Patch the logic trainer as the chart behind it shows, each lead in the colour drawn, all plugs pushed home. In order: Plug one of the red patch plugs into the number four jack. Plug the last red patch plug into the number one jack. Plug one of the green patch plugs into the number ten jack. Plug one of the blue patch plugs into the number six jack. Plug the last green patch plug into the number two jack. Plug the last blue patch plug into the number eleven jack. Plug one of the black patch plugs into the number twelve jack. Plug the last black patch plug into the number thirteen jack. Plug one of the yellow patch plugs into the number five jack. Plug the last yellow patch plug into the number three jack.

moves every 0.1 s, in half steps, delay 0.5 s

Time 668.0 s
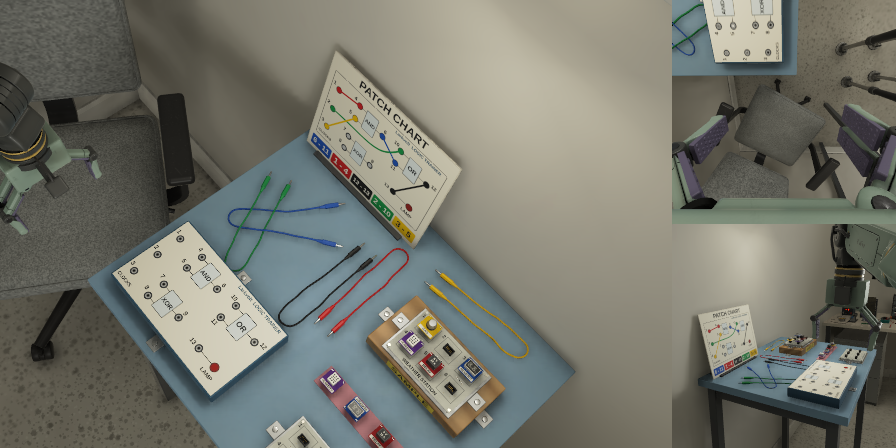C562 R424751390506600500424505435120e337721412

hold
B500499501
B498495502
B496490504
B495485506
B493480508
B492476510
B491472512
B489469513
B488465515
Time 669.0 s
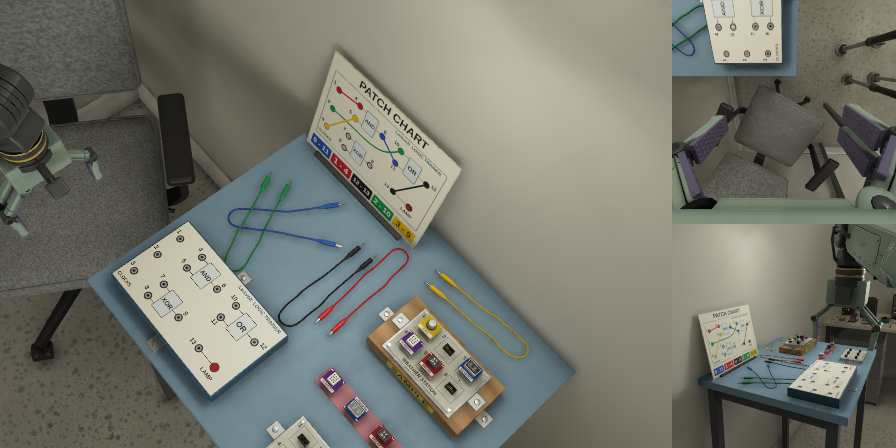C562 R424751388506600500425505434120e338721408

B487462516
B487461516
B487460517
B486458518
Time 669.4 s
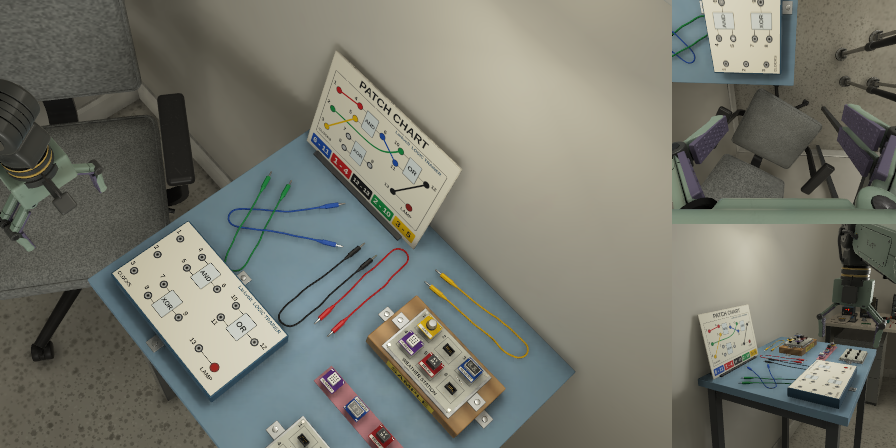C562 R428751382506600500427505432120e341721398

B486457518
B486457518
B486457518
B486459517
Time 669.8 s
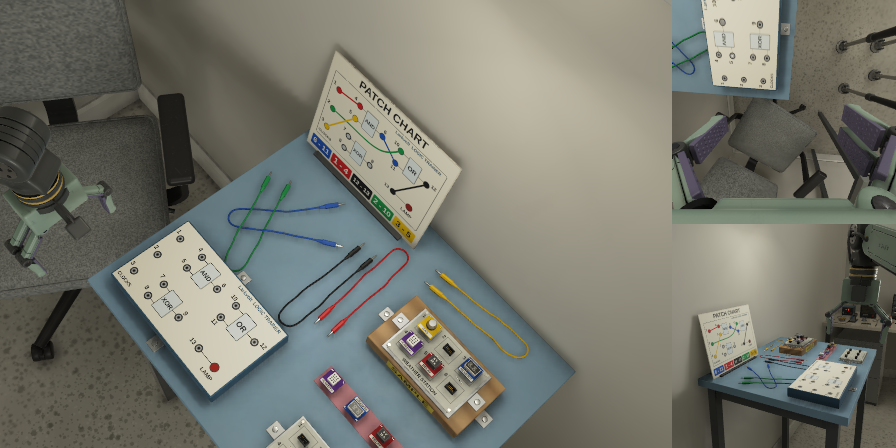C562 R433751372506600500430505428120e346721384

B487461516
B488464515
B489467514
B490471513
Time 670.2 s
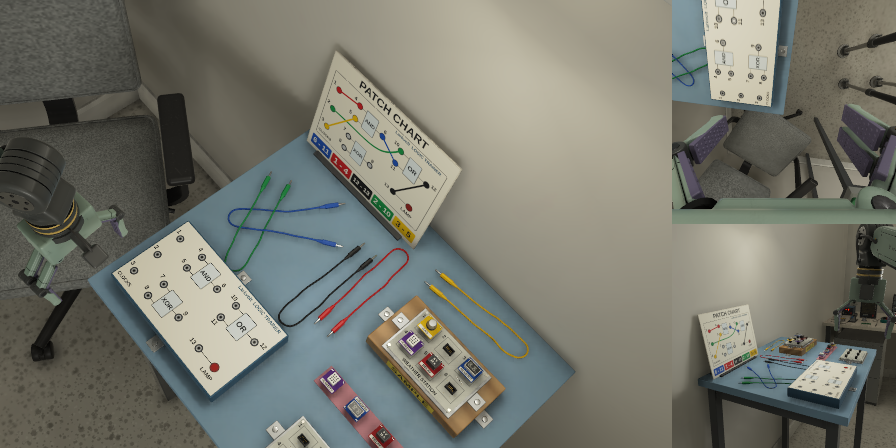C562 R440751362506600501434505425120e352721369

B491474511
B492478509
B494482507
B496487505
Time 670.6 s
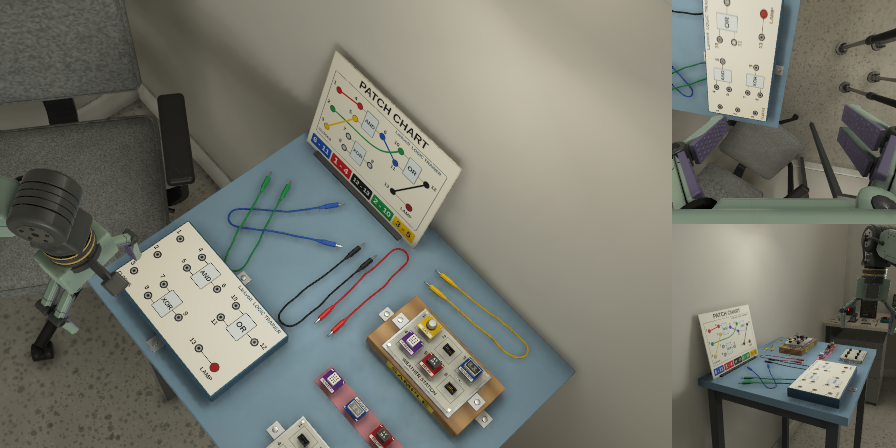C562 R446751353506600501438505422120e358721356

B497492503
hold
hold
hold
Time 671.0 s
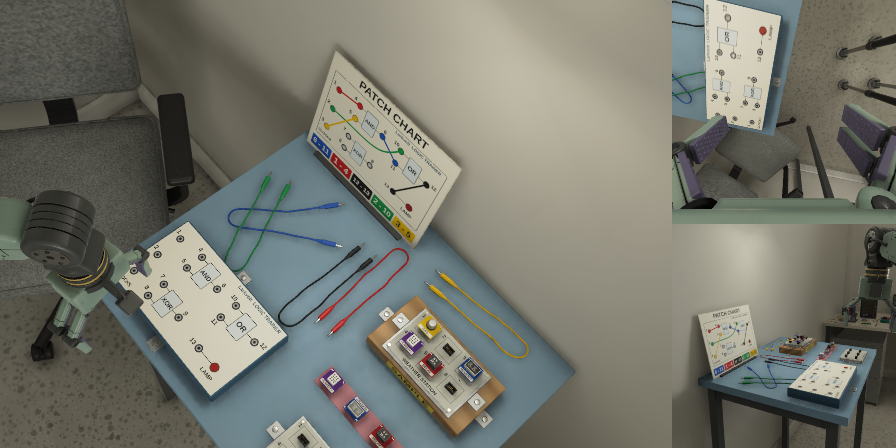C562 R451751346506600501441505420120e362721348

hold
hold
R507502501500498500460
R517506506500494500460
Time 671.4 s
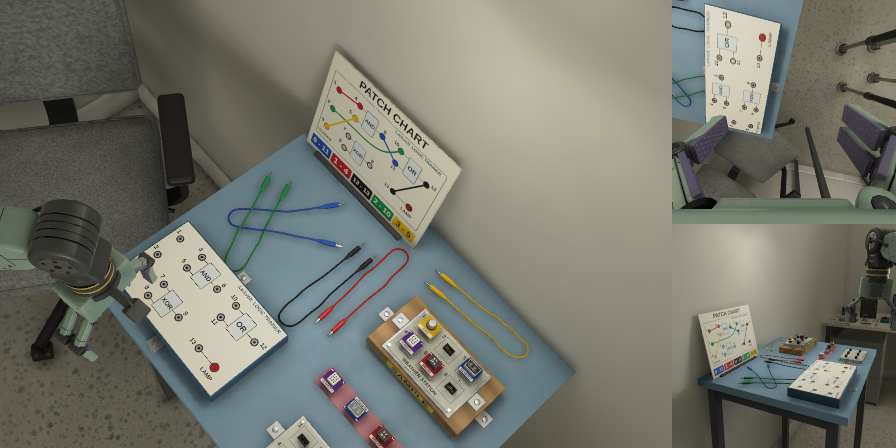C562 R452751345506600501441505419120e363721346

R538516513498488501460
R560524519496478502460
R582532525497464503460
R601538530496450506460e595480526
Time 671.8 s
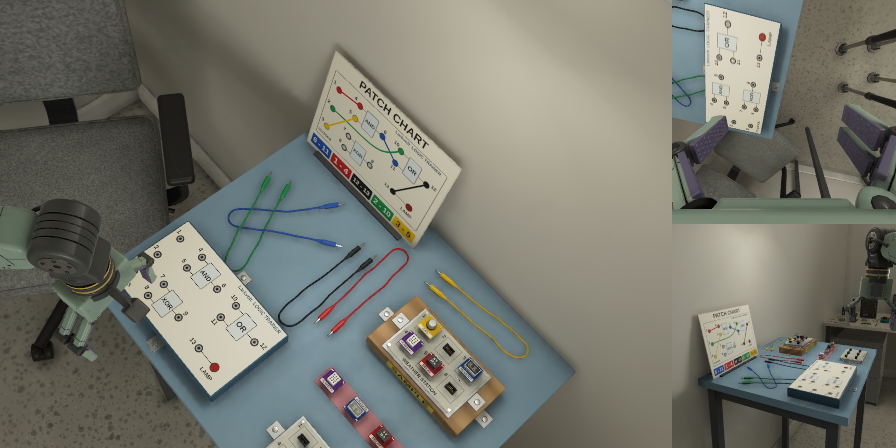C562 R452751346506600501441505419120e363721346

R606540532496440506460e609504533
R611542535496434506460e613510529
R606542532496434506460
R606540532499432507460
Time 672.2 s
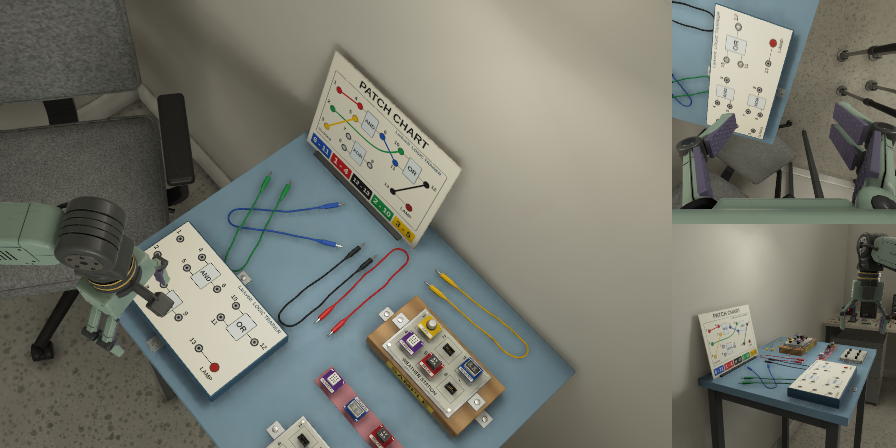C562 R465756350504600500457502410093e374717350

R606542532499432507462
R609544533499432507500
R607546534501436508500
R609546533503442507500
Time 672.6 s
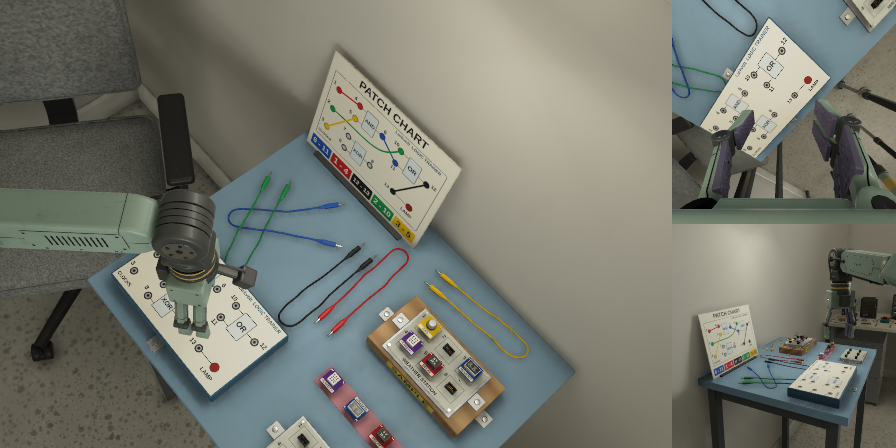C562 R485764356499600497496497400061e399717356

R598546529502454506500
R584546526502466504500
R558546520503480501500
R535544512
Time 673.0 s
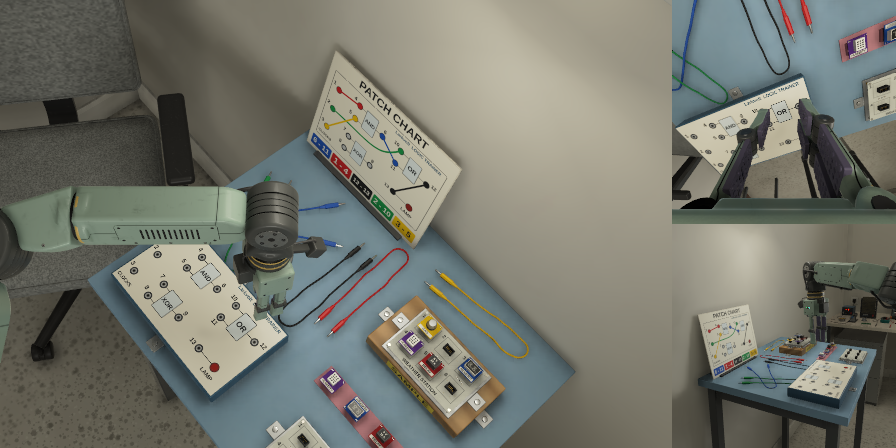C562 R511774364494600493550497414020e426720354

R515532505
R505518502
R500508500
R500504500
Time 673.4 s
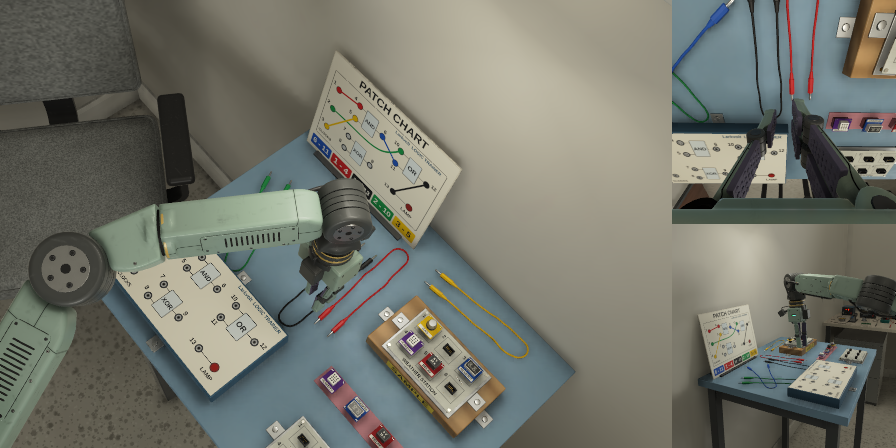C562 R529784369492599492571500430018e447729349

hold
hold
R499512498
R499524498
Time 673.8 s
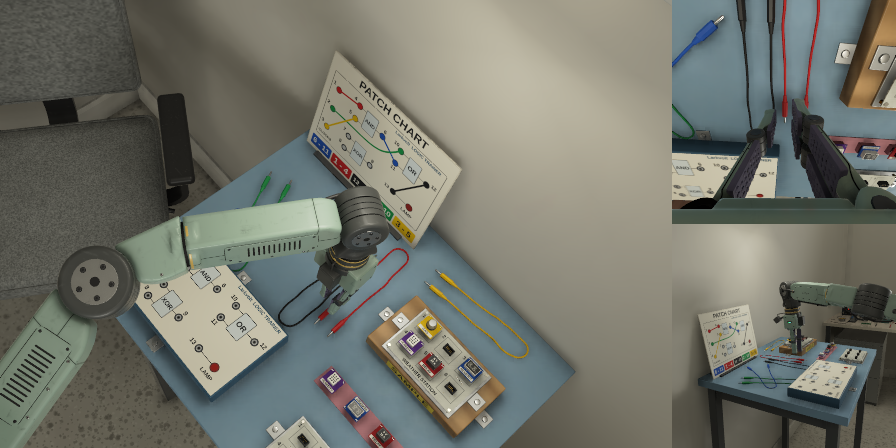C562 R531788370493599493571500430018e449731349

R499536498
R501542497
R501536497
R500528500
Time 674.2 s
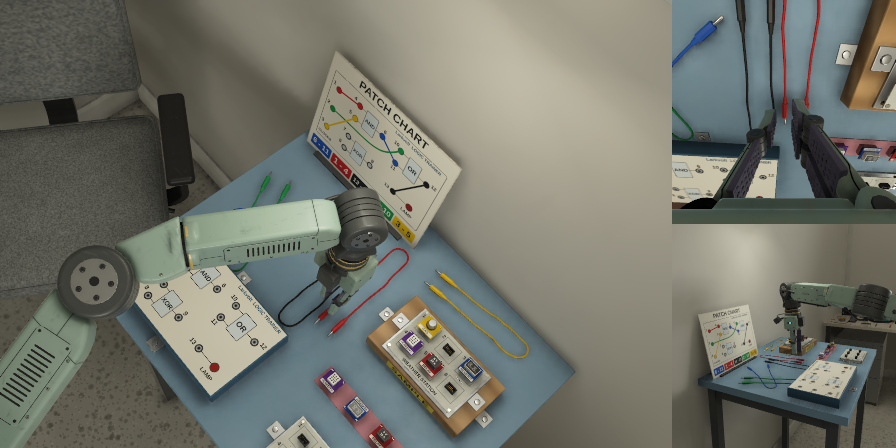C562 R531790370493599493571500430018e449732349

R500518500
R500512500
hold
R500510500498500501482
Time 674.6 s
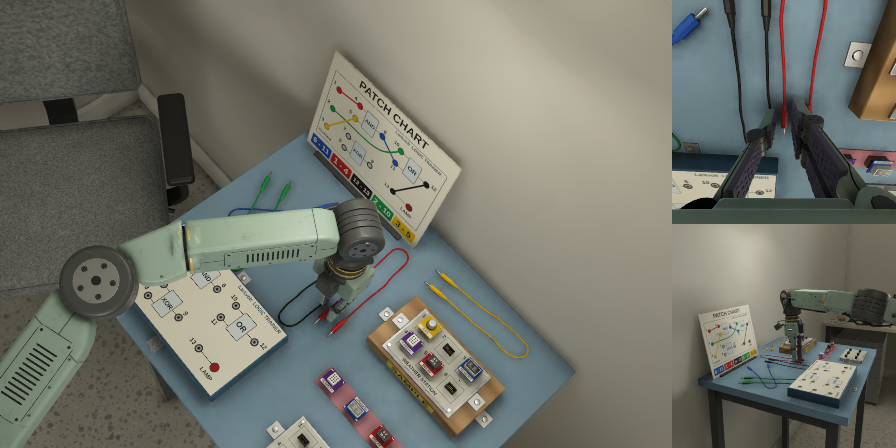C562 R531798370493599493571500430018e448735350

hold
hold
hold
hold
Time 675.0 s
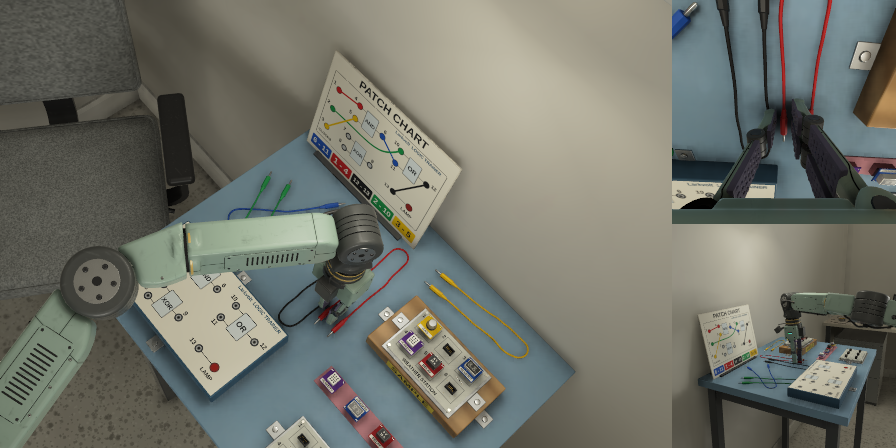C562 R531799370493600493571500430018e448736350

hold
hold
R503510497
hold
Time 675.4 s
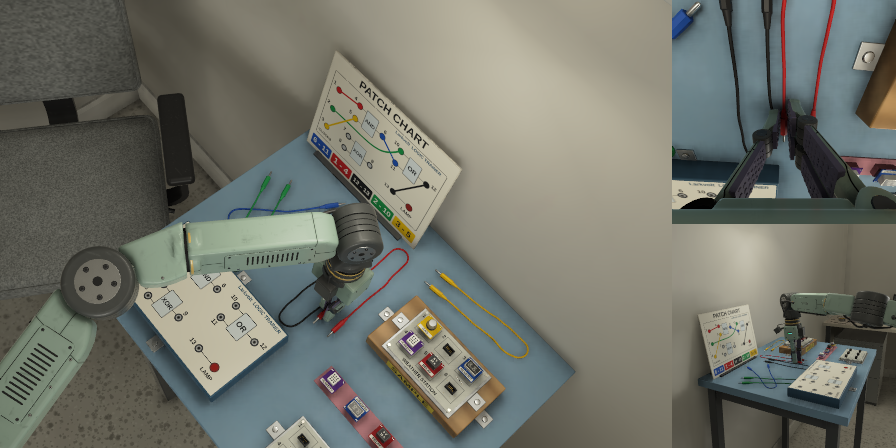C562 R530799370492599493572501430008e448736350

hold
R503502497
R503492497
R499466498498502496500
R493438503501504491500
R472424511507510474500
R451426518512516454500
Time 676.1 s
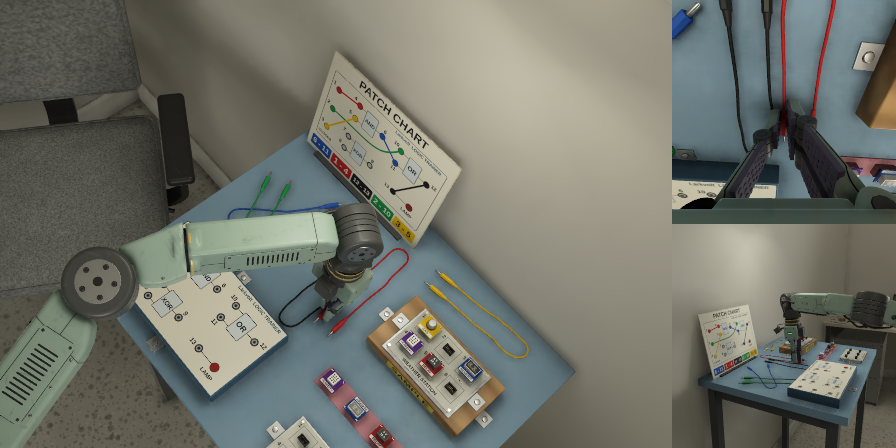C562 R531799370492599493572501430008e448736350

R433444521514520445500
R427466521517522441500
R427482521522520442500
R427486523523520441500
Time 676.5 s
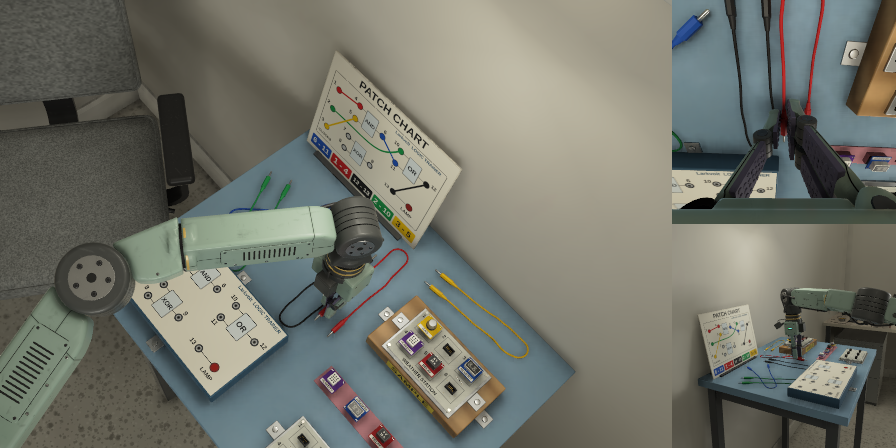C562 R530790370498600494569497428008e439729353

R428488521526520442500
R428492521529518443500
R427494521530516442500e351622453
R425494522531514444500
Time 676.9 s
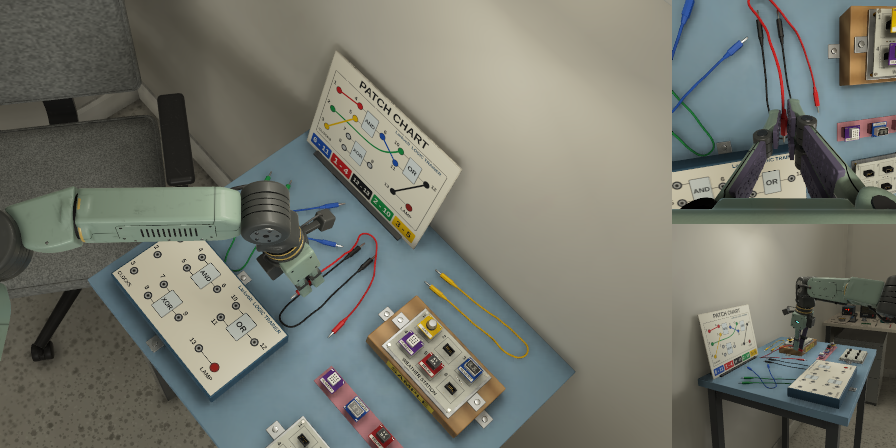C562 R515780375538592504553482417008e397727359

R419496524534510445500
R411498525533508448500
R409502526526504459500
R422510525519502473500
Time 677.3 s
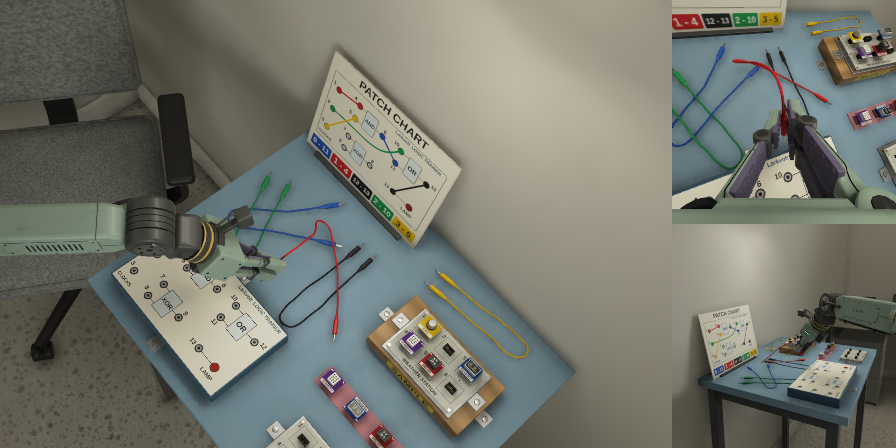C562 R499778379575565513532482407008e361747352

R447526519509502485500
R475536512
R494532507
R501520502
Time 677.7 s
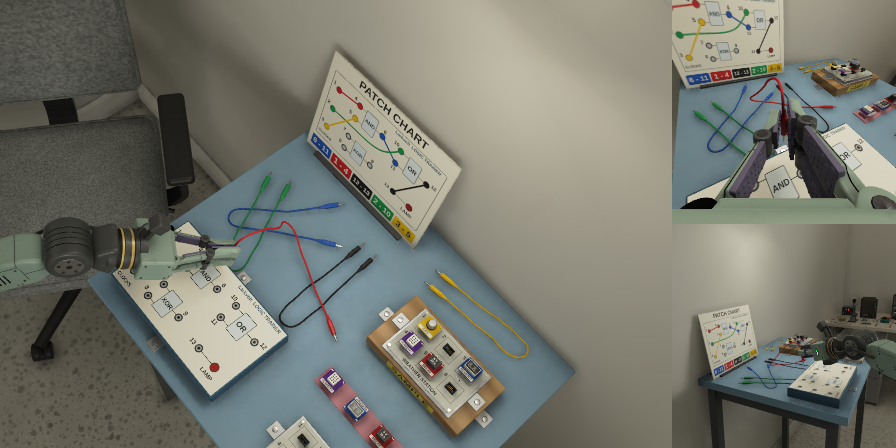C562 R480777384595527519521495402008e341782333

hold
hold
hold
hold
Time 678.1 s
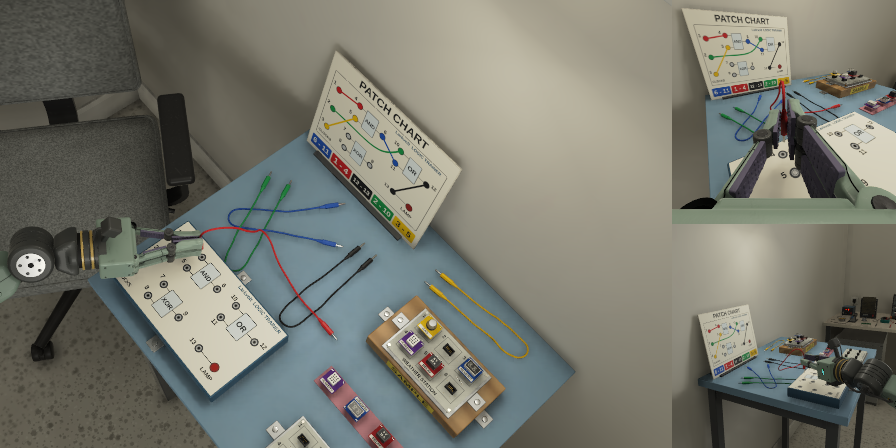C562 R471782388597516520520500402008e341796324

hold
hold
hold
hold
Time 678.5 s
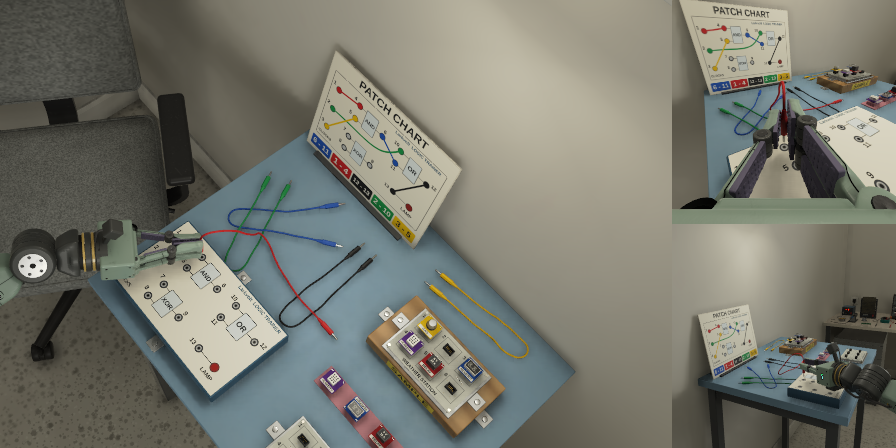C562 R471783388597516519520499402008e342796324

hold
R500508500503500501500
R499514498
R499514498
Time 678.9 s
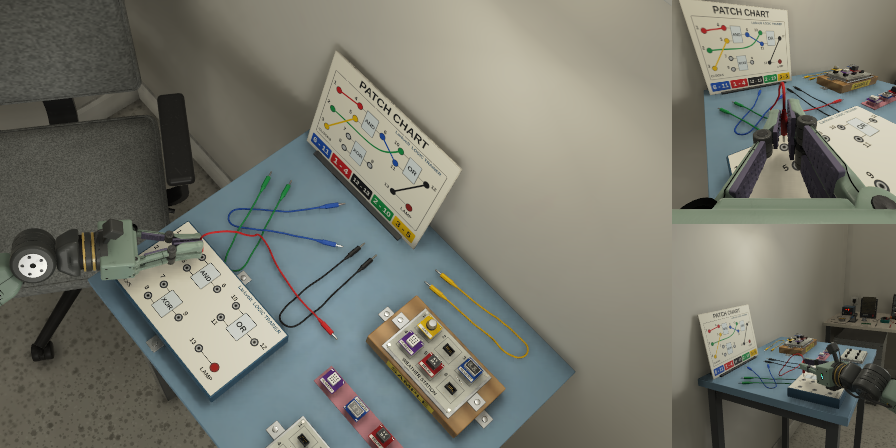C562 R471783388597517519520499402008e342796324

R502508499
R504506500
R504506500
R503508501501500502500
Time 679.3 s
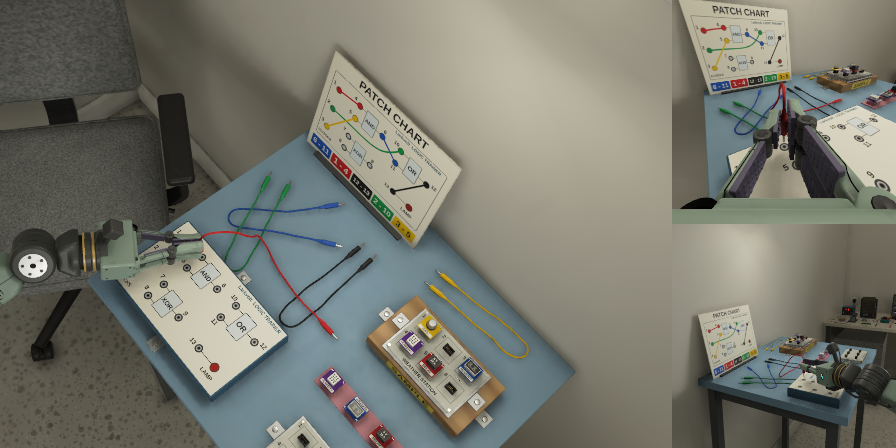C562 R471785388597517520520501402008e342797323

R498510501500500504500
R498512501
R498506501
hold
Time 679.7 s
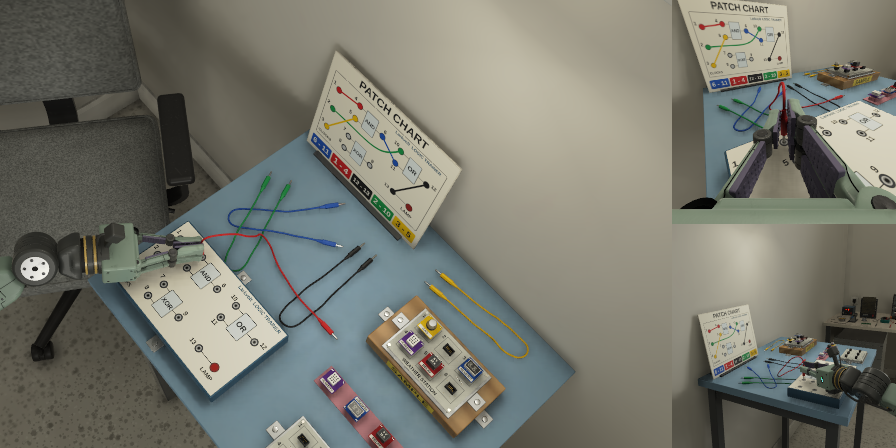C562 R471786388597517519520501402008e342798323

hold
hold
hold
R498506501499500507500
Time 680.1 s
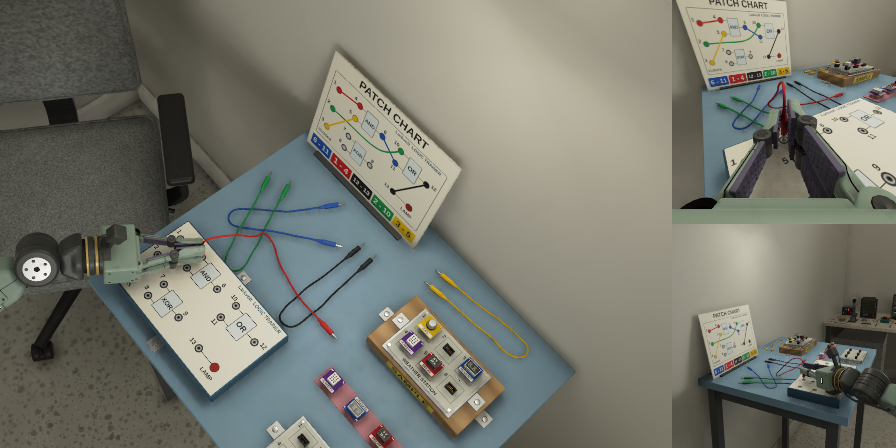C562 R471787388596518519520501402008e342798323

R498510501498500512500
R498512501498500512500
R498514501498500512500
R501524502498500512500
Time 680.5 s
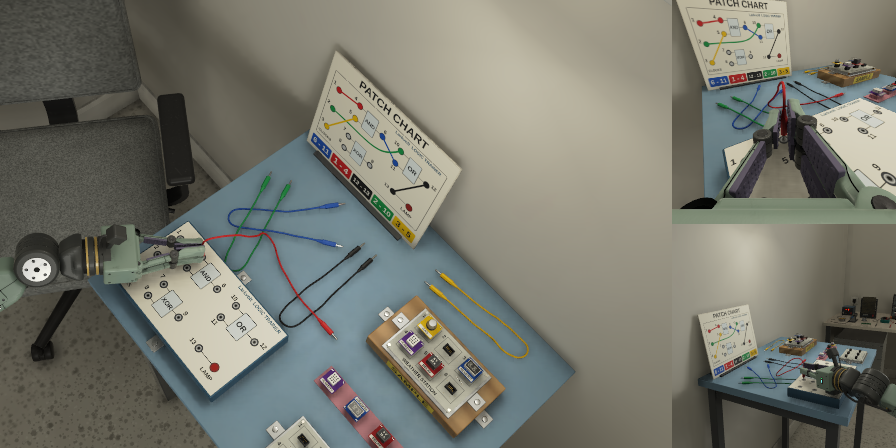C562 R471787388596518519520501402008e342798323

R501534502498500512500
R501532502497500510500
hold
hold
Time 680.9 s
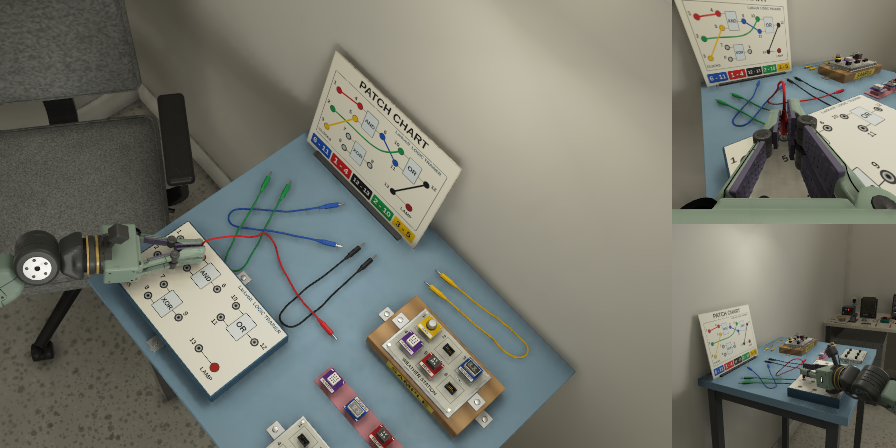C562 R471788388595523519520501402008e340793325

hold
hold
R501510502500500504500
R501502502501500502500
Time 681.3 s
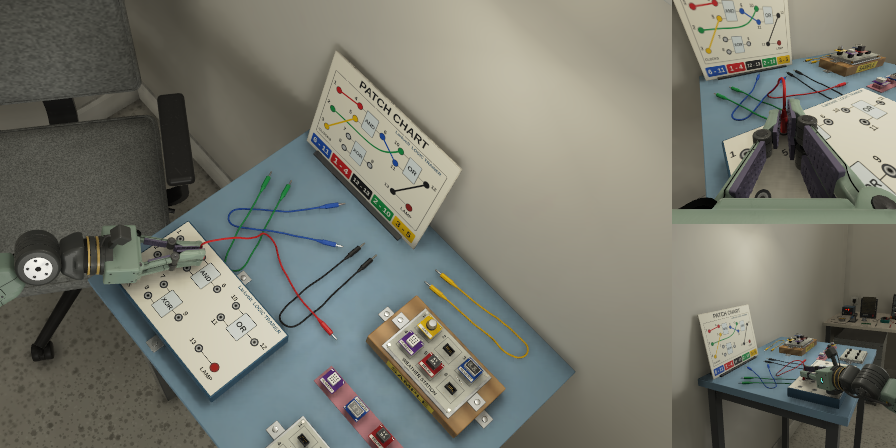C562 R471790388595526519520501402008e340791326

R500498500
hold
R500498500502500499500
hold
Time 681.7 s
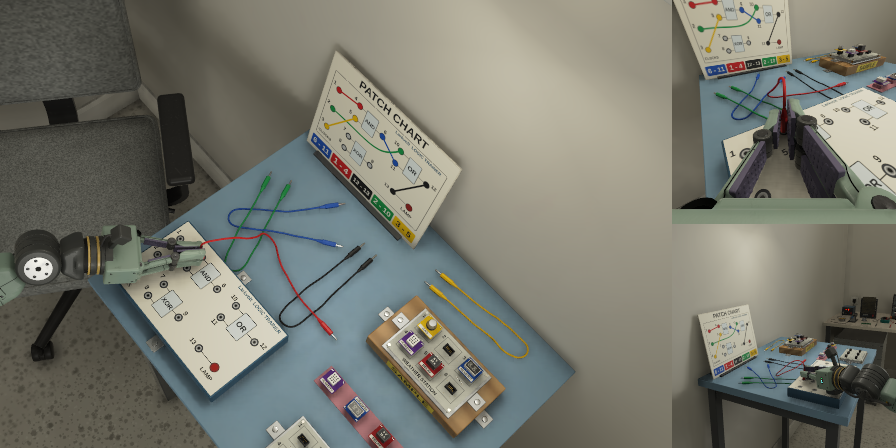C562 R471790388595526519520501402007e340791326

hold
R500498500500500500511
hold
hold
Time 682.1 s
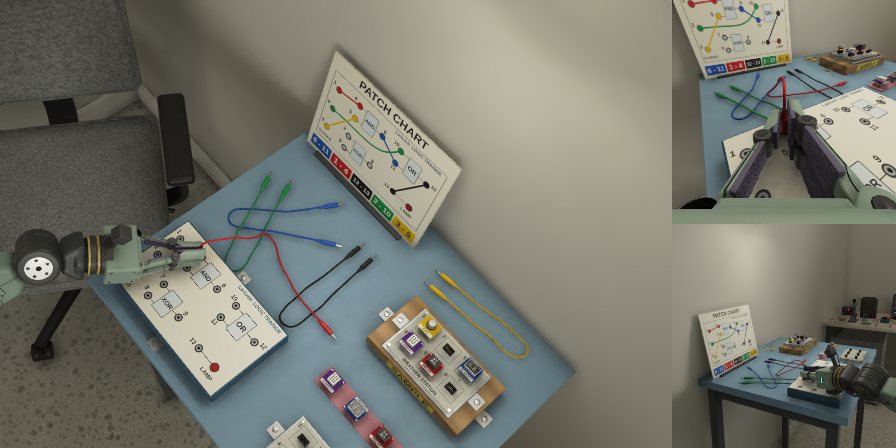C562 R471790388594527519520501402007e340791326

R500502500
hold
hold
R493498499
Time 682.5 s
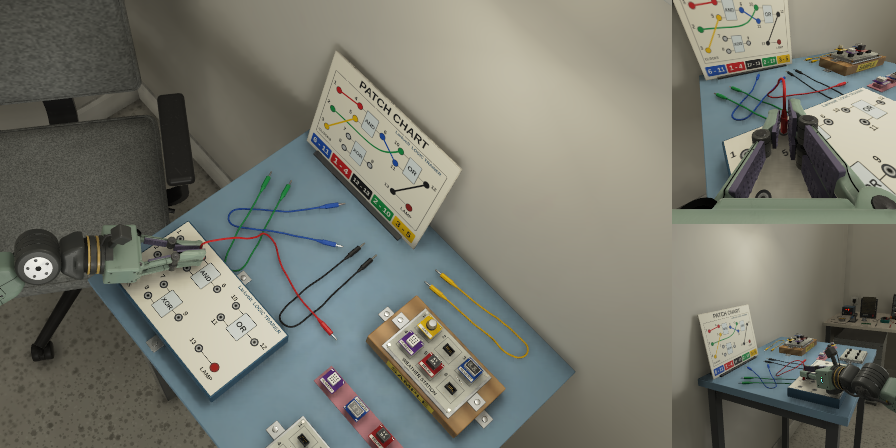C562 R471789388594527519520501402019e340791326

R484494498
R469482493
R461466488
R481436486492498501500
R515412483481496506500
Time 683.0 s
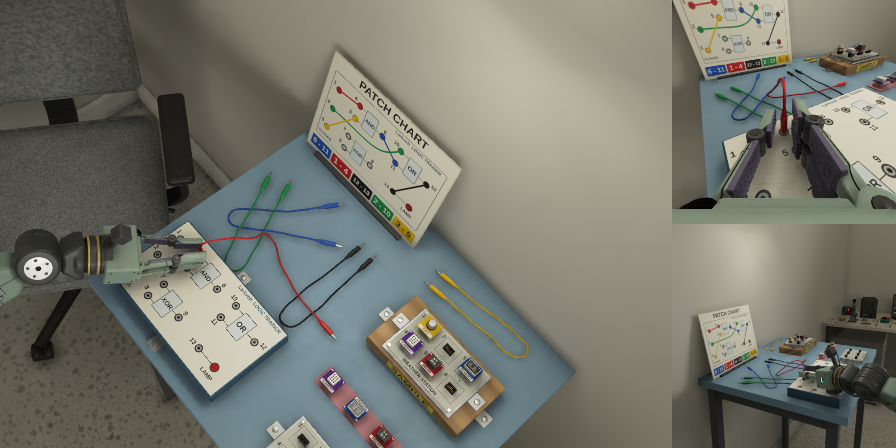C562 R470789388594527519520501402019e339791325

R544418480464490513500
R560444478451484518500
R566464477444480521500
R563480479442476522500
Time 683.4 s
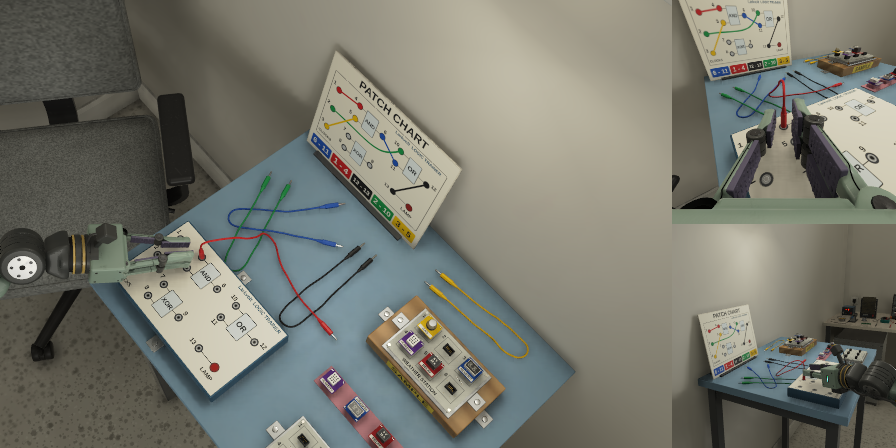C562 R464784386594527520520501402019e335787322

R559488480444472521500
R557492481446470522500
R557496481449468523500
R555498482450464525500e589428533
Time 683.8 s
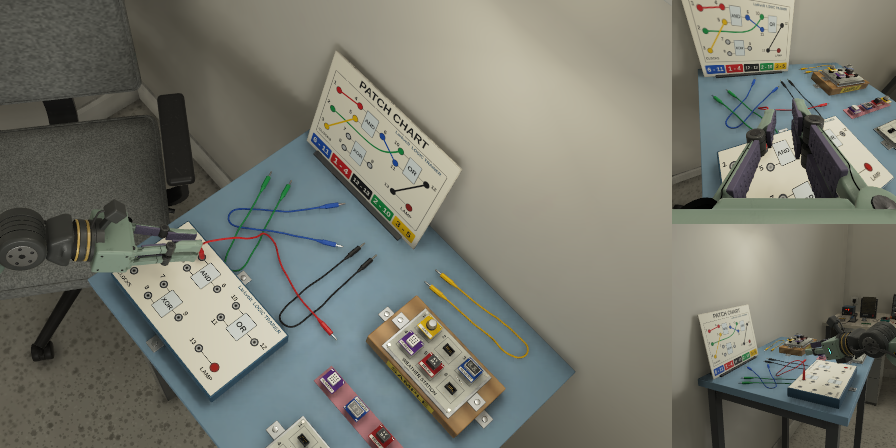C562 R474768381589543518530475408019e339752336

R553500481452462526500e592468540
R553502481455460527500e594498546
R552504483459458526500e598510544
R553504483461454527500e603504536
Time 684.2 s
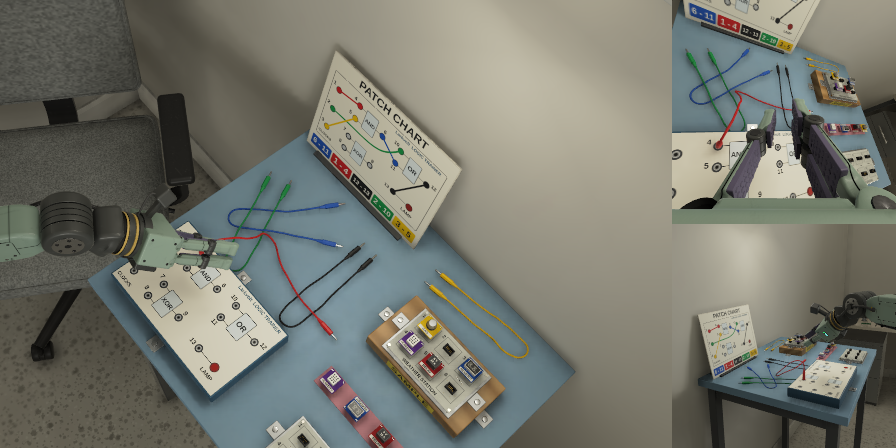C562 R487766377576563513554449433019e356727344

R553508481465454530500e608500527
R553508481466454529500e613492517
R555510482471452529500e617498511
R558514478473448530500e622498502
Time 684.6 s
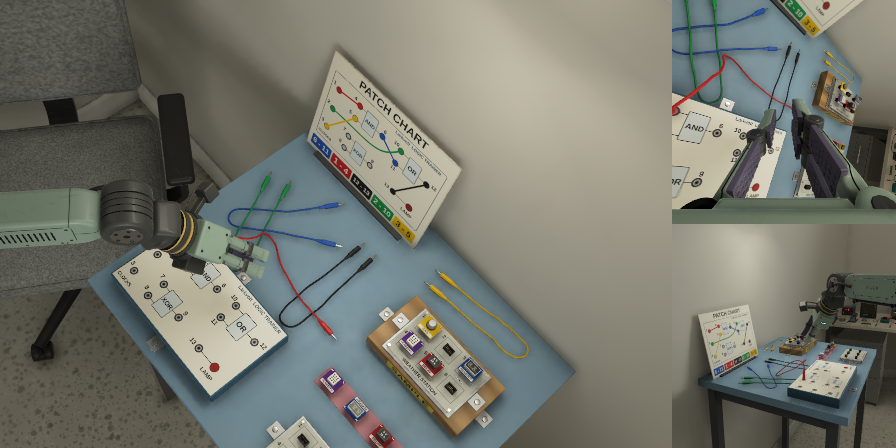C562 R500766373557582507581446478019e377724354

R560528478476448531500
R559536480479450532500
R551554481484454530500
R538568487491462525500
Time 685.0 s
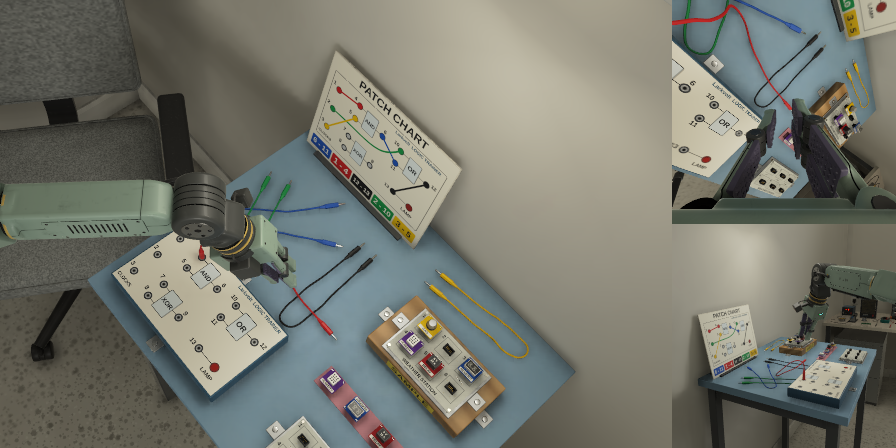C562 R511767369538592501591462516019e402723358

R520564492495476515500
R509552496
R503532501
R500520500
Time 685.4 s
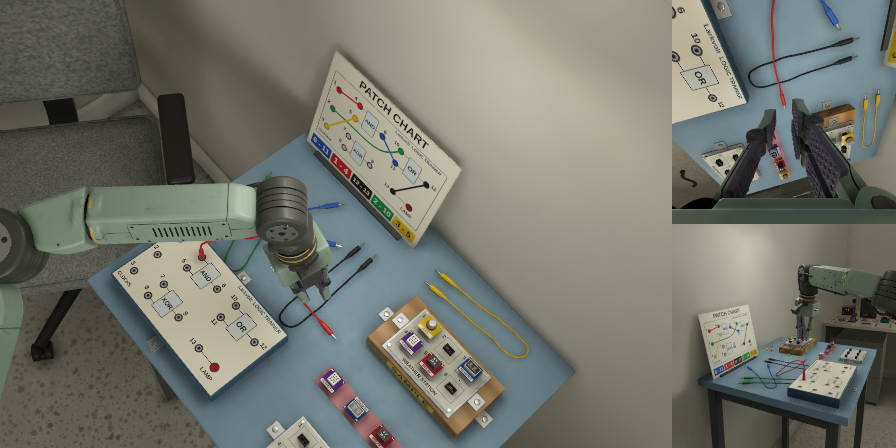C562 R525776364513599494581493559019e428724355

hold
hold
hold
hold
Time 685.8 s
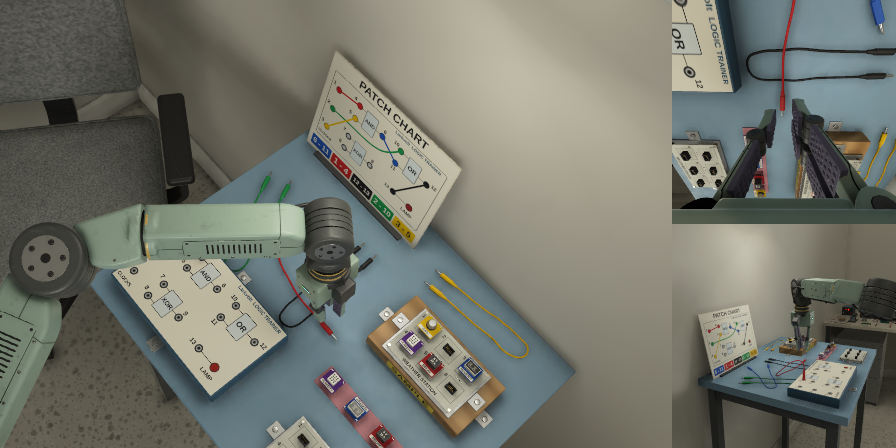C562 R528787363507599492574500567019e434728355

R500512500
R499526498
R498538496498502501500
R498542496
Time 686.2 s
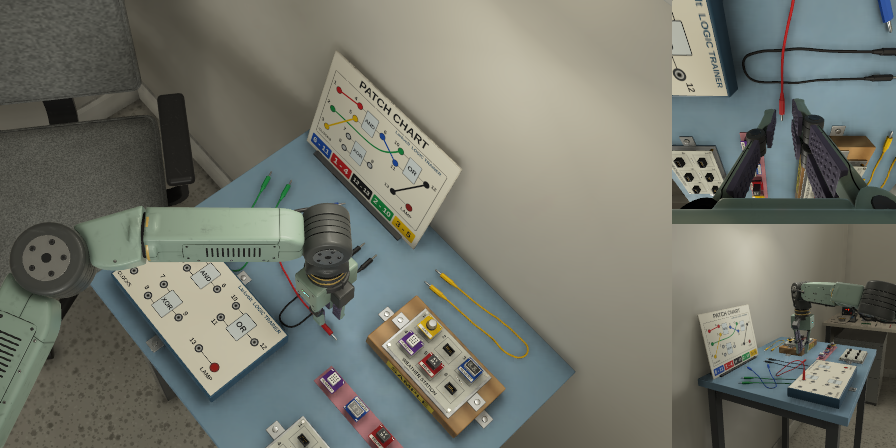C562 R528788363507599493574500567019e434729355

R499538498
R498528501
R496516502
R497508503
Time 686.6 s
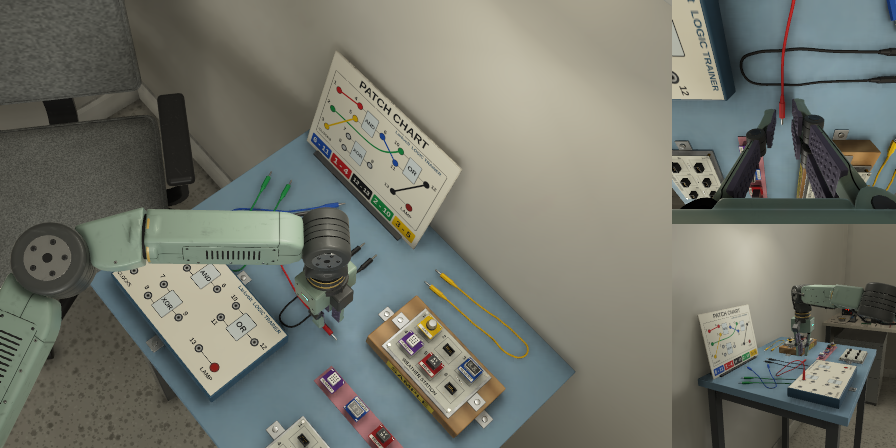C562 R528793363507599492575500566019e434731356

R496506506
R496510506
R497510503500500500500
R497510503498500501482
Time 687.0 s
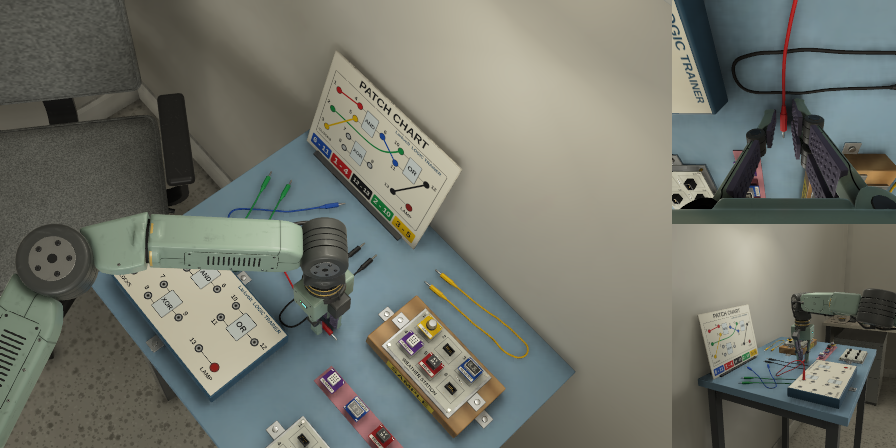C562 R527799363507599492575500566019e433734356

R497510503498500501500
hold
hold
hold
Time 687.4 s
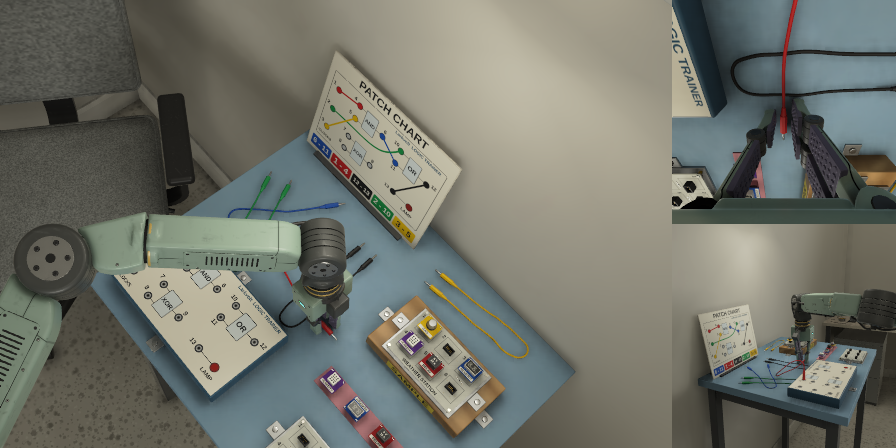C562 R527799363508599492575499566018e433734357

hold
hold
hold
R496500500
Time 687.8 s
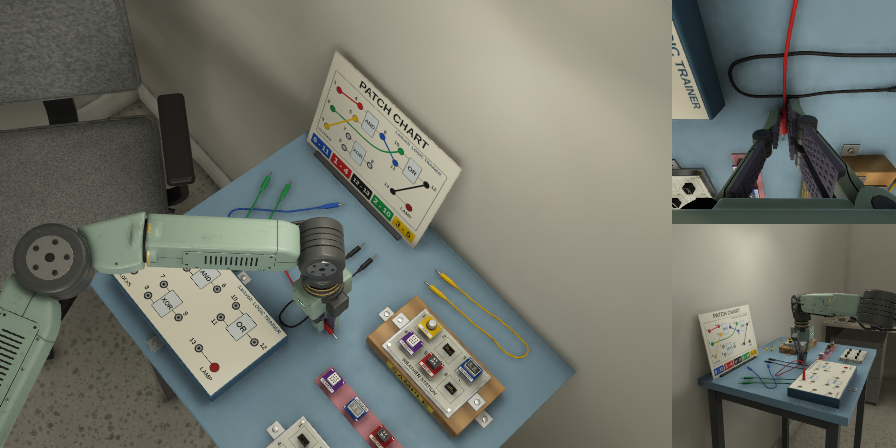C562 R527800363508599492575499566008e433734357

R496488500
R496464502499502498500
R495438504504508494500
R484414509511522485500
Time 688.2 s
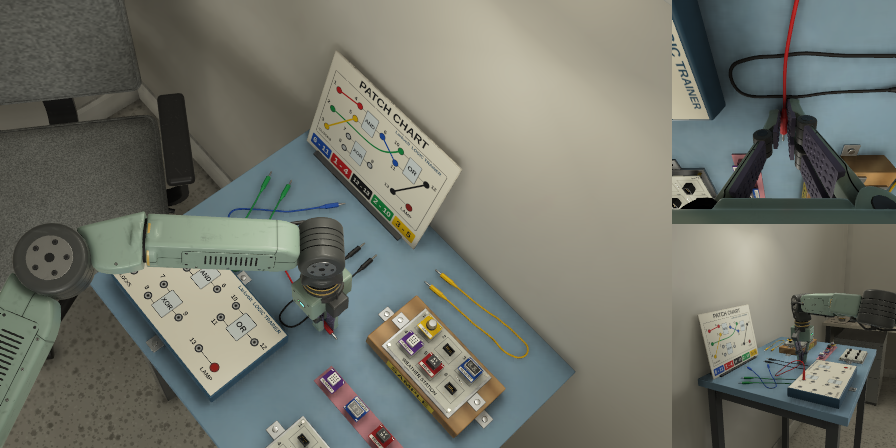C562 R527800363508599492576499566008e433734357

R472404511517536474500
R459412517523546467500
R450428520528548467500
R443450523531546470500
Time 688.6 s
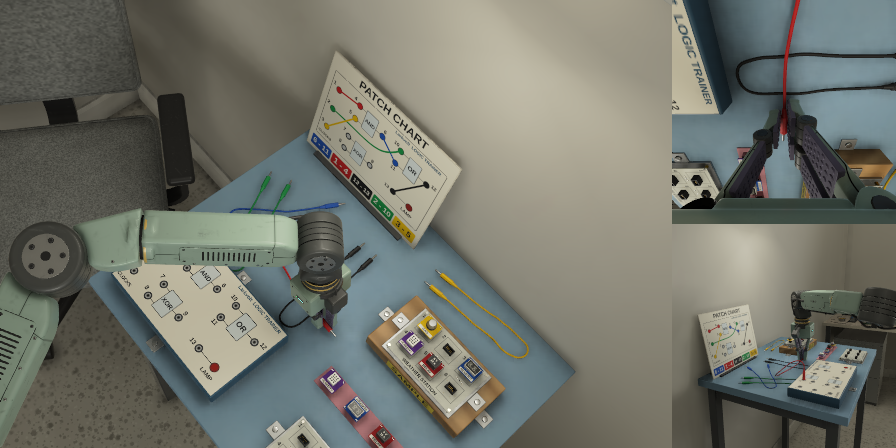C562 R526790364511599494578496562007e431730356

R435466526534546471500e372522503
R435478526536546472500
R435484526541544473500
R433488527545542473500
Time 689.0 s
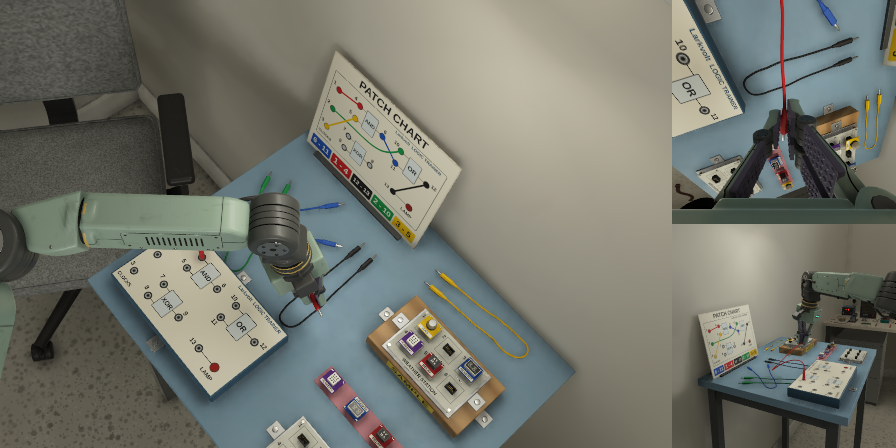C562 R516772368534594505590466528007e409723358

R434492525546538475500
R433494527549536478500
R433496527552534479500
R433496525554532480500
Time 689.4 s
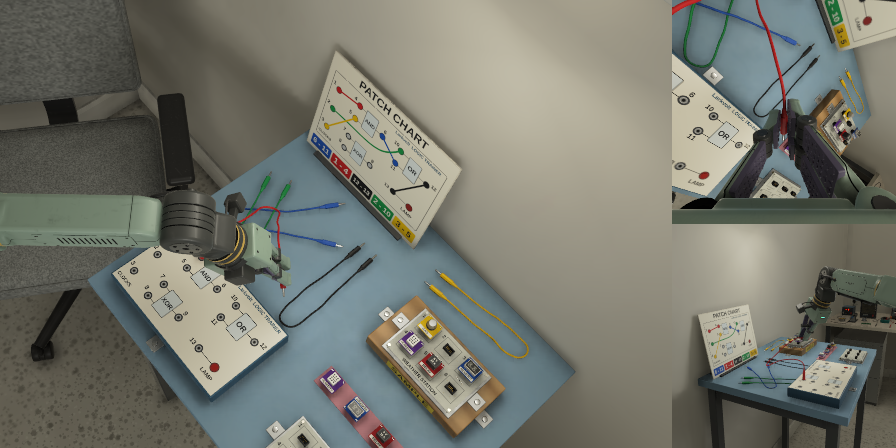C562 R503768373554583515584447490007e381729357

R431498526554528480500
R427500528557526481500
R423502529560522482500
R420504531559518485500
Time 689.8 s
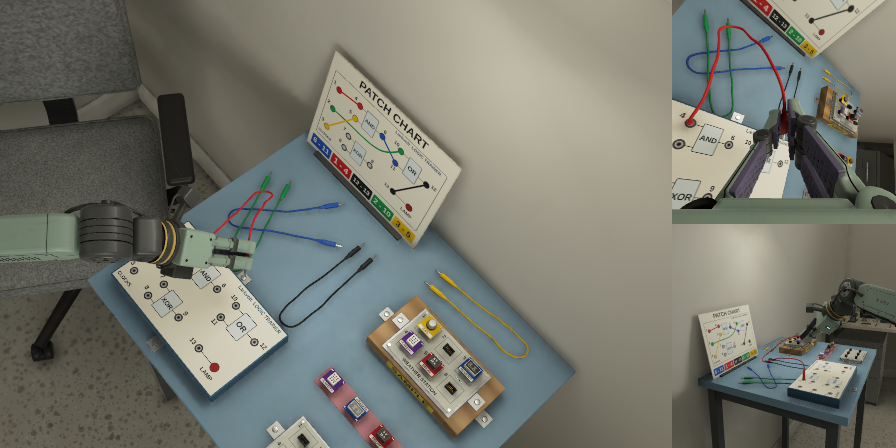C562 R488766378573564525566446448007e356743349

R414506533557514486500
R412524534549510489500
R414544533540506492500
R461558527522504495500
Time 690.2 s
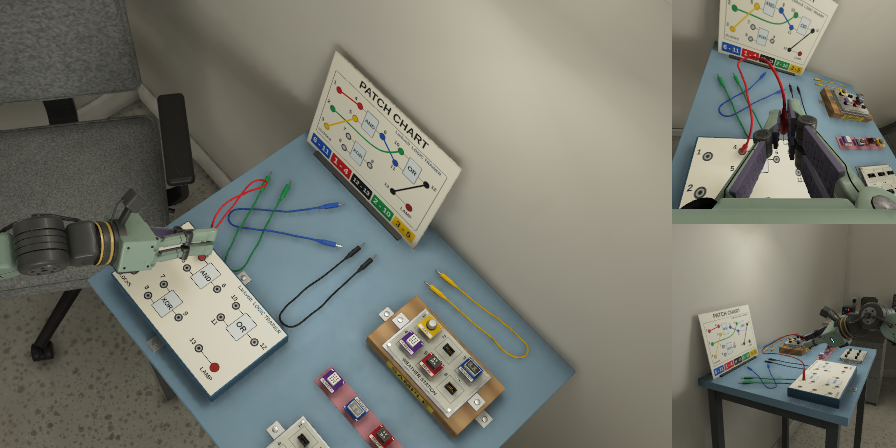C562 R472766384586540532546467417007e338764334

R513568521
R541560516
R545540514501500502500
R531522511
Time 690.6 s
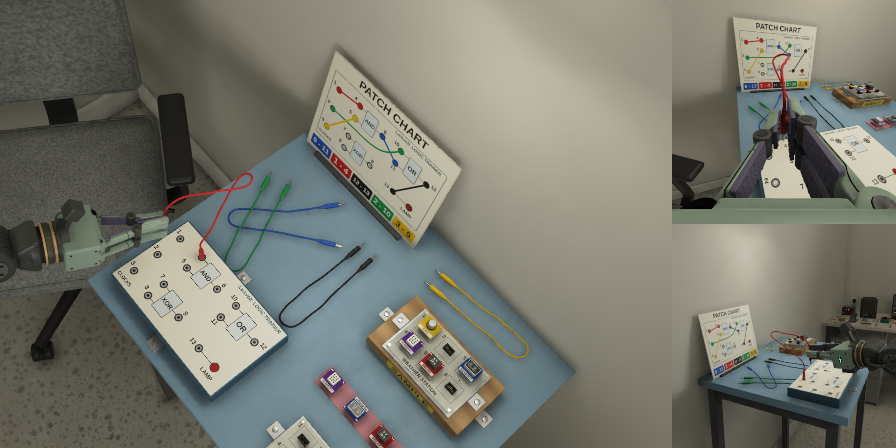C562 R453771391591518536537496407007e331788315

R518512508
R508504503
hold
R500500500
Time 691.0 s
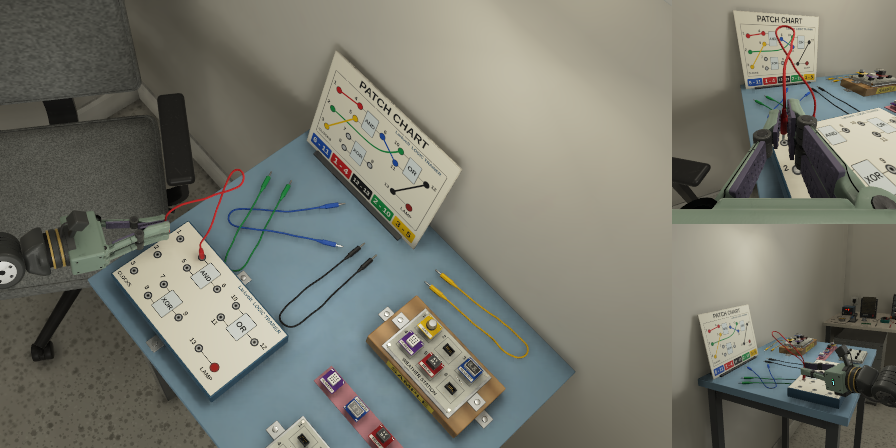C562 R459782395592516536536499407007e336797316

hold
hold
hold
hold
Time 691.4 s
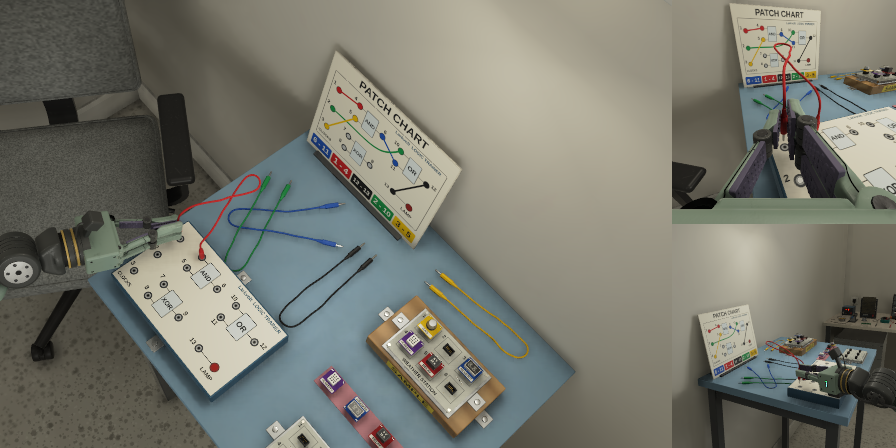C562 R461784396592517536536499407007e338796318

hold
R497506497
R496514495501500502500
R498512496
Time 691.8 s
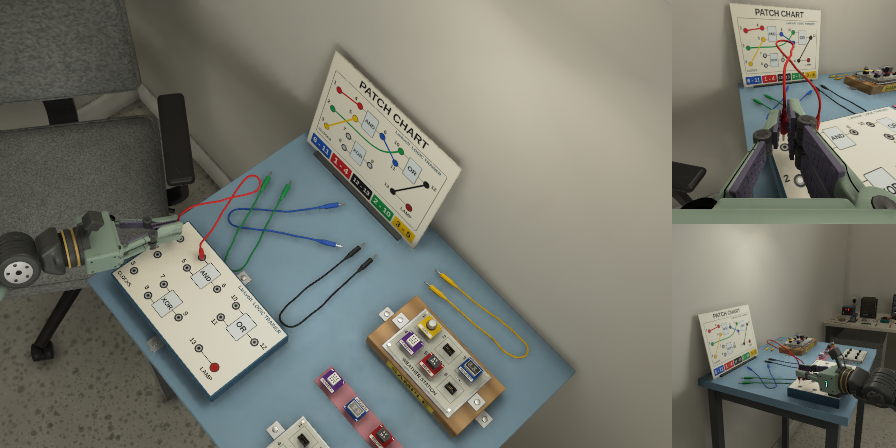C562 R461784396592517536536499407007e338796318

R502508499
R504506500
R504506500
R501508502499500503500
R498510501497500503500
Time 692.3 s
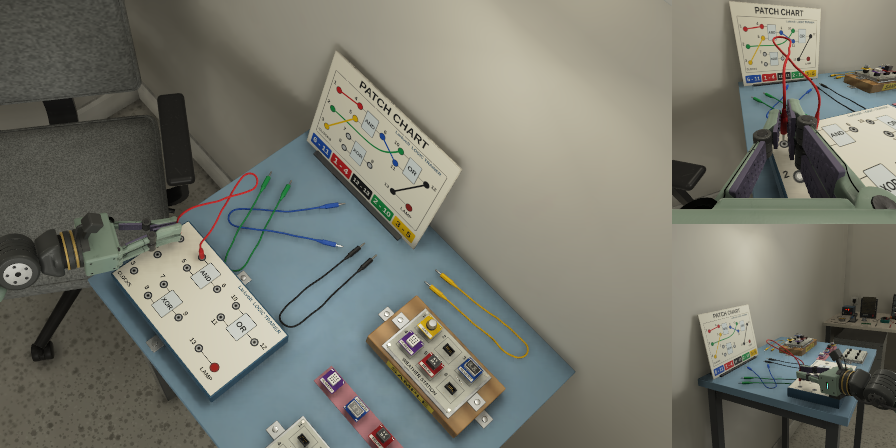C562 R461786396592517536536500407007e337797317

hold
R497506499499500503500
hold
hold
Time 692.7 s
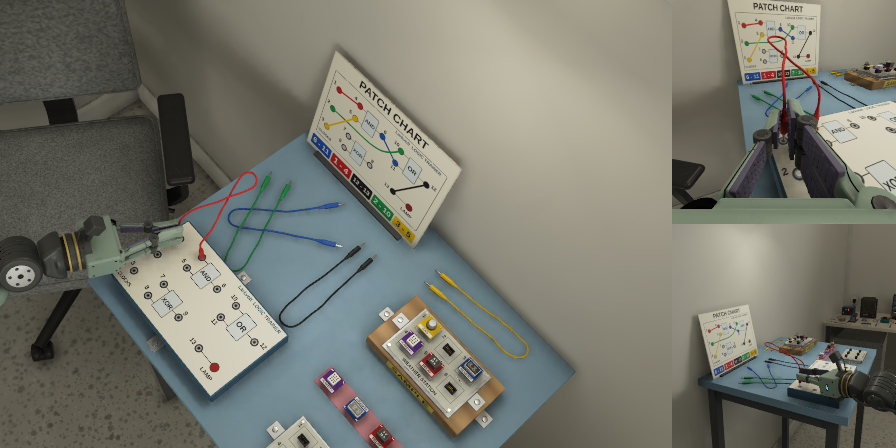C562 R461787396592517536536500407007e338797317

hold
R498506501498500505500
R498510501497500510500
R497512499496500512500
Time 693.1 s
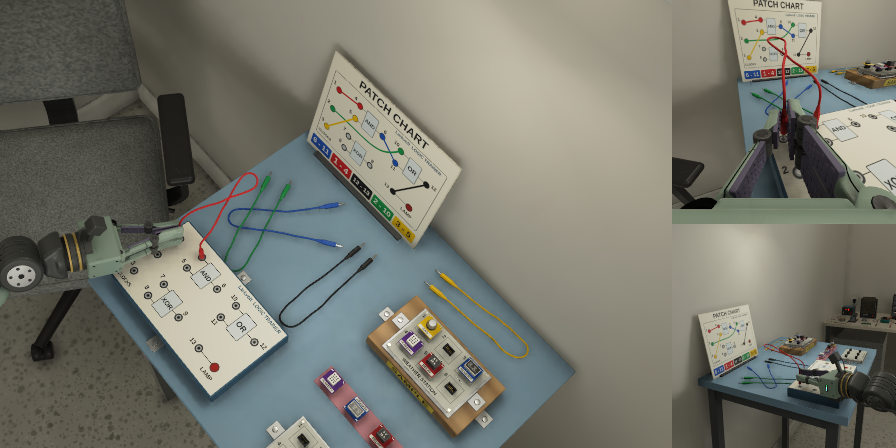C562 R461788396592518536536500407007e338797317

R497514499496500510500
R498524501496500510500
R500532500496500510500
R500532500
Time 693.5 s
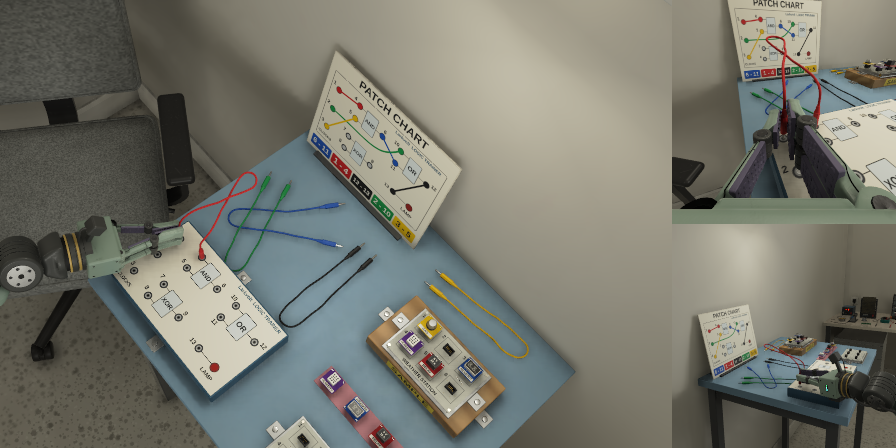C562 R461788396591520536536500407008e337795318

hold
hold
hold
hold
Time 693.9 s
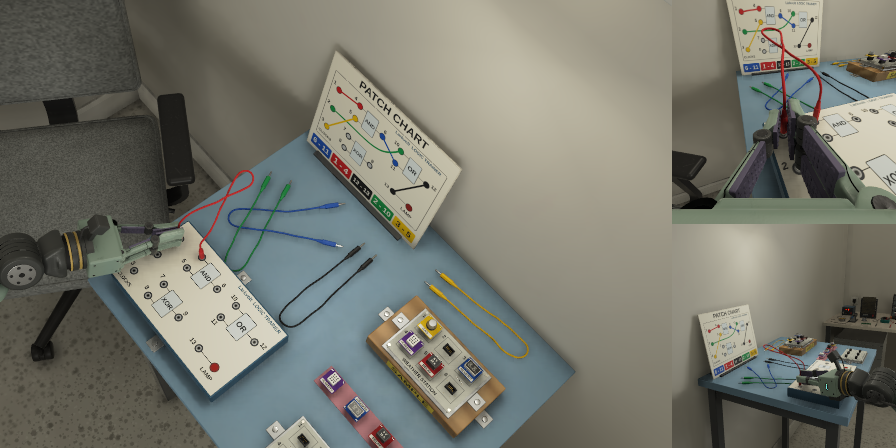C562 R461789396590525536537500407008e336792319

hold
hold
R500510500497500503500
R500500500499500503500
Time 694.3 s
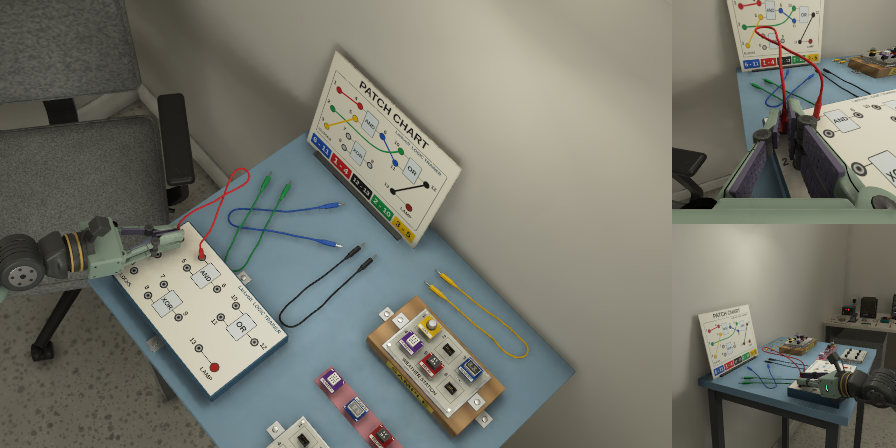C562 R461790396590526536537501407008e336792319

R500498500501500502500
hold
hold
R500498500500500500510
hold
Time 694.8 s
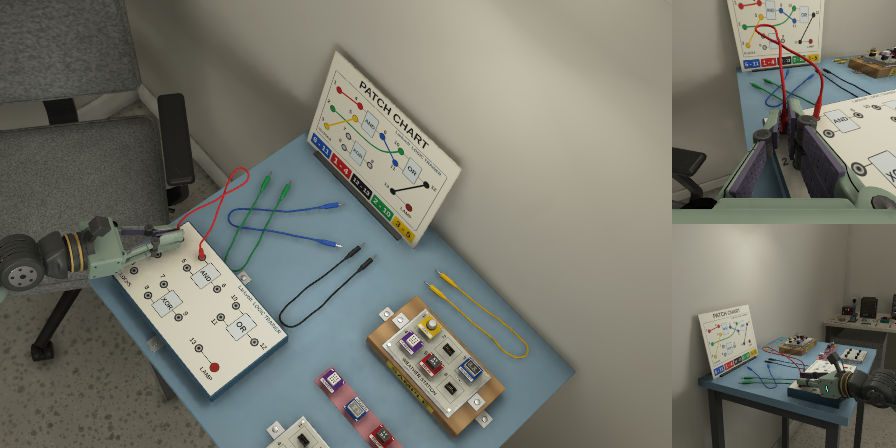C562 R461790396590526536537500407007e336792319

hold
hold
hold
hold
hold
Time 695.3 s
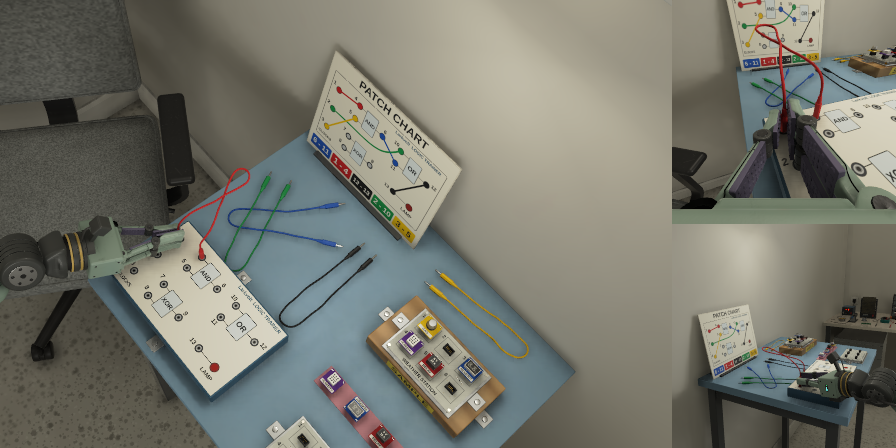C562 R461790396590526536537500407011e336792320

hold
R492498497
R482492492
R469476489
R462454487503502501500
R474422495507504508500
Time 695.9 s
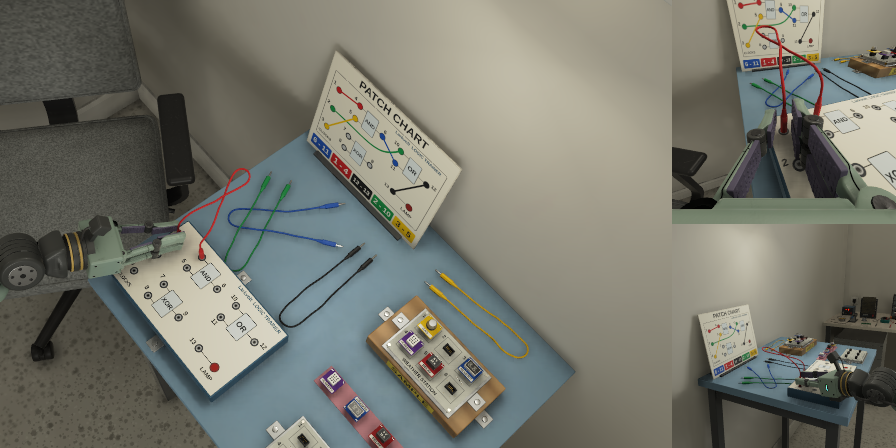C562 R461790396590526536537501407018e336792320

R495396504516506519500
R513394510527512534500
R522406517538518545500
R534424525541524548500
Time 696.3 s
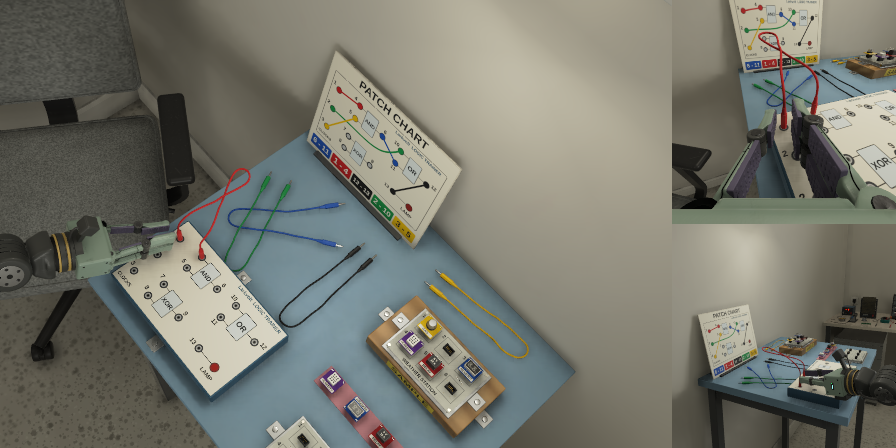C562 R455784393590526536537501407018e332790315

R543438530539528549500
R547458535537530548500
R550470538537532548500
R551480540534534547500
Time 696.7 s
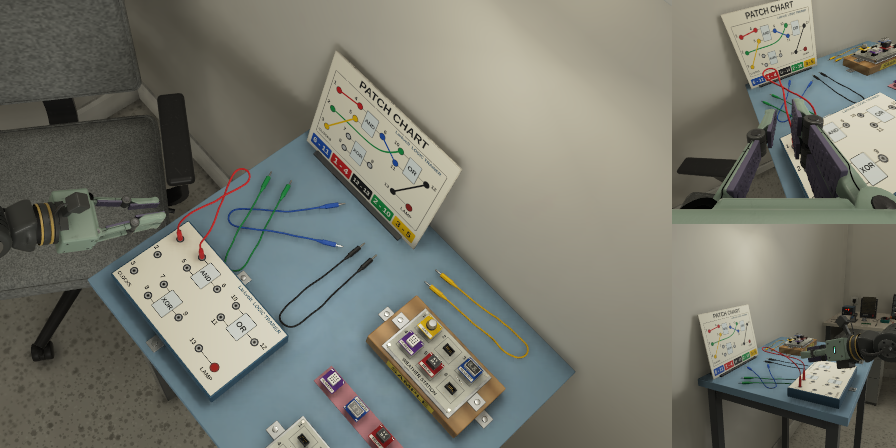C562 R456763395585540534525527407018e332766327

R551490540532536547500
R553498539530540548500
R550502538527542545500
R551506540524546544500
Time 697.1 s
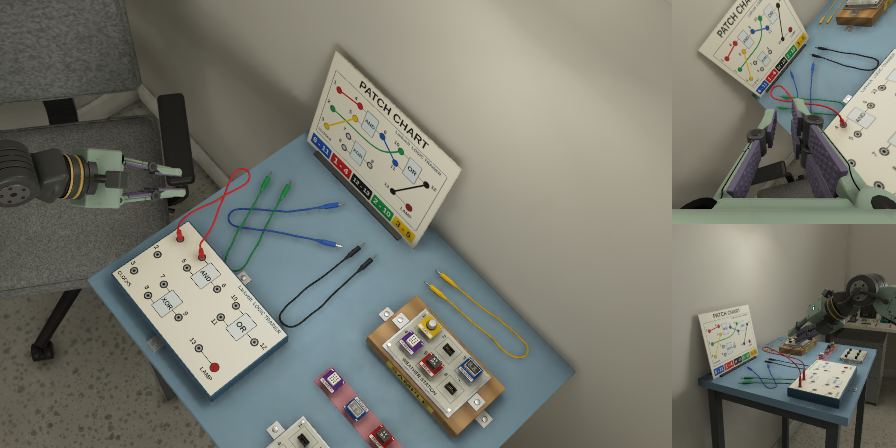C562 R466752403573561530488556418018e347745343

R551512540522546543500
R553520539520550544500
R551528540518552544500
R546540538515552541500
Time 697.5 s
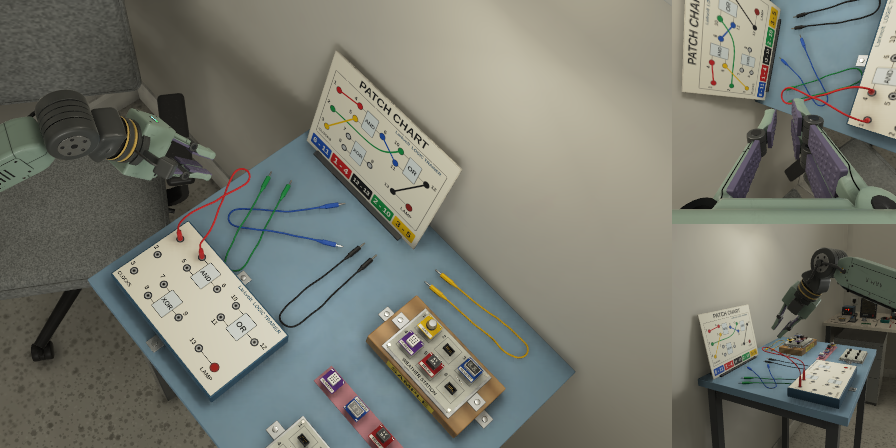C562 R479751413555580525440558446018e368732353

R542552535510554541500
R534570529508554540500
R526584522505554539500
R516594517501550534500
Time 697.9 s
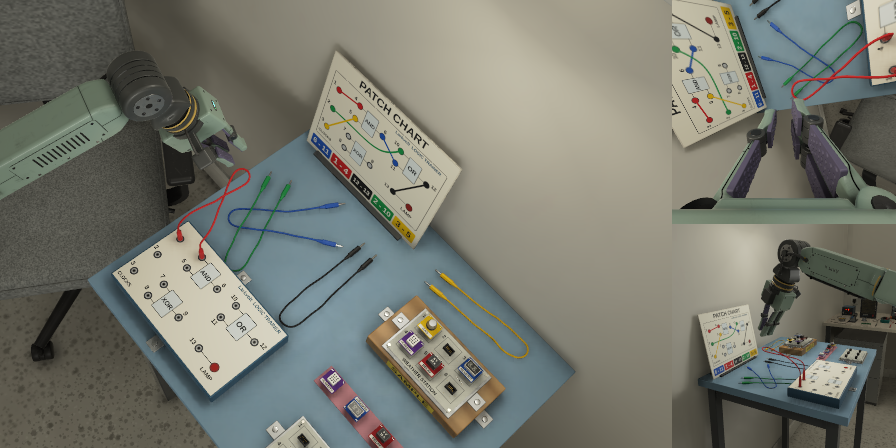C562 R489754420538591519412542477018e395727359

R514598514499544530500
R508584510500526517500
R504564505500510506500
R498542505
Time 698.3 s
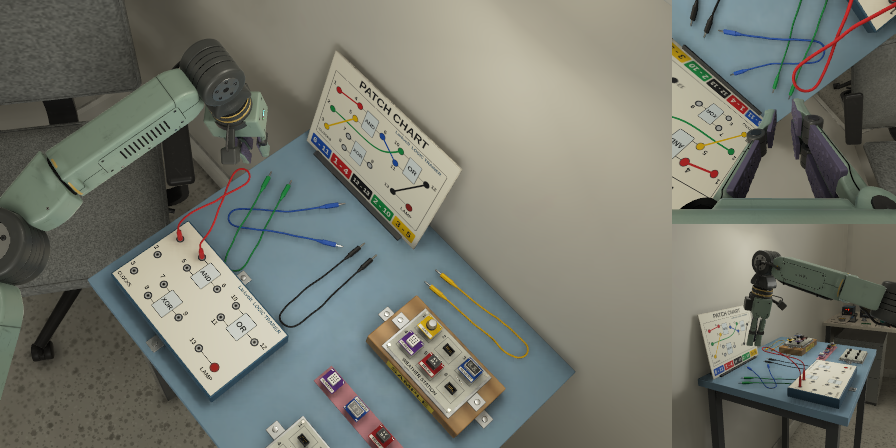C562 R497767426516598513403514519018e423730358

R501524502
R501510502502500499500
hold
hold
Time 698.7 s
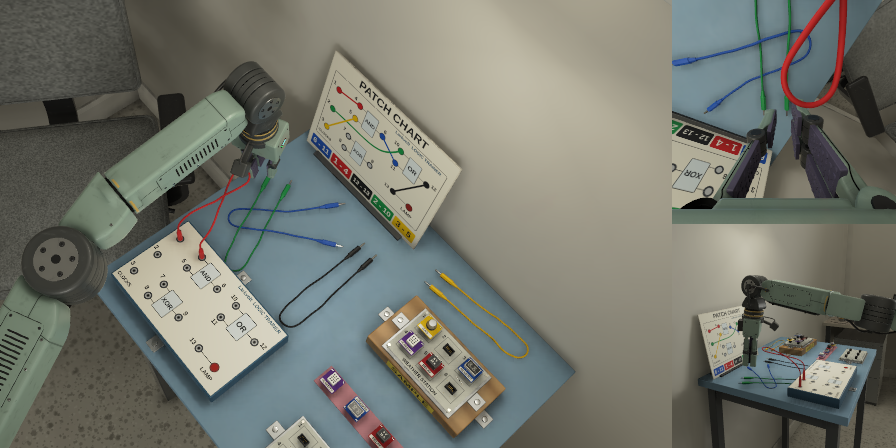C562 R499785428505599509408501539018e435738357

hold
R500512500
R498526501498498501500
R498540501499496503500
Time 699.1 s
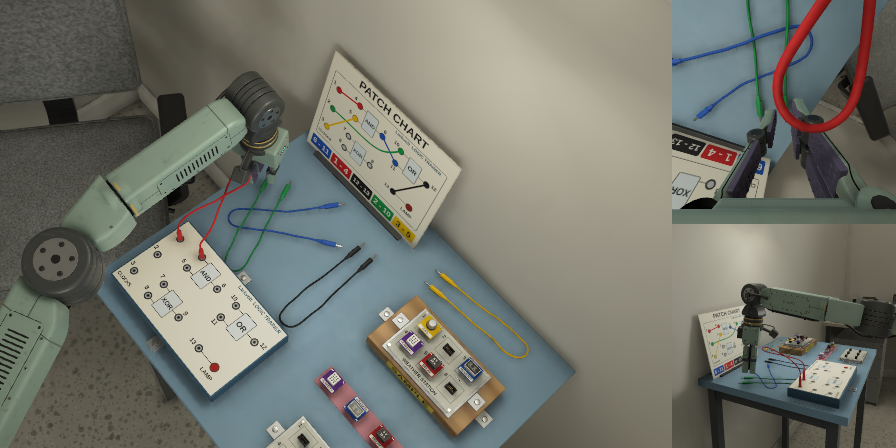C562 R499788428505599510408500540018e434739358

R500546500501496502500
R500540500500498500500
R498528501
R498518501
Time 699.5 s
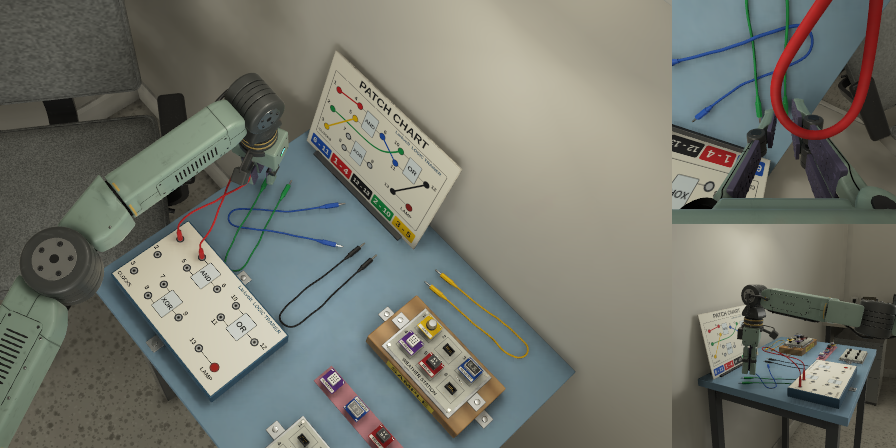C562 R499790428504599510408500539018e434741358

R500512500
R500510500
hold
R500510500500500500483
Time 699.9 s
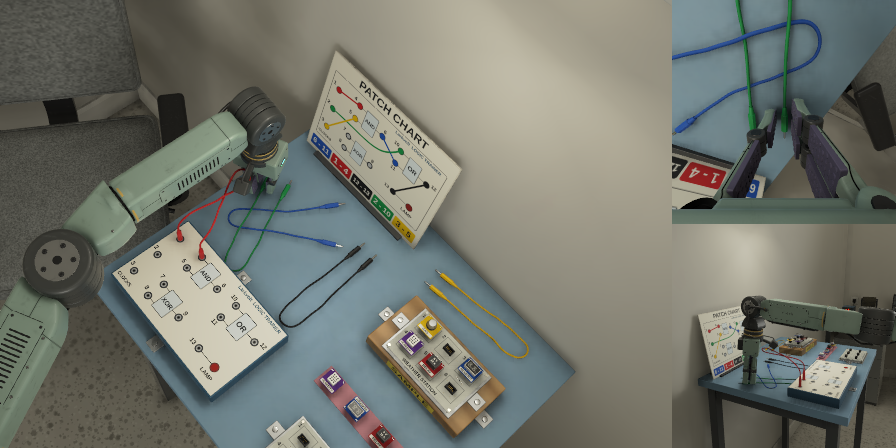C562 R499799428504599510407500537018e433745359

hold
hold
hold
hold
hold
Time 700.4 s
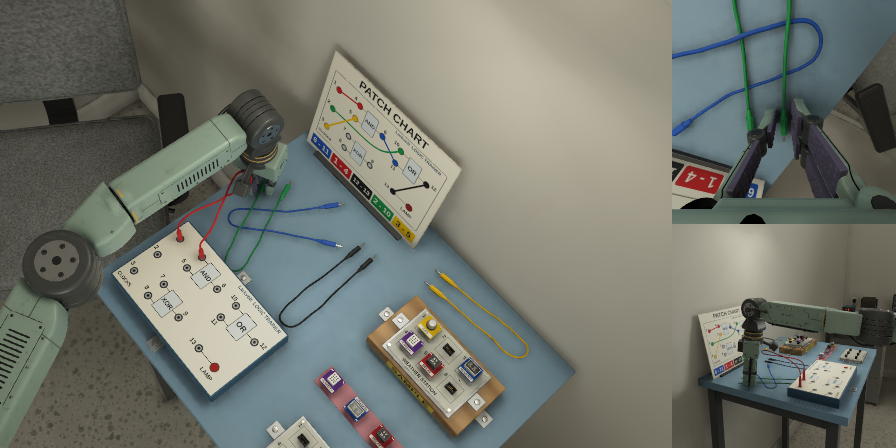C562 R499799428503599510407500537018e433745359

hold
hold
hold
hold
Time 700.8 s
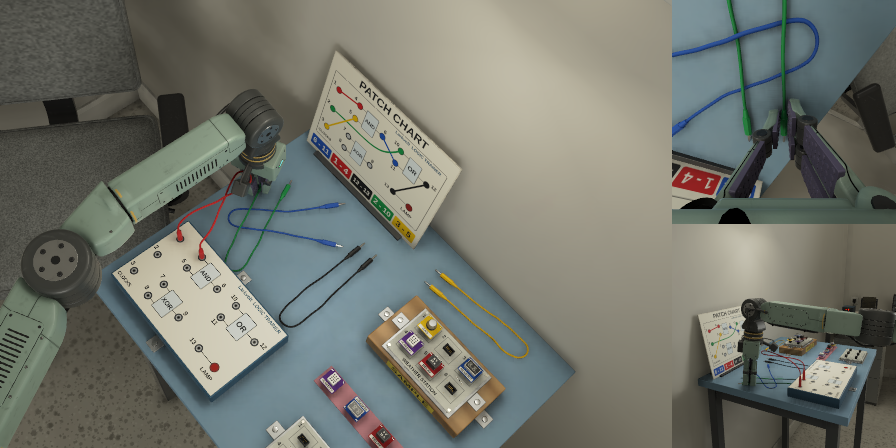C562 R498799429503599510407499537008e432745359

R506500498
R506488498
R504462498498496496500
R502434499499492492500
R507412495497476482500
R514402488493460468500
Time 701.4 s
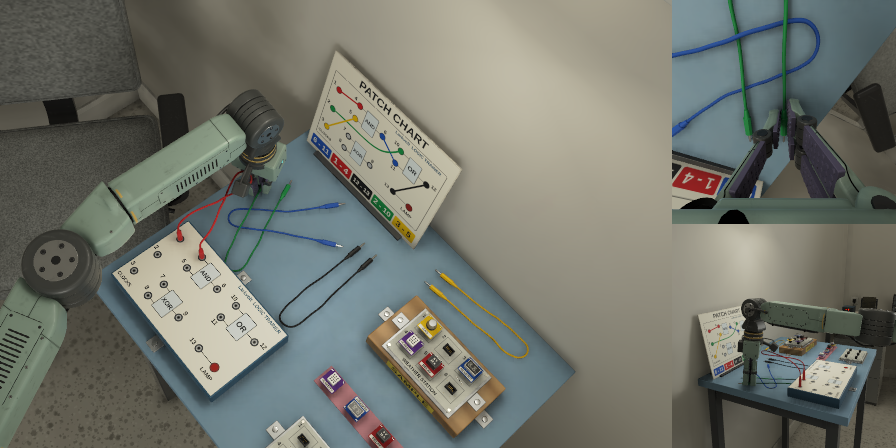C562 R498799428503599510407499537007e432745359

R525412472489454461500
R534432462485452459500
R545456451481450458500
R548478444476450458500
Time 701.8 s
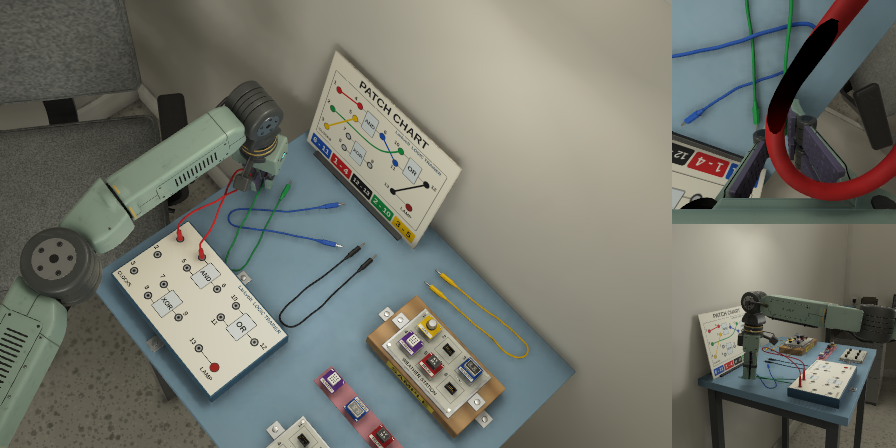C562 R499789428508599510405504532007e430739359

R540494438474454457500
R524498436472456457500
R501498435467458457500
R484498433463460457500
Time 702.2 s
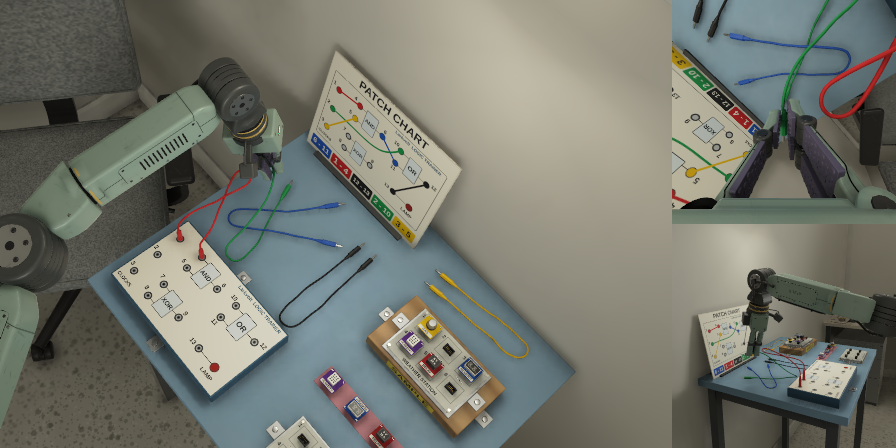C562 R505772421532594509406533496007e415735361

R470500437459462458500
R463498442457466459500
R455498443455468458500
R449500445453472459500
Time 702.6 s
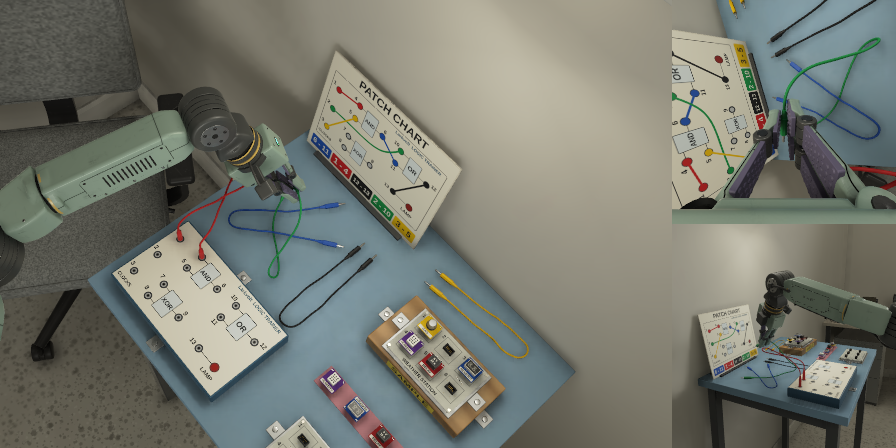C562 R512770406560579507432556453007e396743363

R446500447451476459500
R443500445449478460500
R437500441450482462500
R429504436450486462500
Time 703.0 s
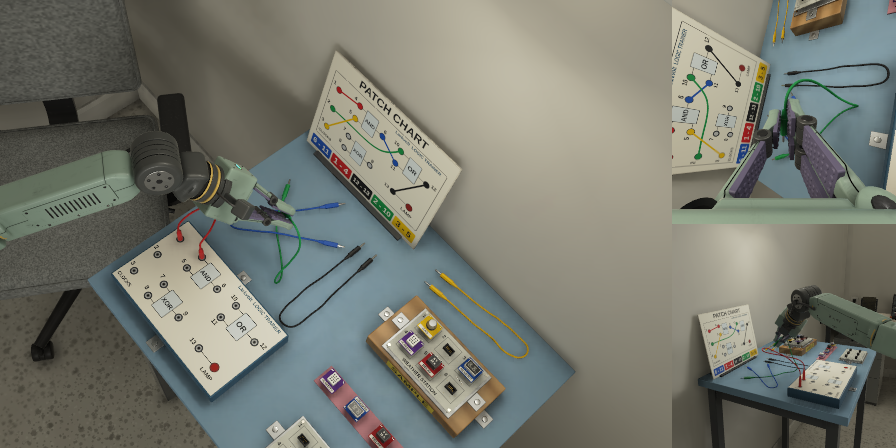C562 R504769393581559505467552421007e373755358

R421510428459490467500
R425522427467494477500
R470542454482498488500
R518560482
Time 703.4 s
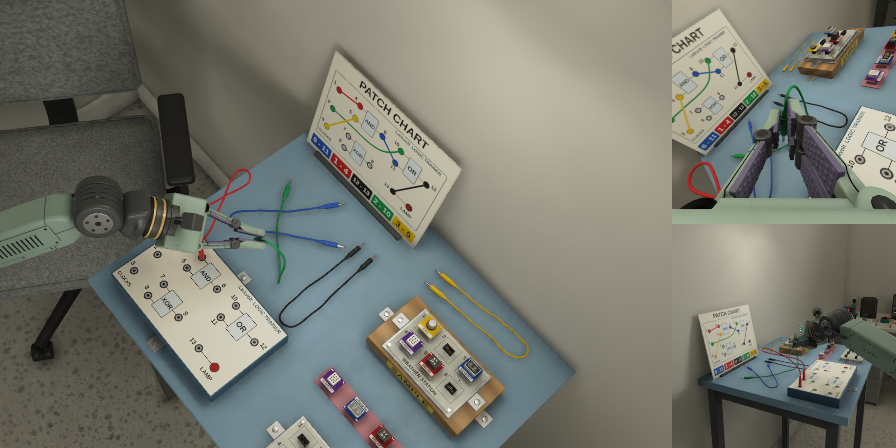C562 R493769382593537504492529404007e353774346

R542558496
R544538502
R530520501
R517510500500500500500
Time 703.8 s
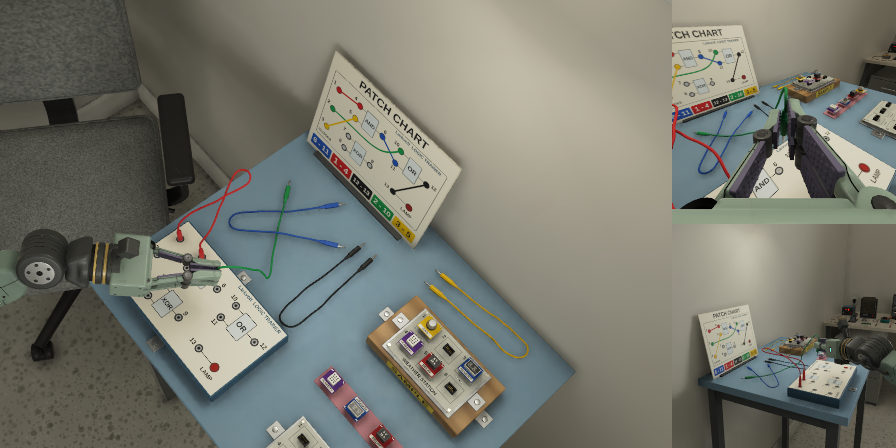C562 R477772368598517504504501400007e341793326

hold
hold
hold
hold
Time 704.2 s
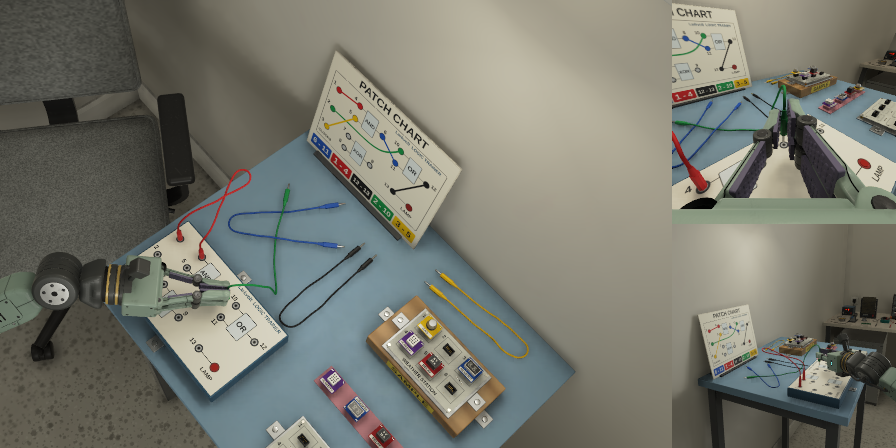C562 R486782367599517503503500400007e346796329

R498508501497500499500
R496516502494500500500
R499514503
R503508501
R504506498
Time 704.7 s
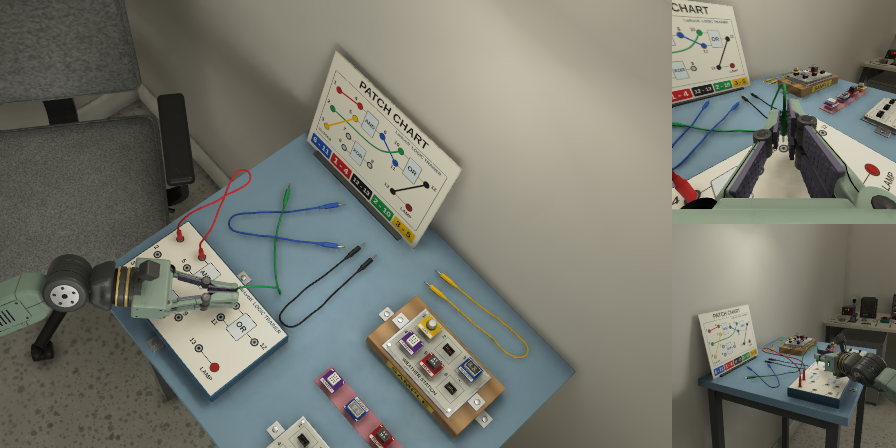C562 R487783367599517503503500400007e347796330

R504506498
R500508500501500502500
R498510501500500504500
hold
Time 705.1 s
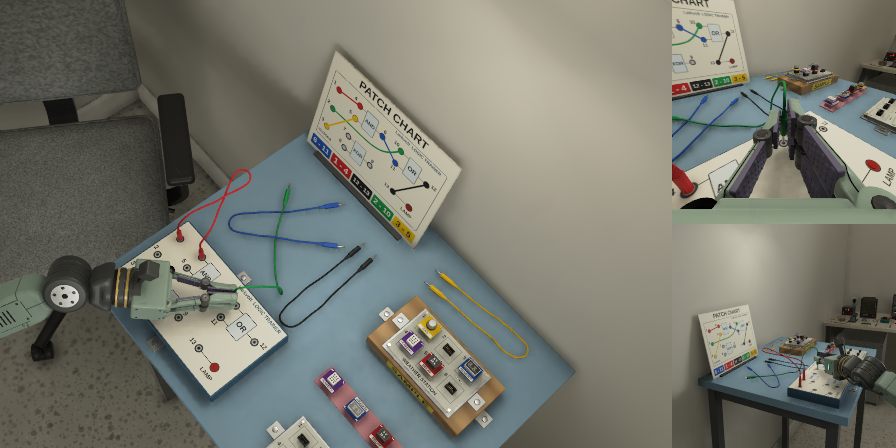C562 R487785367599517502503497400007e347798329

hold
hold
hold
hold
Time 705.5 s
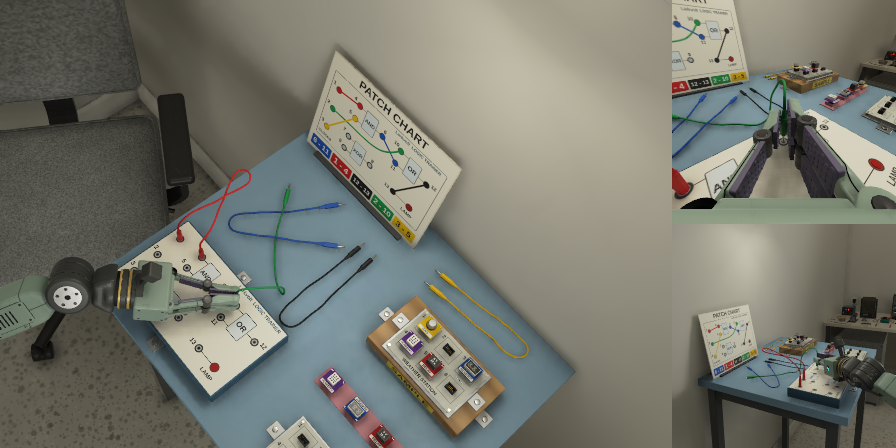C562 R487787367598518502503497400007e347798329

R498506501500500506500
R498508501499500509500
R498510501500500511500
R498516501499500513500
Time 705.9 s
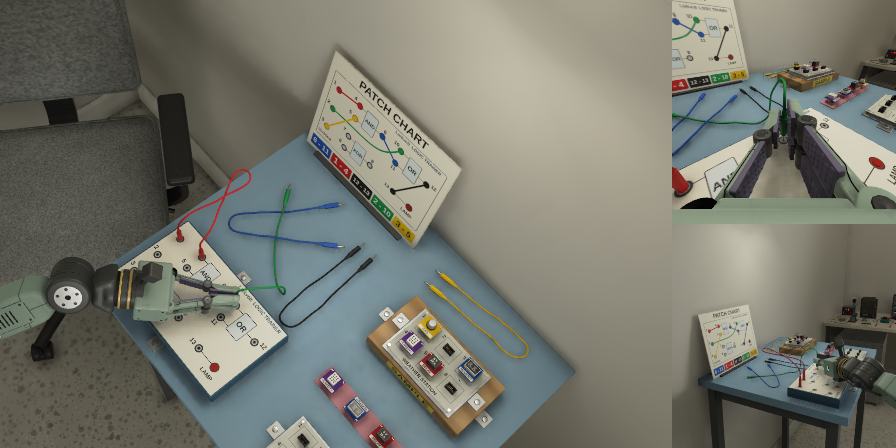C562 R487787367598518502503497400007e347797329

R498522501499500513500
R498532501500500511500
R498530501499500509500
hold
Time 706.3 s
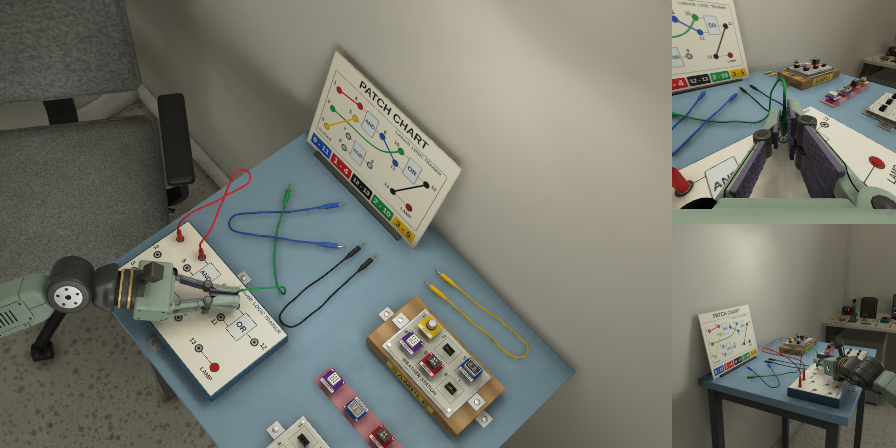C562 R487788367598522502503497400007e346794331

hold
R501510502500500504500
R501500502500500500500
R501498502
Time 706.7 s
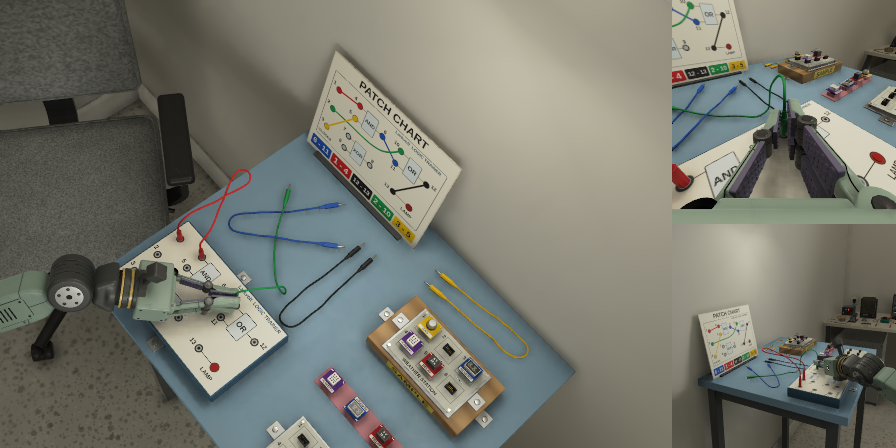C562 R487790367597526502503498400008e346791332

hold
hold
R500498500500500500510
hold
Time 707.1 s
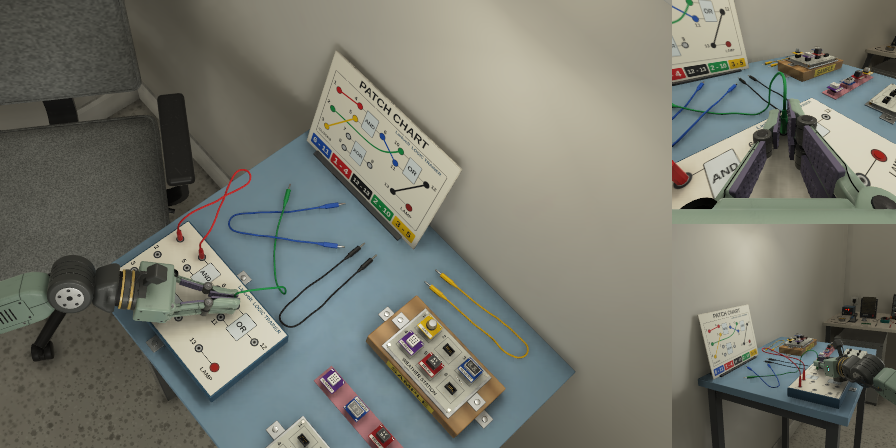C562 R487790367596526502503497400007e346791332

R500500500
hold
hold
hold
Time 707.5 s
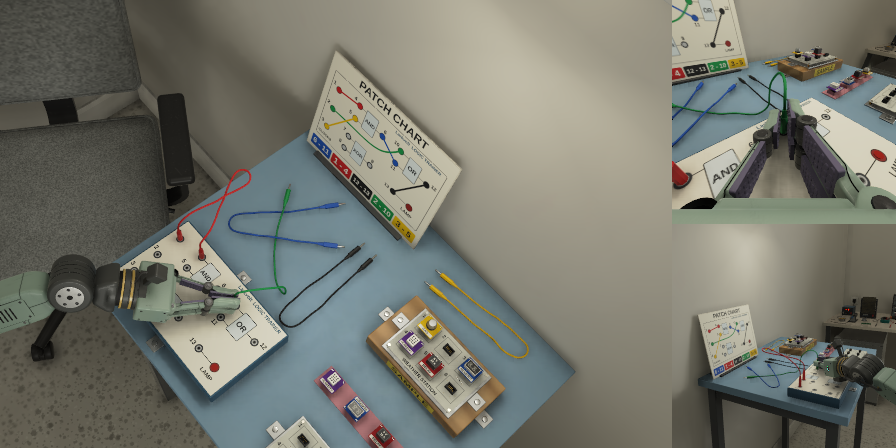C562 R487790367596526502503497400008e346791332

R492498501
R483492500
R468478500
R458458502
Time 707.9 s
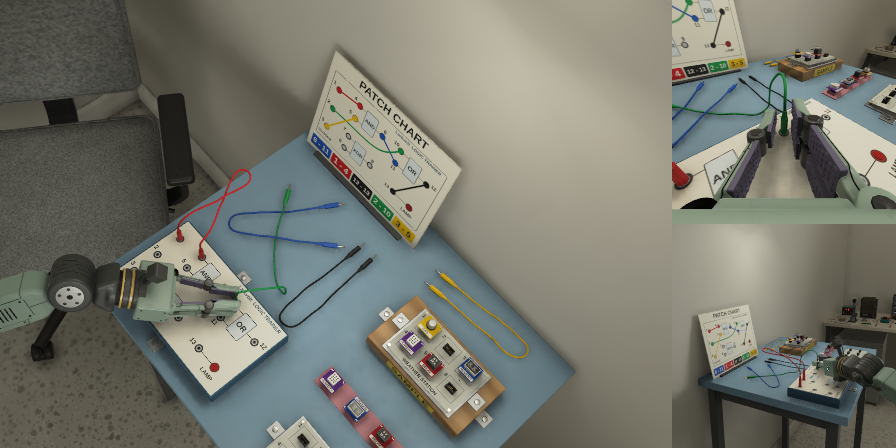C562 R487790367596526502503497400018e346791332

R471428508489496505500
R496406510476492510500
R513406512459488517500
R521422515446482520500
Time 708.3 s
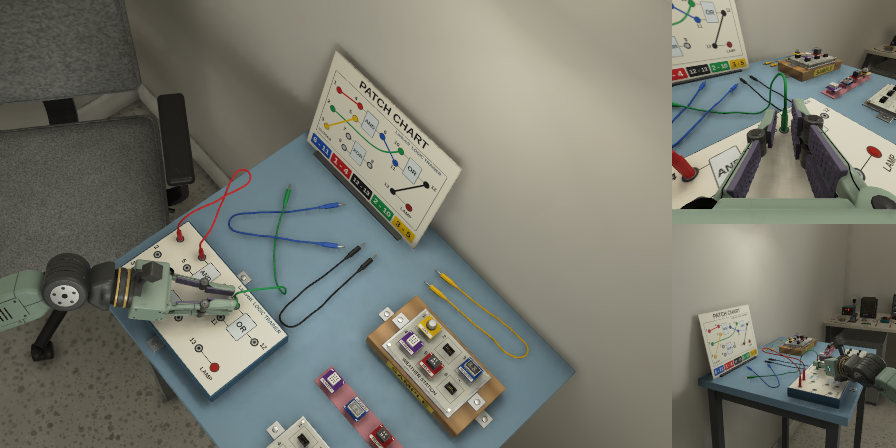C562 R482786367596526502503497400018e343791330

R530438520442476522500
R538452524442472522500
R541464526444470523500
R542474528445468525500
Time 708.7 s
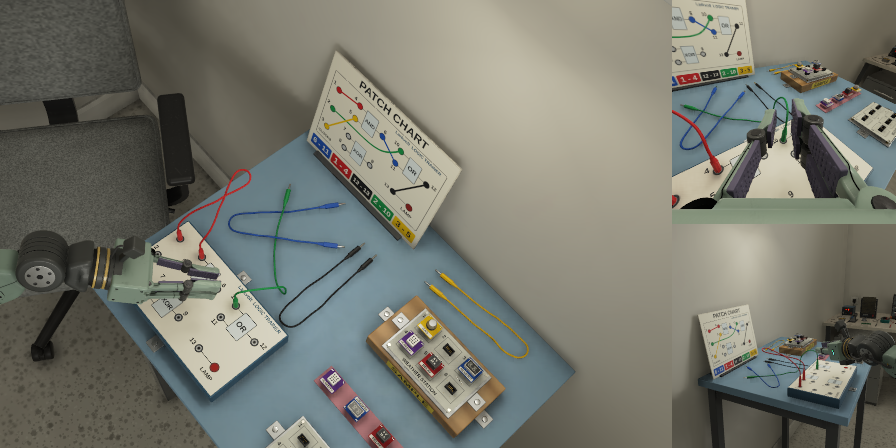C562 R481767369593536502512475404018e341771336

R542484528447464524500
R542488528449460523500
R542492528451458522500e576430517
R542496528452458524500e580466526
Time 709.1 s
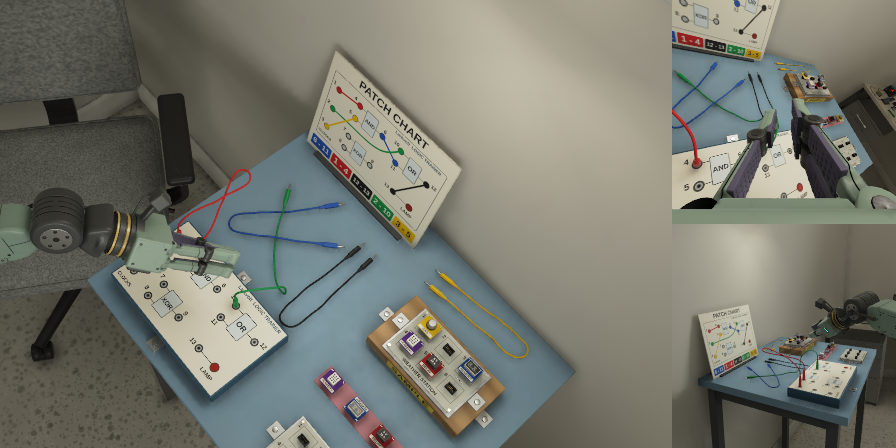C562 R488758374586551502534445424018e351743345

R540500529454456525500e582492531
R540502529456452524500e585496528
R542504528460450525500e589494522
R542506528462448524500e594494518
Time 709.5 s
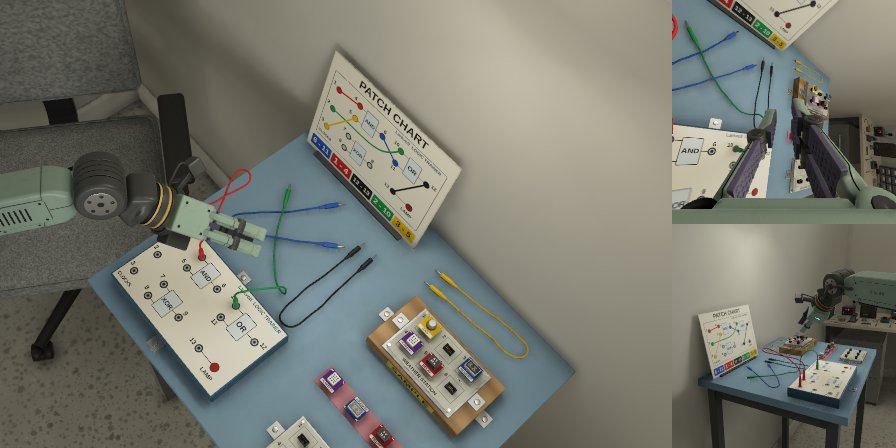C562 R498755381573568502565431469018e367724350

R542510528465448525500e594498513
R539512527467446524500e598506512
R542518528469444525500e603502503
R542524528474442526500e605494492
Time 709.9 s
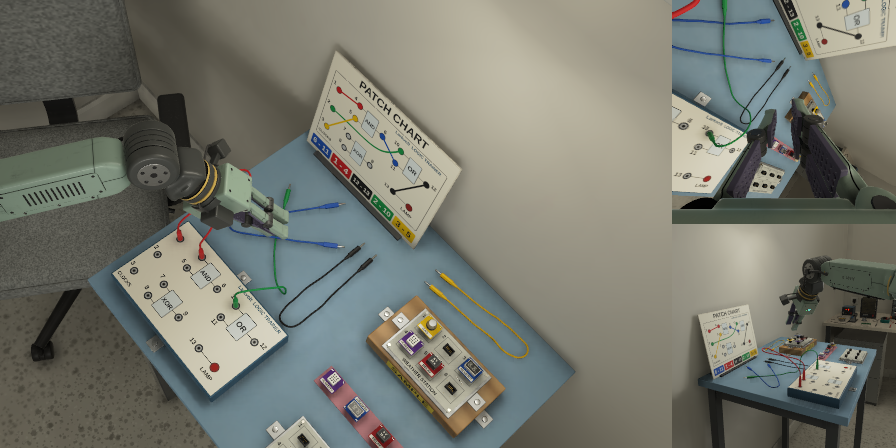C562 R506755386560580501579440511018e386722356

R539530527476440527500
R536538524480440525500
R530554520482440525500
R522566517485440526500
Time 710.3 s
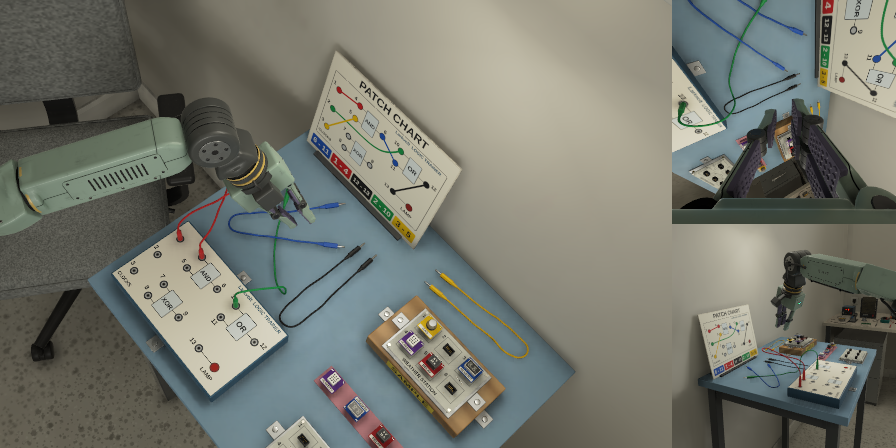C562 R515758393544590500574464556018e407723358

R519574514488442524500
R517580510492446523500
R511574506495466515500
R506558504
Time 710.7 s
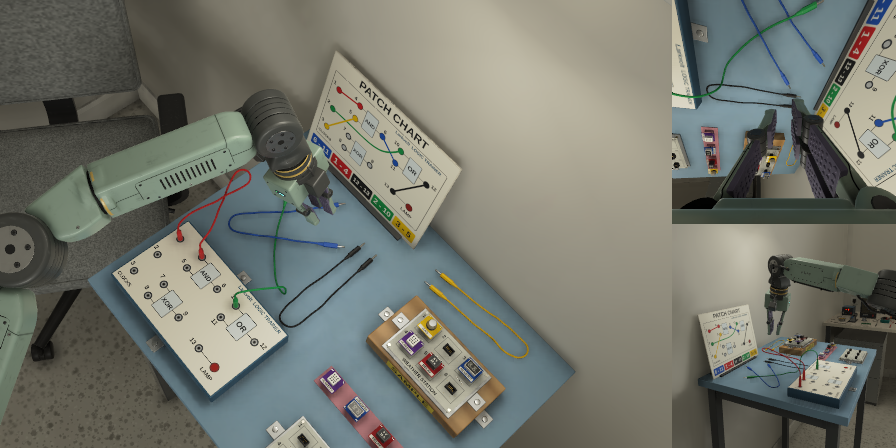C562 R524768398523597499541491591018e430724354

R502536504
R501520502
hold
hold
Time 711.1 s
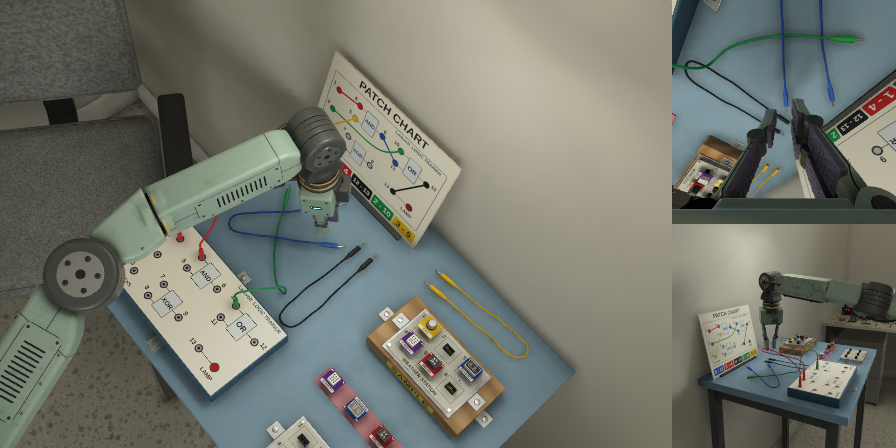C562 R527784400510599498511501599018e446732350

R500500500
hold
R500502500
R500512500500498500500
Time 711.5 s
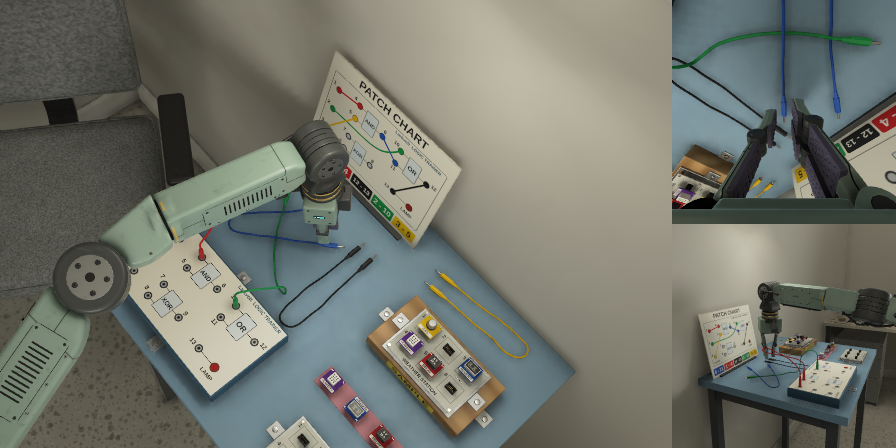C562 R527788401510599499511500599018e446734351

R500524500500496500500
R500538500500496500500
R500544500500496500500
R500540500
R500528500
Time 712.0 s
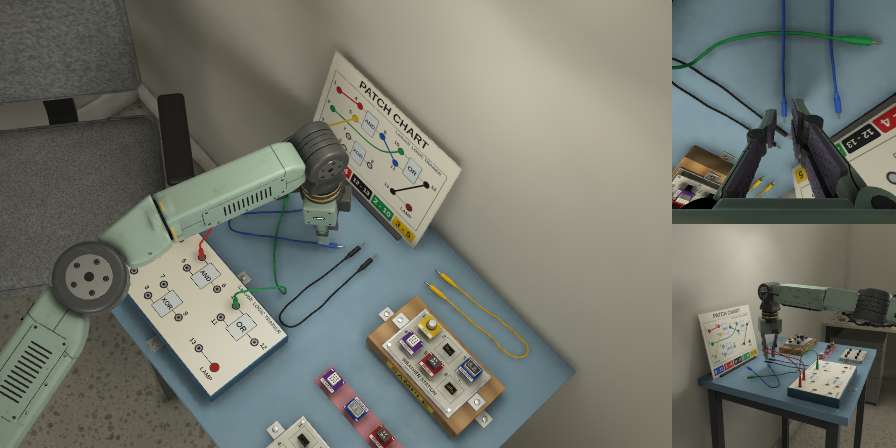C562 R527790400510599499510500599018e445735352

R500518500
R500510500
R500510500
hold
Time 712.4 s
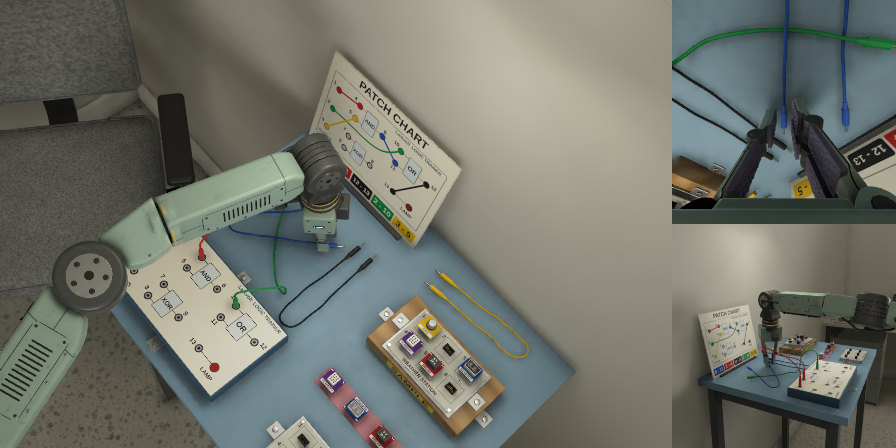C562 R527798401510599499508500600018e444738353

R500510500500500500483
hold
hold
hold
hold
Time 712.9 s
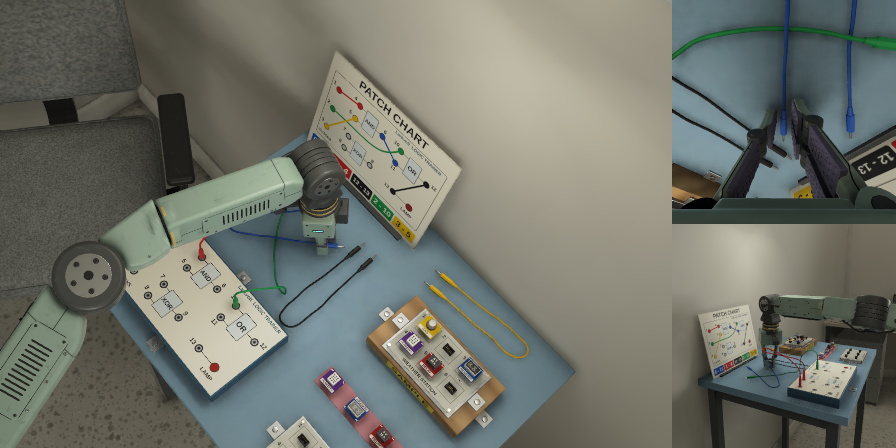C562 R527799401510599500508499600017e444739353

hold
hold
hold
hold
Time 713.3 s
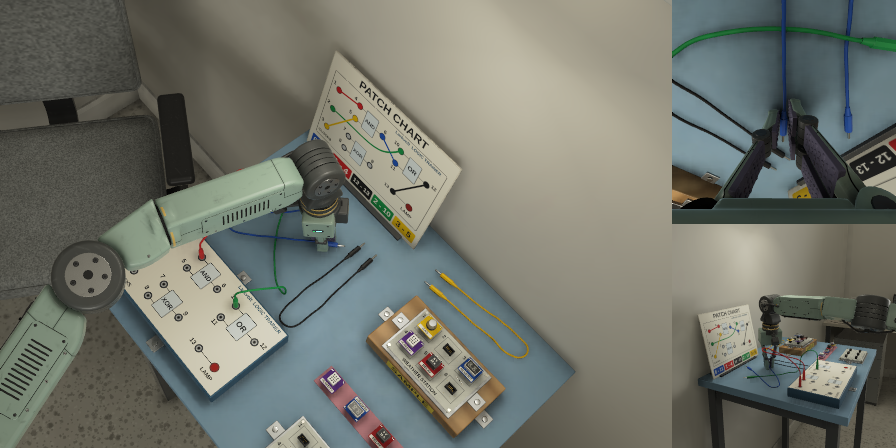C562 R527799401511599501508498600008e443739353

hold
R500502496
R500490496
R501466497499504498500
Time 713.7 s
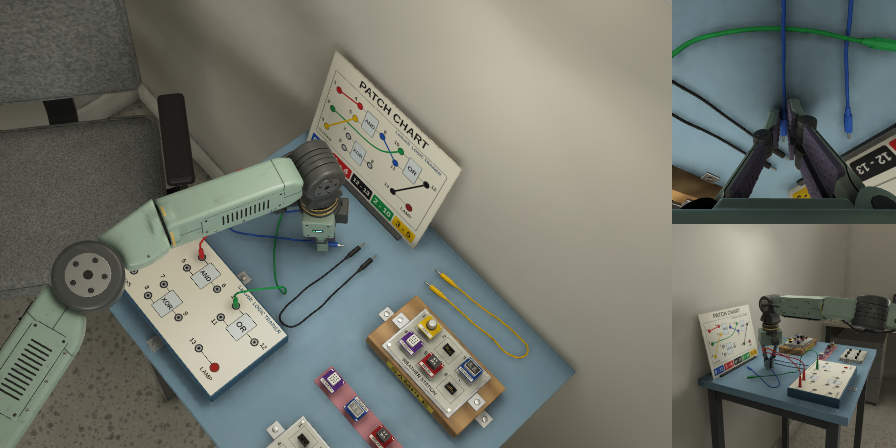C562 R527800401511599501508498600007e443739353

R499440498502510495500
R495424498507530486500
R493420499512548478500
R490428497516556476500
R488438496521556476500
R478448494522556476500
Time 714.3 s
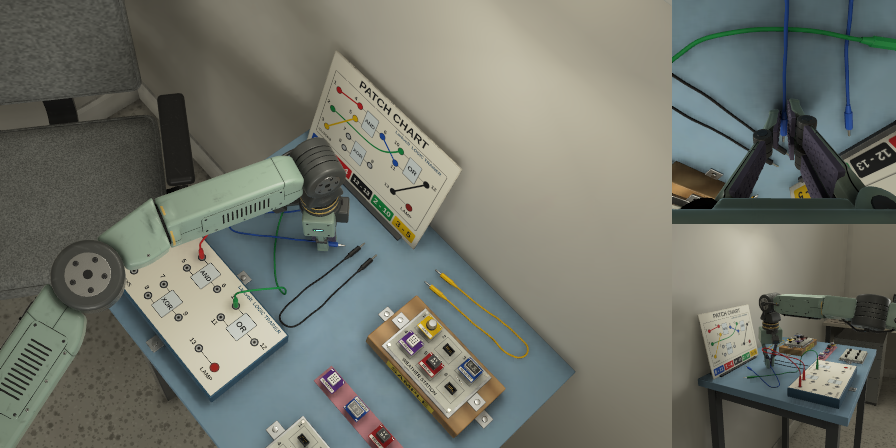C562 R527795400511599500510499599007e442735353

R468460491525554477500
R463472489530554477500
R460484486530552479500
R457492485532550478500
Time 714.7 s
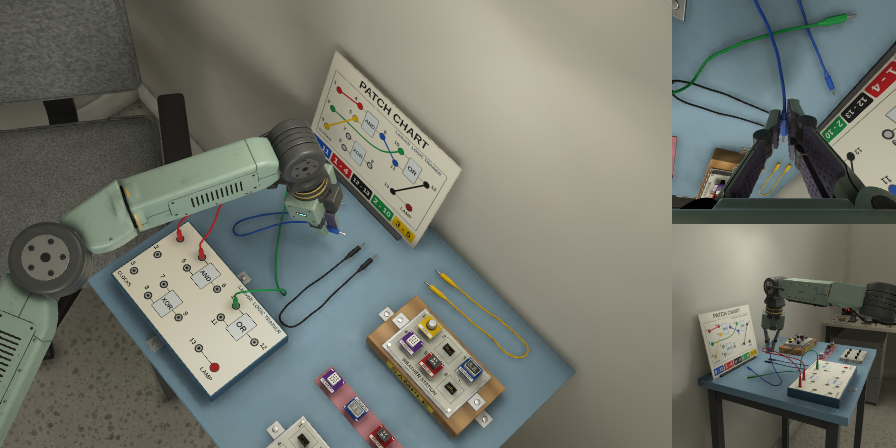C562 R525779400527596504543484589007e426727357

R457496485535550479500
R457498485537548480500
R459500484540546482500
R460500482544544480500
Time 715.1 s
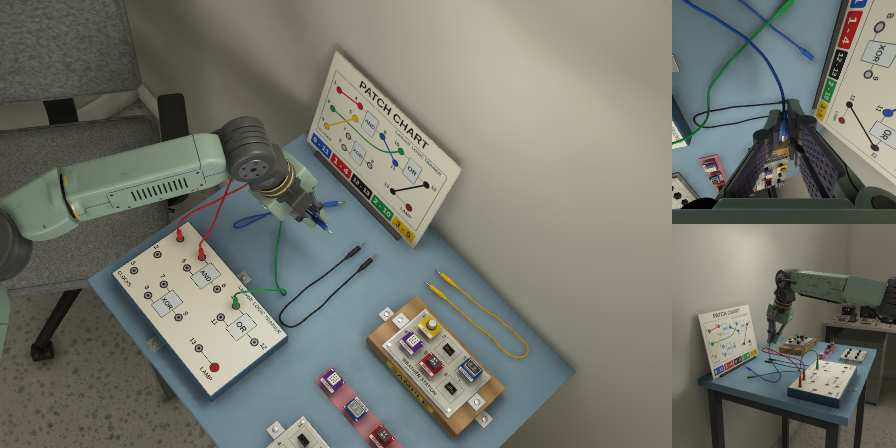C562 R518771397546589509569458559007e404727359

R460498482546542481500
R460498482549540482500
R459500480549538482500
R461498479552536483500
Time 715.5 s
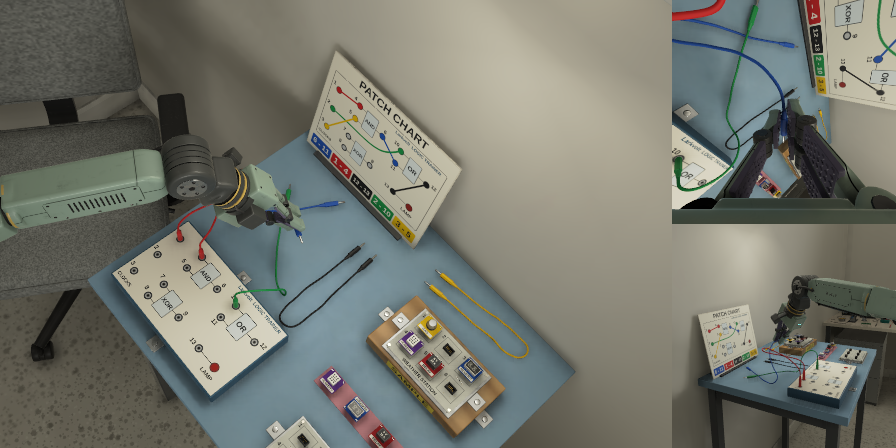C562 R509770394562577512576437516007e383734359

R459498480552532485500
R458500476554530484500
R455500475556528484500
R455500473559524485500
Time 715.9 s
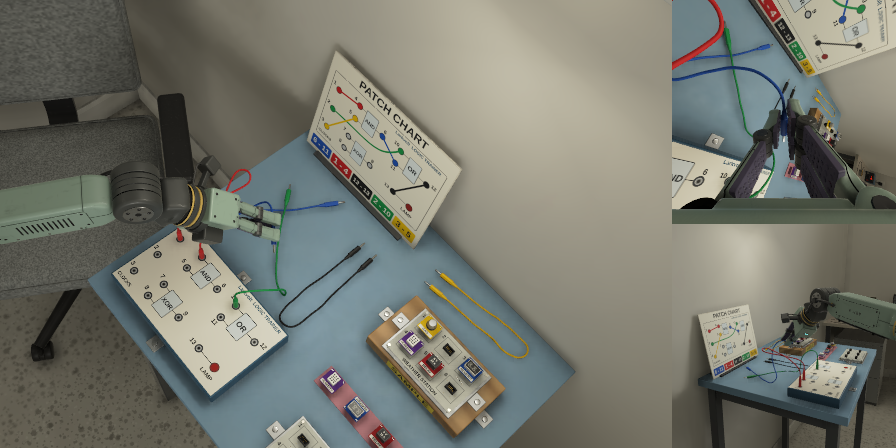C562 R500769390577562516564430468007e365746354

R452500472560522484500
R448500467561520486500
R440502464559518487500
R432514461547512489500
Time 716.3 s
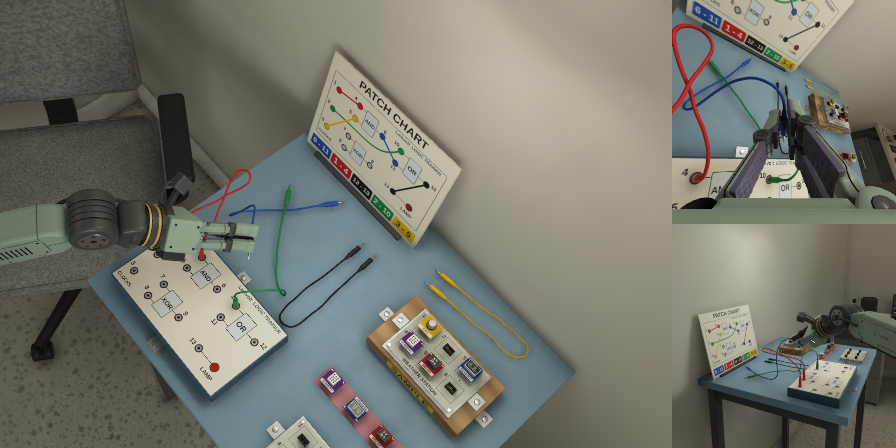C562 R489769384588543518541448425007e351761346

R431530459536508492500
R475546476520506496500
R525558498
R547554509
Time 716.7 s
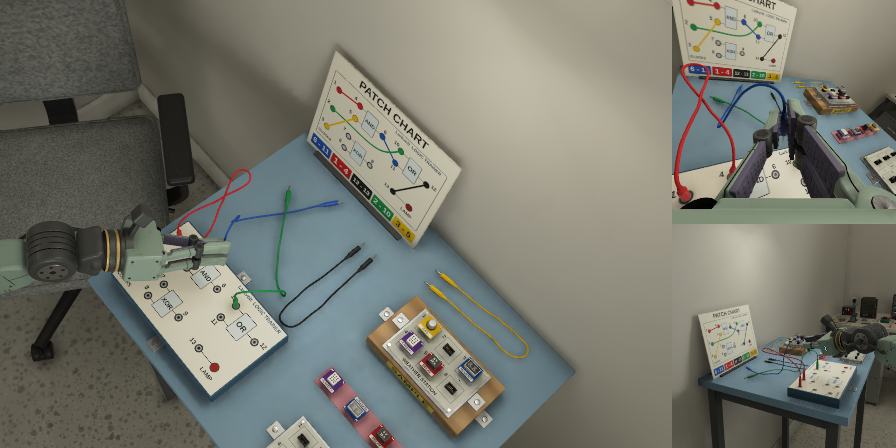C562 R479769378594526520526479406007e339779331

R542536509
R526518507
R514510503
hold
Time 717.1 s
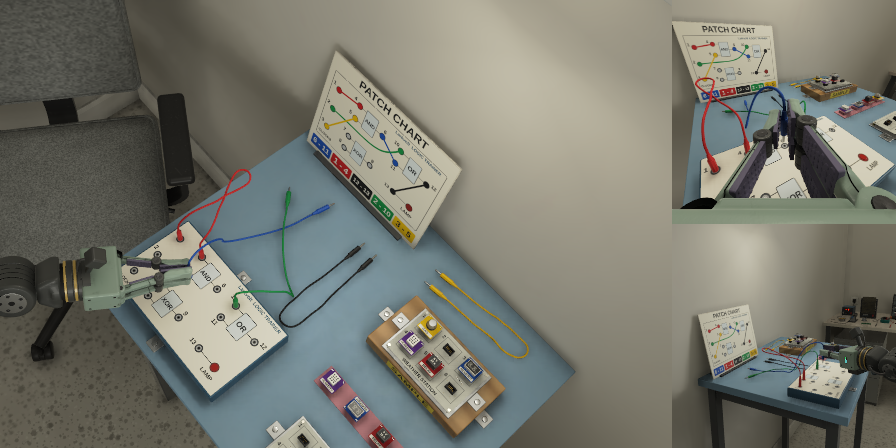C562 R470776372597516520520500402007e336794318

hold
R500500500
hold
hold
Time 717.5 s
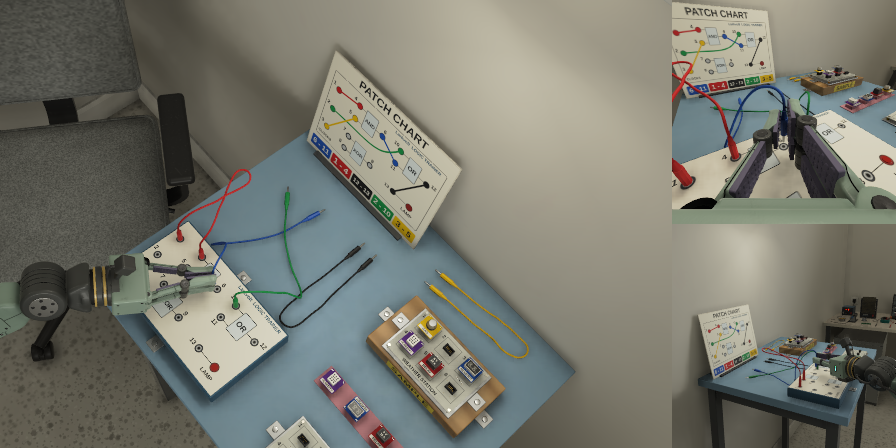C562 R478783373597516519520500402007e340795323

hold
hold
hold
hold
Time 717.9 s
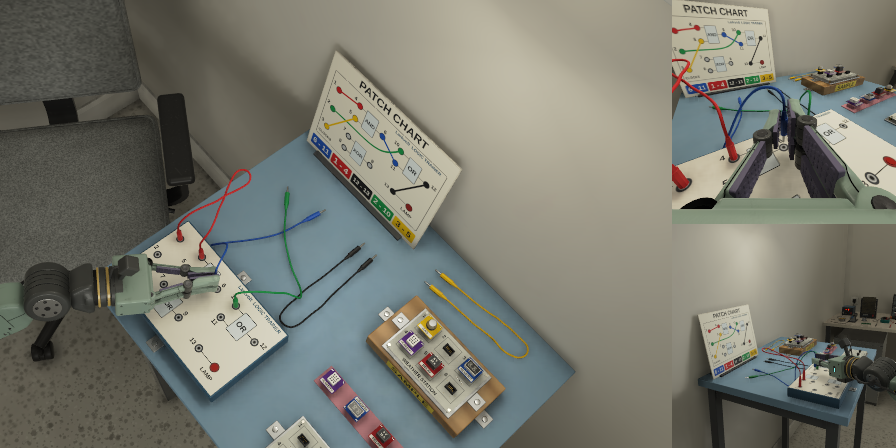C562 R479783373597517519520500402007e340795323

hold
hold
R497506499
R497510499498498501500
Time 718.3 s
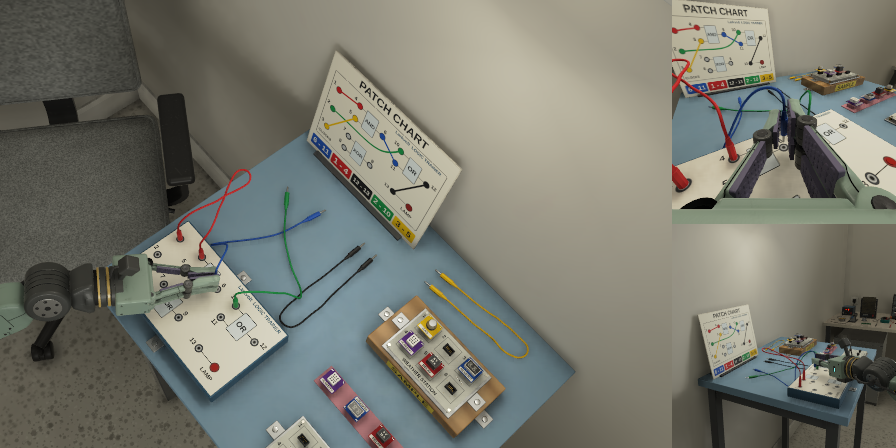C562 R479783373597517519520500402007e340795323

R500510500
R501508502
R503506501
R504506500
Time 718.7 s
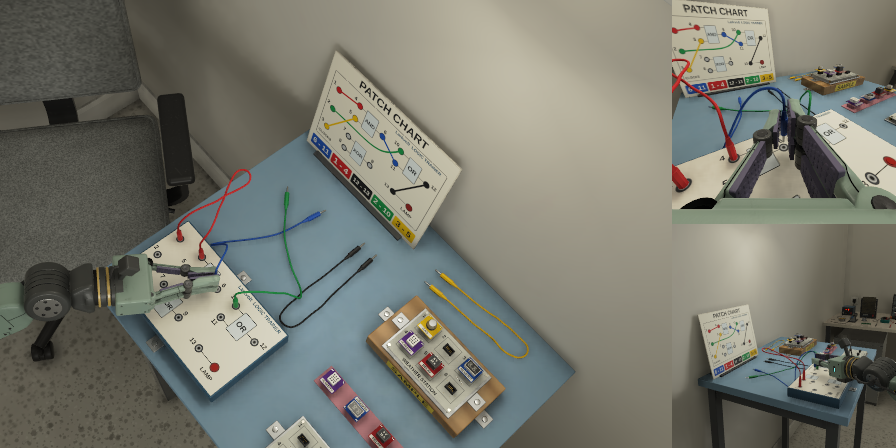C562 R478784373597517519520500402007e340795323

R502508499499500503500
R498510501
R497508499499500503500
hold
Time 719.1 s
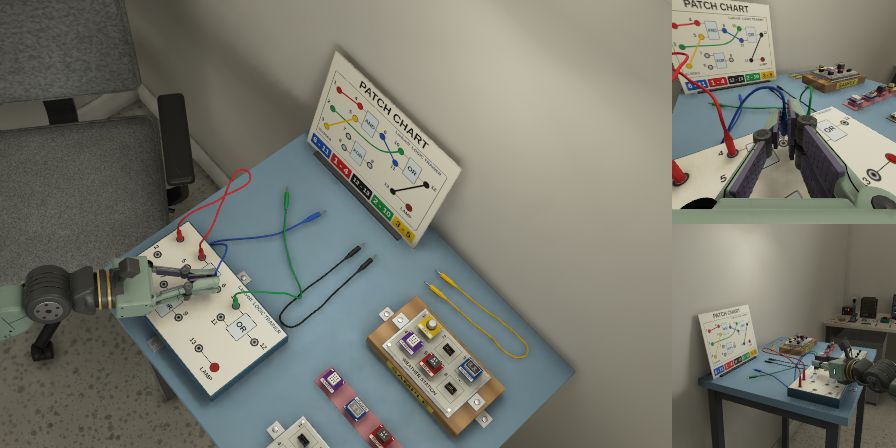C562 R478786373596517520521499402007e340796322

R498502501
hold
hold
R498504501500500504500
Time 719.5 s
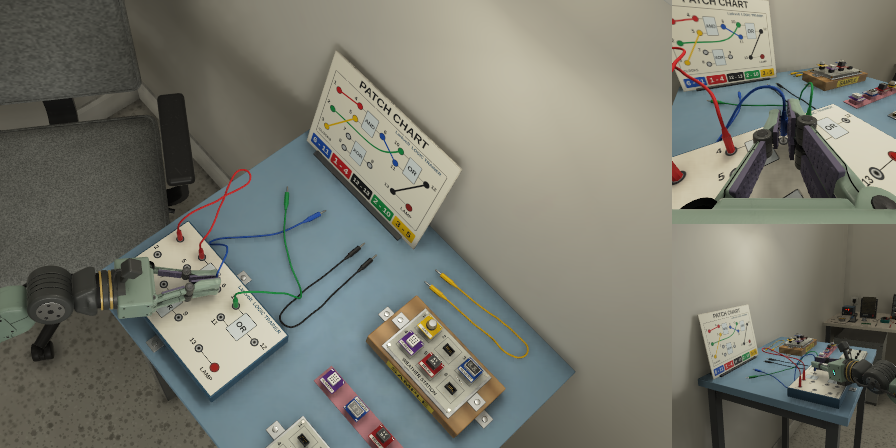C562 R479787373596518520521499402007e340796322

R498506501499500509500
R498510501498500512500
R498512501498500512500
R498520501498500512500
R498530501498500512500
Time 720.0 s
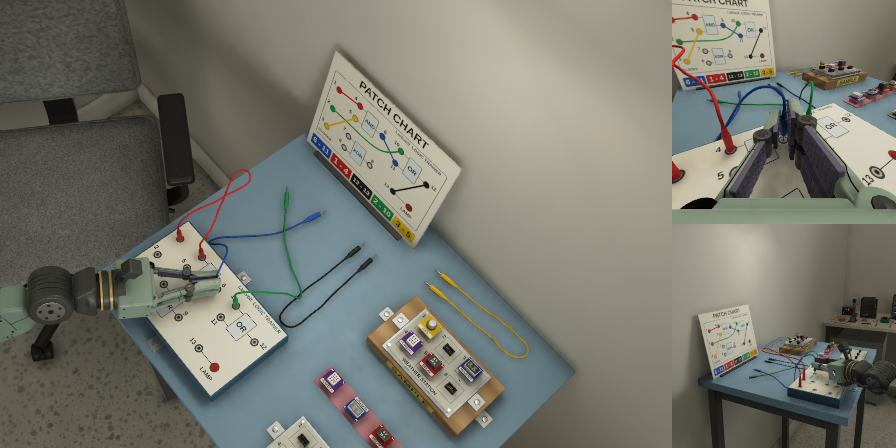C562 R479787373596519520521499402007e340795323

R498528501497500510500
hold
hold
R500508500499500503500
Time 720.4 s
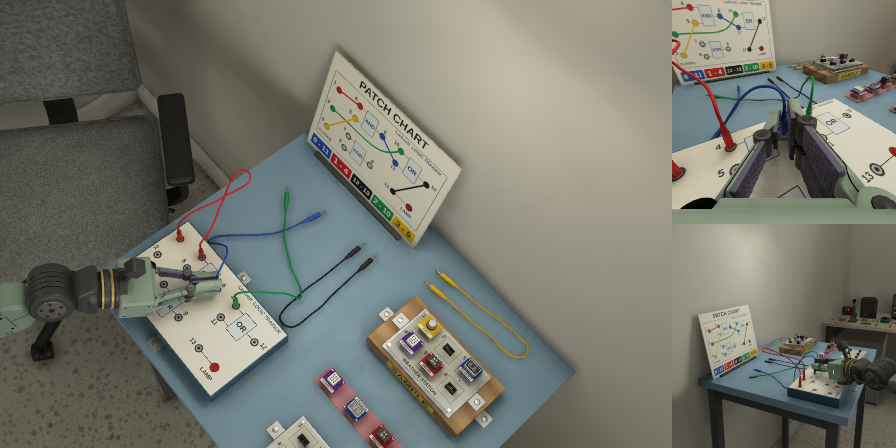C562 R479789373595525520521500402008e340792325

R500498500500500500500
R500496500
hold
hold
R500496500502500499510
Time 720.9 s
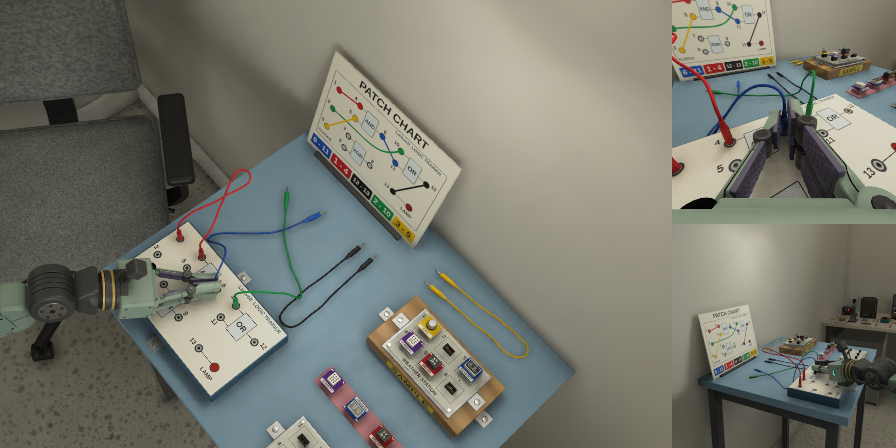C562 R479790373594526520521499402007e340792325

hold
hold
hold
hold
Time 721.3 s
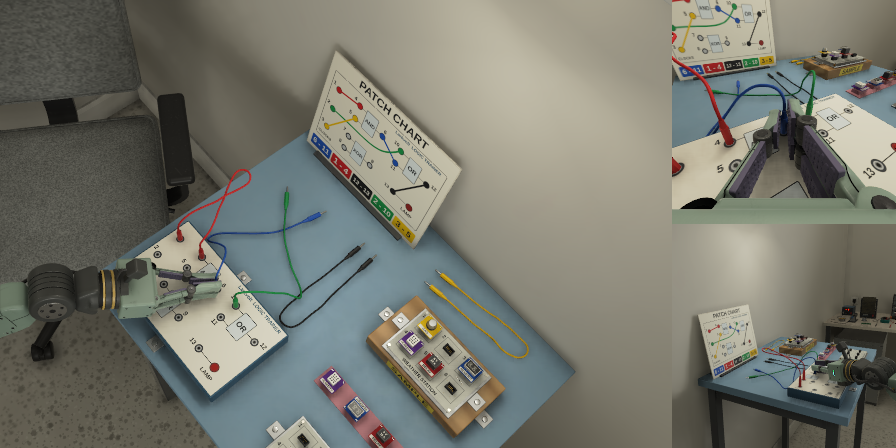C562 R479790373594526520521499402007e340791325

hold
R495500498
R486496497
R469484493
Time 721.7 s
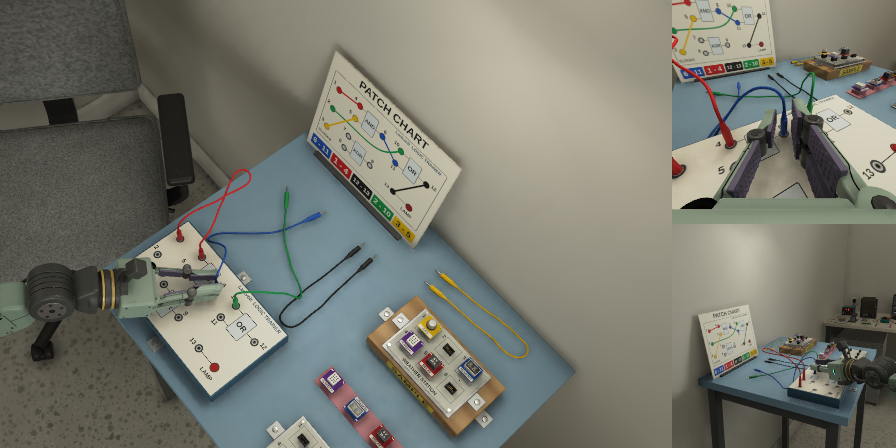C562 R479789373594526520521500402018e340791325

R457470490
R462442492503500503500
R474418495510502509500
R488422496523510525500
R495436498535514538500
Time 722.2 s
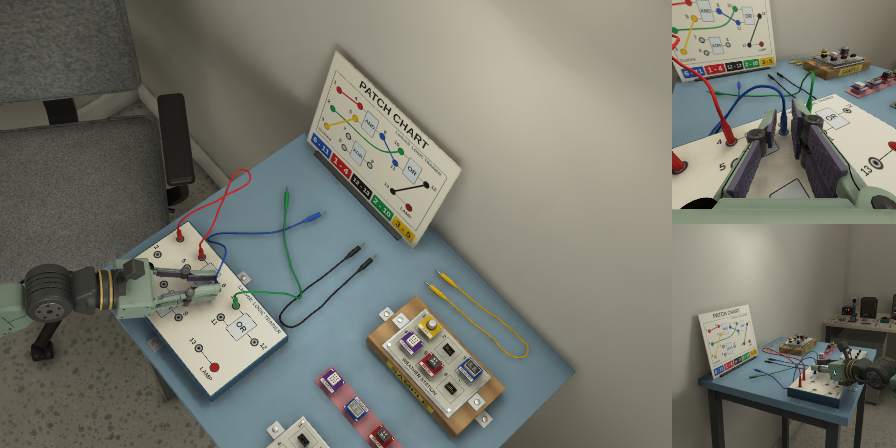C562 R476788373594526520521500402018e337791322

R497446499540518544500
R500454500537522543500
R500454500537526543500
R498456501535526544500
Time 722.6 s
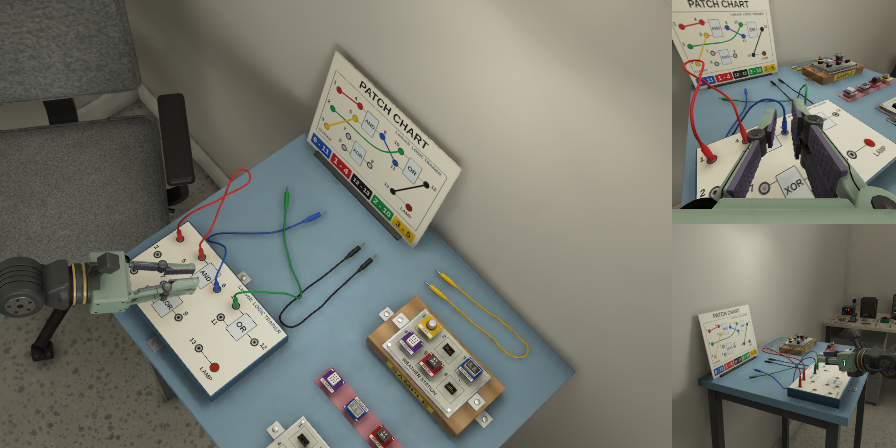C562 R469773371592533520518510402018e332777324

R498454501532526541500
R499454498528526536500
R500464500519520525500
R500476500510512513500
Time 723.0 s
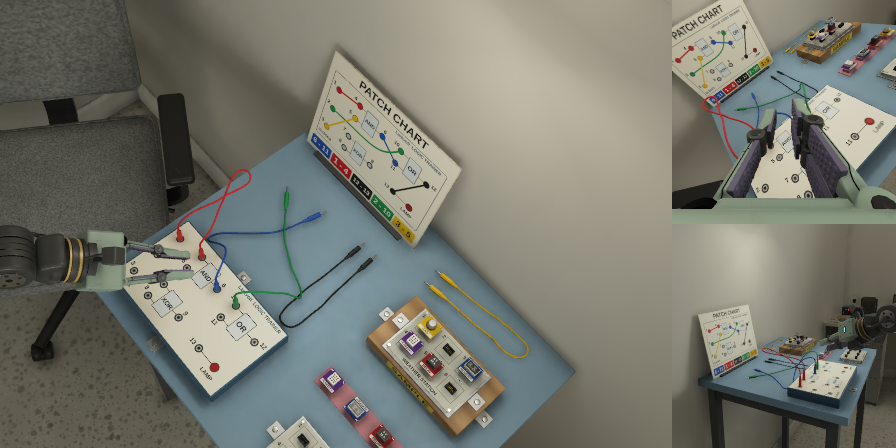C562 R468763371582554519497538407018e336753333

R498488501
R500496500501500502500
hold
hold
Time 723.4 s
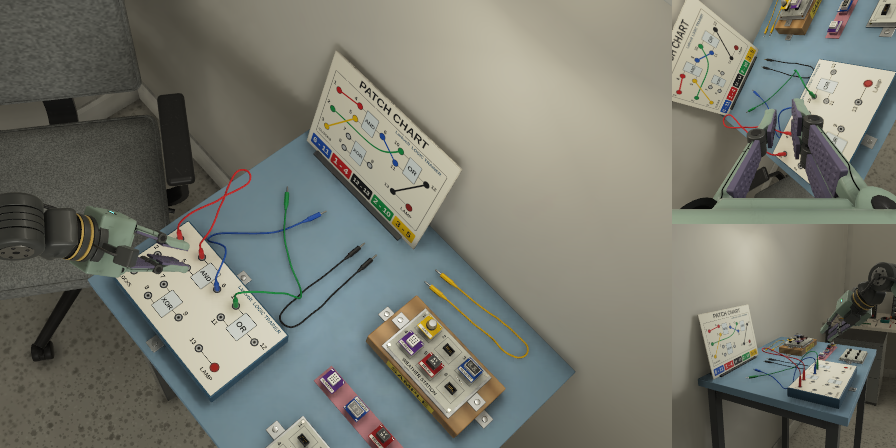C562 R468753371567572519466552422018e344736338

hold
B500498500
B500494500
B500488500
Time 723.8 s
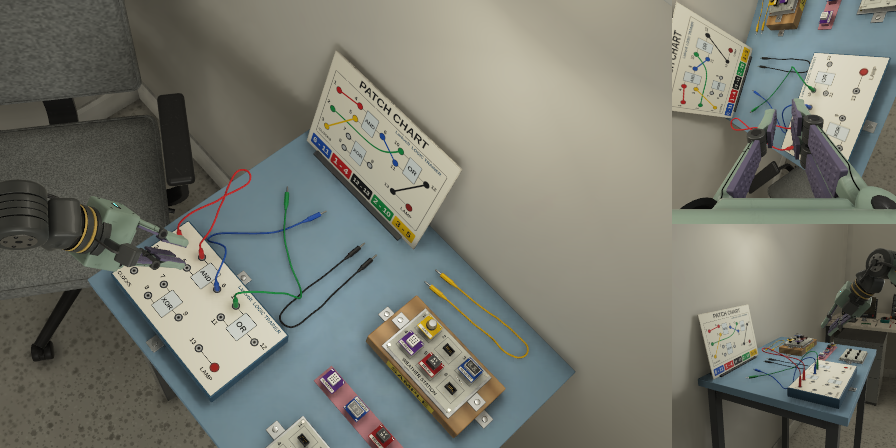C562 R468751371565574519461553424018e345734339

B501483500
B501479500
B501475500
B501472500
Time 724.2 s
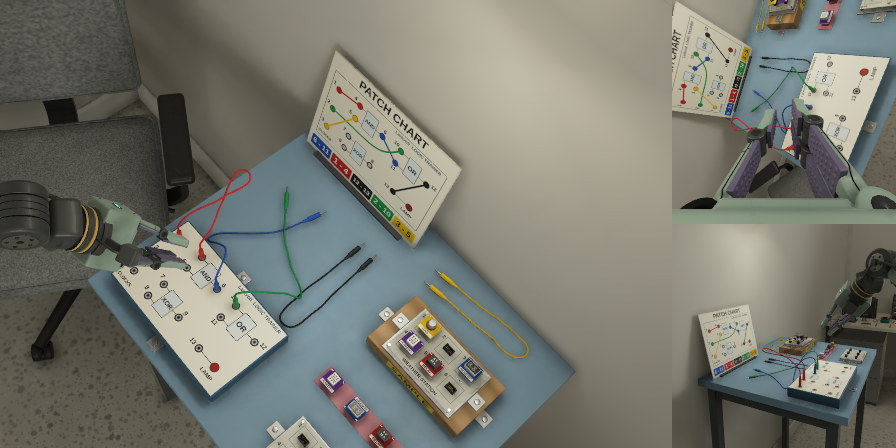C562 R469751370565574519462553424018e346734338

B501468500
B501465500
B501462500
B501460500
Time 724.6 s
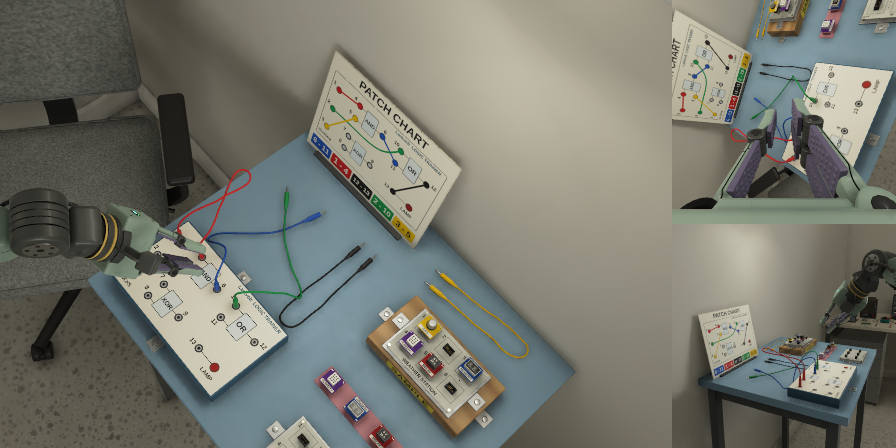C562 R477751367565574519462553424018e354734335

B501459500
B501458500
B501458500
B501458500
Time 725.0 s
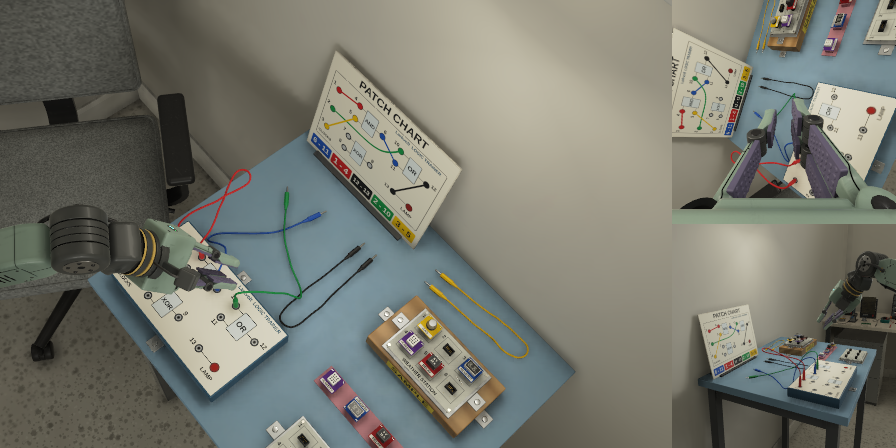C562 R491751362565574519462553424018e368734329

B501458500
B501459499
B501460500
B501462500
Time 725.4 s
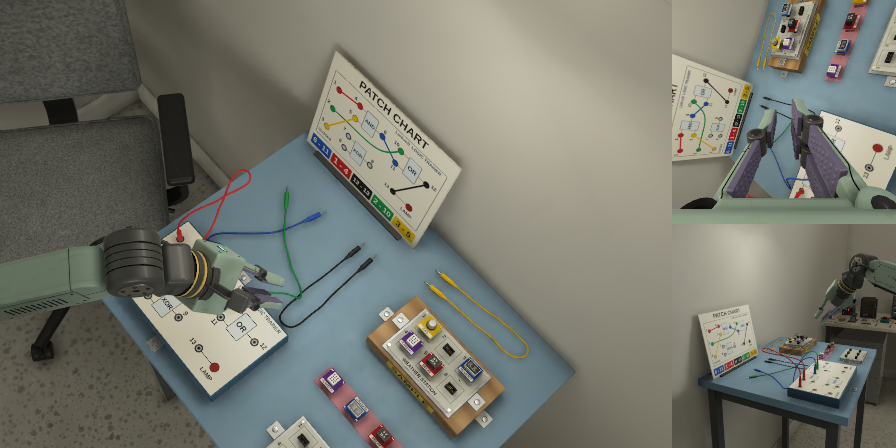C562 R508751355565574519462553424018e385734322

B501465500
B501469500
B501472500
B501476500
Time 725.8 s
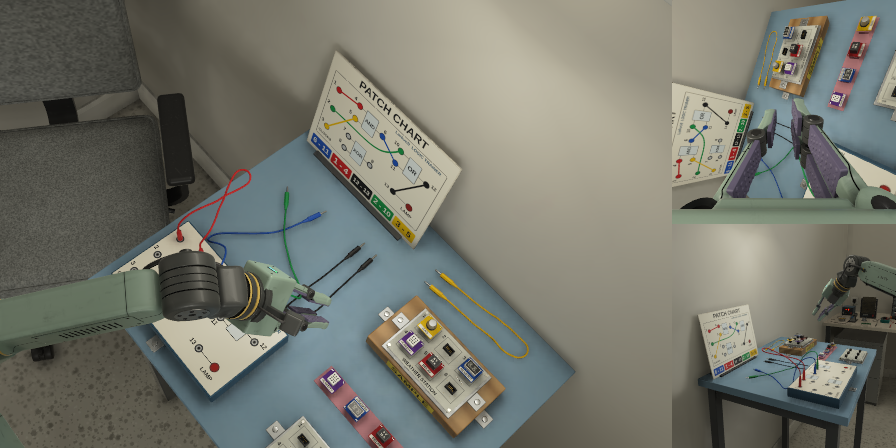C562 R525751348565574519461553424018e402734316

B500480500
B500485500
B500489500
B500494500
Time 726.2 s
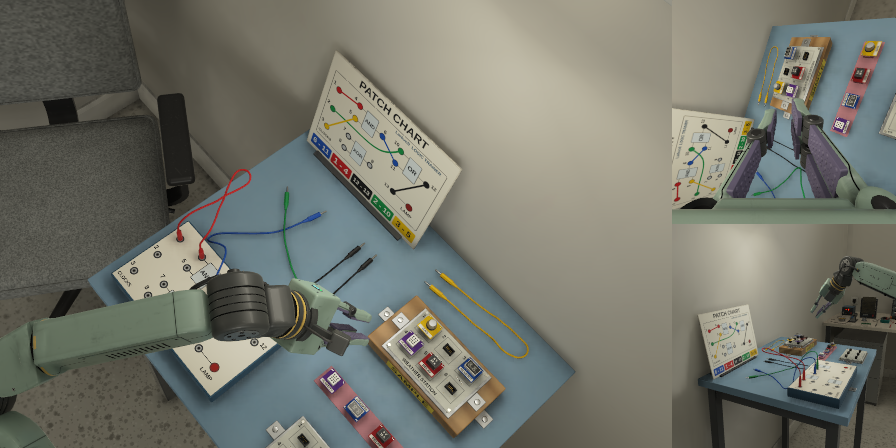C562 R538751342565574519462553424018e415734310

hold
hold
hold
hold
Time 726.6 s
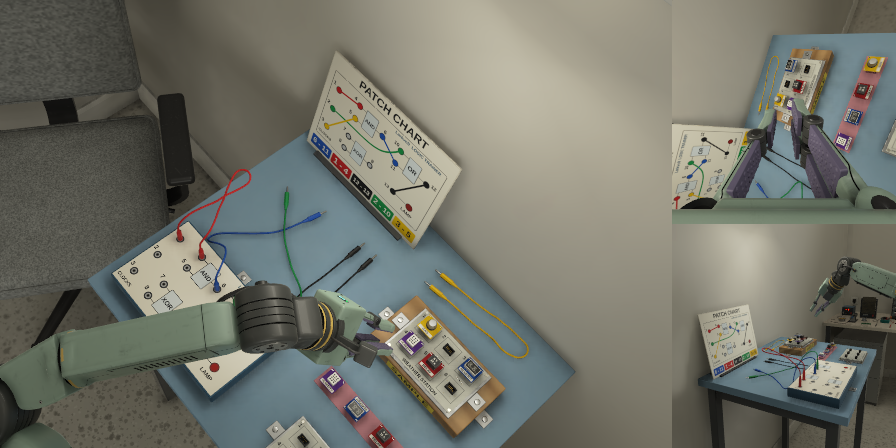C562 R545751340565574519461553424018e422734308

R498502505
R493504516502502504500
R486508534505506507500
R478512552506510510500
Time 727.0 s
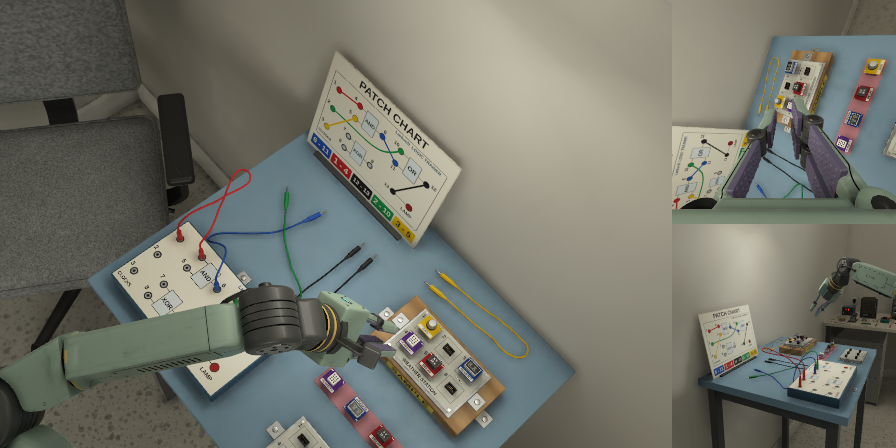C562 R545751340565574519462553424018e422734307

R467518574509514518500
R460522592514520524500
R457524602517528530500
R453526608516532534500
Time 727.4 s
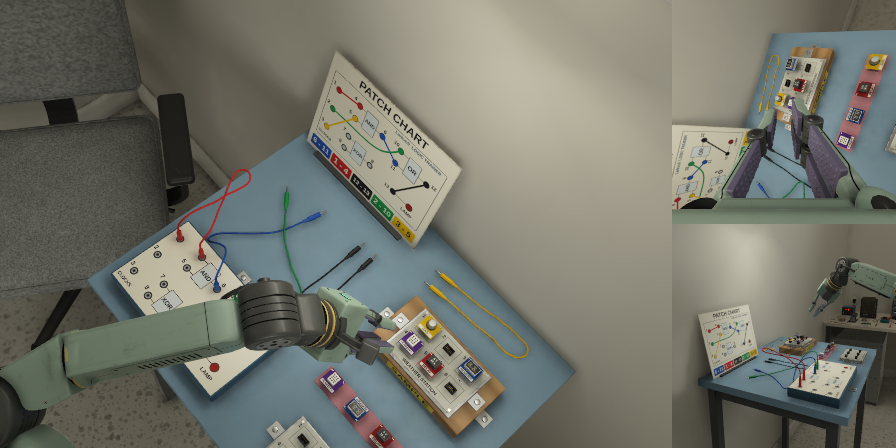C562 R543752345563576518457553427018e423735308

R452526606517536536500
R452526606516538539500
R452526606514540540500
R451528608512542540500
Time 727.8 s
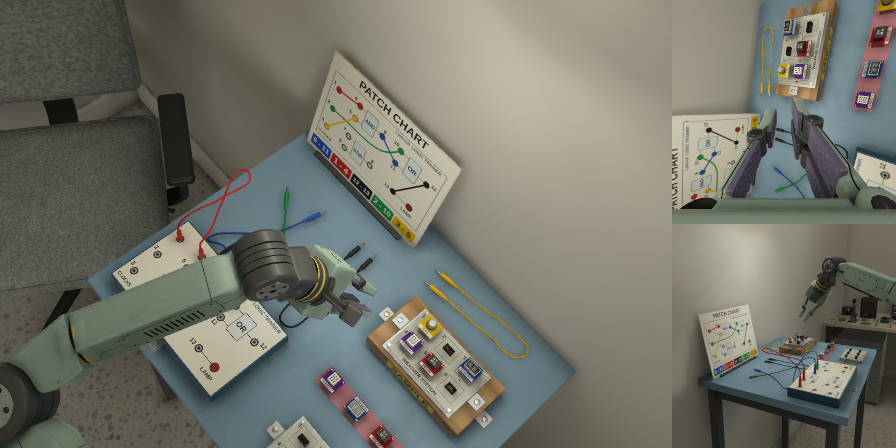C562 R534757365550585516435549442018e428736313

R452532606511540537500
R454536605508538536500
R456546600505536533500
R463556589502530527500
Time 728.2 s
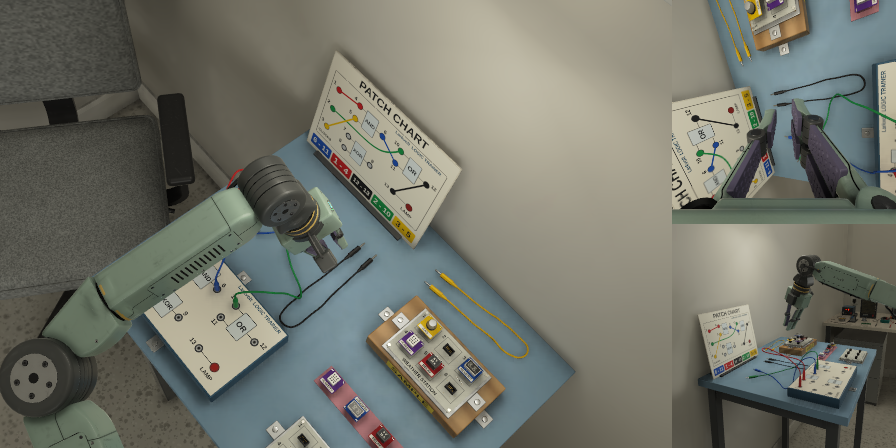C562 R525762385532594513413535466018e441733320

R471564566502522521500
R480568547504516516500
R488562529504508509500
R496548512
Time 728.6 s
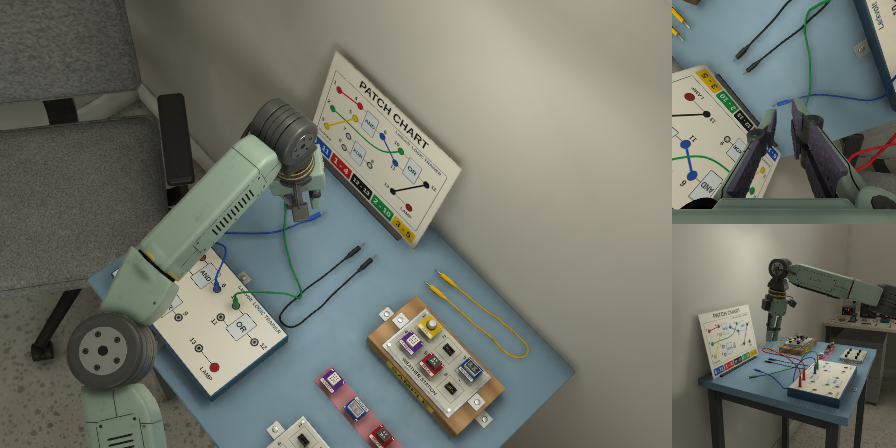C562 R515770408511599510401511495018e462732328

R500530504
R499516503
R500508500
hold
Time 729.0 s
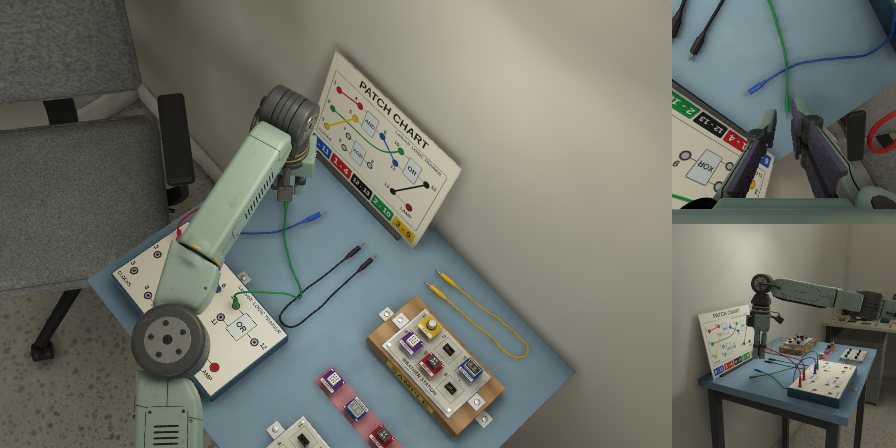C562 R510784419501600509400500508018e474738331

hold
hold
R501512502
R499524503500498500500
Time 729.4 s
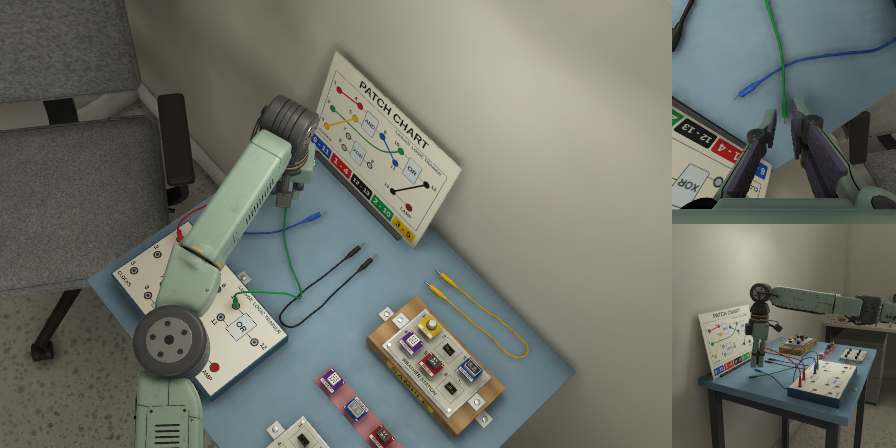C562 R510788419501599510400500507018e473741331

R499538503500496500500
R499542503500496500500
R499536503
R500528500
R500518500
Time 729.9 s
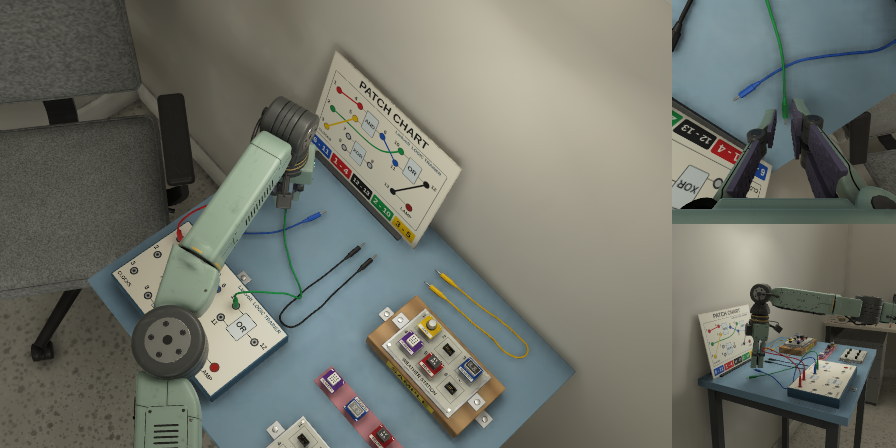C562 R510790419501599510400500507018e473742331

R500510500
hold
R500510500499498498483
hold
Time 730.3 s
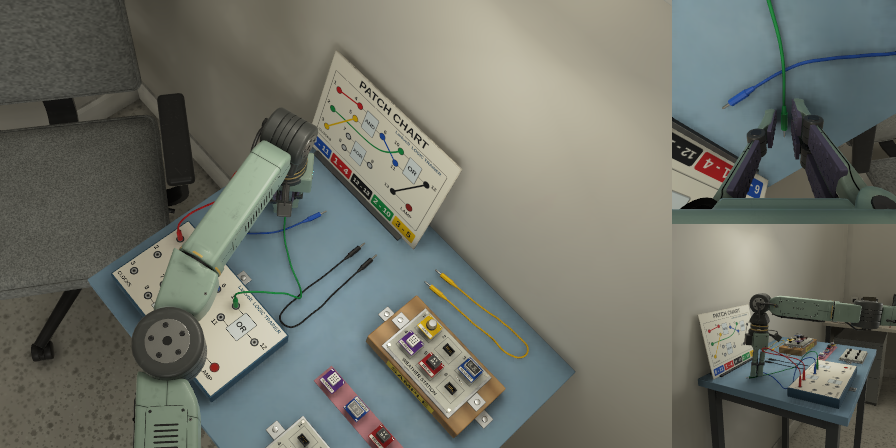C562 R510798420500599510400500505018e472746332

hold
hold
R504508500
hold
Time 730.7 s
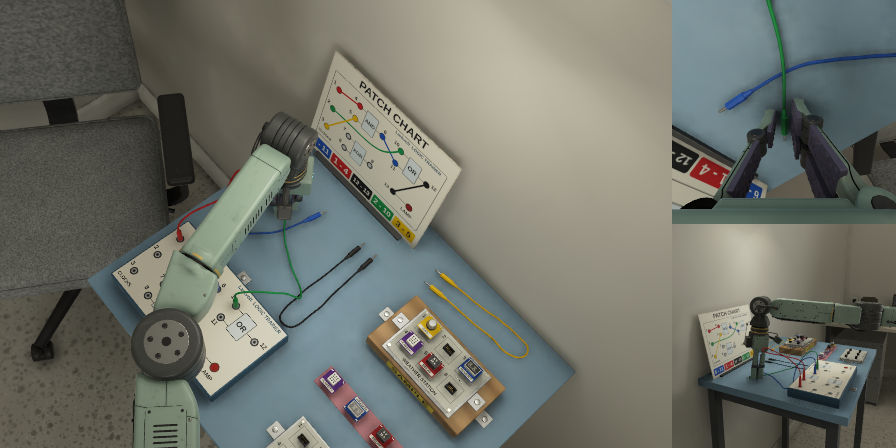C562 R510799420500599510400500505017e472746332

hold
hold
R503500501
R503488501
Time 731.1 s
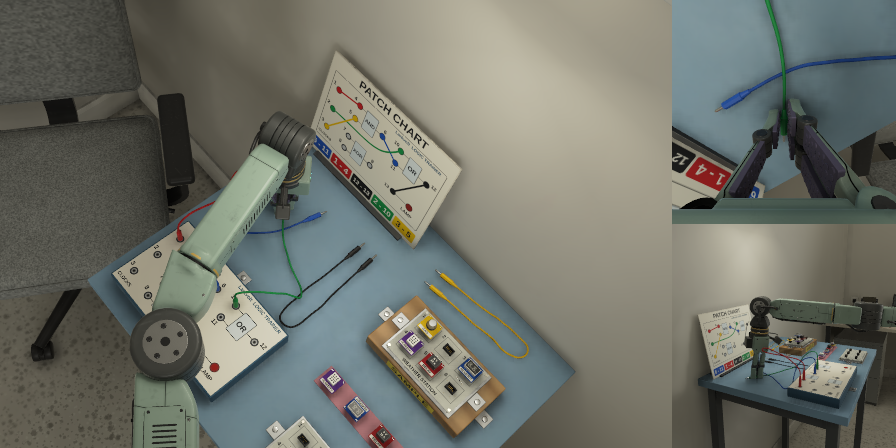C562 R509799420500599510400500504008e471746332

R500462500501498497500
R499434498502494495500
R498408496500482485500
R495394493499470472500
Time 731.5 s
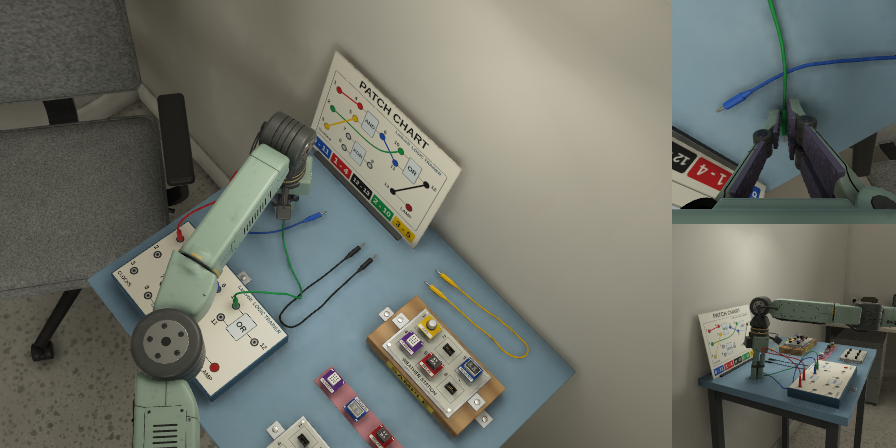C562 R510799420501599510400500504007e472746332

R491386489498460462500
R486390482494454455500
R476412467489454453500
R461436451487454453500
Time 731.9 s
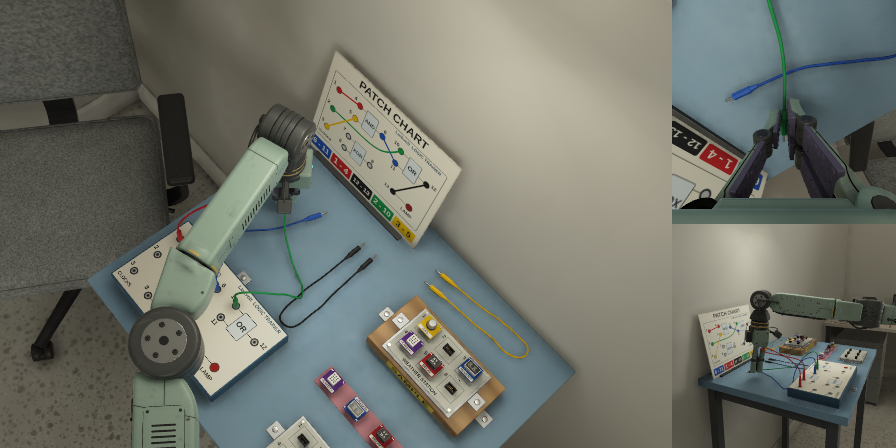C562 R510789419504599511400504500007e470740331

R448466441483456453500
R438486439480458450500
R431498446475460450500
R426500457473462450500
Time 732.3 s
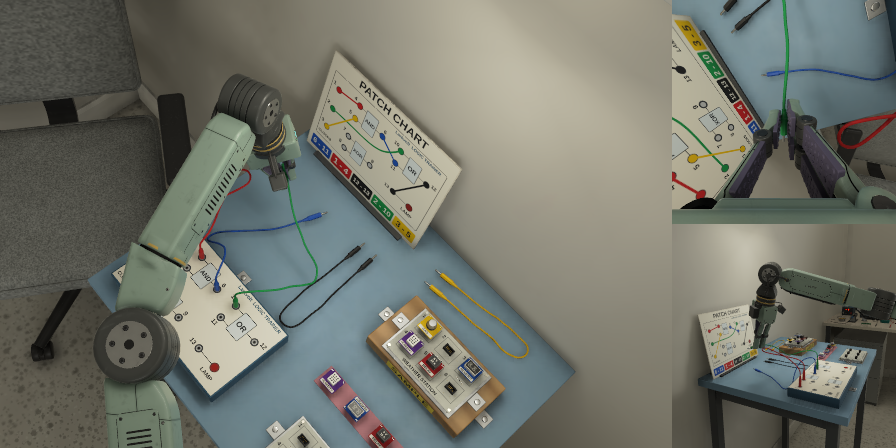C562 R507765416529595514410532469007e455734326

R421500465469464450500
R416500469466468449500
R413502473464470450500
R410502476465474452500
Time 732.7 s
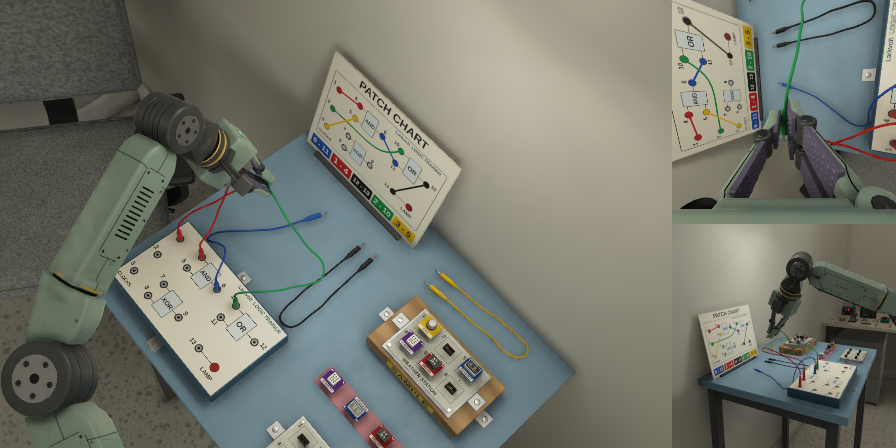C562 R496758404555582517441553439007e427743314

R407500478463478452500
R400502478461480451500
R395512476459484452500
R392526475460488456500
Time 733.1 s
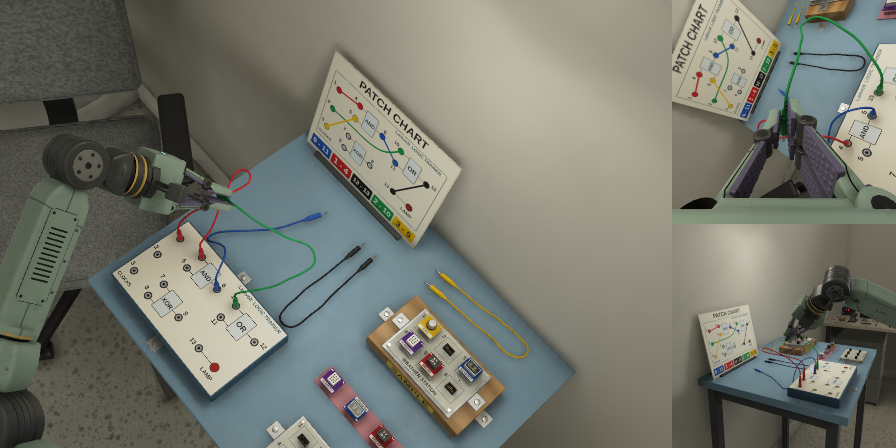C562 R475758395580557519486548413007e413758301

R417556482469492465500
R448584489478496477500
R493592499489500489500
R530580505e510540494
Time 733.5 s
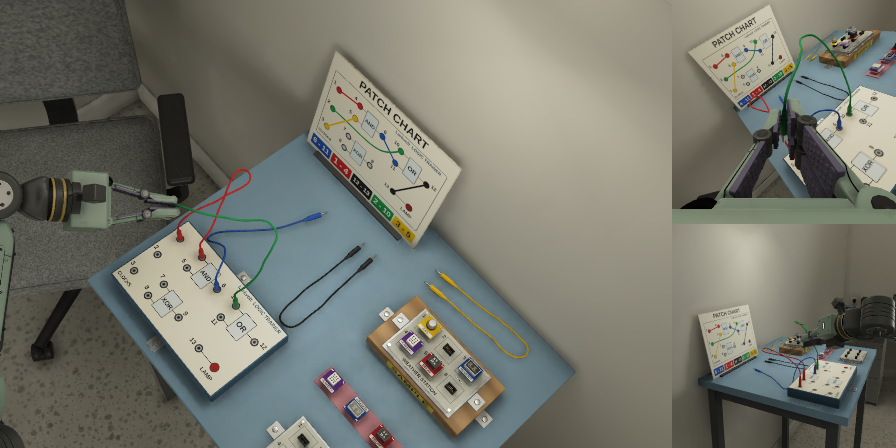C562 R454759390593531519514520403007e408769293

R547558509
R542534509
R530518505
R516510502
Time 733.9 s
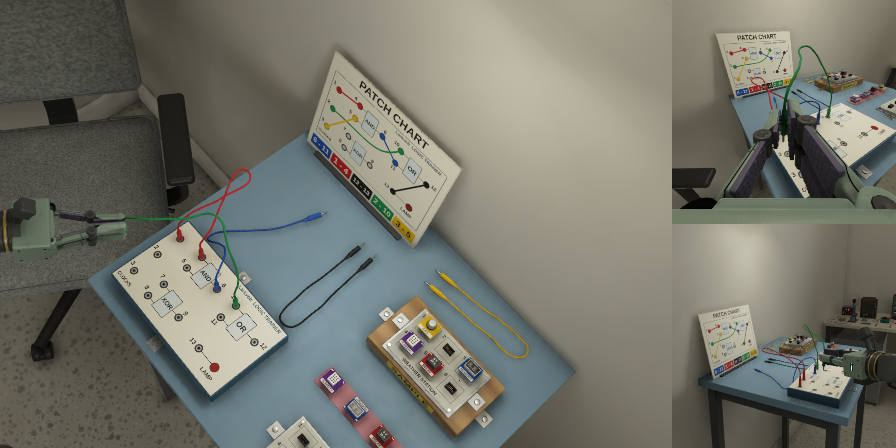C562 R441771387597516519520500402007e409780291

R505504502
hold
hold
R500500500
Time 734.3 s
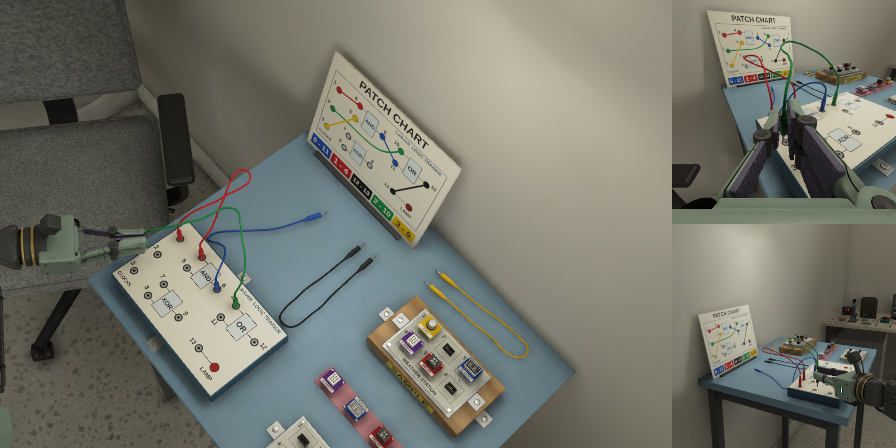C562 R450782389597516519519500402007e411785290

hold
R503504497497498499500
R503508492495496498500
R502508495497498499500
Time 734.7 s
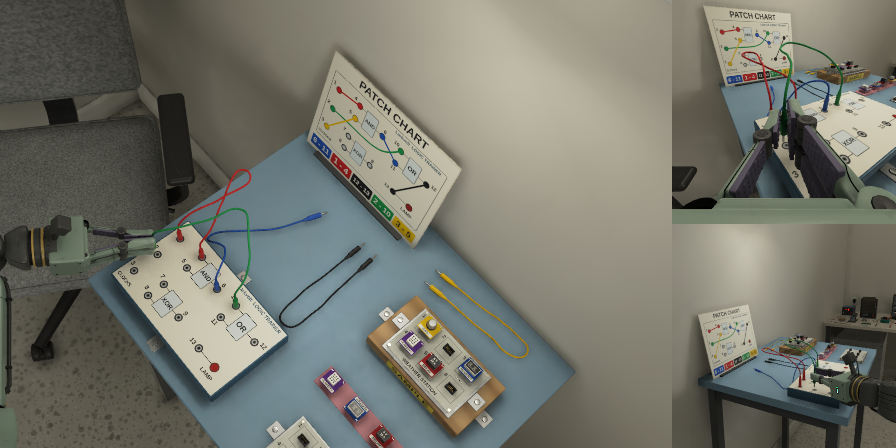C562 R451783389597516519519500402007e411785290

R499506498
R500506500
R503506501
R505506502
R504506500
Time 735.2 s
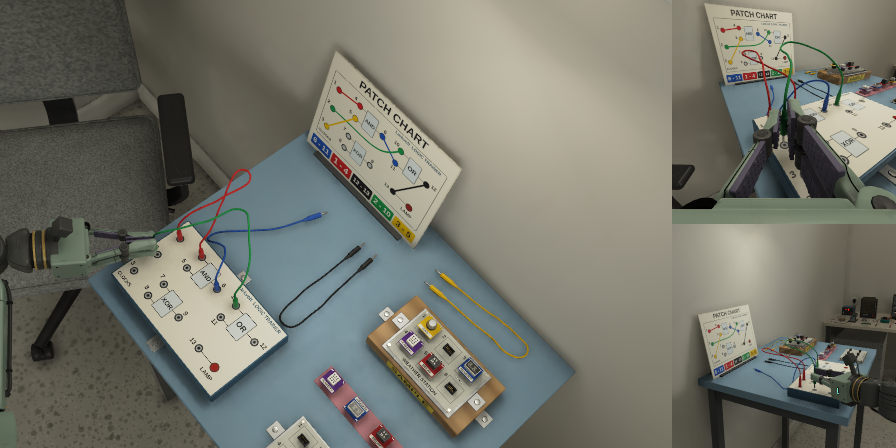C562 R452785388597516520521498402007e411787288

R502508499499500503500
R497510499500500504500
hold
hold
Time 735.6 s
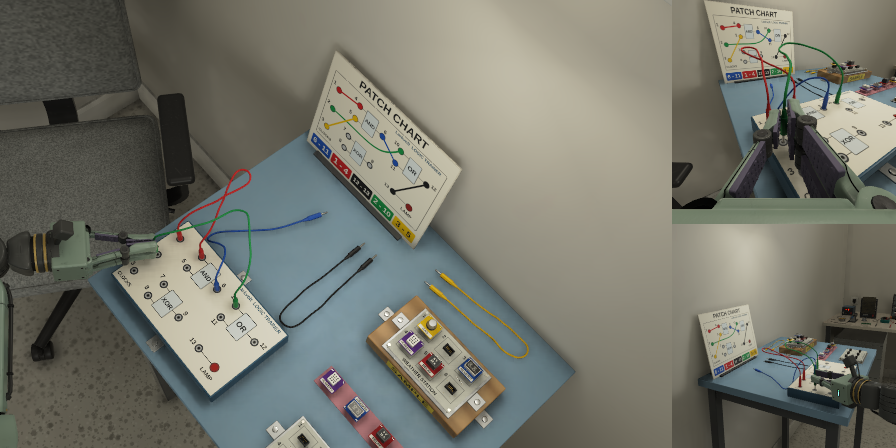C562 R452786389597516520520498402007e411788288

hold
hold
R497508499498500505500
R497510499497500510500
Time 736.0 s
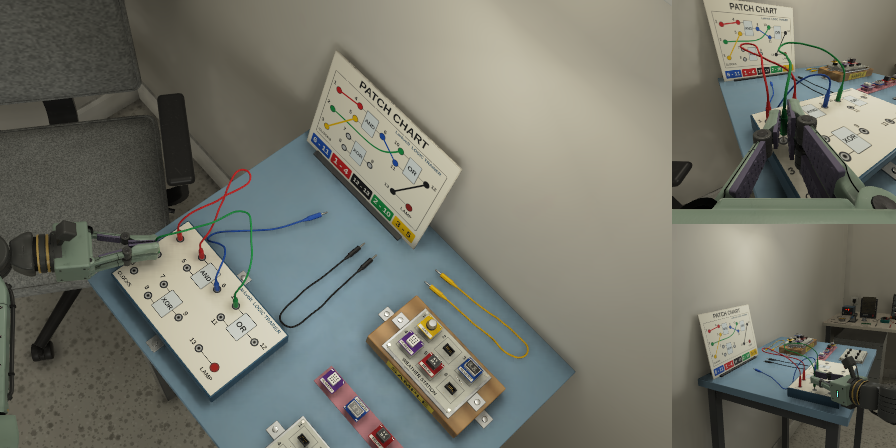C562 R452787389596517520520499402007e411788288

R497512499496500512500
R498516501495500513500
R498524501496500512500
R500534500496500512500
R500532500
hold
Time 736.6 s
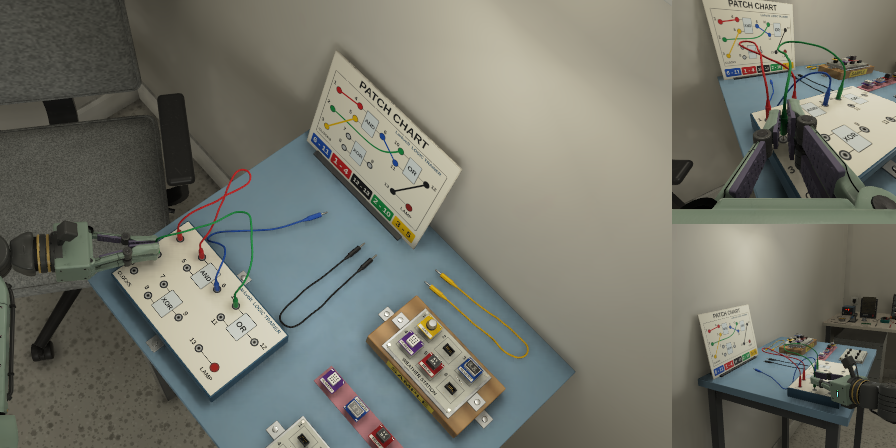C562 R452787388596522520521499402008e410786288

hold
hold
R503524501
R503528501496500506500
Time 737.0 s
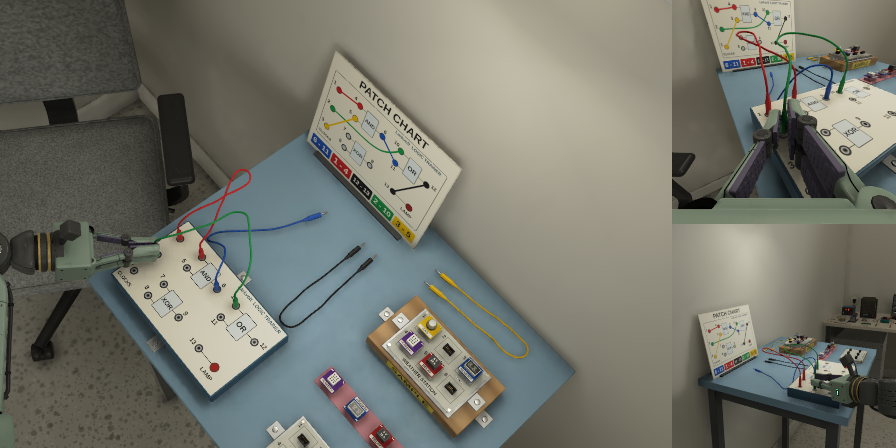C562 R452789388594526520521499402008e410785288

hold
hold
R502512499499500503500
R500500500500500500500
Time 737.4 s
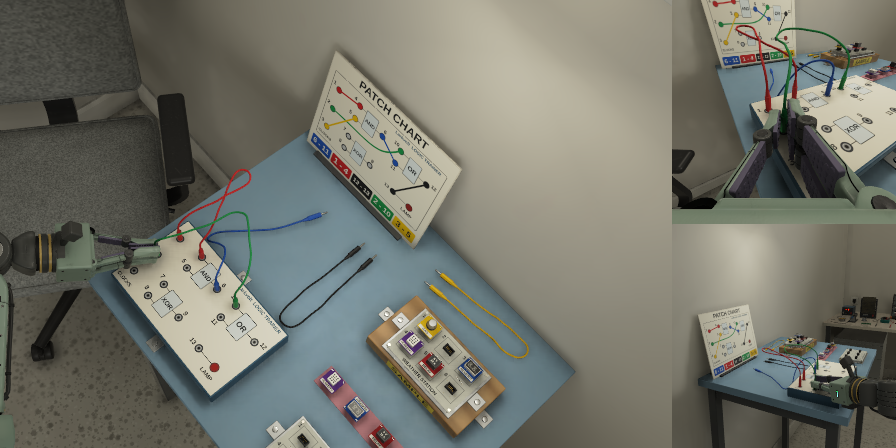C562 R452790388594526520521499402007e410786288

R500498500500500500500
hold
hold
R500498500500500500510
hold
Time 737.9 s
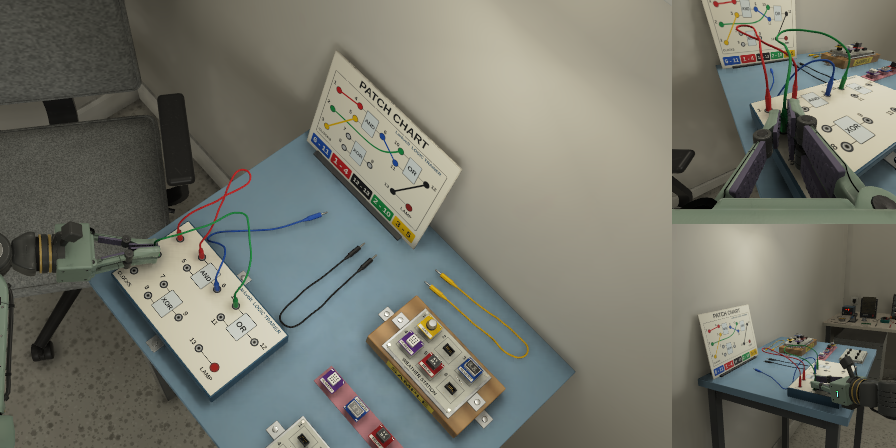C562 R452790388594526521521499402007e410786288

hold
hold
hold
hold
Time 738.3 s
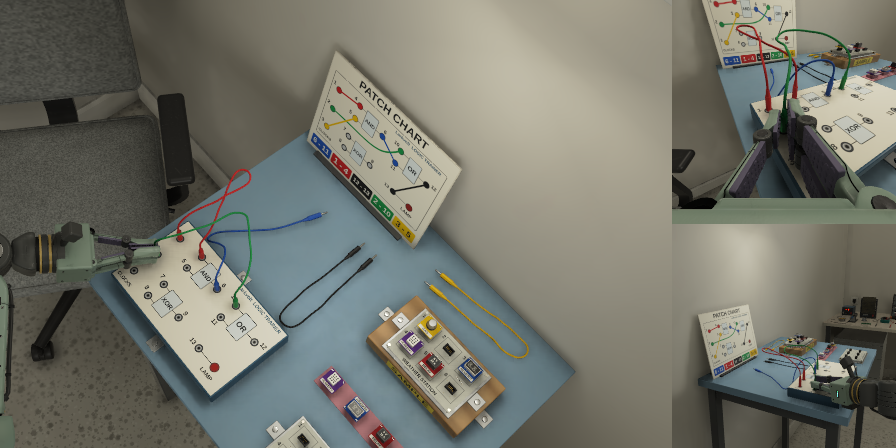C562 R452790388594526520521499402007e410786288

hold
hold
R493498499
R483492496
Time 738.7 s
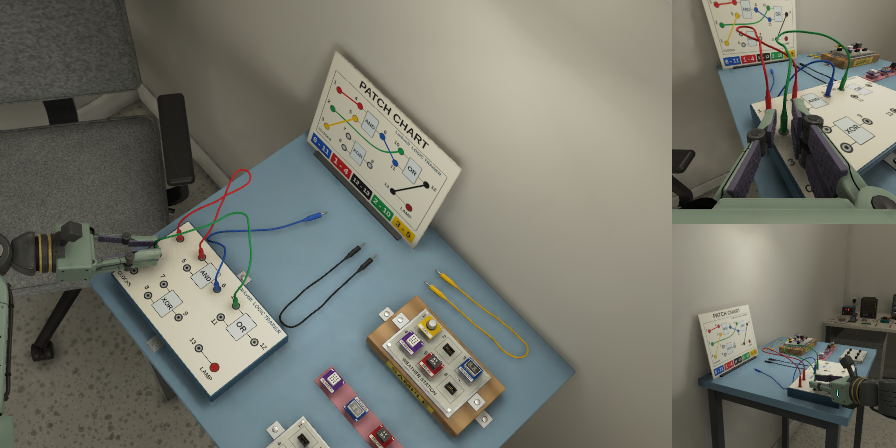C562 R452790388594526520521499402018e410786288

R469474493
R462454492497500499500
R480422498487496501500
R504396505476492504500
R523396510457486507500e485412511
R533410512443480508500
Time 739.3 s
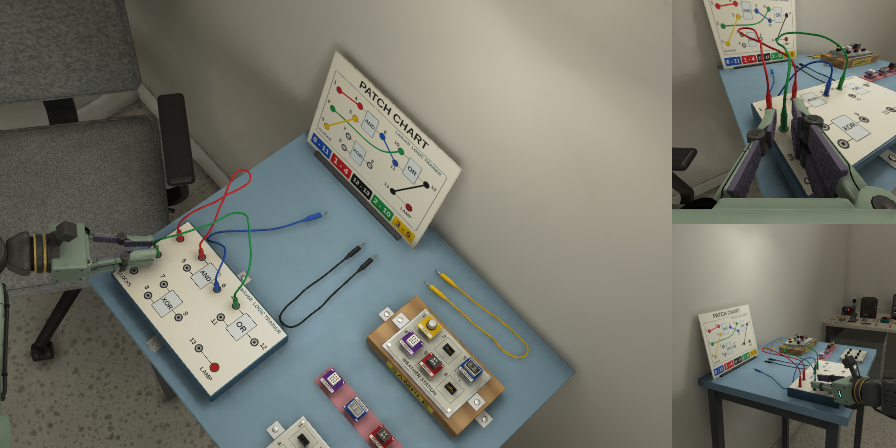C562 R447786387594526521522499402018e409784287

R545428514437476510500
R553444519437474510500
R556462520439470510500
R558472520439466510500
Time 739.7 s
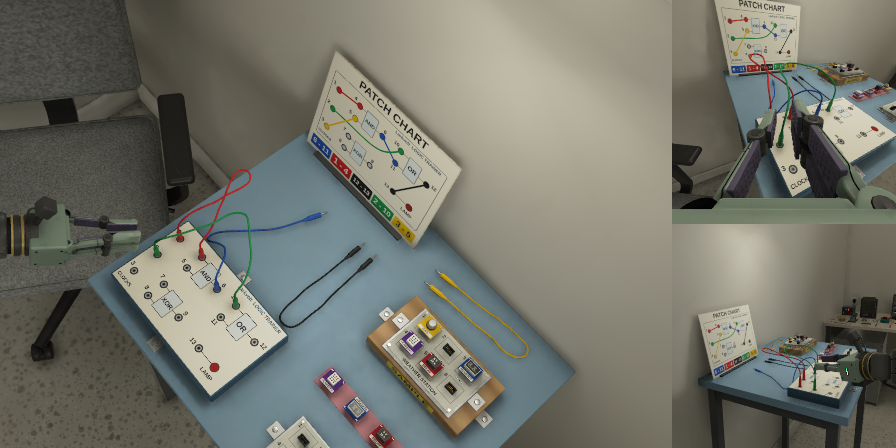C562 R449765389591535521530476408018e406770289

R560480519441464509500
R560484521444462510500
R558490522444460512500
R558494520445458514500
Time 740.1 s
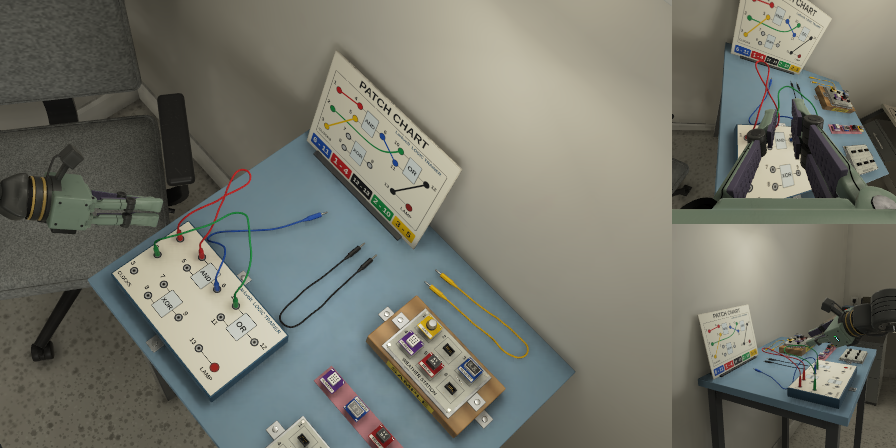C562 R459754392585549519547445431018e408751294

R558498520447454513500
R558500520451452513500e551436525
R557500518453450513500e556442525
R555502519456450514500e556466531
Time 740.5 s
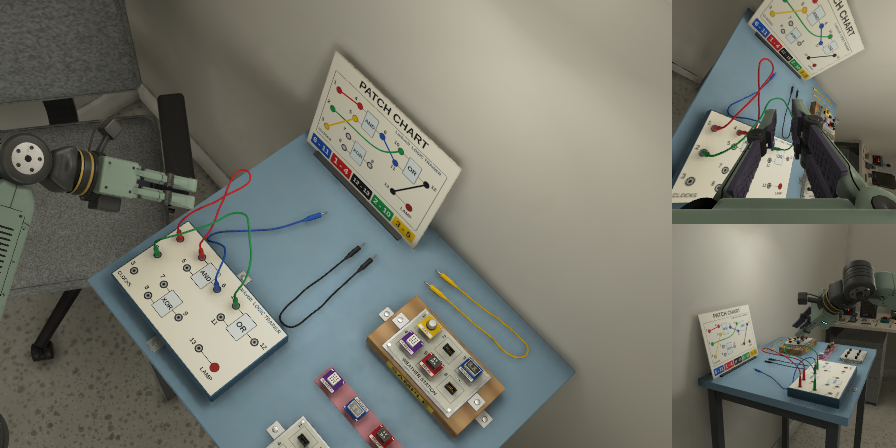C562 R473751397574566516568429482018e414736300

R556504520459448515500e559484539
R556508520460446514500e560496540
R557510518461444516500e568494539
R558512520466442516500e570498540
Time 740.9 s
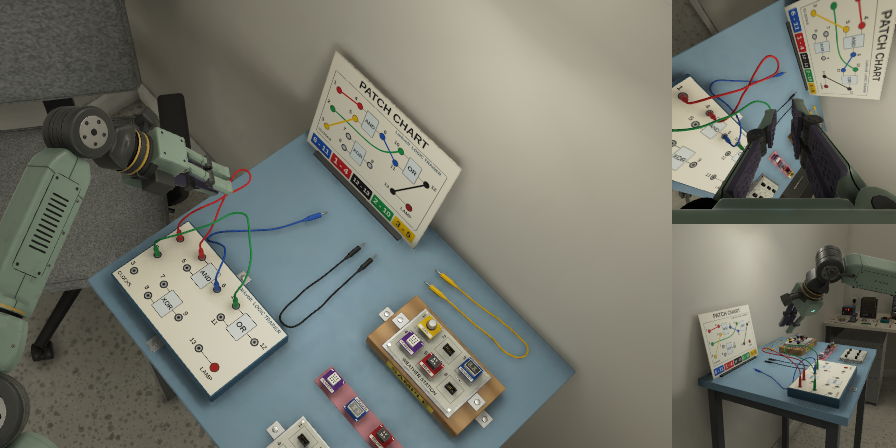C562 R486751401561578514571439534018e426723306

R558518520468442517500e575500536
R558528520470440517500
R556534520473438518500
R555544519474436517500
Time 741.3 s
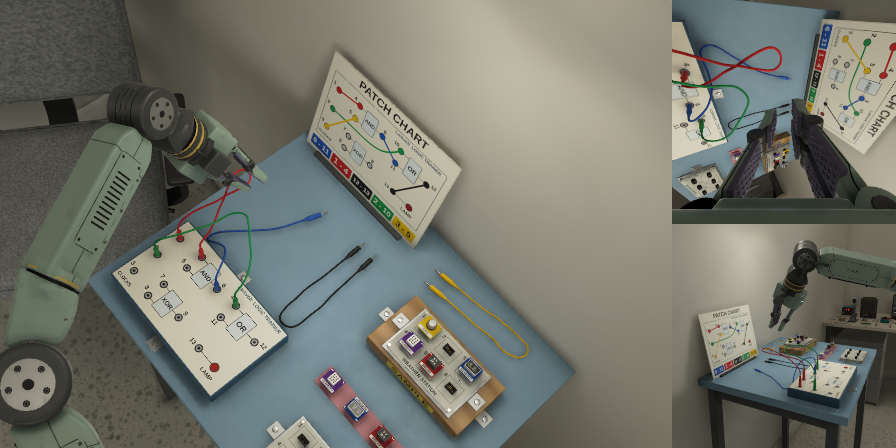C562 R497752405548587511557460571018e440720315

R545562514479436517500
R536578513482436520500
R528584510486442519500
R527588508489450515500
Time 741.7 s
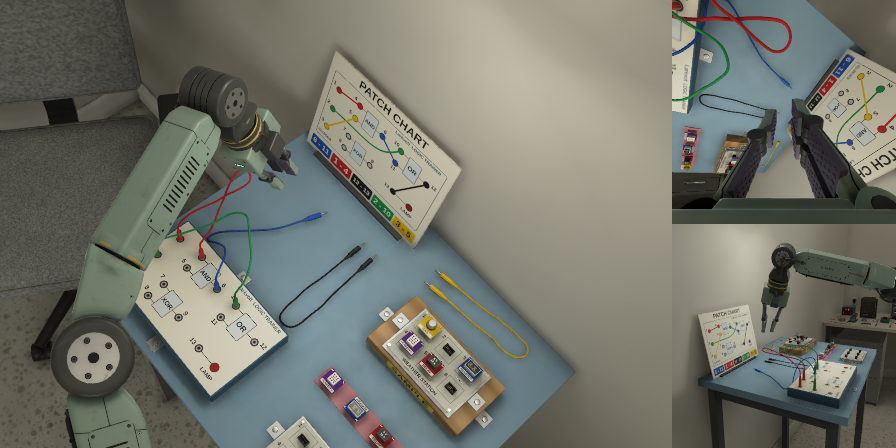C562 R509758409531595508522485596018e458720322

R516576507493470509500
R508558503497488503500
R503538501
R500520500
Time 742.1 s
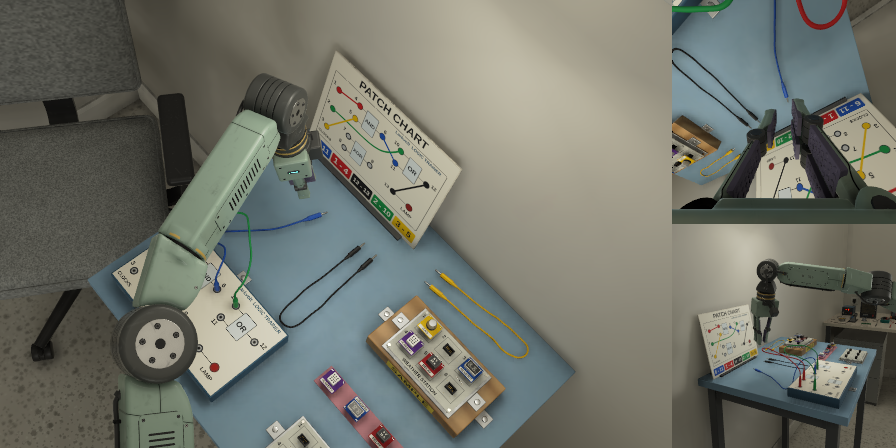C562 R518773412515599505476499597018e473725327

R499508498
hold
hold
hold
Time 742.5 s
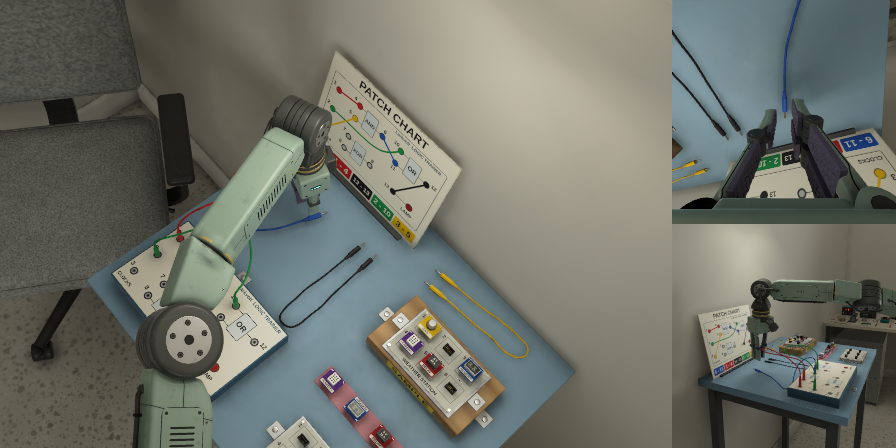C562 R520787413510599503463501593018e476731329

R500512500
R500526500501498502500
R498538501501496502500
R498544501502496499500
R498540501
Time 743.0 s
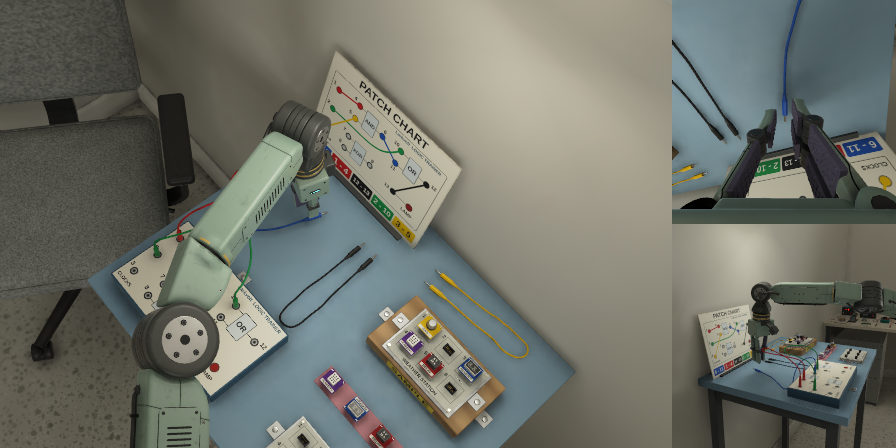C562 R520788413510599504463500593018e475731329

R500530500500498500500
R502518499
R502510499
R500508500
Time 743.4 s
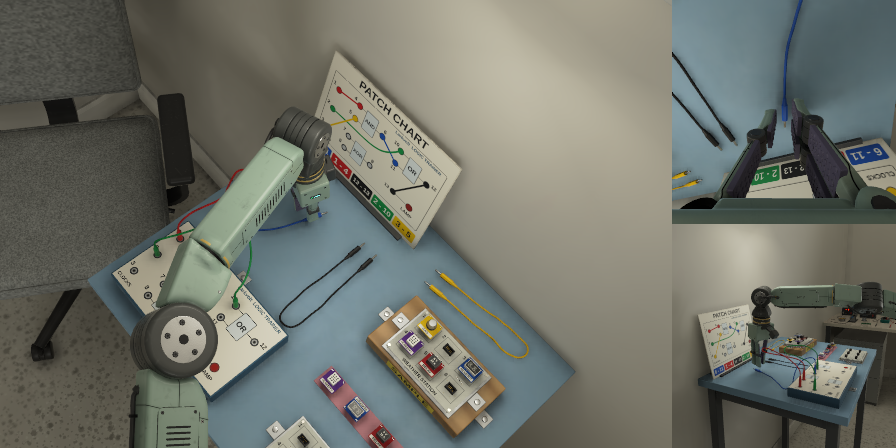C562 R520794413509599504461500592018e473733330

hold
R500508500500500500483
hold
hold
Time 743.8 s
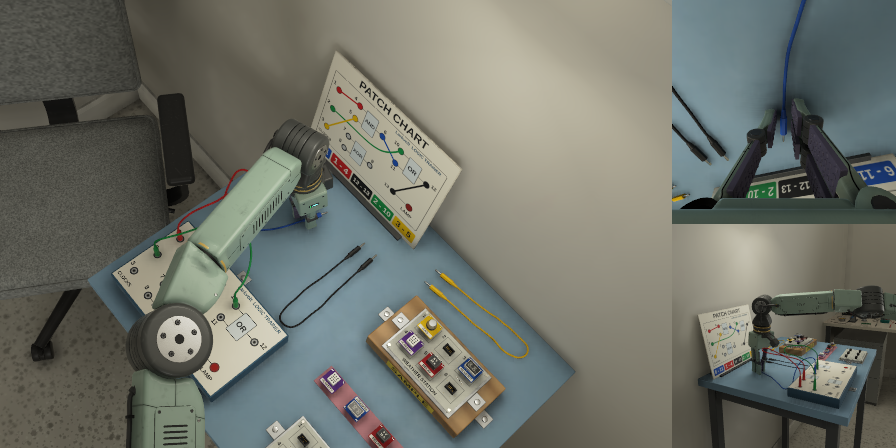C562 R520799413509599505460499592018e473735330

hold
hold
R501506497497500499500
hold
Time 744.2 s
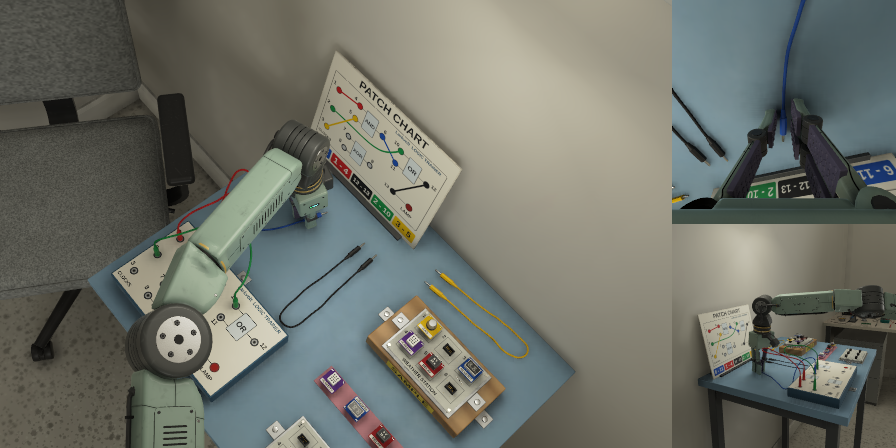C562 R519800413509599506460498592009e472735330

R502506499
hold
hold
R502500499
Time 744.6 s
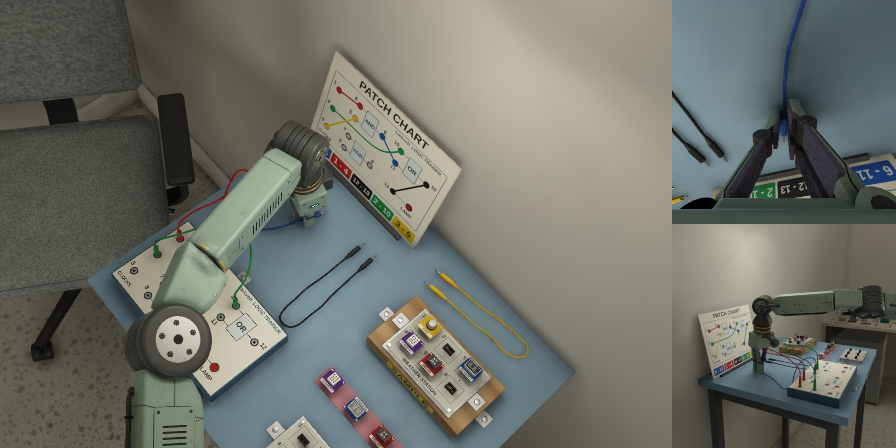C562 R520800413509599505460499592008e472735330

R502488499
R501462497501504497500
R501434497502512495500
R500416494504532490500
R498410490507552484500
R495414489510562481500
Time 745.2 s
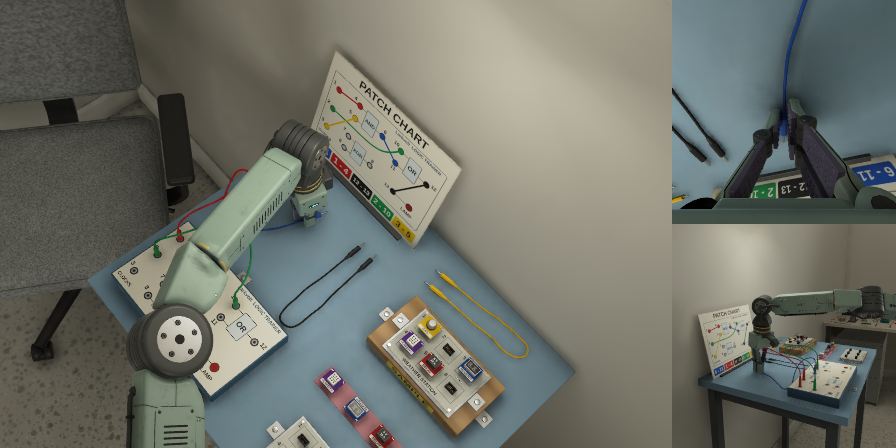C562 R520798413509599505460500592007e473735330

R497424488513562479500
R498434484517560478500
R496440476520560479500
R491448467521560478500
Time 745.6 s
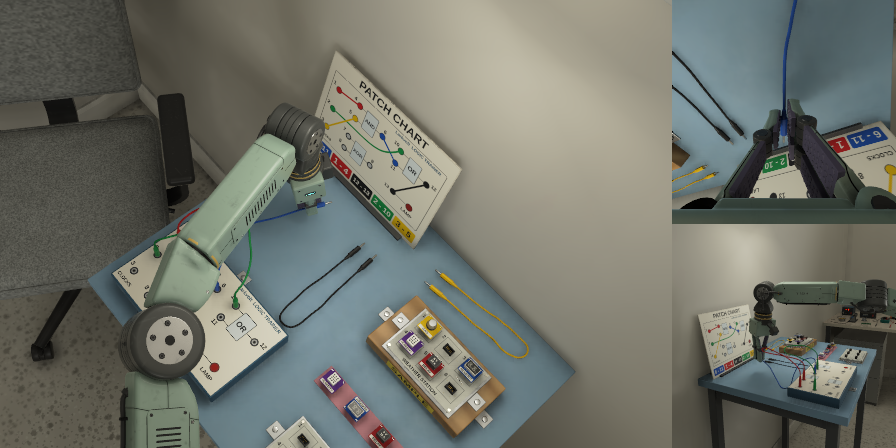C562 R520780411520598505488498599007e469728328

R490458461524558479500
R488470455526556479500
R489480451528556478500
R485488448532554478500
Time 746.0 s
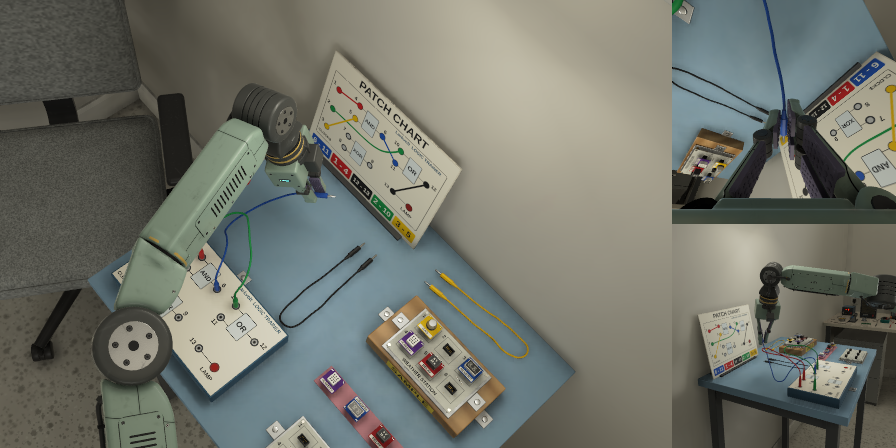C562 R519765407537593505532482593007e459725325

R485494448535552479500
R483496448537552479500
R482498451537550479500
R479502453539550480500
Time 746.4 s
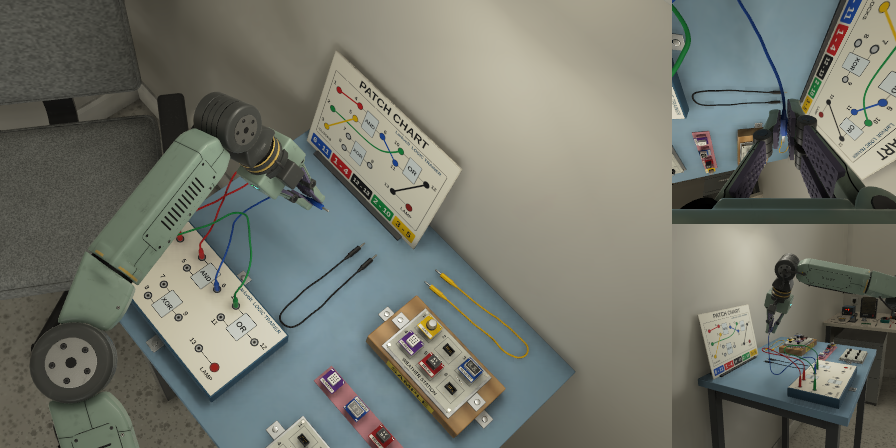C562 R517759398551586504560461570007e442727318

R475502454543548478500
R468500459545544477500
R465500462546542479500
R461500464550542480500
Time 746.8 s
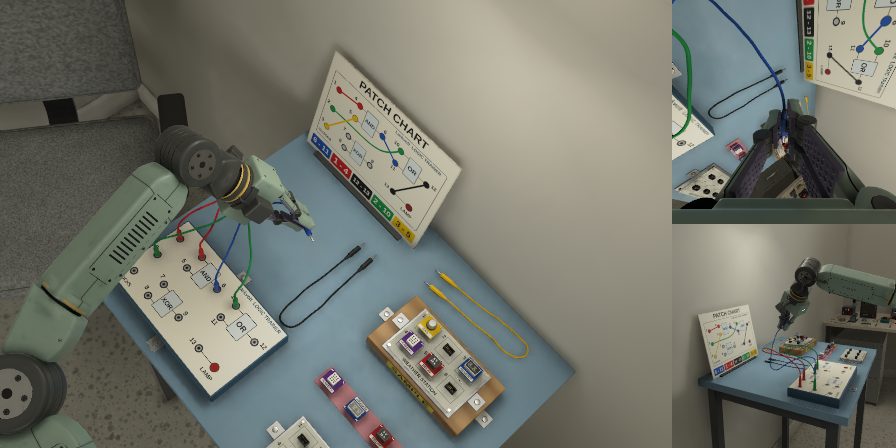C562 R513758387565576505571437530007e426737311

R459500467550538480500
R454500471550534480500
R450500473552534479500
R447500476554532480500
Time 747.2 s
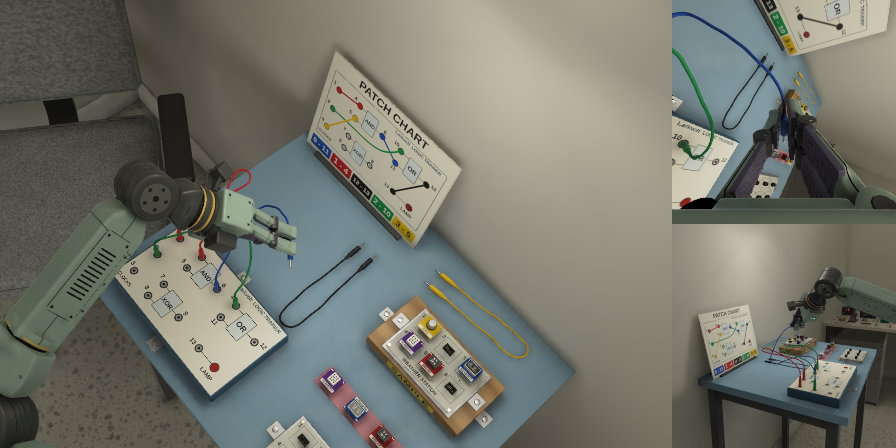C562 R506758377578563504562424481007e415753303

R443500478556528479500
R440502479558526478500
R438504480556524479500
R431512479561520480500
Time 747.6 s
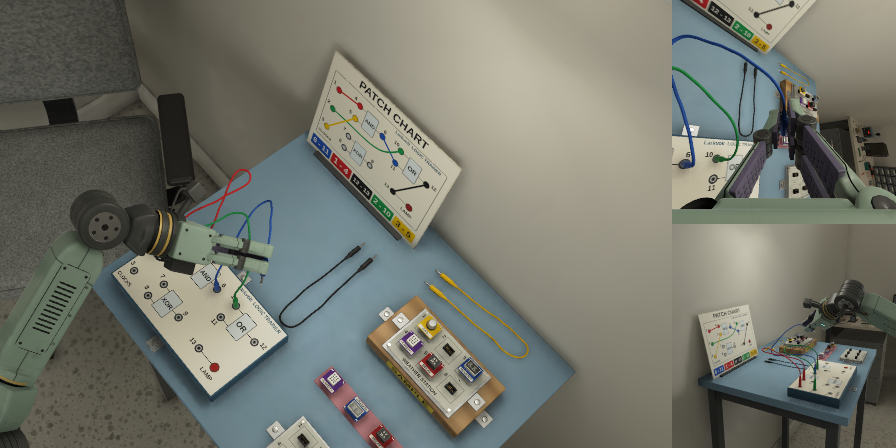C562 R496757370588548504539432438007e410770295

R430524477559518480500
R444554480549514482500
R467582488538510487500
R500588496521506494500
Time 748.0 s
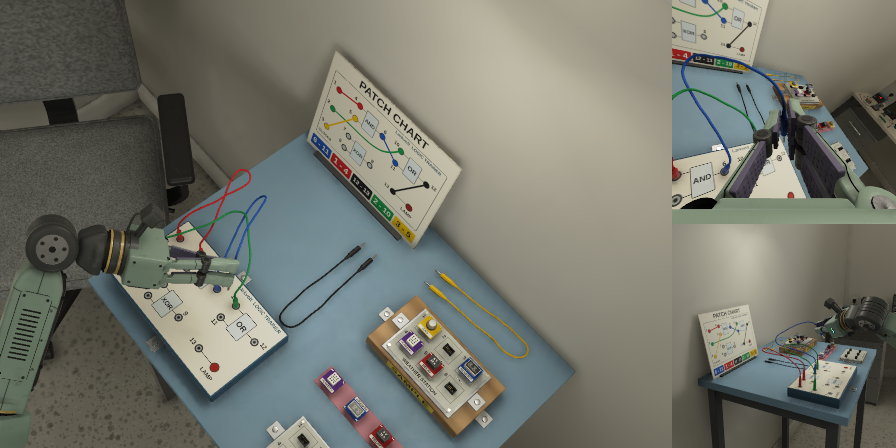C562 R483758366595532503516462409007e410786288

R530580499
R546556501
R544534502
R530518501
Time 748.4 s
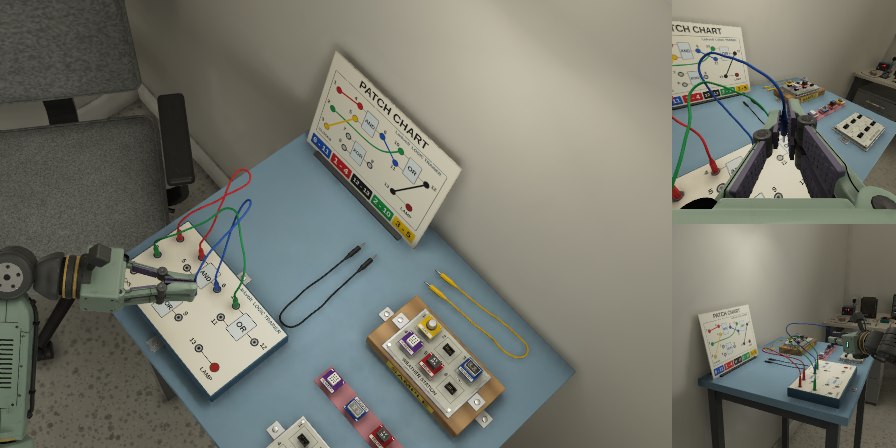C562 R471769362598517503503497400007e415803281

R517510500
hold
hold
hold
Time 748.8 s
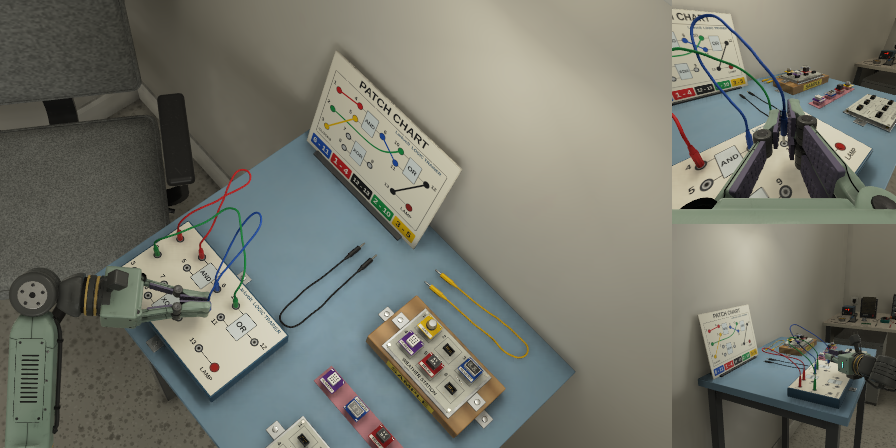C562 R480782362599517502502500400007e421811279

hold
R501500502
hold
R500500500
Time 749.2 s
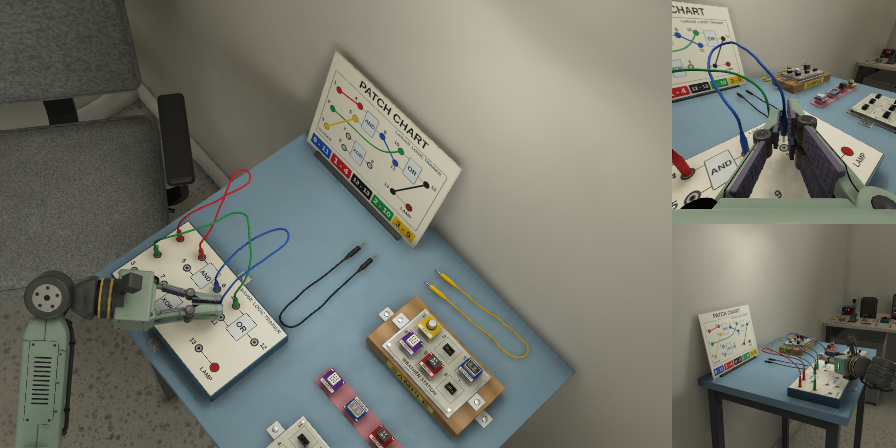C562 R481783361599517502502500400007e422812279

hold
hold
R497506499
R497514499499498498500
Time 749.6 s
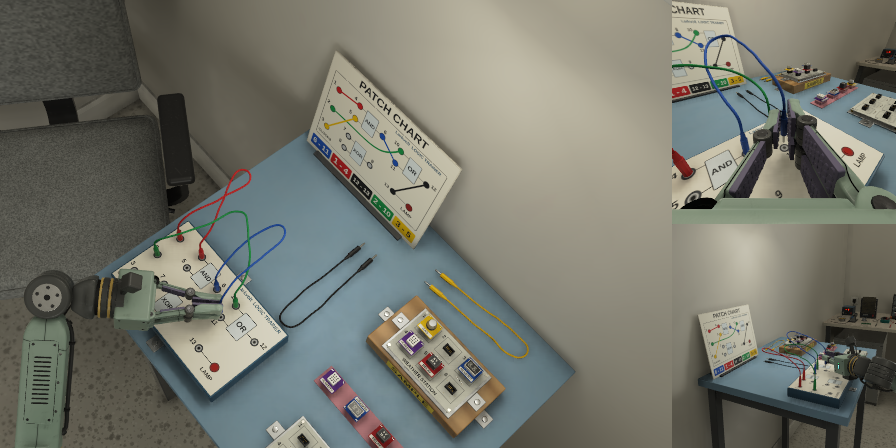C562 R481783362599517502502500400007e422812279

R499512498
R502508499
R504506500
R504506500
R502508499500500504500
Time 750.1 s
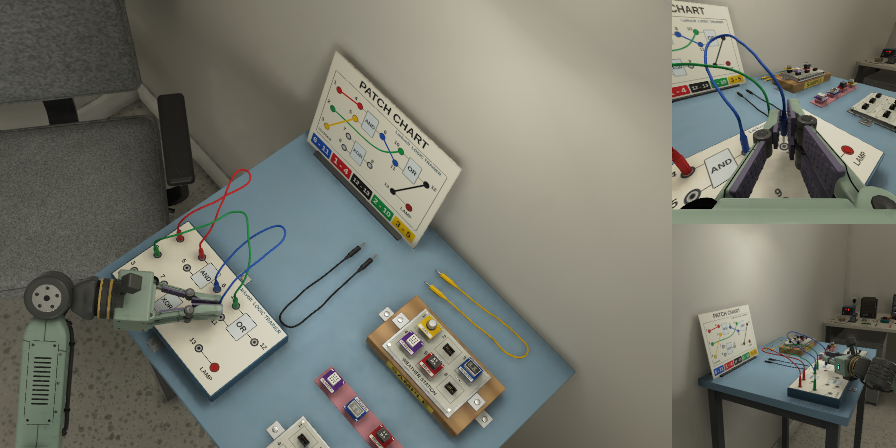C562 R481784361599516502502500400007e422813278

R498510501
R498508501500500504500
hold
hold
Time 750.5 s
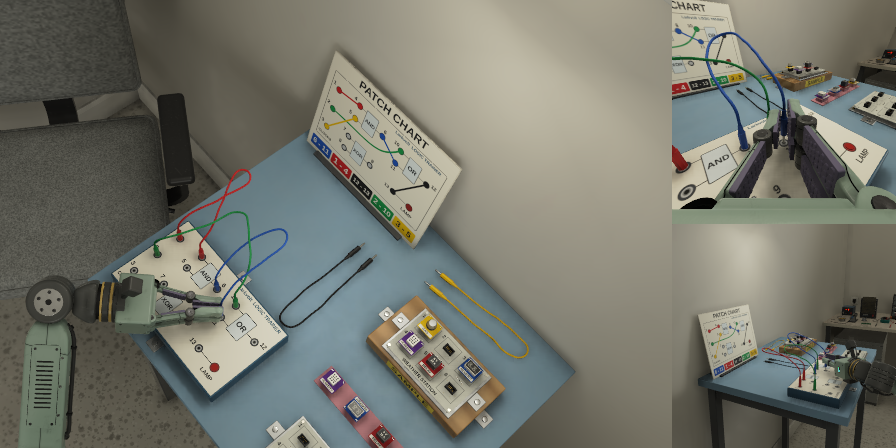C562 R481786361599516503503500400007e423814277

hold
hold
R498506501500500504500
R498508501499500509500
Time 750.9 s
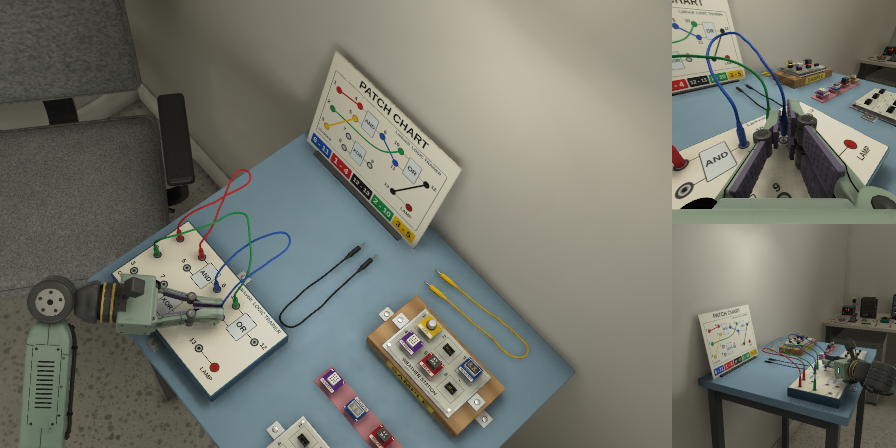C562 R481787361598518503503500400007e423814277

R498510501500500511500e485484500
R498512501501500513500e485484500
R498526501499500513500
R501536502499500513500
R501530502
hold
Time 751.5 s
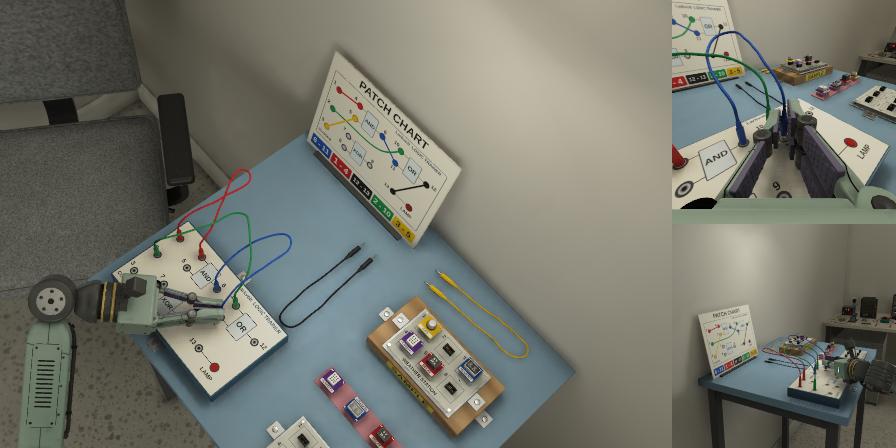C562 R481787361598522503503500400008e421812278

hold
hold
R501510502499500503500
R501500502500500500500
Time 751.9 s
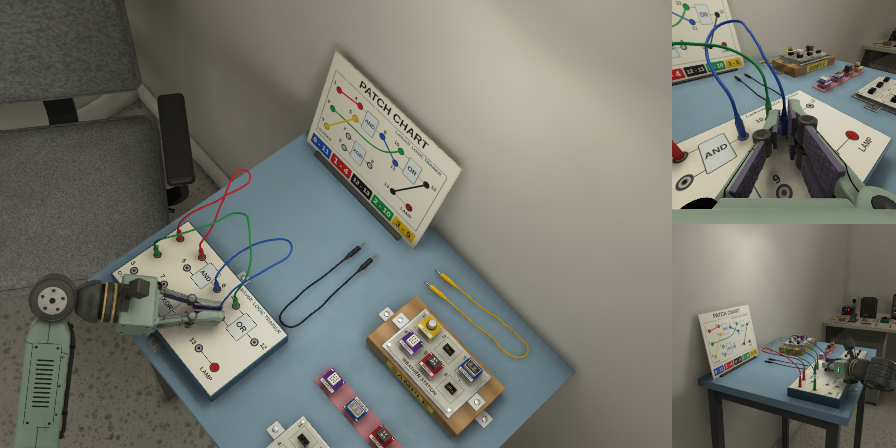C562 R481790361596527503503501400008e420811277

R500498500
hold
hold
R500498500500500500510
hold
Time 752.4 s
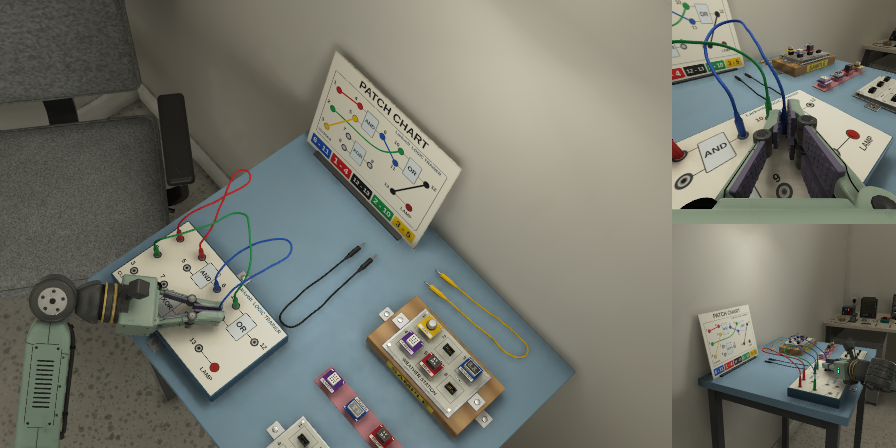C562 R481790361597526503503501400007e420812277

hold
hold
hold
hold
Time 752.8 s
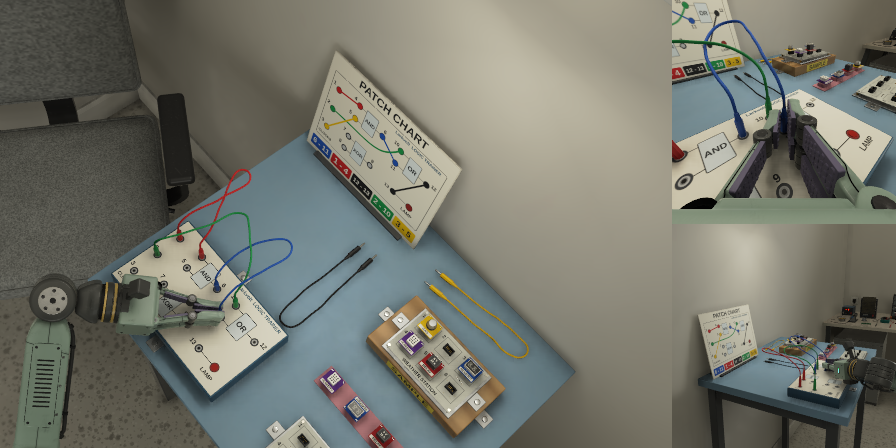C562 R481790361596527503503501400009e420811277

R494498500
R483494500
R468480500
R461464501502500499500
R476432504505500502500
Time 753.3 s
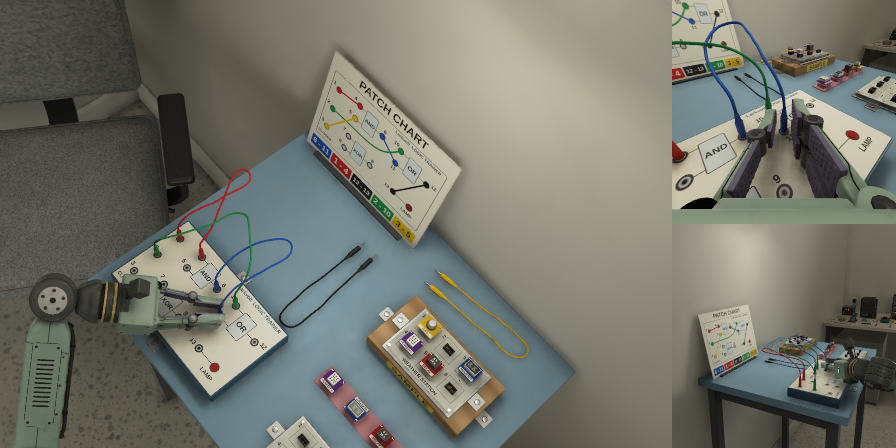C562 R481790361596527503503501400018e420811277

R497404508512504508500
R521394509528510517500
R536396513543514526500
R551412518551518531500
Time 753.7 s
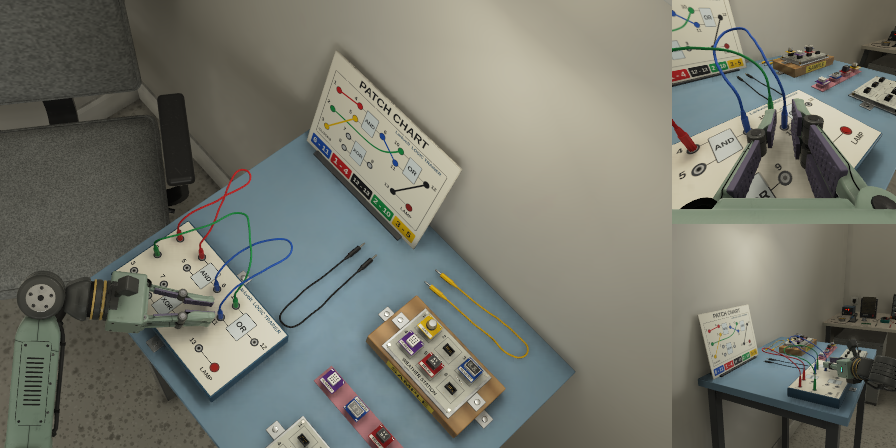C562 R475785361596526503503501400018e418808278

R561436523551522531500
R569456526550526532500
R569470526547528531500
R571480525547532531500
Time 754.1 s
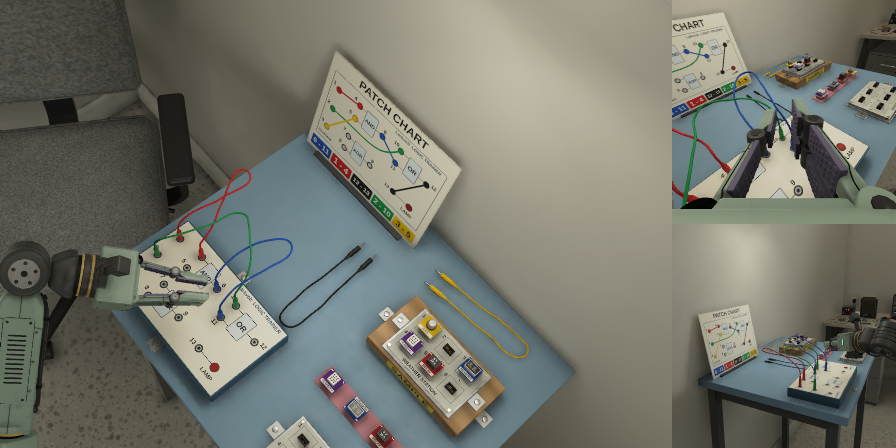C562 R479761364591540504492526404018e413792288

R571488527545534531500
R571494527543536532500
R569498526541536533500
R568502524538538534500
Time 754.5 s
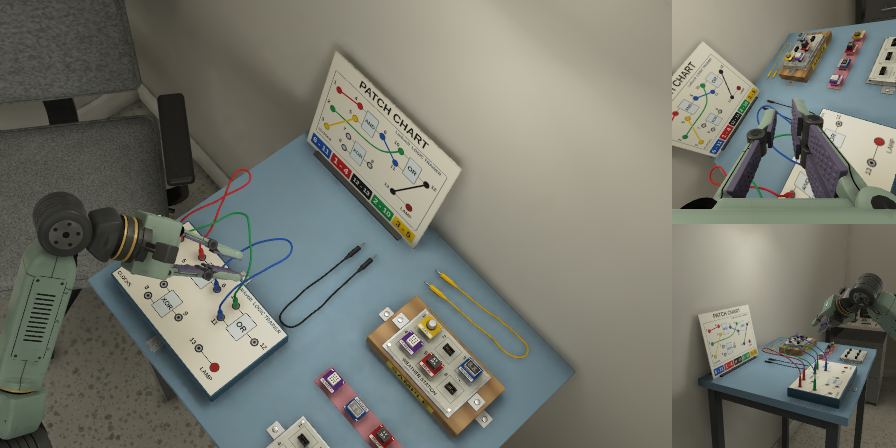C562 R492752369582558504468551420018e417775302

R568506524535542533500
R567508527533544532500
R567512527531546533500
R569518526529548534500
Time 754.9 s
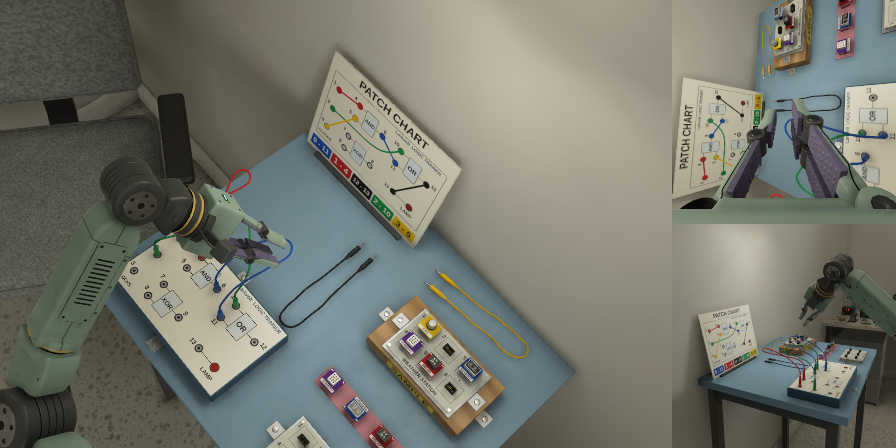C562 R508750375566575505436560452018e427762314

R569524526526548533500
R569538526523550534500
R564552524518550534500
R551572520515552533500
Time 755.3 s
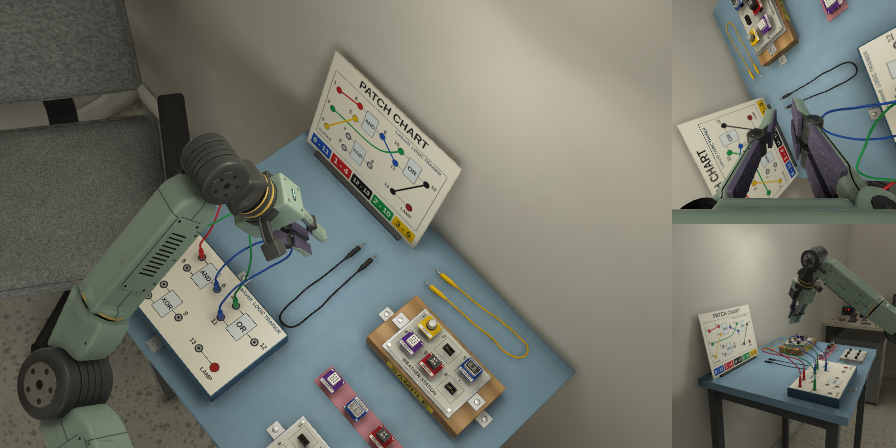C562 R522752380547588506412548493018e442750323

R538590515513550531500
R526592511509540527500
R520584507506530519500
R512570504504516509500
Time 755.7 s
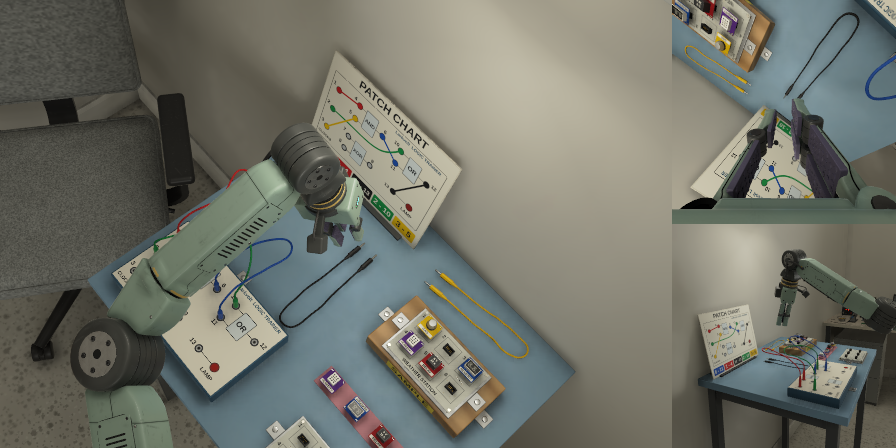C562 R539762387523597507410519539018e460742329

R507552501
R501534502500500500500
R500518500
R500506500
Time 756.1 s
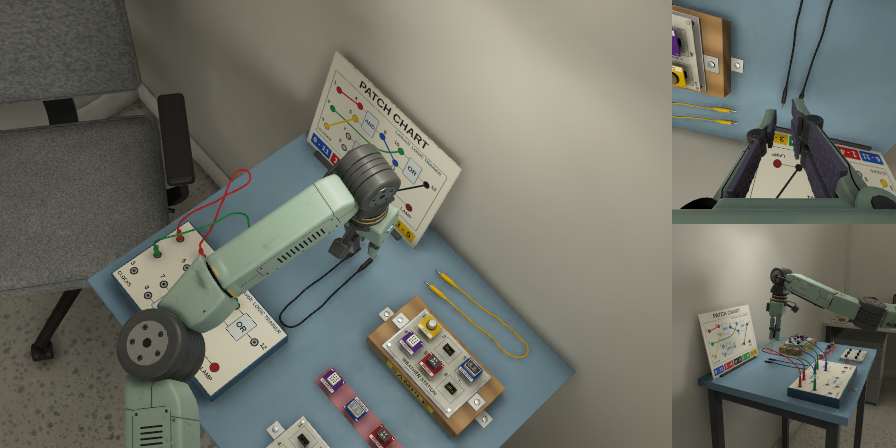C562 R544779389508599508422501562018e471746332

hold
hold
hold
R500514500
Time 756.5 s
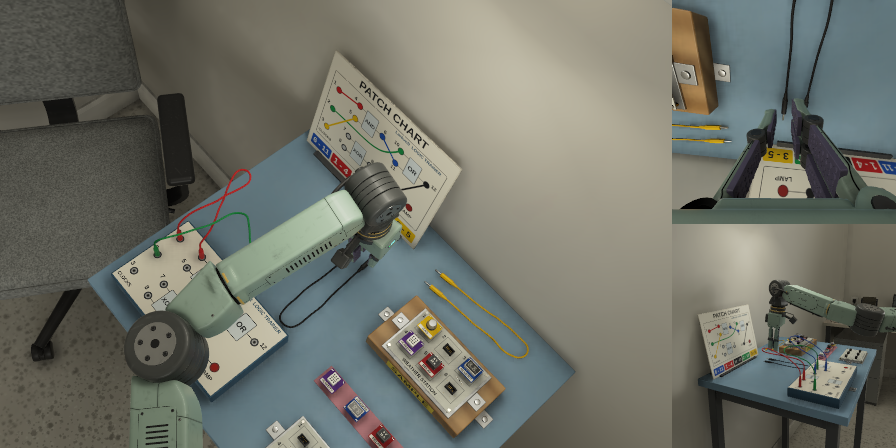C562 R545788389507599508423500564018e470750332

R497528499
R497538499
R498544501
R498540501
R500530500
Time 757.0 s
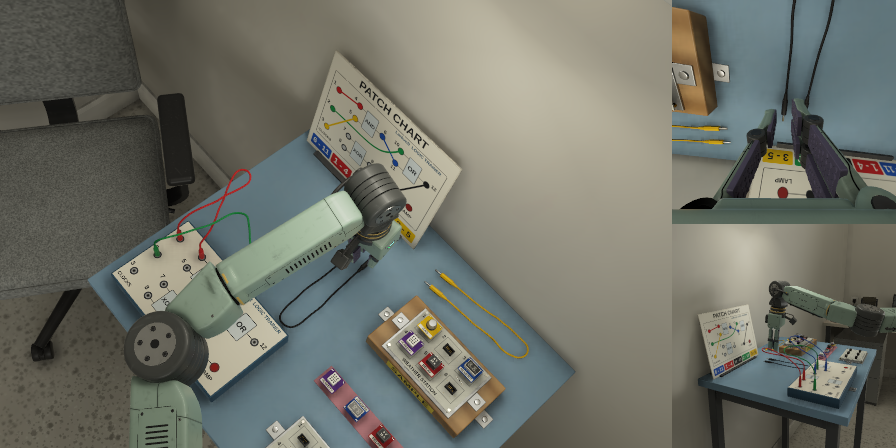C562 R545789389507599508423500564018e470750332

R500518500
R500510500
R500510500
R500510500498500501483
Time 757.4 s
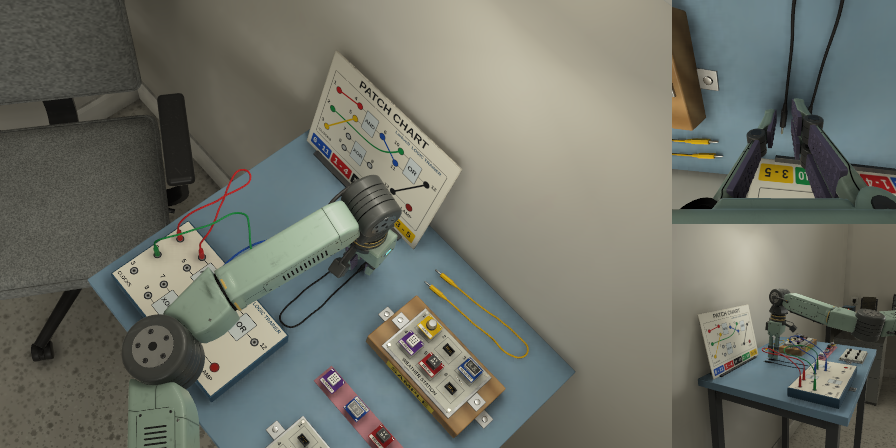C562 R544798389507599508423500564018e469755332

hold
hold
R501508497
hold
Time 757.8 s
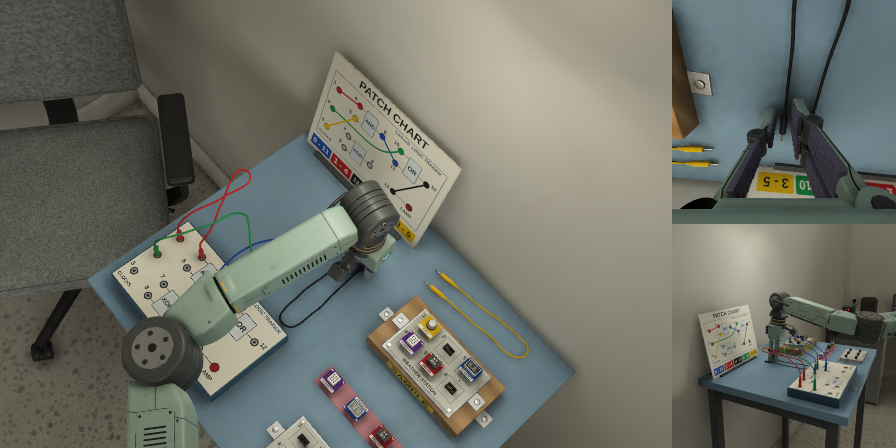C562 R545799389507599509423500564018e468756332

hold
hold
hold
hold
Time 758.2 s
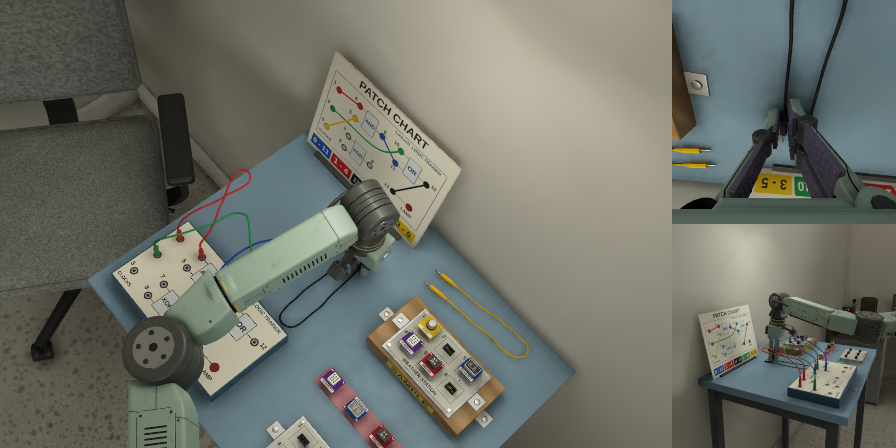C562 R544800389506599508423499564008e469756332

R502508499500500500500
hold
hold
R502500499
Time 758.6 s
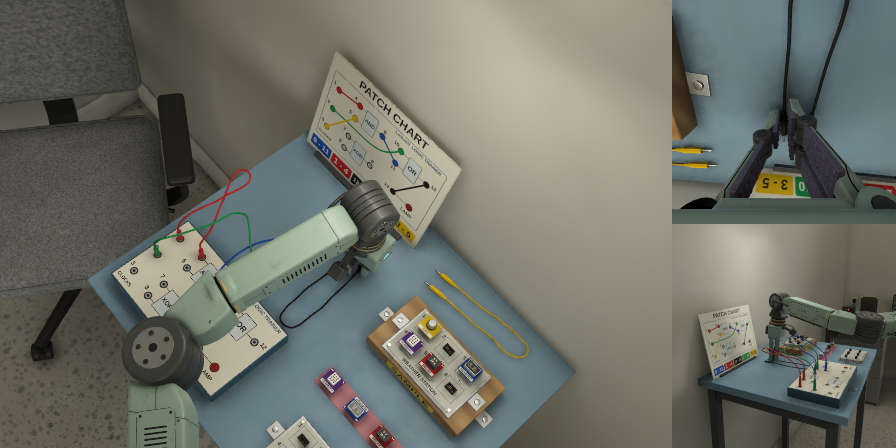C562 R544800389506599508423500564007e469756332

R502490499
R500468500499498498500
R500446500500492494500
R502440499500474483500e484492498
R502446499498456473500
R501454502495448465500
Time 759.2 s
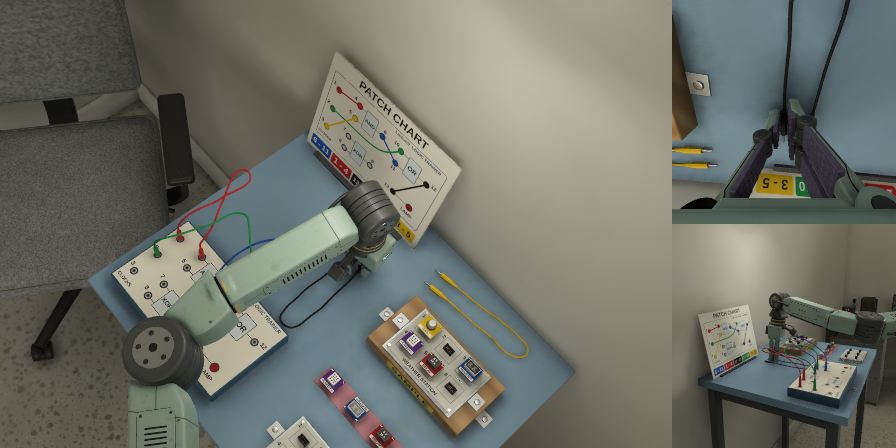C562 R545799389506599508423500564007e469755332

R503458501492448464500
R503462501487450464500
R503464501486450465500
R503462501481452464500
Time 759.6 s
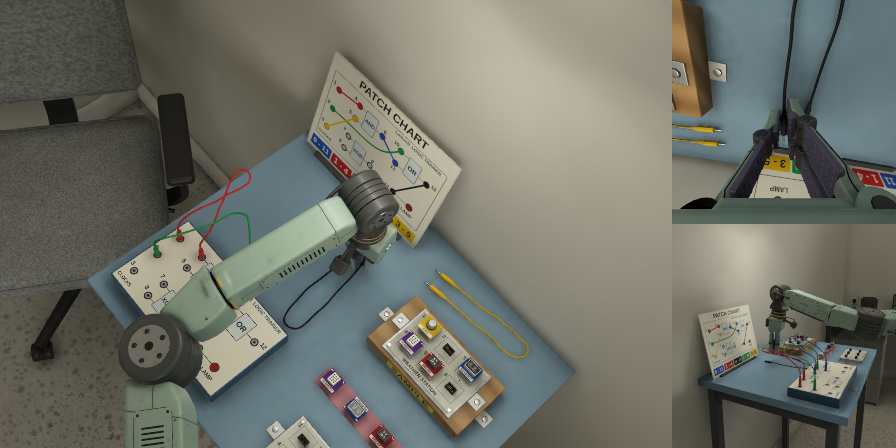C562 R545787389517598510413510549007e465753331

R502460499479454465500
R502460499479456465500
R502460499480462467500
R501466502484474476500
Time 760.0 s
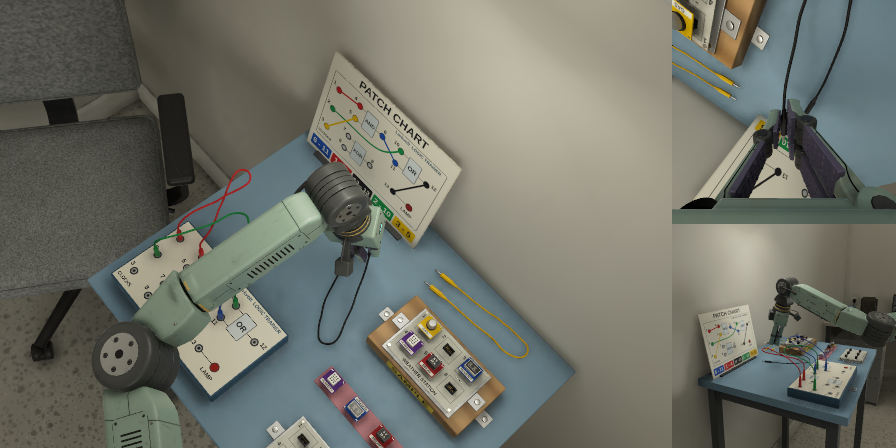C562 R545778389538591513408537510007e457757329

R501476502490484487500
R500488500495492493500
hold
hold
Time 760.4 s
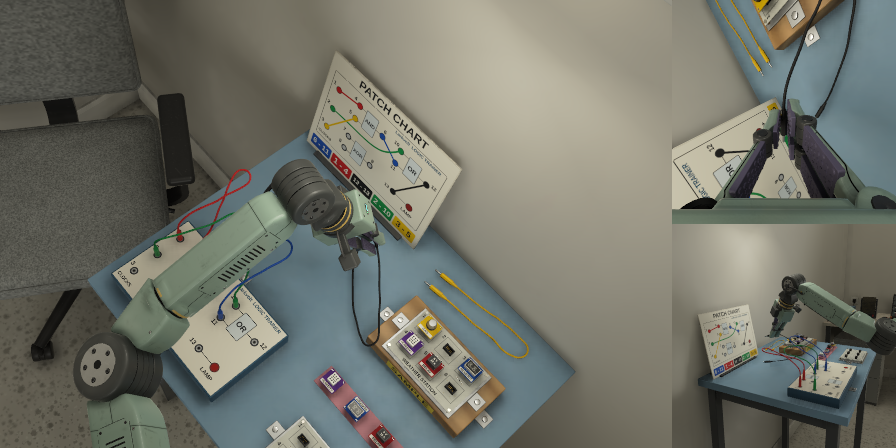C562 R546770389555582515421557478007e451762327

R502500499500500500500
hold
hold
hold
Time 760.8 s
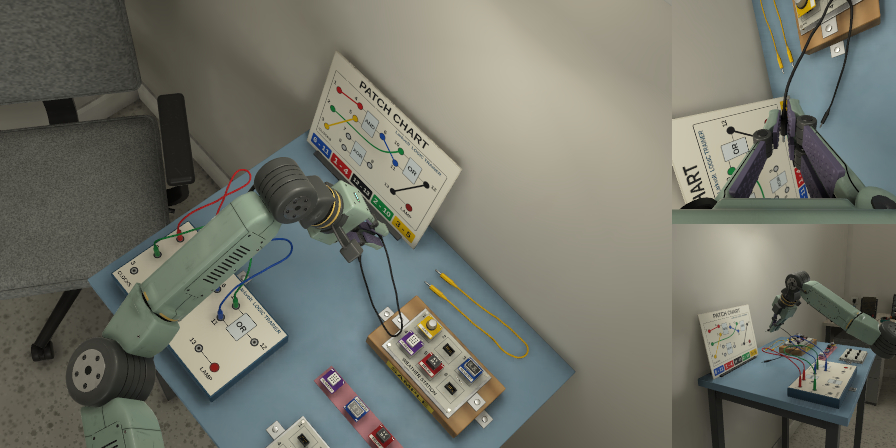C562 R546766389561578516429562466007e450762327

hold
B500499500
B499494500
B497486500
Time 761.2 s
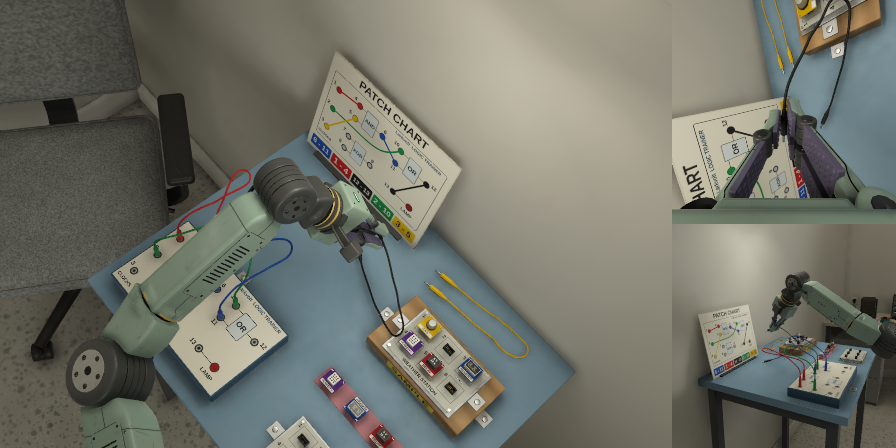C562 R546766389561578516429562466007e450762327

R502500499 B496478500
B495471500
B494467501
B494464501
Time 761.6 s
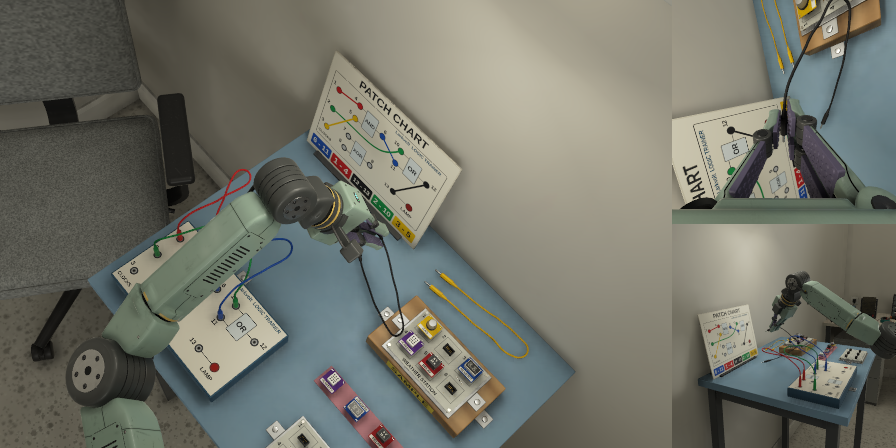C562 R546766389561578516429562466007e451762326

B494462500
B493463500
B493464501
B494468501
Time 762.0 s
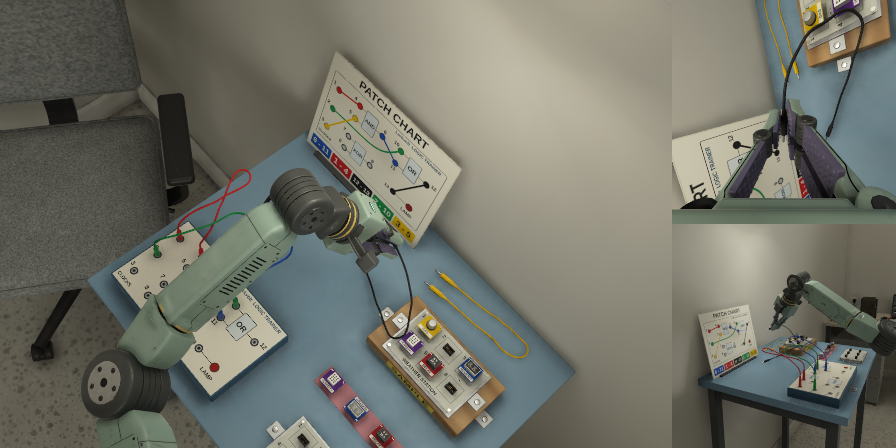C562 R555766383561578516429562466007e460762319

B496473500
B497479500
B498486500
B498494500
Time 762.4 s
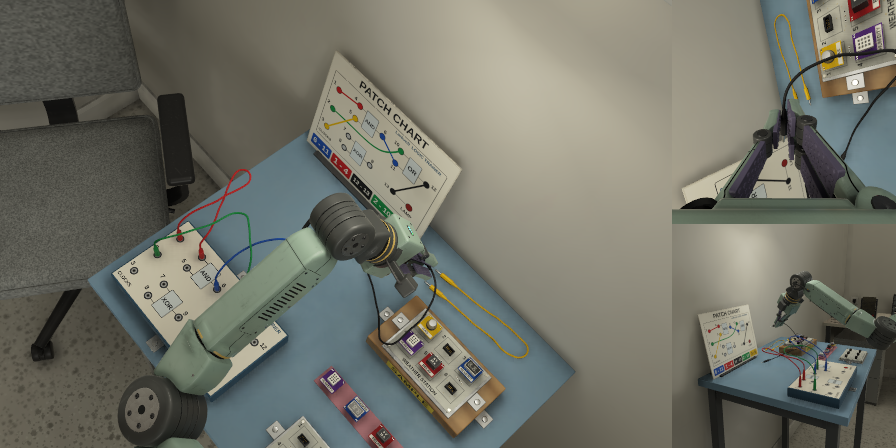C562 R569766374560578516429562465007e474762310

hold
hold
hold
hold
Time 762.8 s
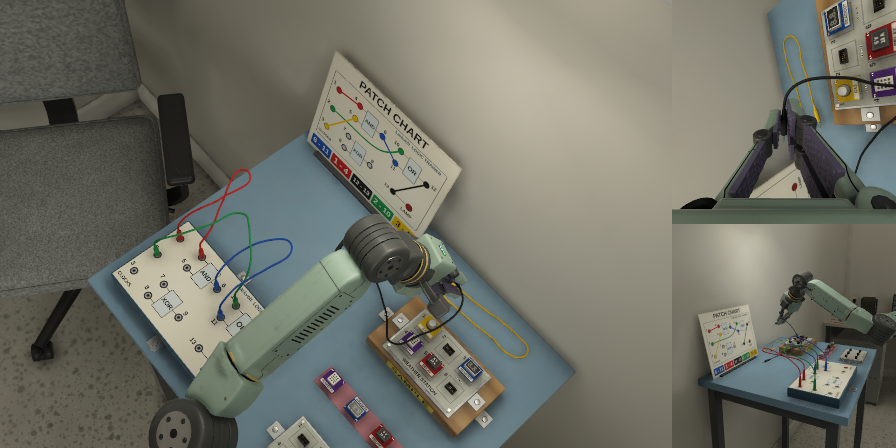C562 R578766368560578516429562465007e482762305

hold
hold
hold
hold
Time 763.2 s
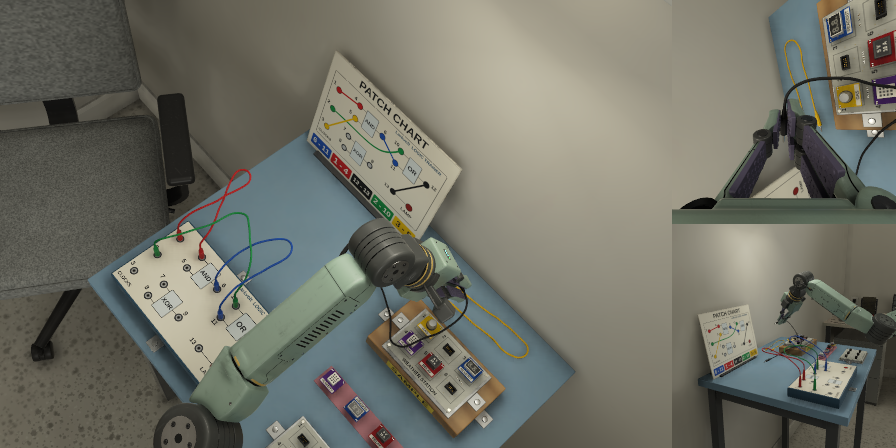C562 R578766367561578516429562465007e482762305

R493500499499498498500
R482500499498496496500
R459498500495494493500
R436498498489488489500
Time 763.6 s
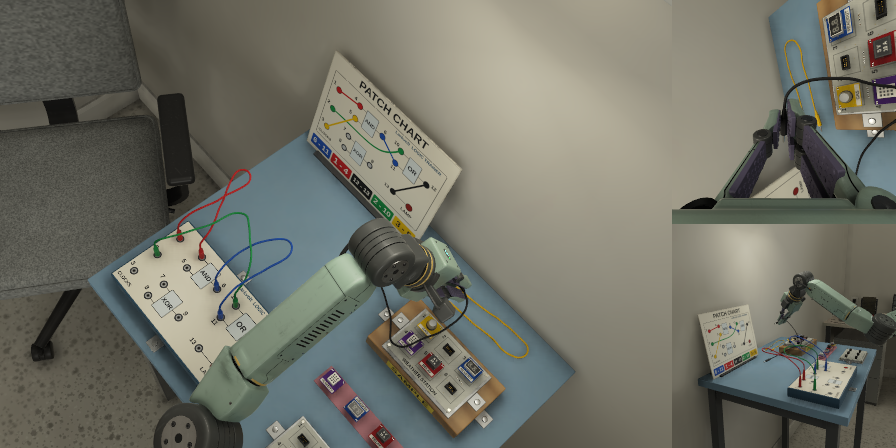C562 R578766367561578516429562465007e482762305

R412500497483480479500
R396500495475474471500
R385498493469468465500
R380496493463466463500
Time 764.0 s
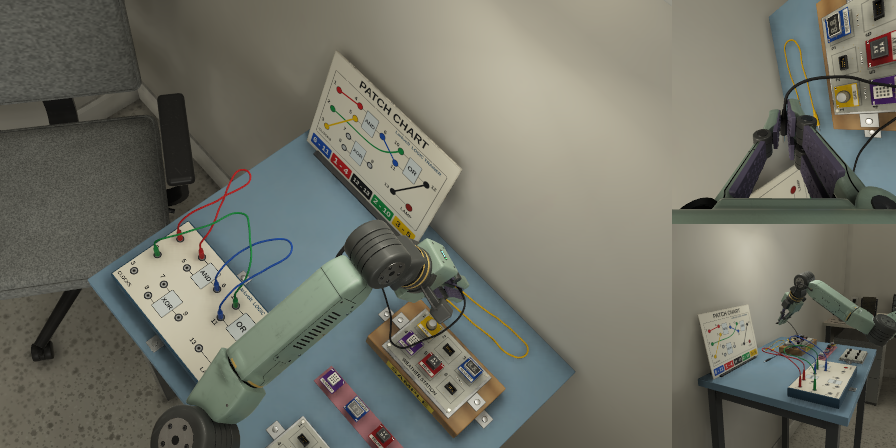C562 R574766367562577517432563462007e479764303

R384498491461468462500
R387500488457470459500
R390498484455472458500
R390498480455476458500
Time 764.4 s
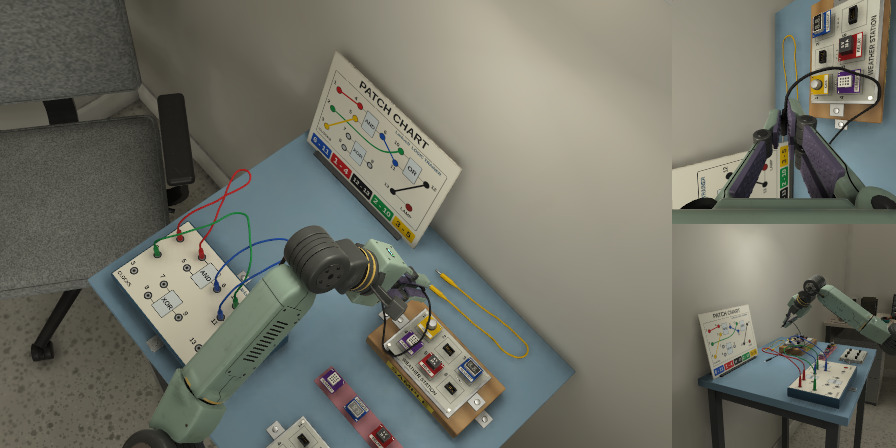C562 R552766366573566518455566440007e464775293

R389498472454480461500
R389498465454482462500
R386500458457486464500
R387508455460490466500
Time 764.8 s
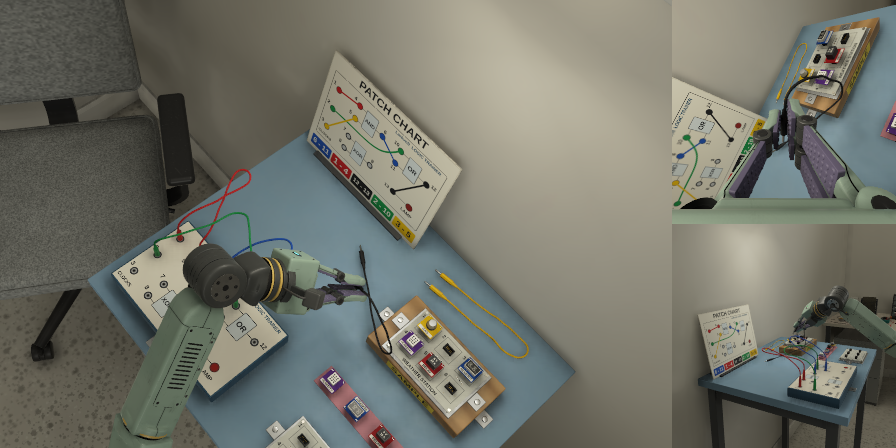C562 R527765363586547519491551414007e454788279

R401528458470494475500
R424550466481498486500
R472566483491500493500
R522568502
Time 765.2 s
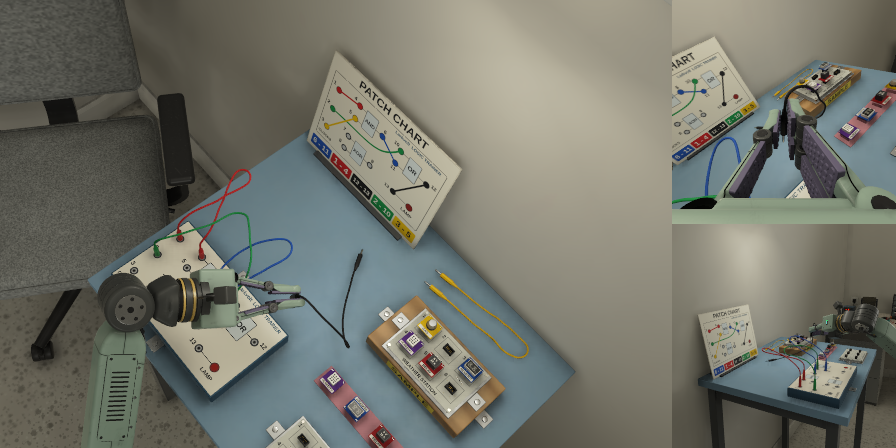C562 R502765356595526520516518403007e449797267

R548554511
R545534510
R531520507
R517510504
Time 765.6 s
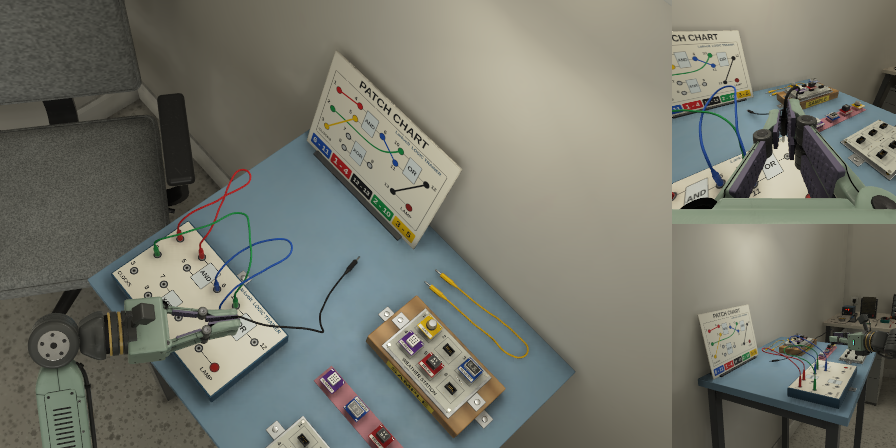C562 R486774349597516520520500402007e448804258

hold
hold
R502500499
hold
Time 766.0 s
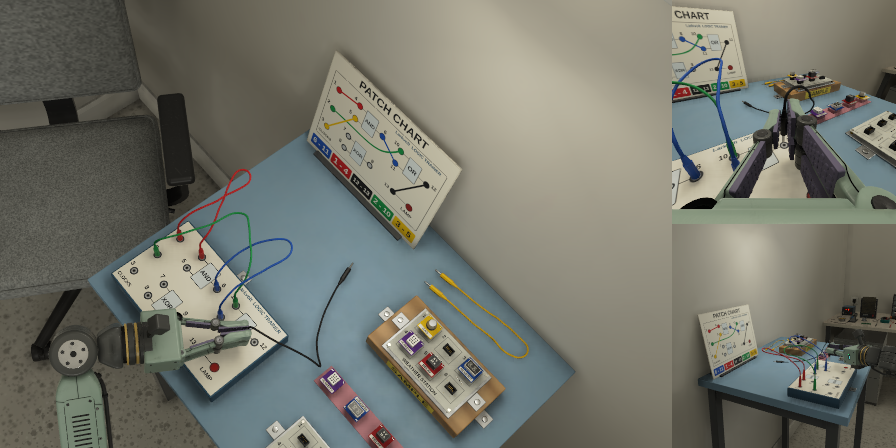C562 R495782350597516519520500402007e453809257

R500500500
hold
hold
hold
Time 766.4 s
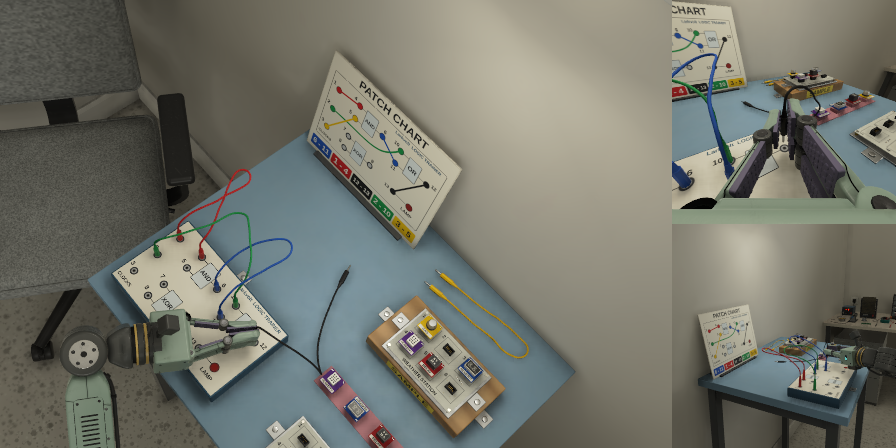C562 R496783351597516519520500402007e453810257

hold
hold
hold
R497508499496500500500
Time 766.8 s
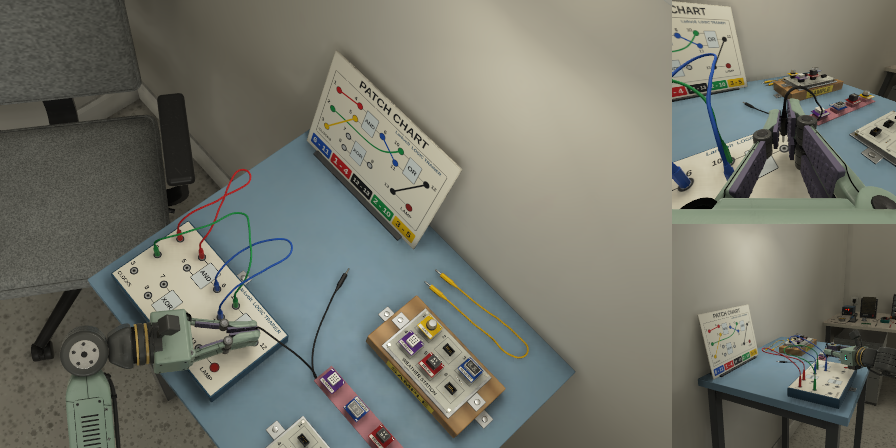C562 R496783351597516519520500402007e453810257

R495514498494500500500
R496514500
R500508500
R504506500
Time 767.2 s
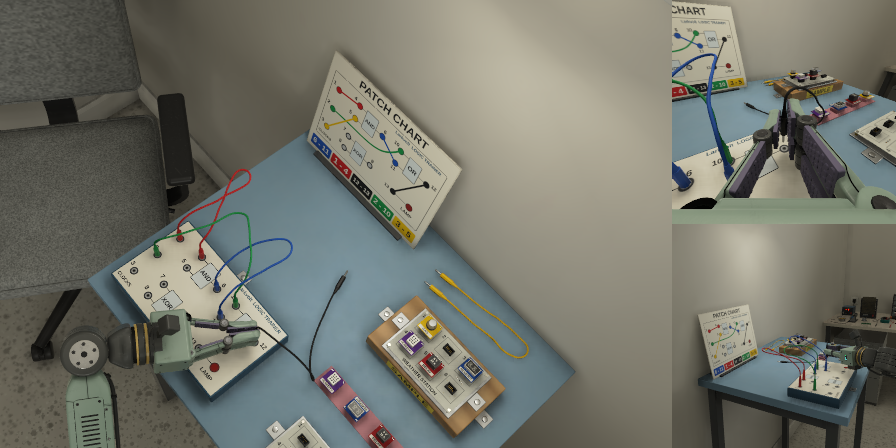C562 R496783351597516519520500402007e453810257

R504506500
R500508500499500503500
R498508501
R497506499499500503500
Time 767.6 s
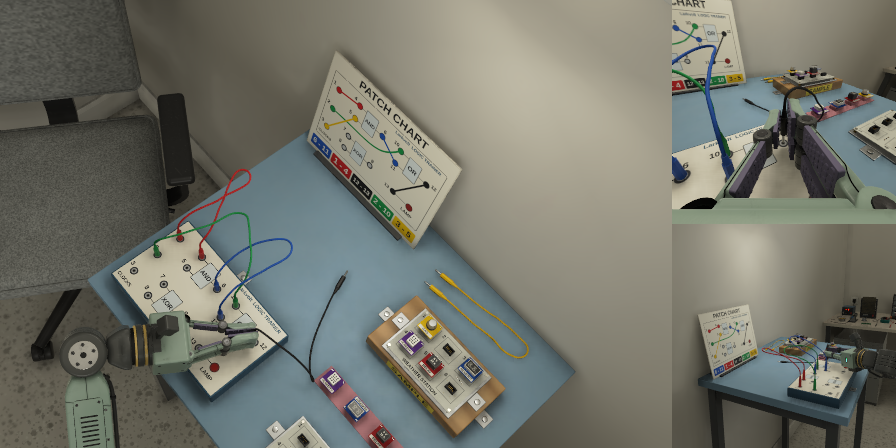C562 R495785350597517519520498402007e453810257

hold
hold
R498506501498500505500
R498508501497500510500
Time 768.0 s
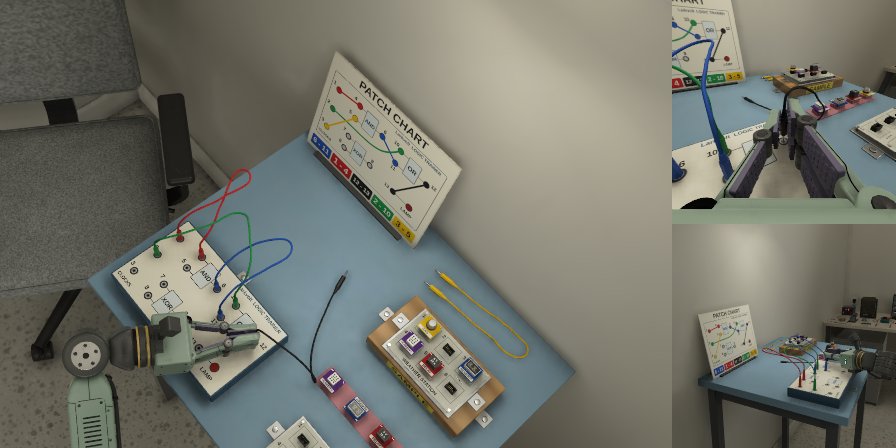C562 R496787351597518519520498402007e454811257

R497510499498500512500
R497514499498500512500
R500524500496500512500
R501532502496500512500
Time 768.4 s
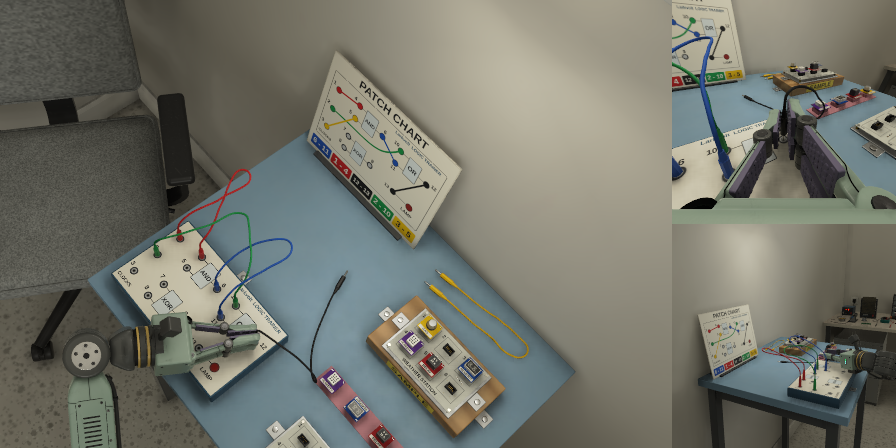C562 R496787350596518519520498402007e453810257

R501528502
hold
hold
hold
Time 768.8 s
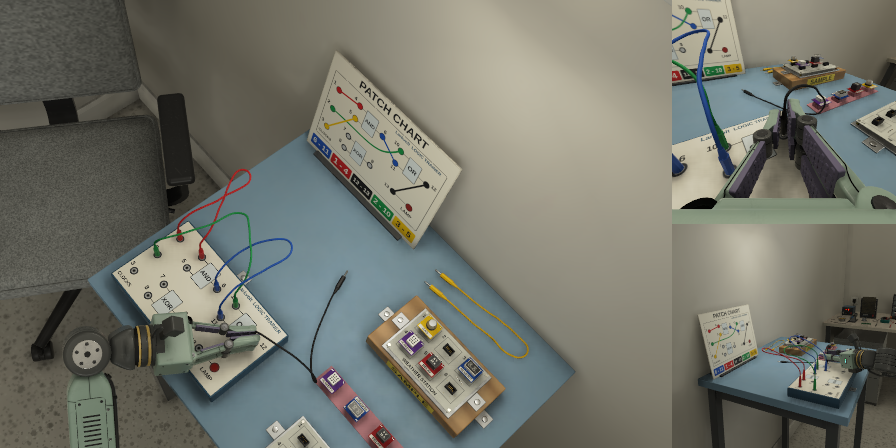C562 R496789350595526519520498402008e452809257

R502510499497500503500
R500500500498500501500
R500498500
hold
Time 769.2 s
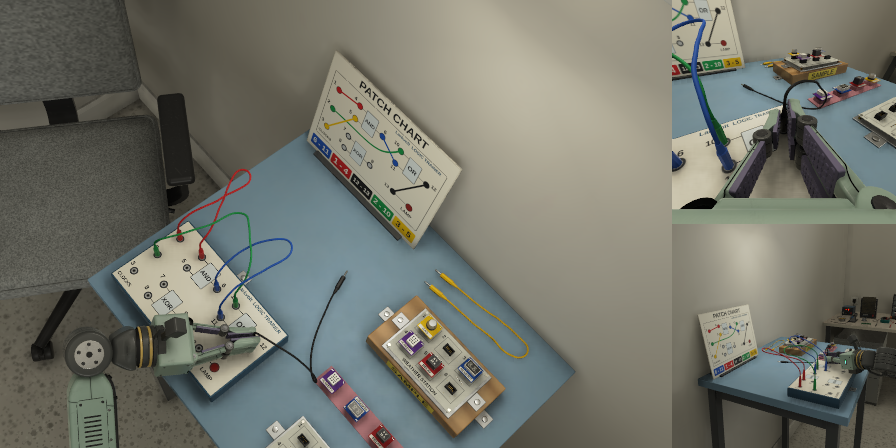C562 R495790350594527519520498402007e452809257

hold
hold
R500498500502500499510
hold
hold
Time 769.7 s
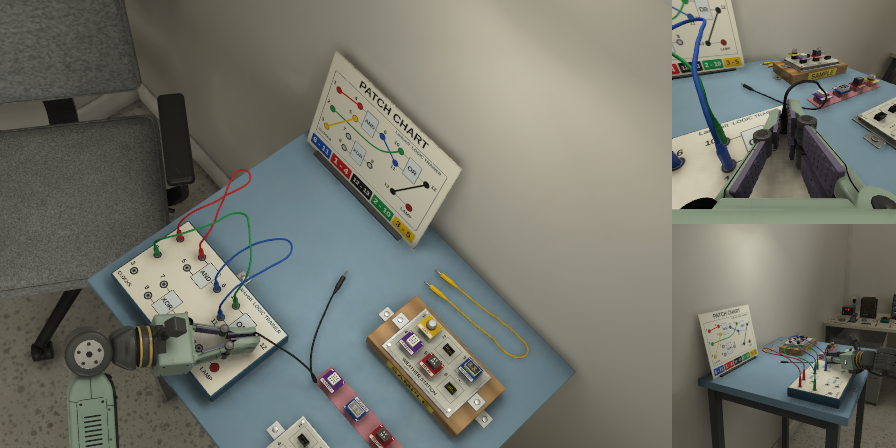C562 R495790350594527519520498402007e452809257

hold
hold
hold
R493498499
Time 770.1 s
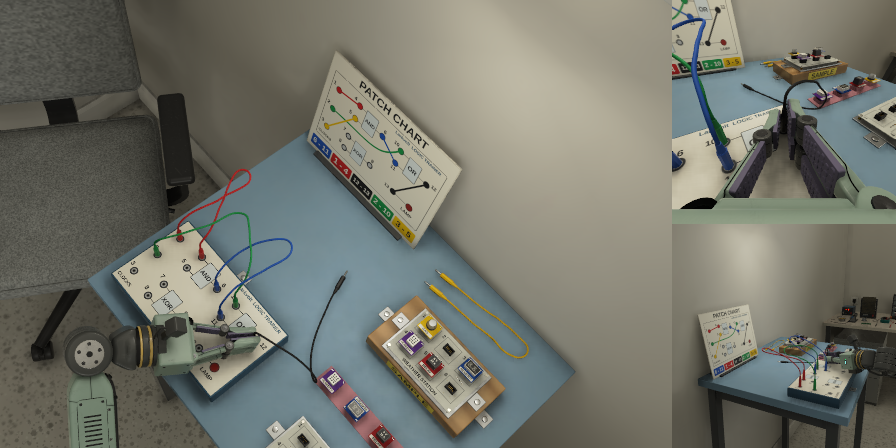C562 R495790350594527519520498402012e452809257

R483494496
R467480494
R460462492
R473430498505502507500
R491400504514506514500
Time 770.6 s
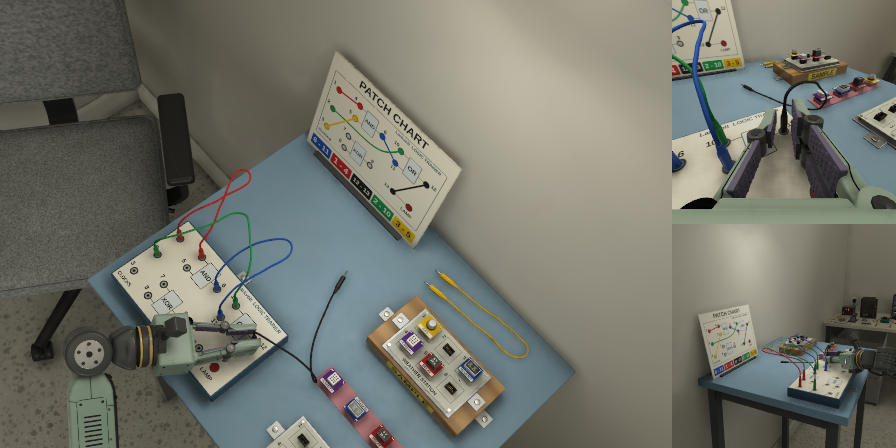C562 R495790350594527519520498402018e452809257

R510394509528512525500
R521402513540516535500
R532416519545520542500
R540434525545524542500
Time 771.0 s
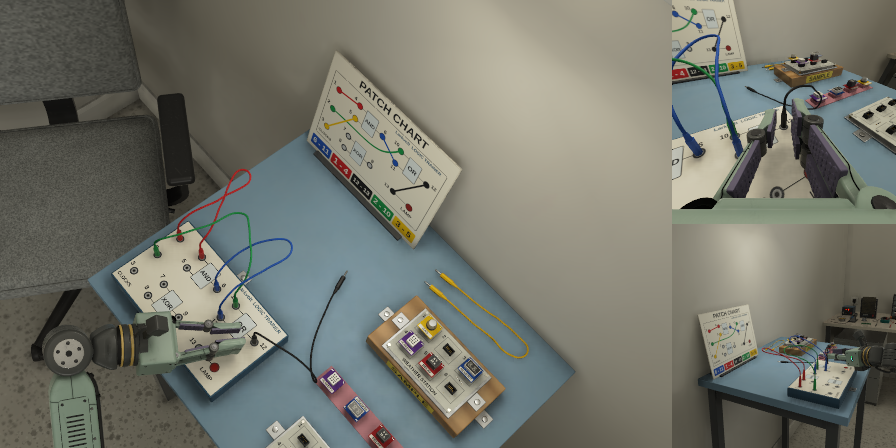C562 R488781349594528519520500402018e448803258

R549454530543528541500
R552468533541530542500
R555480534539532542500
R557488533536536541500
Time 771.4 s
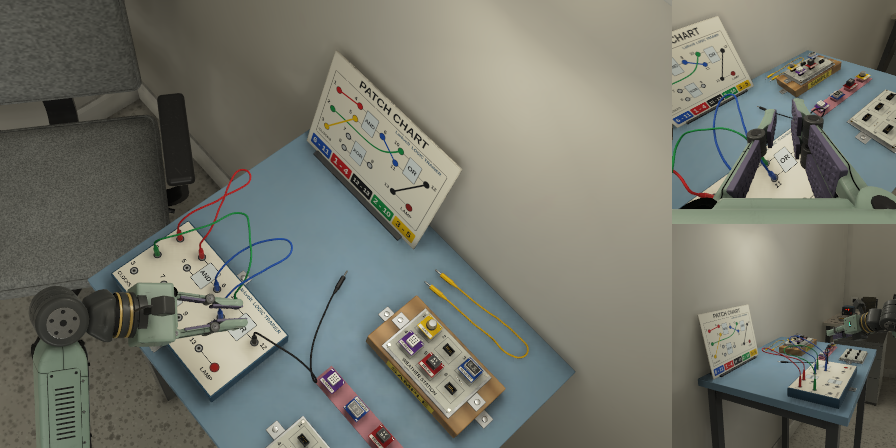C562 R492759352587546518504530405018e443784268

R555496534534536540500
R557500535533540543500
R557506533529542540500
R557512533527544541500e540428534
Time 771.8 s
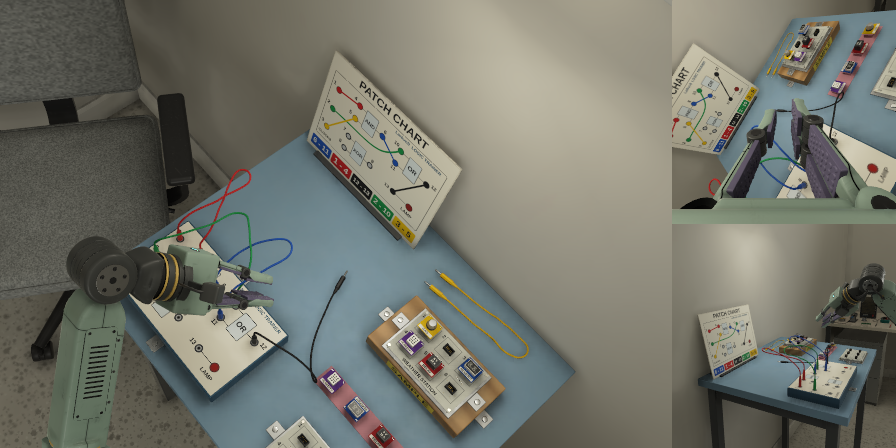C562 R505751360571569517465555424018e447768280

R552520533523546540500
R552524533521548541500
R550540532518548538500
R544554528514550540500
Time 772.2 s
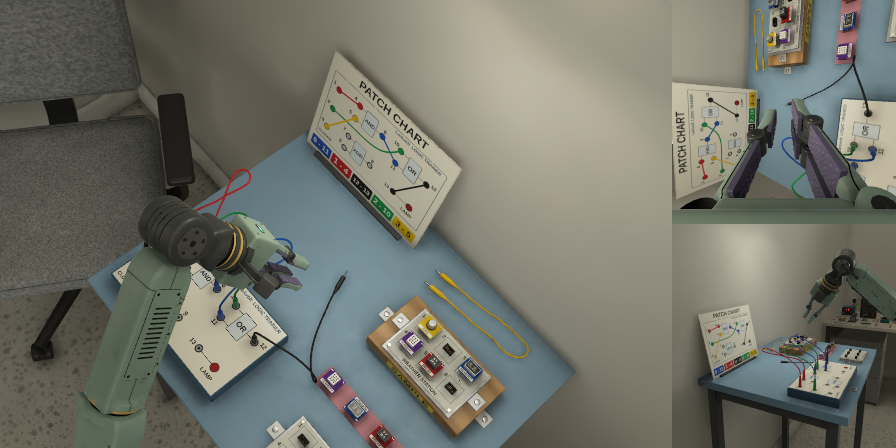C562 R517751367552584515428552454018e457755290

R534570521511552539500e544478523
R523580514509552537500e532486515
R517590510505546533500
R515588509502536525500
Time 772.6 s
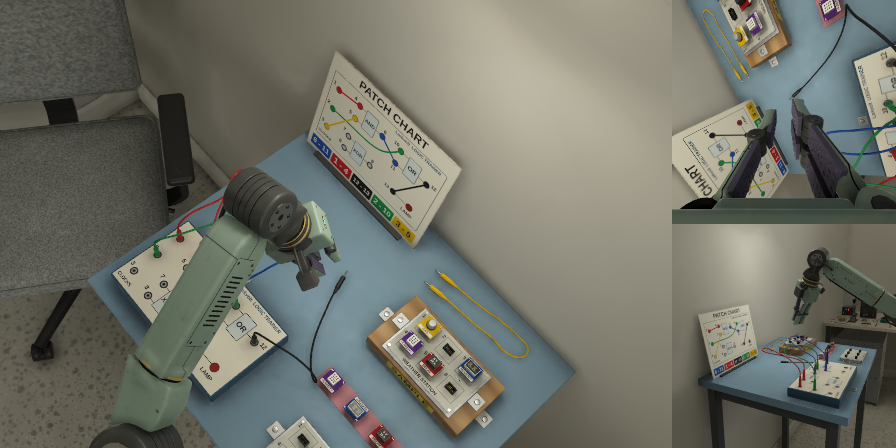C562 R527757374532594513407534487018e468744297

R509574507502522514500
R505556502500508506500
R501534502
R500518500
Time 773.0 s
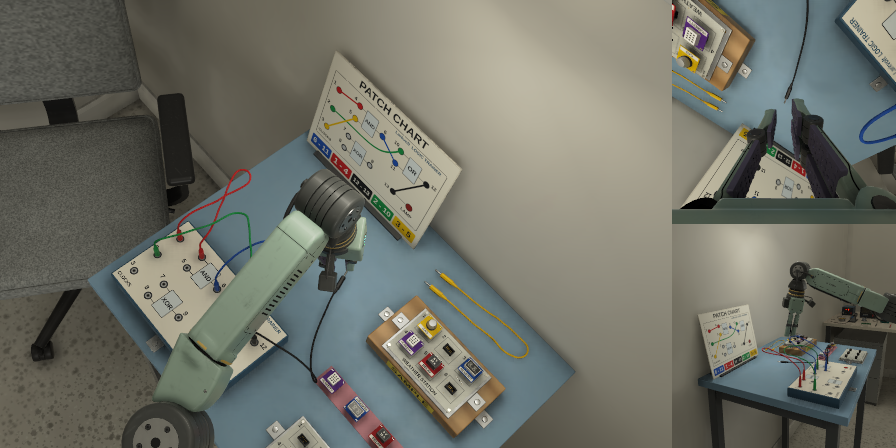C562 R533774377510599511403507525018e477742302

R502508499
hold
R500500500
hold
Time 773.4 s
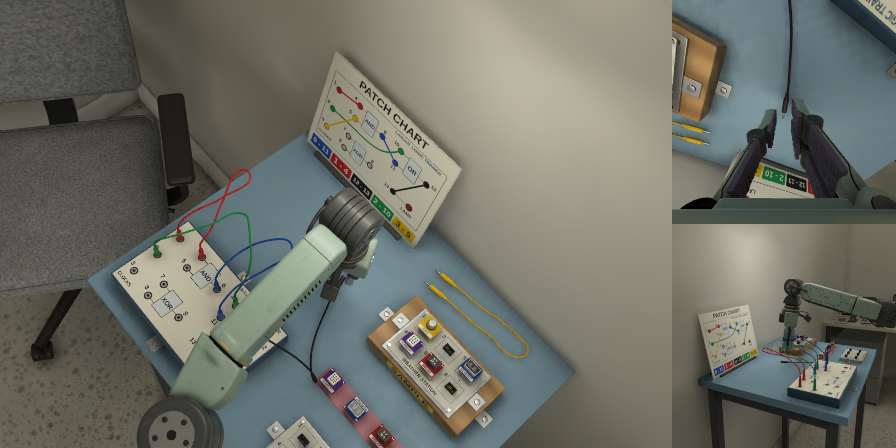C562 R534787379503599510406500534018e478747303

hold
hold
R500512500
R498526501
R496538502
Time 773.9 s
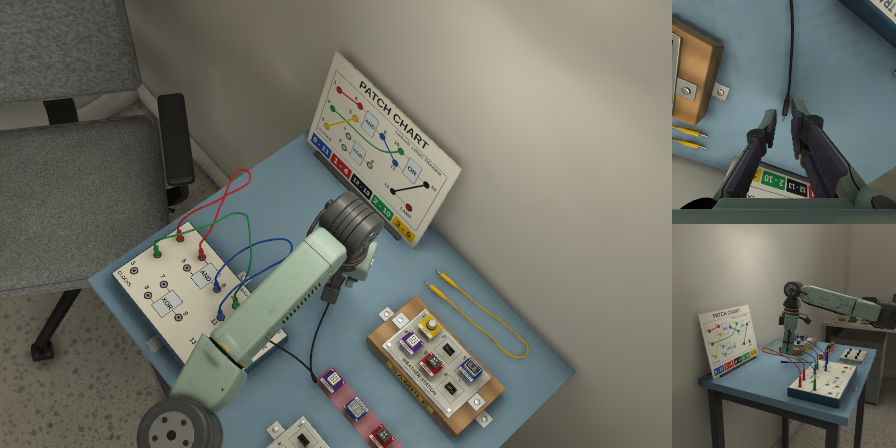C562 R534788378504599510406500534018e478748303

R496544502
R498540501
R500530500
R500518500
R500512500
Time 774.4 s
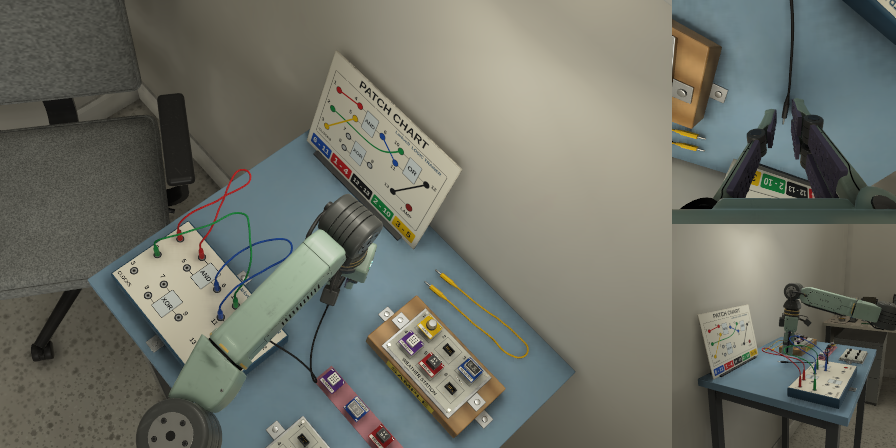C562 R534792378504599510406500534018e477750303

hold
hold
R500508500499500498483
hold
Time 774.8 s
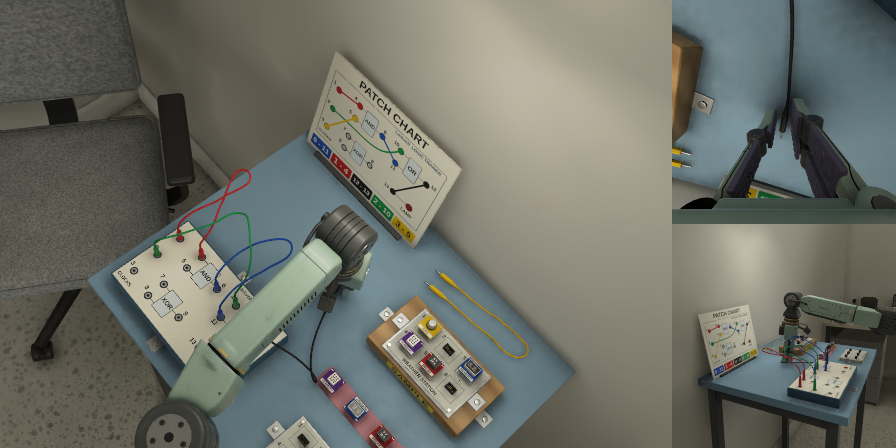C562 R534799379504599510406500534018e476754302

hold
hold
hold
hold
hold
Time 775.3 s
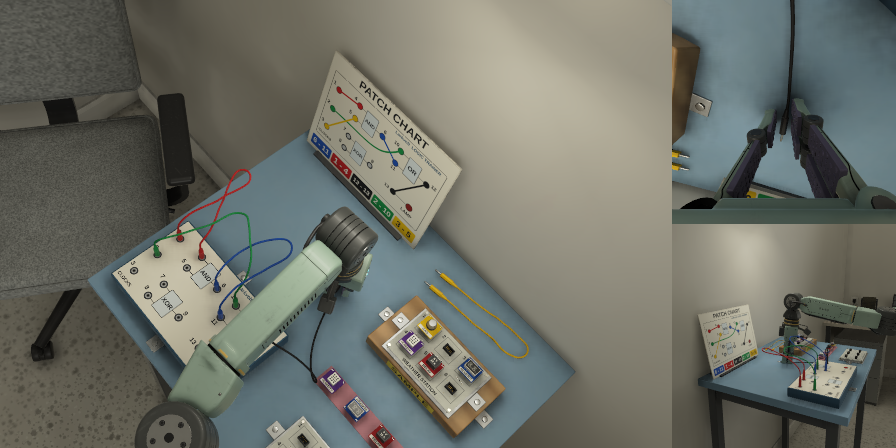C562 R534799379504599510406500534016e476754302

hold
hold
hold
R502498499
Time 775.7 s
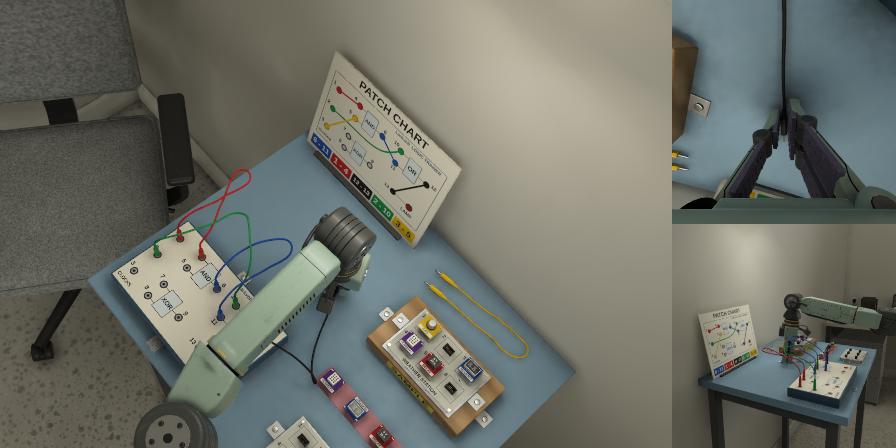C562 R534799379504599510406500534008e476754302

R502486499
R500458500499496498500
R497432499500492494500
R493406494498480484500
R489392489493466473500
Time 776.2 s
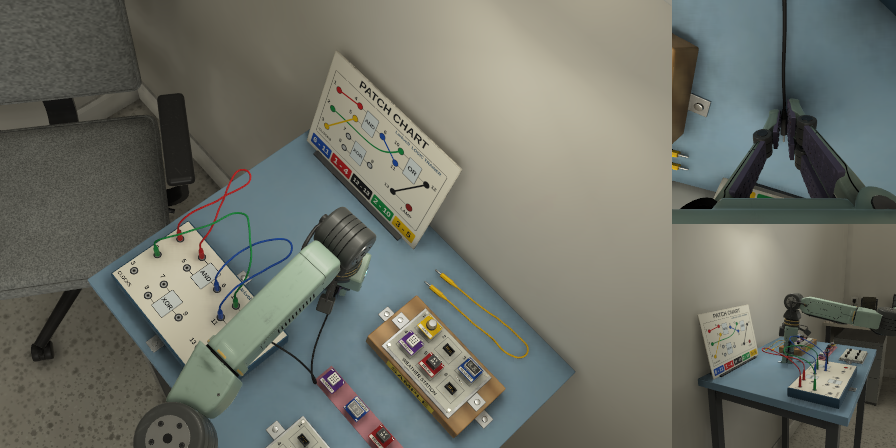C562 R534799379504599510406500534007e476754302

R482388483489456463500
R474396478485452459500
R459412467482450456500e443512467
R448438457478452457500e435528462
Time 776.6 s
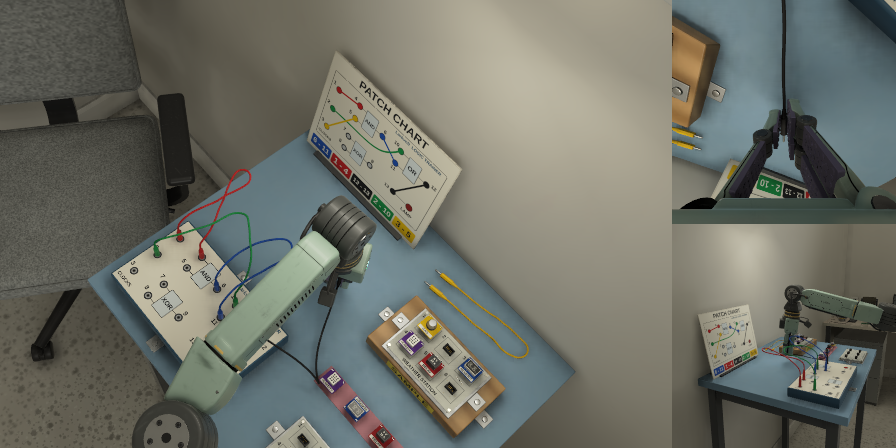C562 R533786378510599510404507526007e475748301

R439462447474452457500
R434478445469454456500
R432492444467458455500
R431500448464462459500
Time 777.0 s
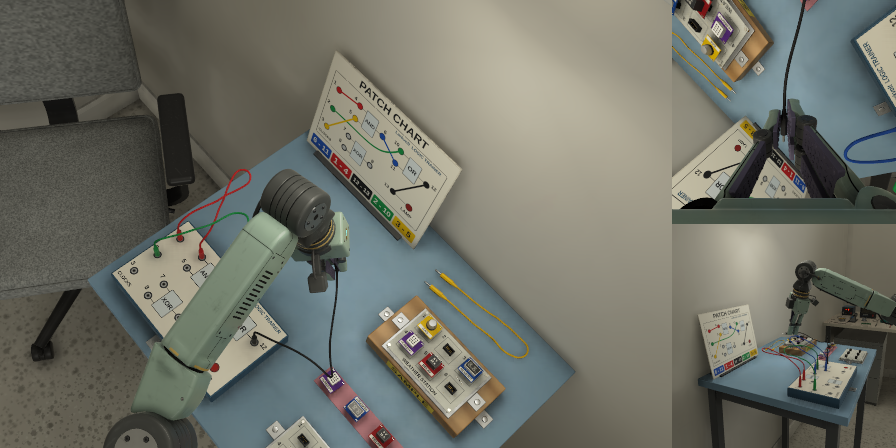C562 R527763373535593508407536490007e466745296

R427502452459462458500
R425500459457466459500
R421500465456470460500
R414500470453472459500
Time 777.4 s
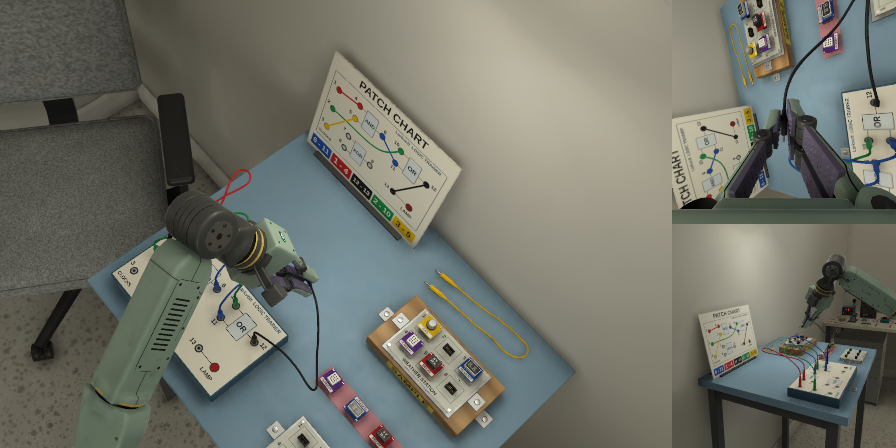C562 R513757361561579507433556452007e450756284

R405500478451474459500
R400502487451478459500
R395510491452482461500
R392524494451486464500
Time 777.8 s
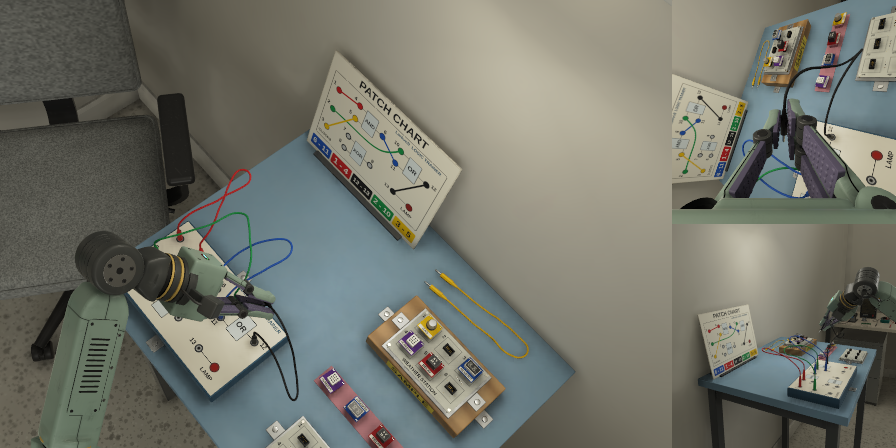C562 R497756352581559505468551420007e441768272

R415558498460490471500
R454590499472496479500
R496598502485498489500
R529586501495500498500
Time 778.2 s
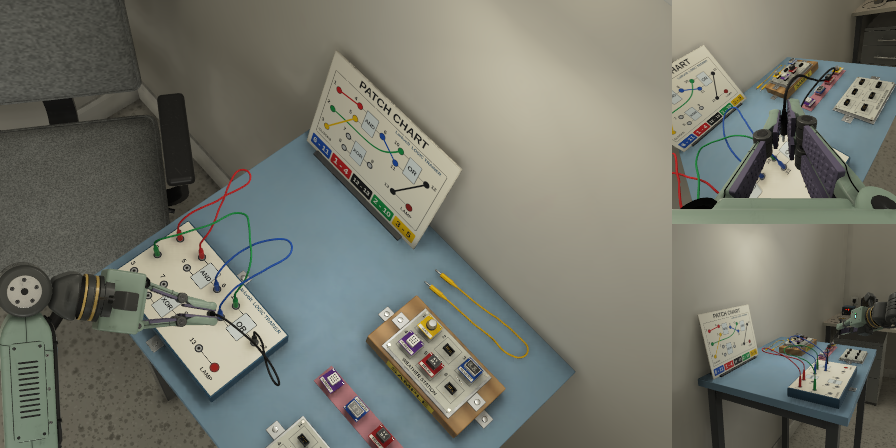C562 R471758348596529503498518402007e439773266

R543560500e505542481
R546538501
R533518502
R518510501
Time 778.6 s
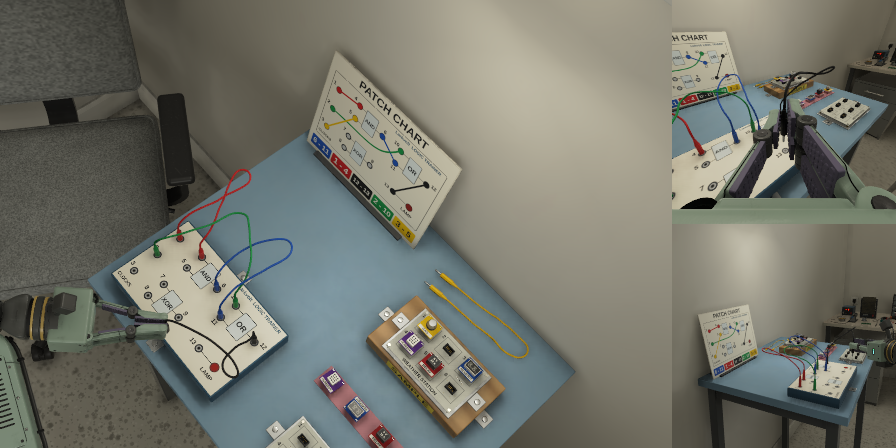C562 R463773348599516503503500400007e441781266

hold
hold
R500500500
hold
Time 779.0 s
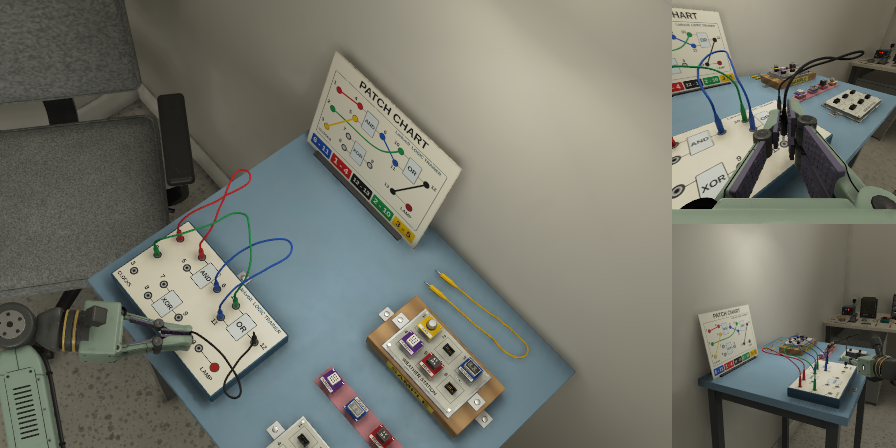C562 R472783348599516502502500400007e442789263

R500502500
R500508500496500502500
R502514499494498500500
R502512499
R502508499498500501500
R504504500
R504506500
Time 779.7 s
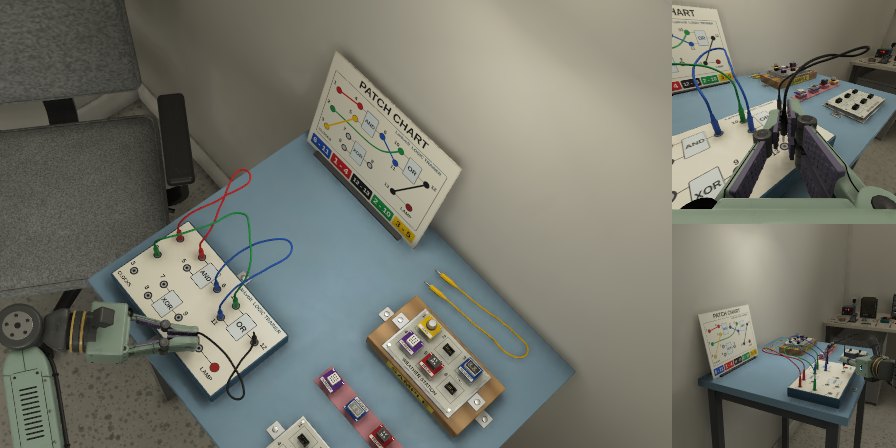C562 R473783348599517502502500400007e442789263

R503508501499500503500
R498512501500500504500
hold
hold
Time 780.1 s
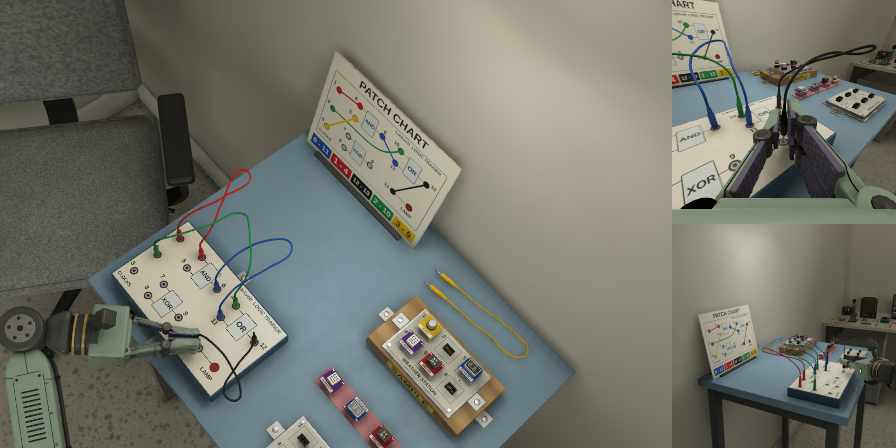C562 R473786348598517503503497400007e442790262

hold
R498508501500500506500
R498510501499500509500
R498512501498500512500
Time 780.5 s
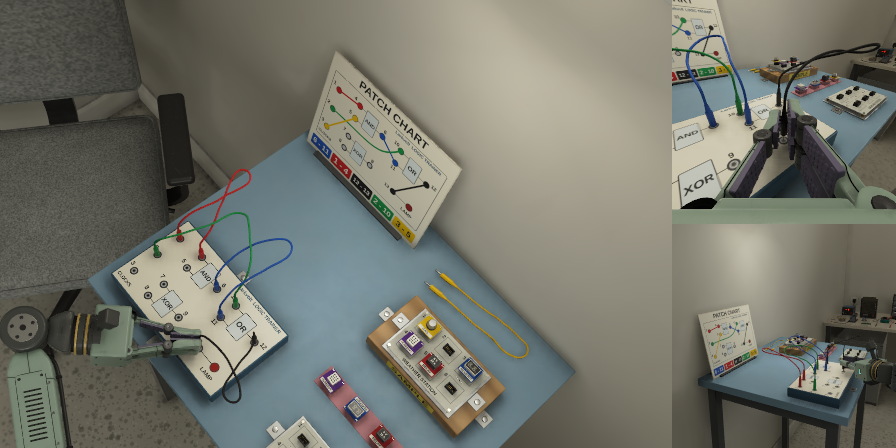C562 R473787348598519502503497400008e443790262

R498514501498500512500
R500526500498500512500
R503536501500500511500
R503532501499500509500
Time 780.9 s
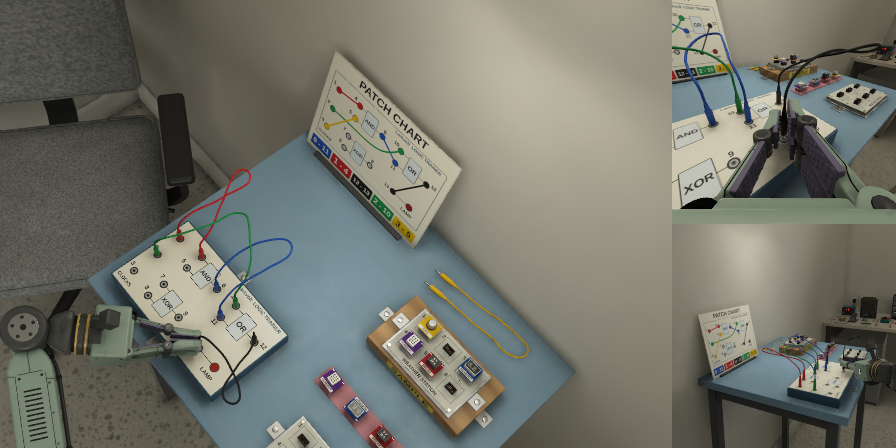C562 R473787348598522502503497400008e442790262

hold
hold
R501510502499500503500
R500502500500500500500
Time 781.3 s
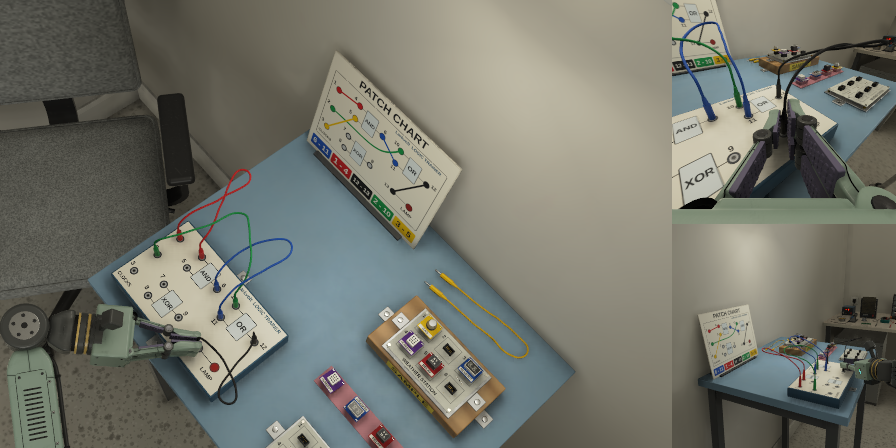C562 R473790348596527503503498400008e442789262

R500498500
hold
hold
R500498500500500500510
hold
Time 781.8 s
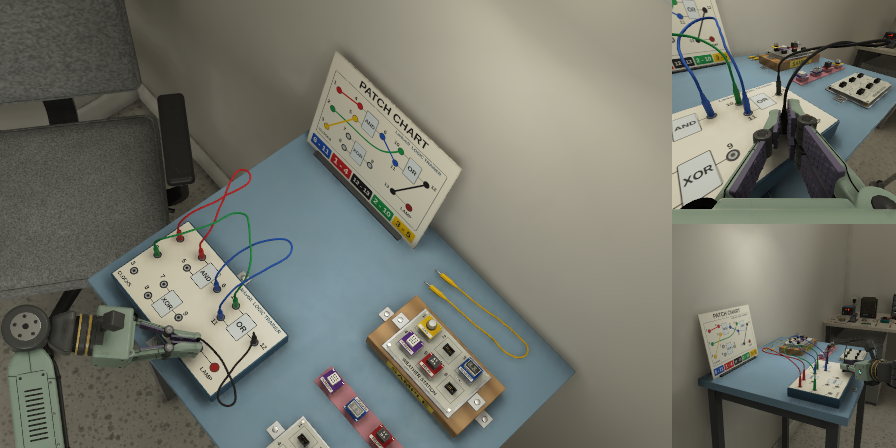C562 R473790348596527503503498400007e442789261

hold
hold
hold
hold
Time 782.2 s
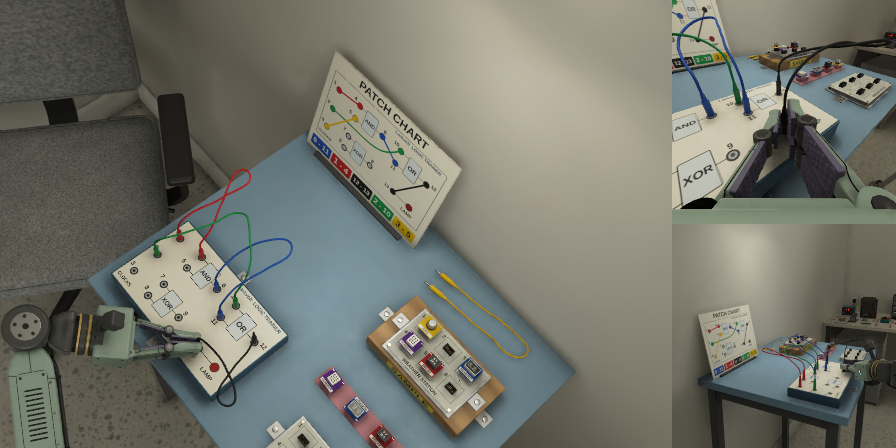C562 R473790348596527503503498400007e441789261

hold
hold
R493498499
R483492500
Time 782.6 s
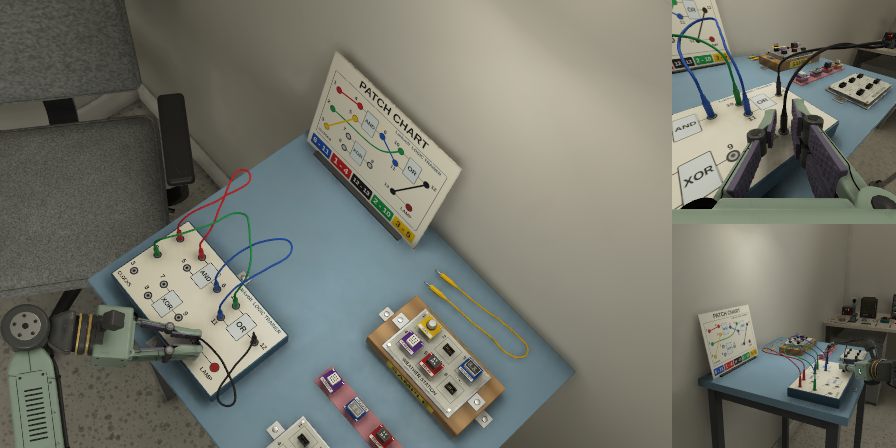C562 R473790348596527503503498400018e441789261

R470474501
R466452501
R489422505504500505500
R519396510506502510500
R548390513509504518500
R569400515514504523500
R591420521516506528500e500434522
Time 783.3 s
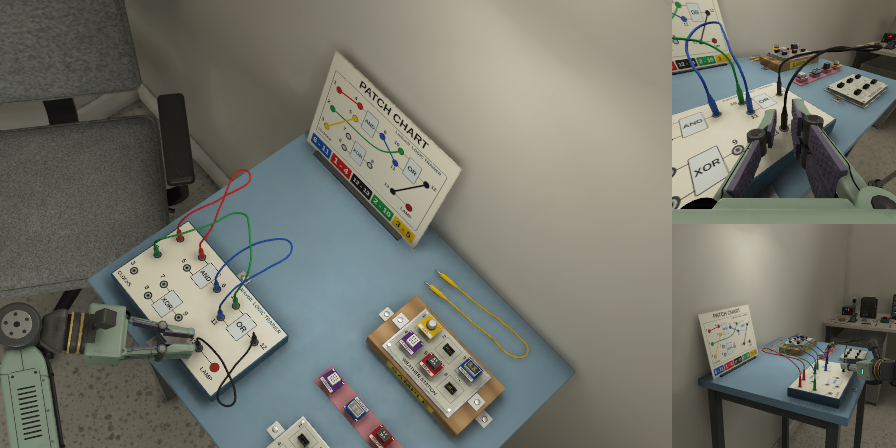C562 R468785348596527503503498400018e440784263

R605444524517506532500e507438527
R615464527519508536500
R620476529520512539500
R622484530521514541500
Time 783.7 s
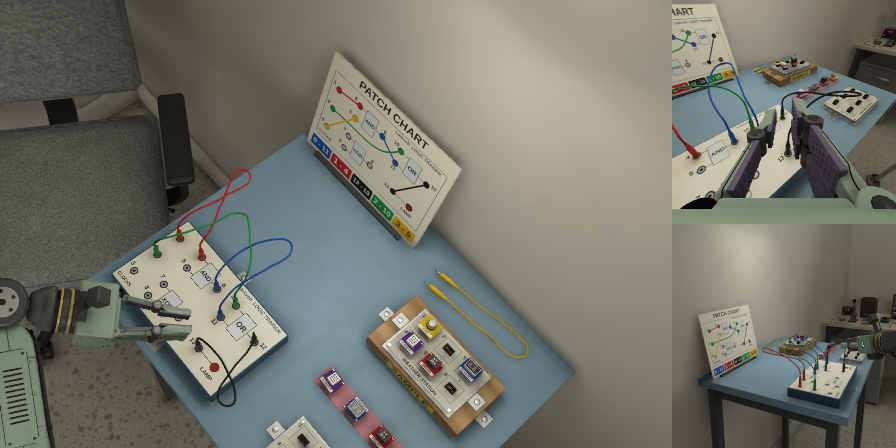C562 R474764350593537503501504400018e439772267

R622490528519516542500
R620498529517516543500
R622502528517518543500
R622506528516520543500
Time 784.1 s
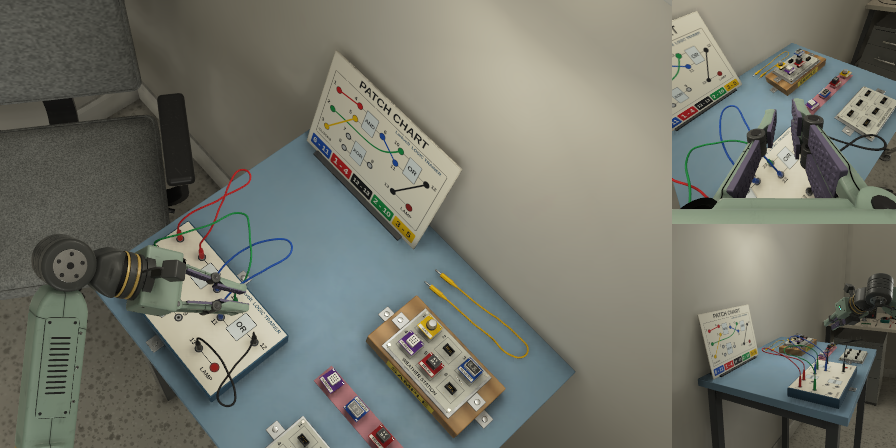C562 R501752356578562504490518402018e443758275

R624510529514520544500
R620516529511520543500
R622522530511522543500
R618534530508520540500
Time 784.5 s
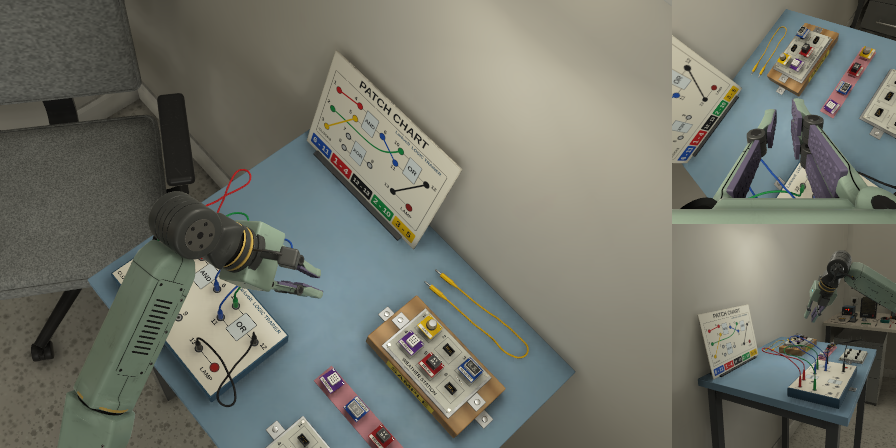C562 R528751363555583505470525408018e457742289

R611548528506518536500
R596570523505518535500
R577590520504516531500
R555598514502514525500
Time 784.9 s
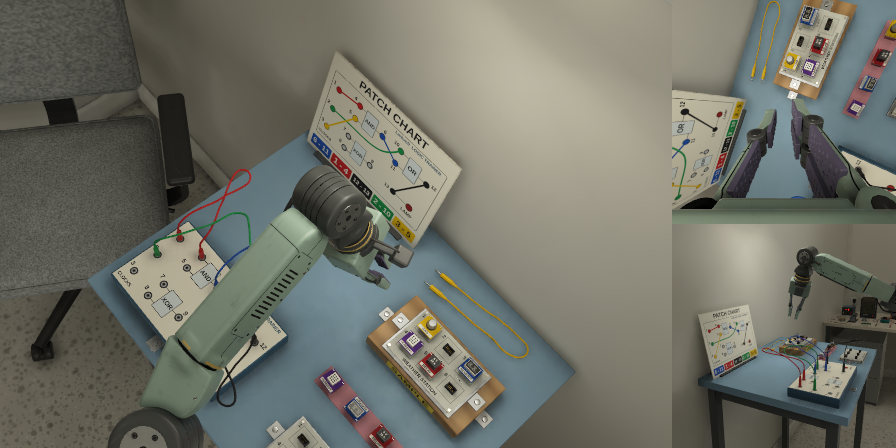C562 R552754368529596506450520416018e485729302

R539596510501510519500
R522580506
R510560504501502502500
R503538501
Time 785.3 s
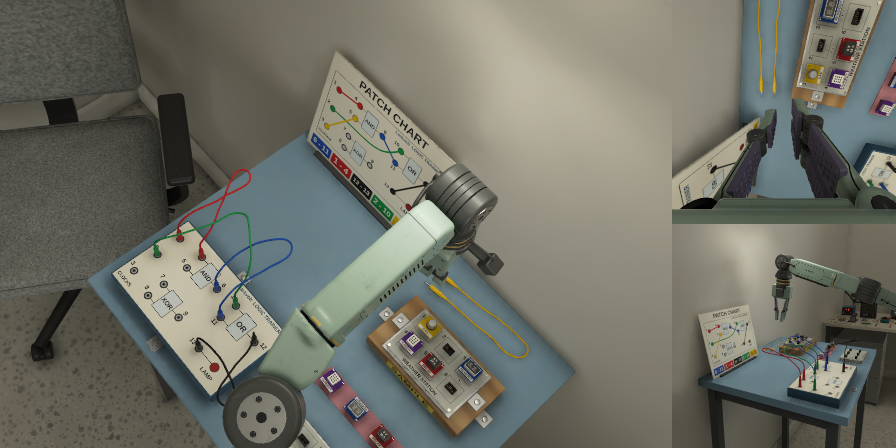C562 R574765374503600507435507425018e515730307

R502522499
R500510500
hold
hold
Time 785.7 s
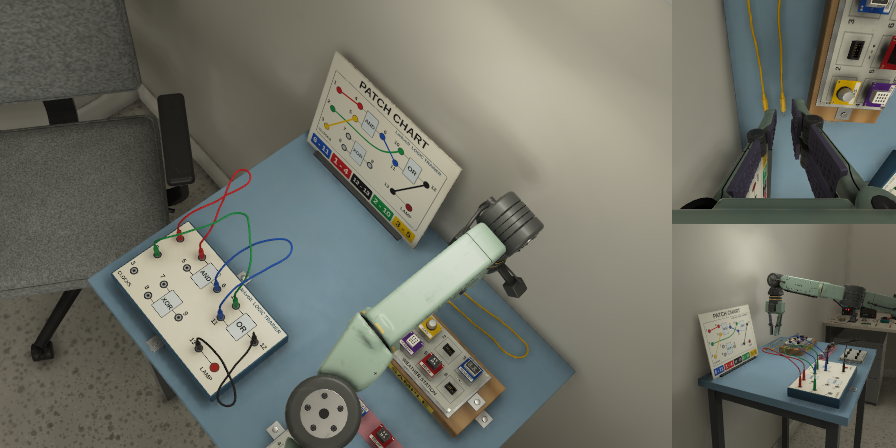C562 R582784376492599508430500429018e523737309

hold
R496512502500496500500
R495524504500494500500
R492536507498492501500
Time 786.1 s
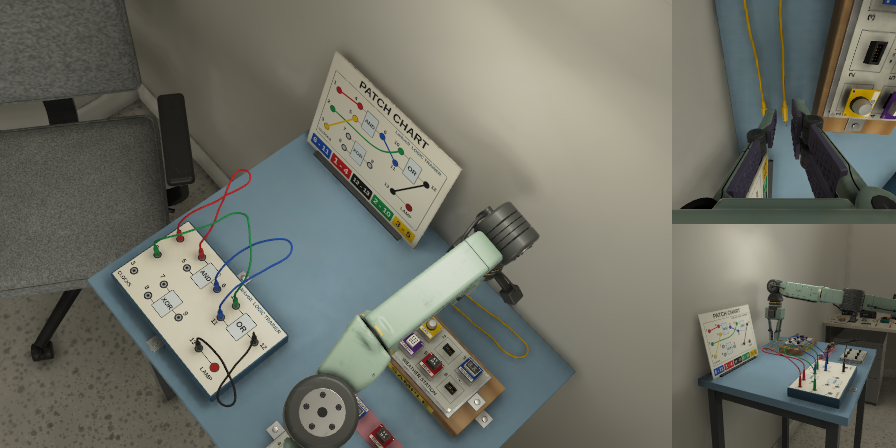C562 R582788376492599508430500429018e522739309

R492542507497492499500
R495538504
R498528501
R500518500
R500512500
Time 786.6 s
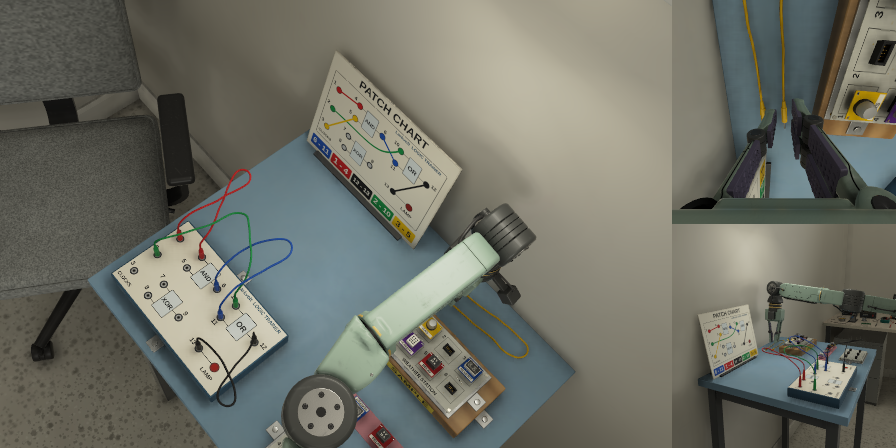C562 R582792376492599507432500427018e522741309

hold
R500508500500500500483
hold
hold
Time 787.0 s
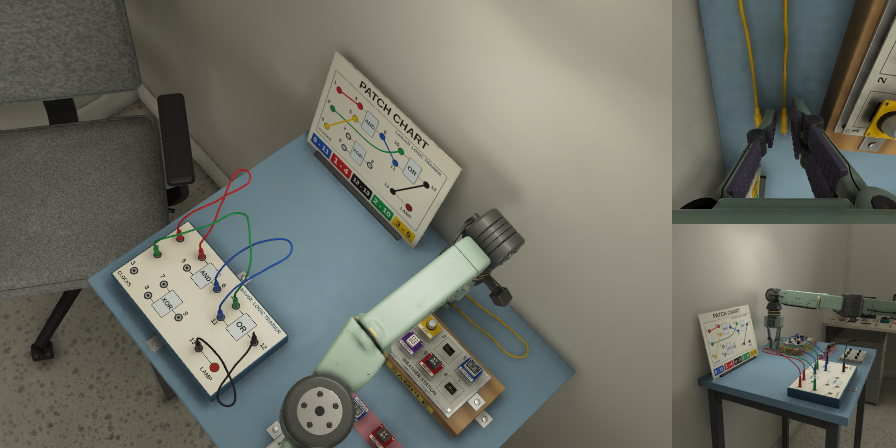C562 R581799377492600506434499425018e521744310

hold
hold
hold
R501506502
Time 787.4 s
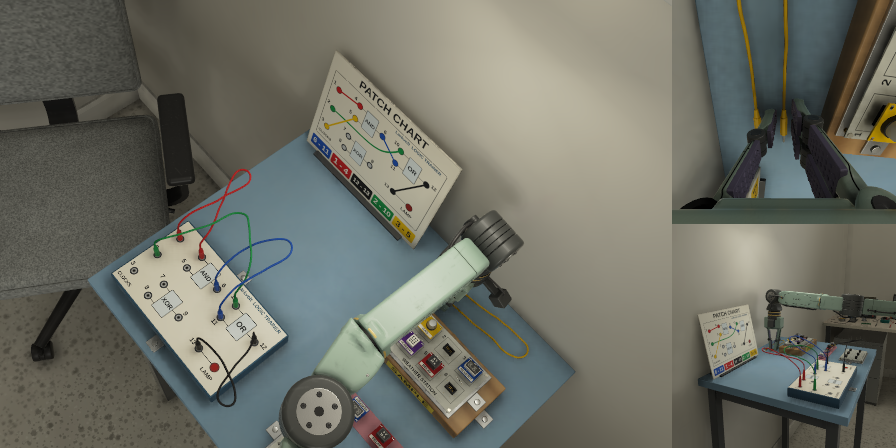C562 R581799377492600506434499425015e521744310

hold
hold
R501498502
R501486502
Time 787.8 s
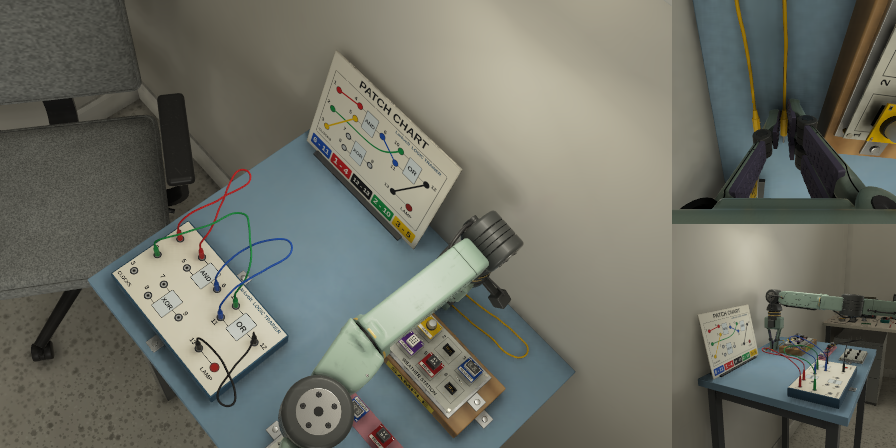C562 R581800377492600506434499425008e521744310

R499458503502498499500
R495430504503496497500
R487406510505490491500
R477392518508486484500
R465390530510482477500
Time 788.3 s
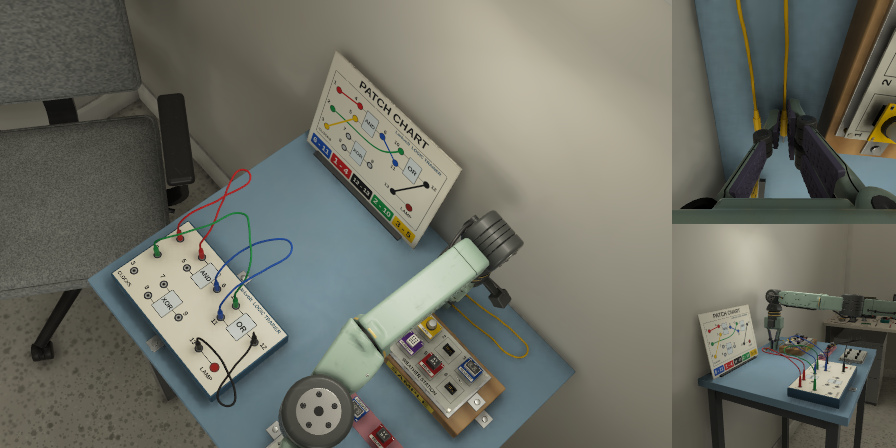C562 R581798377492600506434500425007e521744310

R451394539510478472500
R431418554511476469500
R415446567512474467500
R407468575511472463500
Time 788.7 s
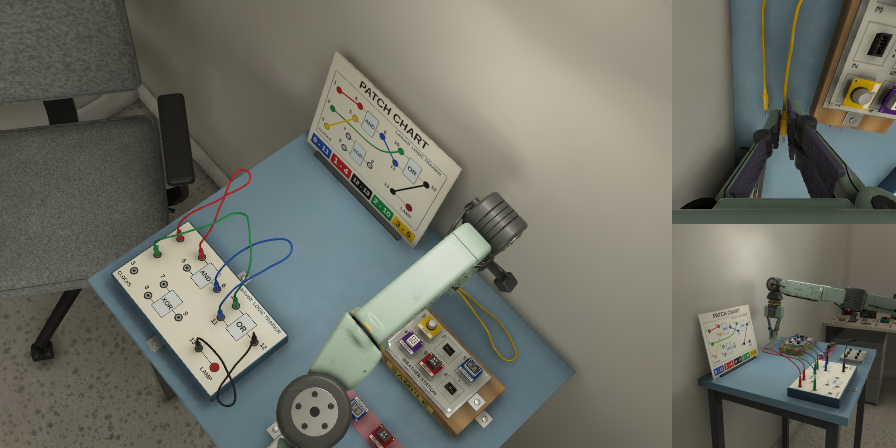C562 R578780379499599510439507421007e518735308

R404482576508472462500
R400490578507472458500
R398496578508472456500
R395498571505472455500
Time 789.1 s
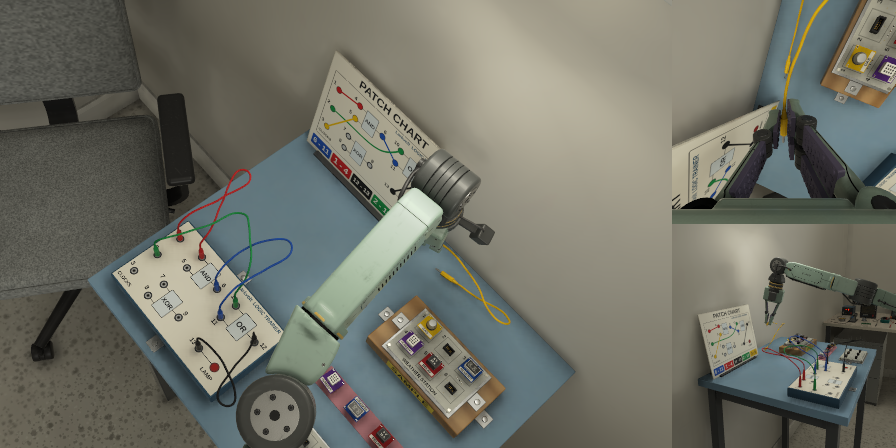C562 R561760393521595521462528412007e505729307

R388500559503472454500
R380500540502474452500
R378500518499476451500
R385498482497478451500
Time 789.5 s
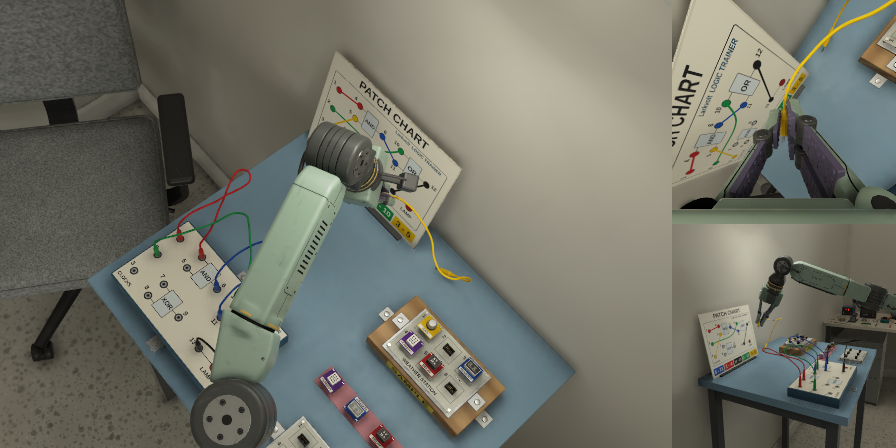C562 R542758407542585531488539409007e493735306

R392496451496480452500
R401494426496486452500
R408496412494488455500
R411498413493492457500
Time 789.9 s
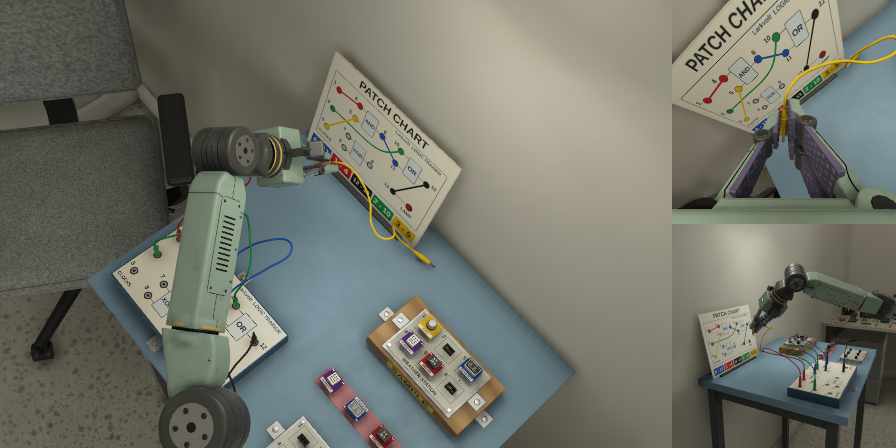C562 R517758416562566542520538410007e482742304

R408498417493494457500
R402500423493496462500
R399508431493498466500
R409536442496500474500
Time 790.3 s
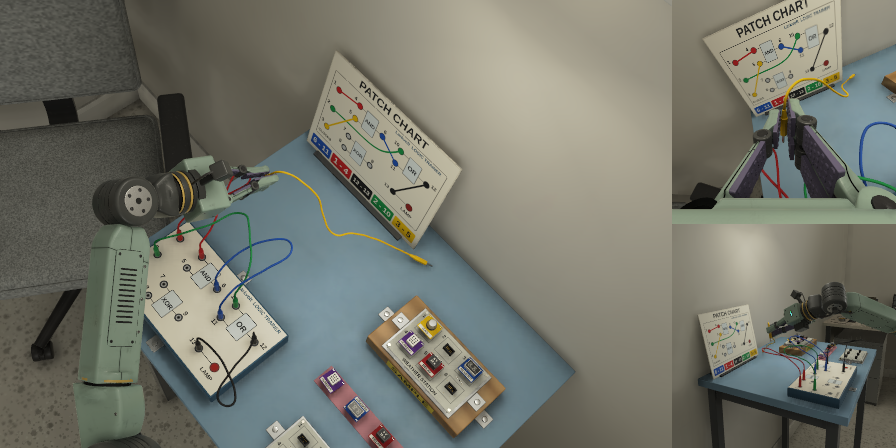C562 R491757400576540550546522414007e453761286

R432568456497500482500
R465590478
R497592497498502496500
R513578505
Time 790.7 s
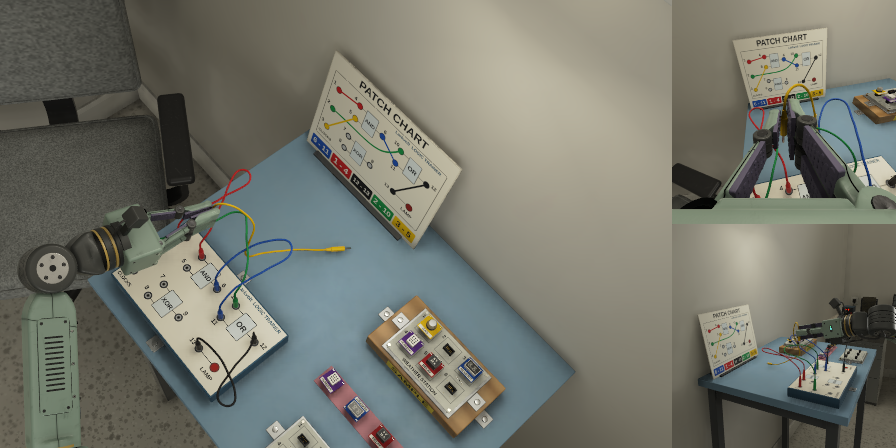C562 R472757385582522552552506415007e442775271

R516560508
R514536507499500503500
R509520507
hold
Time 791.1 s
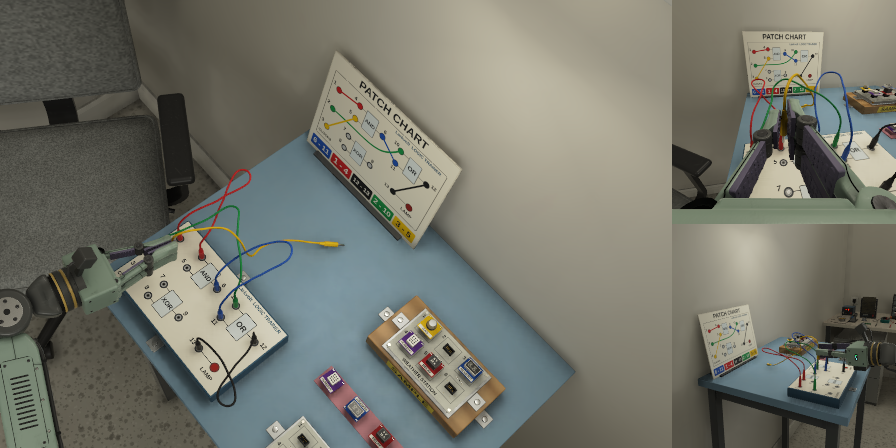C562 R463774380584515552553500415007e443786265

R503502501
hold
hold
hold
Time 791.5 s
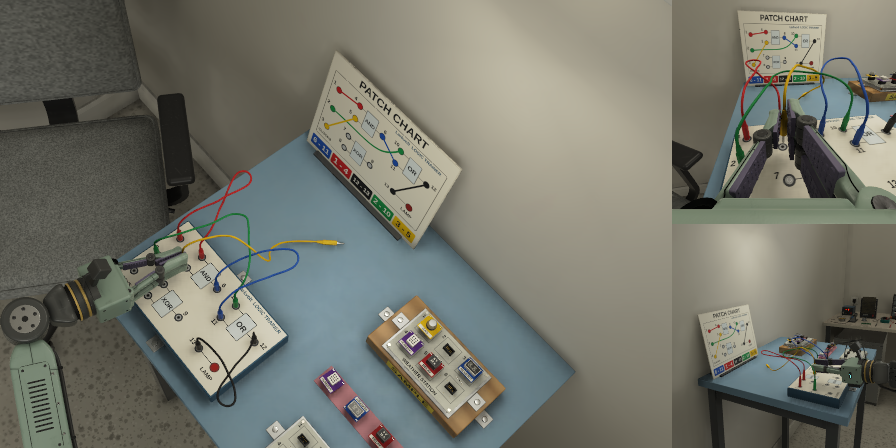C562 R465783381584516552553500415007e445790266

R500506500499500498500
R498512501497500499500
R501512502
R503508503
R503506503
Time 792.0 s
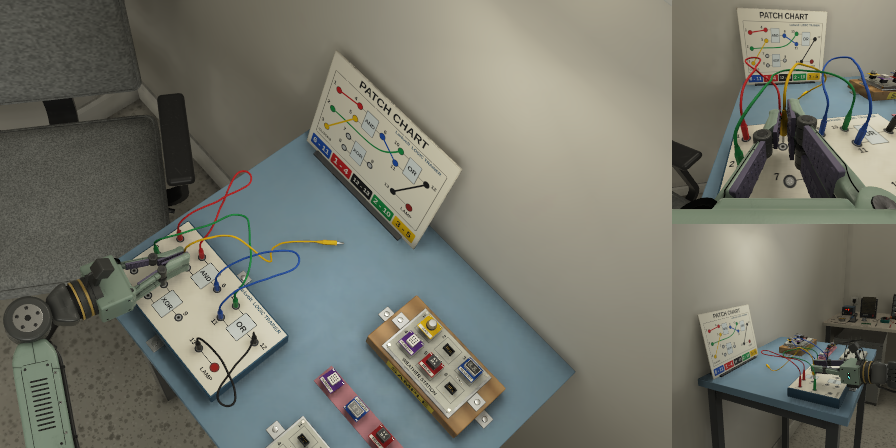C562 R465783381584516552553500415007e445790266

R503506501
R500508500498500501500
R497510499497500503500
hold
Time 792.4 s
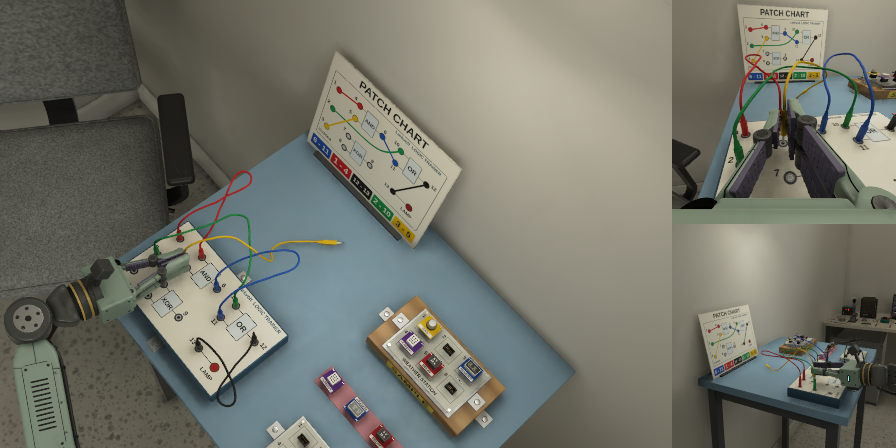C562 R466785382584516552553498415007e445791266

hold
hold
hold
hold
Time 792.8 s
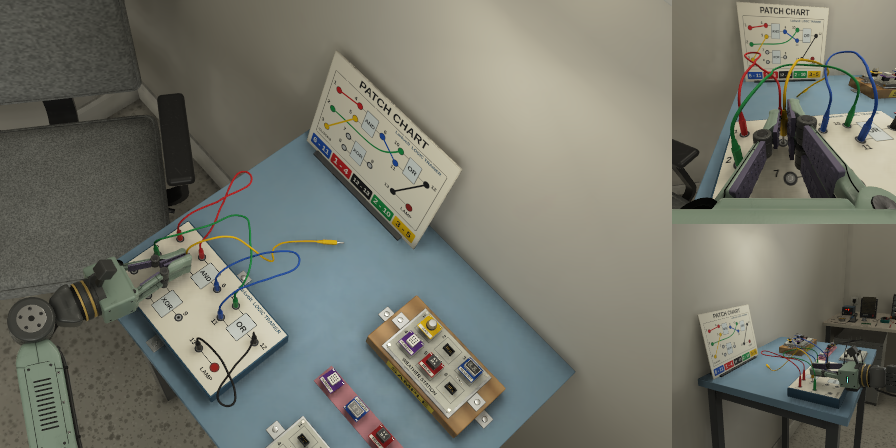C562 R466786382584517552553498415007e446791266

R499508498495500504500
R497510499493500509500
R497512499494502511500
R499514498494500511500
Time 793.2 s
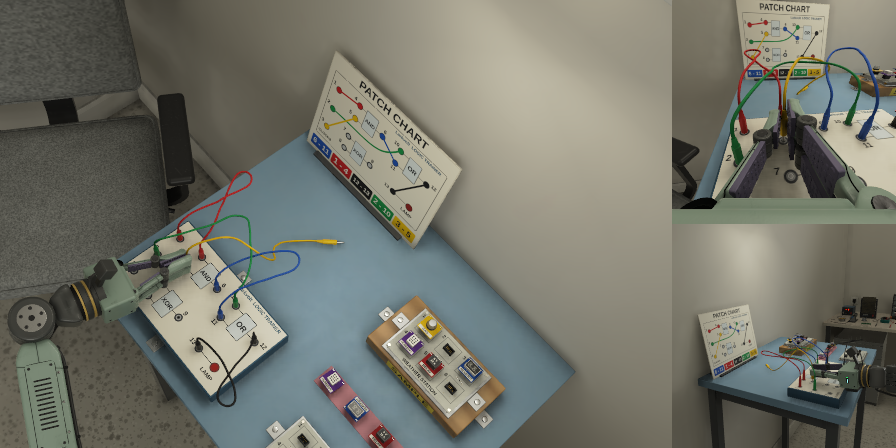C562 R466787382584517552553498415007e446791266

R500526500491500510500
R500538500491500510500
R503536501
hold
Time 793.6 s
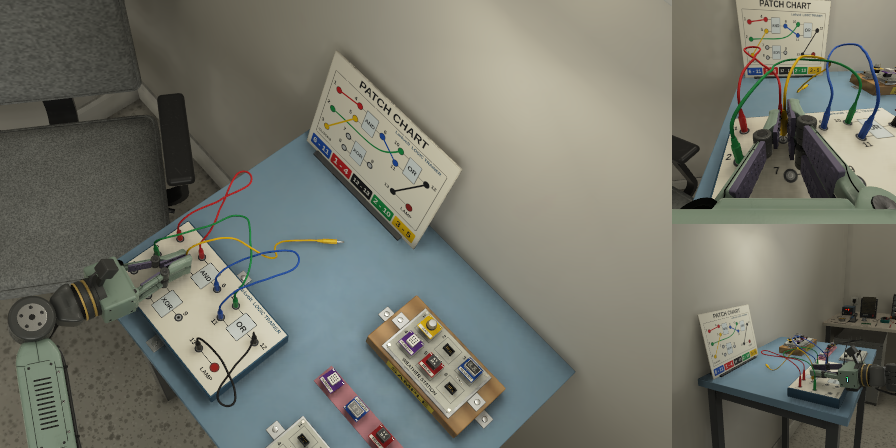C562 R466787382583521551553498415008e445789267

hold
R503524501
hold
hold
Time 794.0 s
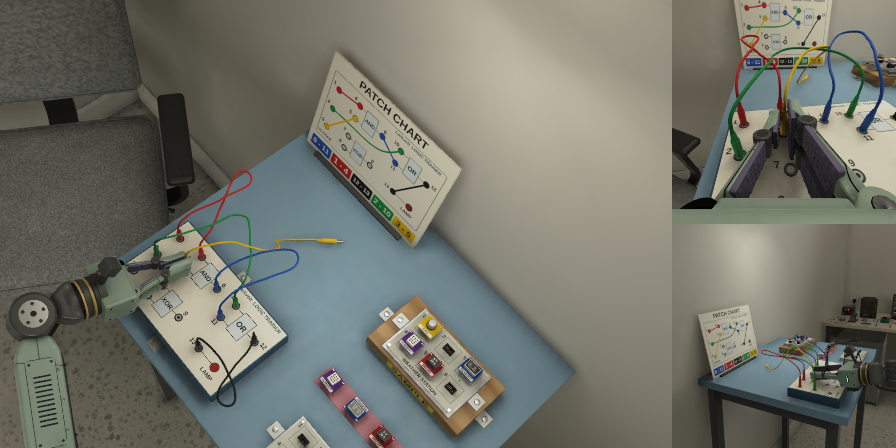C562 R466789382582527551553499415008e444788266

hold
hold
hold
R502510499497500503500
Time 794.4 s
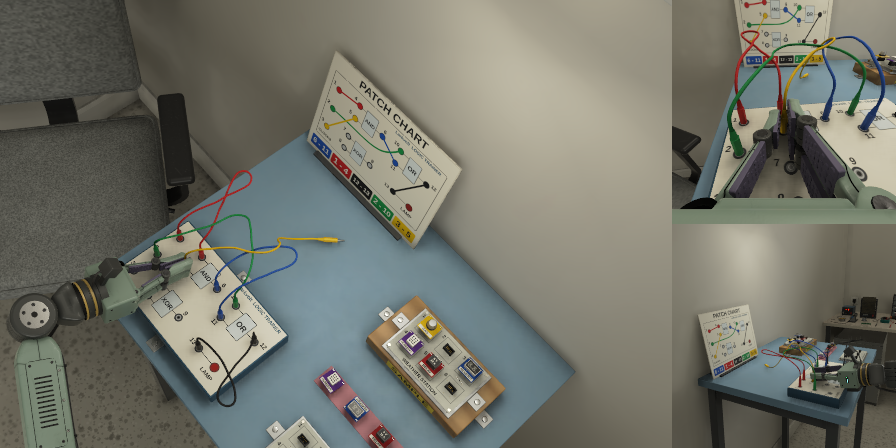C562 R466789382582527551553499415007e444788266

R500500500500500500500
R500496500
hold
hold
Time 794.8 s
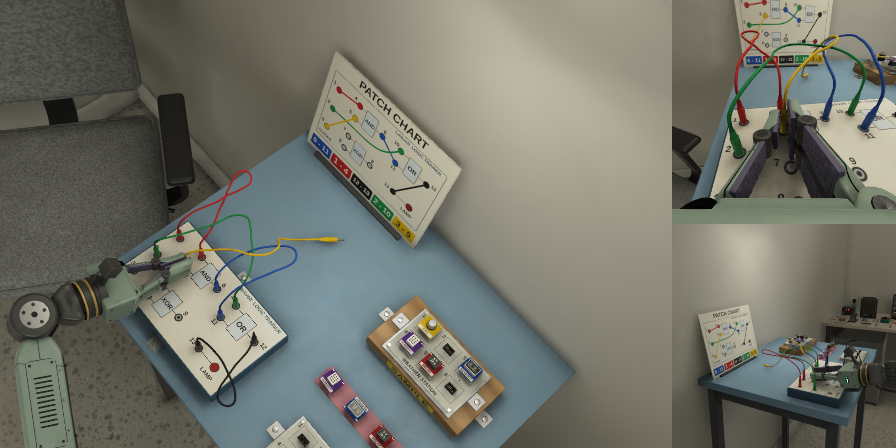C562 R466789382582527551553499415007e444788266

R500496500502500499510
hold
hold
hold
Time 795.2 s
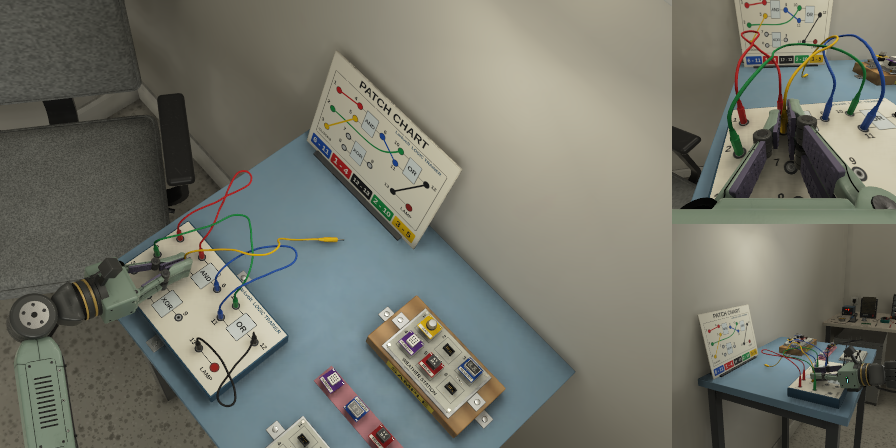C562 R466789382582527551553499415007e444788266

hold
hold
R494500496
R487496490
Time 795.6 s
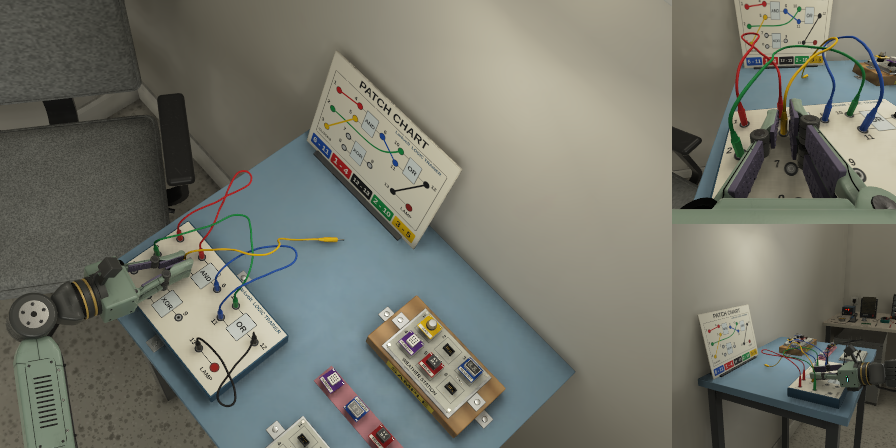C562 R466789382582526551553499415018e444788266

R473484481
R462468476498500501500
R464440480493498499500
R478420488484496498500
R489426494464490497500
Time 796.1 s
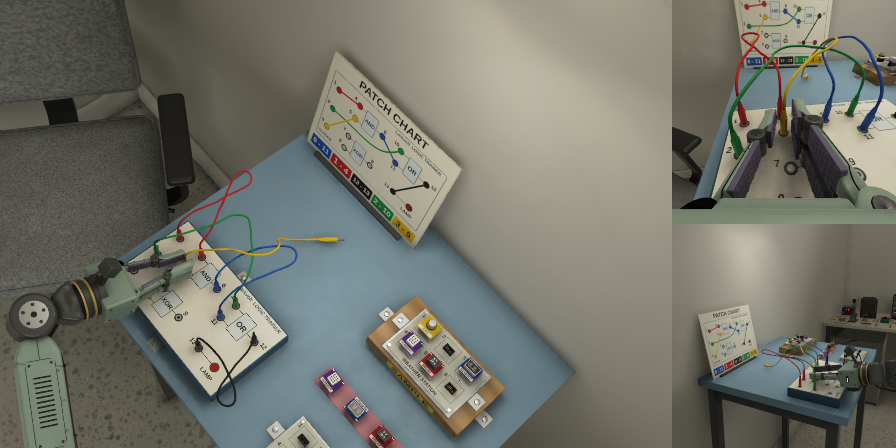C562 R465789381582526551553499415018e444788265

R497446497446484496500
R499458498442478496500
R499462498440474496500
R499464498443472497500
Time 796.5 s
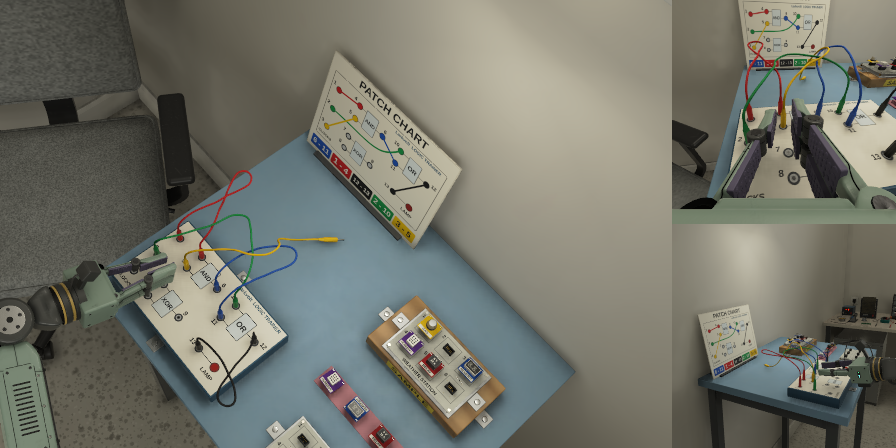C562 R458779377581528551554495416018e440781264

R500464500445470499500
R498464501445468499500
R497464499447466498500
R500460500451464501500
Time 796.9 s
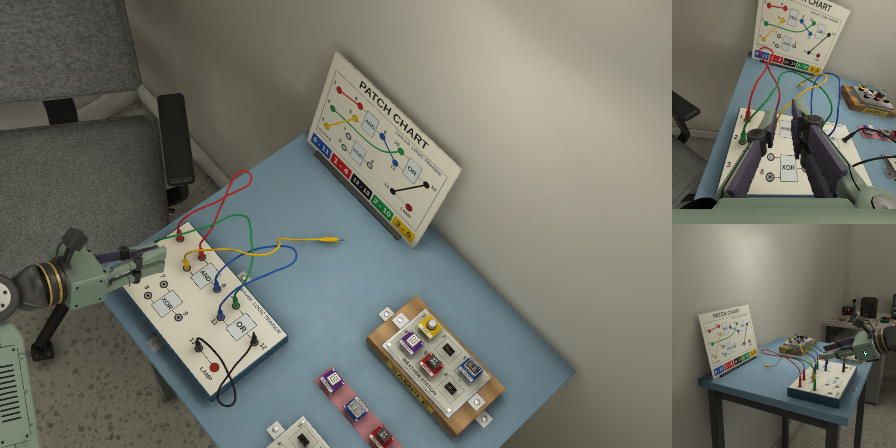C562 R457767376576545548564464432018e437765265

R500460500456466503500
R500468500468474502500
R500476500481482501500
R500488500491492499500
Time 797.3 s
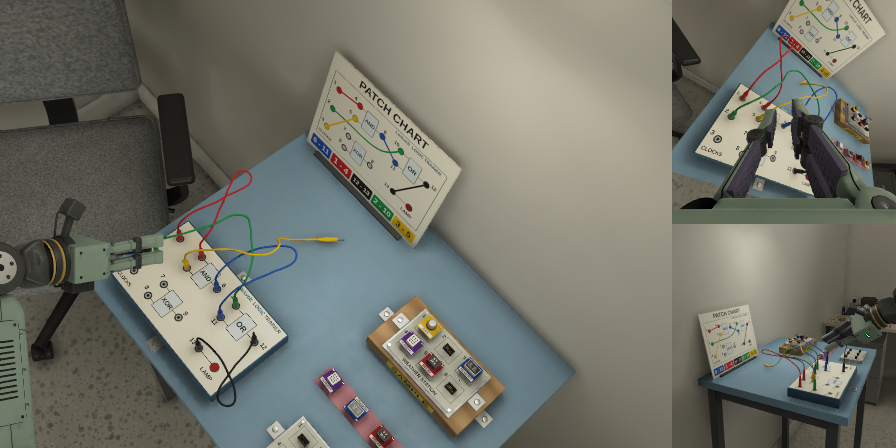C562 R456759376566563541575442469018e438749269

hold
R500502500500500500500
hold
B500501500
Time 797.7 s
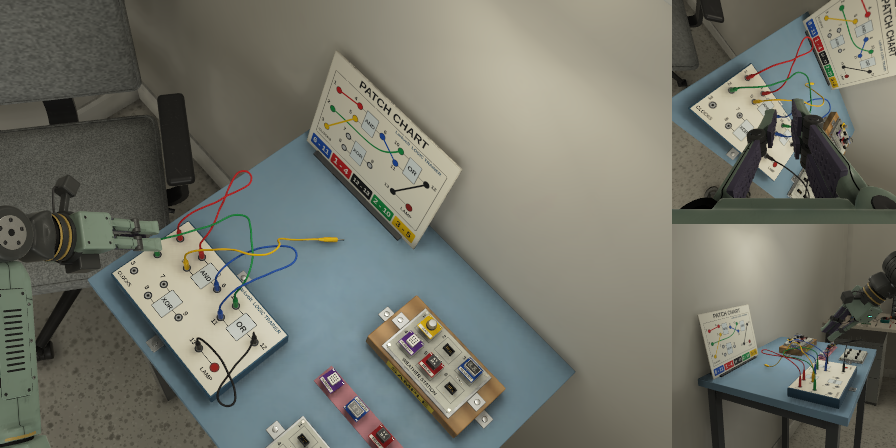C562 R456751376556574536579438504018e442738272

B503506500
B507515500
B511524500
B514530499
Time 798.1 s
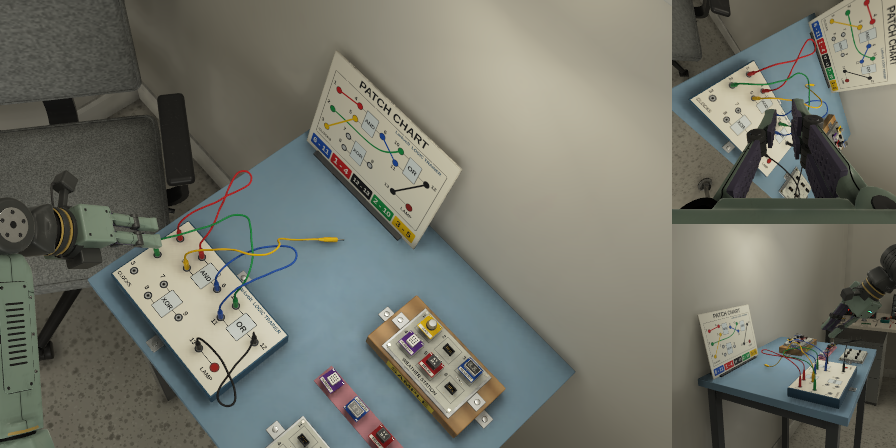C562 R457750376556575535578438508018e443737273

B514530499
R500500500 B512526500
B508518500
B504508500
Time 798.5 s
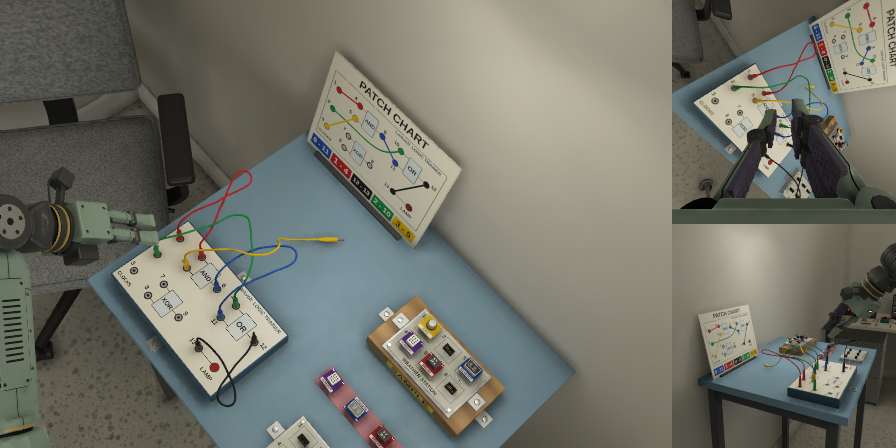C562 R454750379556575535579439507018e438737277

hold
hold
hold
hold
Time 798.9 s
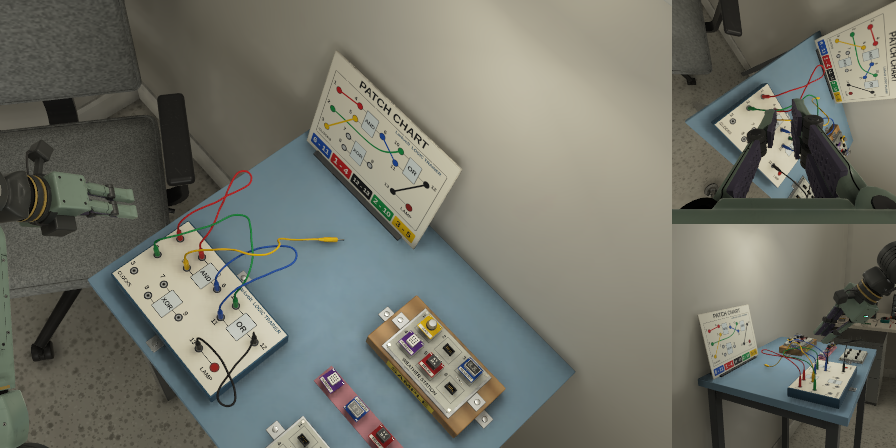C562 R444751389556575535578438507018e430737287

hold
hold
R507500501498498501500
R519500503496496500500
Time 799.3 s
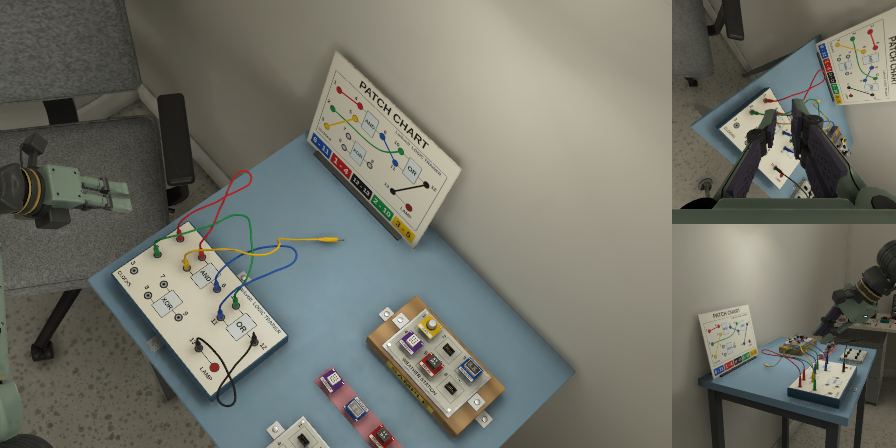C562 R444750390556575535578438507018e430737287

R543500506492492501500
R567500510486486502500
R590500513476476504500
R608502516467466505500
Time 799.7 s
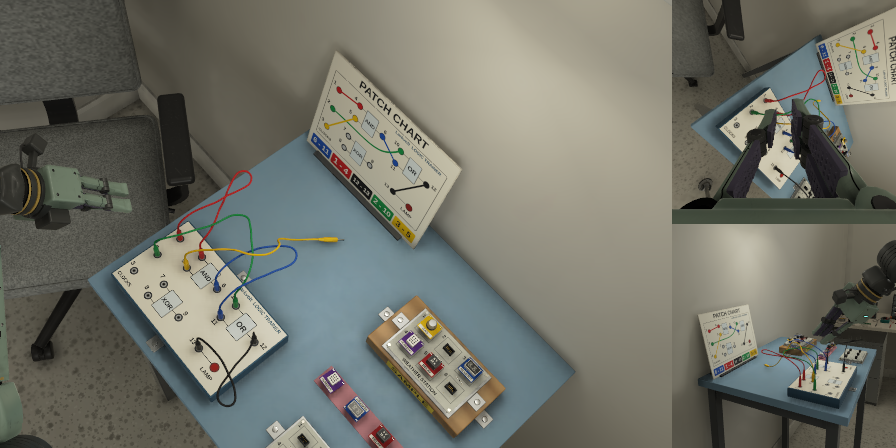C562 R444750390556575535578439508018e430737287

R620502518464458506500
R621502516462452507500
R621504516463448509500
R616506515463444511500
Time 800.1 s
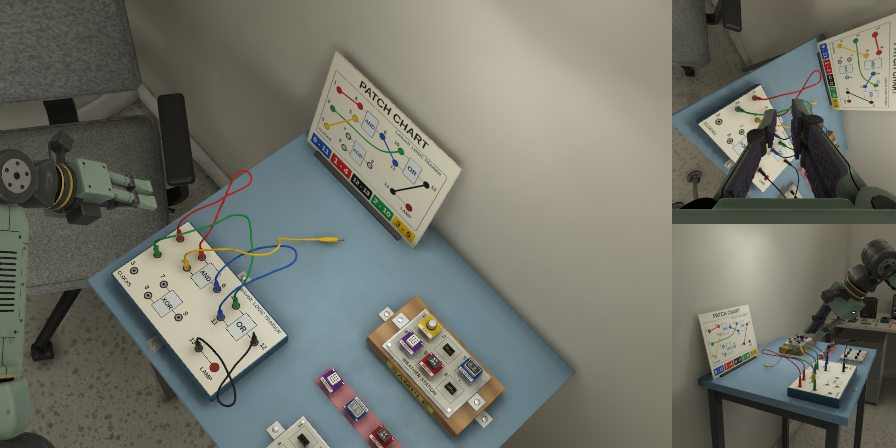C562 R458751392551580532577442524018e432734289

R614510516464442513500
R614516516467442515500
R614530516471440518500
R610546516475440519500
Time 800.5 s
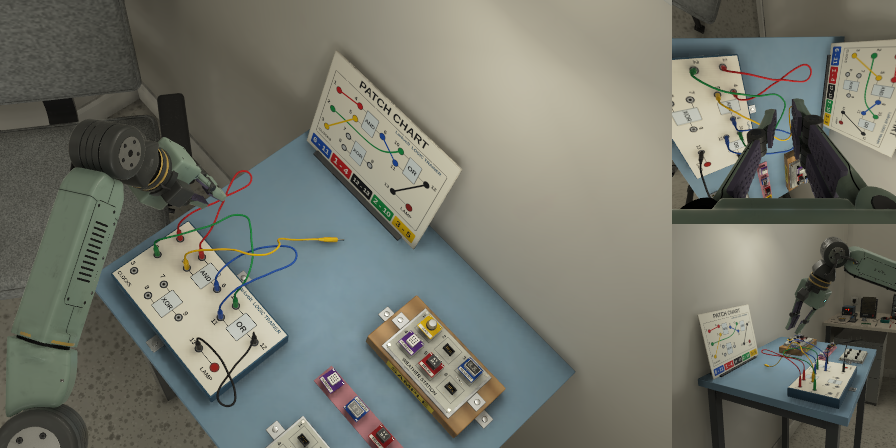C562 R488752396534592521561461569018e445724298

R590572513481446516500
R567594510483452518500
R545598505488462513500
R532590504493474509500
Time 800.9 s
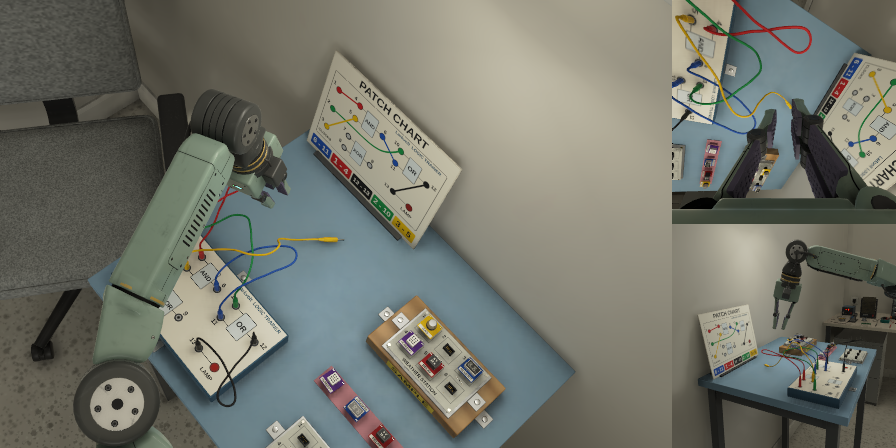C562 R510755399517598511532484593018e469718311

R516576502496484506500
R507558501
R503536501
R500518500
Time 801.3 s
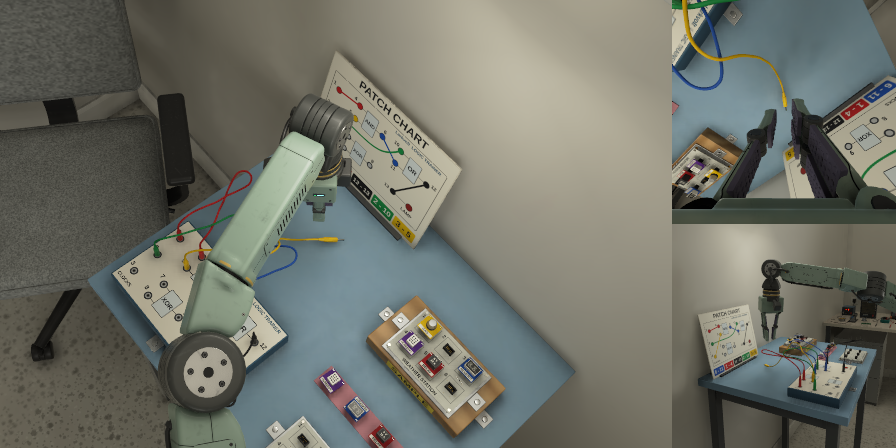C562 R526774402503600501497499600018e487725319

hold
hold
hold
R498510501
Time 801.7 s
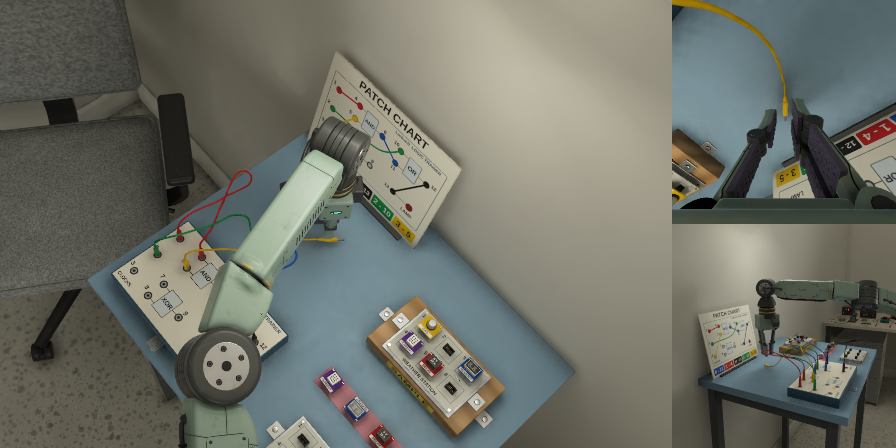C562 R528787402500600500490500600018e489731321

R496524502501498502500
R494536502501496502500
R496540502
R498534501500498500500
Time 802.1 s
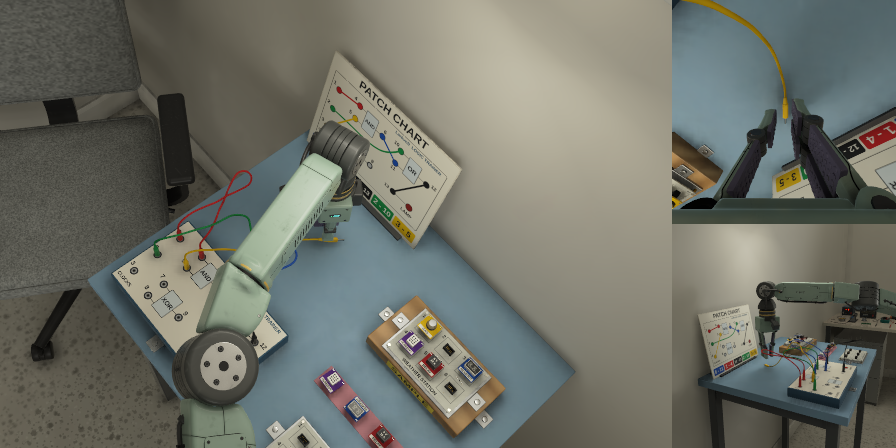C562 R528788402500600500490500600018e488731321

R500526500
R500516500
R498510501
hold
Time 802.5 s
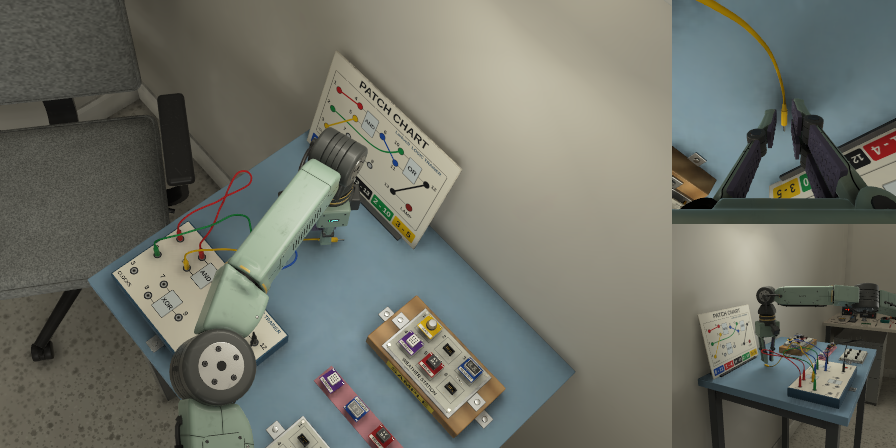C562 R527796402499600500488500599018e487734322

R500500500
R502498499500500500482
hold
R500500500
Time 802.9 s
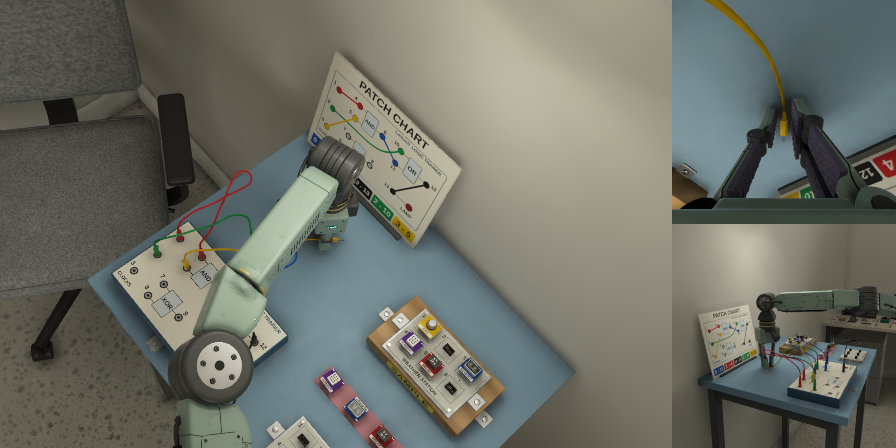C562 R527799402499600500488500599018e486736322

hold
hold
hold
hold
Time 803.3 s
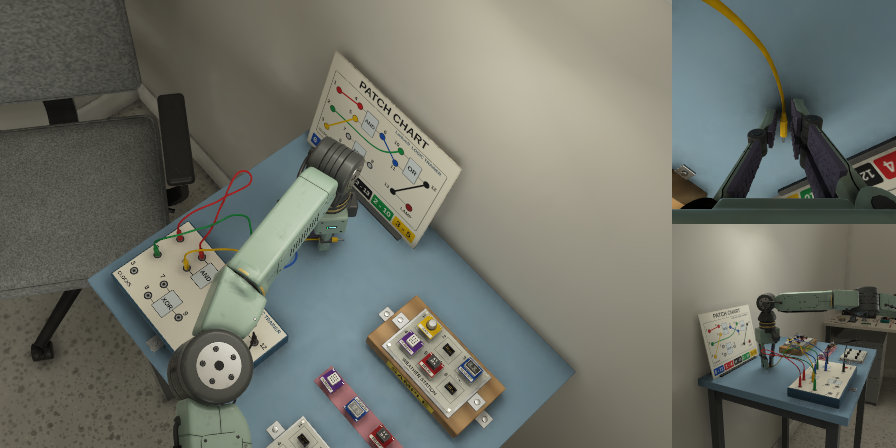C562 R527799402499600500488500599010e486736322

hold
R500492500
R500482500
R498458501502504499500
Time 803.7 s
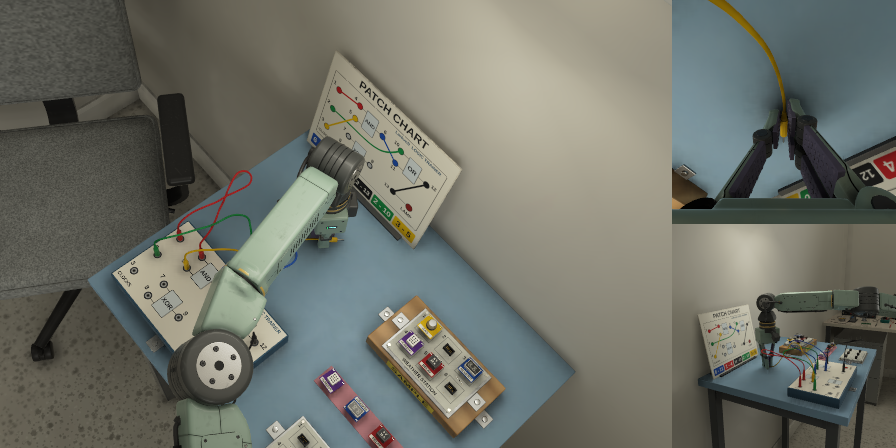C562 R527799402499600500488500599008e486736322

R496436500503510497500
R488414498504526490500
R481400497508544482500
R477396496512556478500
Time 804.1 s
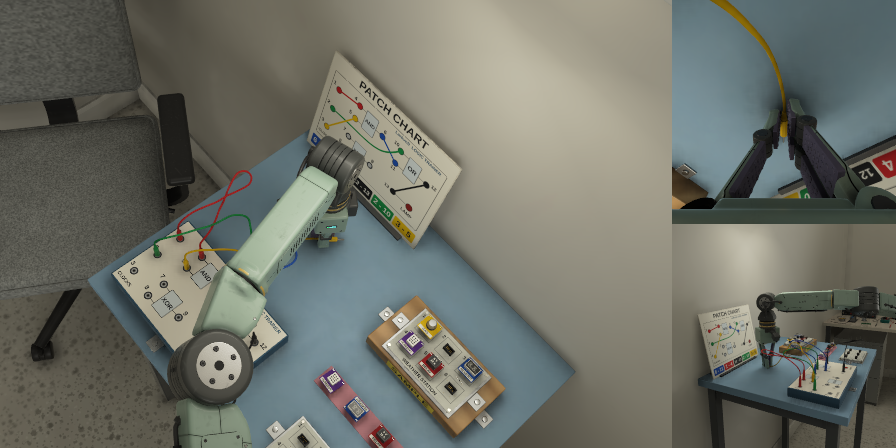C562 R527797402499600500488500599007e487735322

R476406495517558478500
R469416498521558478500
R461428499524558479500
R449444501527558481500
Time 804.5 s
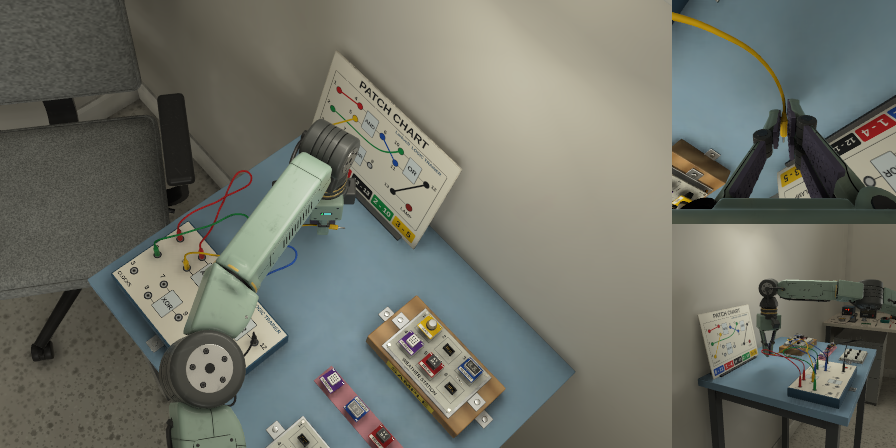C562 R525779402507600504508496600007e482727319

R440462501527558482500
R431480500532556483500
R430494498534554484500
R431498494537554485500
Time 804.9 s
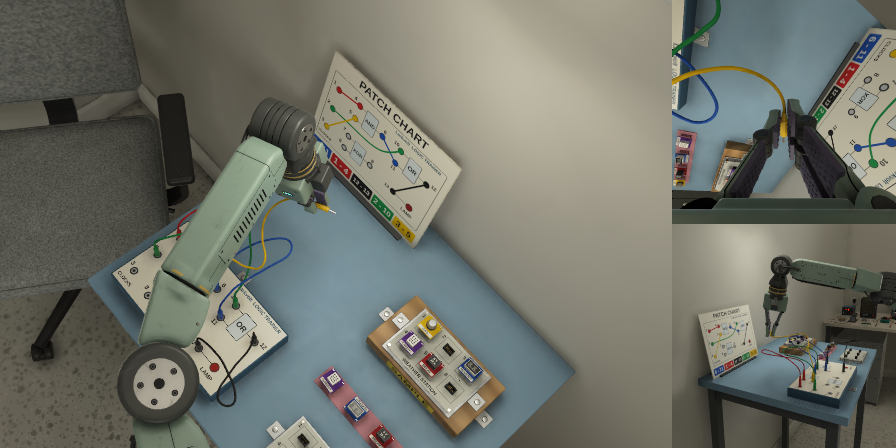C562 R518760401526596512548477585007e469723313

R433498489540552486500
R434500486542548487500
R433500484545548488500
R434500482547546489500
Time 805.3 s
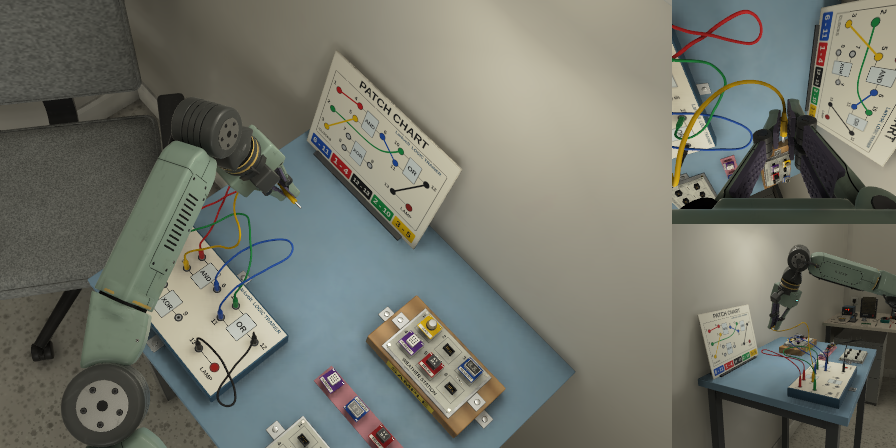C562 R503755401545588518572453550007e454728307

R437500478548542491500
R432500476551540492500
R431498474553540491500
R429500473557538492500
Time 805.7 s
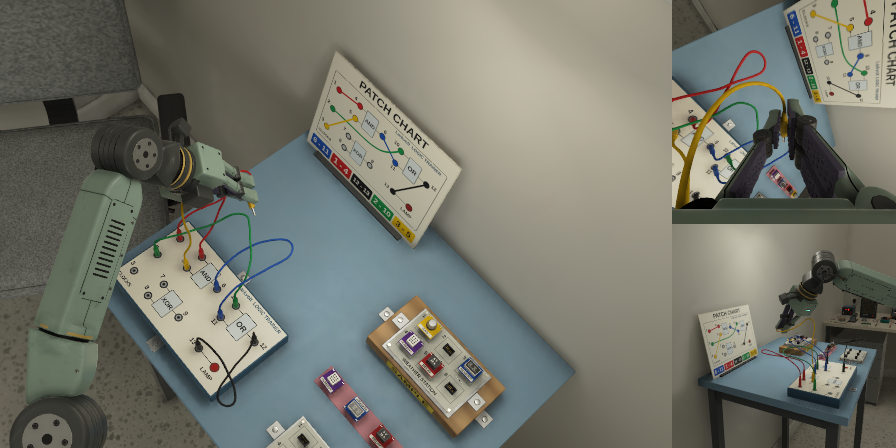C562 R487754398563574525577436496007e440739299

R429500473557534492500
R425502470558532494500
R420504468561528495500
R414512464561524495500
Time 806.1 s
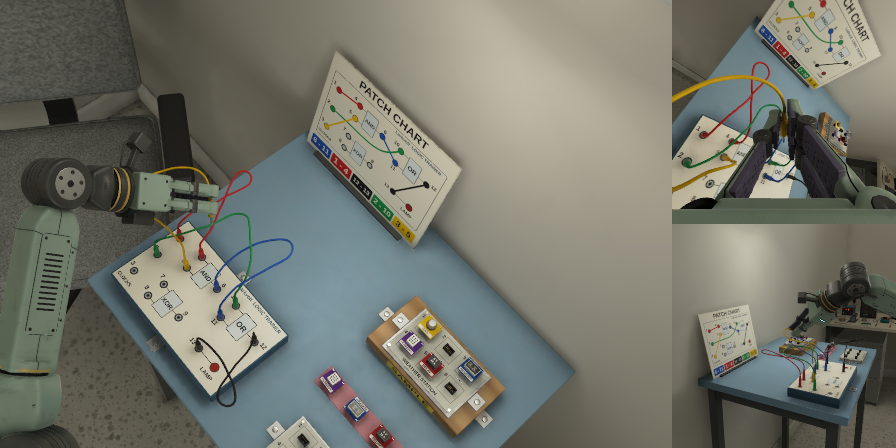C562 R474754393574560530567440455007e431752291

R410524463559522497500
R418552469550518497500
R443578478536512498500
R474592489519504499500
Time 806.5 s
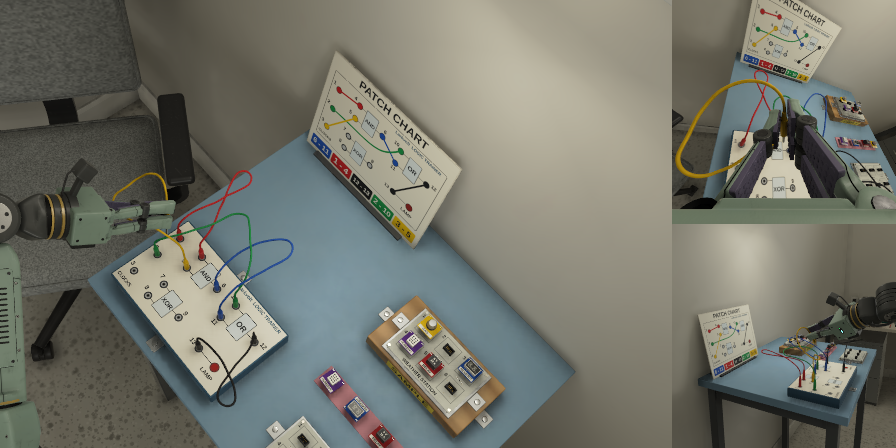C562 R457754386585541534549466420007e427763285

R499590498
R517570506
R523552510
R518530508
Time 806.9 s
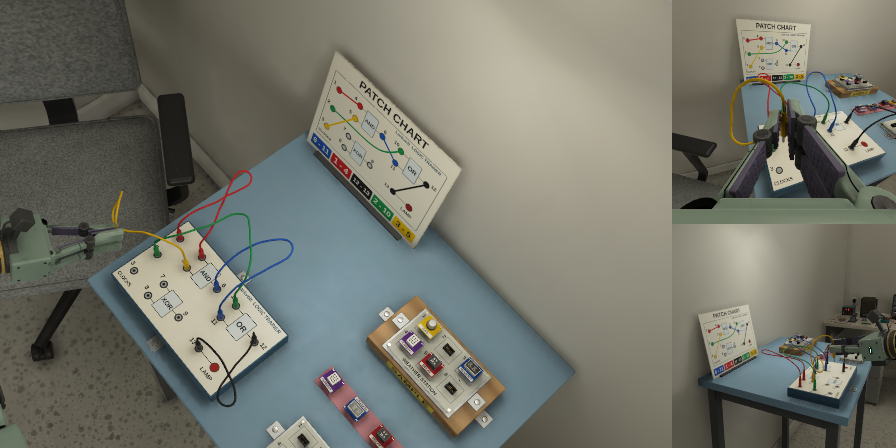C562 R440765379590526535537498407007e427773281

R510514504
R503508501
hold
R500500500
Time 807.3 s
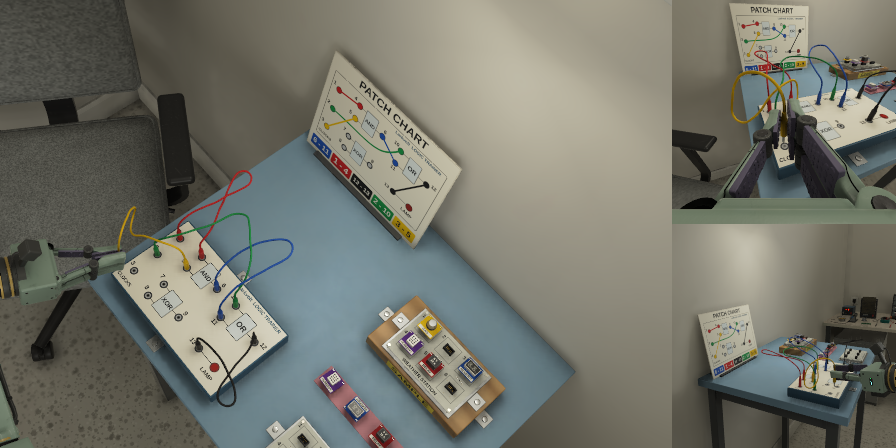C562 R442782380590525536537500407007e428783280

hold
hold
hold
R502502499498500501500
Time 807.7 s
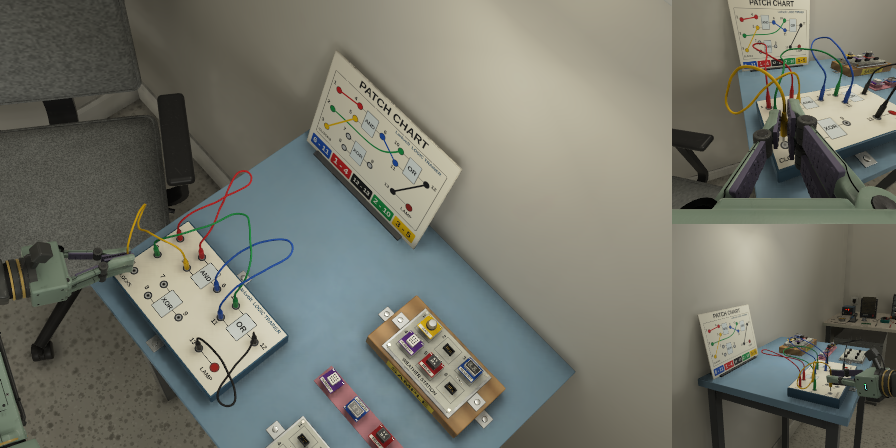C562 R443783381590525536537500407007e429784280

R504506498
R502508499498500501500
R500508500
R503506501
R504506500
R504506500
R503506501
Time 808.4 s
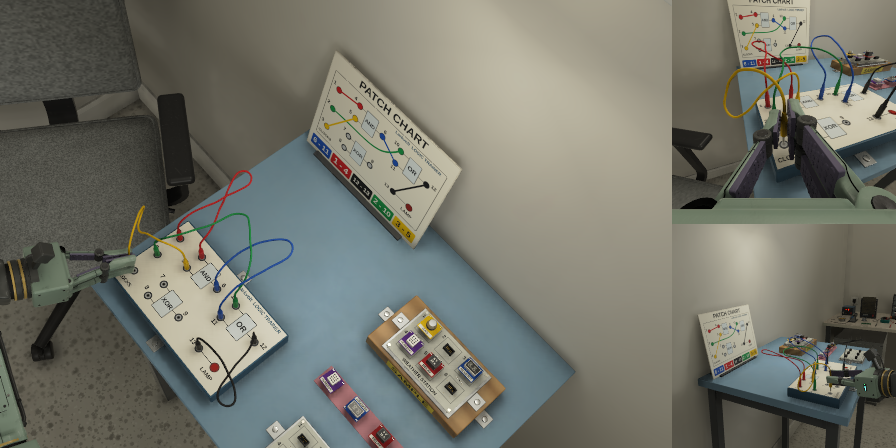C562 R444784380590526535537499407007e429784279

R501508502499500503500
R498510501497500503500
R498508501499500503500
hold
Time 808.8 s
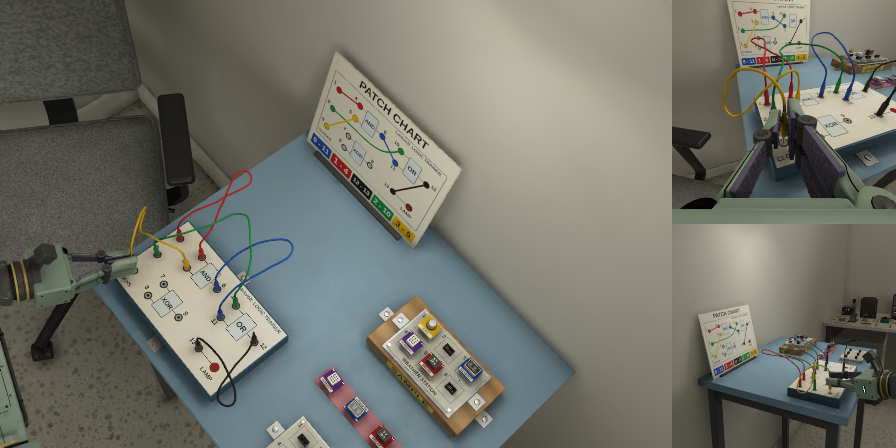C562 R444785381590526535537499407007e429785279

hold
R498508501
R498512501
R496514500
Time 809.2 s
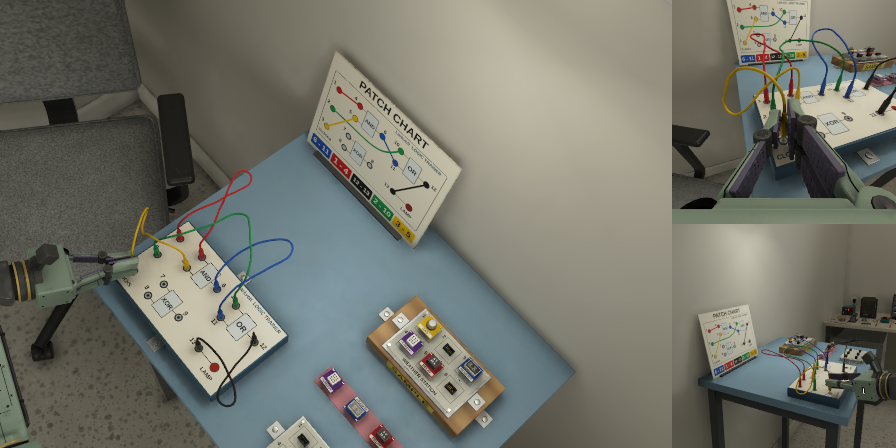C562 R444786381590527535537499407007e429785279

R496518502
R498528501498498505500
R498538501495498509500
R499538503495500509500
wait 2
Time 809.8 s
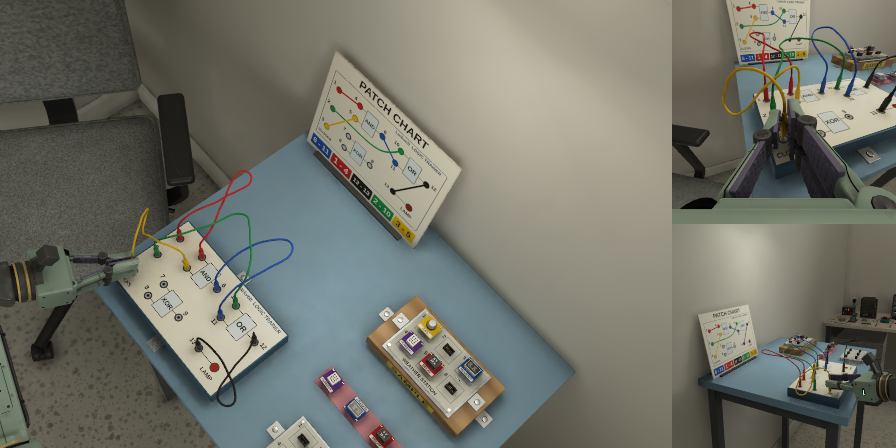C562 R444787381590527535536499407007e430785280

R501512502499500503500
R500500500500500500500
R500498500
hold
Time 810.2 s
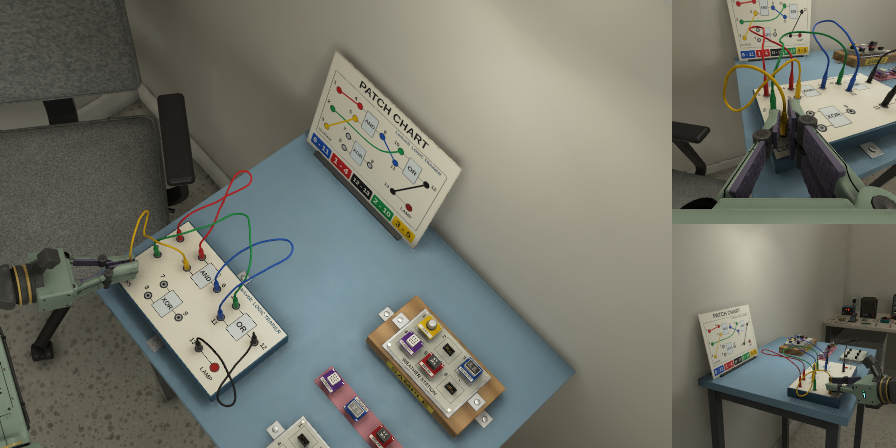C562 R444789380589528535537500407008e429786279

hold
hold
R500496500500500500510
hold
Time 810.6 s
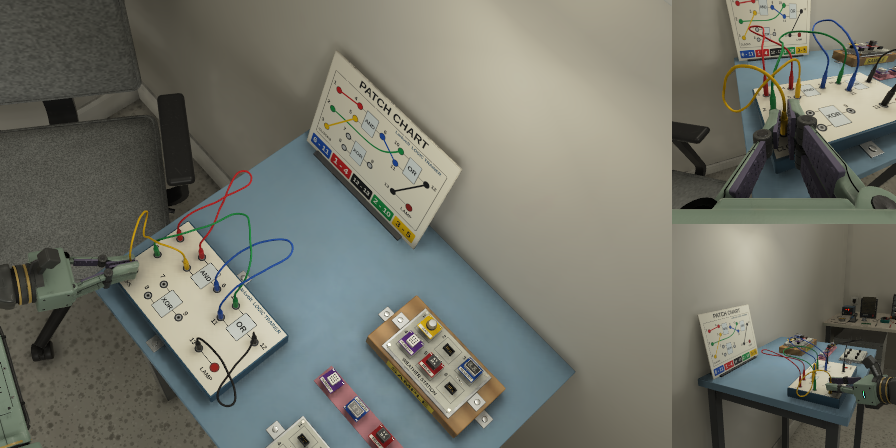C562 R444789380589529535537499407007e429786279

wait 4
R500504500
hold
hold
hold
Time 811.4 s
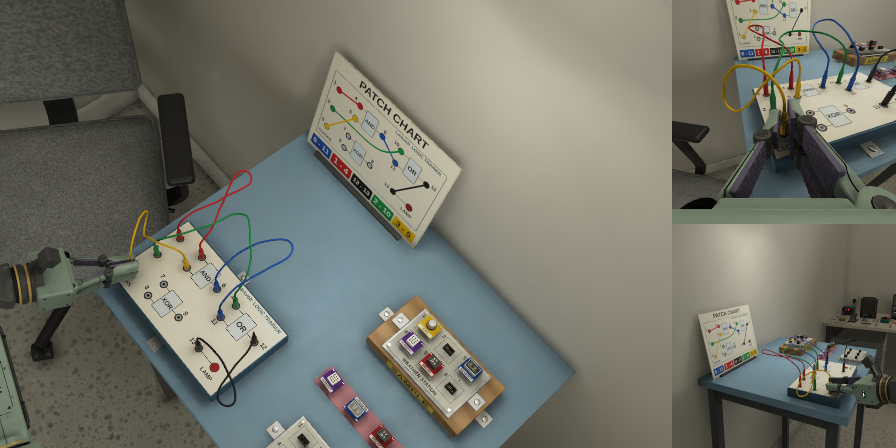C562 R444789380589529535537500407011e429786279

R492498497
R483494494
R464478487
R451458481501502502506
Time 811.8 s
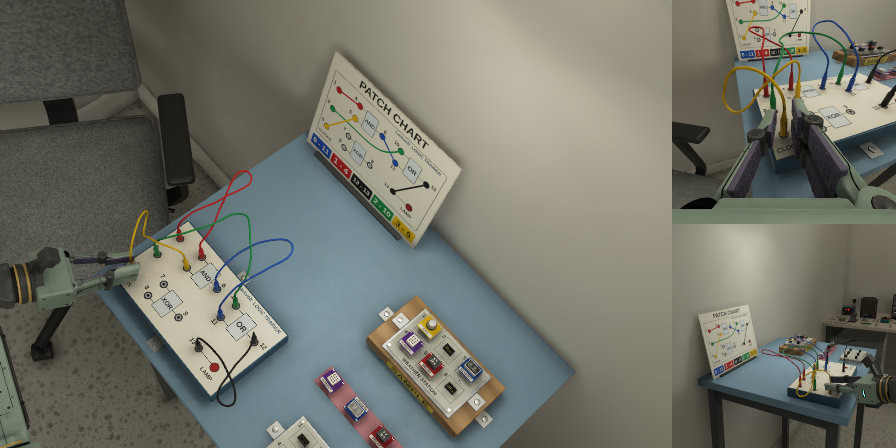C562 R444789380589529535537500407018e429786279

R451424481499500507500
R462398485495500513518
R469388489490500523500
R477396490489500531517
R482408492489500531500
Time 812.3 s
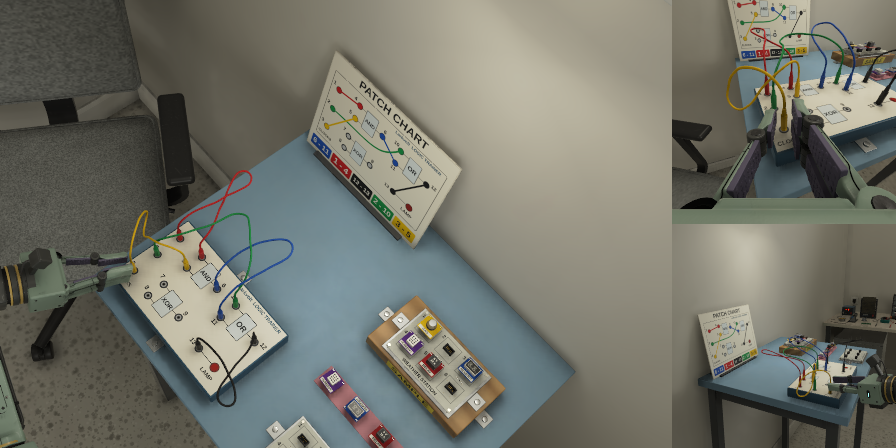C562 R438786378589529535537500407018e428781279

R487428495492500523503
R492456497496500512500
R495476498498500505500
R497490499
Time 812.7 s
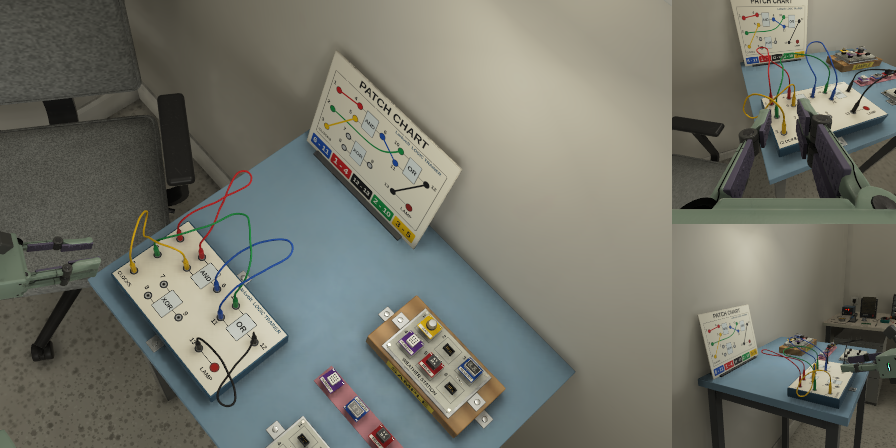C562 R429761375583545533537500407042e425761282

hold
hold
hold
hold
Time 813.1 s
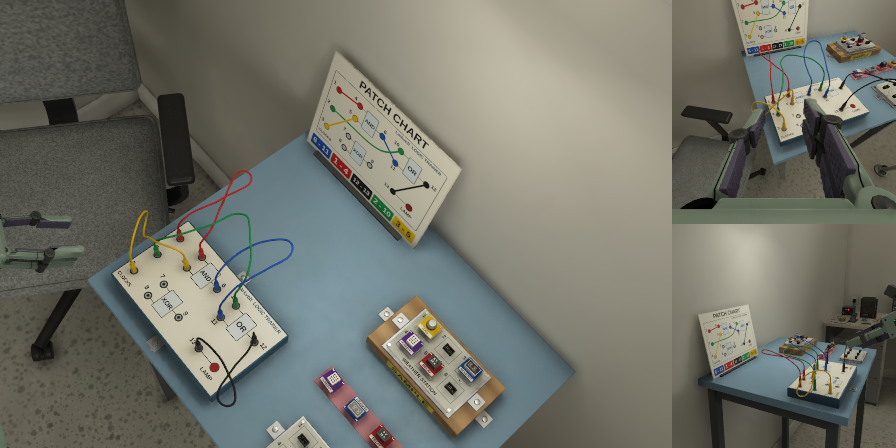C562 R427750374577555531537500407045e427748284

hold
hold
hold
hold
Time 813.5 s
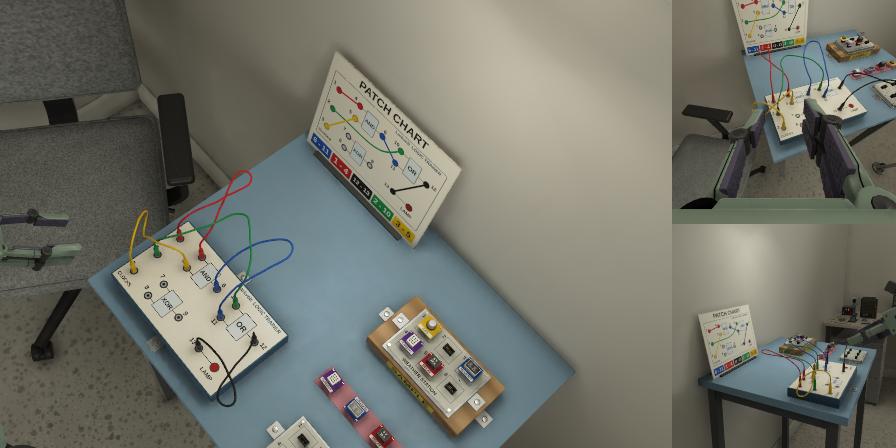C562 R427750374577556531537500407045e427748285

hold
hold
hold
hold
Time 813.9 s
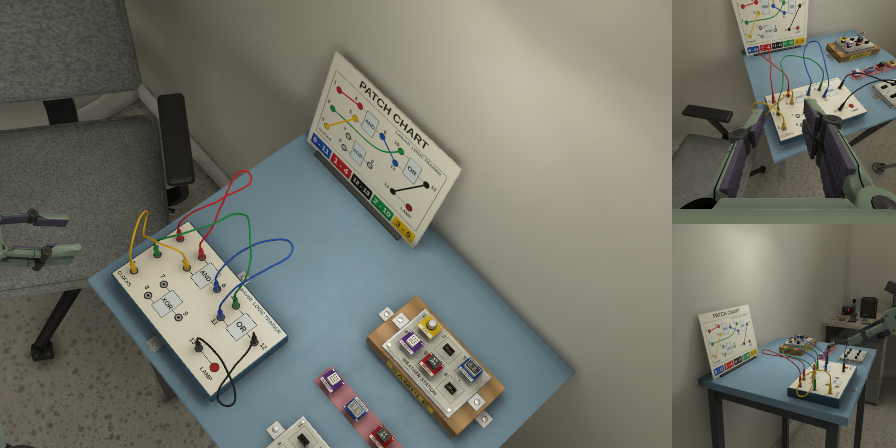C562 R427750374577556531537500407045e427748285

hold
hold
hold
hold
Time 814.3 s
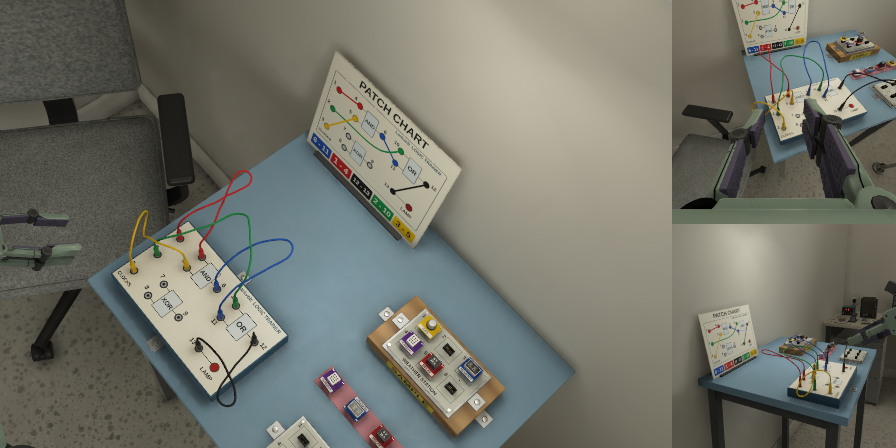C562 R427750374577556531537500407045e427748285

done
